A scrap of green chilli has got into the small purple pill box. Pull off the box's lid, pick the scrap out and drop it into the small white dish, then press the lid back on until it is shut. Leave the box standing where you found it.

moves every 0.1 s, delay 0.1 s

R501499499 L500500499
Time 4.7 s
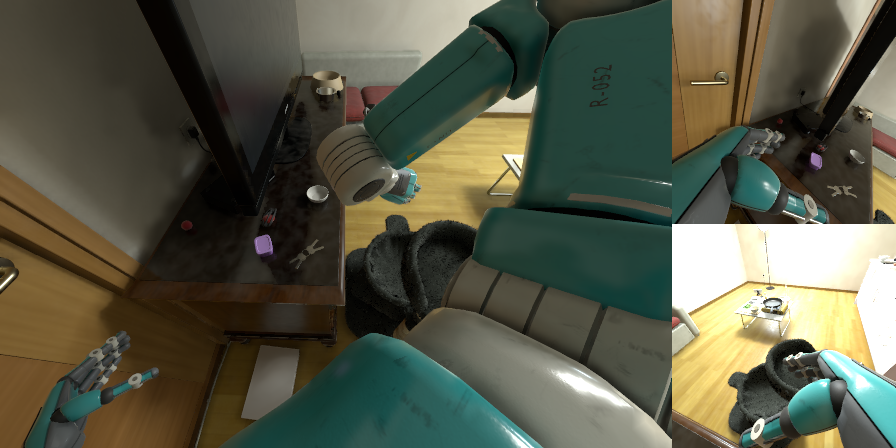C552 R521560323494565576597522489063t510492581i514569582m503570583r492570580l481569568e545506301 L437577261552536577585487449063t510508581i514431582m503430583r492430580l481431568e456576177

Lm500501500
Li499500500m500513499r500507501l500501501
R500500498 Li497500500m500529490r500528496l501516505
Li496500500m501537475r501542478l504536497
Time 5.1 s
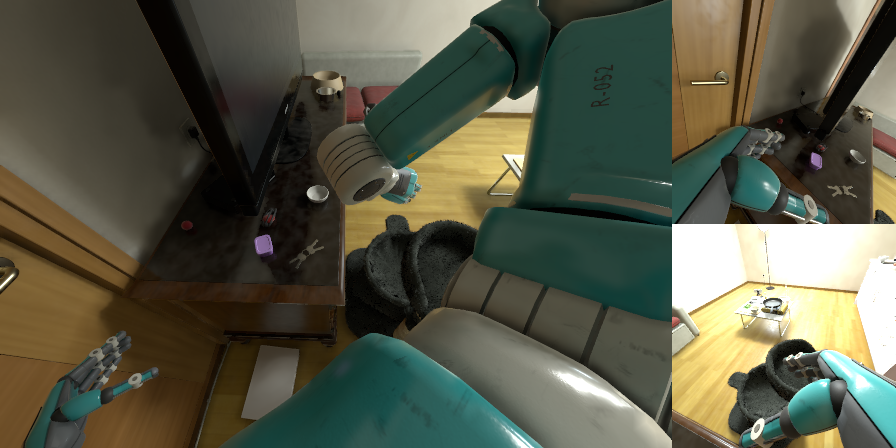C552 R521560323494565576597522489063t510492581i514569582m503570583r492570580l481569568e545506301 L437577261552536577585487449063t510508581i513431582m503438582r492434581l481432568e456576177

Lm501528471r502535465l505541479
L501499498r501516471l503527470
Lr500503485l501509475
Lm501501496r500500496l500500489
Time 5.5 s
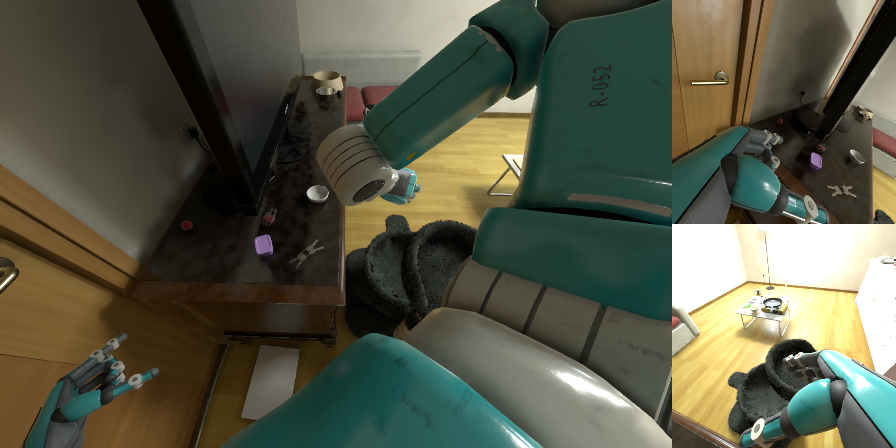C552 R521560323494565576597522489063t510492581i514569582m503570583r492570580l481569568e545506301 L438577261552536577585487449047t510508581i510431582m504471553r493473548l486475547e456576177

Lm501500497
Rm500499500 Lm500500497r500500498l501500499
Ri499500500m500487499r500493501l500499501 Ll501500499
Ri497500500m500471490r500472496l501484505
Ri496500500m501463475r501460481l504464497 Lr500500499l500500499
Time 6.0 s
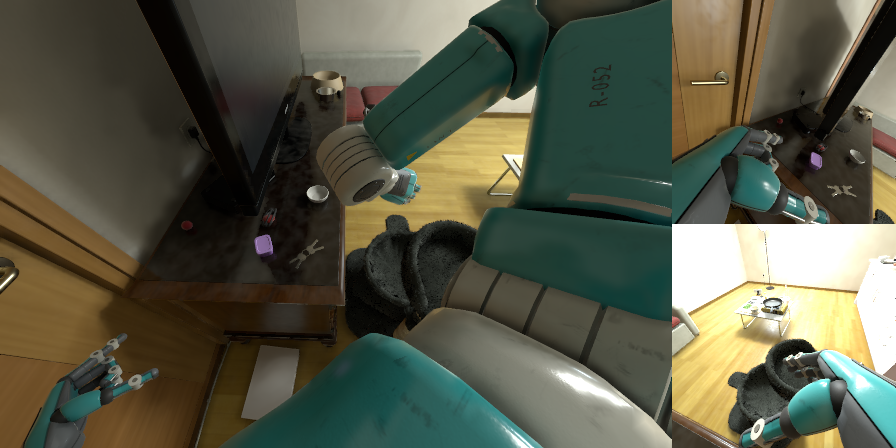C552 R521560323494565576597522489063t510492581i514569582m503567583r492569581l481569568e545506301 L438577261552536577585487449047t510508581i510431582m504472549r493474545l486475541e456576177

Rm501472471r502465465l505459479 Lr500500499
Rr502483468l503473470
Rr501496481l501492475
Rm501499495l500500488
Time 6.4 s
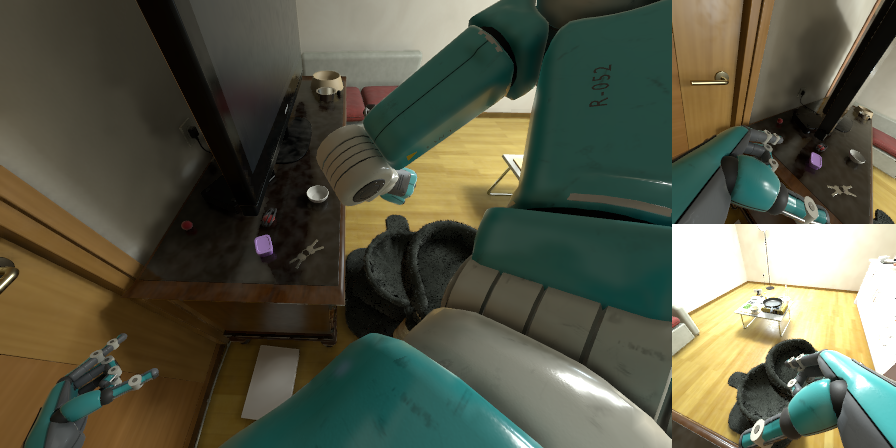C552 R521560323494565576597522489047t510492581i510569582m504529555r493526550l486525552e545506301 L438577261552536577585487449047t510508581i510431582m504472549r493474544l486475540e456576177

Rr500500498
R501500499500500501500m500500497l500500498
R501502499499502503500
R501506497497506508500e505502499
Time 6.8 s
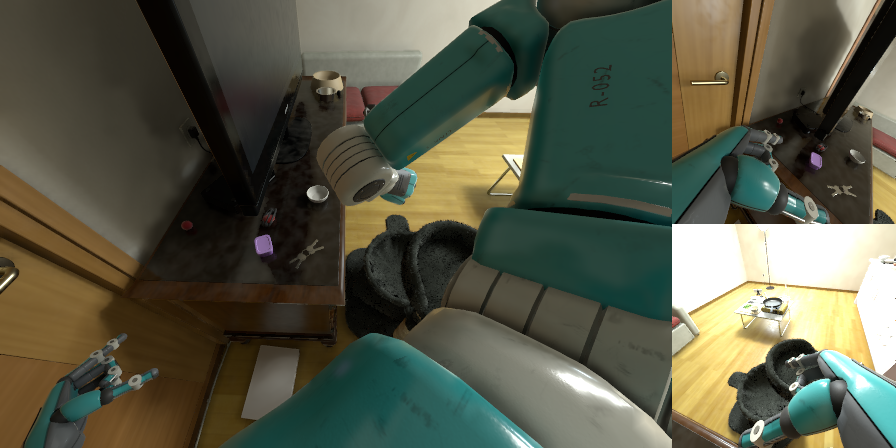C552 R521561323493565576597522489047t510492581i510569582m504528550r494526544l486526540e545506301 L438577261552536577585487449047t510508581i510431582m504472549r493474544l486475540e457576177

R501510496494510514500e508503498
R500514494492515520500e513506497
R498518492490519525500e516509497
R493520490488523531500e519513496
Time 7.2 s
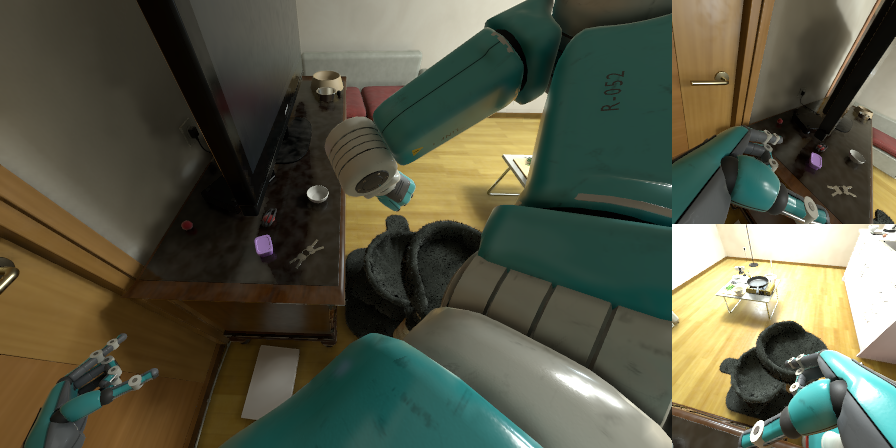C552 R521565321491569572588539474047t510492581i510569582m504528549r494526544l486526540e549508300 L438577261552536577585487449046t510508581i510431582m504472549r493474544l486475540e457576177

R486520490486528537500e520516495
R477518490484532542500e522520494
R468513491482536547500e520524494
R459506495479540551500e518529495
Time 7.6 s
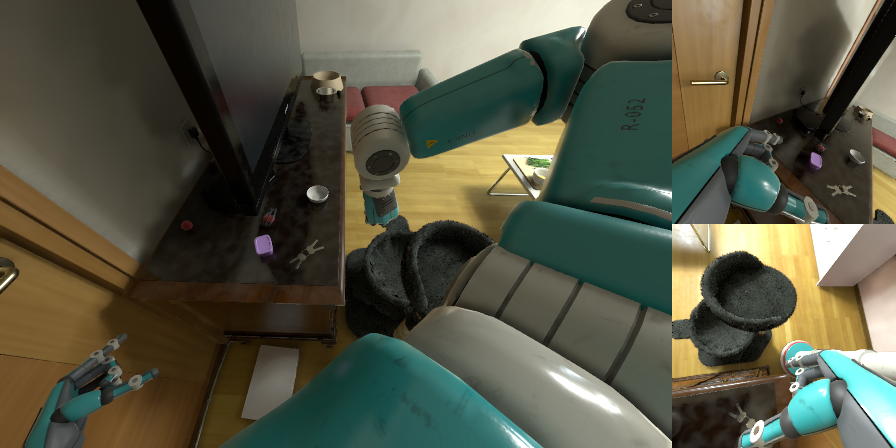C552 R514574318479575563541565436047t510492581i510569582m504528549r494526544l486526540e558515298 L438577261552536577585487449046t510508581i510431582m504472549r493474544l486475540e456576177

R453496500475542554500e514533496
R450486508472544556500 L500500499
R451476517468545557500
R455469525463545558500e498544500
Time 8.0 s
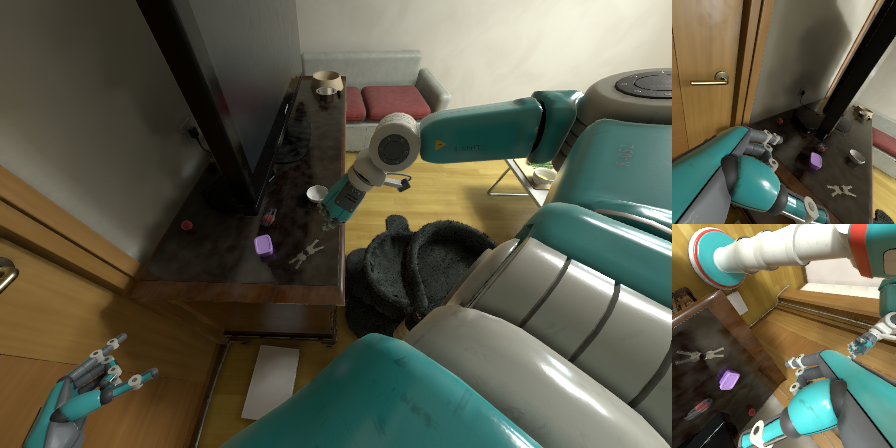C552 R494573318458571556449532421047t510492581i510569582m504528549r494526544l486526540e564528296 L437577261552536577585487449046t510508581i510431582m504472549r493474544l486475540e456576177

R463466533460544559500e491544501
R471468538457542558500
R478475541455539555500
R482484540454535552500e469535507
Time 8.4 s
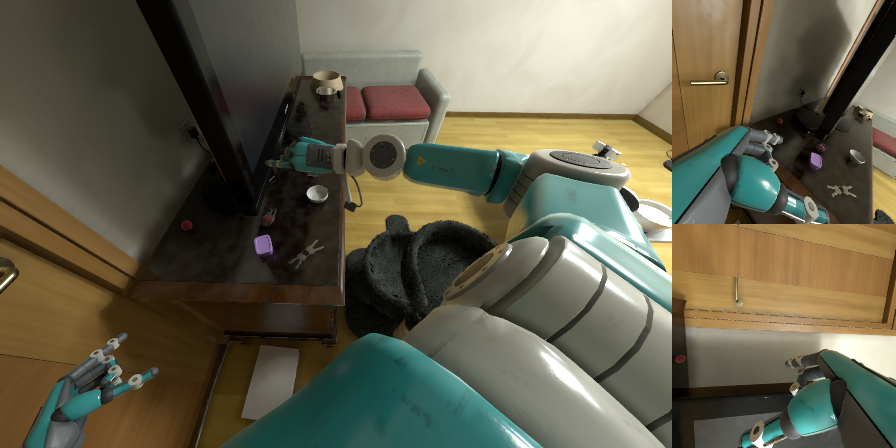C552 R478559332437557553425437479047t510492581i510569582m504528549r494526544l486526540e561546296 L437577261552536577585487449046t510508581i510431582m504472549r493474544l486475540e456576177

R484495536454532548500e464531507
R483506528455530543500e459526507
R481514519456528537500e456519507
R478519508460526531500e455512507
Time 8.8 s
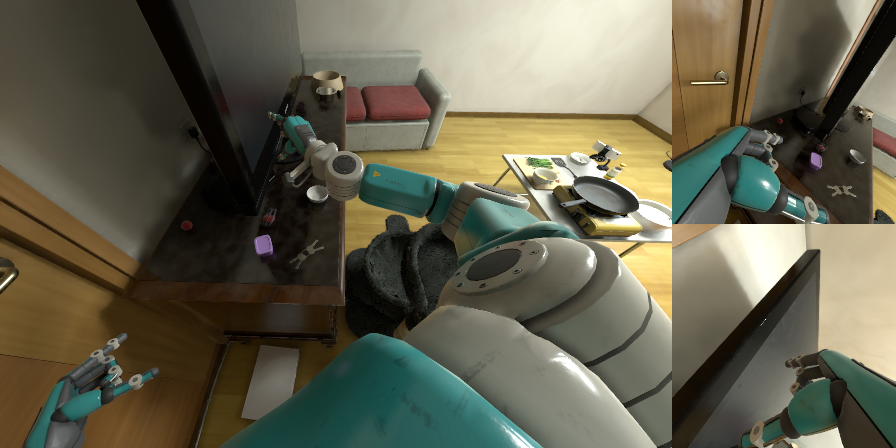C552 R470557348427543553492418556047t510492581i510569582m504528549r494526544l486526540e546559299 L437577261552536577585487449046t510508581i510431582m504472549r493474544l486475540e456576177

R476520498464523525500e455507505
R476519491468521519500e456502504
R477516485472520513500e458497502
R480512480477518509500e462494501
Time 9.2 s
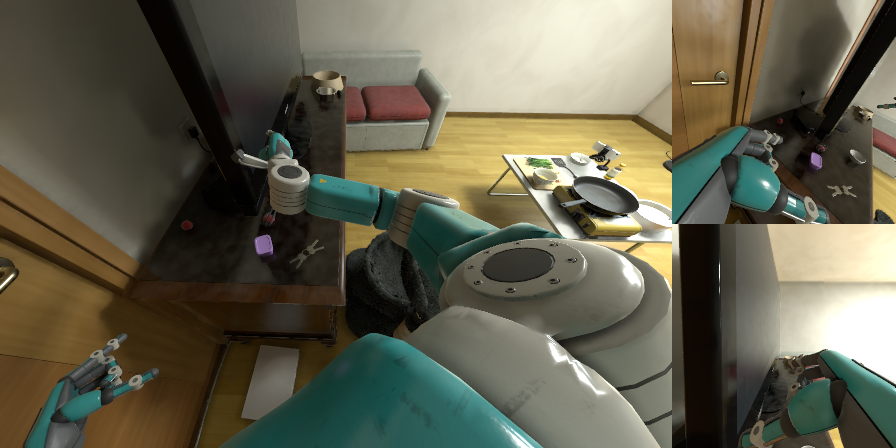C552 R460565349429544554542465584047t510492581i510569582m504528549r494526544l486526540e528563302 L438577261552536577585487449046t510508581i510431582m504472549r493474544l486475540e457576177

R484509478482516505500e466493499
R488506479486514503500e471493498
R491502481489511501500e475492498
R493500483492509500500e480492498
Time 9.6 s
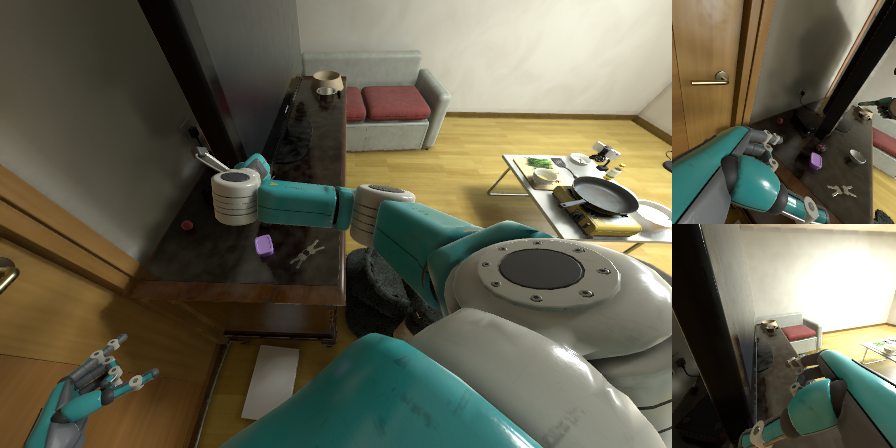C552 R453569341437553557564493577047t510492581i510569582m504528549r494526544l486526540e514559302 L438576261552536577585487449046t510508581i510431582m504472549r493474544l486475540e458575177

R496500487495507500500e485494498
R499499491497504500500e490497498
R500499496498502500500e495498499
hold
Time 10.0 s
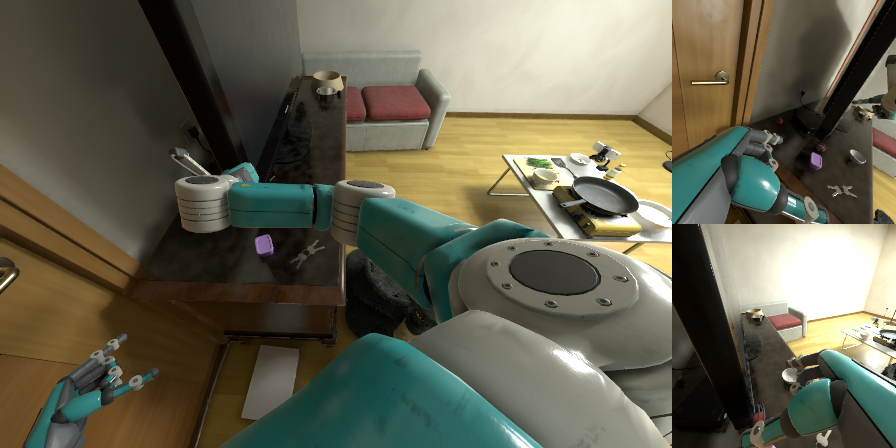C552 R450569335443558558571500570047t510492581i510569582m504528549r494526544l486526540e508557301 L438576261552536577585487449046t510508581i510431582m504472549r493474544l486475540e458575177

hold
R502499499
hold
L500499501500501501500t500493501i500504501r500500499
L498497503499503503500t500480503i500517503m500500499r500500498l500500499
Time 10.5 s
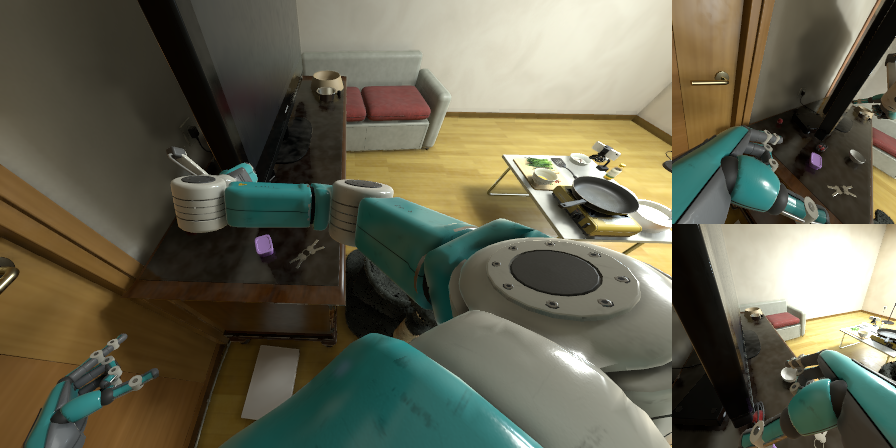C552 R450569335444559558572500570047t510492581i510569582m504528549r494526544l486526540e508556301 L438576261552536577585487449046t510508581i510431582m504472549r493474544l486475540e458575177

L494494507498507506500t500492502i500507502m501500500r500500499
L491492510497511509500t500504499i500497499
L488490513496512510500t500510498
L488489514496513511500
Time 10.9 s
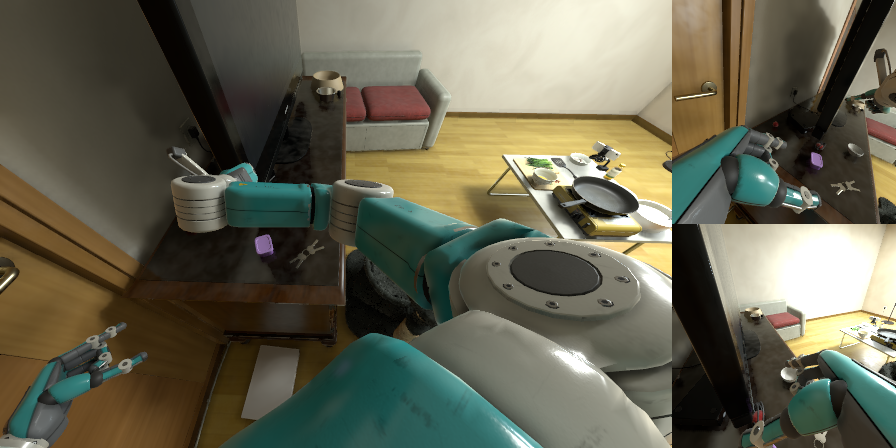C552 R450570335444559558572500569047t510492581i510569582m504528549r494526544l486526540e507557301 L434575265557544569579494439035t510500583i510437584m505472549r493474543l486475539e448574180

L488489514496513512500
L488490513495513512500m499500500
L488489514495513511500
L488489514496514511500
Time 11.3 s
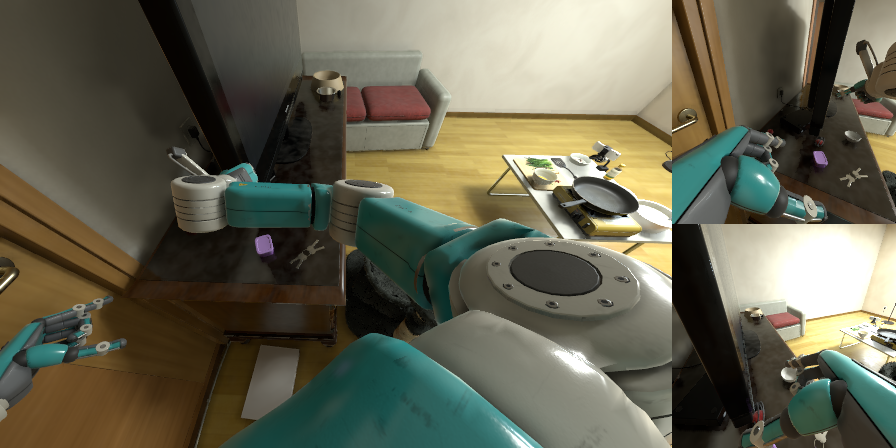C552 R450569335444559558572500570047t510492581i510569582m504528549r494526544l486526540e508556301 L429570271560558555566501425041t510505582i510436583m504472549r493474543l486475539e435568187

L489489514496514511500
L489489514496513511500
L489489514496513512500
L489489514496513512500
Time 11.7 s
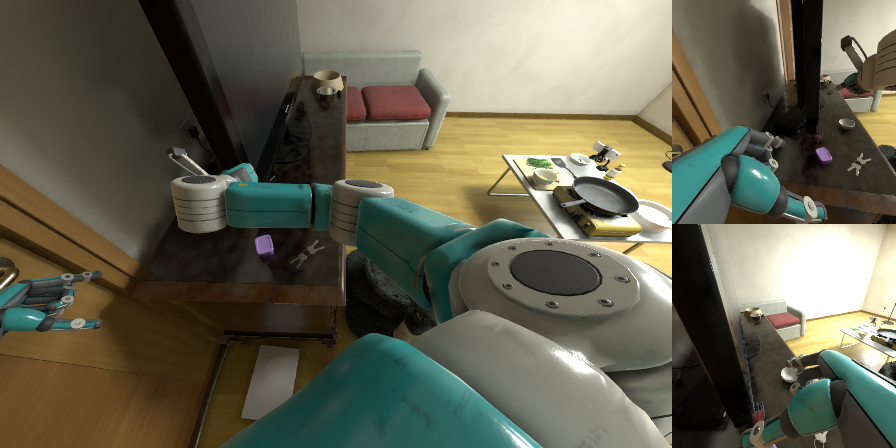C552 R450569335444559558572500570047t510492581i510569582m504528549r494526544l486526540e508556301 L424567276560569540552505415041t510505582i510435583m504472549r493474543l486475539e426563198

L489489514496513511500
L489489514496513511500
L489489514496514511500
L489489514496513512500
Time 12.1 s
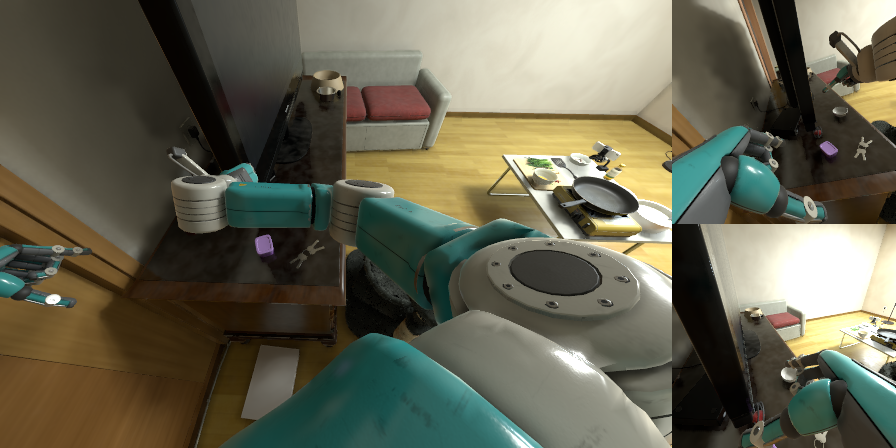C552 R450569335444559558572500570047t510492581i510569582m504528549r494526544l486526540e508556301 L418562282552582522530507405041t510505582i510435583m504472549r493474543l486475539e422558210

L490490514496513512500
L490490514496513511500
L491490512496512510500
L494492509497509508500
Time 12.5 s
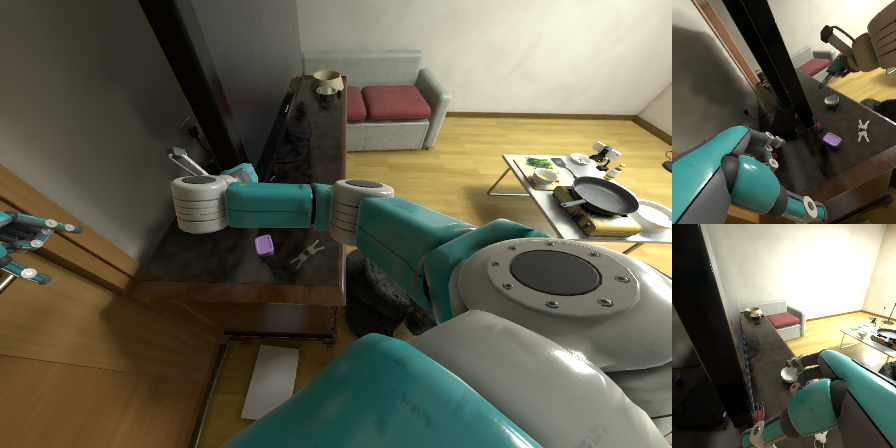C552 R456574335443559557571500570047t510492581i510569582m504528549r494526544l486526540e514562302 L418564287543590510513505401041t510505582i510435583m504472549r493474543l486475539e426555222

L497495505498506505500
hold
hold
hold
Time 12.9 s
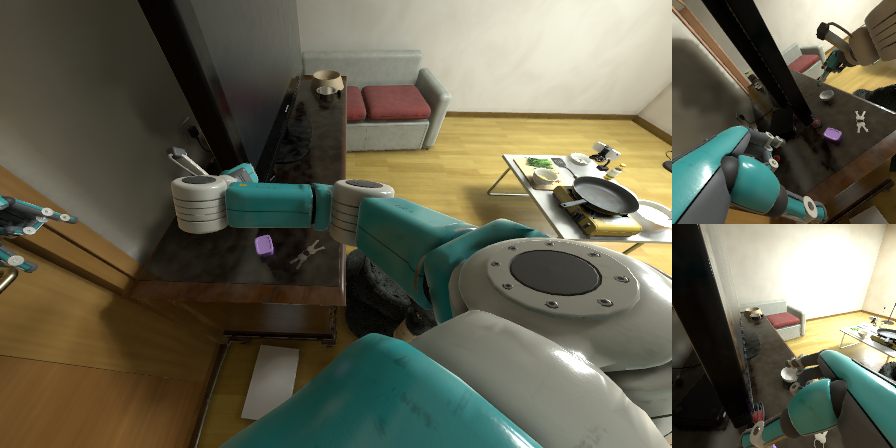C552 R456574335443559557571500570047t510492581i510569582m504528549r494526544l486526540e514562301 L416562290536593503503502400041t510505582i510435583m504472549r493474543l486475539e426550228

hold
hold
L503499498
L504499497
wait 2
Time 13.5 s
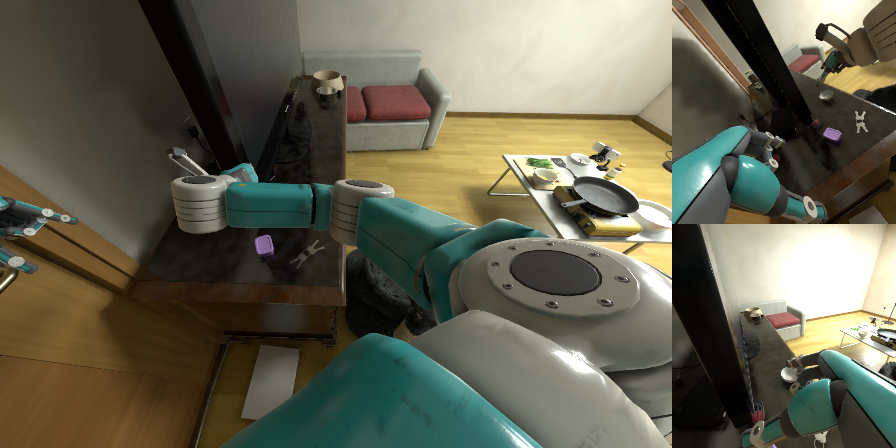C552 R456574335443559557571500570047t510492581i510569582m504528549r494526544l486526540e514562301 L416562289536593503503502400041t510505582i510435583m504472549r493474543l486475539e426550228

hold
R502500499 L502500499
R502503499e497506497 L502502499e501502504
R502507499e496515494 L502507499e502508505
R501511500e496522493 L502512499e501513505
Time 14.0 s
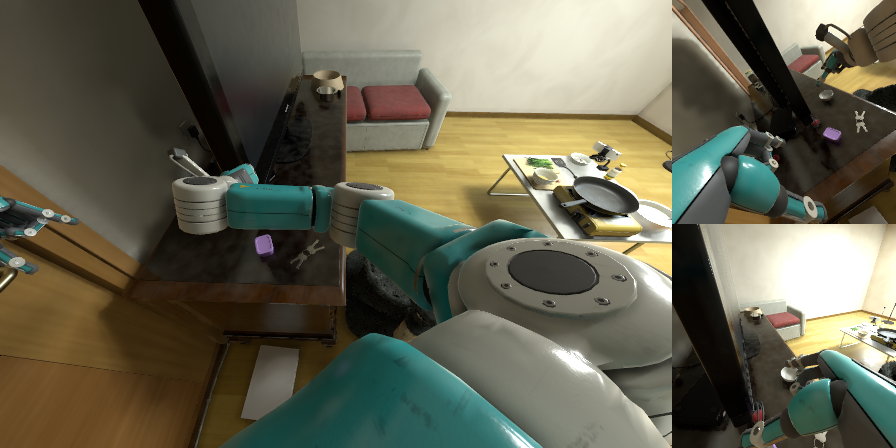C552 R456575335443559557571500570047t510492581i510569582m504528549r494526544l486526540e514563301 L416562289536593503504502400041t510505582i510435583m504472549r493474543l486475539e426550228

R501516499e495526493 L502516499e501517504
R502520499e496529493 L502519499e501521504
R502523499e496531492 L502523499e501524504
R502527499e496532491 L502528499e501526503
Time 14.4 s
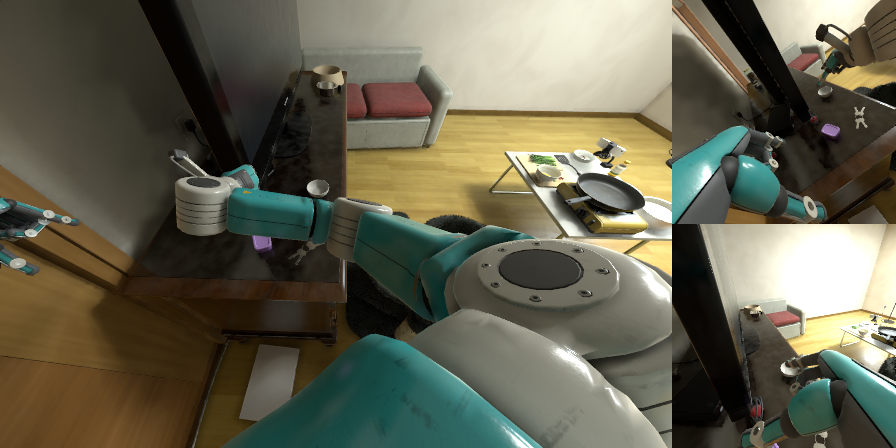C551 R451571337443559558572500570047t510492581i510569582m504528549r494526544l486526540e509562300 L411559292536593503503502400041t510505582i510435583m504472549r493474543l486475539e421546231

R501525499e496529493 L502525499e501524503
R501521499e496525495 L502520499e500522504
R502519500e496524496 L502519499e500521504
R502520500e496525496 L502521499e500521503
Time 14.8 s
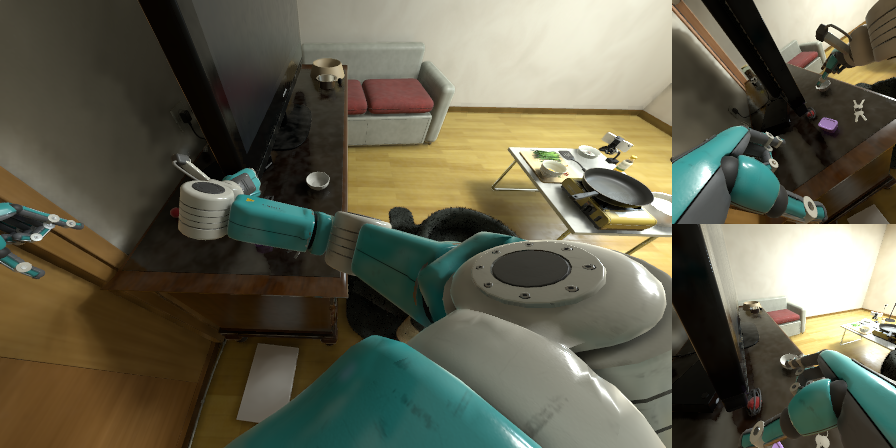C552 R453573334443559558572500570047t510492581i510569582m504528549r494526544l486526540e510568294 L413561289536593503503502400041t510505582i510435583m504472549r493474543l486475539e423550228

R502521499e496525496 L502521499e500522503
R502520499e496524496 L502520498e500521503
R501519499e496522497 L502519499e500520503
R501520499e496523496 L502520499e500521503
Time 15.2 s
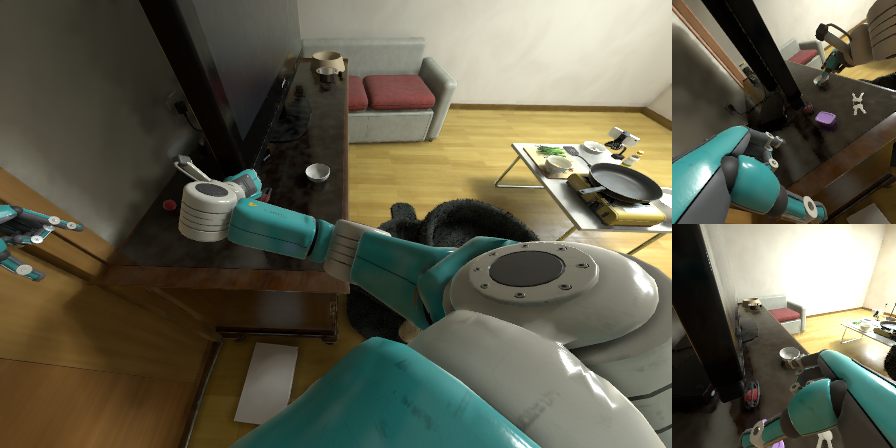C552 R453571332443559558572500570047t510492581i510569582m504528549r494526544l486526540e509566290 L413559287536593503503502400041t510505582i510435583m504472549r493474543l486475539e423547226

R502520499e496524496 L502520499e500521503
R502519499e496523497 L502519499e500520503
R501518500e495522498 L502518499e499520503
R501519500e495523497 L502519499e499521503
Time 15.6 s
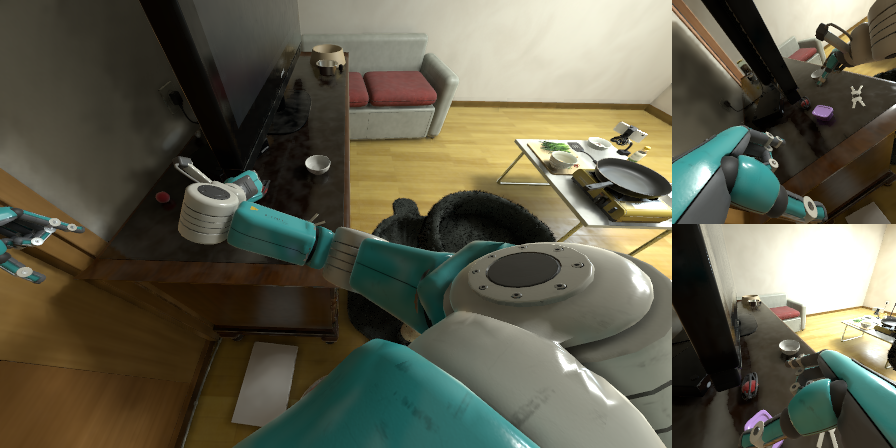C551 R455568333443559557571500570047t510492581i510569582m504528549r494526544l486526540e511566291 L416556288536593503504502400041t510505582i510435583m504472549r493474543l486475539e426546227

R502521499e496524496 L502521499e500522503
R502521499e496524495 L502521499e500522503
R502519499e495523496 L502519499e500521503
R502520500e495523496 L502520499e499521503
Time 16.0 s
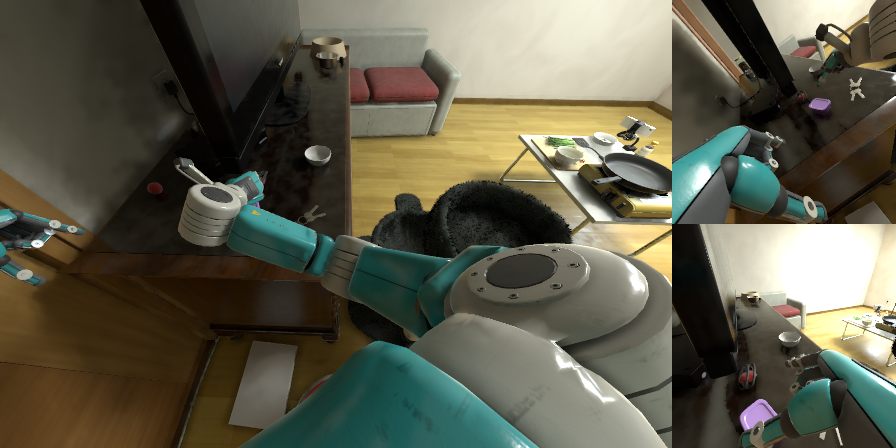C551 R453573331442559557570500571047t510492581i510569582m504528549r494526544l486526540e508572287 L415561285536593504505502400041t510505582i510435583m504472549r493474543l486475539e425551225

R501520500e495523496 L502520499e499521503
R501520499e495523496 L502520499e499521503
R501519499e495523496 L502518499e499521503
R502519499e494524495 L502519499e499521503
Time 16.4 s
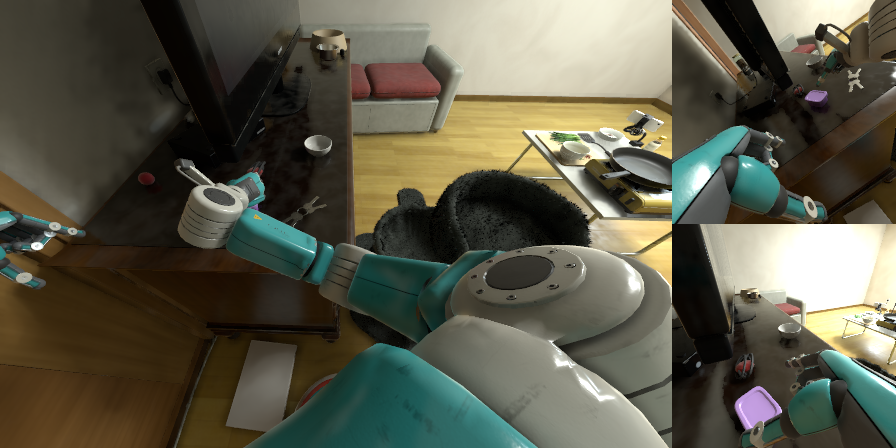C552 R456574330443559558572500570047t510492581i510569582m504528549r494526544l486526540e509574283 L416562285536593503503502400041t510505582i510435583m504472549r493474543l486475539e425552224

R502520499e494524494 L501520499e499522503
R502518499e493523494 L502518499e499521504
R502514500e492522495 L502514499e499519505
R501509500e491516494 L502509499e499513504
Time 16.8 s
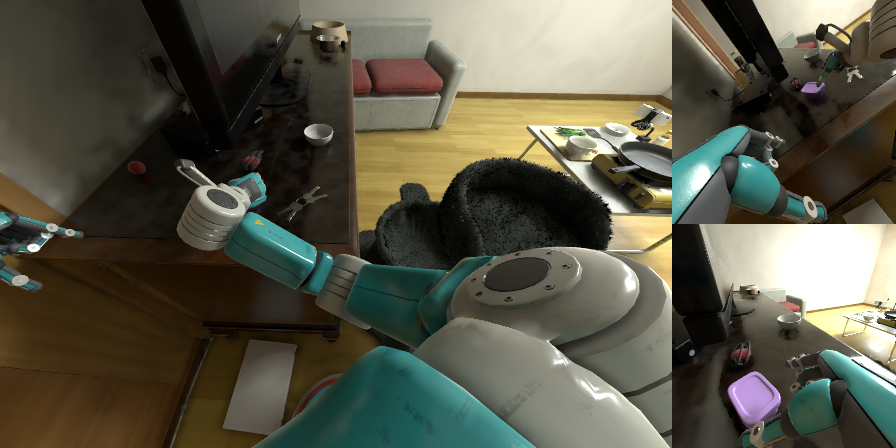C552 R454572328443559557571500570047t510492581i510569582m504528549r494526544l486526540e506575279 L415560283536593503504502400041t510505582i510435583m504472549r493474543l486475539e424552223

R501504500e493508493 L502504499e500506503
R502501499e495502494 L502501499
hold
hold
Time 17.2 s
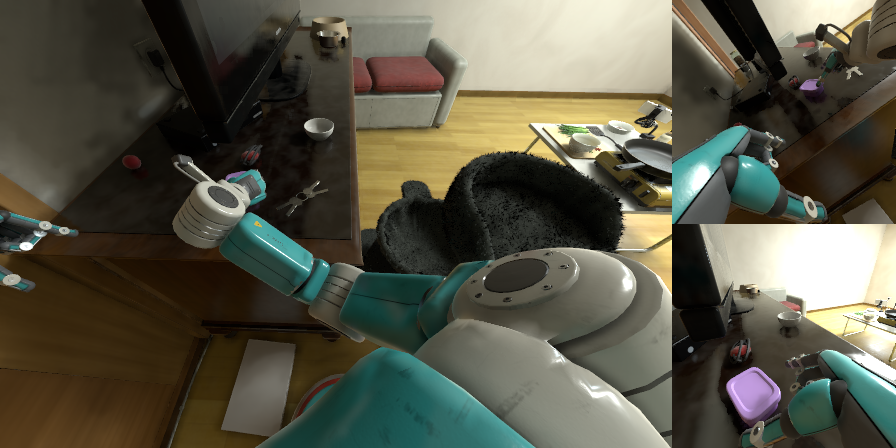C552 R454570325444559559573500569047t510492581i510569582m504528549r494526544l486526540e502576272 L414557281536593502501502400041t510505582i510435583m504472549r493474543l486475539e421552221

hold
Re503497508
Re509493521
Re512488530
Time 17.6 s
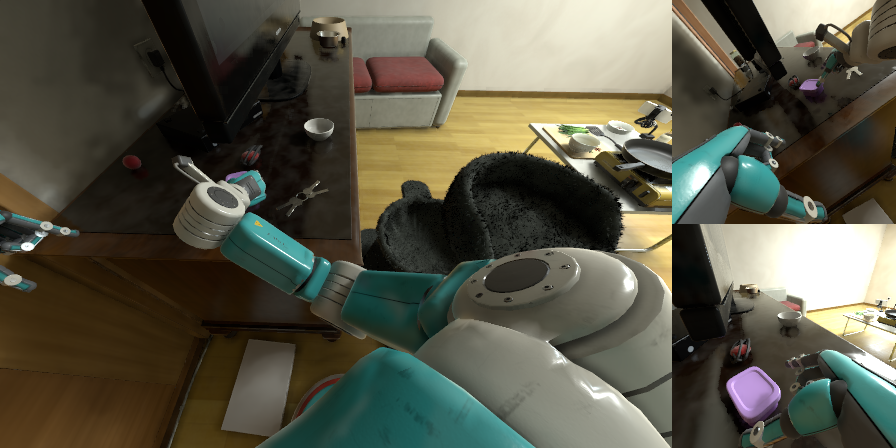C552 R454570325444559559573500569047t510492581i510569582m504528549r494526544l486526540e502576273 L414557281536593502501502400041t510505582i510435583m504472549r493474543l486475539e421552221

Re512484531
R501503502
L502499500
hold
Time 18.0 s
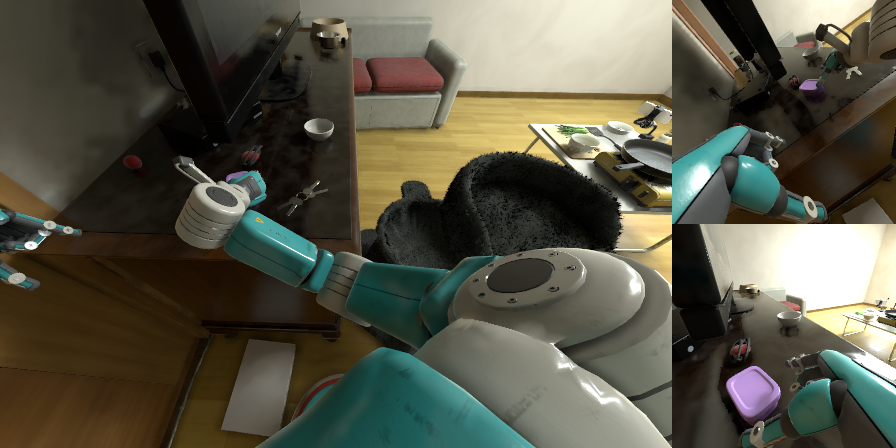C552 R454572329443559557571500571047t510492581i510569582m504528549r494526544l486526540e506577281 L416560283536593503504502400041t510505582i510435583m504472549r493474543l486475539e424554225

hold
hold
R500502499500503500500t500504501i500497501
R499504499500508500500t500518503i500485503m500500499r500500499l500500499
R498506499500513500500t500504501i500496501m501500500r499500500e486492499
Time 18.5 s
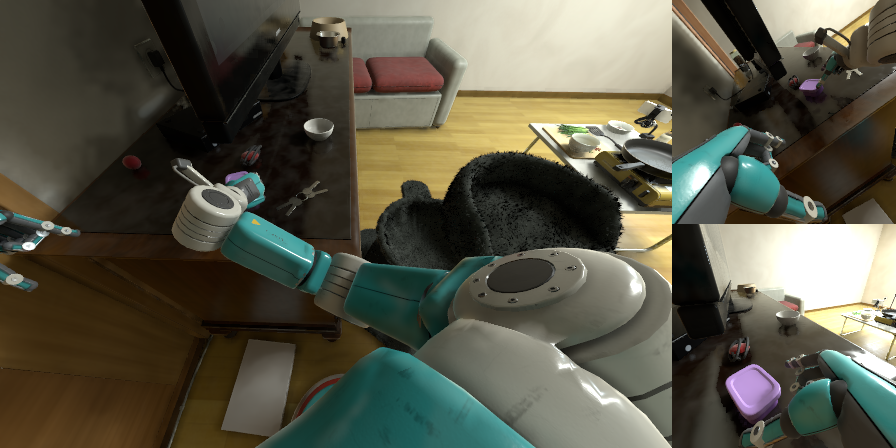C552 R454571325445559559574500567046t510493581i510569582m504528549r494526544l486526540e503575276 L414557281536593502501502400041t510505582i510435583m504472549r493474543l486475539e420552222

R497509499500517500500t501518501i501484502r500500499e484487503
R497510500500519500500t502535492i503466494m500500498r500500498l501500498e482483505
R497510501500518500500t500504500i500495500m500501500r501500500l501500500e481481505
R497509503500514500500t499483499i499516498m500500501r500500501e483483503
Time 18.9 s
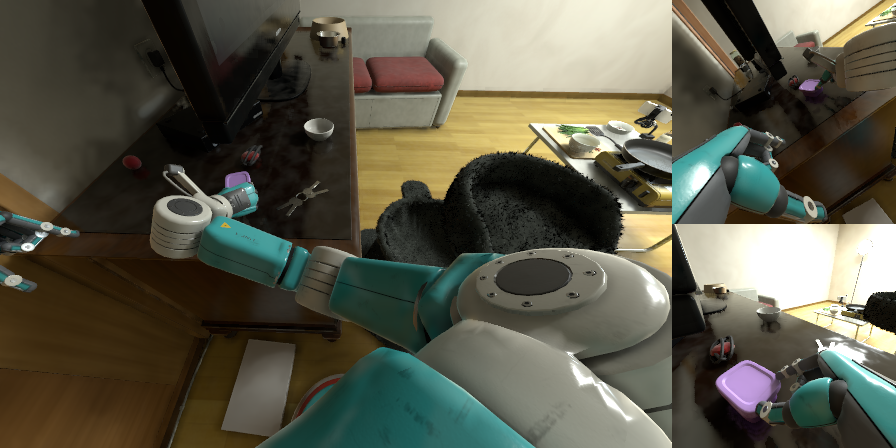C552 R452575325461559570587500549015t511514584i511549585m504528548r493526543l486526538e497570276 L414558281536593502501502400041t510505582i510435583m504472549r493474543l486475539e421552221

R498509504500510500500i498532498l500500501e486486501
R499509506i499516498l500500501e490488502
R499507506i500504499e494490503
R501504504500500501500i500498500
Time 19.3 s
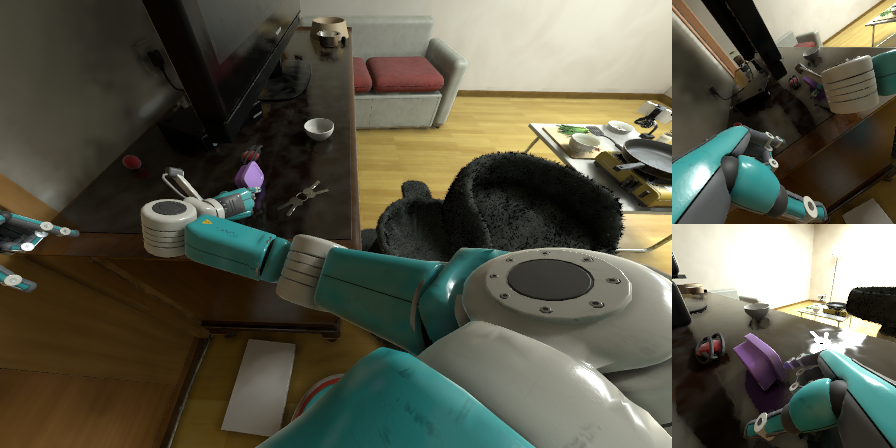C552 R451579328472559576594500535040t509498583i510567582m504528549r494526544l486526539e492565277 L414557281536593502501502400041t510505582i510435583m504472549r493474543l486475539e421552221

hold
R502500500500500500500i500499500
hold
hold
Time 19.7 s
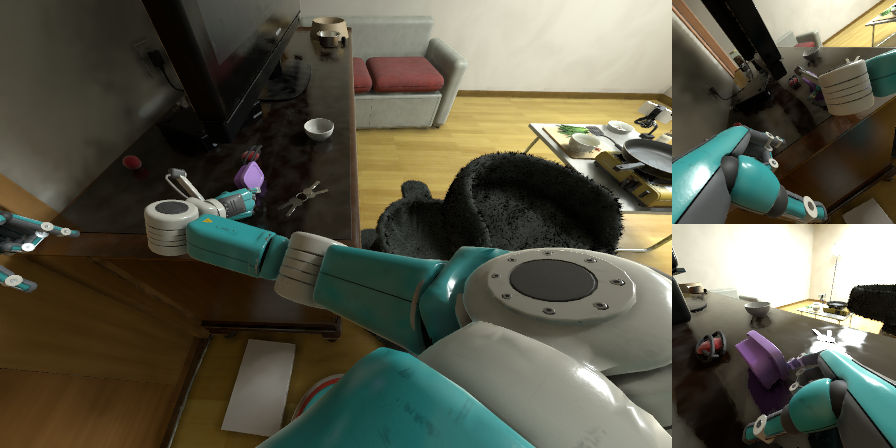C552 R451580329472559576594500534040t509497583i510565582m504528549r493526544l486526539e492564278 L414558281536593502501502400041t510505582i510435583m504472549r493474543l486475539e421552221

hold
hold
R503499499
R505498498
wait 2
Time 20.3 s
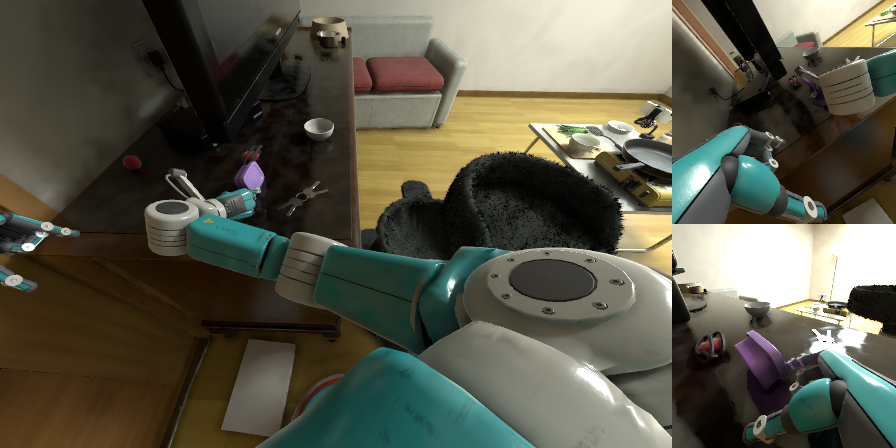C552 R451580329472559576594500534040t509497583i510565582m504528549r493526544l486526539e492564278 L414558281536593502501502400041t510505582i510435583m504472549r493474543l486475539e421552221

hold
R500497499500498500500
R499494499500496500500
R499493500500495500500e502498506
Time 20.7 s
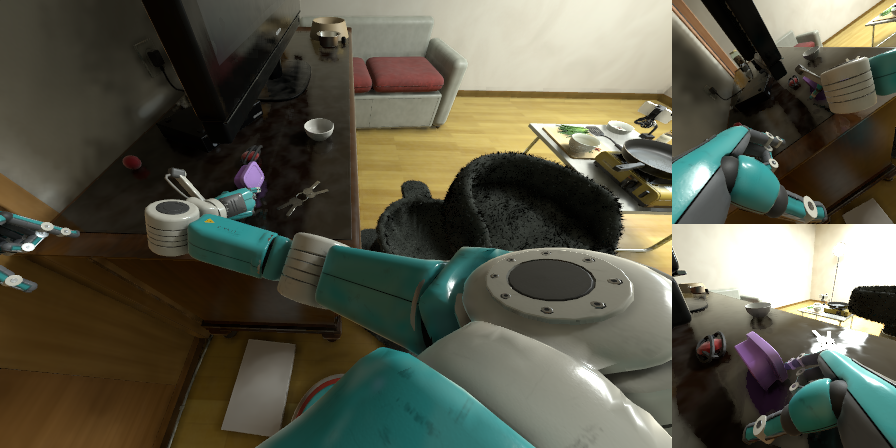C552 R451580328472559576594500535040t509497583i510565583m504528549r493526544l486526539e492565278 L414558281536593502501502400041t510505582i510435583m504472549r493474543l486475539e421552221

R499493500500494500500e503497507
R499493500500494501500e503498506
R499493499500493501500
R498493499500492500500
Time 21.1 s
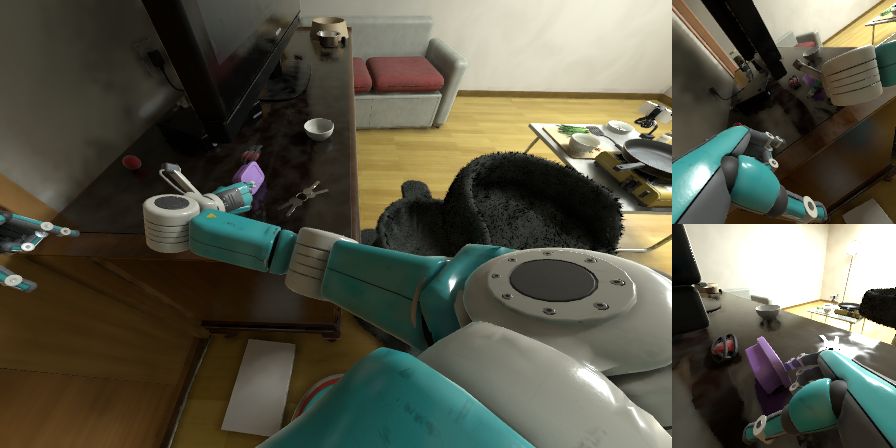C552 R449576328464559572590500544040t509497583i510565583m504528549r493526544l486526539e494564280 L414558281536593502501502400041t510505582i510435583m504472549r493474543l486475539e421552221

R498493499500492500500
R498494500500492500500
R499496500500493500500
hold
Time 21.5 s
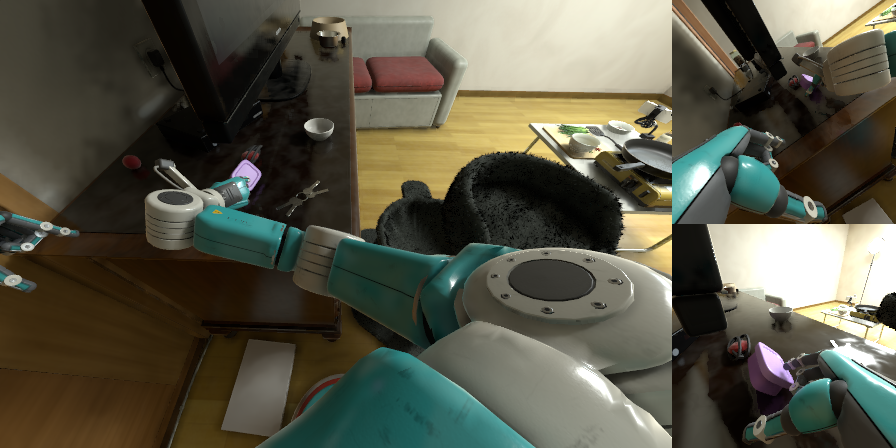C552 R447574328457559568585500553040t509497582i510565583m504528549r493526544l486526539e496565282 L414557281536593502501502400041t510505582i510435583m504472549r493474543l486475539e421552221

hold
hold
hold
hold
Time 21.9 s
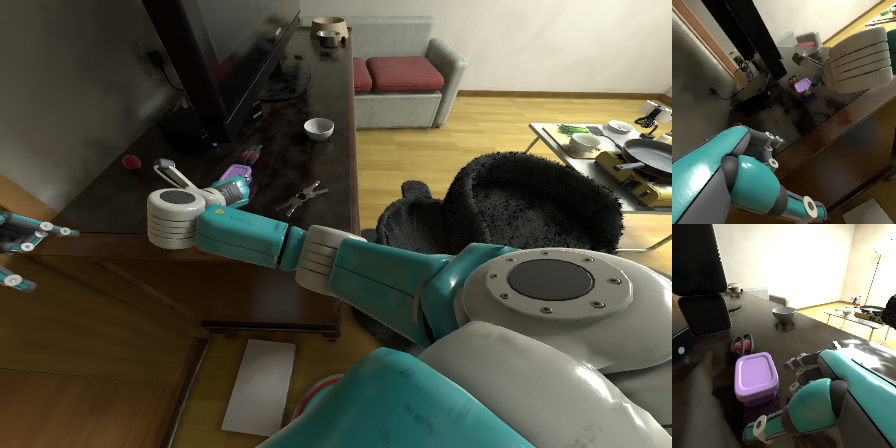C552 R447574328455559567583500556040t509497582i510565583m504528549r493526544l486526539e497565282 L414557281536593502501502400041t510505582i510435583m504472549r493474543l486475539e421552221

hold
Re500494506
Re502489513
R502499500e503485515
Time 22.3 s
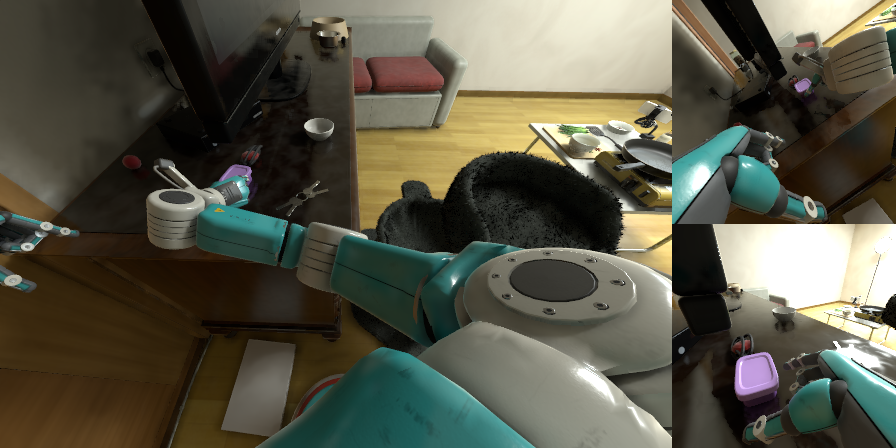C552 R447574328455559567583500556040t509497582i510565583m504528549r493526544l486526539e497565283 L414557281536593502501502400041t510505582i510435583m504472549r493474543l486475539e421552221

Re502484514
Re501483513
Re500482512
hold
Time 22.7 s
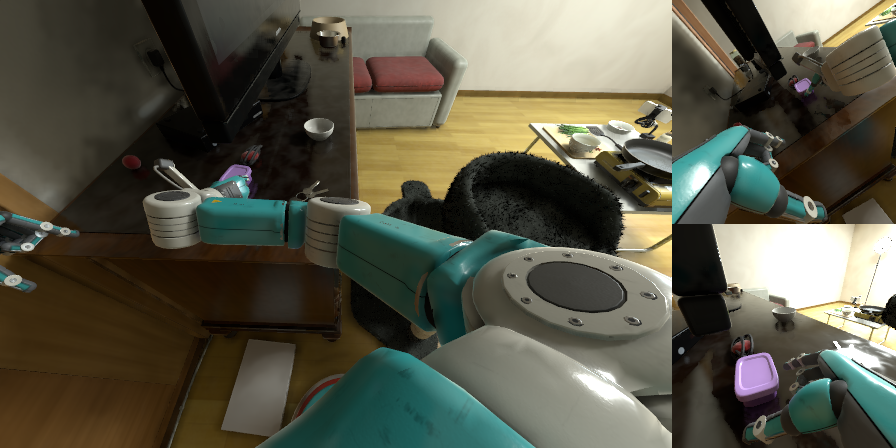C552 R447574328455559567583500556040t509497582i510565583m504528549r493526544l486526539e499559289 L414557281536593502501502400041t510505582i510435583m504472549r493474543l486475539e421552221

hold
hold
R503499501498499503500
R504500503496498506500
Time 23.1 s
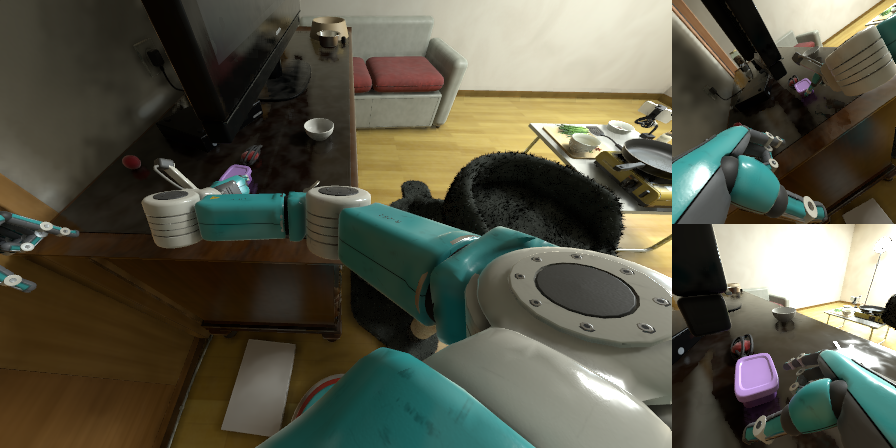C552 R447574328454559567583501556040t509497582i510565583m504528549r493526544l486526539e499556291 L414557281536593502501502400041t510505582i510435583m504472549r493474543l486475539e421552221

R507501506493497510500
R508501508490497513500
R508501509489497514500e514509502
R506503509490496514500e513511499
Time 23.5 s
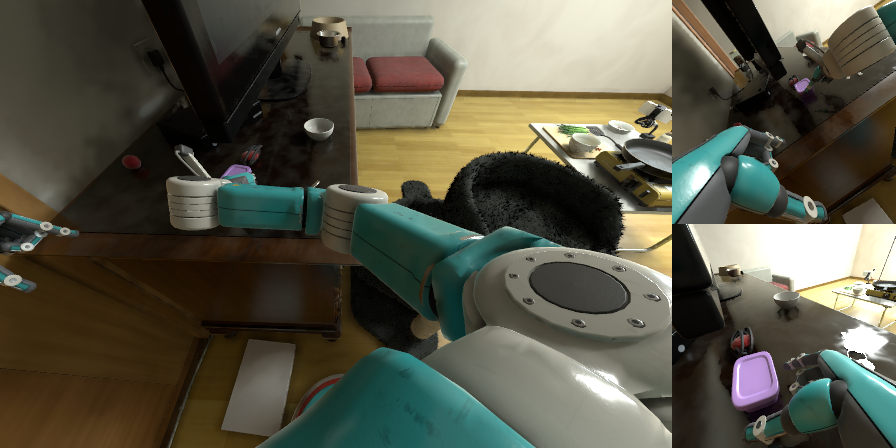C552 R449574331445558559580517558040t509497582i510565583m504528549r493526544l486526539e505557293 L414557281536593502501502400041t510505582i510435583m504472549r493474543l486475539e421552221

R505504509491497512500e510508500
R503504509493497510500
R498503507496498506500
R495502505498498502500
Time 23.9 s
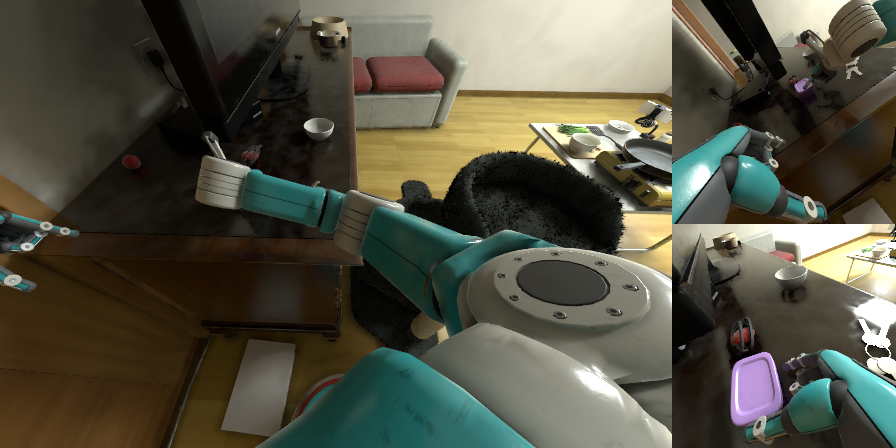C552 R450576335431554548571540558040t509497582i510565583m504528549r493526544l486526539e510561293 L414557281536593502501502400041t510505582i510435583m504472549r493474543l486475539e420552221

R494500505499496500500
R495499506500492500500
R495499506501489500500
R494499506500488500500
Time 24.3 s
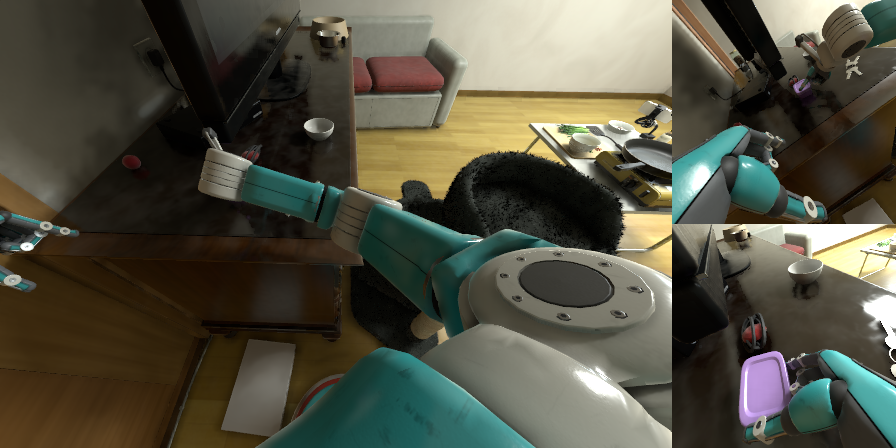C552 R447576338427554542566541563040t509497582i510565583m504528549r493526544l486526539e509560294 L414557281536593502501502400041t510505582i510435583m504472549r493474543l486475539e421552221

R492499505500488500500
R492499504500488500500
R492499502500487501500
R492499501500487501500
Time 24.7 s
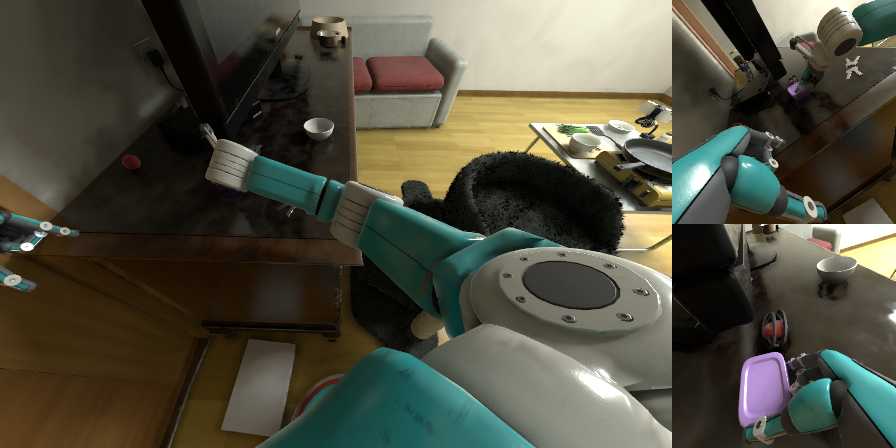C552 R443576340420554528553541574040t509497582i510565583m504528549r493526544l486526539e509558295 L414557281536593502501502400041t510505582i510435583m504472549r493474543l486475539e421552221

R493499500500489500500
R494499499500492500500
R497499499500496500500
hold
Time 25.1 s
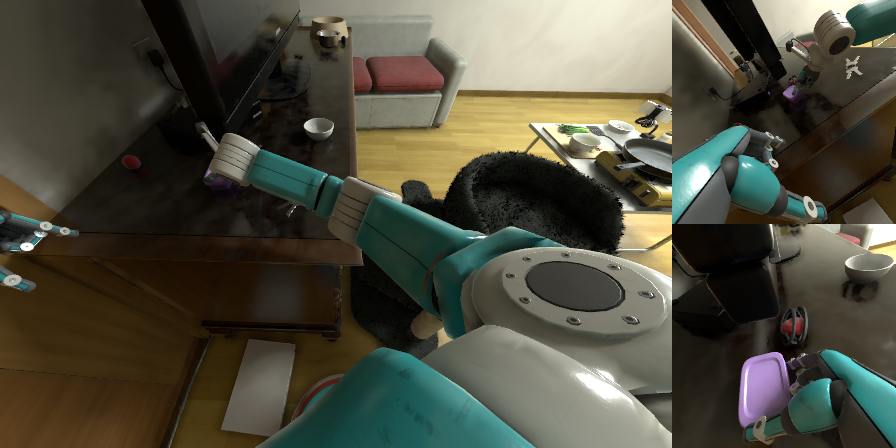C552 R439576340417553516542541581040t509497582i510565583m504528549r493526544l486526539e508557295 L414557281536593502501502400041t510505582i510435583m504472549r493474543l486475539e421552221

hold
R502499498
hold
R504500499501498500500t500495499i500505499
R507500499501495500500
R510500500502491499500
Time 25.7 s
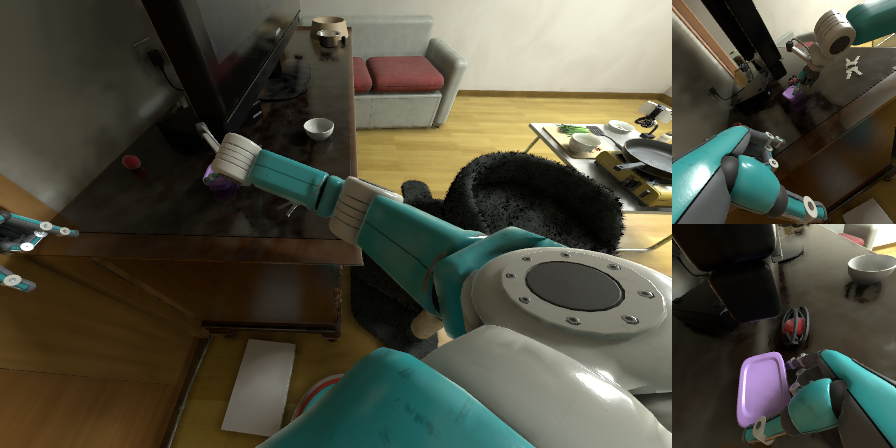C552 R439576340417554515541541582041t509496582i510566582m504528549r493526544l486526539e509557295 L414557281536593502501502400041t510505582i510435583m504472549r493474543l486475539e421552221

R510500501503486499500
R508500502504484499500
R507499502504483498500e508492506
R505499502504482498500
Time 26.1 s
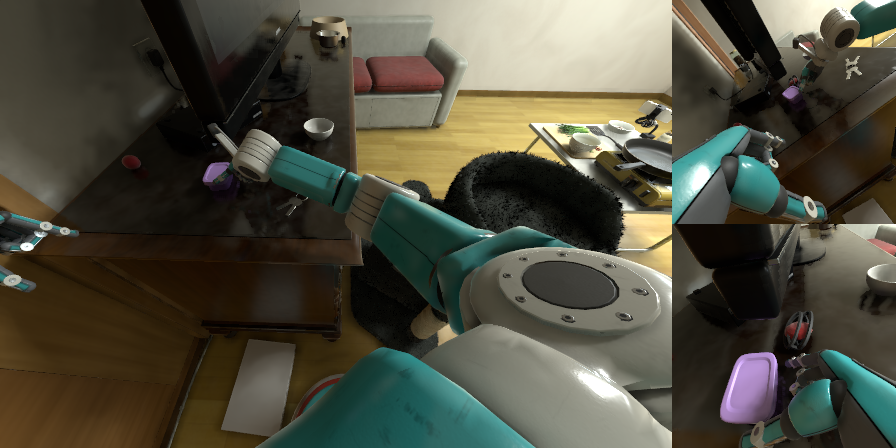C552 R443577340416555500523536590048t509492581i510570581m504528549r493526544l486526539e514557297 L414557281536593502501502400041t510505582i510435583m504472549r493474543l486475539e420552221

R505499502504482498500
R504500501507485499500
R502502500513490499500
R501504498516494499500
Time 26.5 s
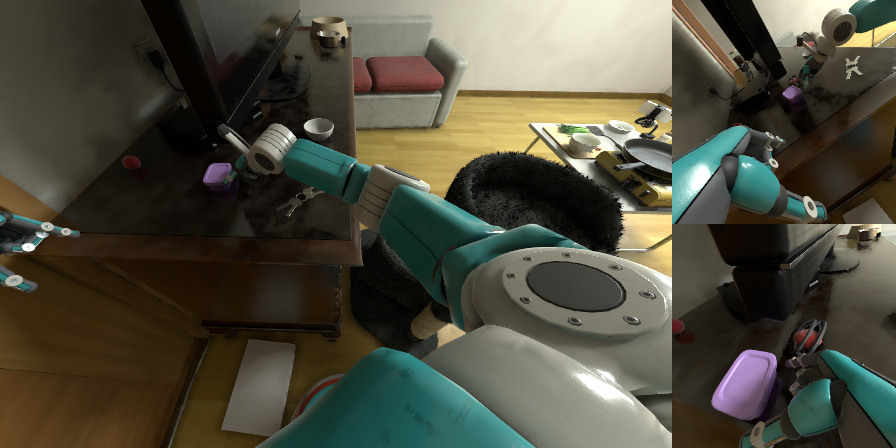C552 R444577341420558486502527596048t509492581i510570581m504528549r493526544l486526539e517555299 L414558281536593502501502400041t510505582i510435583m504472549r493474543l486475539e420552221

R501505497517495500500
R501504497515496500500
R501503498511497500500
R501501498507498500500
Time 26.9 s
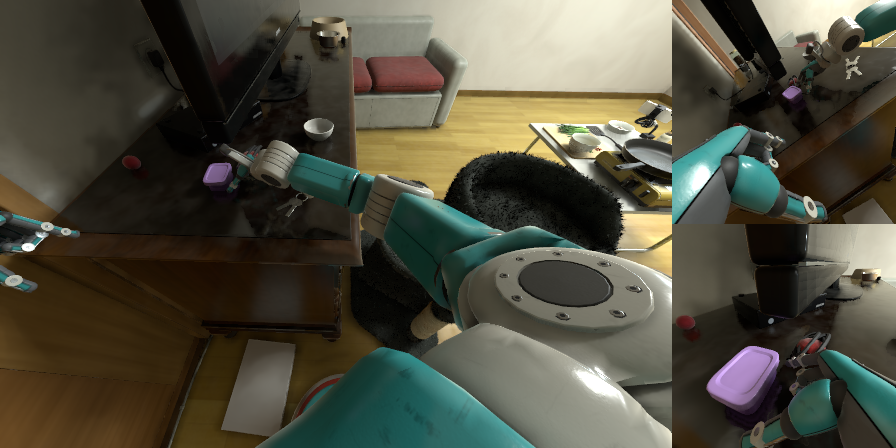C552 R444580341421561494496504600048t509492581i510570581m504528549r493526544l486526539e519558298 L414558281536593502501502400041t510505582i510435583m504472549r493474543l486475539e420552221

R501500498
hold
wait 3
R500499498
hold
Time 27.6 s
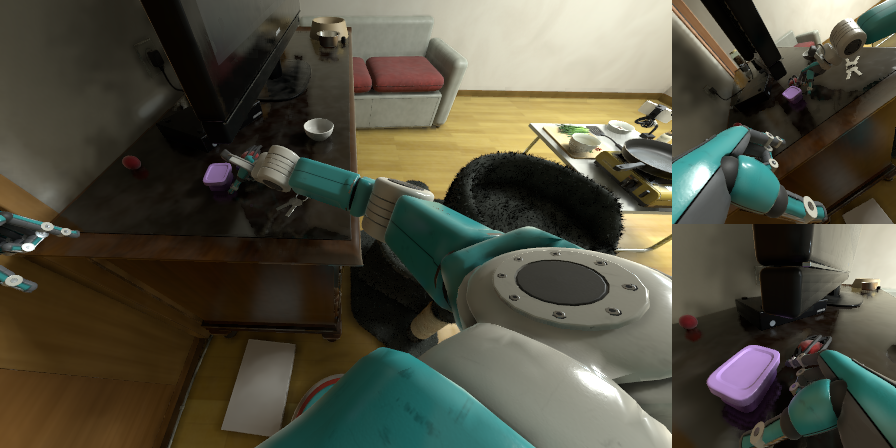C552 R444580341421561495494500600048t509492581i510570581m504528549r493526544l486526539e520559297 L414558281536593502501502400041t510505582i510435583m504472549r493474543l486475539e420552221

hold
hold
R501500499 L501498499
Re495495499 L502494499e501494503
R501500498e494491497 L502489499e502489503
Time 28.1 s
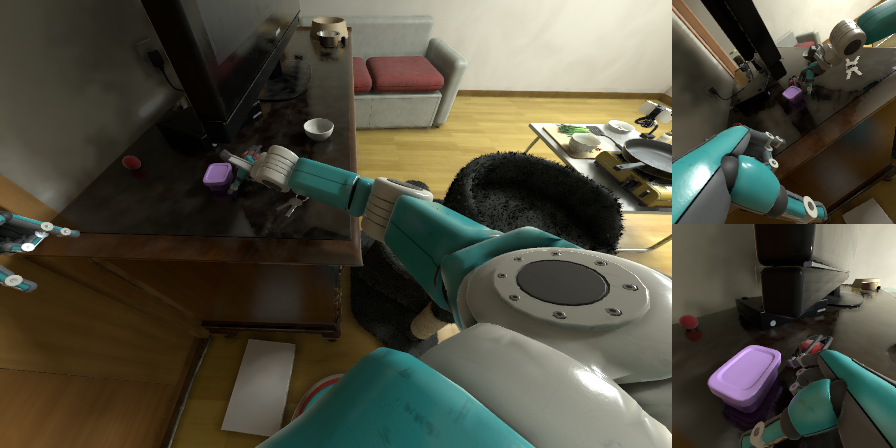C552 R444580341421561495494500600048t509492581i510570581m504528549r493526544l486526539e519559297 L414558281536593502501502400041t510505582i510435583m504472549r493474543l486475539e420552221

Re493488495 L501485498e503485503
Re492487495 L501484498e503483503
R501499498e491487495 L501484499e503483503
Re491488495 L501486499e502484503
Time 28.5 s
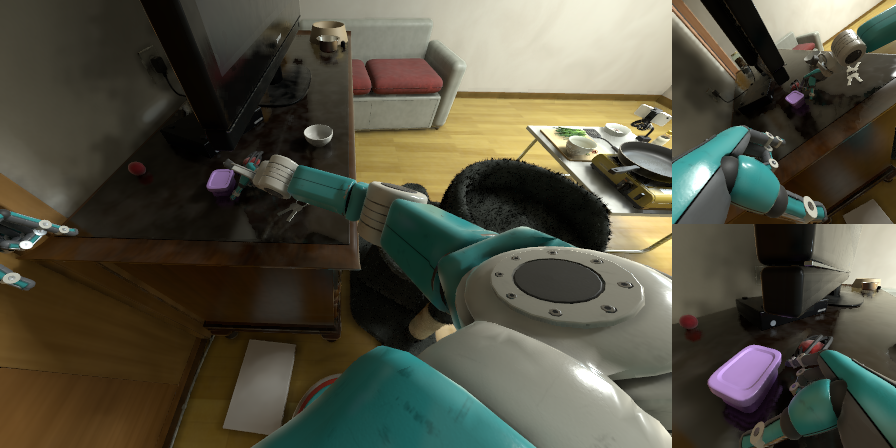C552 R446586346421561494492500600047t509492581i510570581m504528549r493526544l486526539e522560302 L418558284536593503503502400041t510505582i510435583m504472549r493474543l486475539e426552226

R501498498 L501490499e502489503
Le502494503
R501499498
hold
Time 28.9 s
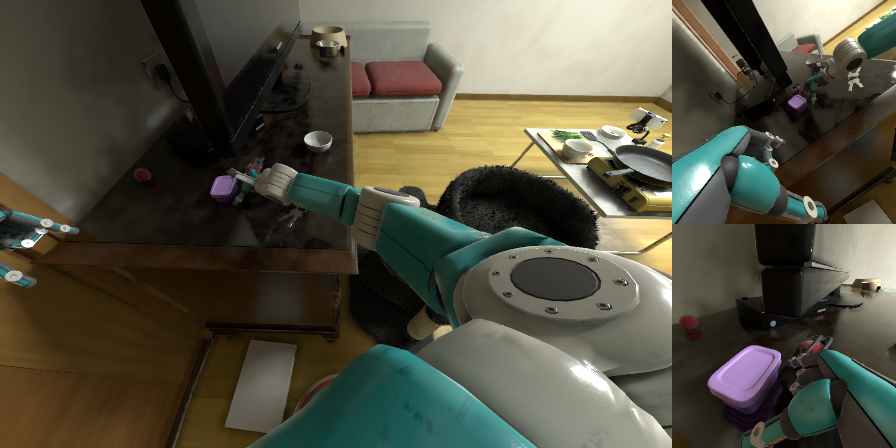C552 R446590346421561494493500600047t509492581i510570581m504528549r493526544l486526539e520561300 L417557285536593503503502400041t510505582i510435583m504472549r493474543l486475539e426552226

hold
hold
R498498498
R494498498
R492498499
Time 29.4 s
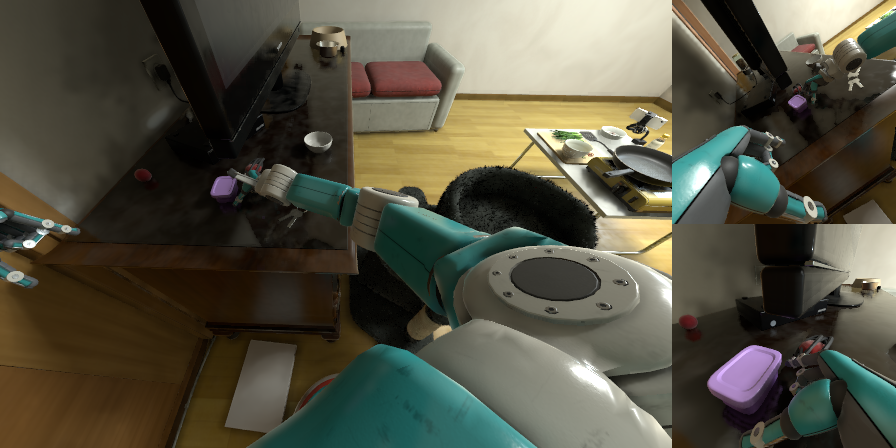C552 R446590346421561495493500600047t509492581i510570581m504528549r493526544l486526539e519561299 L417558285536593503503502400041t510505582i510435583m504472549r493474543l486475539e426552226

R492498499
R496498498
hold
L502499499
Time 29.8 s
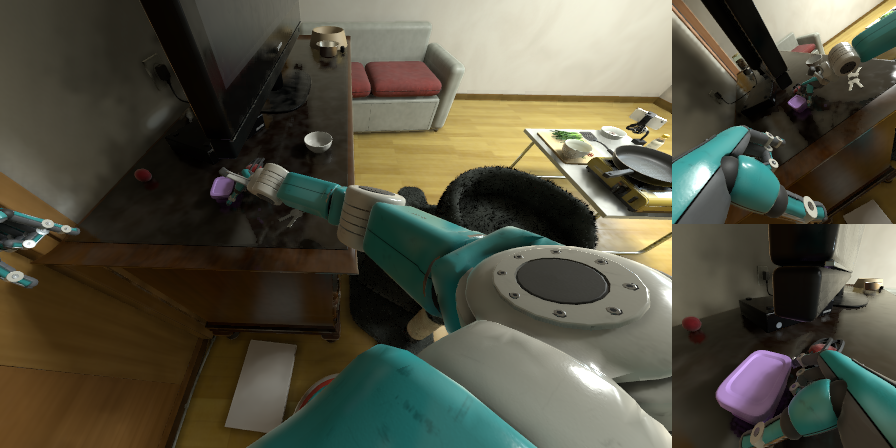C552 R442590346421561494493500600047t509492581i510570581m504528549r493526544l486526539e514559299 L417558285536593503503502400041t510505582i510435583m504472549r493474543l486475539e426552226

hold
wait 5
Rt500508501i500492501
hold
Ri500493501
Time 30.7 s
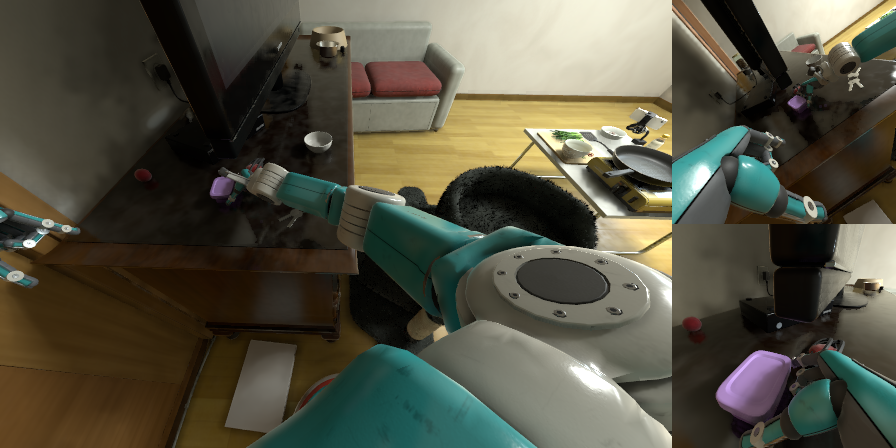C552 R442590346421561495493500600047t509492581i510570582m504528549r493526544l486526539e514559299 L417558285536593503503502400041t510505582i510435583m504472549r493474543l486475539e426552226

hold
Rt501508501i501491501m500500499r500500499l500500499
Rt501515501i501484501m500500498r500500498l500500498
R502497496500502499500t501518500i501482500
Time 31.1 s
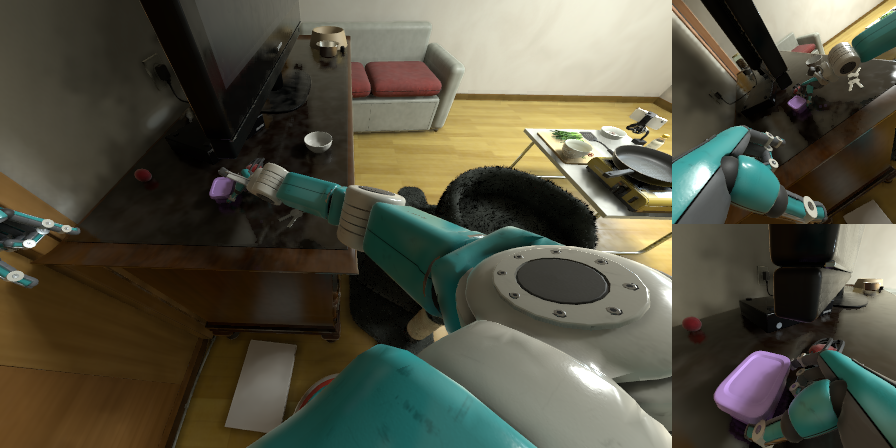C552 R442590346421561495493500600036t510500582i510562583m504528549r493526544l486526539e514559299 L417558285536593503503502400041t510505582i510435583m504472549r493474543l486475539e426552226

R502493495500505499500t501515498i501486498m500500498r500500498
R503490493500510500500t499497499i499496499m500500501r500500502l500500502
R504491489500515500500t499502500i499495500l500500502
R506493486500518500500i499498501
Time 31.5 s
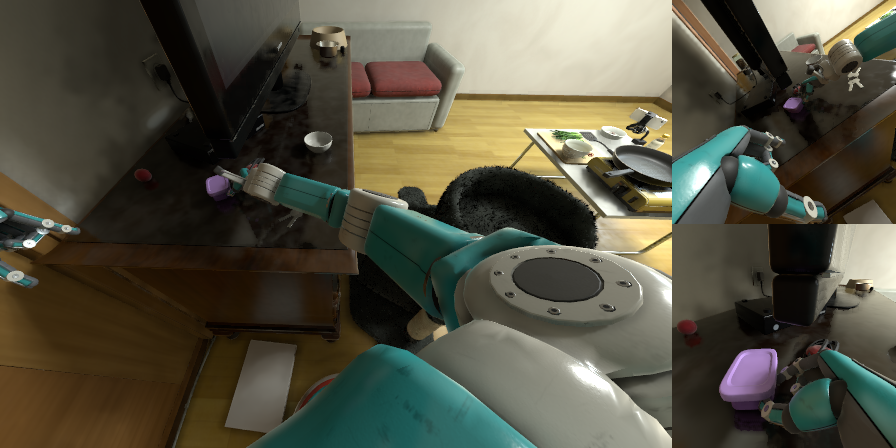C552 R442588345422562500501500600010t511516582i511543582m504528547r494526542l486526538e516561298 L417558285536593503503502400041t510505582i510435583m504472549r493474543l486475539e426552226

R507496484501519500500t500504500i500496500
R508498483501519501500t500506500i500494500
R508498484500519501500t500506500i500494500
R506499490500512500500i501494500
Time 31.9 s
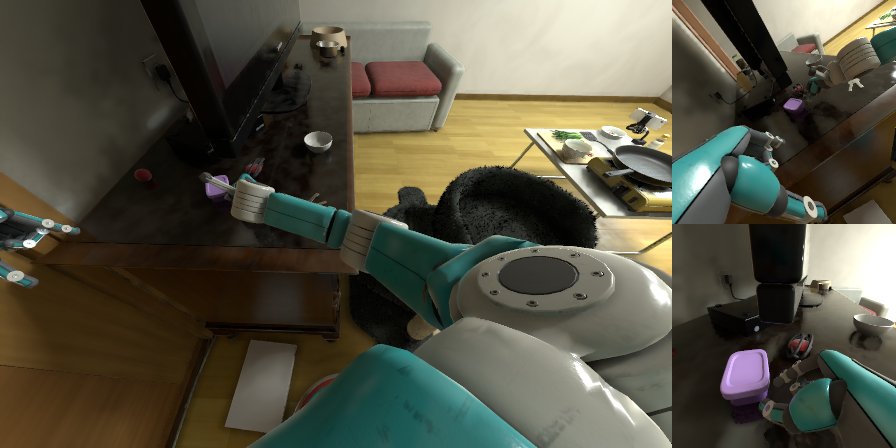C552 R445586340424562522528500596007t510517582i510540583m504528549r494526544l486526539e516568293 L417558285536593503503502400041t510505582i510435583m504472549r493474543l486475539e426552226

Rt500505500i501494499
R501499498t500505500
R501499499t500505500
R500498500t500498500i499506501
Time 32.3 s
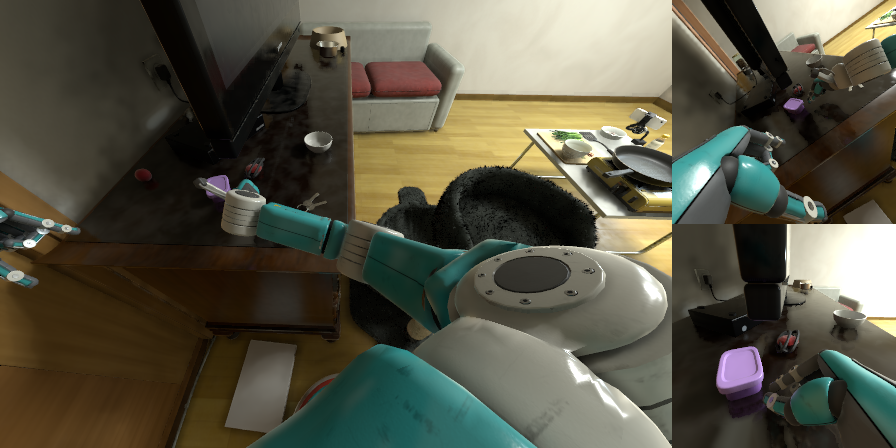C552 R446586338427562530538500593000t510524582i511533583m504528549r494526544l486526539e515569291 L417558285536593503503502400041t510505582i510435583m504472549r493474543l486475539e426552226

R496493503501498499500i499507500
R491489506501496499500
R486490510501494498500
R483494512501494498500
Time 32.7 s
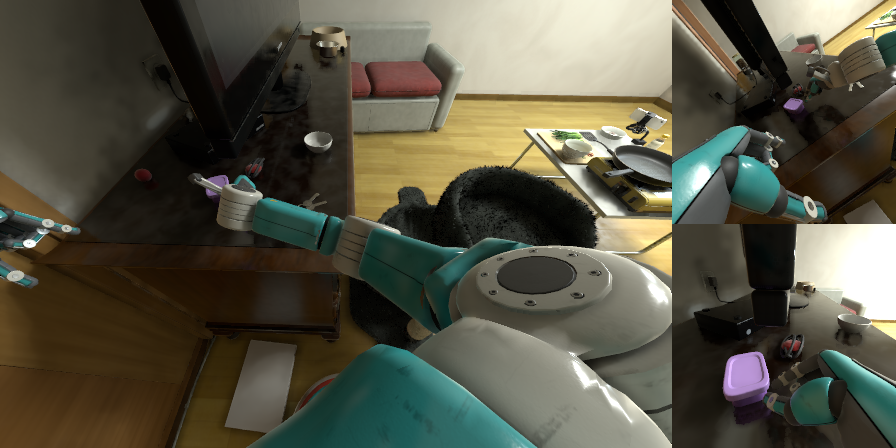C552 R444584339427562528535499594001t510522582i510538583m504528549r494526544l486526539e513567292 L417558285536593503503502400041t510505582i510435583m504472549r493474543l486475539e426552226

R482497512501495498500
R485499510501495498500
R492502505501497499500
R498504501501499500500
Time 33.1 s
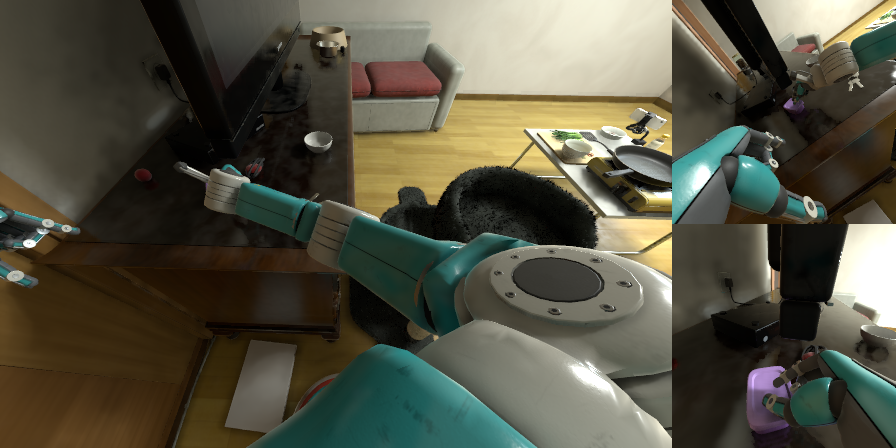C552 R436583344427564523527496596003t510522582i510540583m504529549r494526544l486526539e504560293 L417558285536593503503502400041t510505582i510435583m504472549r493474543l486475539e426552226

R501505499
R502505498500499500500
R504504497500497500500
R505503496500494500500t497499500
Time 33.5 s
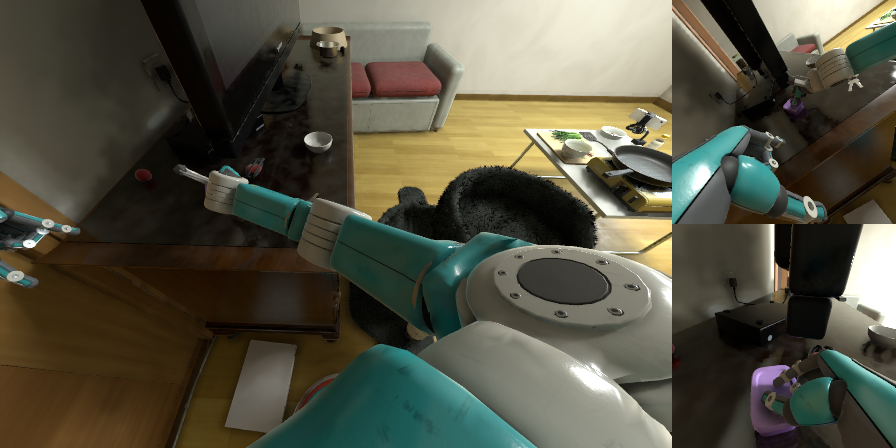C552 R434584345427564523526495596002t512523582i510540583m504529549r494526544l486526539e502560292 L417557285536593503503502400041t510505582i510435583m504472549r493474543l486475539e426552226

R507503494499492500500
R508503492499491499500t496498500
R508503492500492499500t495498500i499498500
R506503494500493500500i499497500
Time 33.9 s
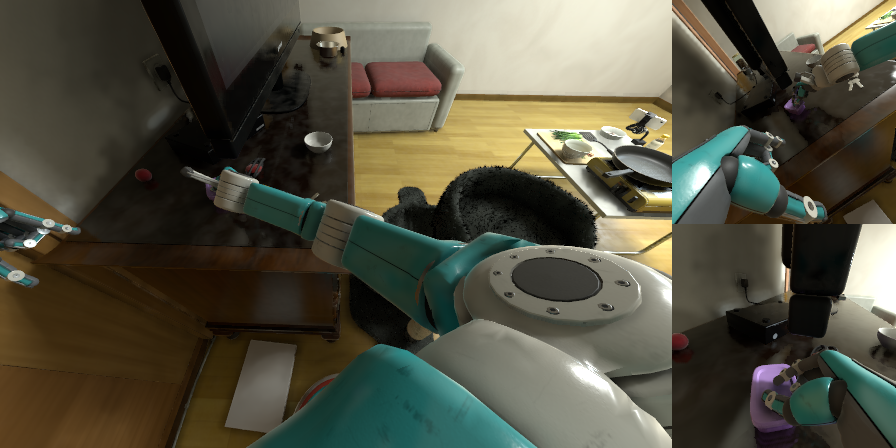C552 R436584343424564515515495599002t513523582i511542583m504529549r494526544l486526539e507562294 L417558285536593503503502400041t510505582i510435583m504472549r493474543l486475539e426552227

R504503496t494497500
R503503497499499499500i499496499
R503503498t494496500i499495498
Ri499494498
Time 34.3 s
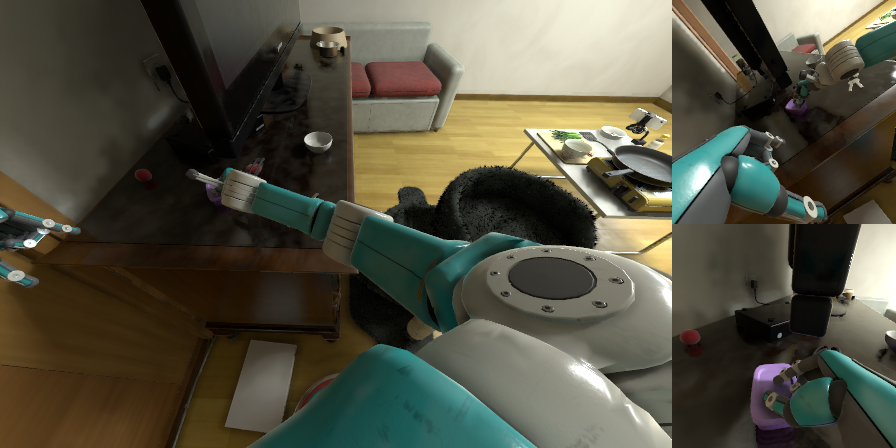C552 R437584342423563510509495599002t512523581i511543584m504529549r494526544l486526539e510563295 L417558285536593503503502400041t510505582i510435583m504472549r493474543l486475539e426552227

Rt494496501i499494498
R504503497498498499500t496499500i500494498
R505503495496495499500t499507498i502489496m500500499r500500499l500500499
R507502493495490499500t500514494i503484493m500500498r500500498l501500498
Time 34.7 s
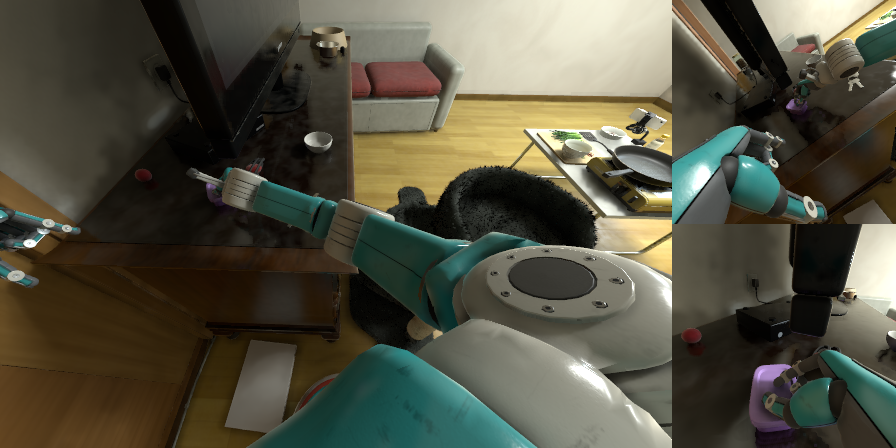C552 R437584341423564507507496600002t511522582i510540583m504529549r494526544l486526539e510563295 L417558285536593503503502400041t510505582i510435583m504472549r493474543l486475539e426552227

R508501490496485500500t500516494i503484493
R510500489497481500500t499511495m500500498r500500498
R512500487498480500500i502490495m500500498r500500498l500500498e518491512
R512500486499480500500t499510496i501492496m500500498
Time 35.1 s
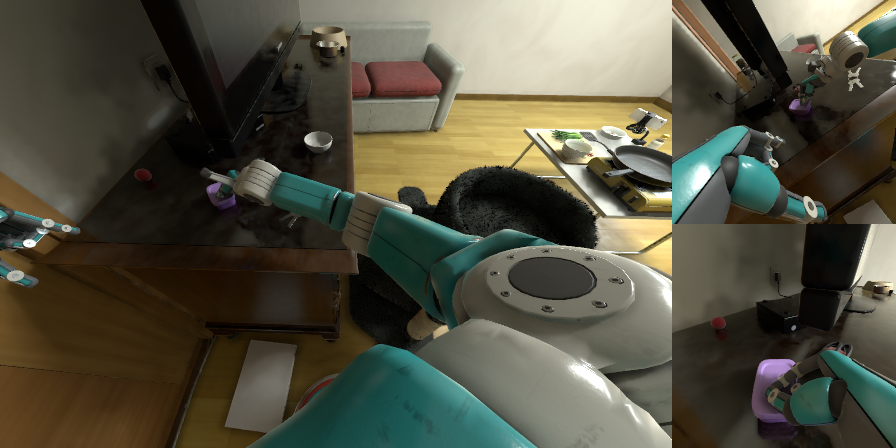C552 R440585337424564487484502599000t512527580i511533580m504529546r494526542l486526538e517562298 L417557285536593503503502400041t510505582i510435583m504472549r493474543l486475539e426552226

R512500486500480500500t499506498i501496498m500500498r500500498
R511500486500480499500t498503499i499498499m500500498r500500498l500500498
R511500486500480499500t497494502i496507502m500500504r500500502l500500501
R510500486500480500500
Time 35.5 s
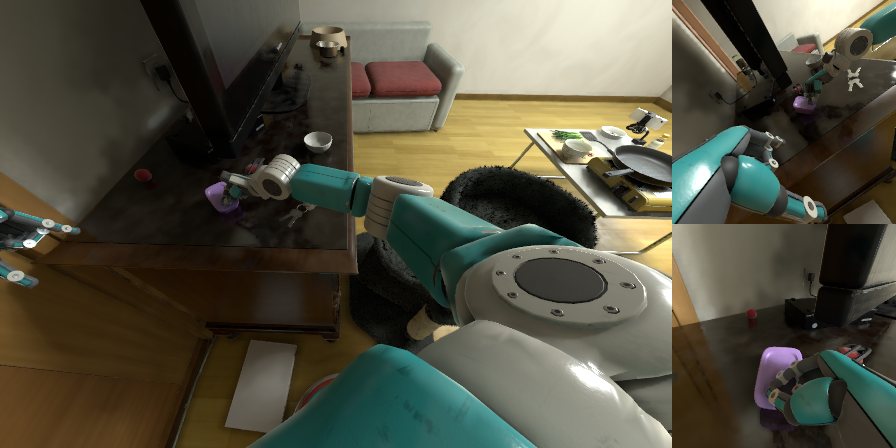C552 R444585332430564468460502592000t512528580i513534581m505529544r494526540l486526536e524558302 L417558285536593503503502400041t510505582i510435583m504472549r493474543l486475539e426552226

R510499486500480500500i499506502m500500502l500500502
R510499486500480500500i498503501m499500502
R510499485500479500500i499501500r500500501l500500501
R510498485500480500500r500500501l500500501
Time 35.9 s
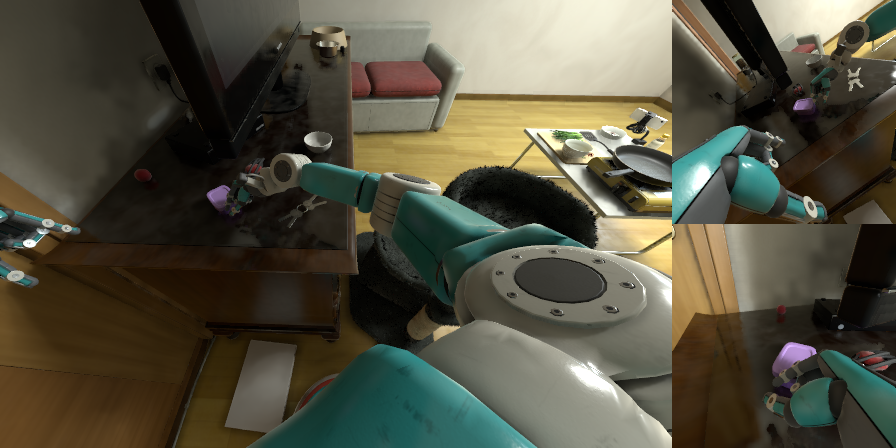C552 R449585326445565447432502574002t510522582i510540583m504528548r494526542l486526537e526557303 L417558285536593503503502400041t510505582i510435583m504472549r493474543l486475539e426552226

R510498485500480500500
R508499487500483500500l500500501
R506499490500487500500
R504499494500492500500
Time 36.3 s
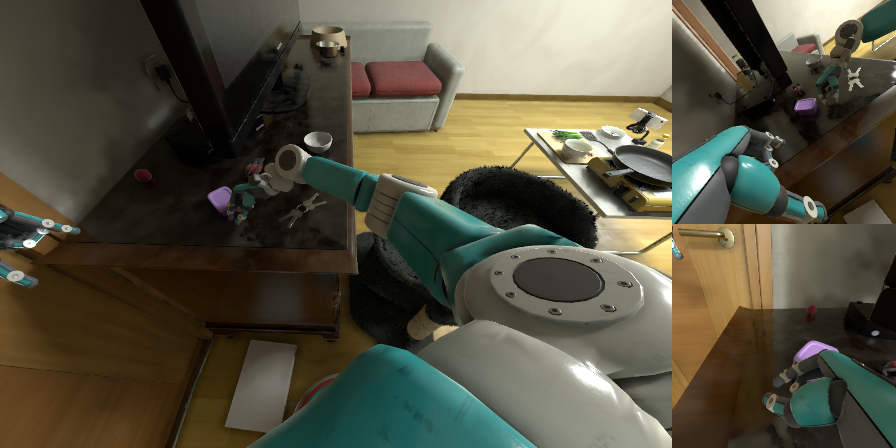C552 R452585321459564435417502555002t510522582i510540583m504528549r494526543l486526538e525558302 L417558285536593503503502400041t510505582i510435583m504472549r493474543l486475539e426552226

R503499496
R502499497500499500500
hold
Rt500498500i500501500
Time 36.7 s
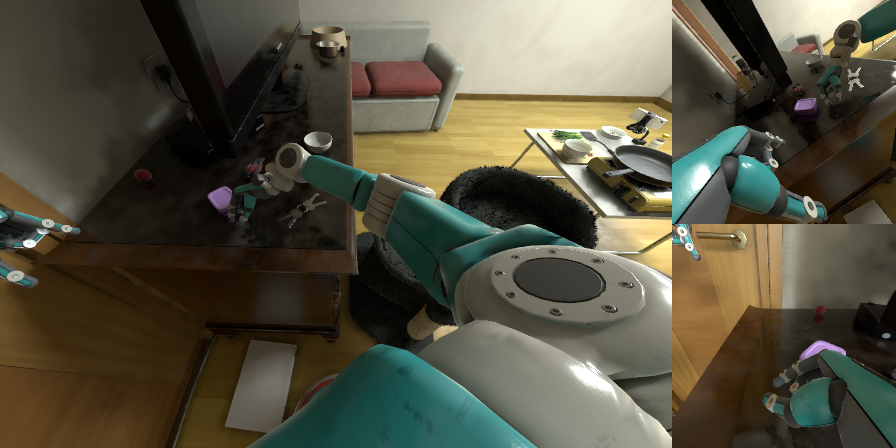C552 R453585320464564432413502549002t510522582i510540583m504528549r494526543l486526539e524558302 L417558285536593503503502400041t510505582i510435583m504472549r493474543l486475539e426552226

R501499498500503500500t500486500i499513500
R501499498500506500500t500475500i499524500
R502500499500511500500
R502500499500516501500
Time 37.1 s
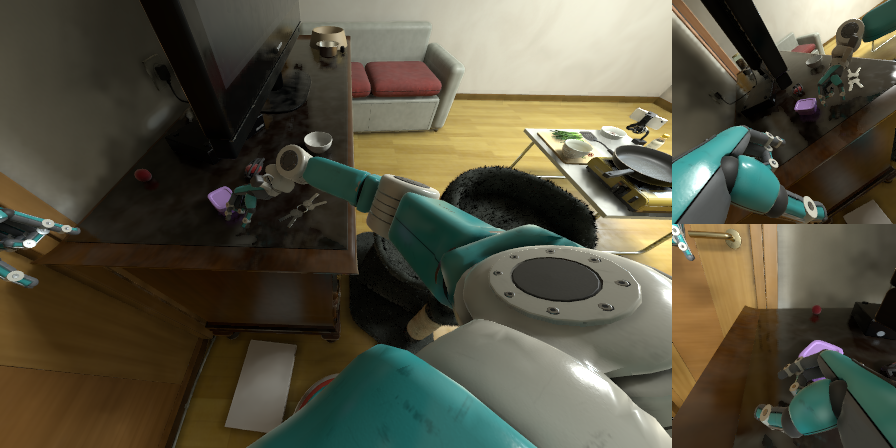C552 R453585320460564435416503554026t510506583i510557584m504528549r494526543l486526539e526558302 L417558285536593503503502400041t510505582i510435583m504472549r493474543l486475539e426552226

R502500499501519501500
R502500499501520501500
R501500499500520501500
R501500498500520501500
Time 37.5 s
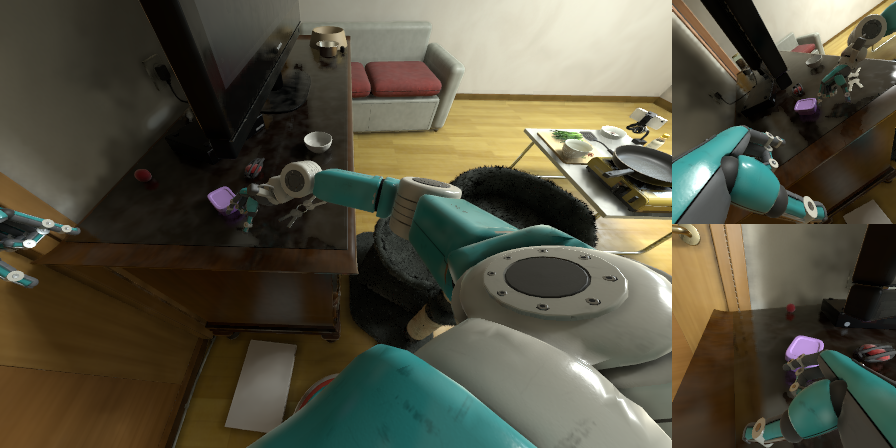C552 R453585320443564449434501575039t510497582i509564583m504528549r494526543l486526539e533559302 L417558285536593503503502400041t510505582i510435583m504472549r493474543l486475539e426552226

R501500497500519501500
R500499497500519501500
R500500498500520501500
R501500499500521501500
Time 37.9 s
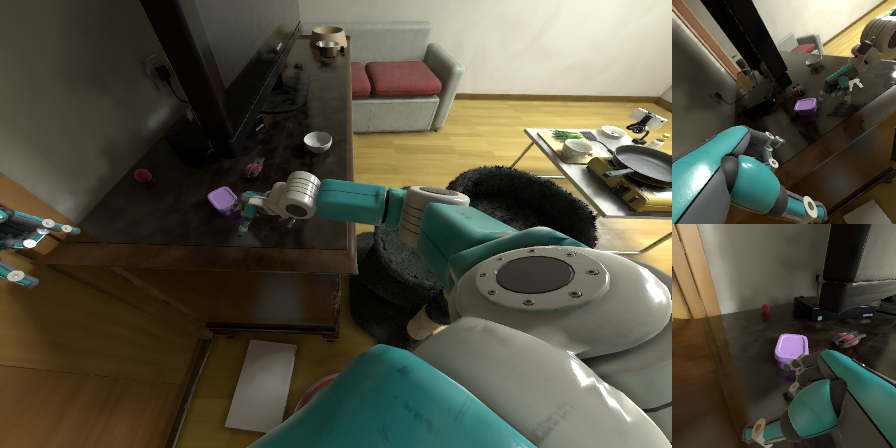C552 R453586320430563467457500590040t510497582i509564583m504528549r494526543l486526539e537561301 L417558285536593503503502400041t510505582i510435583m504472549r493474543l486475539e426552226

R501500499500521501500
R500500500501520501500
R500500501501520501500e487514488
R499500501500520501500
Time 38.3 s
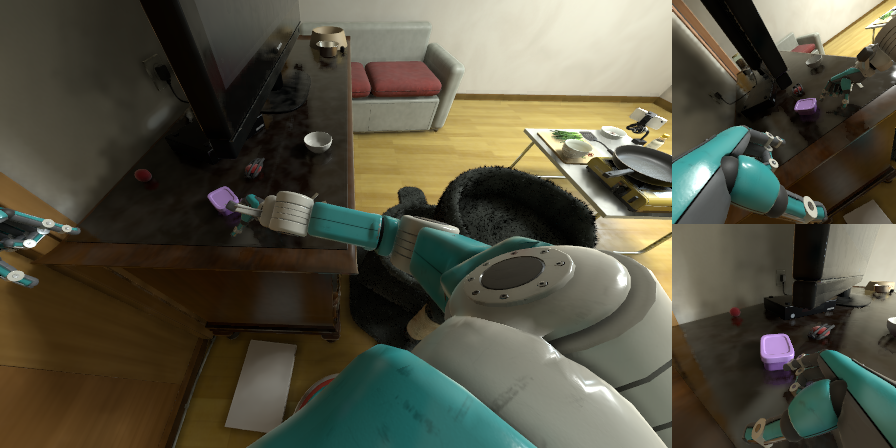C552 R452586321423562486482500598040t510497582i509564583m504528549r494526543l486526539e535570294 L417558285536593503503502400041t510505582i510435583m504472549r493474543l486475539e426552226

R499501501500520501500
R499501501501520501500
R498501502501520501500
R498502503501519501500
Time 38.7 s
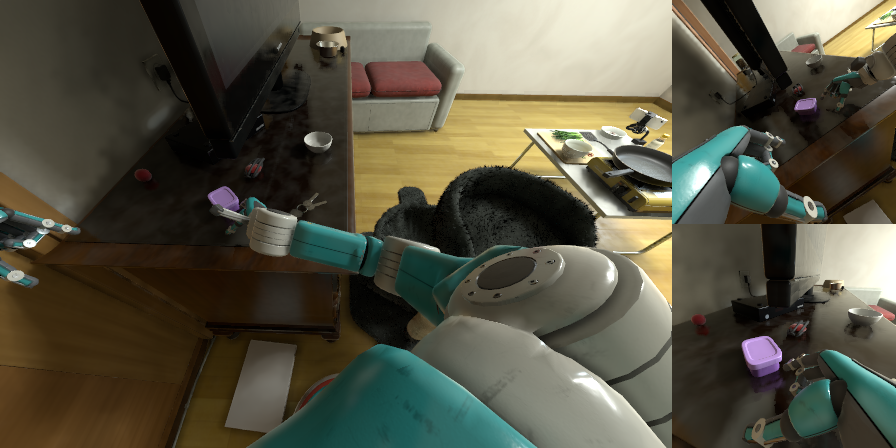C552 R452586322421561510512500599040t510497582i509564583m504528549r494526543l486526539e529575288 L417558285536593503503502400041t510505582i510435583m504472549r493474543l486475539e426552226

R498502503500519501500
R497502503500519501500e476500492
R497502503500520501500
R497502504501520501500
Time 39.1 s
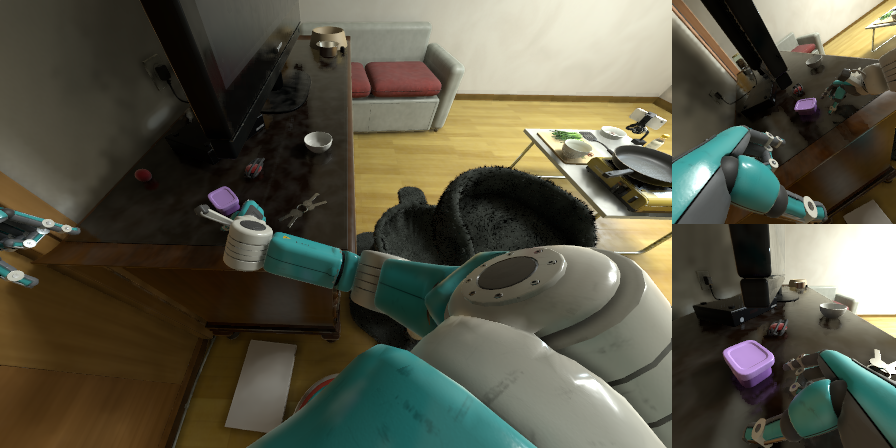C552 R451587325427560532539500592040t510497582i509564583m504528549r494526543l486526539e520577284 L417558285536593503503502400041t510505582i510435583m504472549r493474543l486475539e426552226

R497502504500519500500
R497501504500519500500
R498501503500517501500
R499501502501513501500
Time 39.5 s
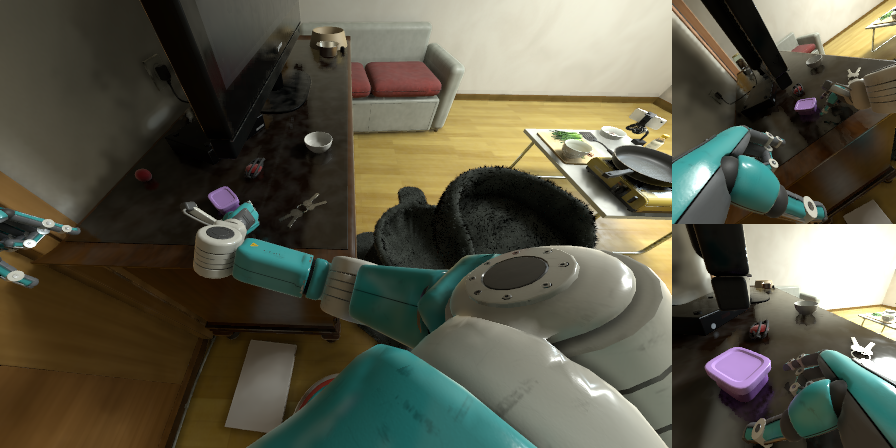C552 R449589327440559554567500575040t510497582i509564583m504528549r494526543l486526539e509576280 L417558285536593503503502400041t510505582i510435583m504472549r493474543l486475539e426552226

R500500501501508501500
R501499500500503500500
R502499500
hold
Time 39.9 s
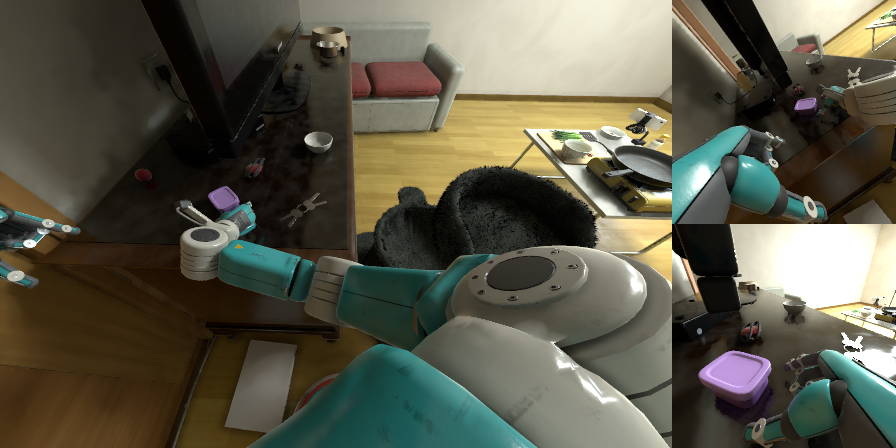C552 R449589328445559560574500568040t510497582i509564583m504528549r494526543l486526539e504573278 L417558285536593503503502400041t510505582i510435583m504472549r493474543l486475539e426552226

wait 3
R502499501
hold
R502499501
hold
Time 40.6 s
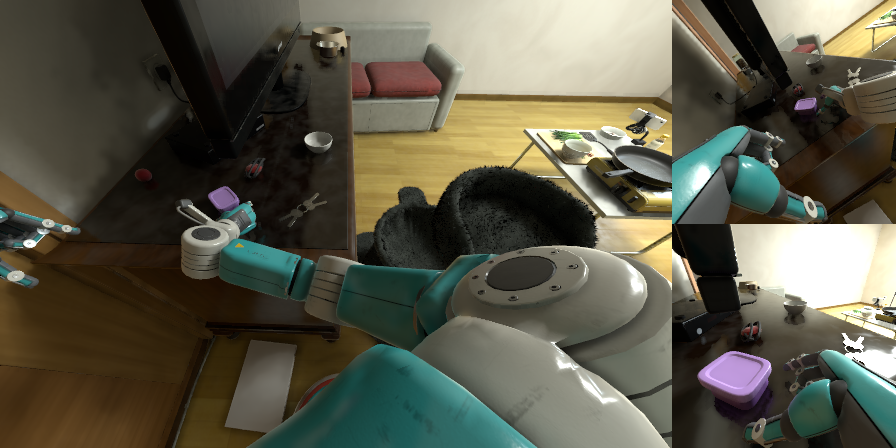C552 R449589328445559559573500568040t510497582i509564583m504528549r494526543l486526539e504573279 L417558285536593503503502400041t510505582i510435583m504472549r493474543l486475539e426552226

hold
R498501503e495492507
R493502508e490487510
R491501511500500501500e487484509
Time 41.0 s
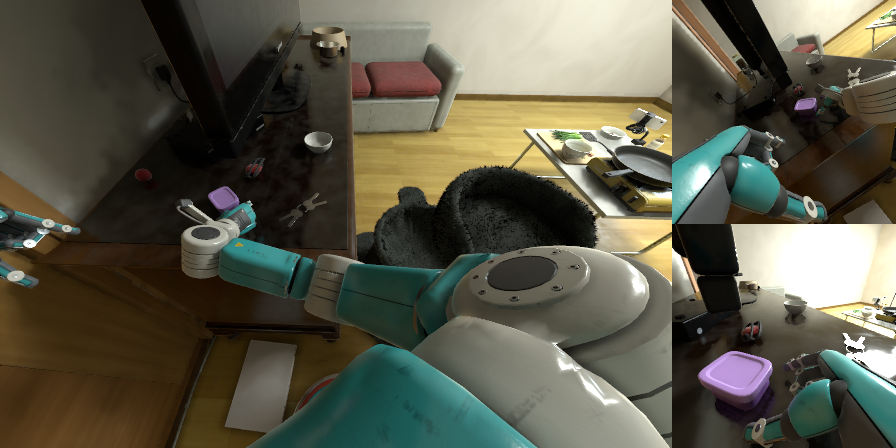C552 R448589329445559559573500568040t510497582i509564583m504528549r494526543l486526539e504572280 L417558285536593503503502400041t510505582i510435583m504472549r493474543l486475539e426552226

R492501509e487484507
R497500505
hold
hold
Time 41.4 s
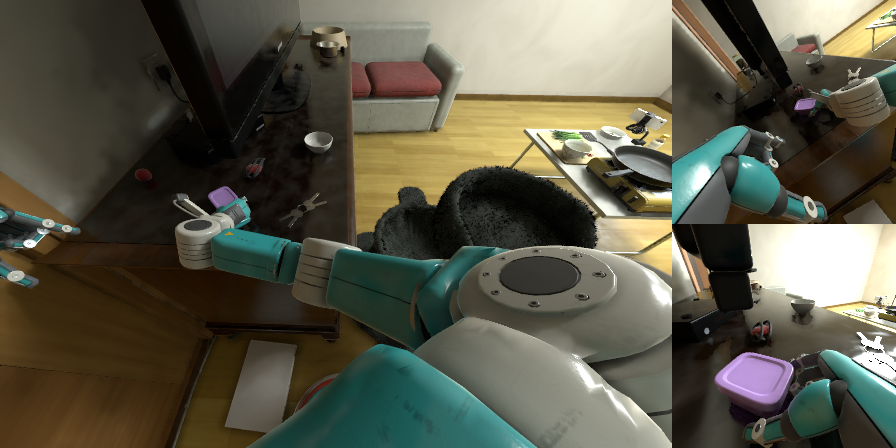C552 R444590333445559559573500568040t510497582i509564583m504528549r494526543l486526539e500567283 L417558285536593503503502400041t510505582i510435583m504472549r493474543l486475539e426552226

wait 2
Rt500505500i500495500
hold
Rt500505500i500495500
Rt500504500i500495500
Rt500504500i500495500
Rt500504500i500495500
Rt500504500i500495500
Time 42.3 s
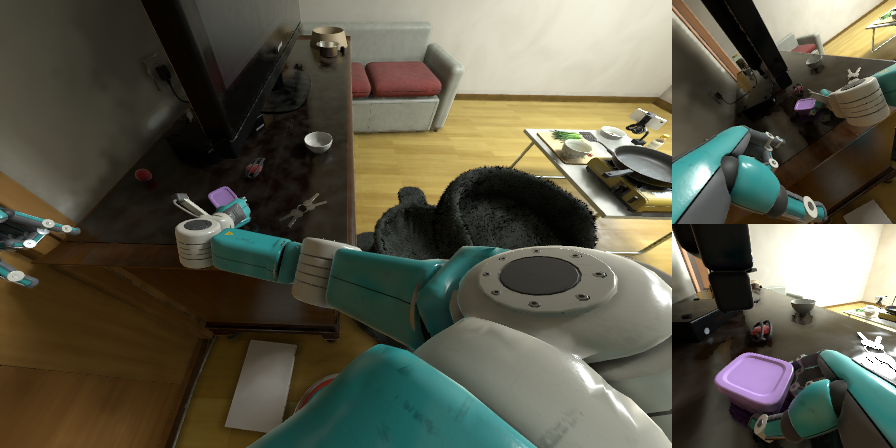C552 R444590333445559559573500568028t510504582i510556583m504528549r494526543l486526539e500567283 L417558285536593503503502400041t510505582i510435583m504472549r493474543l486475539e426552226

Rt500504500i500495500
Rt500501500i501500500
Rt500505500i501494500m501500499
Rt500511499i501489498m501500498r500501499l500500499
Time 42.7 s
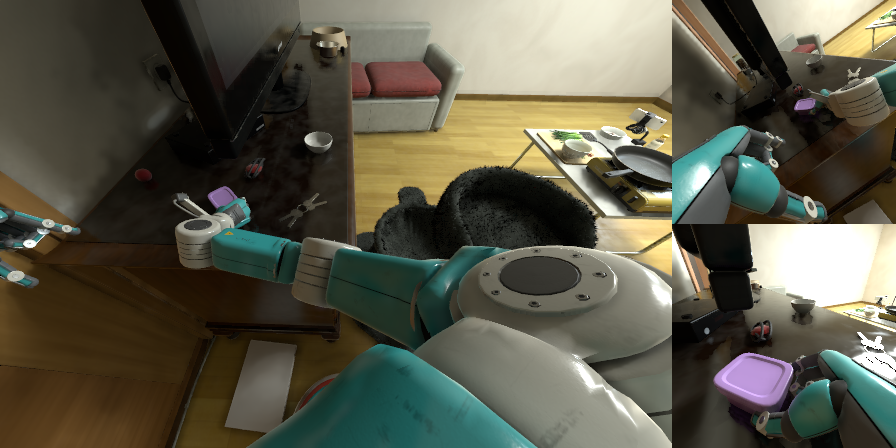C552 R444590333445559559573500568025t510506582i510553583m504528549r494526543l486526539e500567283 L417558285536593503503502400041t510505582i510435583m504472549r493474543l486475539e426552226

Rt501515498i501485497r500500498l501500498
R502497500500499500500t501515498m500500498
R502493501500496500500t502517497i502484497m500500498r500500498
R505490500500491500500m500500498r500500498l500500498
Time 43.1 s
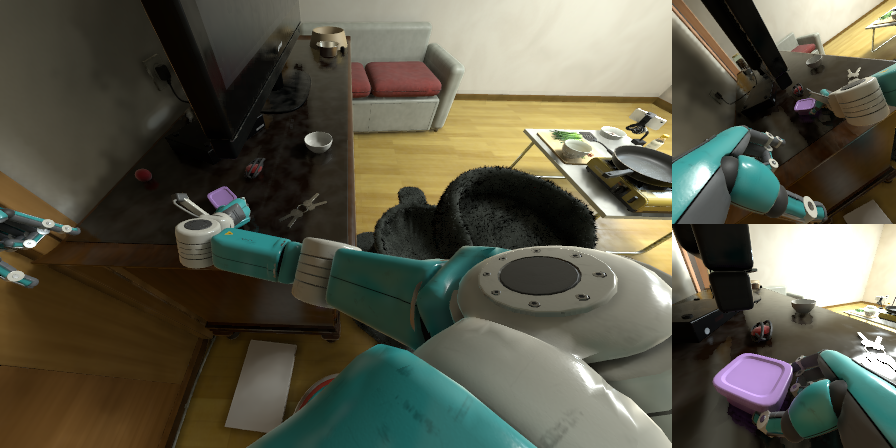C552 R444590333445559559573500568023t510507582i510552582m504528547r494526542l486526537e500567283 L417558285536593503503502400041t510505582i510435583m504472549r493474543l486475539e426552226

R508490497500486500500m500500498
R510493494500483500500t501517497i502483496m500500498r500500498 L504500501
R510496492500482500500i502482496m500500498l500501499 L507502505
R511498491500482501500m500500498r500500498 L512504510
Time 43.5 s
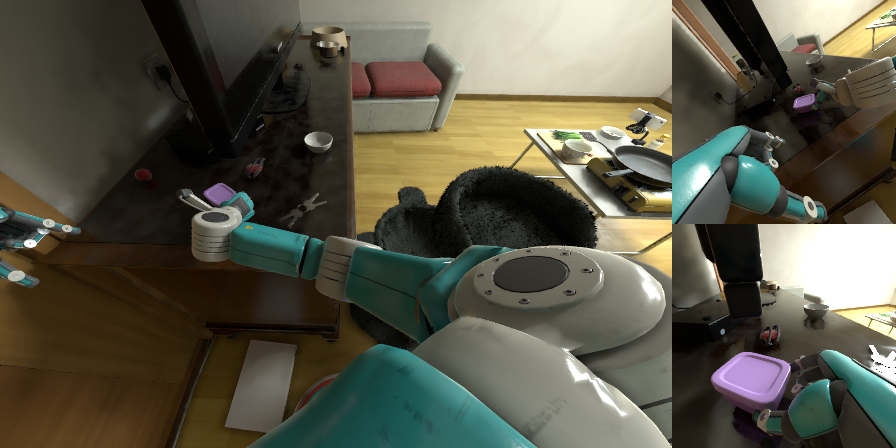C552 R446587332436559550562500579022t510509582i510552583m504528545r494526540l486526536e509571286 L417558285536593503503502400041t510505582i510435583m504472549r493474543l486475539e426552226

R511499491500483501500 L518507516500499500500
R511500490500483500500 L522509520
R511500490500482500500e526498510 L524510523500499501500
R510499491500482500500 L525510524
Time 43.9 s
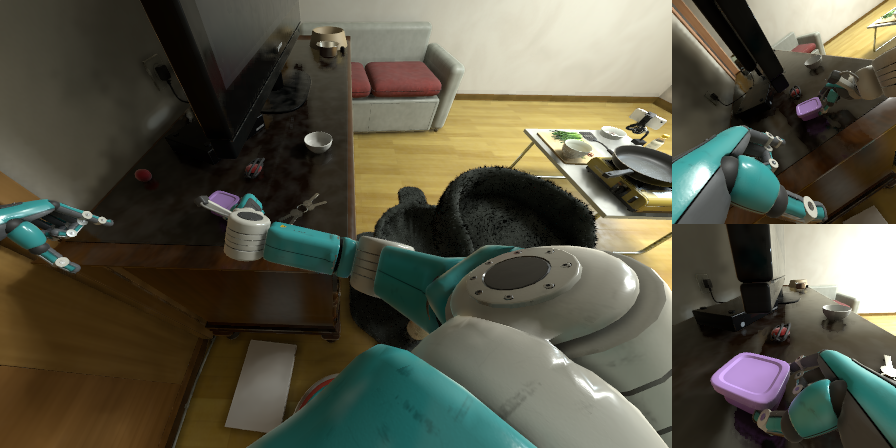C552 R450586328425559529537500593022t510508582i510551583m504528543r494526538l486527535e521574288 L424561292536593503504502400041t510505582i510435583m504472549r493474543l486475539e429554230

R510499491500483500500 L525511524500498500500
R510499490500483500500 L525511524
R510499490500482500500 L524511524
R509500491500484500500 L524511523501499500500
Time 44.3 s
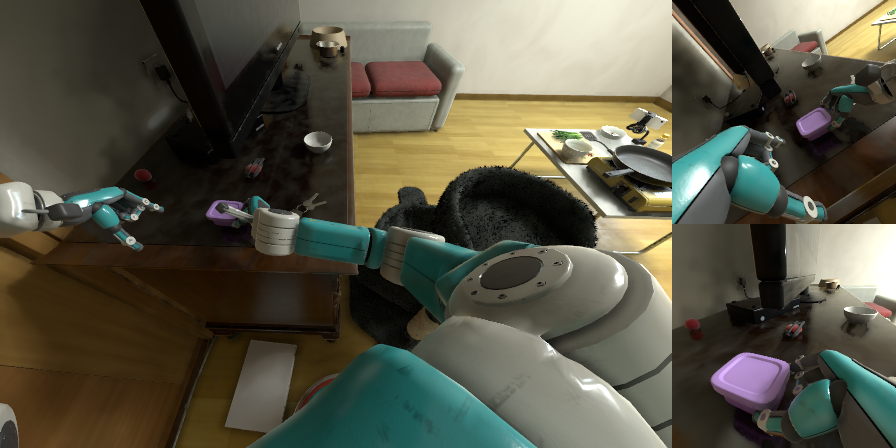C552 R453586323420559509511500599022t510508582i510551583m504528543r494526538l486527535e532572292 L434566302536593503505501400041t510505582i510435583m504472549r493474543l486475539e434556237

R507503493500488500500 L524511523501498500500
R504507495500492500500 L524510522
R501509497 L522509521500499500500
R501508498 L518508517
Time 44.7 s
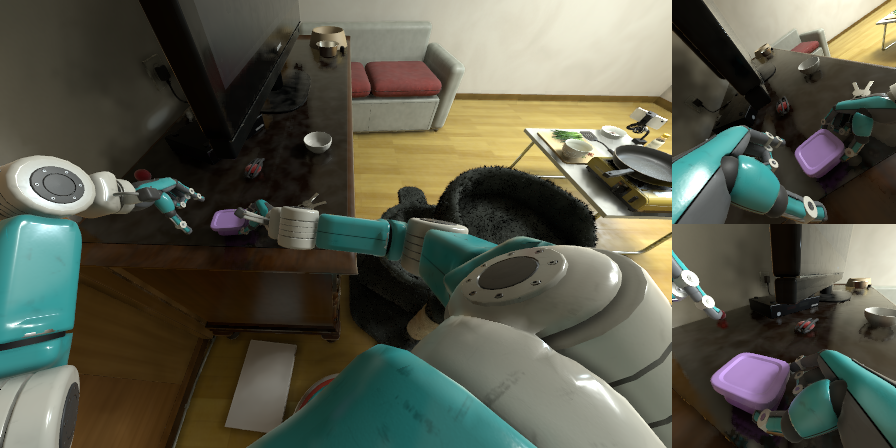C552 R456588320419559494493500600022t510508582i510551583m504528543r494526538l486527535e538570293 L444571313536593504507502400041t510505582i510435583m504472549r493474543l486475539e440556244

L513506511
R500500498 L508502505
hold
hold
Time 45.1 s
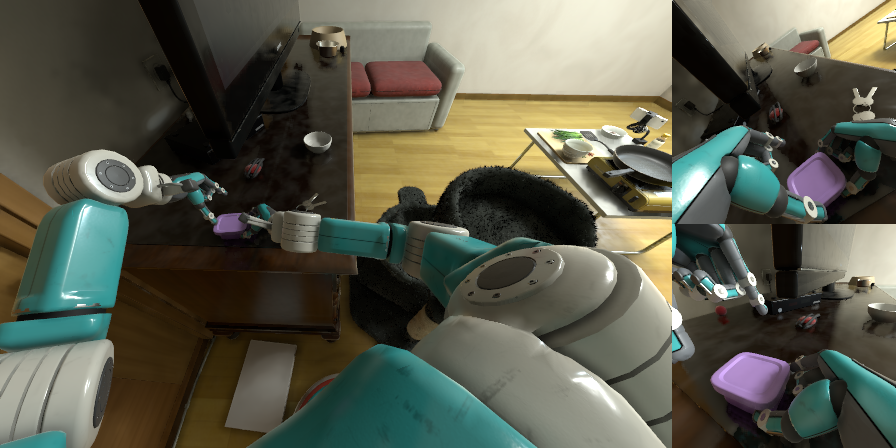C552 R456590320419559493492500600022t510508582i510551583m504528543r494526538l486527535e538571292 L449573319536593504508501400041t510505582i510435583m504472549r493474543l486475539e445554248

L500499498
hold
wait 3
R499499498 L499499496500499500500
L498499496
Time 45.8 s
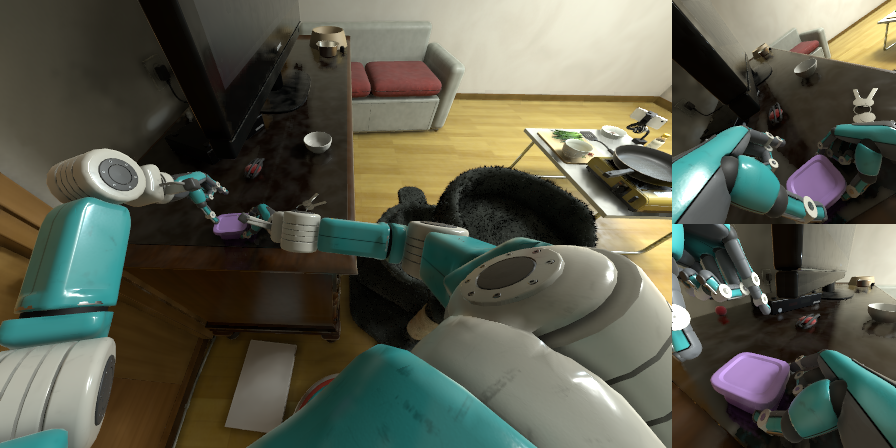C552 R456590320419559493492500600022t510508582i510551583m504528543r494526538l486527535e538571293 L450573319536593504508502400041t510505582i510435583m504472549r493474543l486475539e445554248

R499499498 L499499497
hold
hold
L504506498
L507514498
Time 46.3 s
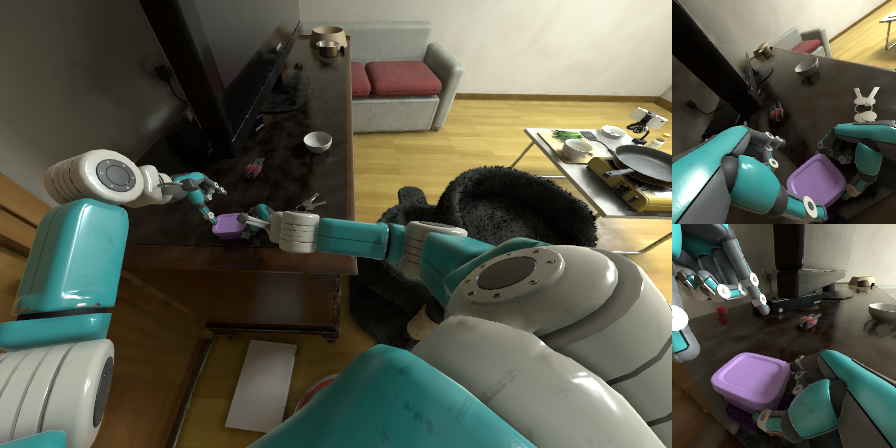C552 R456590320419559493492500600022t510508582i510551583m504528543r494526538l486527535e538571292 L449573319536593504509501400041t510505582i510435583m504472549r493474543l486475539e445554248

L508517497501499500500e500506497
L508518497e498505497
L506515498
L504512498
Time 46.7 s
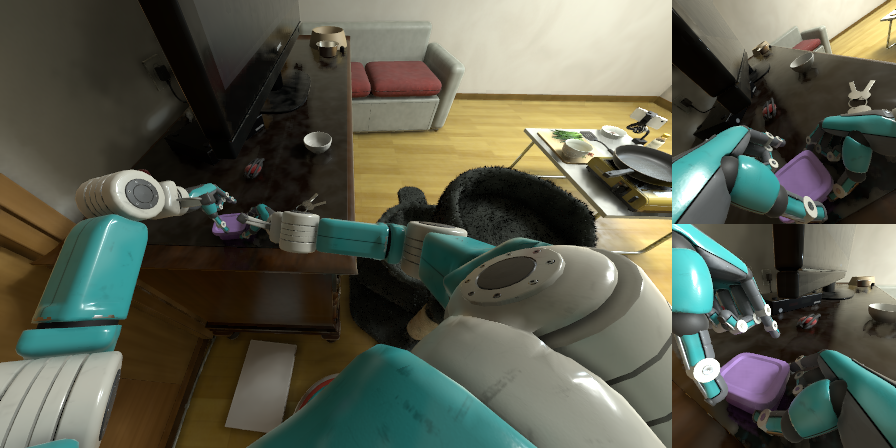C552 R456590320419559493492500600022t510508582i510551583m504528543r494526538l486527535e538571292 L452580319535593505509502400041t510505582i510435583m504472549r493474543l486475539e445557246

L503510498
L502509497
Rt502517497m500501499r500501500l500501499 L501505497
hold
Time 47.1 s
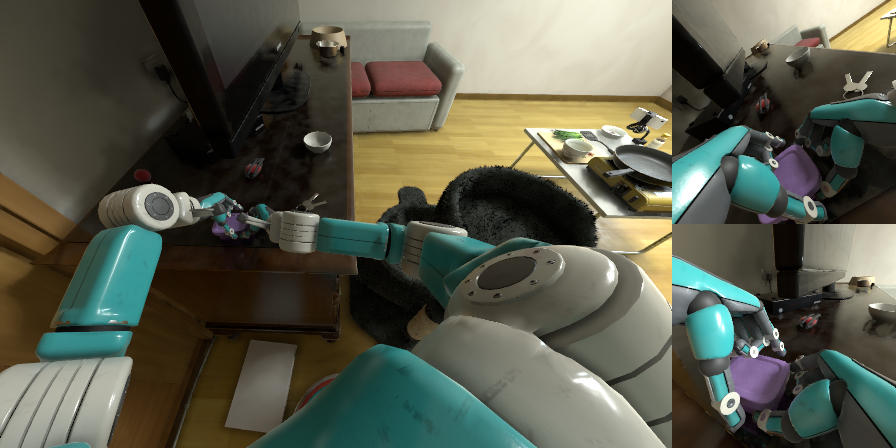C552 R456590320419559493492500600022t510508582i510551583m504528543r494526538l486527535e538571292 L453585319536593506509502400041t510505582i510435583m504472549r493474543l486475539e446559246

hold
L501499498
Rt502520496i502481495r499501499 Lt500493500i500502499
Rt502525493i503476492
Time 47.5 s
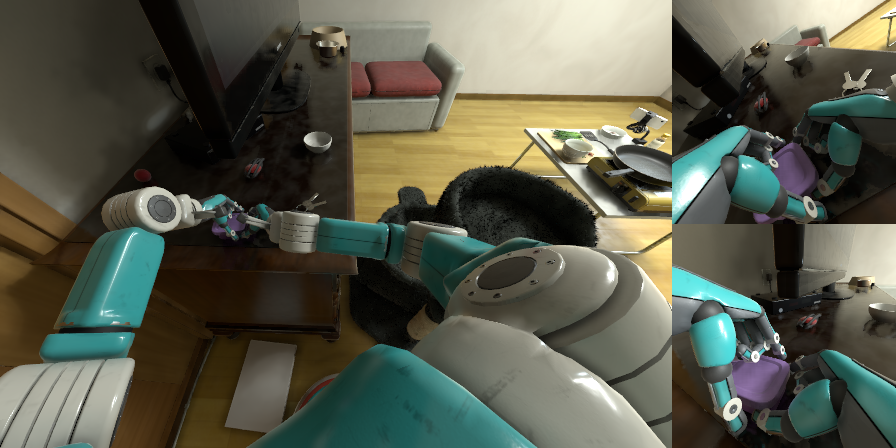C552 R456590320419559493492500600022t511508582i510551583m504529542r494527538l486528534e538571293 L453586319536593505509502400041t510505582i510436583m504472549r493474543l486475539e446559246

Ri503475492 Lt500494500i500501499
Rt502527492i503474491 Lt500495500i500496499
Lt500495500i500494498
hold
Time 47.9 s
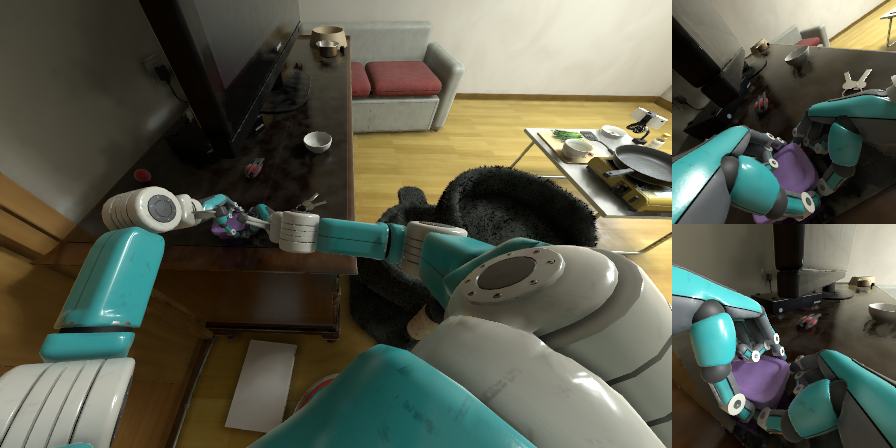C552 R456590320419559493492500600021t511509582i510551582m504529542r493528537l486528534e538571292 L453586319536593506509502400032t510497582i510437584m504472549r493474543l486475539e446559246

Lt500496500i500501500
L500499498t500486499i500512501m500500499r500499499l500499499
Lt501477497i501522501m501500498r500500498l501500498
Lt502474495i501523499
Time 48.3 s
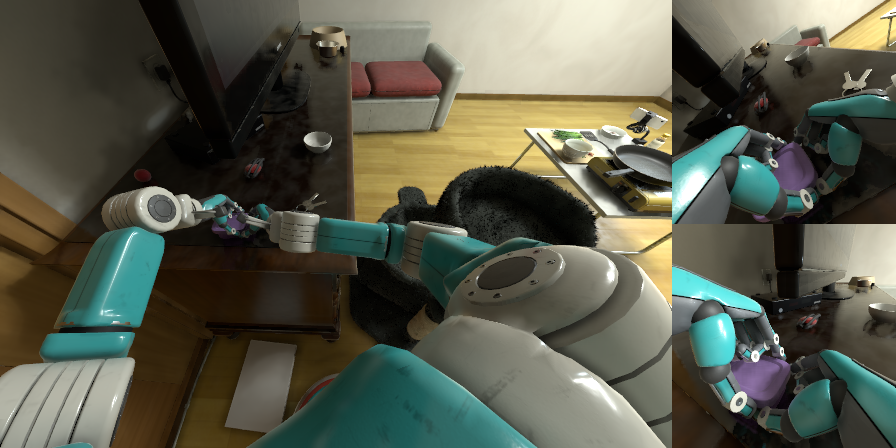C552 R456590320419559493492500600021t512509582i509551582m504529542r493528537l486528534e538571293 L453586319536593506509502400029t510495582i510439584m504472549r493473543l486474538e446559246

Lt502473494i501522499m500500498r500500498l501500498
Rt500526492 L500498497t502472494i501520499m500500498r500500498
L500497497i501520499m500500498l500500498
L500495498i500521499m500500498r500500498l500500498
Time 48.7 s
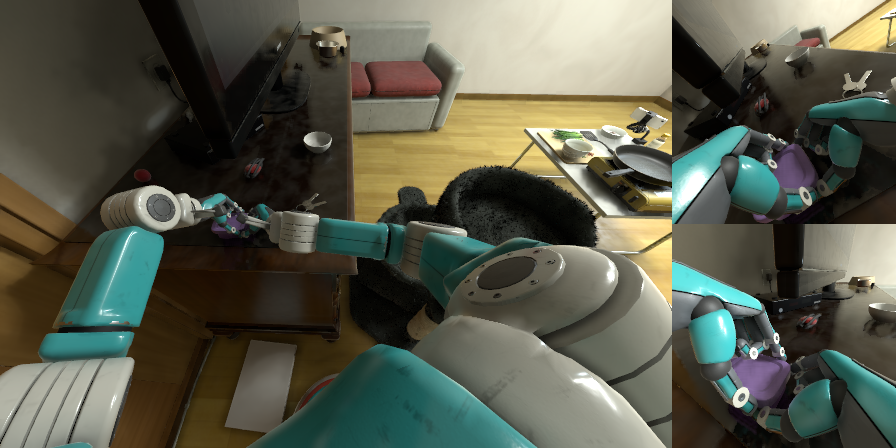C552 R456590320419559493492500600021t512509582i509551582m504529542r493528537l486528534e538571293 L453585319536593506509502400028t510494582i511441584m504472546r493474541l486474536e446559246

L500493498
L500491497
Rt496524493 L500491498t503469491i502524490m500500498r500499499l500499499
Rt494522493 L501490499t504462486i504522486
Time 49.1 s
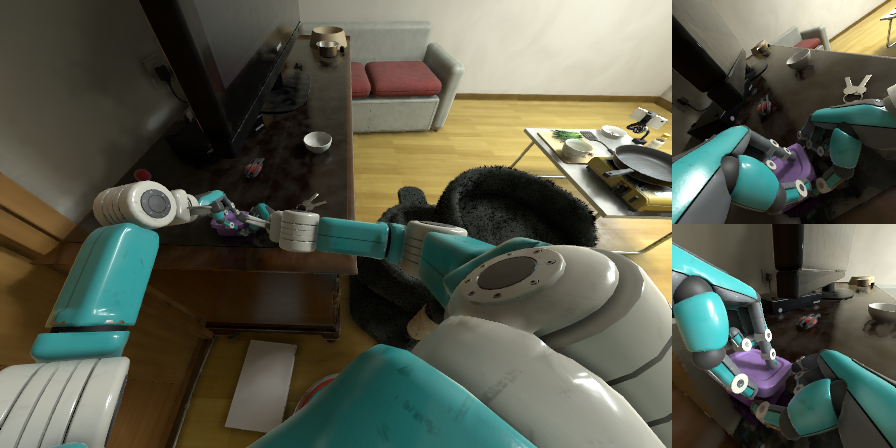C552 R456590320419559493492501600020t515511582i509553582m504529542r493528537l486528534e538571293 L453583319536593506509502400009t510485582i511460584m504472544r493474539l486474535e446558246

L501491499m500500498r500499499
L501495499t503476492i501504497m500499499l500499500
Lt504487496i499496502r500499500
Lt504492498i499496502m500499501r500500501l500500501
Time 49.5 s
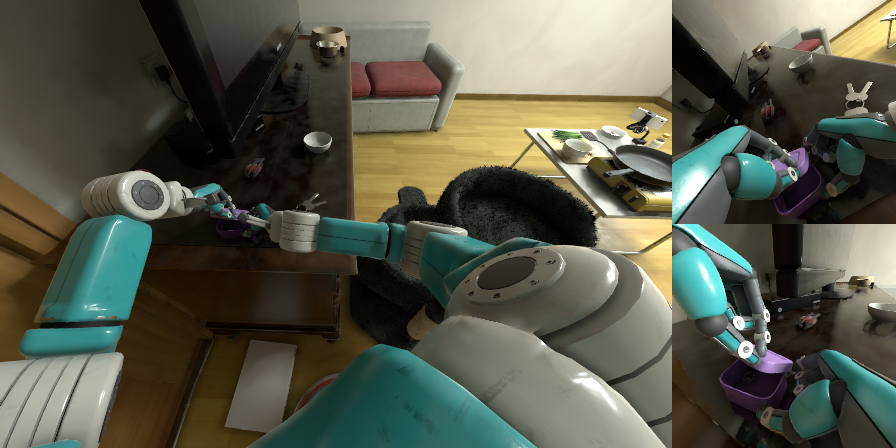C552 R456590320419559493492501600020t509511582i509553582m504529542r493528537l486528534e538571293 L453579319535593506509502400000t507473581i512469579m504471542r493473538l486473534e445557247

L501501498t505492498m500500502r500500502l501501502
hold
L501502495m500501502
L501503493i500501500r500500501l500500501
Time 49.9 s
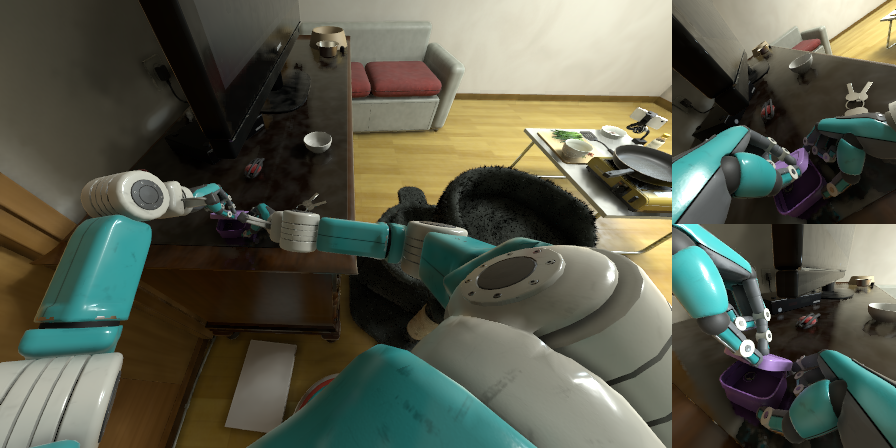C552 R456590320419559493492501600020t509511582i509553582m504529542r493528537l486528534e538571293 L453579319535593506509502400000t509473582i511465581m504471544r493473540l486474536e445557247

L502505493m500500501
L502505494t503493497
L501506494t503491497i500503499
L501507494t502489496i500502499
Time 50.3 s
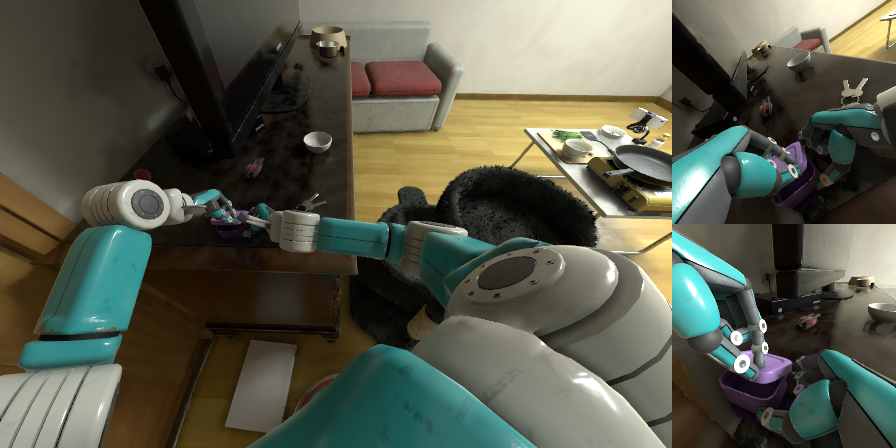C552 R456590320419559493492501600020t508511582i509553582m504529542r493528537l486528534e538571293 L453581317536593506509502400000t509473582i511465581m504471545r493473540l486474536e444559245

Rt503523494 L501507495
L501506496
L500503496t502491497i501504499m500500499r500500499l500500499
L500501497t501500501i500499502m500500504r500501503l500501503
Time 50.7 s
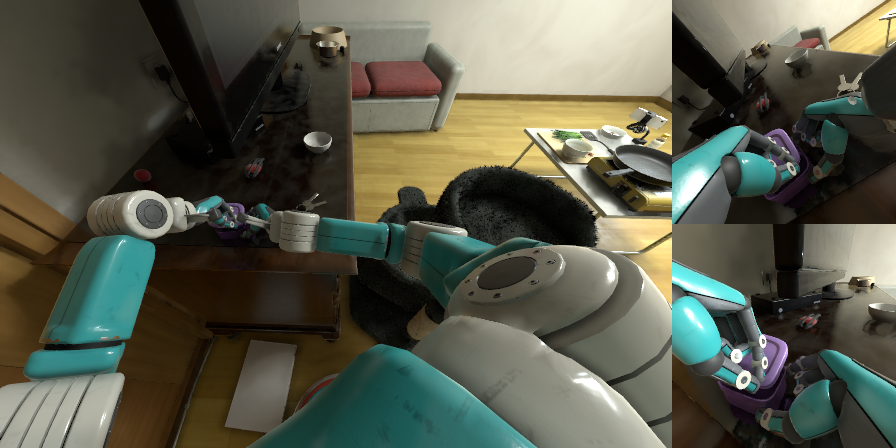C552 R456590320419559493492500600021t508509582i509551583m504529542r493528537l486528534e538571293 L453584316536593506509502400000t509470581i511464581m504471545r493473540l486474536e444561243

Rt503526493
Li500502501
Li500504500
L500498499i500505500
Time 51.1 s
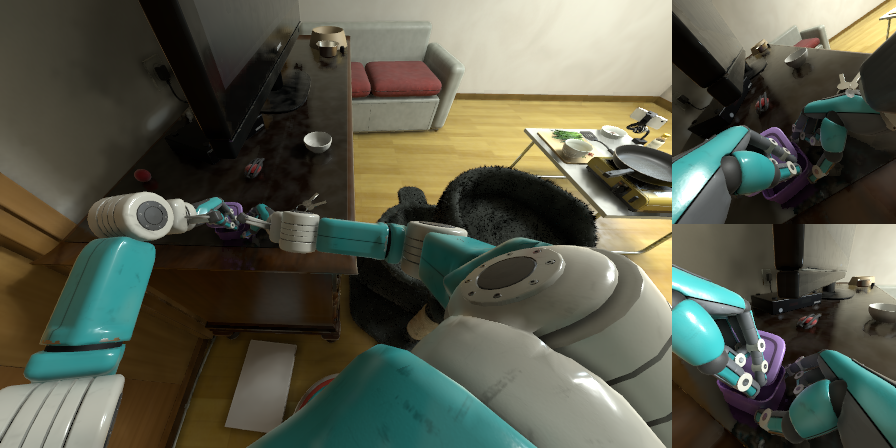C552 R456590320419559493492500600021t509509582i509551583m504529542r493528537l486528534e538571293 L453584316536593506509502400000t509471583i511463583m504471549r494474543l486475539e444561243

Lt501493498i501506498
L500498499t501490497i501508497m500500499r500500499l500499499
Lt501498499i500501500
Li500499500
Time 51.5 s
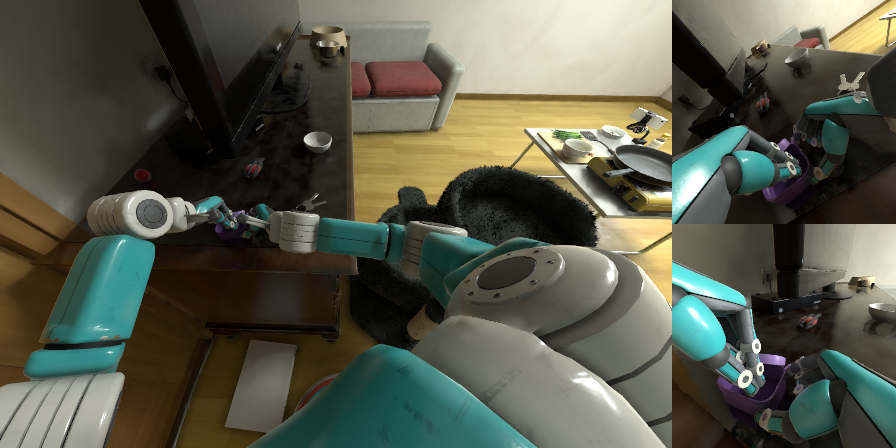C552 R456590320419559493492500600021t509509582i509551583m504529542r493528537l486528534e538571293 L453584316536593505509502400000t508472583i511467583m504471549r494474543l486474539e444561243

Lr500500501l501500500
Lt502492497i501505498r500500501
Lm500500499r500500499l500500499
Lt501492498m500500498
Lt501494498i500502499l500500499
Lt501495499i500501500
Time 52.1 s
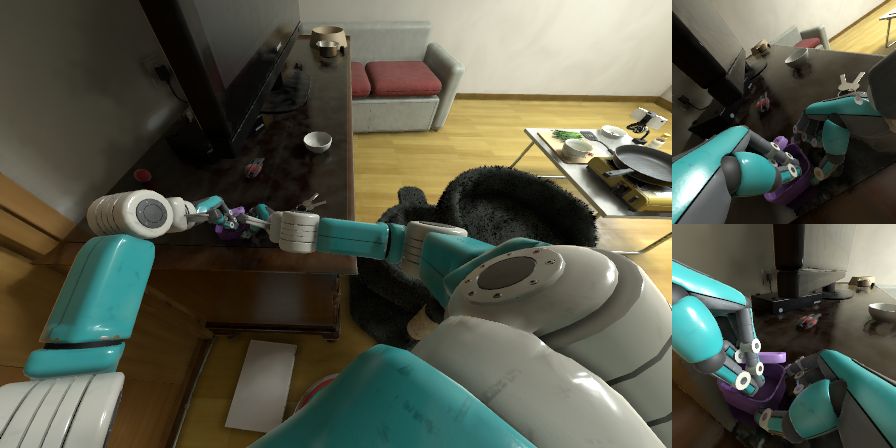C552 R456590320419559493492500600021t509509582i509551583m504529542r493528537l486528534e538571293 L453584316536593506509502400000t508473583i511468582m504471547r494474542l486474538e444561243

Li501500500m500500501
Lt502494498i501501499r500500501l500500501
Rt504526492 Lt502493498i501504499r500499500l501500500
Lt502494498i500503499m500500499l500500499
Lm500500499l500500499
Lr500500499
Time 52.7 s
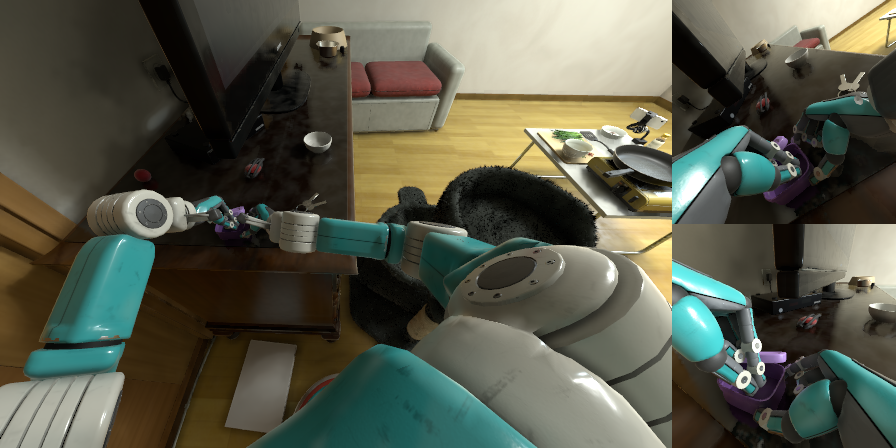C552 R456590320419559493492500600021t510509582i509551583m504529542r493528537l486528534e538571293 L453584316536593506509502400000t508472583i512467583m504471547r494473542l486474538e444561243

hold
Lm500500499
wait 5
Lt501494498i501503499
hold
Rt501526493 Lt501495498
Li500502499
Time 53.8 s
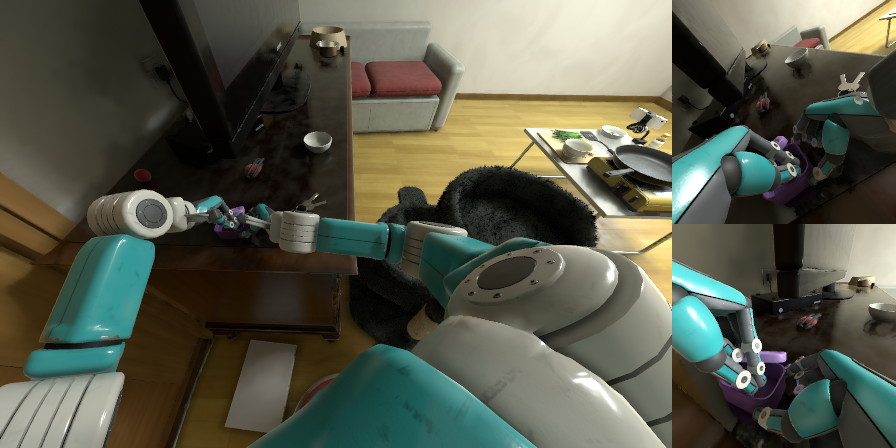C552 R456590320419559493492500600021t511509582i509551583m504529542r493528537l486528534e538571293 L453584316536593505509502400000t508472582i513467583m504471546r494473541l486474537e444561243

hold
Li500501499
Lt502496498i500500499m500500501
Lr500500501
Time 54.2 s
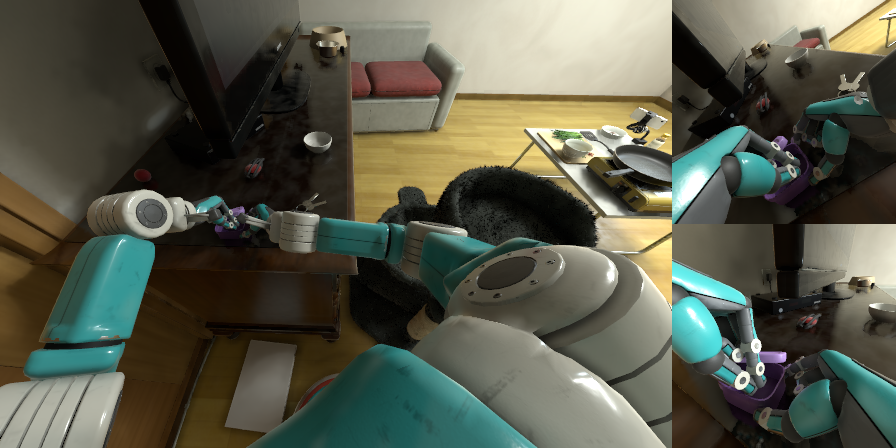C552 R456590320419559493492500600021t510509582i509551583m504529542r493528537l486528534e538571293 L453584316536593506509502400000t508472582i513468583m504471546r494473541l486474537e444561243

Ll500500501
Lt501494498i500502499
Li500502499m500500499r500500499l501500500
L497500499503500500500i500502499l500500499
L493500502506500501500t501495498i500500499
L490500504508499501500t502496499
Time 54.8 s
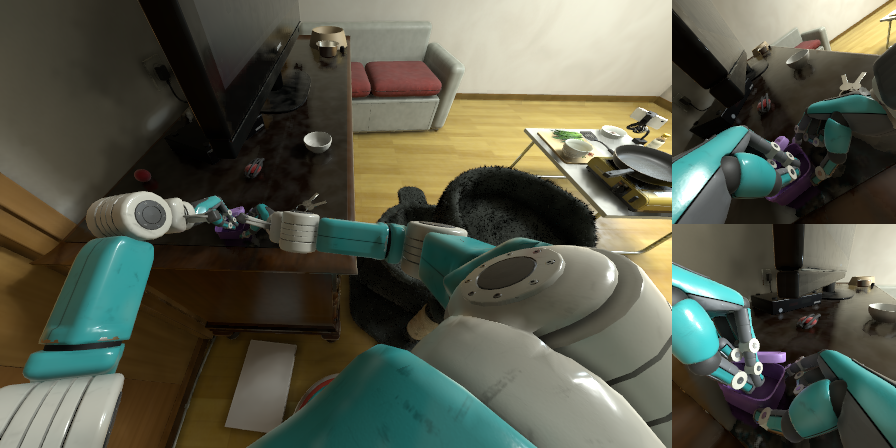C552 R456590320419559493492500600021t510509582i509551583m504529542r493528537l486528534e538571293 L452584316535593508509505401000t508472582i513468582m504471546r494473541l486474537e444561243

L490501504509499501500
L492501504507499501500i500500499m500500501
L495500505
L497499505501500500500r500500501
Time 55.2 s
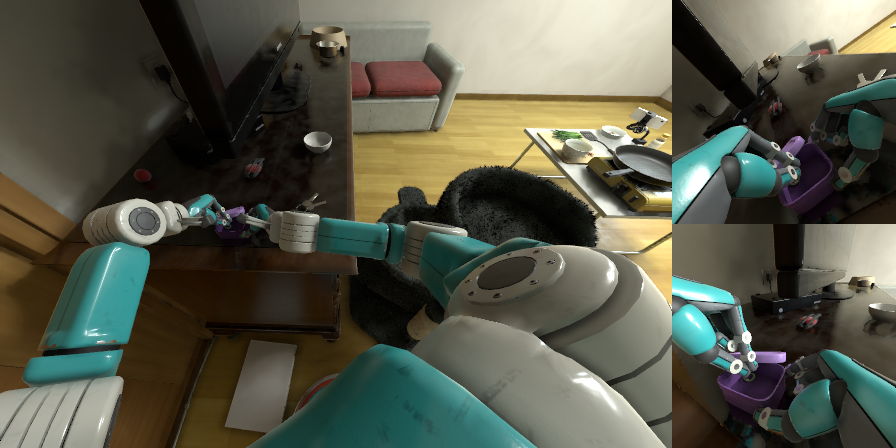C552 R456590320419559493492500600021t510509582i509551583m504529542r493528537l486528534e538571293 L448584319534592518510515402000t508473582i513468582m504471546r494473541l486474537e444562242

L497499505i500499500l500500501
L497500506
L497500505
L497499505i500501499
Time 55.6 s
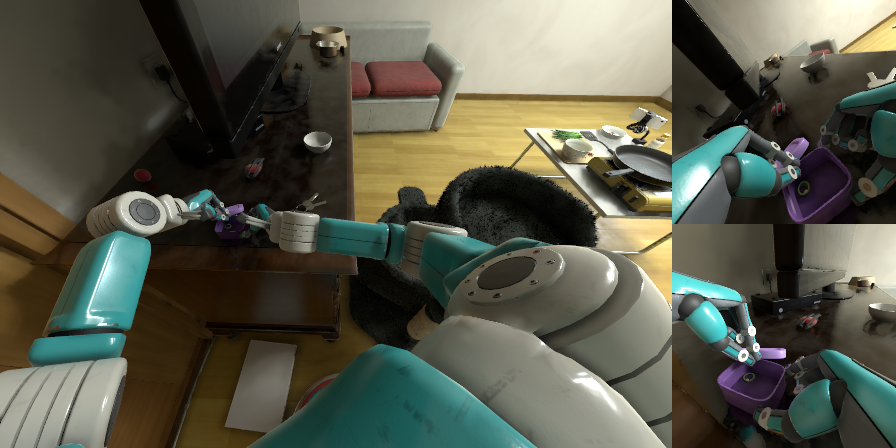C552 R456590320419559493492500600021t510509582i509551583m504529542r493528537l486528534e538571293 L447585323534592518510516402000t508473582i513468583m504471547r494473542l486474538e445559246

L498498504t501495498
L500492500t501493498i500502499r500500499l501500499e497489504
L501485495t501489497i501501499m500500499e489492497
L494482485498500499500t501496499i500497500m499500500
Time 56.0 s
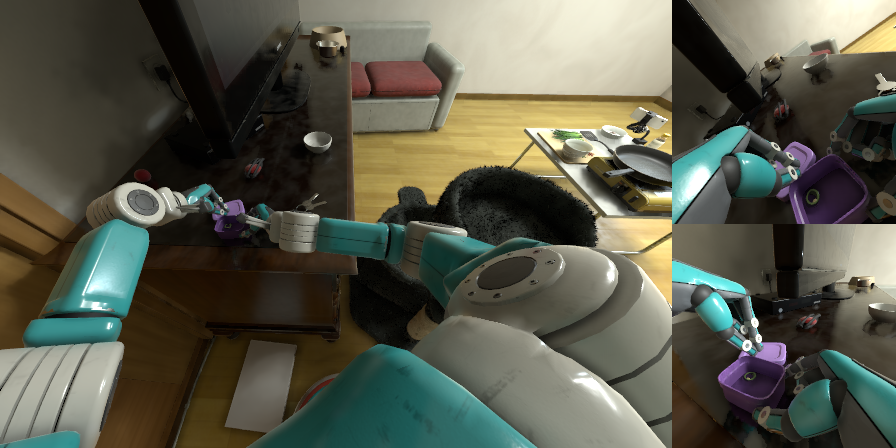C552 R456590320419559493492500600021t511509582i509551583m504529542r493528537l486528534e538571292 L446583325534592518510516402000t507473582i513468582m504471547r494473541l486474537e446555248

L486483476497501497500t501509501i499487502m500500501r500500501l500500501
L478485469496501495500t502519500i499480501m500500503
L474488467494500495500t502519500i499481500
L477490472495500496500t501513499i499488498r500500501l500500501
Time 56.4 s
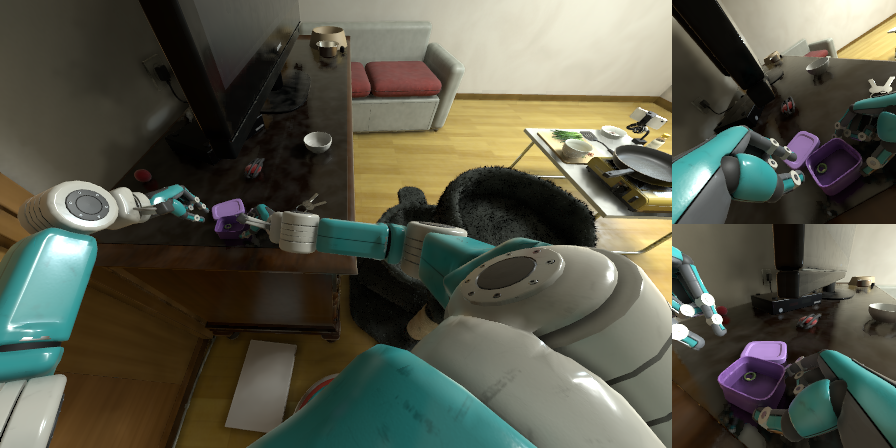C552 R456590320419559493492500600021t510509582i509551583m504529542r493528537l486528534e538571292 L439576315539591513510510401009t509482582i512456585m504471548r494473542l486474538e438555242

L484493479497500498500i498495499r500500501l500500501
L492496488498500499500t500501500r500500501
Rt500526492 Li499500500r500500501l500500501
L501499498i500501500
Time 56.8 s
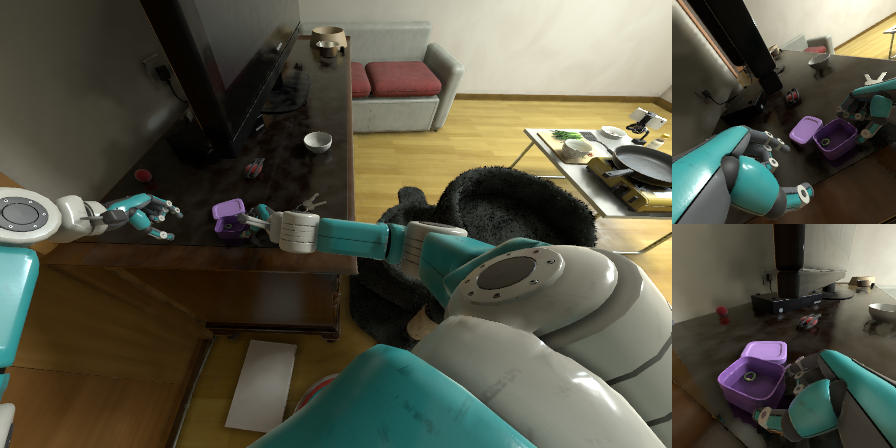C552 R456590320419559493492500600021t510509582i509551583m504529542r493528537l486528534e538571293 L433574308541591509511505401021t509491582i510447583m504471549r494473543l486474539e433554237

hold
Rt501521495i503478494
Rt501508499i501491499 L500499498t501499500i500501500
R501498499t501499500i500501500 L498499497
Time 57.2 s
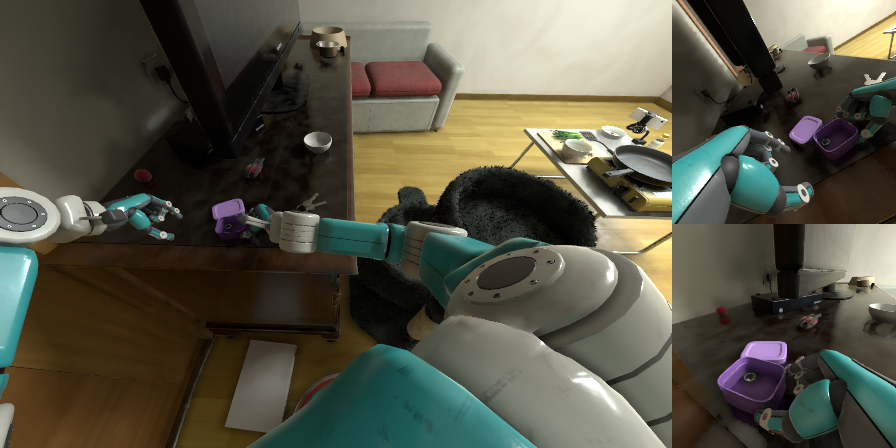C552 R456590320419559493492500600021t509509582i509551583m504529542r493528537l486528534e538571293 L433574308541591509511505401020t509490582i510448583m504471549r494473543l486474539e433554236

R504492499502498498500t500497500i500503500 L495498496
R506484499503495496500t501506500i501497500m500499507r500499506l500498506 L493498494t500499500
R505483500505492493500t501514498i502489498m500499506l500498505 L491498493
R502486500507489491500t502521496i503482496m500500503r500499503l500499502 L490498493
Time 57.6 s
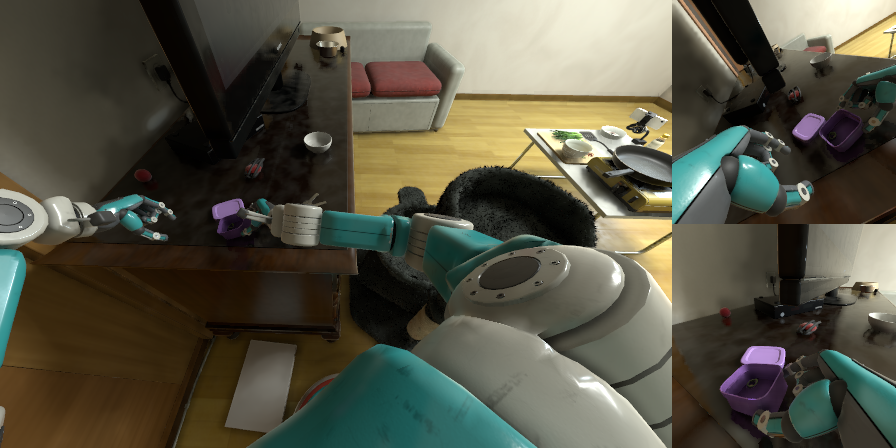C552 R457586320422562491487498599023t509508582i509553583m504528545r493527540l486526536e540569294 L430574307541591509511505401019t510489582i510449583m504471549r494473543l486474539e432554236

R498490499508487490500t501517497i502484497m500500498r500500498 L491497494
R496492499509487490500t501511499i501490499m500500498r500500498l501501498 L492498494
R496493498509487490500m500500498r500500498 L494498494
R496494498508487489500m500500498r500501499l501501498 L496498495
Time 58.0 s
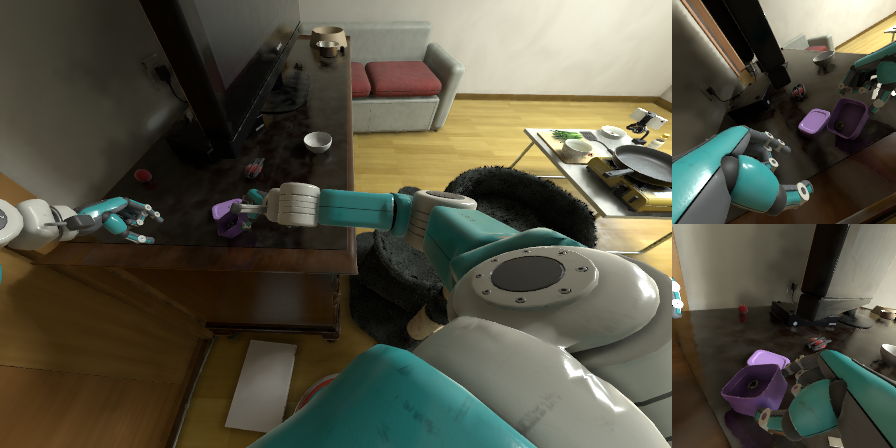C552 R457583320434574486468489594021t509509582i510553583m504528545r493527540l486526536e539562299 L426573305541591509511505401019t510489582i510449583m504471549r494473543l486474539e431553235

R496495499508487489500
R495496499508487490500
R495497498508487490500
R494499498509487490500
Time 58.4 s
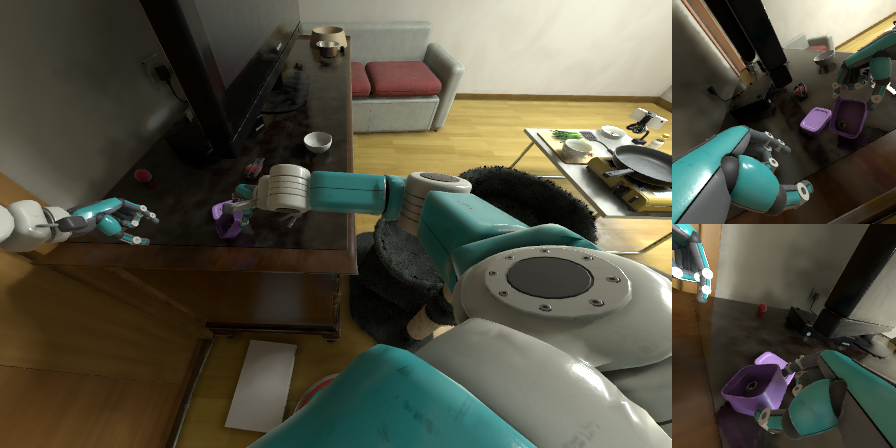C552 R455581320450585485449485585021t510510582i510553583m504528543r493528539l486527535e536557303 L425573305541591509511505401019t510489582i510449583m504471549r494473543l486474539e431552235

R494500499509487489500
R494499498508488489500
R494499498508488490500
R493500498508487490500
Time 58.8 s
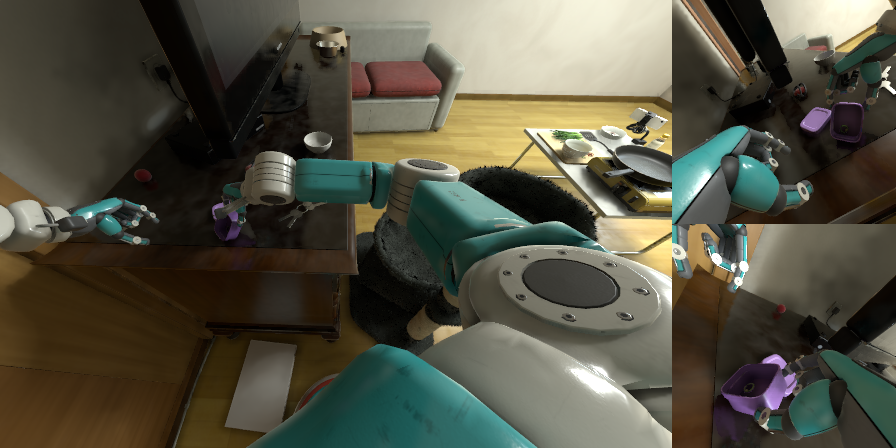C552 R453582320465593487434485573021t510510582i510553583m504528543r493528539l486527535e531553305 L425573305541591509511505401019t510489582i510449583m504471549r494473543l486474539e431553235

R494500498508487489500
R494500498509487489500
R494500498509487490500
R494501498508488490500
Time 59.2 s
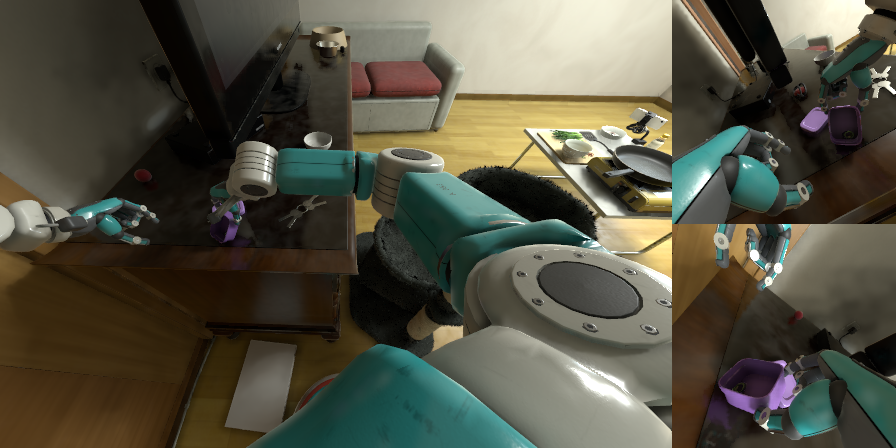C552 R450582320484599495417489555021t510510582i510553583m504528543r493528539l486527535e526550306 L425573305541591509511505401019t510489582i510449583m504471549r494473543l486474539e431553235

R495501498506490492500
R497500498505493494500t502511498i501488498m500501500r500500499
R499500498503496497500
Rt502513498i501486498m500501499l500500499
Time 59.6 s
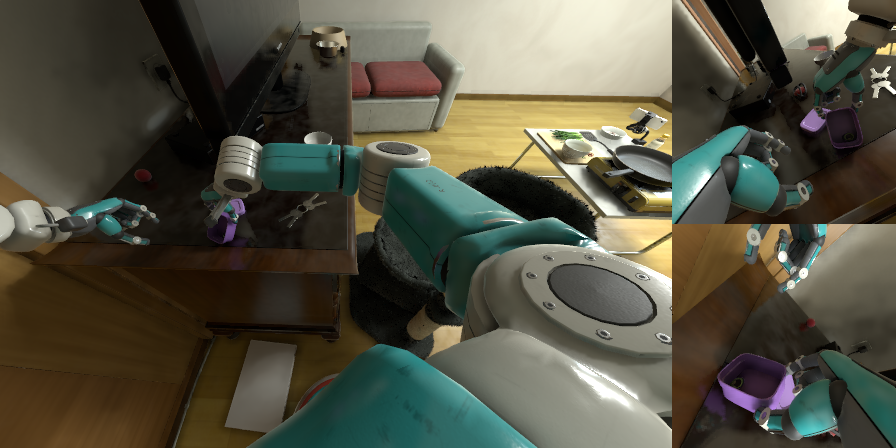C552 R448582320495600502410494543021t510510582i510553583m504529543r493528539l486527535e521548306 L426573305541591509511505401019t510489582i510449583m504471549r494473543l486474539e431553235

Rt502515497i502484497r500501499
Rt502517497i502483497
Rt502519496i502481496m500500499
Rt502521495i502479495r500500499
hold
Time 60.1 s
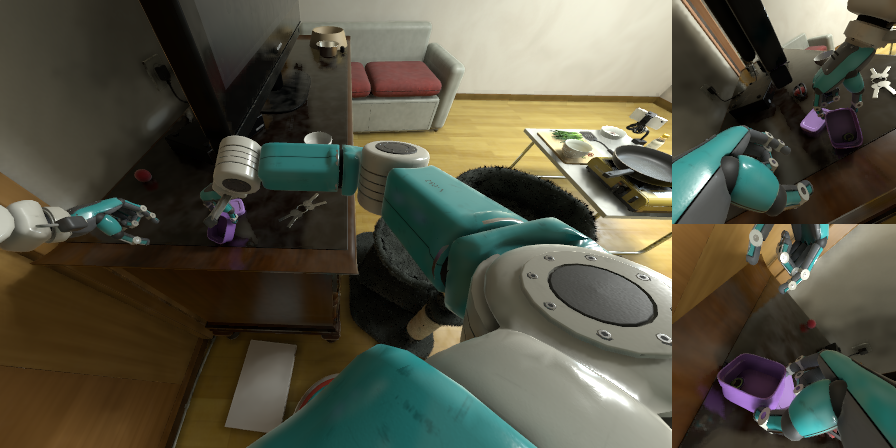C552 R448582320495600503410494542021t510510582i509552583m504530542r493528538l486527534e520547306 L425573305541591509511505401019t510489582i510449583m504471549r494473543l486474539e431553235

L502499499
Ri503480495
hold
hold
R501500498499503501500
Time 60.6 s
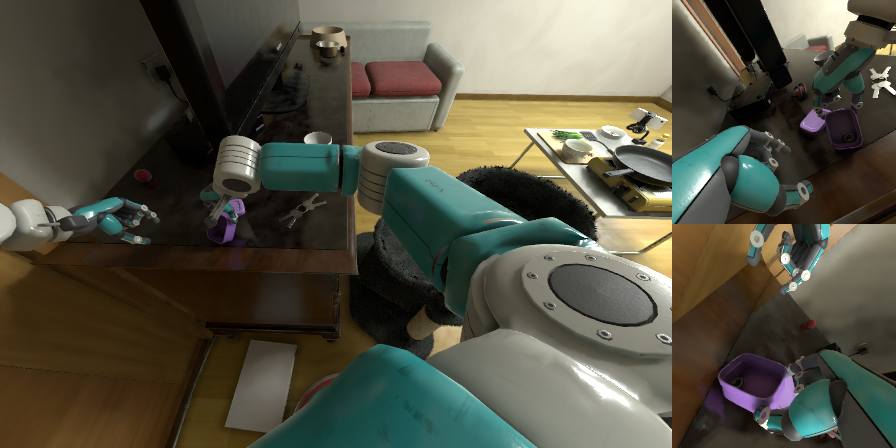C552 R448582320495600502410494542021t510510582i509552583m504530542r493528537l486527534e520547306 L426573305541591509511505401019t510489582i510449583m504471549r494473543l486474539e431552235

R502500498497506504500t501519496i503481496e502500501
R504500499495509507500i503482496
R505501499494512509500t501518496
R506501499494513510500i502483496
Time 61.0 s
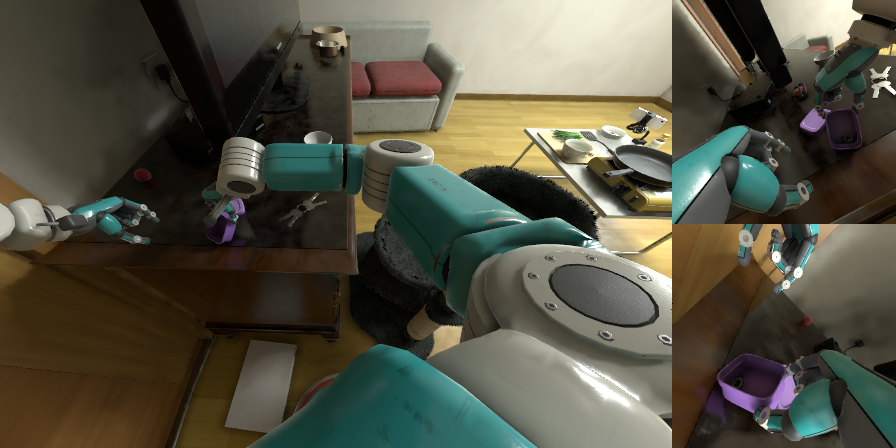C552 R449582320489599499414491550021t510510582i509552583m504530542r493528537l486527534e522547306 L426573305541591509511505401019t510489582i510449583m504471549r494473543l486474539e431552235

R506501499494513510500t501518496
R506501499493514510500
R506501498493514510500
R506501498493514510500
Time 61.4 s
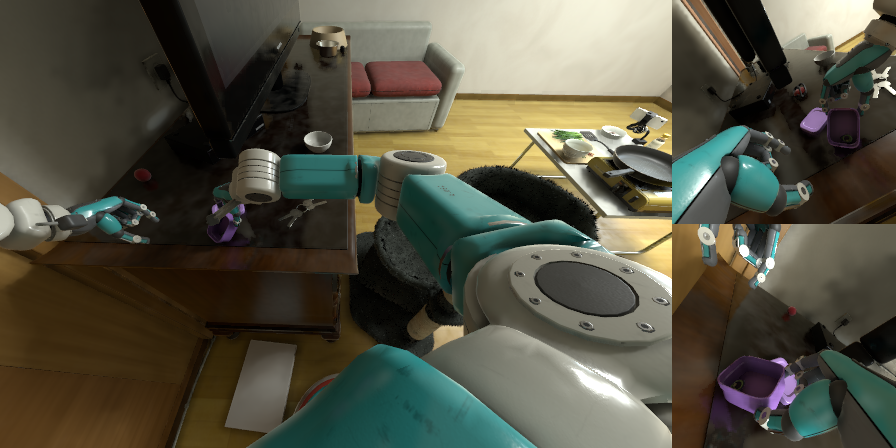C552 R451582320474596493427485567021t510510582i509552583m504530542r493528537l486527534e527551306 L426572305541591509511505401019t510489582i510449583m504471549r494473543l486474539e431552235

R505502499493513510500
R505503499494513510500
R505504498494514510500
R506504499493514509500
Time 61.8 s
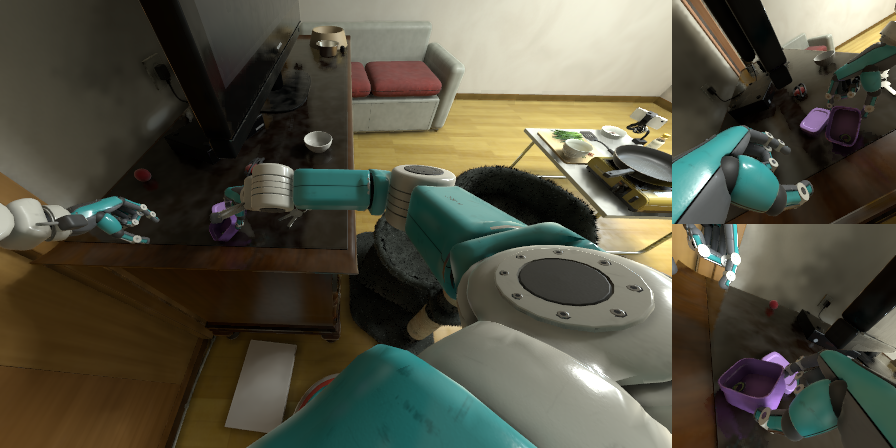C552 R452583320458590490444483581021t510510582i509552583m504530542r493528537l486527534e531556304 L426572305541591509511505401019t510489582i510449583m504471549r494473543l486474539e431552235

R506504499493514510500
R506505498493513510500
R505505498493513510500
R505504498493514510500
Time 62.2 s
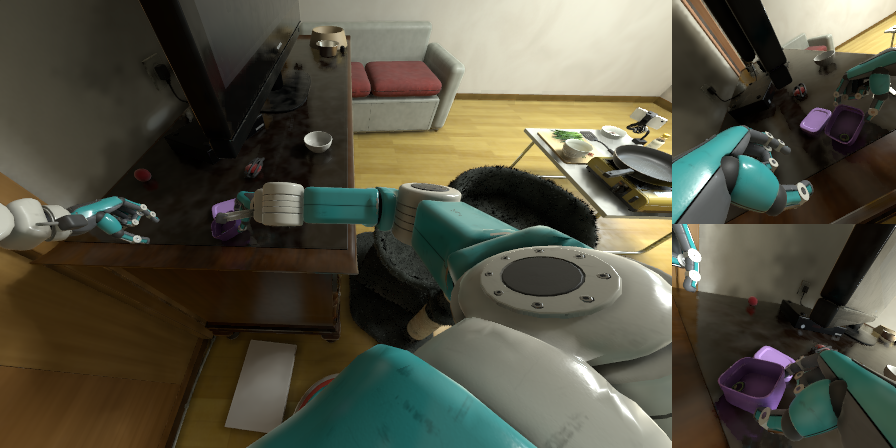C552 R454585320444582491464486592021t510510582i509552583m504530542r493528537l486527534e534561301 L426572305541591509511505401019t510489582i510449583m504471549r494473543l486474539e431552235

R505504498494514510500
R505505498494514509500e501509492
R505504499493513509500
R504504499494511508500
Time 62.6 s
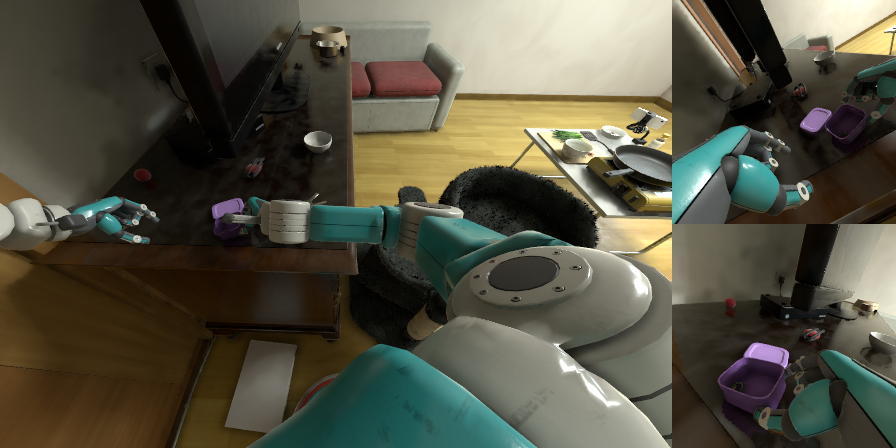C552 R456587320431572496486492599021t510510582i509552583m504530542r493528537l486527534e536566297 L426572305541591509511505401019t510489582i510449583m504471549r494473543l486474539e431552235

R504504498496509507500 L501500498
R502505498498506504500t500517497
R501506499
R501504499
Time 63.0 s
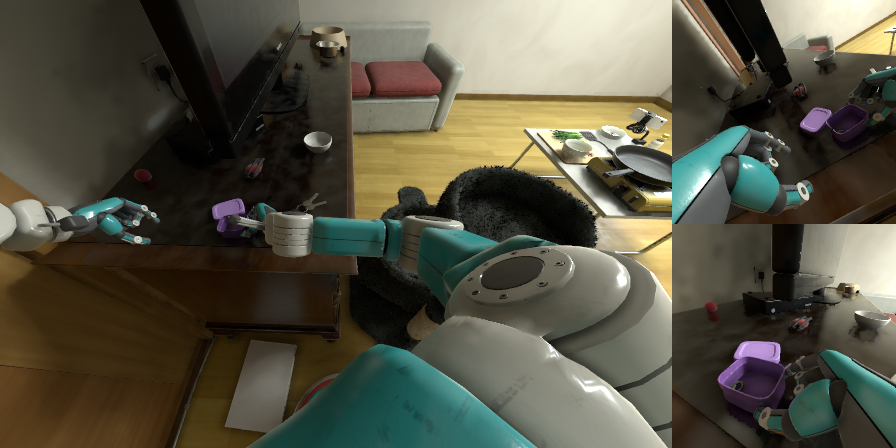C552 R457589320424565501499497600021t510510582i509552583m504530542r493528537l486527534e537570294 L426573305541591509511505401019t510489582i510449583m504471549r494473543l486474539e431552235

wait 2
R500500498500500500500t499513498i502488498
Rt500505500i501496500
Rt500499500i500501500
Rt500497500i499503500
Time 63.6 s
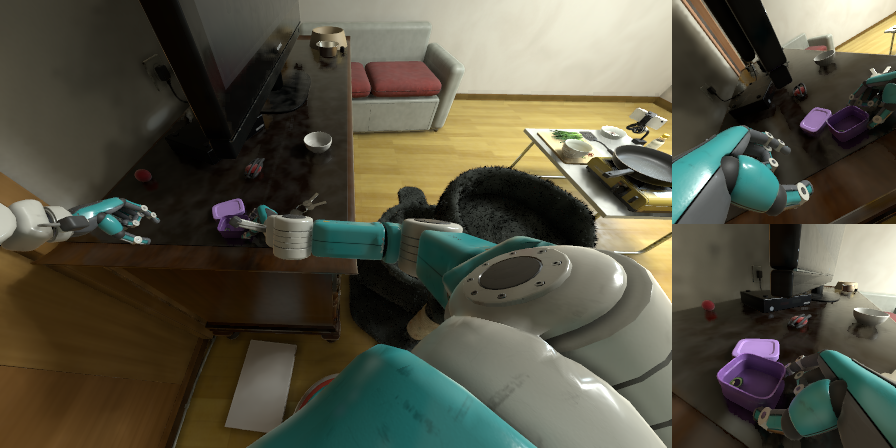C552 R457590320424565502501498600022t510509582i510552583m504530542r493528537l486527534e537570294 L426573305541591509511505401019t510489582i510449583m504471549r494473543l486474539e431552235

Rt499495500i499504500
Rt500488499i500511499m500499503r500500502l500500502
Rt500491500i501508500m500500504r500499502l500499502
Rt500495500m500500504r500499505l500499504
Rm500500504r500500503
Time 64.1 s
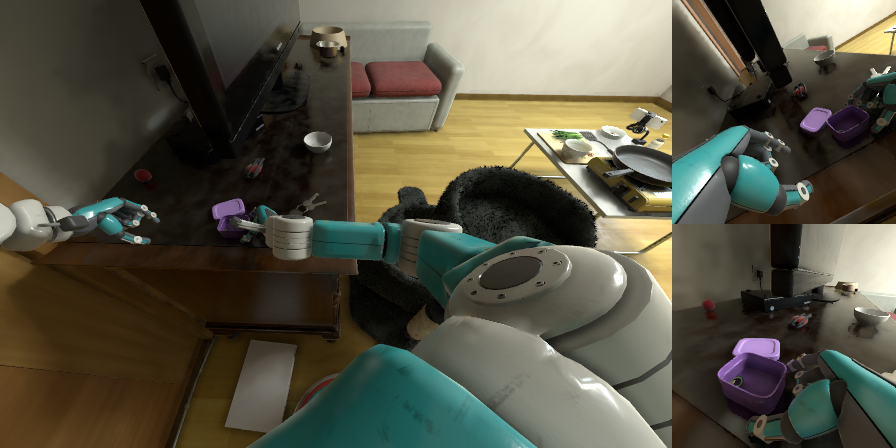C552 R457591320424565502500498600037t510499582i510562582m504529544r494528538l486527535e537570293 L426573305541591509511505401019t510489582i510449583m504471549r494473543l486474539e431552235

Rm500500503r500500503
Rm500500503l500500502
hold
Rr500500501
R501498499500499500500r500499501
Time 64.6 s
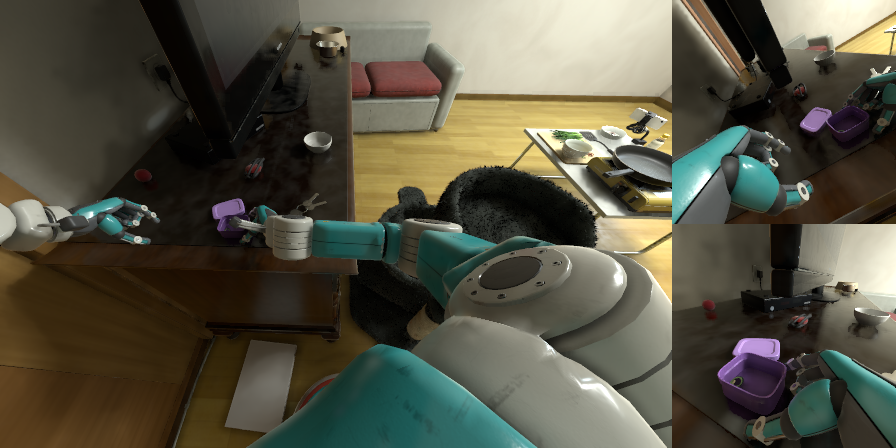C552 R457591320424565502500498600038t510499582i510563583m504529549r494527542l486526539e537570294 L426573305541591509511505401019t510489582i510449583m504471549r494473543l486474539e431552235

R504491499502497499500
R507484500504494497500t500504500i500495500
R506483500506491495500
R502486499508487494500i500495500
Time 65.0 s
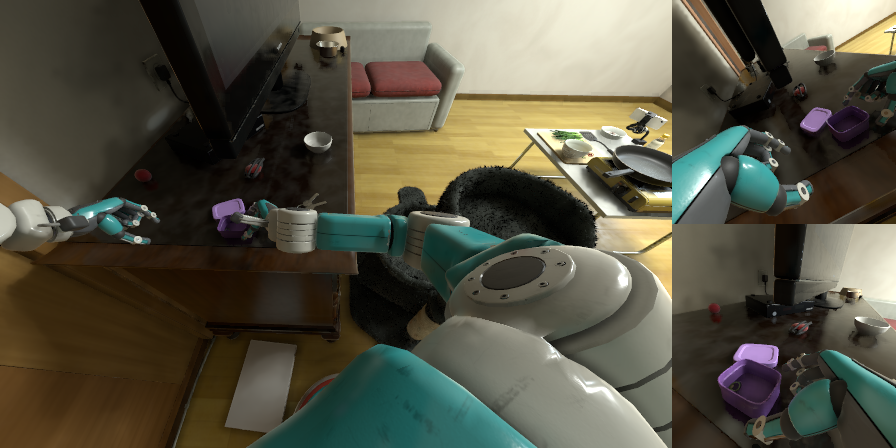C552 R459586320426567499494494600035t510500583i510561583m504529549r494526543l486526539e539568295 L426573305541591509511505401019t510489582i510449583m504471549r494473543l486474539e431552235

R499490499509485493500t500502500i500495500
R498493499509485493500t500502500i500495500
R497494499509486493500t500503500i500495500
R497495499509486493500i500495500
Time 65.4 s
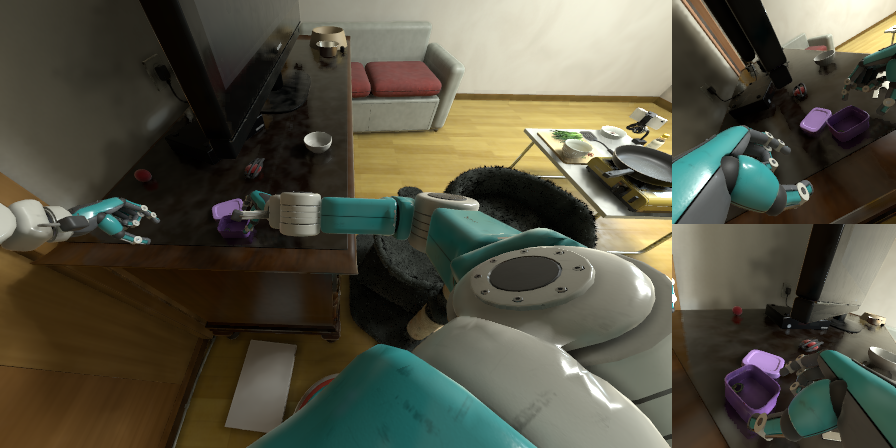C552 R458583320434575494472483595028t510504583i510555583m504529549r494526543l486526539e540563299 L426573305541591509511505401019t510489582i510449583m504471549r494473543l486474539e431552235

R496495499509485493500t500502500i500495500
R496496499509485493500t500503500i500495500
R496497498509485493500i500495500
R495498498509485493500i500495500
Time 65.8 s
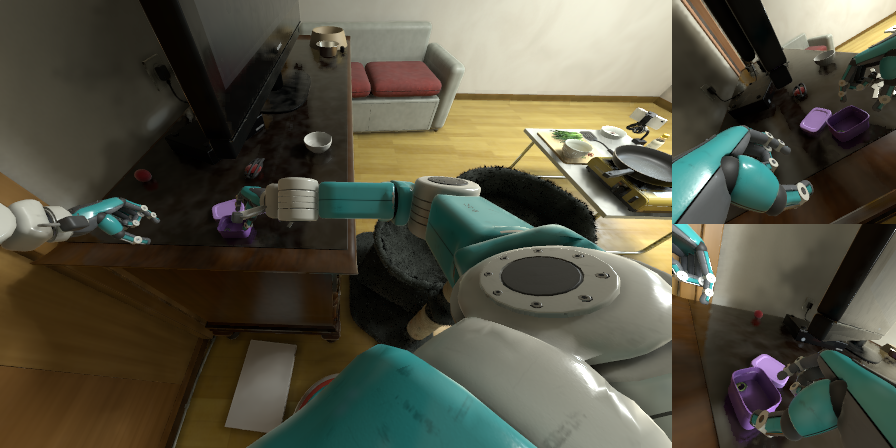C552 R457581320444582491450475583023t510507583i510549583m504529549r494526543l486526539e539558302 L426573305541591509511505401019t510489582i510449583m504471549r494473543l486474539e431552235

R494500498509485493500t500503500i500495500
R494500497509485493500t500504500i500495500
R494500497509485493500i500495500
R494500497509485493500t499505500i500495500e488486507
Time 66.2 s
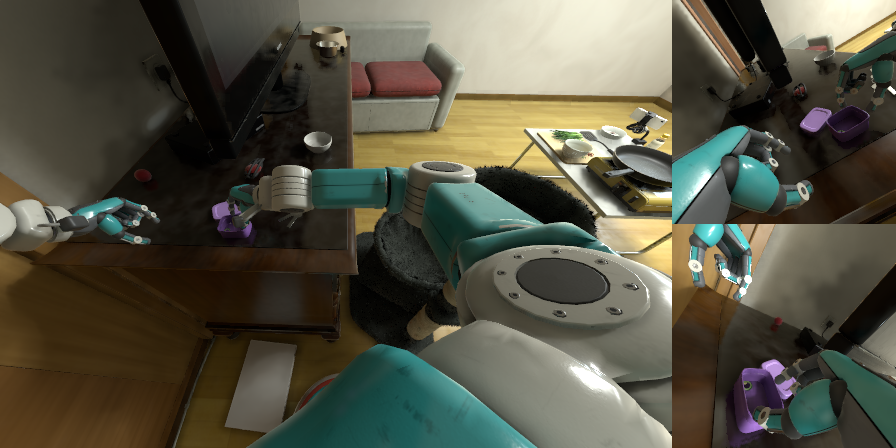C552 R454582319455589491431472566016t510510583i510543583m504529549r494526543l486526539e537554304 L426573305541591509511505401019t510489582i510449583m504471549r494473543l486474539e431552235

R494500497509485493500t499506500i500495500
R494500497509486493500t499506500
R494500496509486493500t500507500
R494500496509485492500t500507500
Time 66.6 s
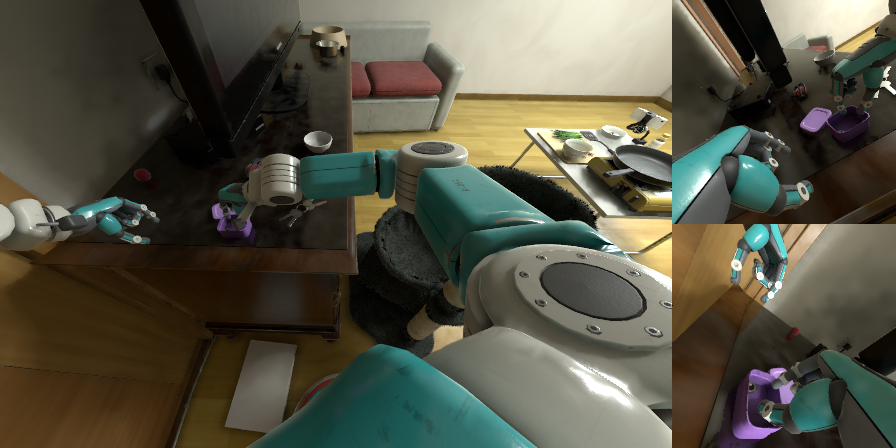C552 R452582319465593494417472548008t510515583i510538583m504529549r494526543l486526539e533548307 L426573305541591509511505401019t510489582i510449583m504471549r494473543l486474539e431552235

R494500496509485492500t500507500i500499500
R494500496509486493500t500504499i500497499
R496500496507488495500t501509497i502491497m500500499l501500499
R498500497505492496500t500502500i500501500m499500500l501500500
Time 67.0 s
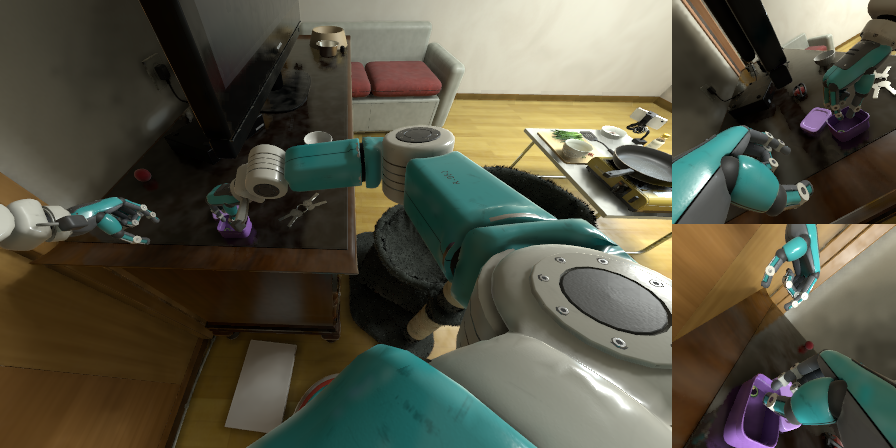C552 R449582318477597501405478523000t510523582i511536583m504529549r494526543l486526539e528544308 L426573305541591509511505401019t510489582i510449583m504471549r494473543l486474539e431552235

R499500498503496498500i500503501
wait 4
Rm501500500
R501500497
R502500497
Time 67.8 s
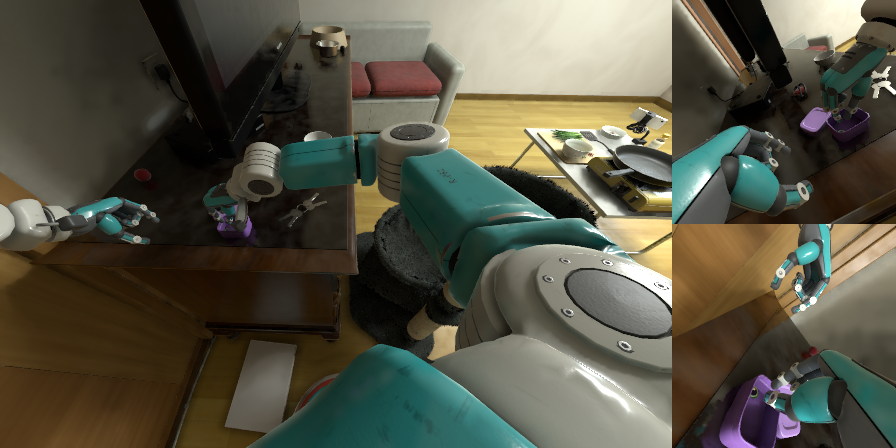C552 R449583318480598503404479518000t510525583i511537583m504529549r494526543l486526539e526543308 L426573305541591509511505401019t510489582i510449583m504471549r494473543l486474539e431552235

hold
hold
hold
R500506499500500497500
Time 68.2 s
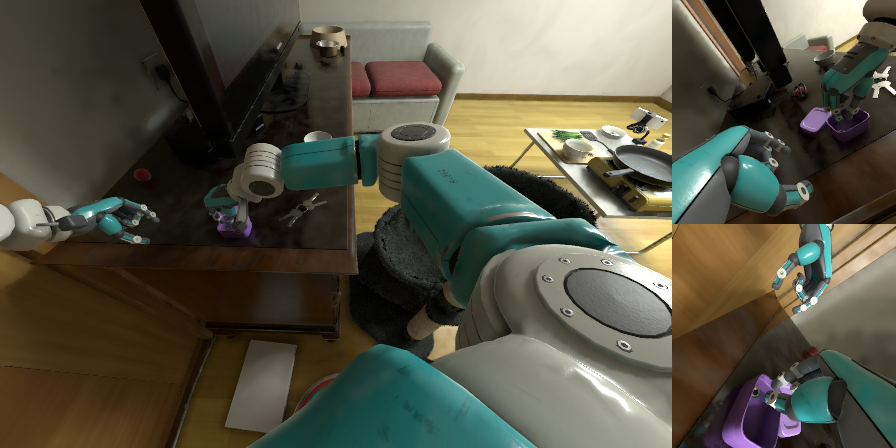C552 R449583318479598503404479518000t510525583i511537583m504529549r494526543l486526539e526543308 L426573305541591509511505401019t510489582i510449583m504471549r494473543l486474539e431552235

R500512499500499495500
R500512498500499495500
R500510498500500497500
R500508498500500498500
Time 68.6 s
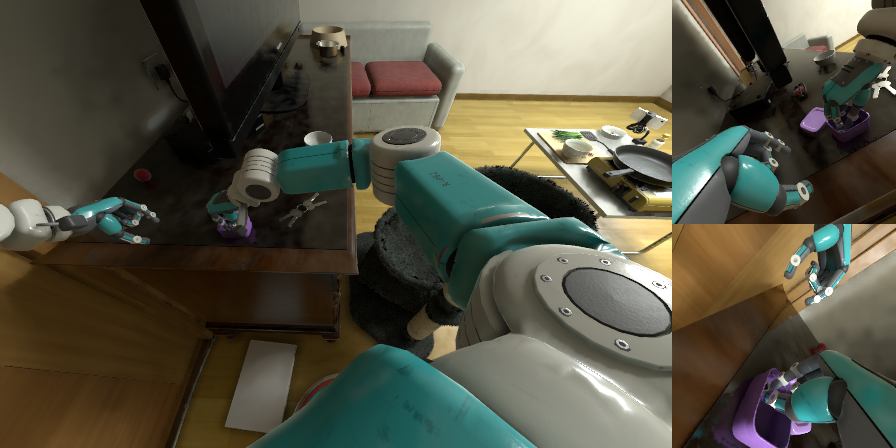C552 R449587318485599503403485517000t510525583i511537583m504529549r494526543l486526539e524544307 L426573305541591509511505401019t510489582i510449583m504471549r494473543l486474539e431552235

R500505498
R500502498
hold
R501500498i499500500
hold
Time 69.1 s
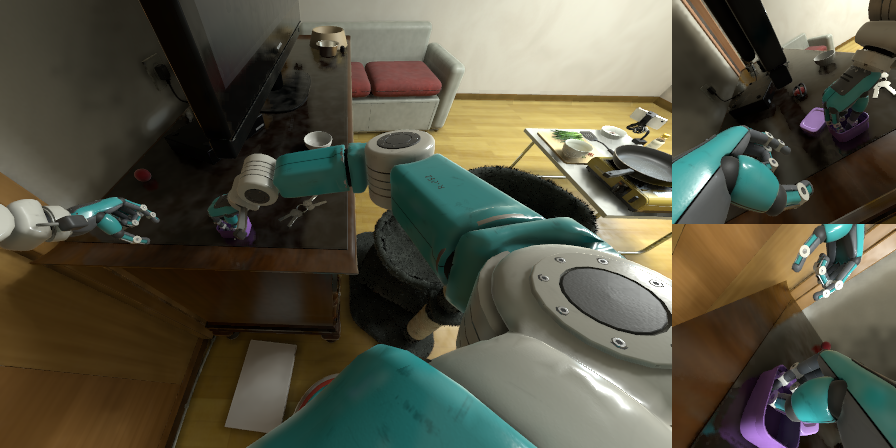C552 R449589318487599503402486517000t510525583i511537583m504529549r494526543l486526539e523545307 L426573305541591509511505401019t510489582i510449583m504471549r494473543l486474539e431552235

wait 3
Rt501500499
hold
hold
R502500499499500498500
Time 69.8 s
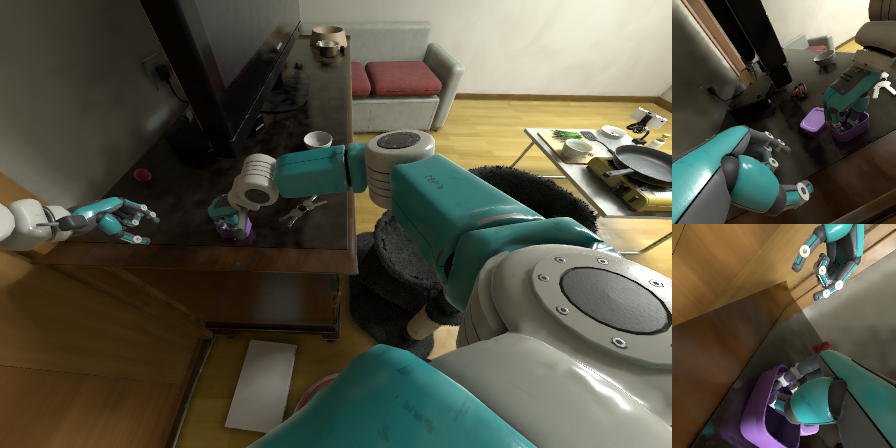C552 R449589318487599503402486517000t510525582i511537583m504529549r494526543l486526539e523545307 L426573305541591509511505401019t510489582i510449583m504471549r494473543l486474539e431552235

R504500499499500495500
R505500500499500493500i500500499
R505499500499500493500
R505499500499500493500
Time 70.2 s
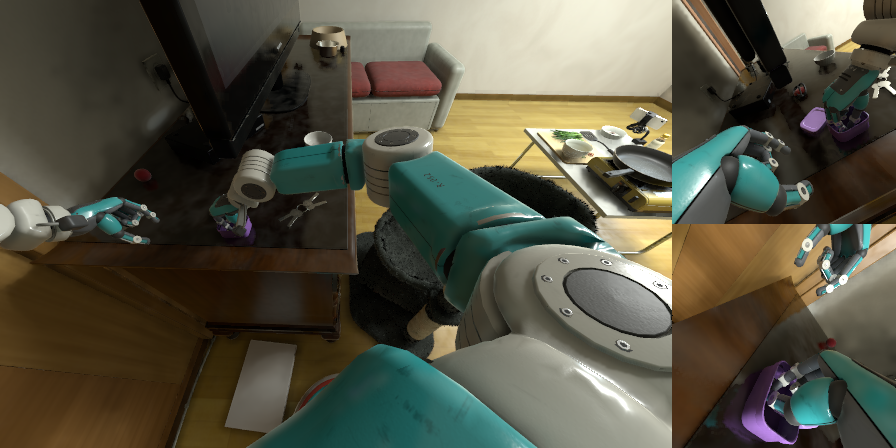C552 R450589319494600501402494517000t511525582i511536582m504529549r494526543l486526539e522544307 L426573305541591509511505401019t510489582i510449583m504471549r494473543l486474539e431552235

R506499500499500493500t499500500
R506498500499500494500t499500501
R505498499499500495500i499501501
R503499499500500497500i500500501
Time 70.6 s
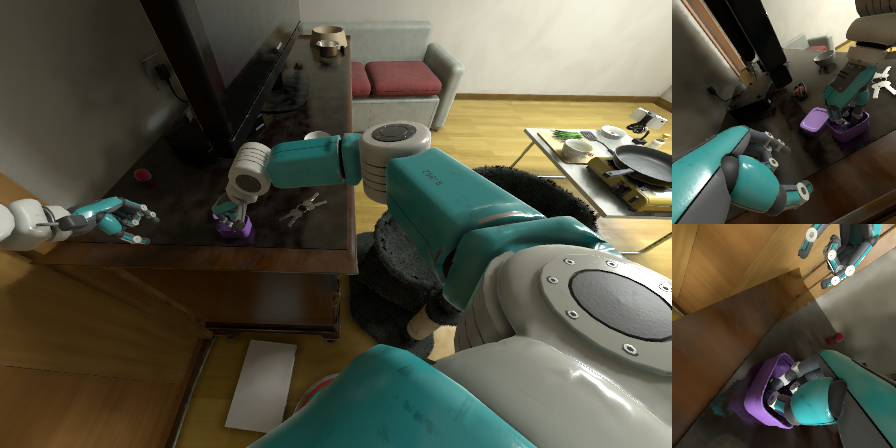C552 R452589319502600499401502517000t510525582i511537582m504529549r494526543l486526539e521543307 L426573305541591509511505401019t510489582i510449583m504471549r494473543l486474539e431552235

hold
hold
hold
R500494498500501500500
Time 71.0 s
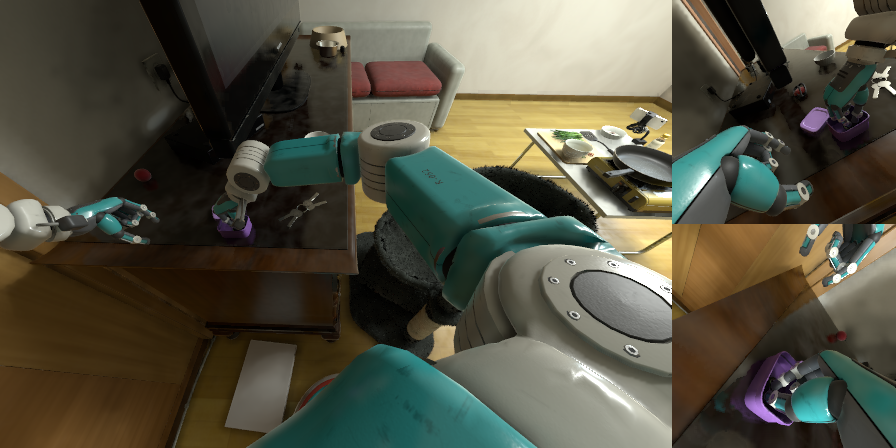C552 R453589319505600499402505517000t510525583i511536583m504529549r494526543l486526539e520542307 L426573305541591509511505401019t510489582i510449583m504471549r494473543l486474539e431552235

R500490498500502500500t500496500i499505500
R499490499500506501500
R499492499501511502500e498495500
R498493499501516502500e497494500
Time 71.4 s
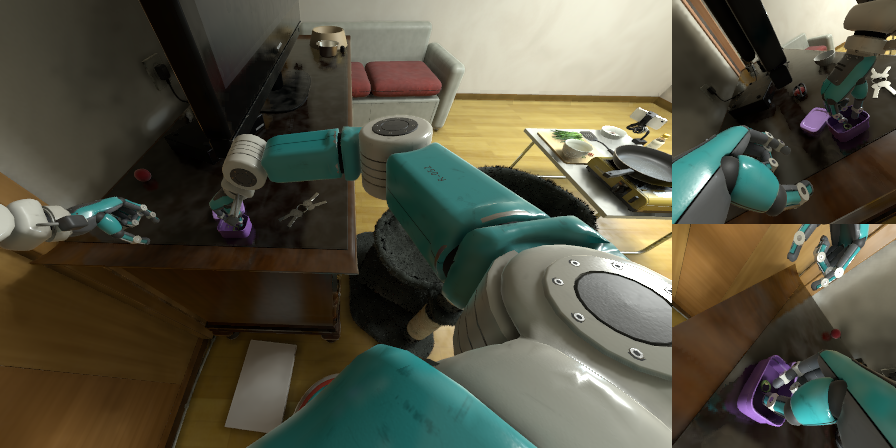C552 R452586319505600499402505521002t510523583i510539583m505529549r494526543l486526539e520541307 L426573305541591509511505401019t510489582i510449583m504471549r494473543l486474539e431552235

R498493499501517503500
R498494498501515502500
R499495499500511502500
R500497499500506501500
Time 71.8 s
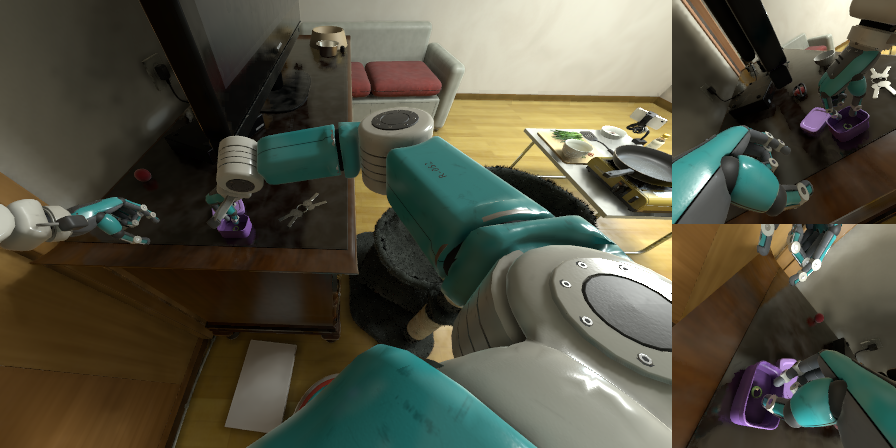C552 R451584319501600500410501545004t510521583i510541583m505529549r494526543l486526539e520539308 L426573305541591509511505401019t510489582i510449583m504471549r494473543l486474539e431552235

hold
hold
hold
R500501498500503500500
R499503498501506500500
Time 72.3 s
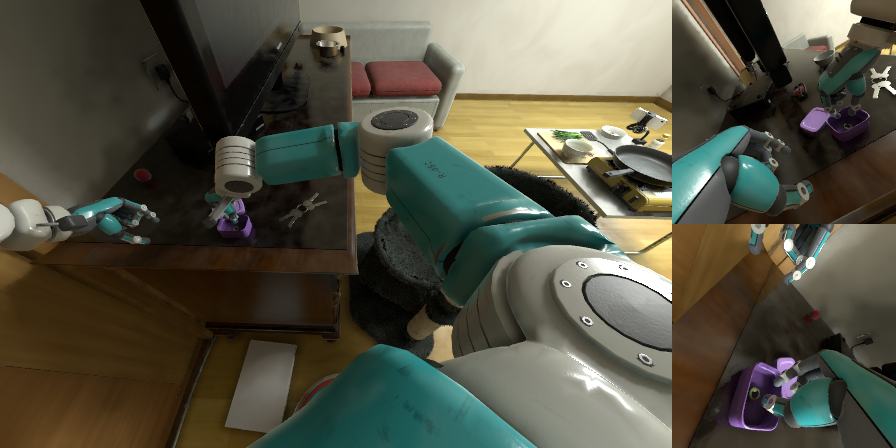C552 R451583319500600500412500547004t509521583i510541583m505529549r494526543l486526539e520539308 L426573305541591509511505401019t510489582i510449583m504471549r494473543l486474539e431552235

R499507497501506500500
R500511497500504501500
R500512498500502500500
R501510499
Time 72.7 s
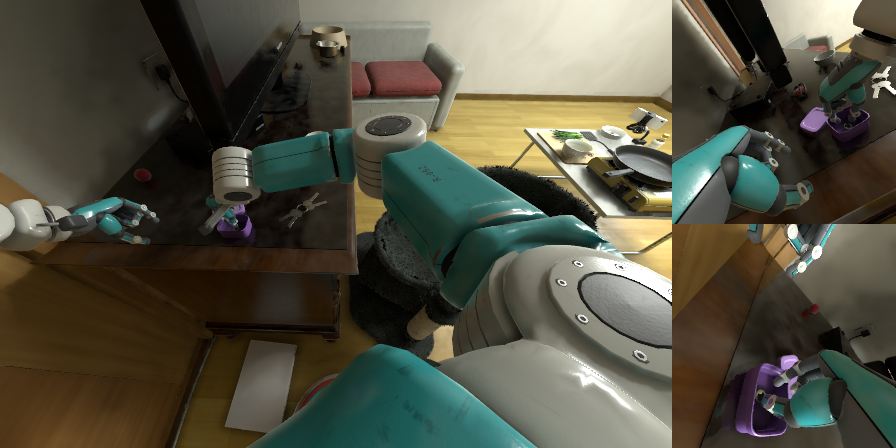C552 R450586319500600500416500554004t509521583i510541583m505529549r494526543l486526539e519541307 L426573305541591509511505401019t510489582i510449583m504471549r494473543l486474539e431552235

R501506499
R501504499
hold
hold
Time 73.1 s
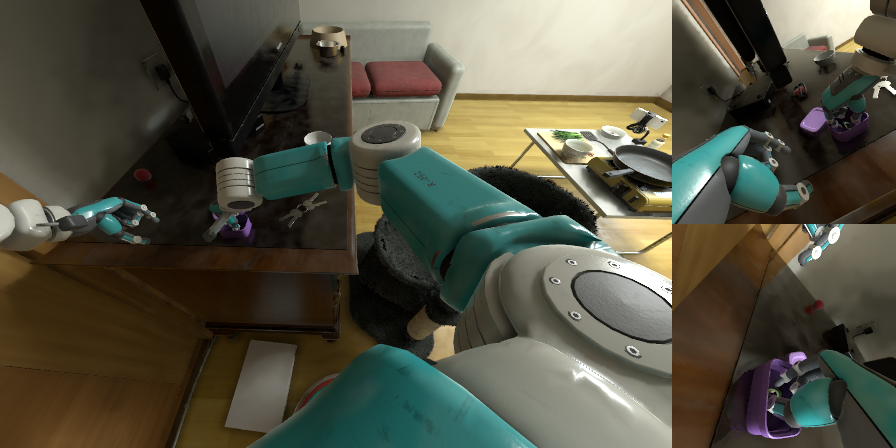C552 R450590319500600500416500554004t509521583i510541583m505529549r494526543l486526539e518543306 L426573305541591509511505401019t510489582i510449583m504471549r494473543l486474539e431552235

hold
Rt501507500i501495500
hold
Rt501508500i501494500
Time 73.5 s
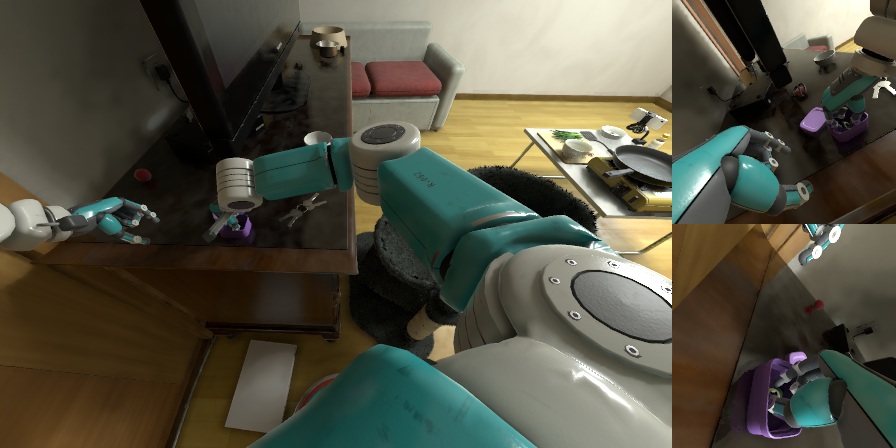C552 R450590319500600500416500554004t510521583i510541583m505529549r494526543l486526539e518543307 L426573305541591509511505401019t510489582i510449583m504471549r494473543l486474539e431552235

Rt500506499i500494499
Rt501507497i501494498
Rt501509496i502492496m500500498r500500498l500500498
R501500499i501493497
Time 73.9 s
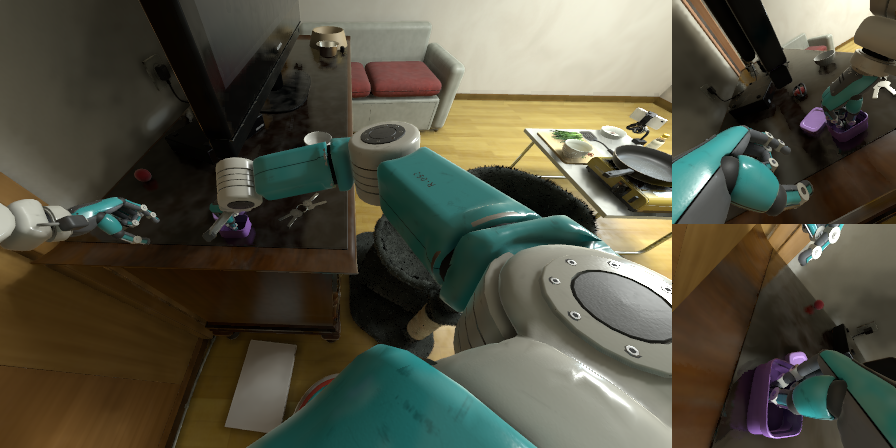C552 R450590319500600500416500554000t510527583i511536583m505529549r494526543l486526539e518543307 L426573305541591509511505401019t510489582i510449583m504471549r494473543l486474539e431552235

R501498499t501509497i501493497
R501495498m500500498r500500498l500500498
R501492498
R502490498t501506498i501494498m500500498
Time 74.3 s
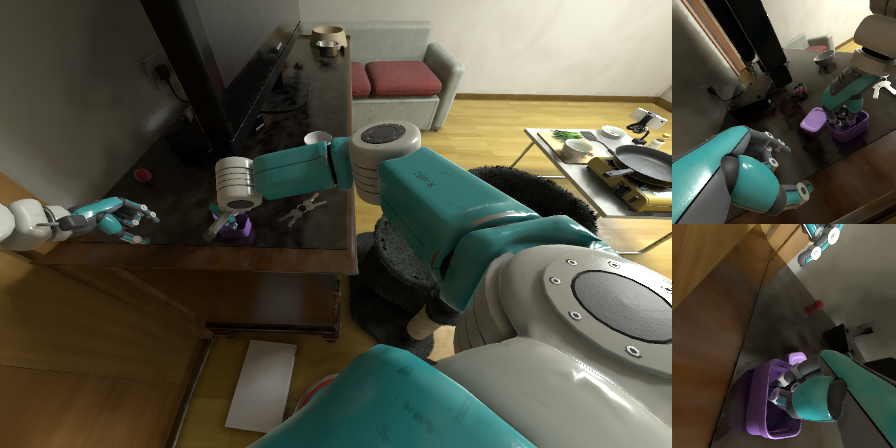C552 R450589319500600500416500554000t510528582i511536583m505529547r494526541l486526537e518542307 L426573305541591509511505401019t510489582i510449583m504471549r494473543l486474539e431552235

R502488499r500501499
R501485499
R501484499
R501487498
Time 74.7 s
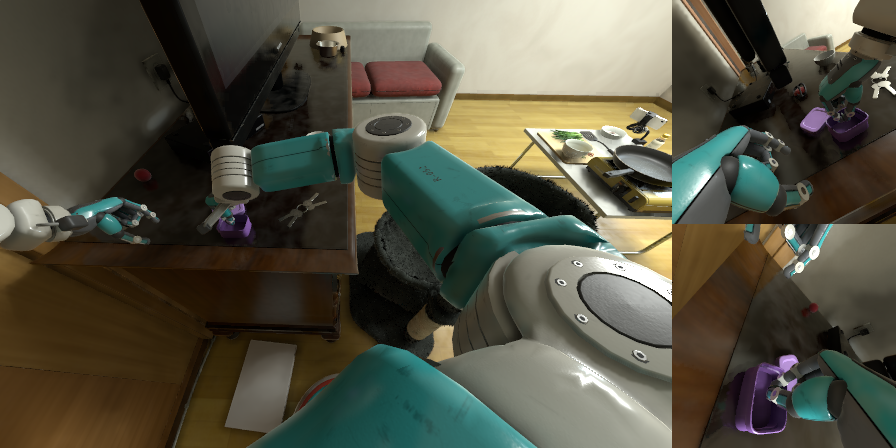C552 R450584319500600500416500554000t510528582i511536583m505529545r494527540l486526536e519540307 L426573305541591509511505401019t510489582i510449583m504471549r494473543l486474539e431552235

hold
hold
R501499499
hold
R504497503501501501500 L501498497
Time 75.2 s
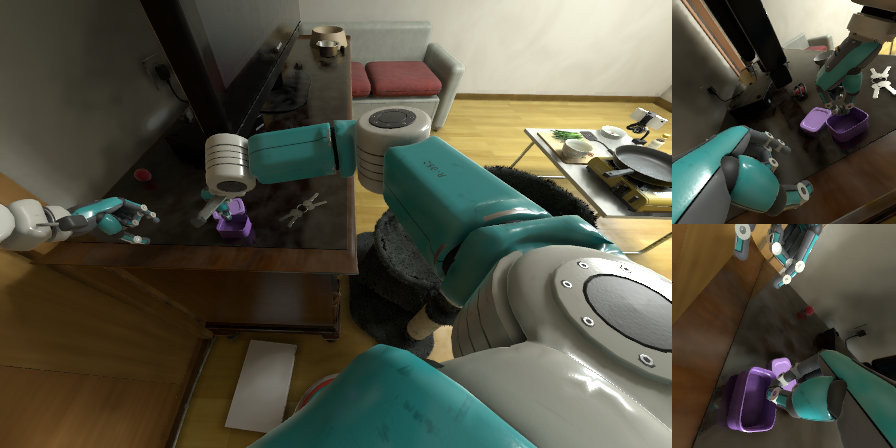C552 R450581319500600500416500554000t510528582i511536583m505529545r494527539l486526536e519539307 L426573305541591509511505401019t510489582i510449583m504471549r494473543l486474539e431552235

R509492511503503503500 L501496496
R516486523505505505500e517493503 L500493494
R524480534506507507500e523491504 L499490493
R528477540508509509500e526493503 L498486491
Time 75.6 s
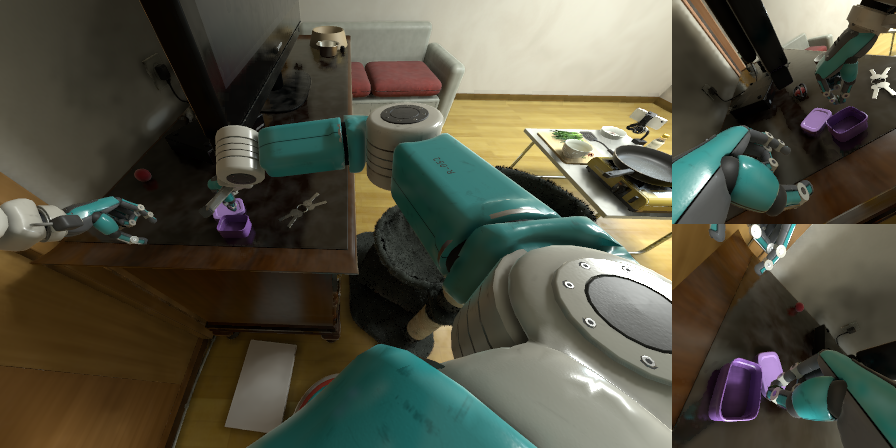C552 R453578325496600504418495558000t510528582i511536583m505529545r494527539l486526536e523537308 L425571304541591509511505401019t510489582i510449583m504471549r494473543l486474539e430552234

R529478542509510510500 L497483489
R530479543509510510500 L496481487
R530481543510511510500 L496480486
R529483543511511511500 L496479486
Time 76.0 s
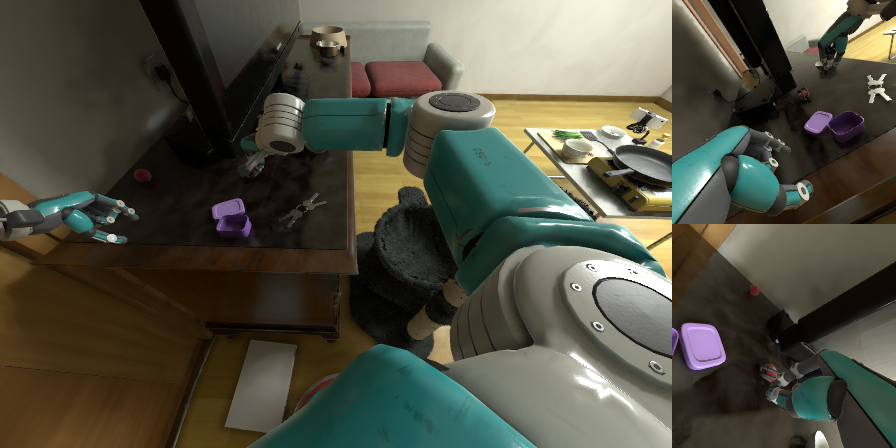C552 R465569343484597517429477567000t510528582i511536583m505529545r494527539l486526536e535535309 L423565300541591509511505401019t510489582i510449583m504471549r494473543l486474539e428550231

R529485544511511511500 L495479487
R530486544511512511500 L495480487
R530486543511512512500 L496481487
R529487543511512512500 L496483488
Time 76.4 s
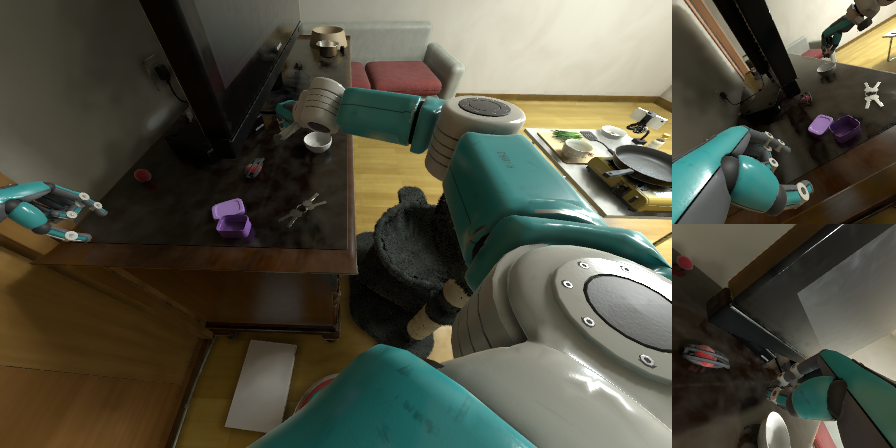C552 R477562363473590536446455572000t510528582i511536583m505529545r494527539l486526536e542536308 L421556295541591509511505401019t510489582i510449583m504471549r494473543l486474539e425547229

R528487543511512512500 L497485489
R525488537510510510500t502506499i501493498 L497488491
R520491528508508507500 L498492494
R513494517505506505500 L499495496
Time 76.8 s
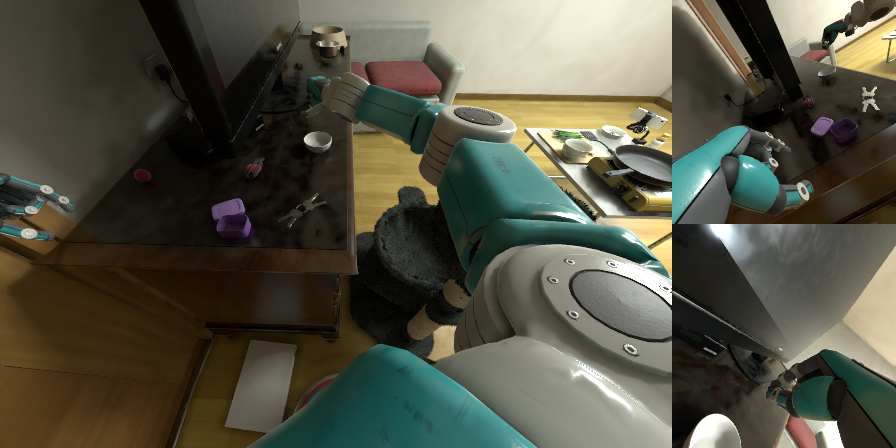C552 R489557382467577554467437571000t510528582i511536583m505529545r494527539l486526536e539539308 L419550291541591509511505401019t510489582i510449583m504471549r494473543l486474539e423545227

hold
hold
hold
L501500498
hold
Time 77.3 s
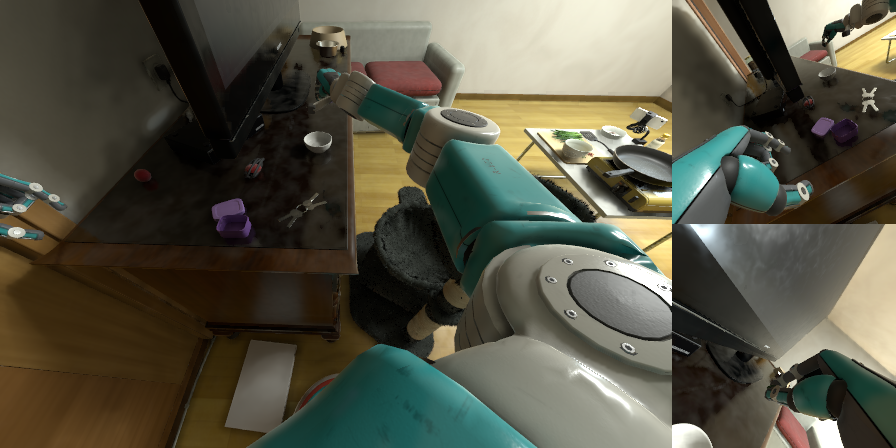C552 R492555388466574559474433569000t511528583i511536583m505529545r494527539l486526536e536539308 L419549291541591509511505401019t510489582i510449583m504471549r494473543l486474539e423544227

R500499496
R499499495
hold
R500499496
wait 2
R500501497 L501502498
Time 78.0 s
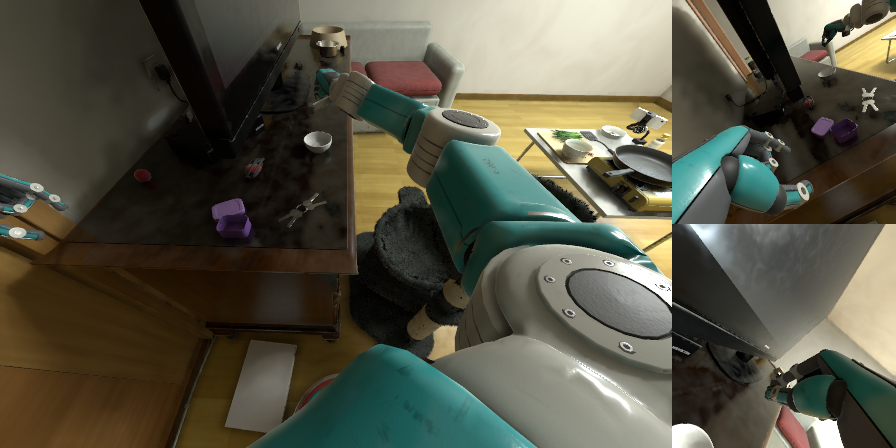C552 R492555387466574559474433569000t511528583i511536583m505529545r494527539l486526536e537539308 L419549291541591509511505401019t510489582i510449583m504471549r494473543l486474539e423544227

R500508497e496509501 L501508498e500508503
R500516496e497521501 L500516498e501518505
R500523496e497530500 L500522498e501525506
R500526497e495531500 L501526499e501527505
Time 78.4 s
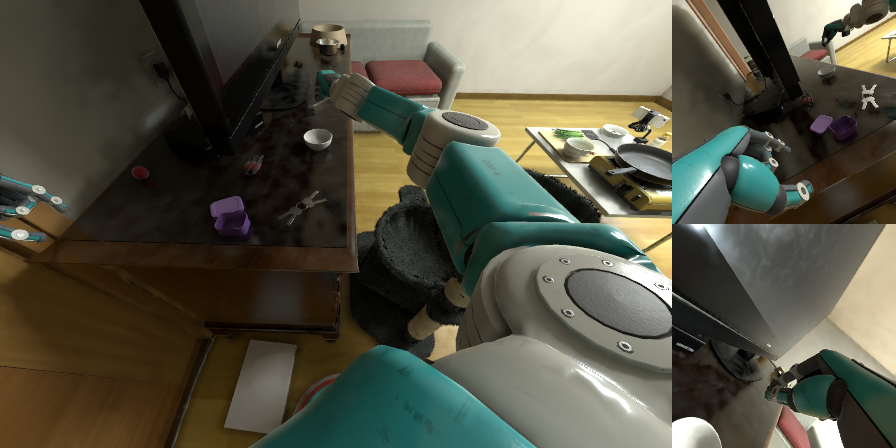C552 R491558386466574558474433569000t511528583i511536583m505529545r494527539l486526536e537542307 L419551289541591509511505401019t510489582i510449583m504471549r494473543l486474539e424547225

R500523497e496529501 L501523498e500525504
R500520497e497527501 L500520498e500523505
R501519497500500500500e497527501 L501520498e500523505
R500520497e497527501 L501521498e500523504
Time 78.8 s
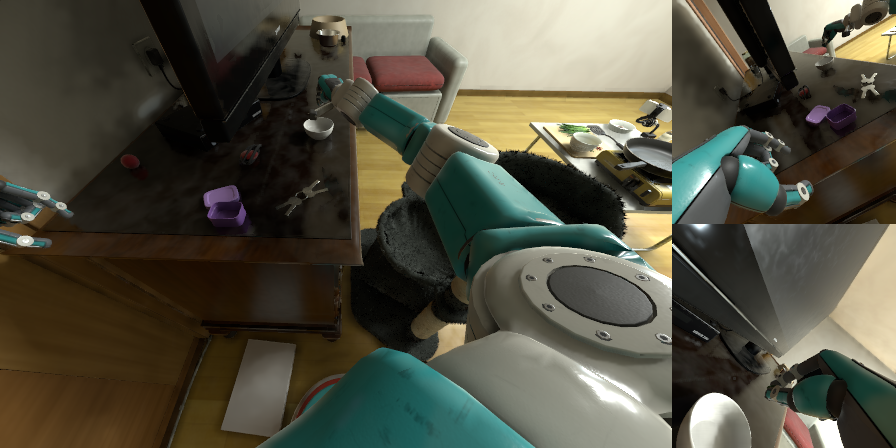C552 R492559386467574559474433569000t511528583i511536583m505529545r494527539l486526536e537545307 L419552290541591509510505401019t510489582i510449583m504471549r494473543l486474539e423549227

R500520497e496528501 L501521498e500524504
R500516496e497528501 L501517498e500522505
R501510496e497523501 L501510498e499516506
R501502497e496513501 Le500507505
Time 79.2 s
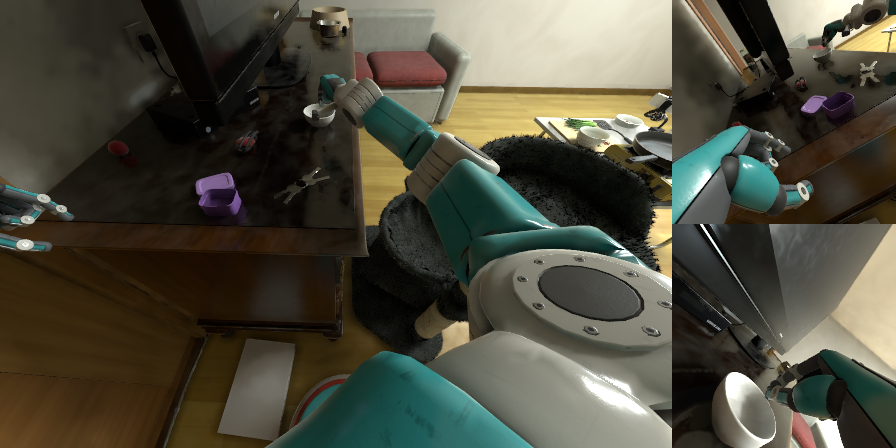C552 R493558385466574558473433569000t511528583i511536583m505529545r494527539l486526536e539549306 L421552288541591509511505401019t510489582i510449583m504471549r494473543l486474539e426550226

hold
hold
hold
L500500498
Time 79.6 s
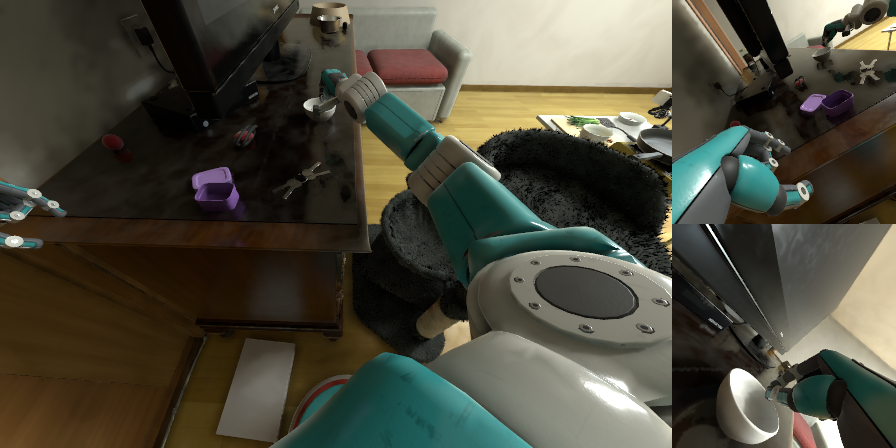C552 R492555384466574558473433569000t511528583i511536583m505529545r494527539l486526536e537548306 L420549287541591509511505401019t510489582i510449583m504471549r494473543l486474539e424548226

R499501498
R499502499498500499500
R498505501495500498500
R498508503493500497500
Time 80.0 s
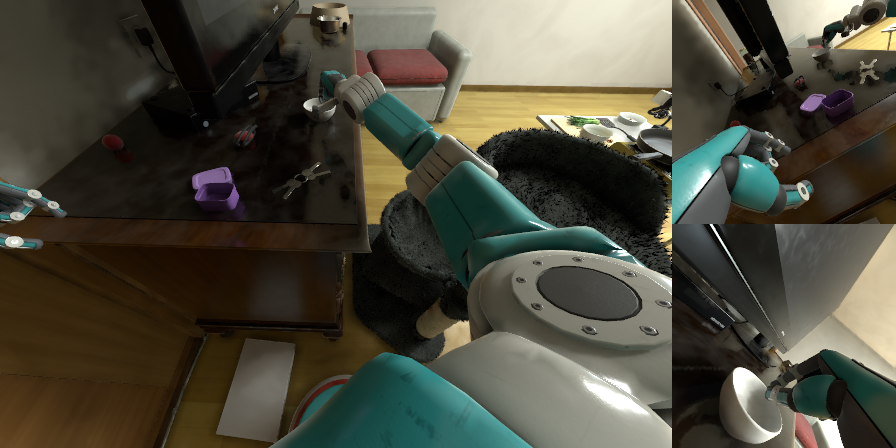C552 R491556384467575557473435571000t511528583i511536583m505529545r494527539l486526536e536548306 L420549287541591509511505401019t510489582i510449583m504471549r494473543l486474539e424548226

R498508503493500497500
R498506502494500497500
R498503500496500498500
R499501498
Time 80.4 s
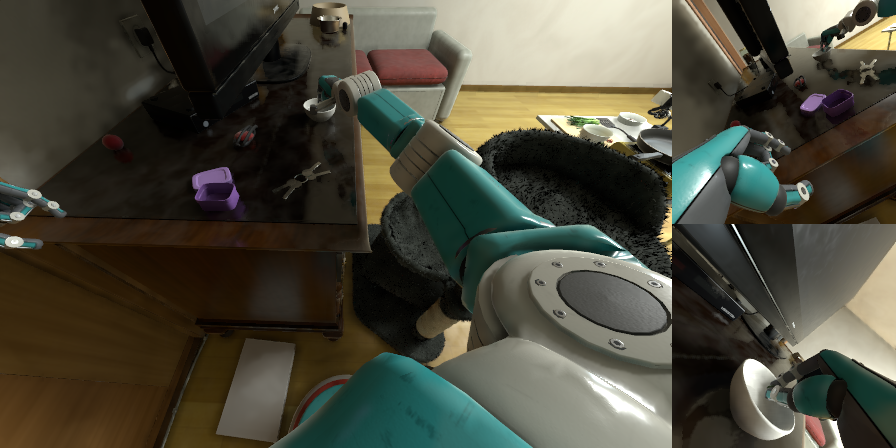C552 R490560387470582549470443577000t511528583i511536583m505529545r494527539l486526536e531544307 L420549287541591509511505401019t510489582i510449583m504471549r494473543l486474539e424548226

hold
hold
Rt501506498i501494498
Rt500502499i500498499
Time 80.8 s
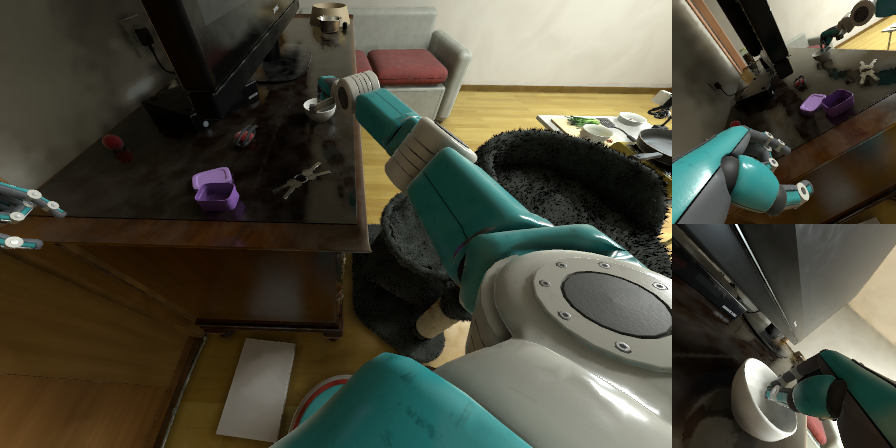C552 R490560387470582548470444577000t511528583i511536583m505529545r494527539l486526536e529543307 L420549287541591509511505401019t510489582i510449583m504471549r494473543l486474539e424548226

Rt500499500i500501500
Rt500497500i499503500
Rt500495500i500505500
Rt500490499i499508499m500500502r500500501l500500501
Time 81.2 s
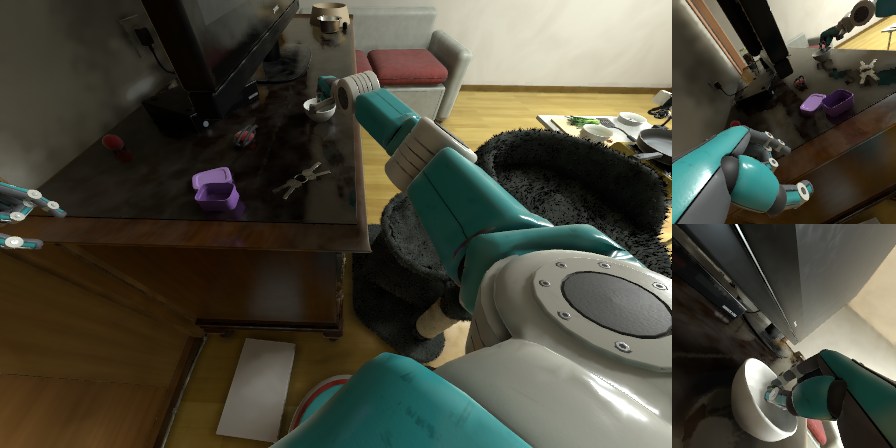C552 R490560387470582548470444577000t510526583i511537583m505529545r494527539l486526536e529543307 L420549287541591509511505401019t510489582i510449583m504471549r494473543l486474539e424548226

Rt500492499i499506499m500500503r500500503l500499502
Ri499503500
Rt500499500m500500502r500500503
Rl500500501
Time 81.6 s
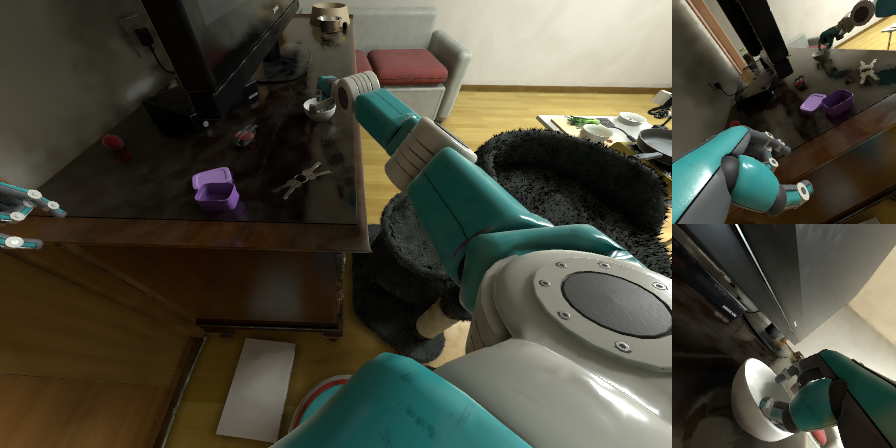C552 R490560387470582548470444577009t510518582i510544583m505529548r494527542l486525538e529543307 L420549287541591509511505401019t510489582i510449583m504471549r494473543l486474539e424548226

Rl500501501
Rl500501501
hold
R501498496
R501493495
R501487494499500500500
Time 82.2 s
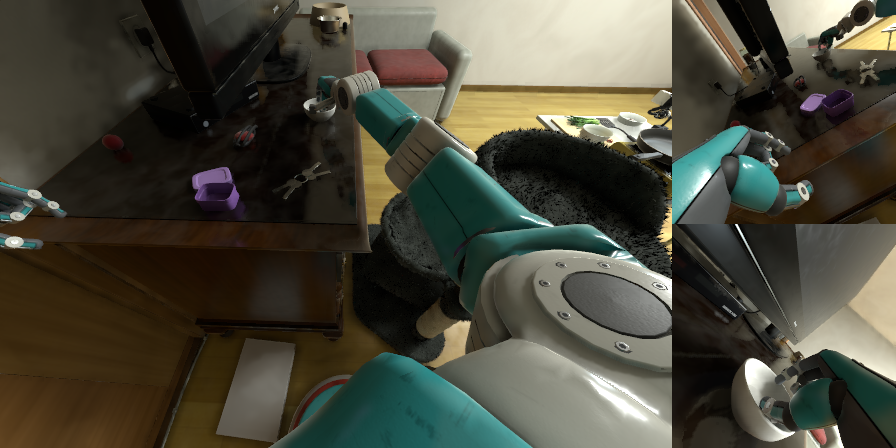C552 R490560387470582548470444577009t510518582i510544583m505529548r494527543l486526539e529543307 L420549287541591509511505401019t510489582i510449583m504471549r494473543l486474539e424548226

R502483491497500499500
R503481487494500498500
R504484486493500497500
R503489489494500498500
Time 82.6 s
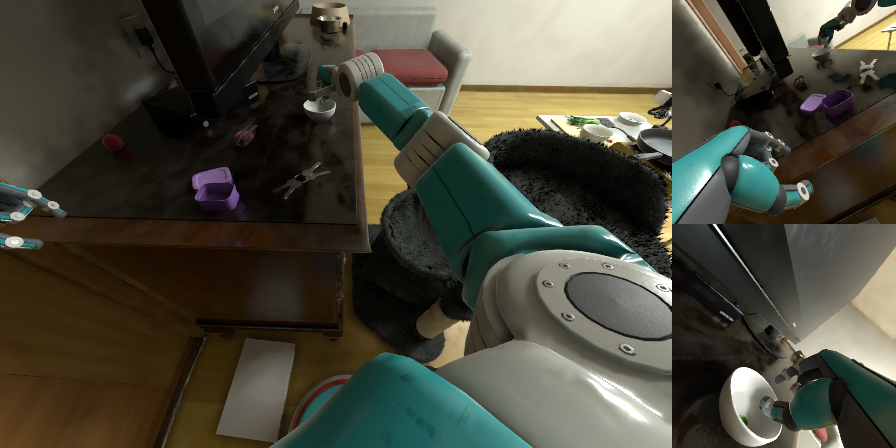C552 R491555385471584546469447579009t510518582i510544583m505529548r494527543l486526539e532541308 L420549287541591509511505401019t510489582i510449583m504471549r494473543l486474539e424548226

R502494492
R500497495499499499500
hold
R500499498500500500500
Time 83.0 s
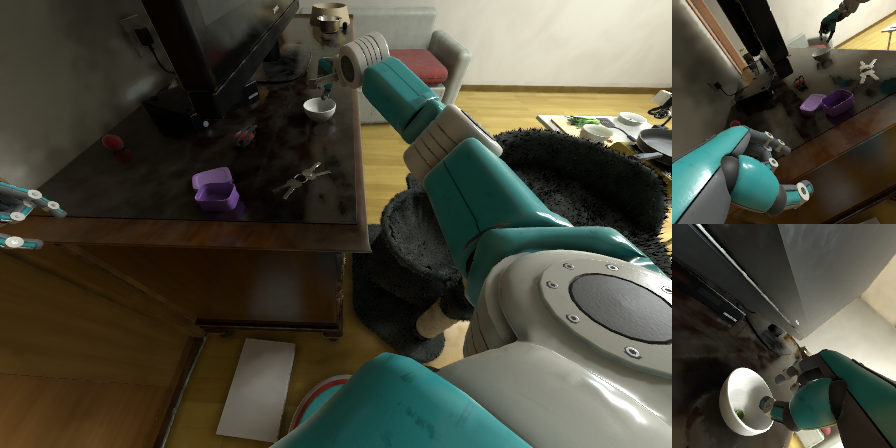C552 R492551382473588539467453582009t510518582i510544583m505529548r494527543l486526539e534540308 L420549287541591509511505401019t510489582i510449583m504471549r494473543l486474539e424548226

hold
R501499497
hold
hold
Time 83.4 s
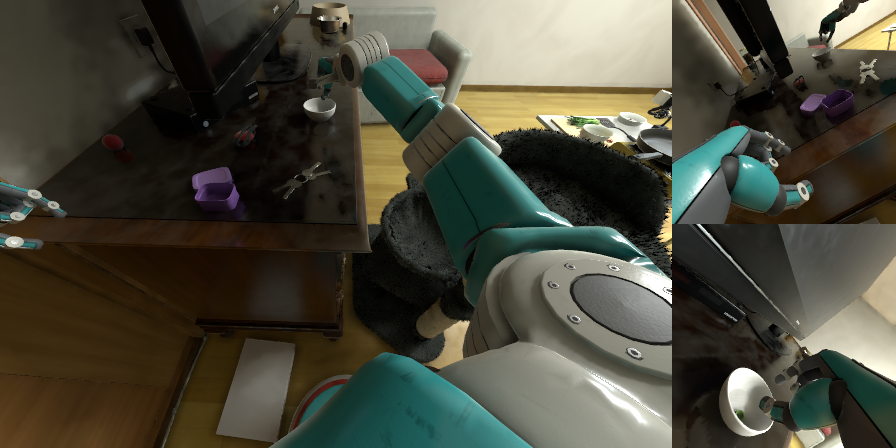C552 R492551382473588539467453582009t510518582i510544583m505529548r494527543l486526539e534540308 L420549287541591509511505401019t510489582i510449583m504471549r494473543l486474539e424548226

hold
hold
hold
R500499498
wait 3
R500498497 L501498498
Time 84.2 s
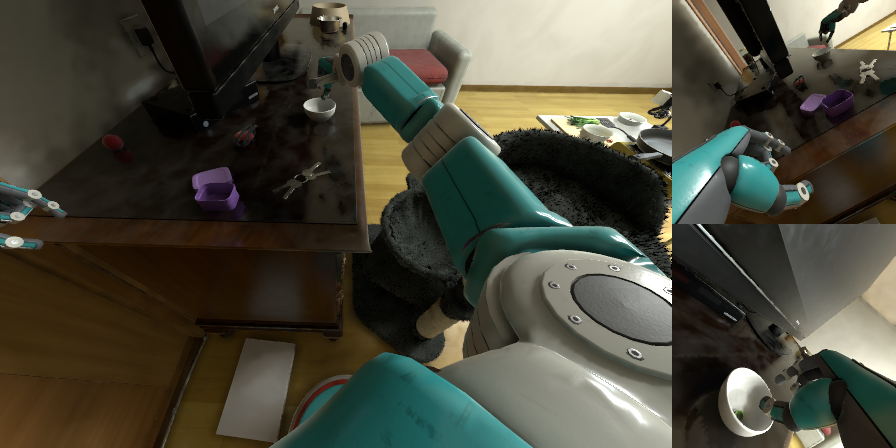C552 R492551382473588539467453582009t510518582i510544583m505529548r494527543l486526539e534539308 L420549287541591509511505401019t510489582i510449583m504471549r494473543l486474539e424548226

R500492497e493494500 L501493498e502493503
R500484497e491488498 L501485498e504485503
R501477497e490482498 L501478498501500500500e504478503
R501474497e489479498 L501474498e503475504
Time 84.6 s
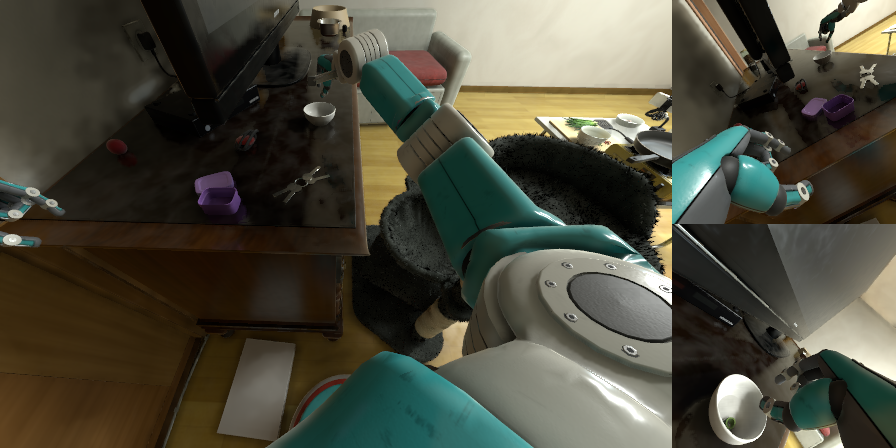C552 R491547382473588540468453582009t510518582i510544583m505529548r494527543l486526539e532538307 L419545287541591509511505401019t510489582i510449583m504471549r494473543l486474539e423546226

R500476497e490480498 L500476498e503476504
R500479497e491481498 L500480498e503478504
R501482497e492482498 L500483498e504480503
R500482497e492481498 L501482498e504479503
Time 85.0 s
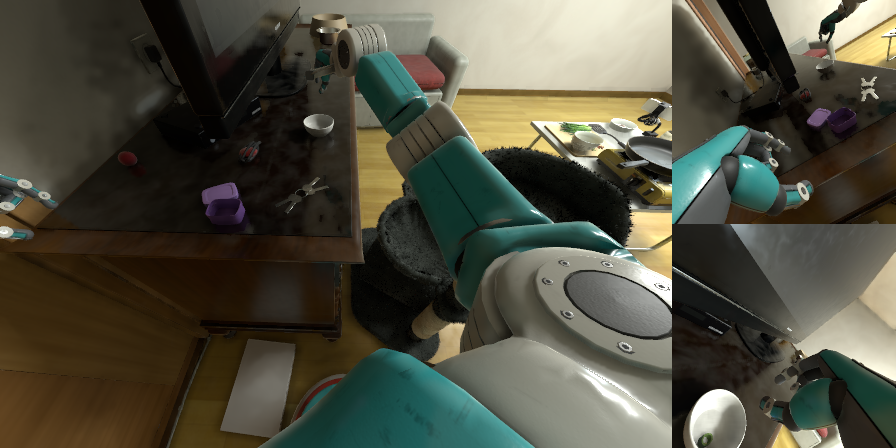C552 R493547384474588539468453583009t510518582i510544583m505529548r494527543l486526539e530539308 L420545289541591509510506401019t510489582i510449583m504471549r494473543l486474539e425546229

R500482497e492480498 L501482498e503479502
R500482496e492480498 L501483498e503479503
R501483496e492480497 L501484499e504479503
R501488497e492481497 L501488499e504482502
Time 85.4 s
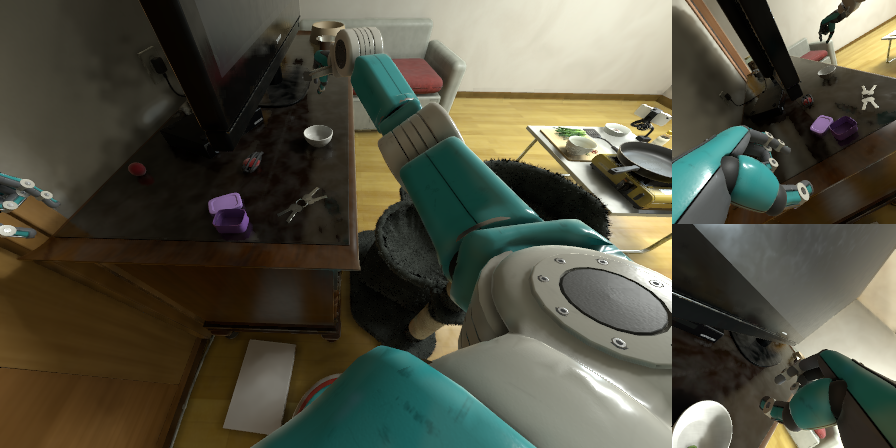C552 R492550386473588539467453582009t510518582i510544583m505529548r494527543l486526539e528541310 L420548290541591510511506401019t510489582i510449583m504471549r494473543l486474539e426548230

R500495497e493489498 L500495498e502491502
Re494497499 L500499498500500500500
hold
hold
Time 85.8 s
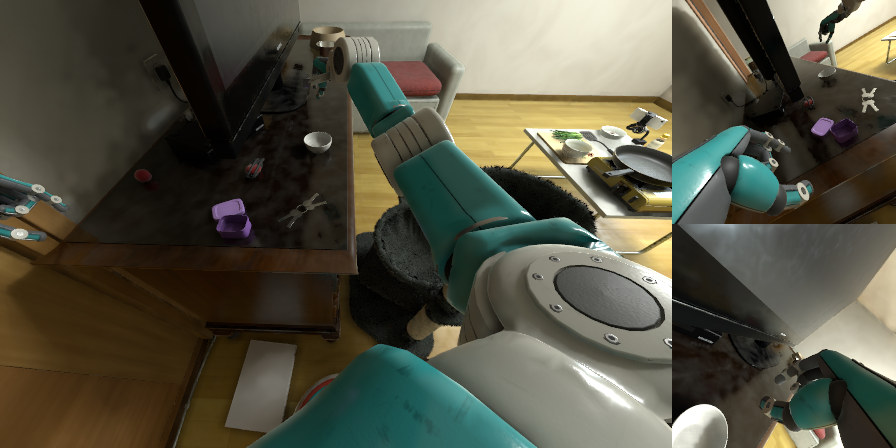C552 R492551386473588539468453582009t510518582i510544583m505529548r494527543l486526539e526540308 L419549291541591509510505401019t510489582i510449583m504471549r494473543l486474539e426548230

hold
R497502489498500500500t500494500i500506500
R492507480496499500500t500482500i500518500
R487513470494499501500t500481500i500519500
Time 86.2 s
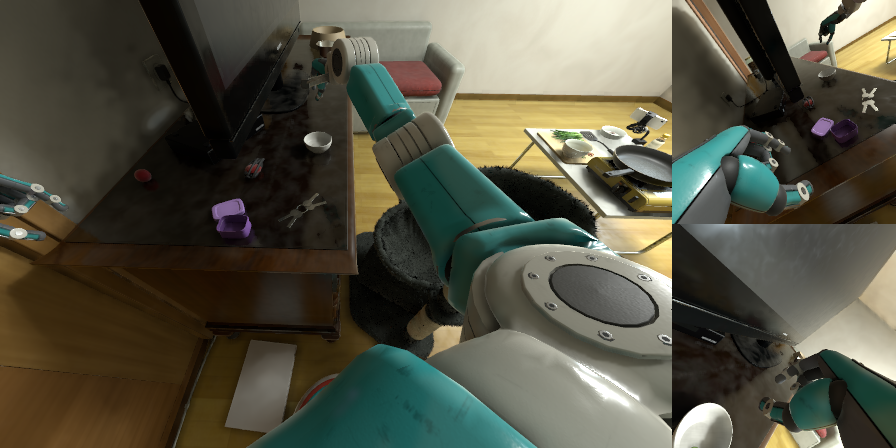C552 R491552384473589537468455583013t510516582i510547583m505529549r494527543l486526539e527542308 L419549291541591509510505401019t510489582i510449583m504471549r494473543l486474539e426548230

R482518462491498501500
R479520458490498501500i500505499
R477520458490498501500
R475520460489498501500
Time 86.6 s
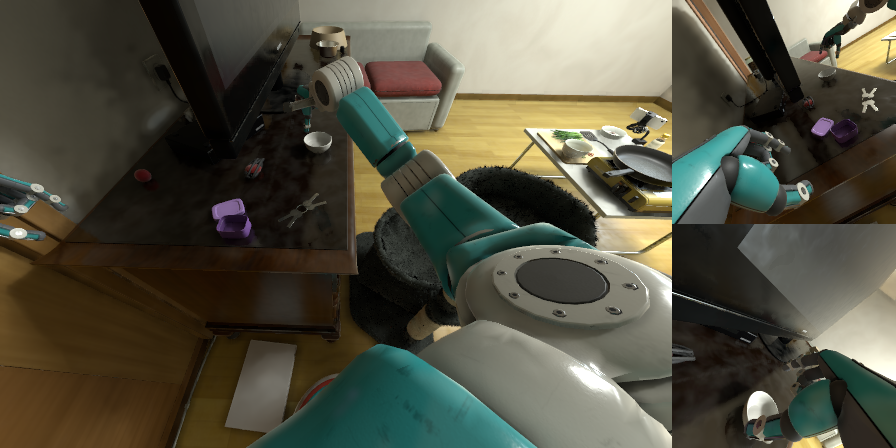C552 R482560368471592525466466588038t510499582i510563583m505529549r494527543l486526539e531552305 L419549291541591509510505401019t510489582i510449583m504471549r494473543l486474539e426548230

R474521462489497500500
R472521463489497500500
R470521465489498501500
R467521468489498501500
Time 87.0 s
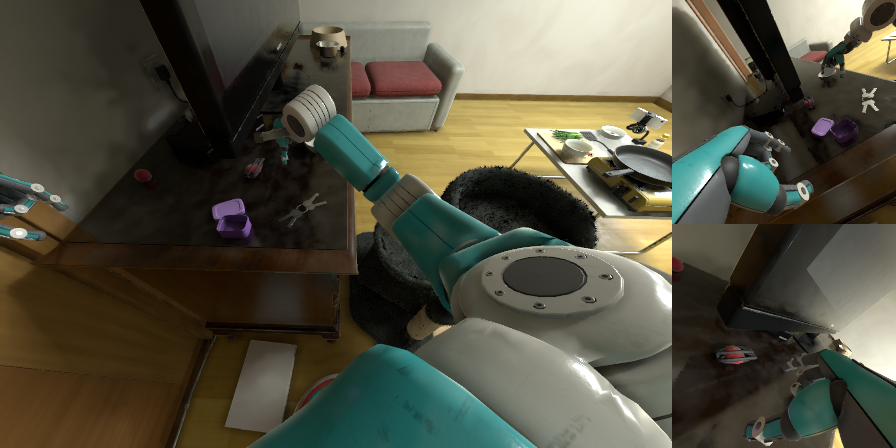C552 R471570352470595509463480591038t510498582i510563583m505529549r494527543l486526539e528559302 L419549291541591509510505401019t510489582i510449583m504471549r494473543l486474539e426548230

R466521470489497501500
R465521472489497501500
R466520474490498500500
R473516478492498500500
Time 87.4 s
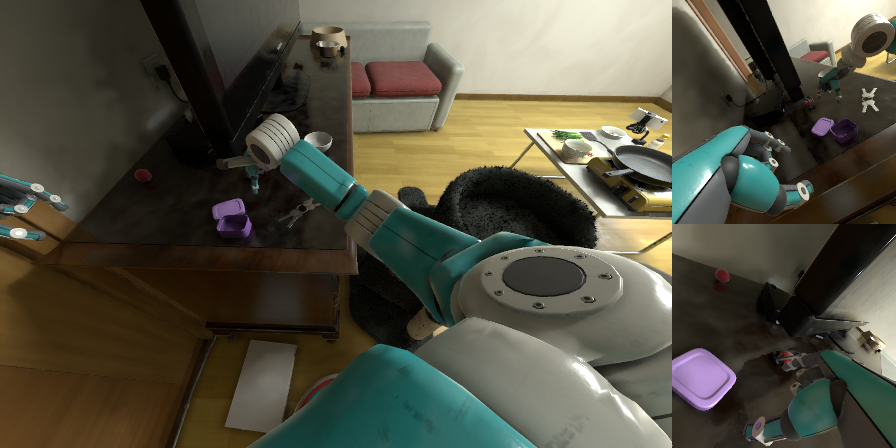C552 R456579340469595492460494592038t510498582i510563583m505529549r494527543l486526539e519563298 L419549291541591509511505401019t510489582i510449583m504471549r494473543l486474539e426548230

R482511484495499500500
R492505492497500501500
hold
R501499499
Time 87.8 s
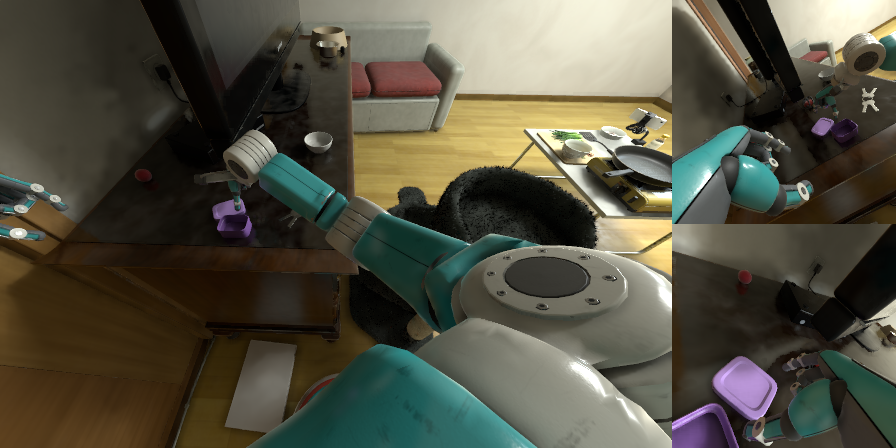C552 R449584335469594485459501591038t510498582i510563583m505529549r494527543l486526539e512563295 L419549291542590509511505401019t510489582i510449583m504471549r494473543l486474539e426548230

hold
R501500499
R501506499500499500500
R500512499
R499513499500499499500
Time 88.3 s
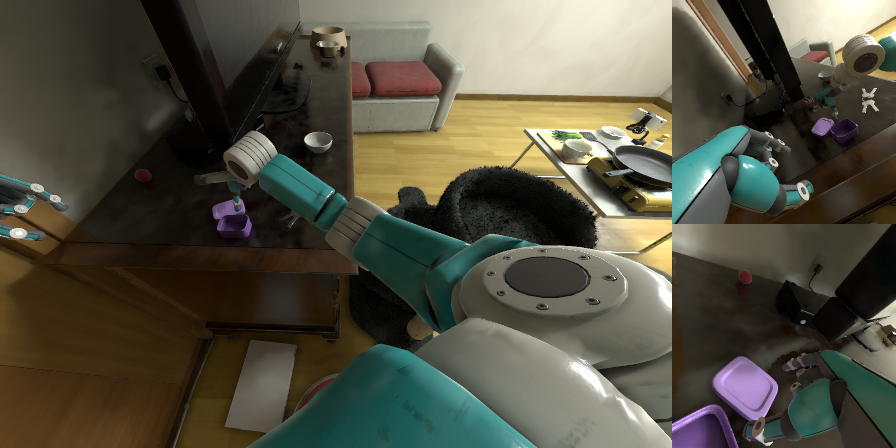C552 R448585335469594485459501591038t510498582i510563583m505529549r494527543l486526539e512564295 L419549291542590509511505401019t510489582i510449583m504471549r494473543l486474539e426548230

R498512499
R496508498
R496505497
R498502497
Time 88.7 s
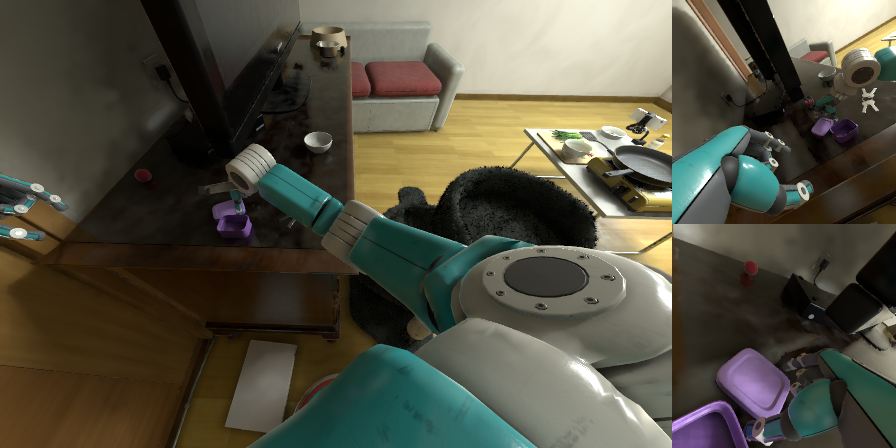C552 R447590335470594485458501591038t510498582i510563583m505529549r494527543l486526539e510564294 L419549291542590509511505401019t510489582i510449583m504471549r494473543l486474539e426548230

hold
hold
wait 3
R503499500
hold
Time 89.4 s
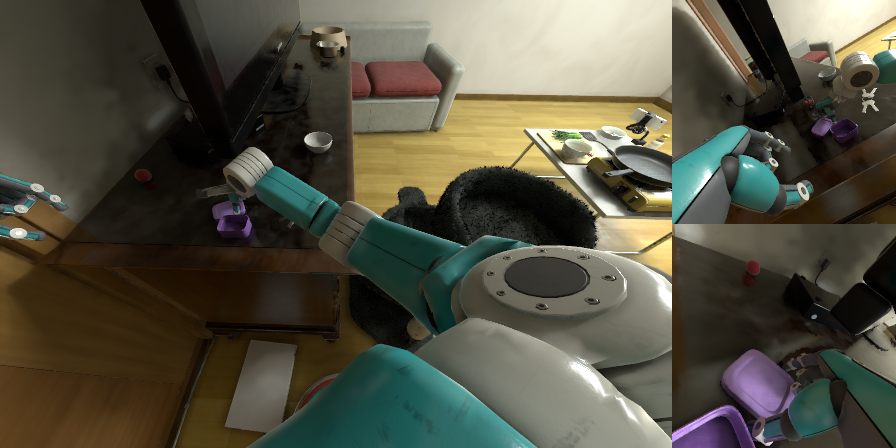C552 R446591335470594485458501591038t510498582i510563583m505529549r494527543l486526539e510564294 L419549291542590509511505401019t510489582i510449583m504471549r494473543l486474539e426548230

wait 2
Rt500504500i500494500
hold
Ri500494500
Rt499500500i500499500
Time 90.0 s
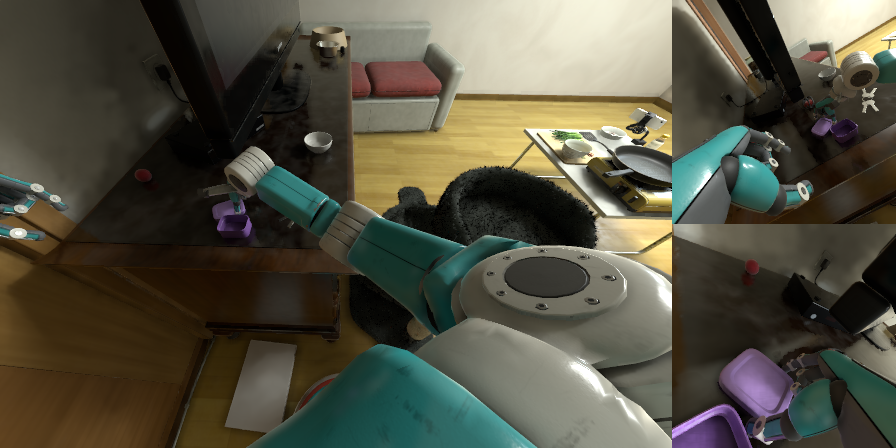C552 R446591335470594485458501591034t510501582i510559583m505529549r494527543l486526539e510564294 L419549291542590509511505401019t510489582i510449583m504471549r494473543l486474539e426548230

Rt500505500i500494500
Rt500510500i500490500m500500498r500500498l500500498
R502498499
R502497499t501510500i501489500
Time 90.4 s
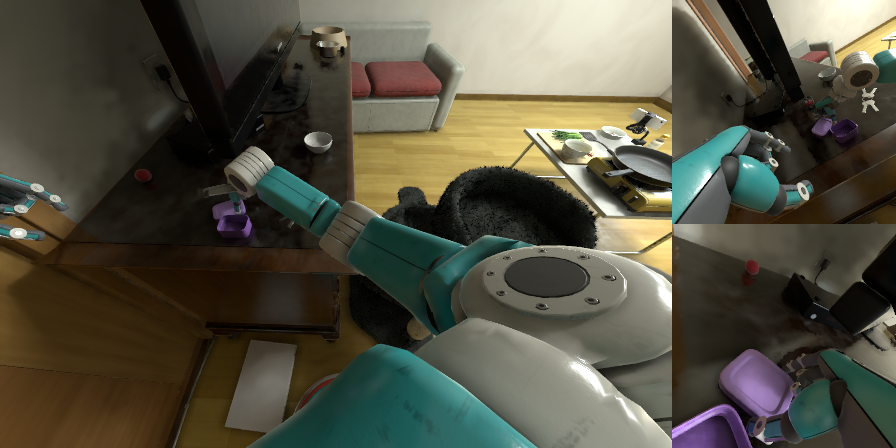C552 R446591335470594485458501591032t510501582i510558583m505529548r494527543l486526539e510564294 L419549291542590509511505401019t510489582i510449583m504471549r494473543l486474539e426548230

R502495498m500500498r500500498l501500498
R501493498t500510500
R501491499m500500498r500500498
R502490499
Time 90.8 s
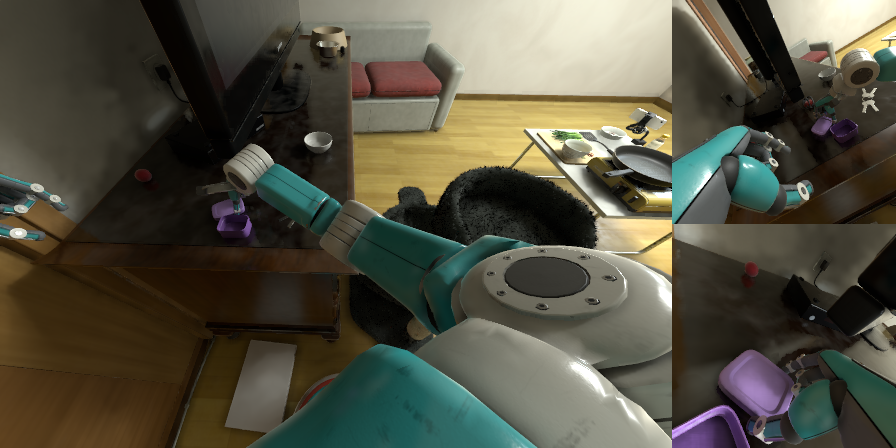C552 R446590335470594485458501591032t510501582i510557583m505529546r494527541l486526536e510564294 L419549291542590509511505401019t510489582i510449583m504471549r494473543l486474539e426548230

R502491498
Rm500500498r499500498l500501499
hold
hold
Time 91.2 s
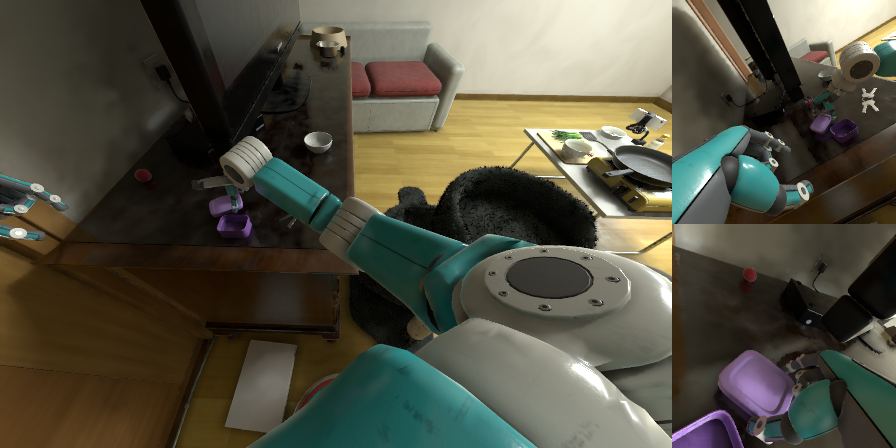C552 R446586335470594485458501591032t510501582i510557583m505529544r494527539l486526535e510563294 L419549291542590509511505401019t510489582i510449583m504471549r494473543l486474539e426548230

R502491499500502501500
R503484497500505501500
R505485492500509501500e502500502
R509490485500513501500
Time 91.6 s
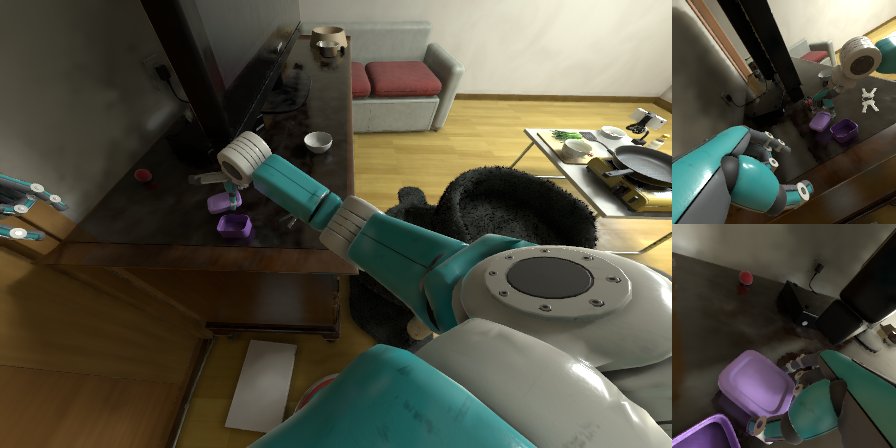C552 R447583335469594486461501592032t510501582i510557583m505529543r493527538l486527535e510563295 L419549291542590509511505401019t510489582i510449583m504471549r494473543l486474539e426548230

R512495481500515501500
R513499478500516501500
R513501477499516501500
R513502478499515502500
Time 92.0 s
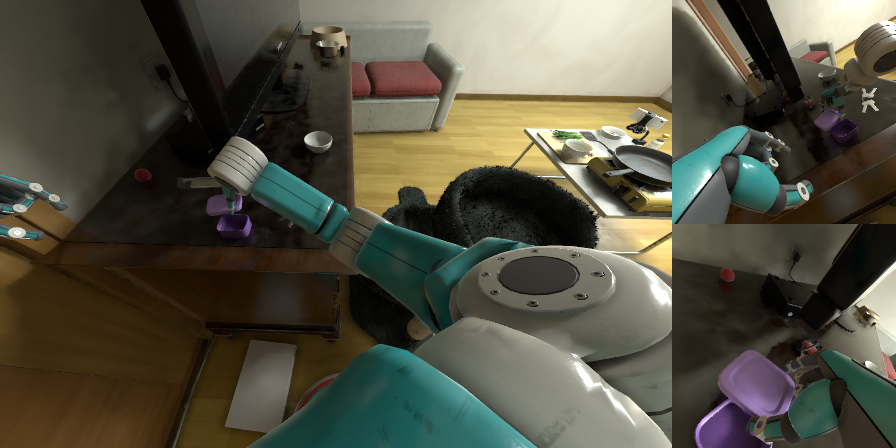C552 R451581328465593493481500598032t510501582i510557583m505529543r493527538l486527535e513567293 L419549291542590509511505401019t510489582i510449583m504471549r494473543l486474539e426548230

R510502483500512501500
R507501488500508501500
R504500494500504500500
Rt501510500r500501500
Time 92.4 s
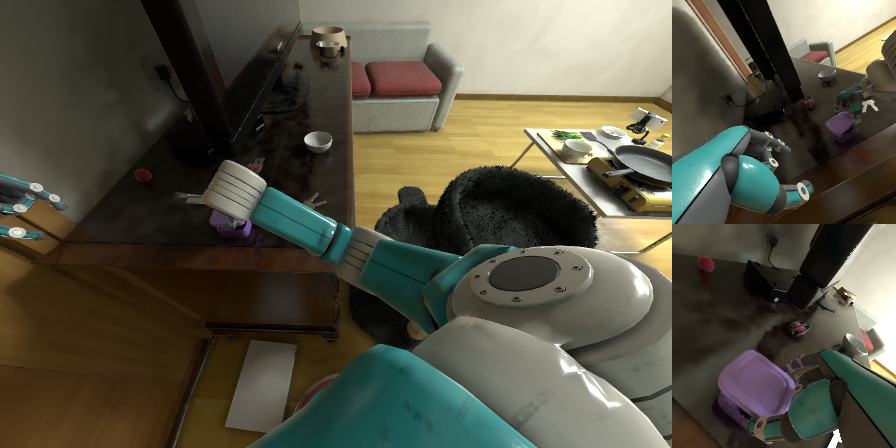C552 R454582321462593499499501600032t510501582i510557583m505529543r493527538l486527535e515572289 L419549291542590509510505401019t510489582i510449583m504471549r494473543l486474539e426547231

R502499499500500500500
hold
hold
hold
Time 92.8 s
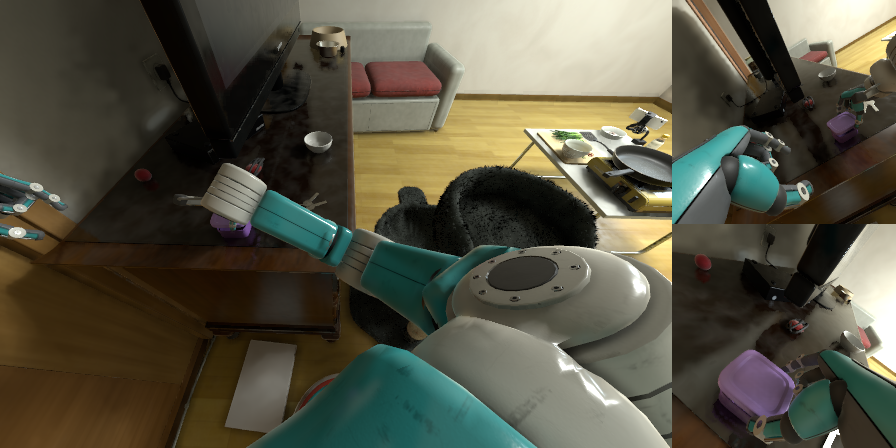C552 R455582320463593499500501600032t510501582i510557583m505529543r493528538l486527535e515572288 L419549291542590509510505401019t510489582i510449583m504471549r494473543l486474539e426547231

hold
R500500500
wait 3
R501503499500500499500
R501507499500501498500
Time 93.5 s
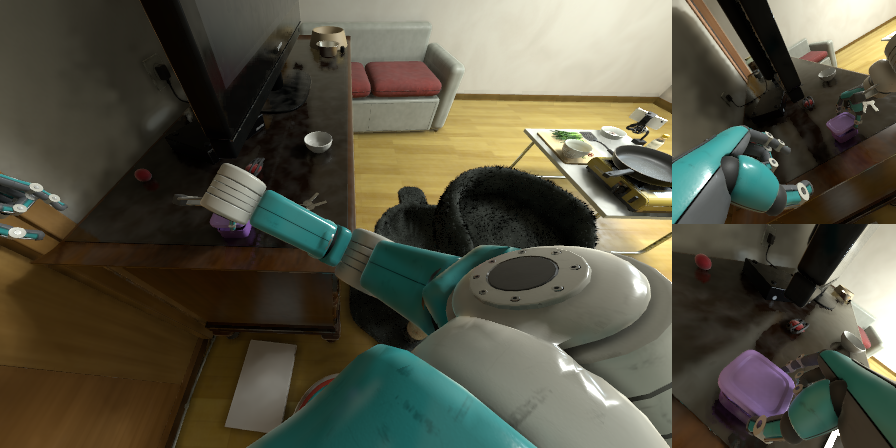C552 R455582320463593499500501600032t510501582i510557583m505529543r493528538l486527535e515572288 L419549291542590509511505401019t510489582i510449583m504471549r494473543l486474539e426548231

R501508499
R501506499
R501505499
R501504499t501508501i500493500
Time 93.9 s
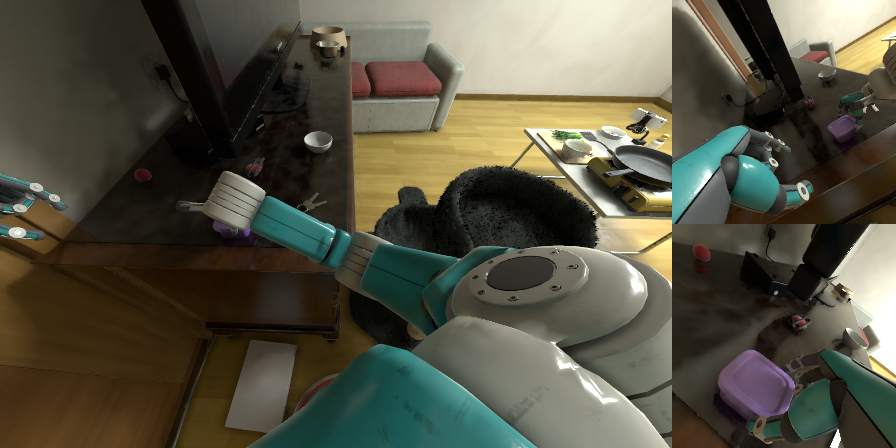C552 R455585320464593499501501600032t510501582i510557583m505529543r493528538l486527535e515573288 L419549291542590509511505401019t510489582i510449583m504471549r494473543l486474539e426548231

R501502499t500503500i500498500
Rt500499500i500501500
Rt500497500i500503500
Rt500495500i500505500
hold
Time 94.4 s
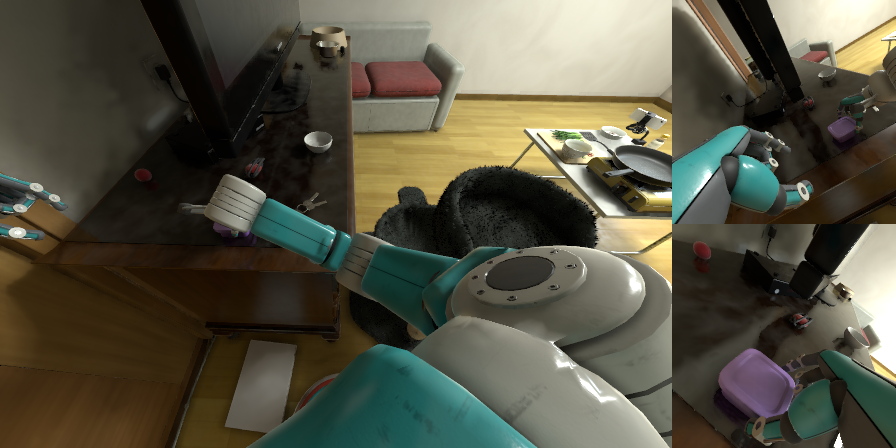C552 R454586320464593499501501600036t511499582i510560583m505529543r493528538l486527535e515573287 L419549291542590509511505401019t510489582i510449583m504471549r494473543l486474539e426547231

Rt499499500i500504500m500500502r500500501l500499501
Rm500500504r500500502l500499502
Rm500499505r500500503
Rm500500504
Rl500500501
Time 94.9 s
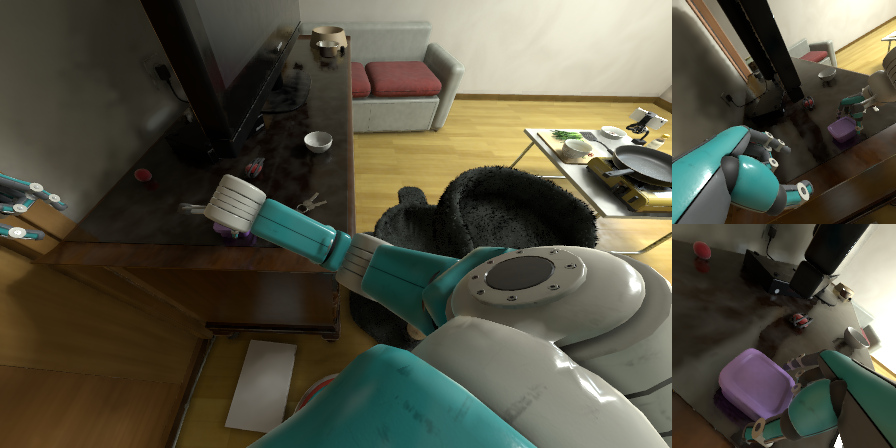C552 R454586320464593499501501600040t510497582i510565583m505529545r493528540l486526536e515573287 L419549291542590509511505401019t510489582i510449583m504471549r494473543l486474539e426548231

Rr500500501l500500501
Rr500500501
Rr500500501l500500501
R502496499
R502492499l500500501
R501490500
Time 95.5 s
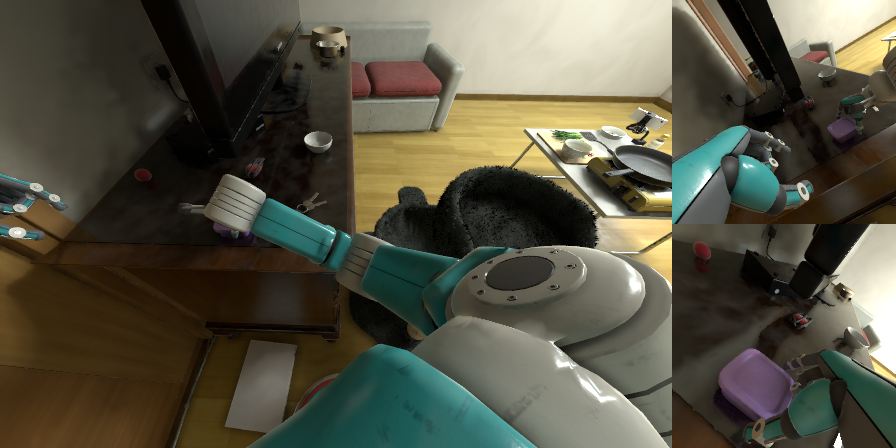C552 R454586320464593499501501600040t510497582i510565583m505529548r493528542l485526538e515573287 L419549291542590509511505401019t510489582i510449583m504471549r494473543l486474539e426548231

R500491500t500506500i500494500r500499501l501500501
R500494499500500499500t500512500i500488500
R499497498500500497500i500489500r500499501
R497499498500500496500t500510500i500489500e492492504
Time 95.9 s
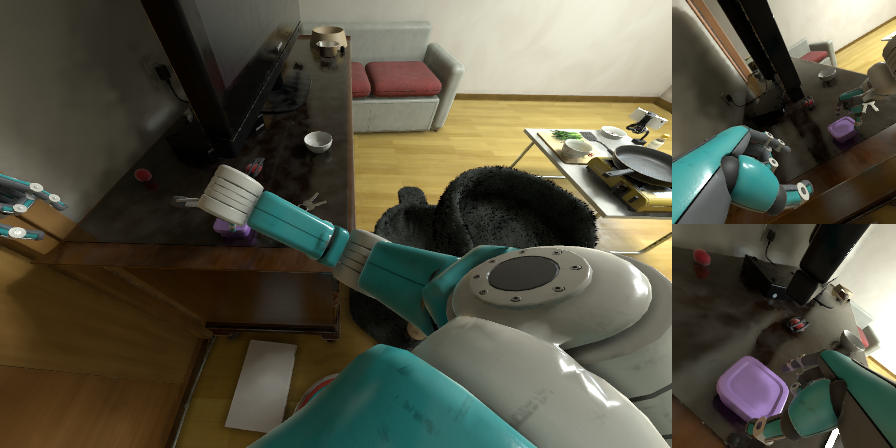C552 R454582320465594499501501600032t510502582i510559583m505529548r493527543l486526539e514572288 L419549291542590509511505401019t510489582i510449583m504471549r494473543l486474539e426548231

R495499498500500494500t500509500i500488500e491490506
R495498498500500494500t500508500i500488500e489489506
R495498497500500494500t500510500i500493500e489490504
R497498497500500495500t500508500i500495500e491491502
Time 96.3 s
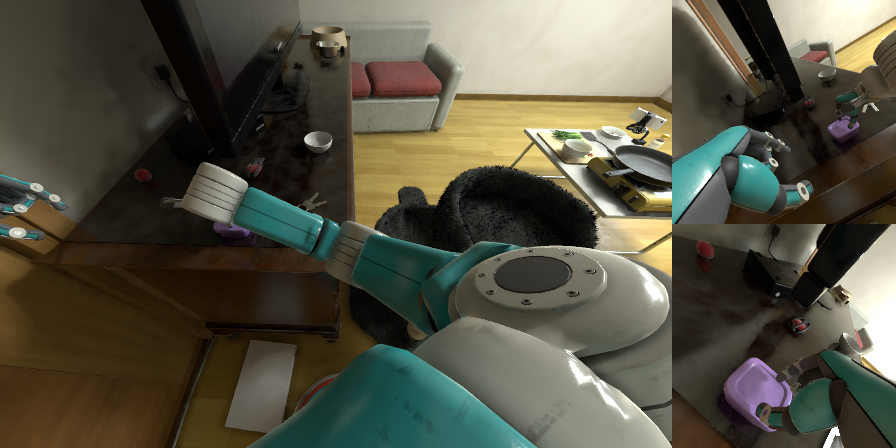C552 R452582320472596499501501600013t510514582i510545583m505529548r493526544l486526539e511569290 L419549291542590509511505401019t510489582i510449583m504471549r494473543l486474539e426548231

R499498498500500497500t501509497i502489496
R500499499t500504500i500497500
R501499499500500499500t501511496i502489496r500500499
Rt502521490i504482490m500500498r500500498l500500498
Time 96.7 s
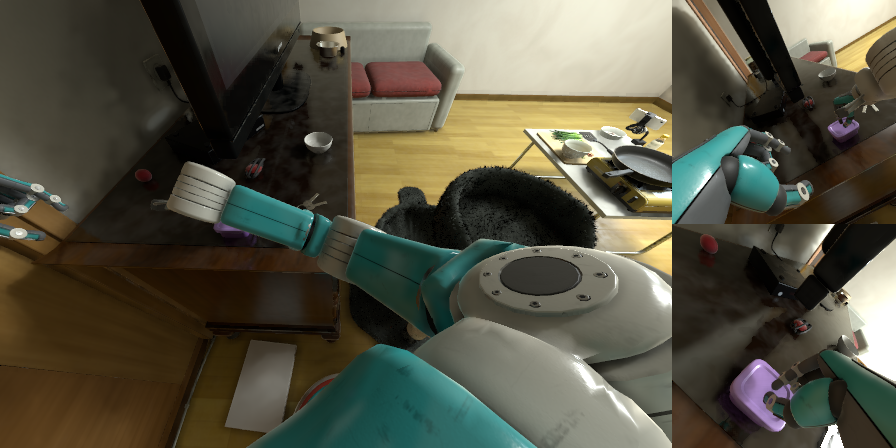C552 R451582319477597499501501600000t510524581i511535581m505529548r493526544l486526539e508567290 L419549291542590509511505401019t510489582i510449583m504471549r494473543l486474539e426548231

Rt500501500i500498500m499500501r500501500l500500501
Rt500501500i500499500m500500499r500500499l500500499
Rt501497501i500502501m500500501r500500501l500500501
Rt500498501i499504501m500500501
Rr500500501
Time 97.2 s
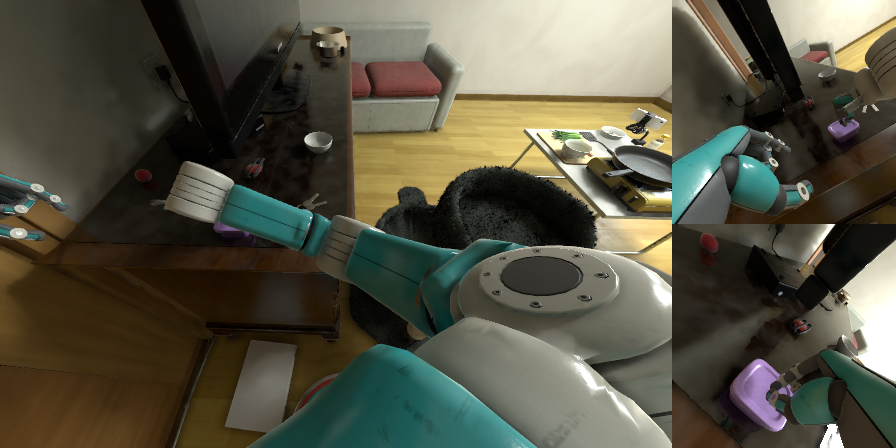C552 R451582319478598499501501600000t510526581i511534582m504529548r493527542l486526538e508567290 L419549291542590509511505401019t510489582i510449583m504471549r494473543l486474539e426548231

hold
Ri500501500
R501500500
R501503500
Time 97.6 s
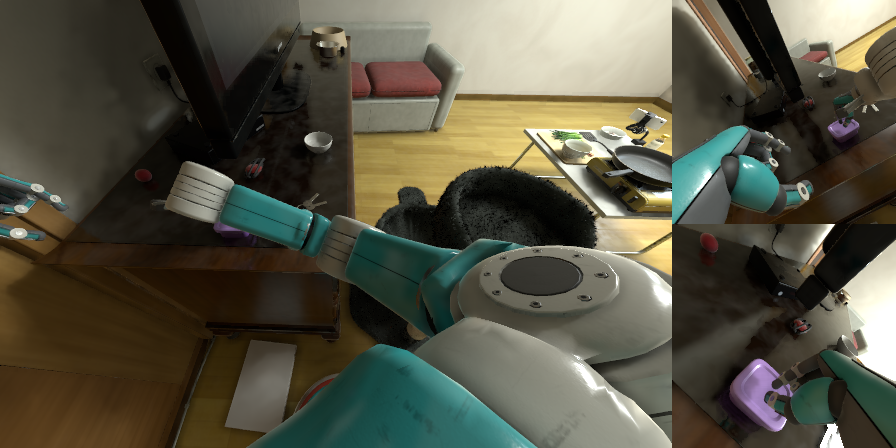C552 R451582319478598499501501600000t510524582i510538583m504529549r493527543l486526539e508567290 L419549291542590509511505401019t510489582i510449583m504471549r494473543l486474539e426548231

R501505499
R501506499
R502505499
R502506499
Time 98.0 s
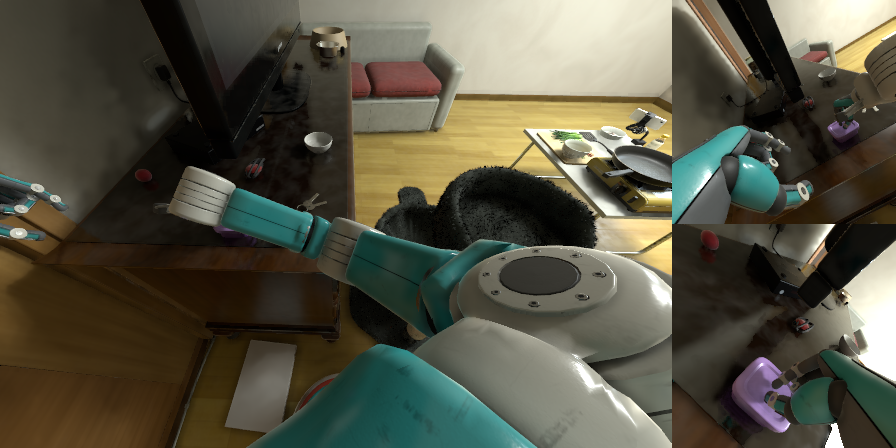C552 R451584319478598499501501600000t510524582i511538583m504529549r493527543l486526539e508567290 L419549291541590509510506401019t510489582i510449583m504471549r494473543l486474539e426548231

R501507499
R501508500
R501509500
Rt500502500i500498500
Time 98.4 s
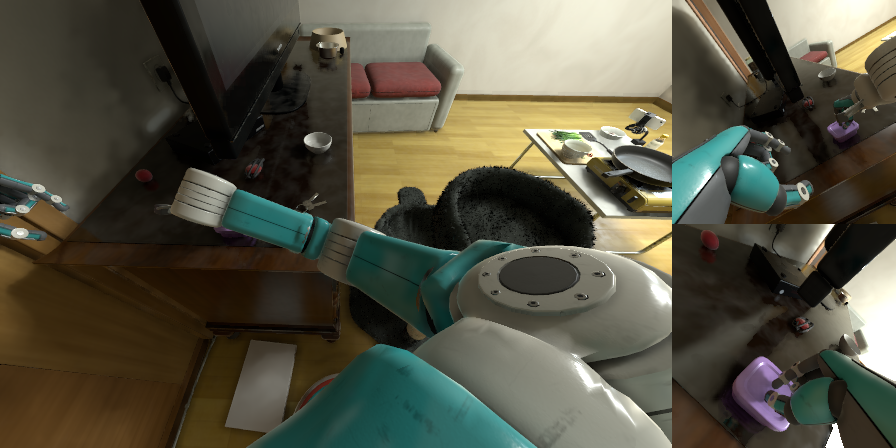C552 R450584320477597500501501600000t510525582i511538583m504529549r493527543l486526539e508567291 L419549291541590509511506401019t510489582i510449583m504471549r494473543l486474539e426548231

Rt501513495i502487495m500500499r500500499l500500499
Rt503523487i504477486m500500498r500500498l500500498
Rt504527485i506476484
Rt500496502i499505502m500500501r500500501l500500501
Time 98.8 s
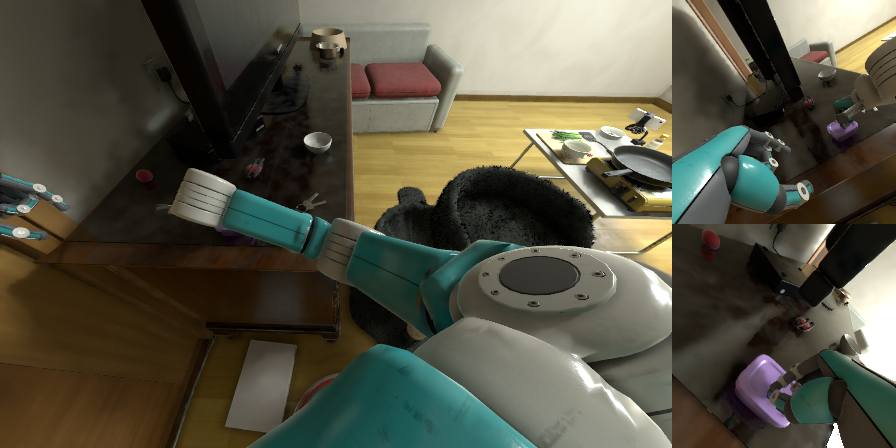C552 R450585320478597499501501600000t510528580i512532581m504529548r493527542l486526538e508567291 L419549291542590510511506401019t510489582i510449583m504471549r494473543l486474539e426548232

R502504501t501495503l500500501
R503501501t501493503
R502498500t501494502i499504501l500500501
R502495499t501491501i499506500
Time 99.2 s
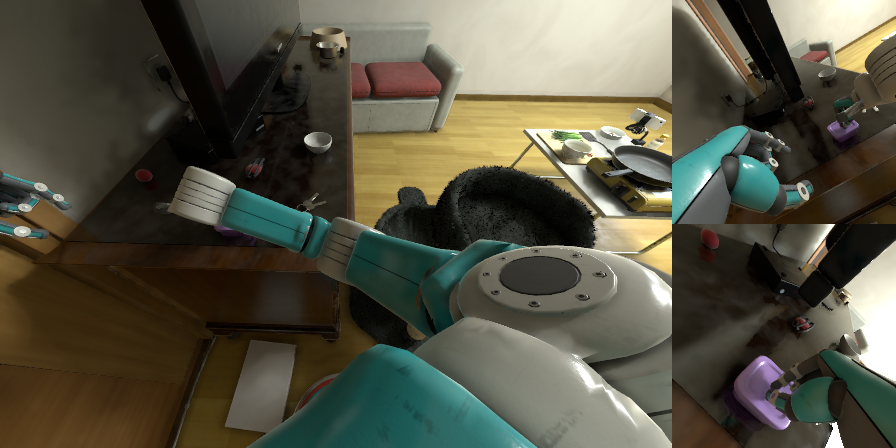C552 R451584320478598499501501600000t510526582i511536583m504529549r493527543l486526539e508567291 L419549292542590509510505401019t510489582i510449583m504471549r494473543l486474539e426547232

R502495498501500504500t501478500i499518500
R504496498501500507500t500472499i499527500e508502503
R505498499500500512500t500479499e513505503
R506498500500501516500t499489499
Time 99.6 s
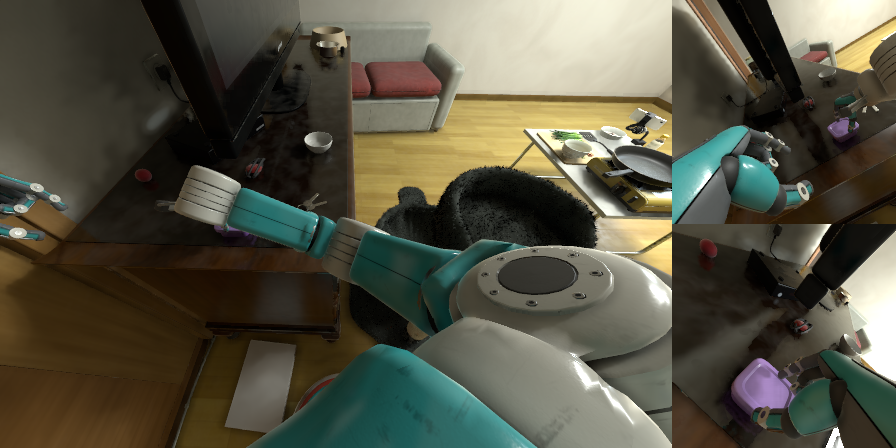C552 R451583319471596500501501600030t511503583i509557584m504529549r493527544l485526539e510568290 L419549291542590509511506401019t510489582i510449583m504471549r494473543l486474539e427548231

R506499500500501518500
R506499500500500519500
R506499500501500519500
R506499499501501519500
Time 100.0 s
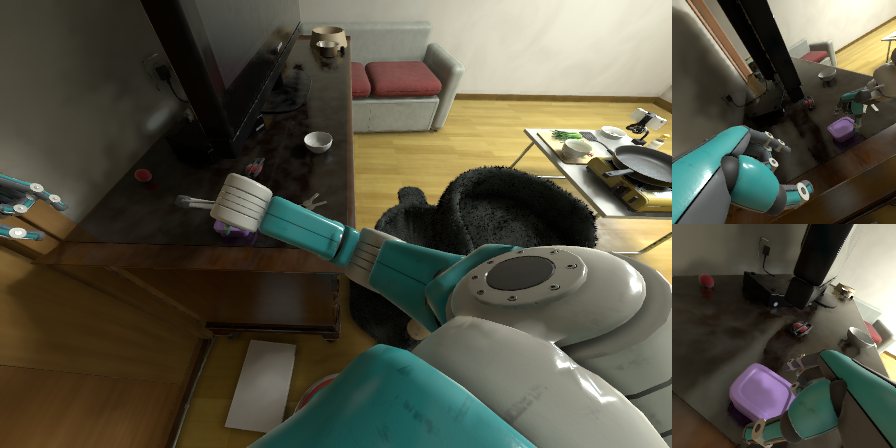C552 R453582320447585500502501600040t510497582i509564583m504529549r493527544l485526539e518572289 L419549291542590509511505401019t510489582i510449583m504471549r494473543l486474539e426548231

R505499499500501516500
R504499500500500511500t500498500i500502500
R502499500500500506500
hold
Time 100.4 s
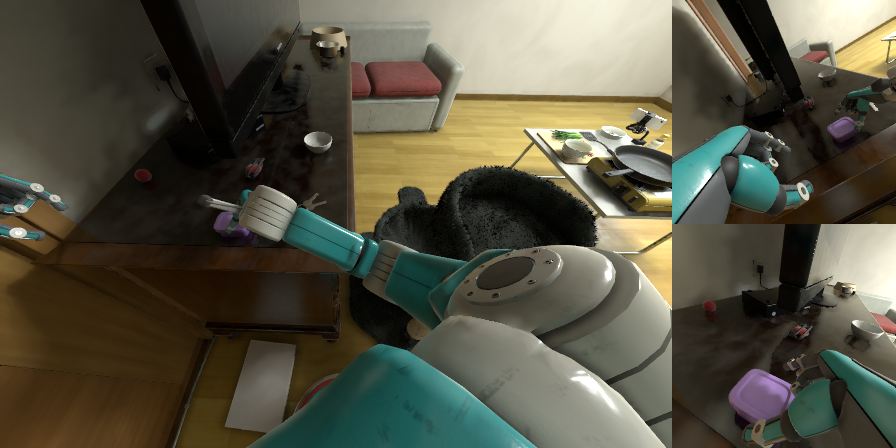C552 R454581320431572501502501600042t510496582i509566583m504529549r493527544l485526539e525576286 L419549291541591509510505401019t510489582i510449583m504471549r494473543l486474539e426548231

R501500499
hold
hold
R499504500
R498509500
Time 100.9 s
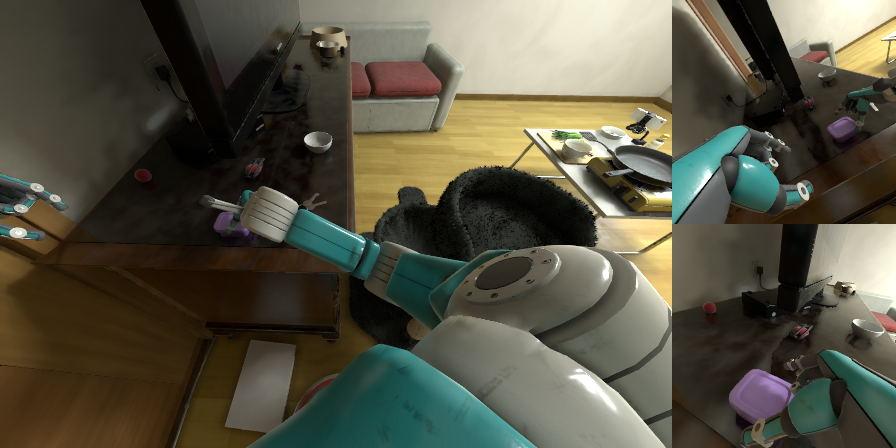C552 R454582320430572501502501600043t510495582i509566583m504529549r493527544l485526539e526577286 L419549291542590509510505401019t510489582i510449583m504471549r494473543l486474539e426548231

R499511500500501500500
R500510499
R501506499
R501502499
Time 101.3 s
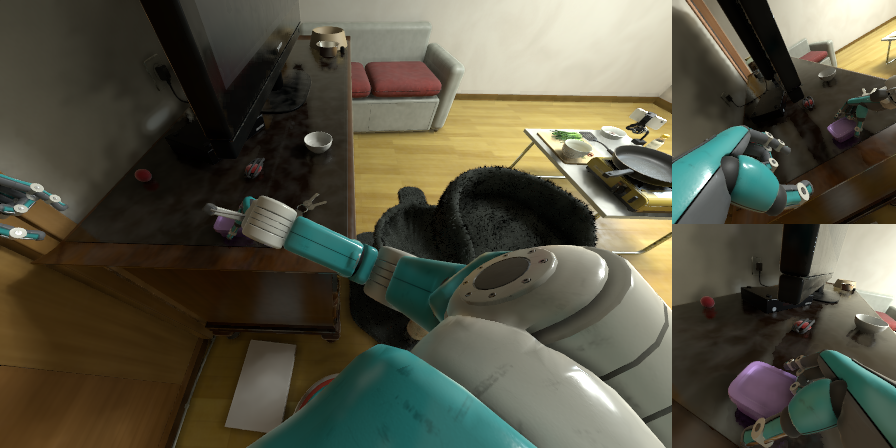C552 R453586320430572501503501600043t510495582i509566583m504529549r493527544l485526539e525578284 L419549291542590509511505401019t510489582i510449583m504471549r494473543l486474539e426548231

hold
Rt500505500i500496500
hold
Rt500505500
Rt500505500i500496500
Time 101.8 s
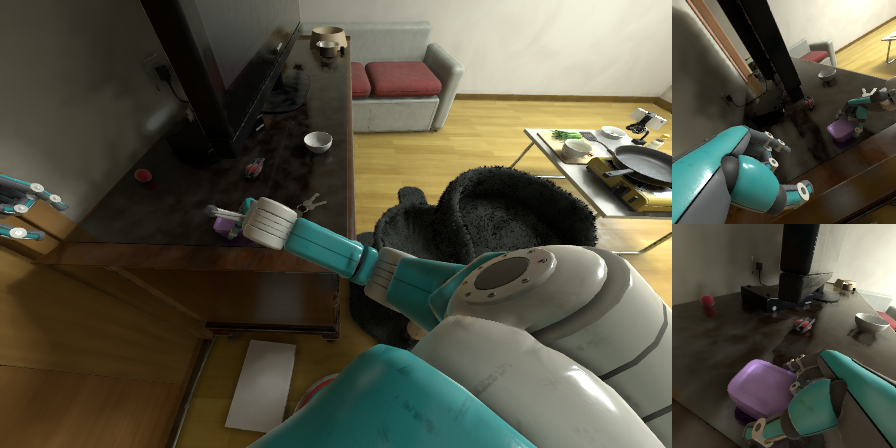C552 R453587320430572501503501600038t510498582i509563583m504529549r493527544l485526539e525578284 L419549291542590509511505401019t510489582i510449583m504471549r494473543l486474539e426548231

Rt500504500i500495500
Rt500504500
Rt500501500i500499500
Rt500507500i501494500m500500499r500500499l501500499
Rt500513500i501488500m500500498r500500498l501500498
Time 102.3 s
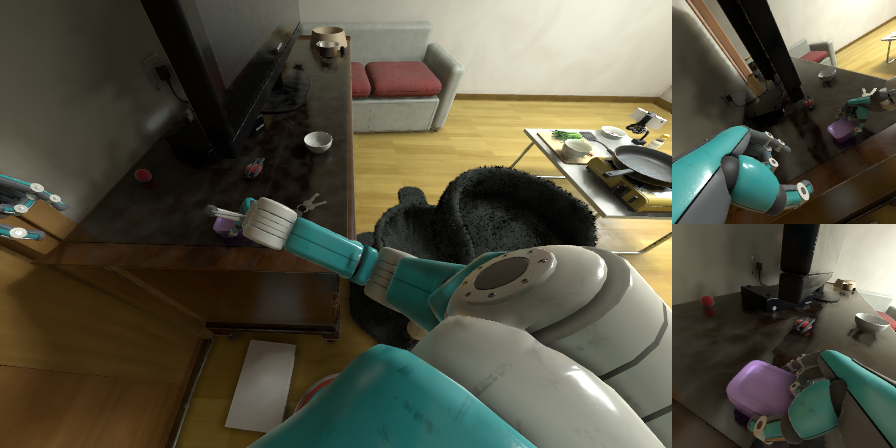C552 R453587320430572501503501600033t510502582i509560583m504529549r493527544l485526539e525578284 L419549291542590509511505401019t510489582i510449583m504471549r494473543l486474539e426548231

Rt501514500i501487500
Rt501515499i501486499m500500498r500500498
R501498500m500500498r500500498l500500498
R501496500m500500498
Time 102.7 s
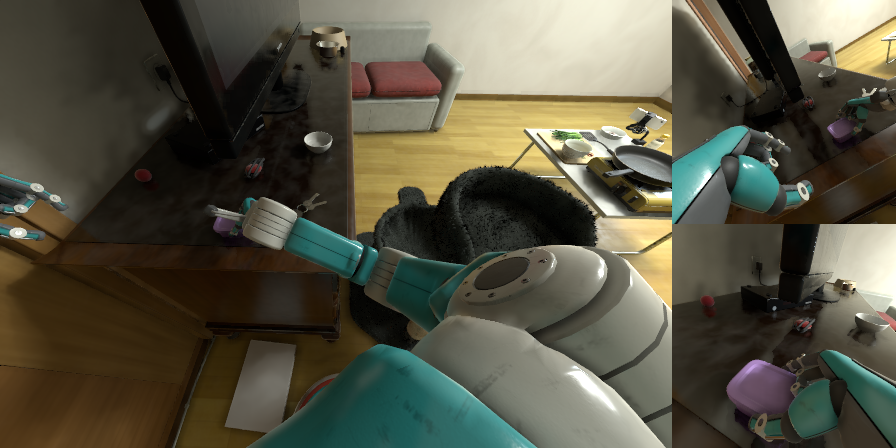C552 R453587320430572501503501600031t510503582i510559583m504529547r494527542l486526538e525578284 L419549291542590509511505401019t510489582i510449583m504471549r494473543l486474539e426548231

R501494499m500500498r500500498
R501494499
R501496499m500500498r500500498l500500498
hold
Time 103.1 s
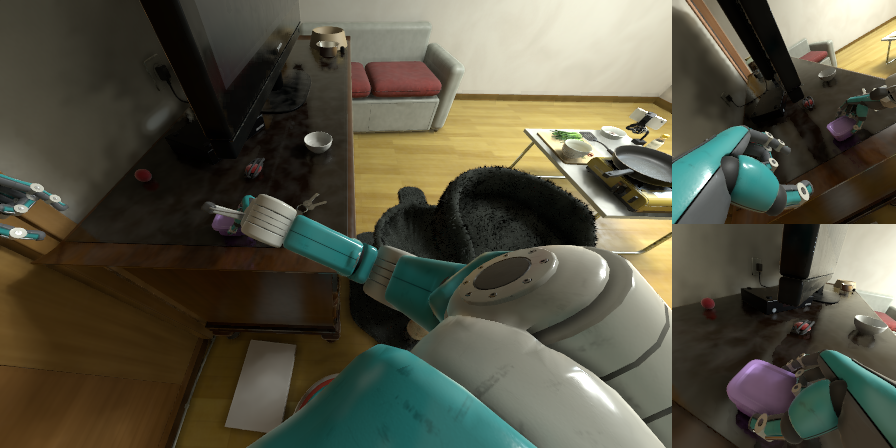C552 R453585320430572501503501600031t510503582i510559582m504529545r494527540l486526536e525577285 L419549291542590509511505401019t510489582i510449583m504471549r494473543l486474539e426548231

hold
R501498501500503500500m500500498r500501499l500501499
R501496504500508500500
R501495506500513500500
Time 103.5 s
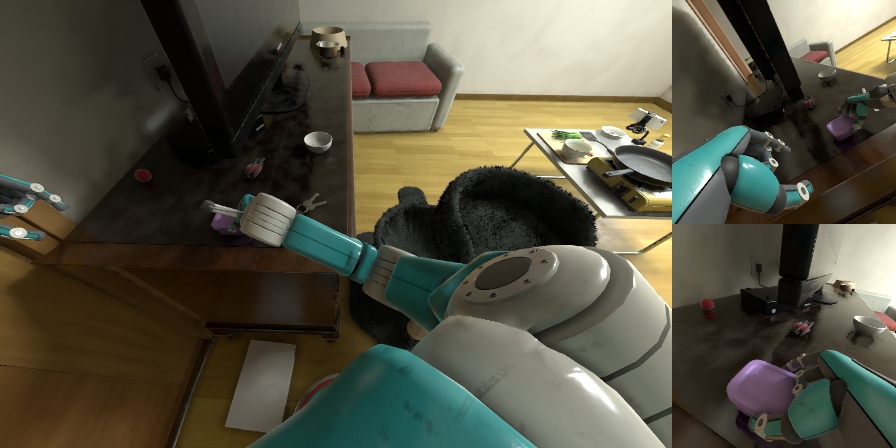C552 R453584320431572503505501600031t510503582i510559582m504529543r494527538l486526534e525577285 L419549291541591509511505401019t510489582i510449583m504471549r494473543l486474539e426548231

R501495507500516500500e485498499
R501497507500518500500e484497499
R501499507500519500500e484495501
R500500507500518500500e484493503
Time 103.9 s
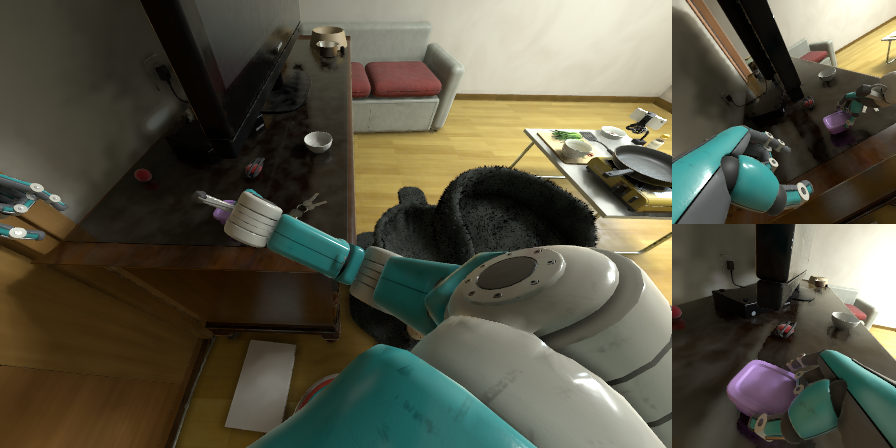C552 R453583324433572518527501596031t510503582i510559582m504529542r494527538l486527534e519577284 L419549291542590509511505401019t510489582i510449583m504471549r494473543l486474539e426548231

R500500507500518500500e484491505
R500500507500519500500e483490505
R500500507500519500500e481490502
R501500508500518500500
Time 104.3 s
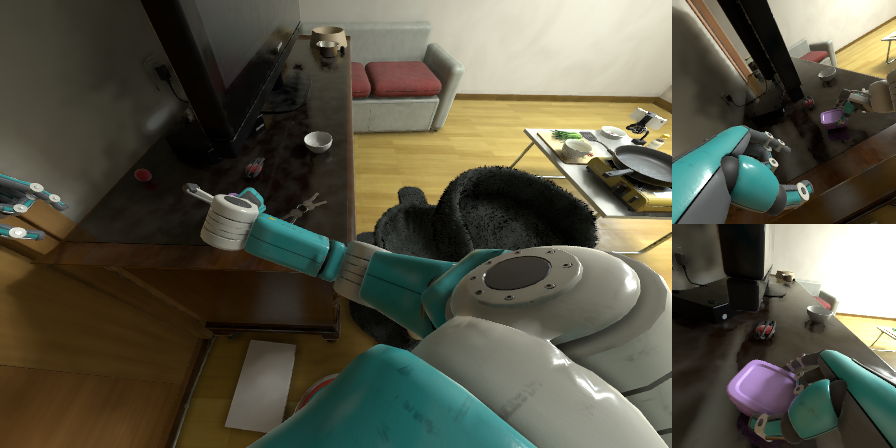C552 R453583328440572535552501585031t510503582i510559582m504529542r494527538l486527534e513574285 L419549291542590509511505401019t510489582i510449583m504471549r494473543l486474539e426548231

R501500507500518500500
R500500507500519500500
R500500507500519500500
R500500507500518500500e477480501
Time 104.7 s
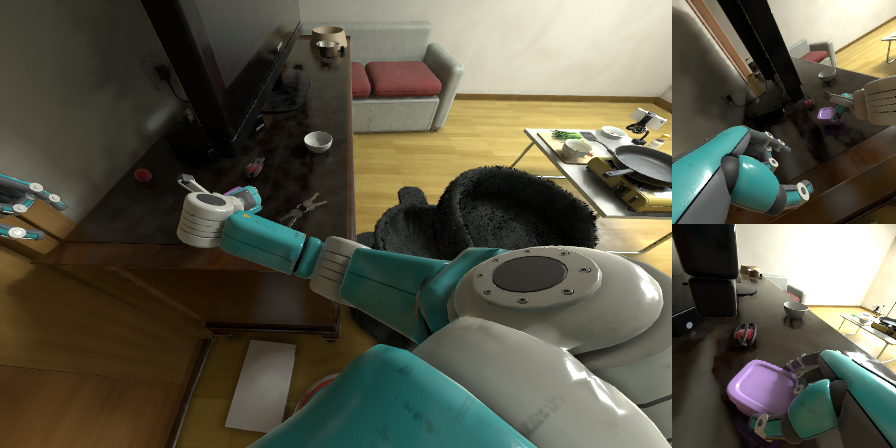C552 R453583332452572550573501568031t510503582i510559582m504529542r494527538l486527534e505570284 L419549291542590509511505401019t510489582i510449583m504471549r494473543l486474539e426548231

R500500507500517500500e478476503
R501500506500515500500e480476502
R502502504499512500500e482478501
R502505502500507500500e488484500
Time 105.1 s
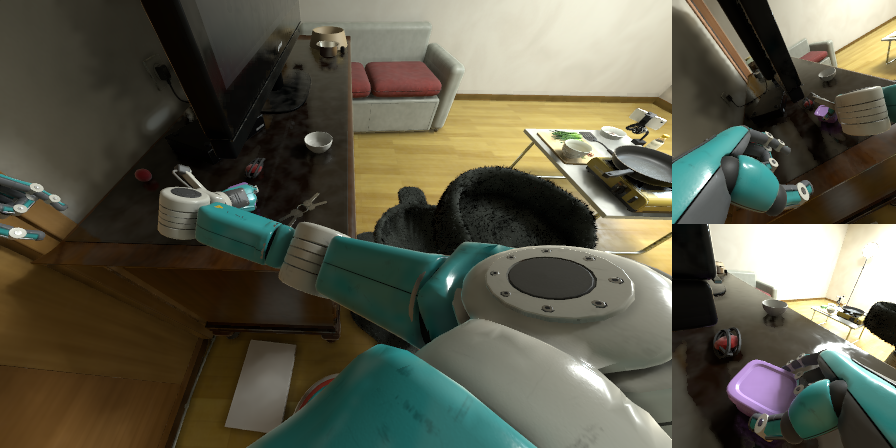C552 R452584335466572560588501547031t510503582i510559582m504529542r494527538l486527534e496562285 L419549291542590509511505401019t510489582i510449583m504471549r494473543l486474539e427548231

R503507501
R503505499
hold
hold
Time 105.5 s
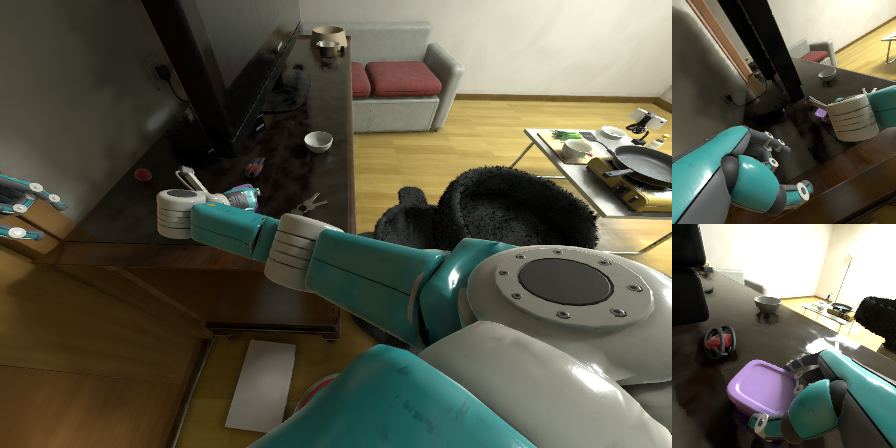C552 R452587336470572563591501542031t510503582i510559582m504529542r494527538l486527534e494558284 L419549291542590509511505401019t510489582i510449583m504471549r494473543l486474539e427548231

hold
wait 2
R505498499
hold
hold
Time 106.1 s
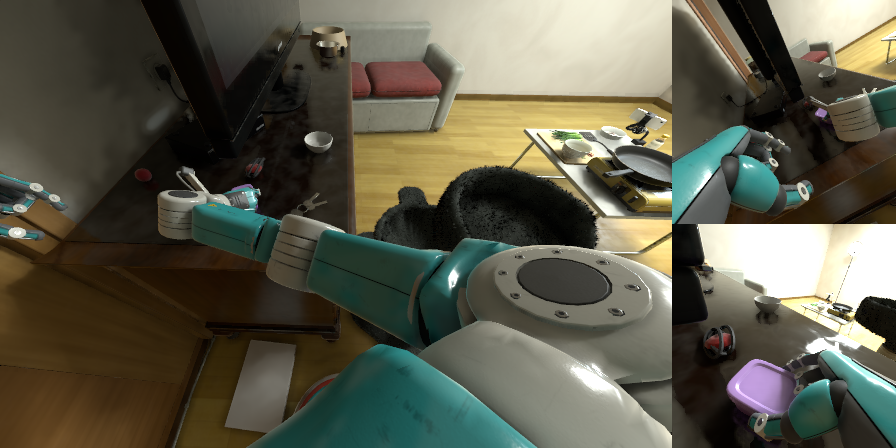C552 R453587336470572562591501542031t511504582i510559582m504529542r494527538l486527534e494559285 L419549291542590509511505401019t510489582i510449583m504471549r494473543l486474539e427548231

hold
Rt500507500i500493500 Lt500512500i500488500
Rt501500500i500499500 Lt500519499i500482498
Rt500498500i500502500 Li500484498
Rt500496500i500504500
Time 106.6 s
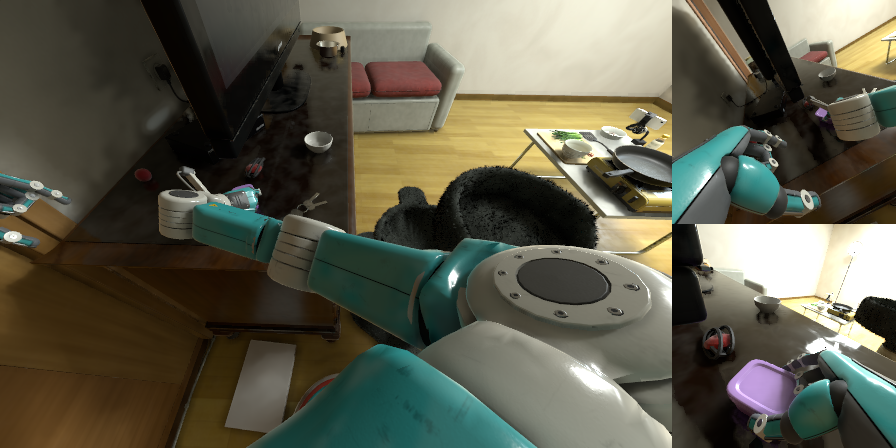C552 R453586336470572562591501542032t511502582i510560582m504529542r494527538l486527534e494559285 L419549291542590509511505401038t510502582i510436583m504471549r494473543l486474539e427548231

Rt499490499i500510499m500500502r500500501l500500501
Rm500500504r500499503l500499503
Rm500499505r500499502
Rm500500504r500499504
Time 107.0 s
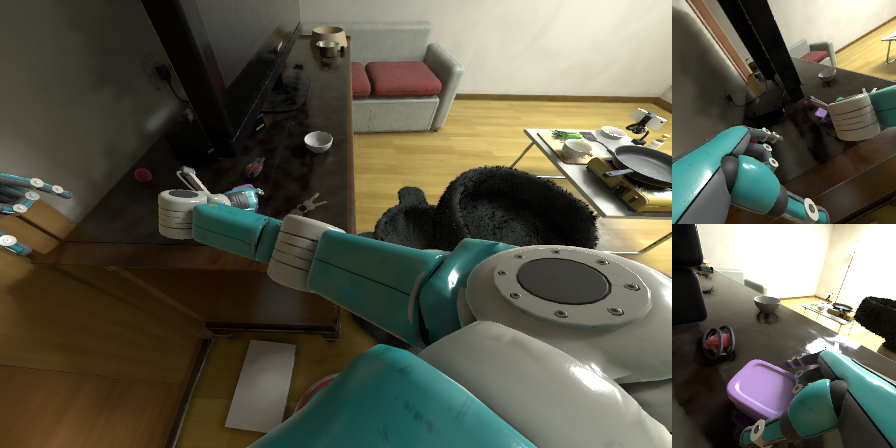C552 R453586336470572562591501542045t510494582i510568582m504529544r494527539l486527535e494559285 L419549291542590509511505401047t510508581i510431581m504471549r494473543l486474539e427548231

Rm500500503l501499502
Rr500500503l501500503
hold
Rm500500501l500500501
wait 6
R504494497
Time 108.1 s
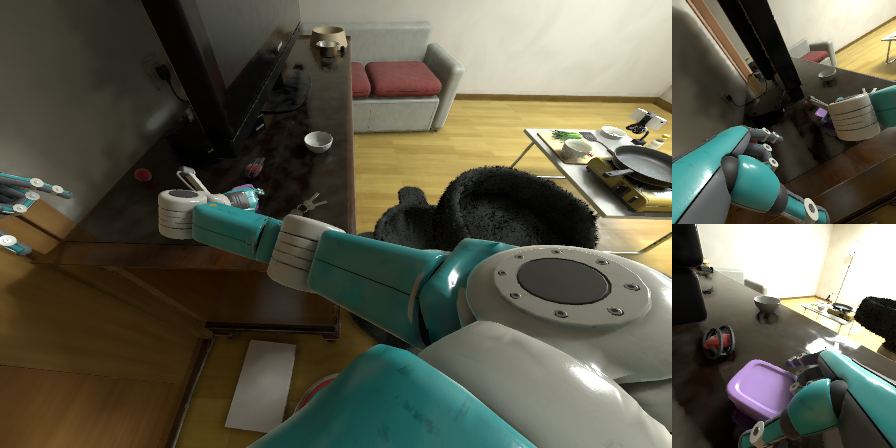C552 R453586336470572562591501542048t510492581i510570581m504529549r494526543l486525539e494559285 L419549291542590509511505401047t510508581i510431581m504471549r494473543l486474539e427548231

R505485494
R509478493500498500500e512502511
R514475494500493500500
R519474497500488500500
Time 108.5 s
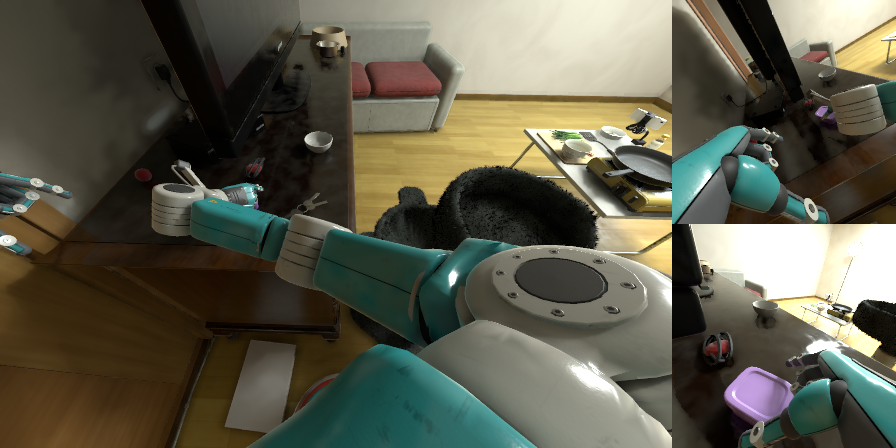C552 R454581335469572562590501543048t510492581i510570581m504529549r494526543l486525539e497560287 L419549291542590509511506401047t510508581i510431581m504471549r494473543l486474539e427548231

R522475499500484500500
R523477500500481500500
R523477501500481500500
R520479501500483500500
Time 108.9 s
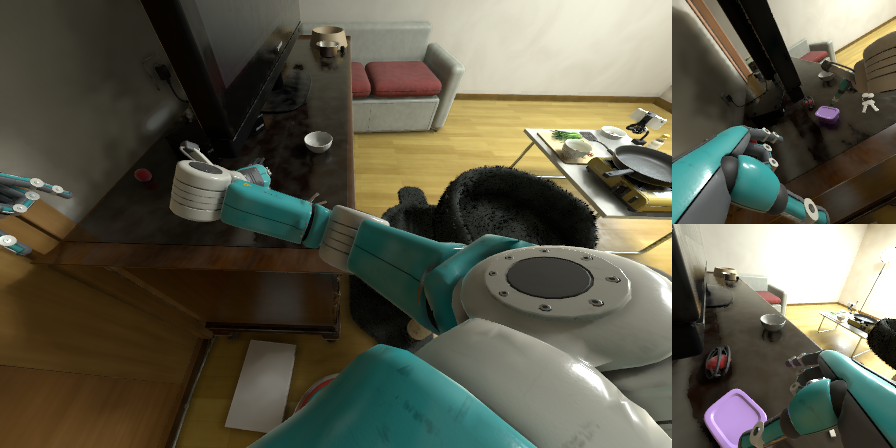C552 R462571334457573554579501562048t510492581i510570581m504529549r494526543l486525539e511564294 L419549291542590509510505401047t510508581i510431581m504471549r494473543l486474539e426548231

R515483500501487500500
R510489499501492500500
hold
R501499499500499500500
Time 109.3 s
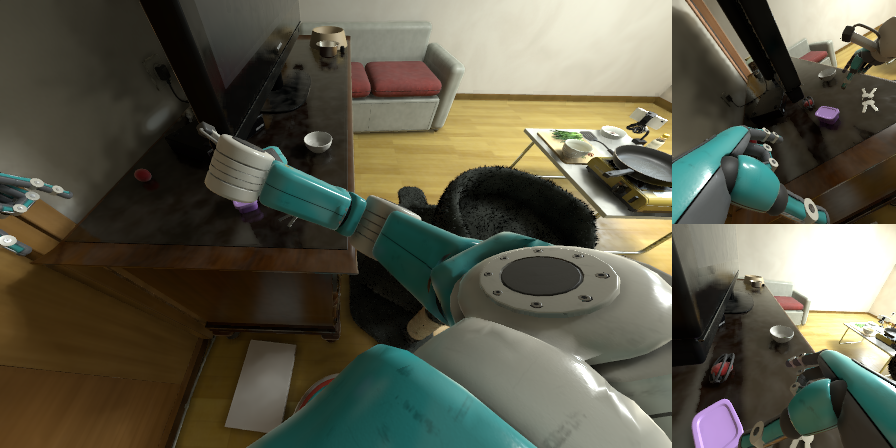C552 R468564334447572545565500576048t510492581i510570581m504529549r494526543l486525539e520564298 L419549291541591509510505401047t510508581i510431581m504471549r494473543l486474539e426548231

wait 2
R501499499
hold
R500499500
R499499500
hold
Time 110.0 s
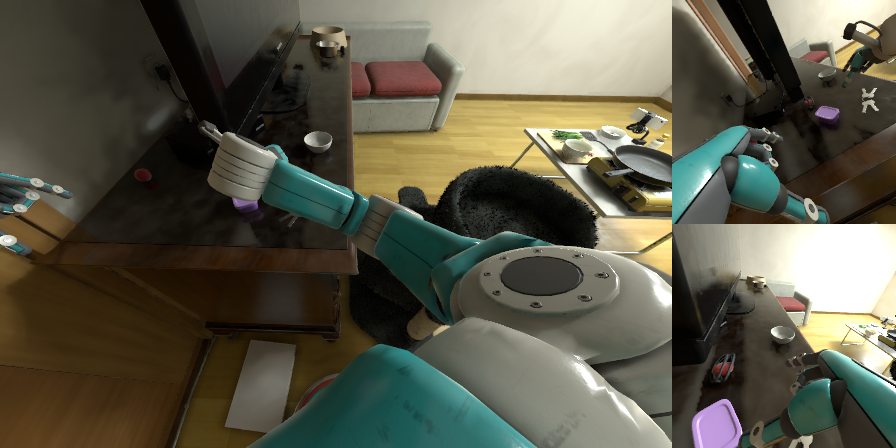C552 R468564334447572544564500577048t510492581i510570581m504529549r494526543l486525539e520564298 L419549291541591509511505401047t510508581i510431581m504471549r494473543l486474539e426548231

hold
hold
hold
hold
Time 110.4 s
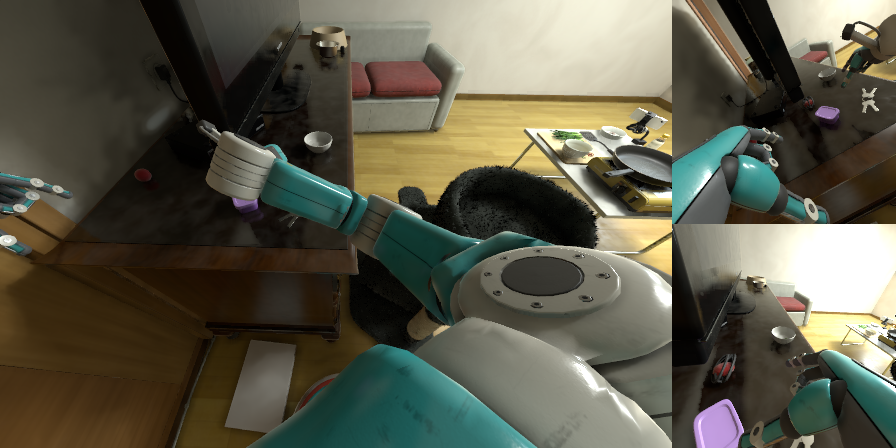C552 R467564334447572544564500577048t510492581i510570581m504529549r494526543l486525539e520564298 L419549291542590509511505401047t510508581i510431581m504471549r494473543l486474539e426548231

hold
hold
hold
hold
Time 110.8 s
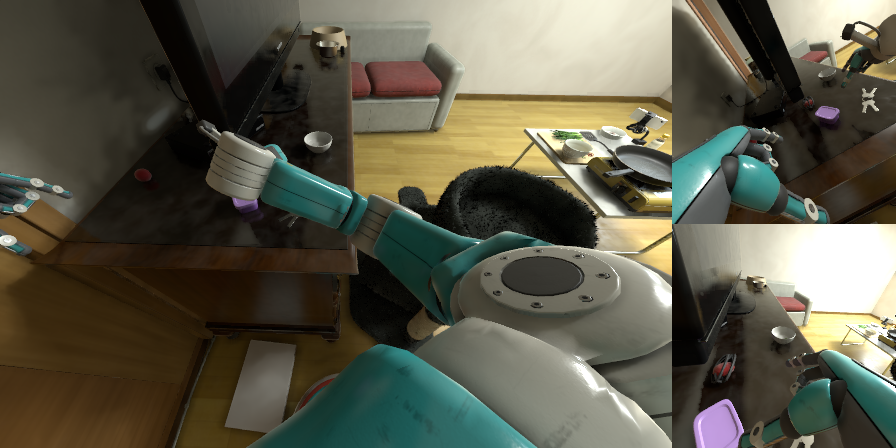C552 R467564334447572544564500577048t510492581i510570581m504529549r494526543l486525539e520564298 L419549291541591509511505401047t510508581i510431581m504471549r494473543l486474539e426548231

hold
hold
hold
hold
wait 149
done
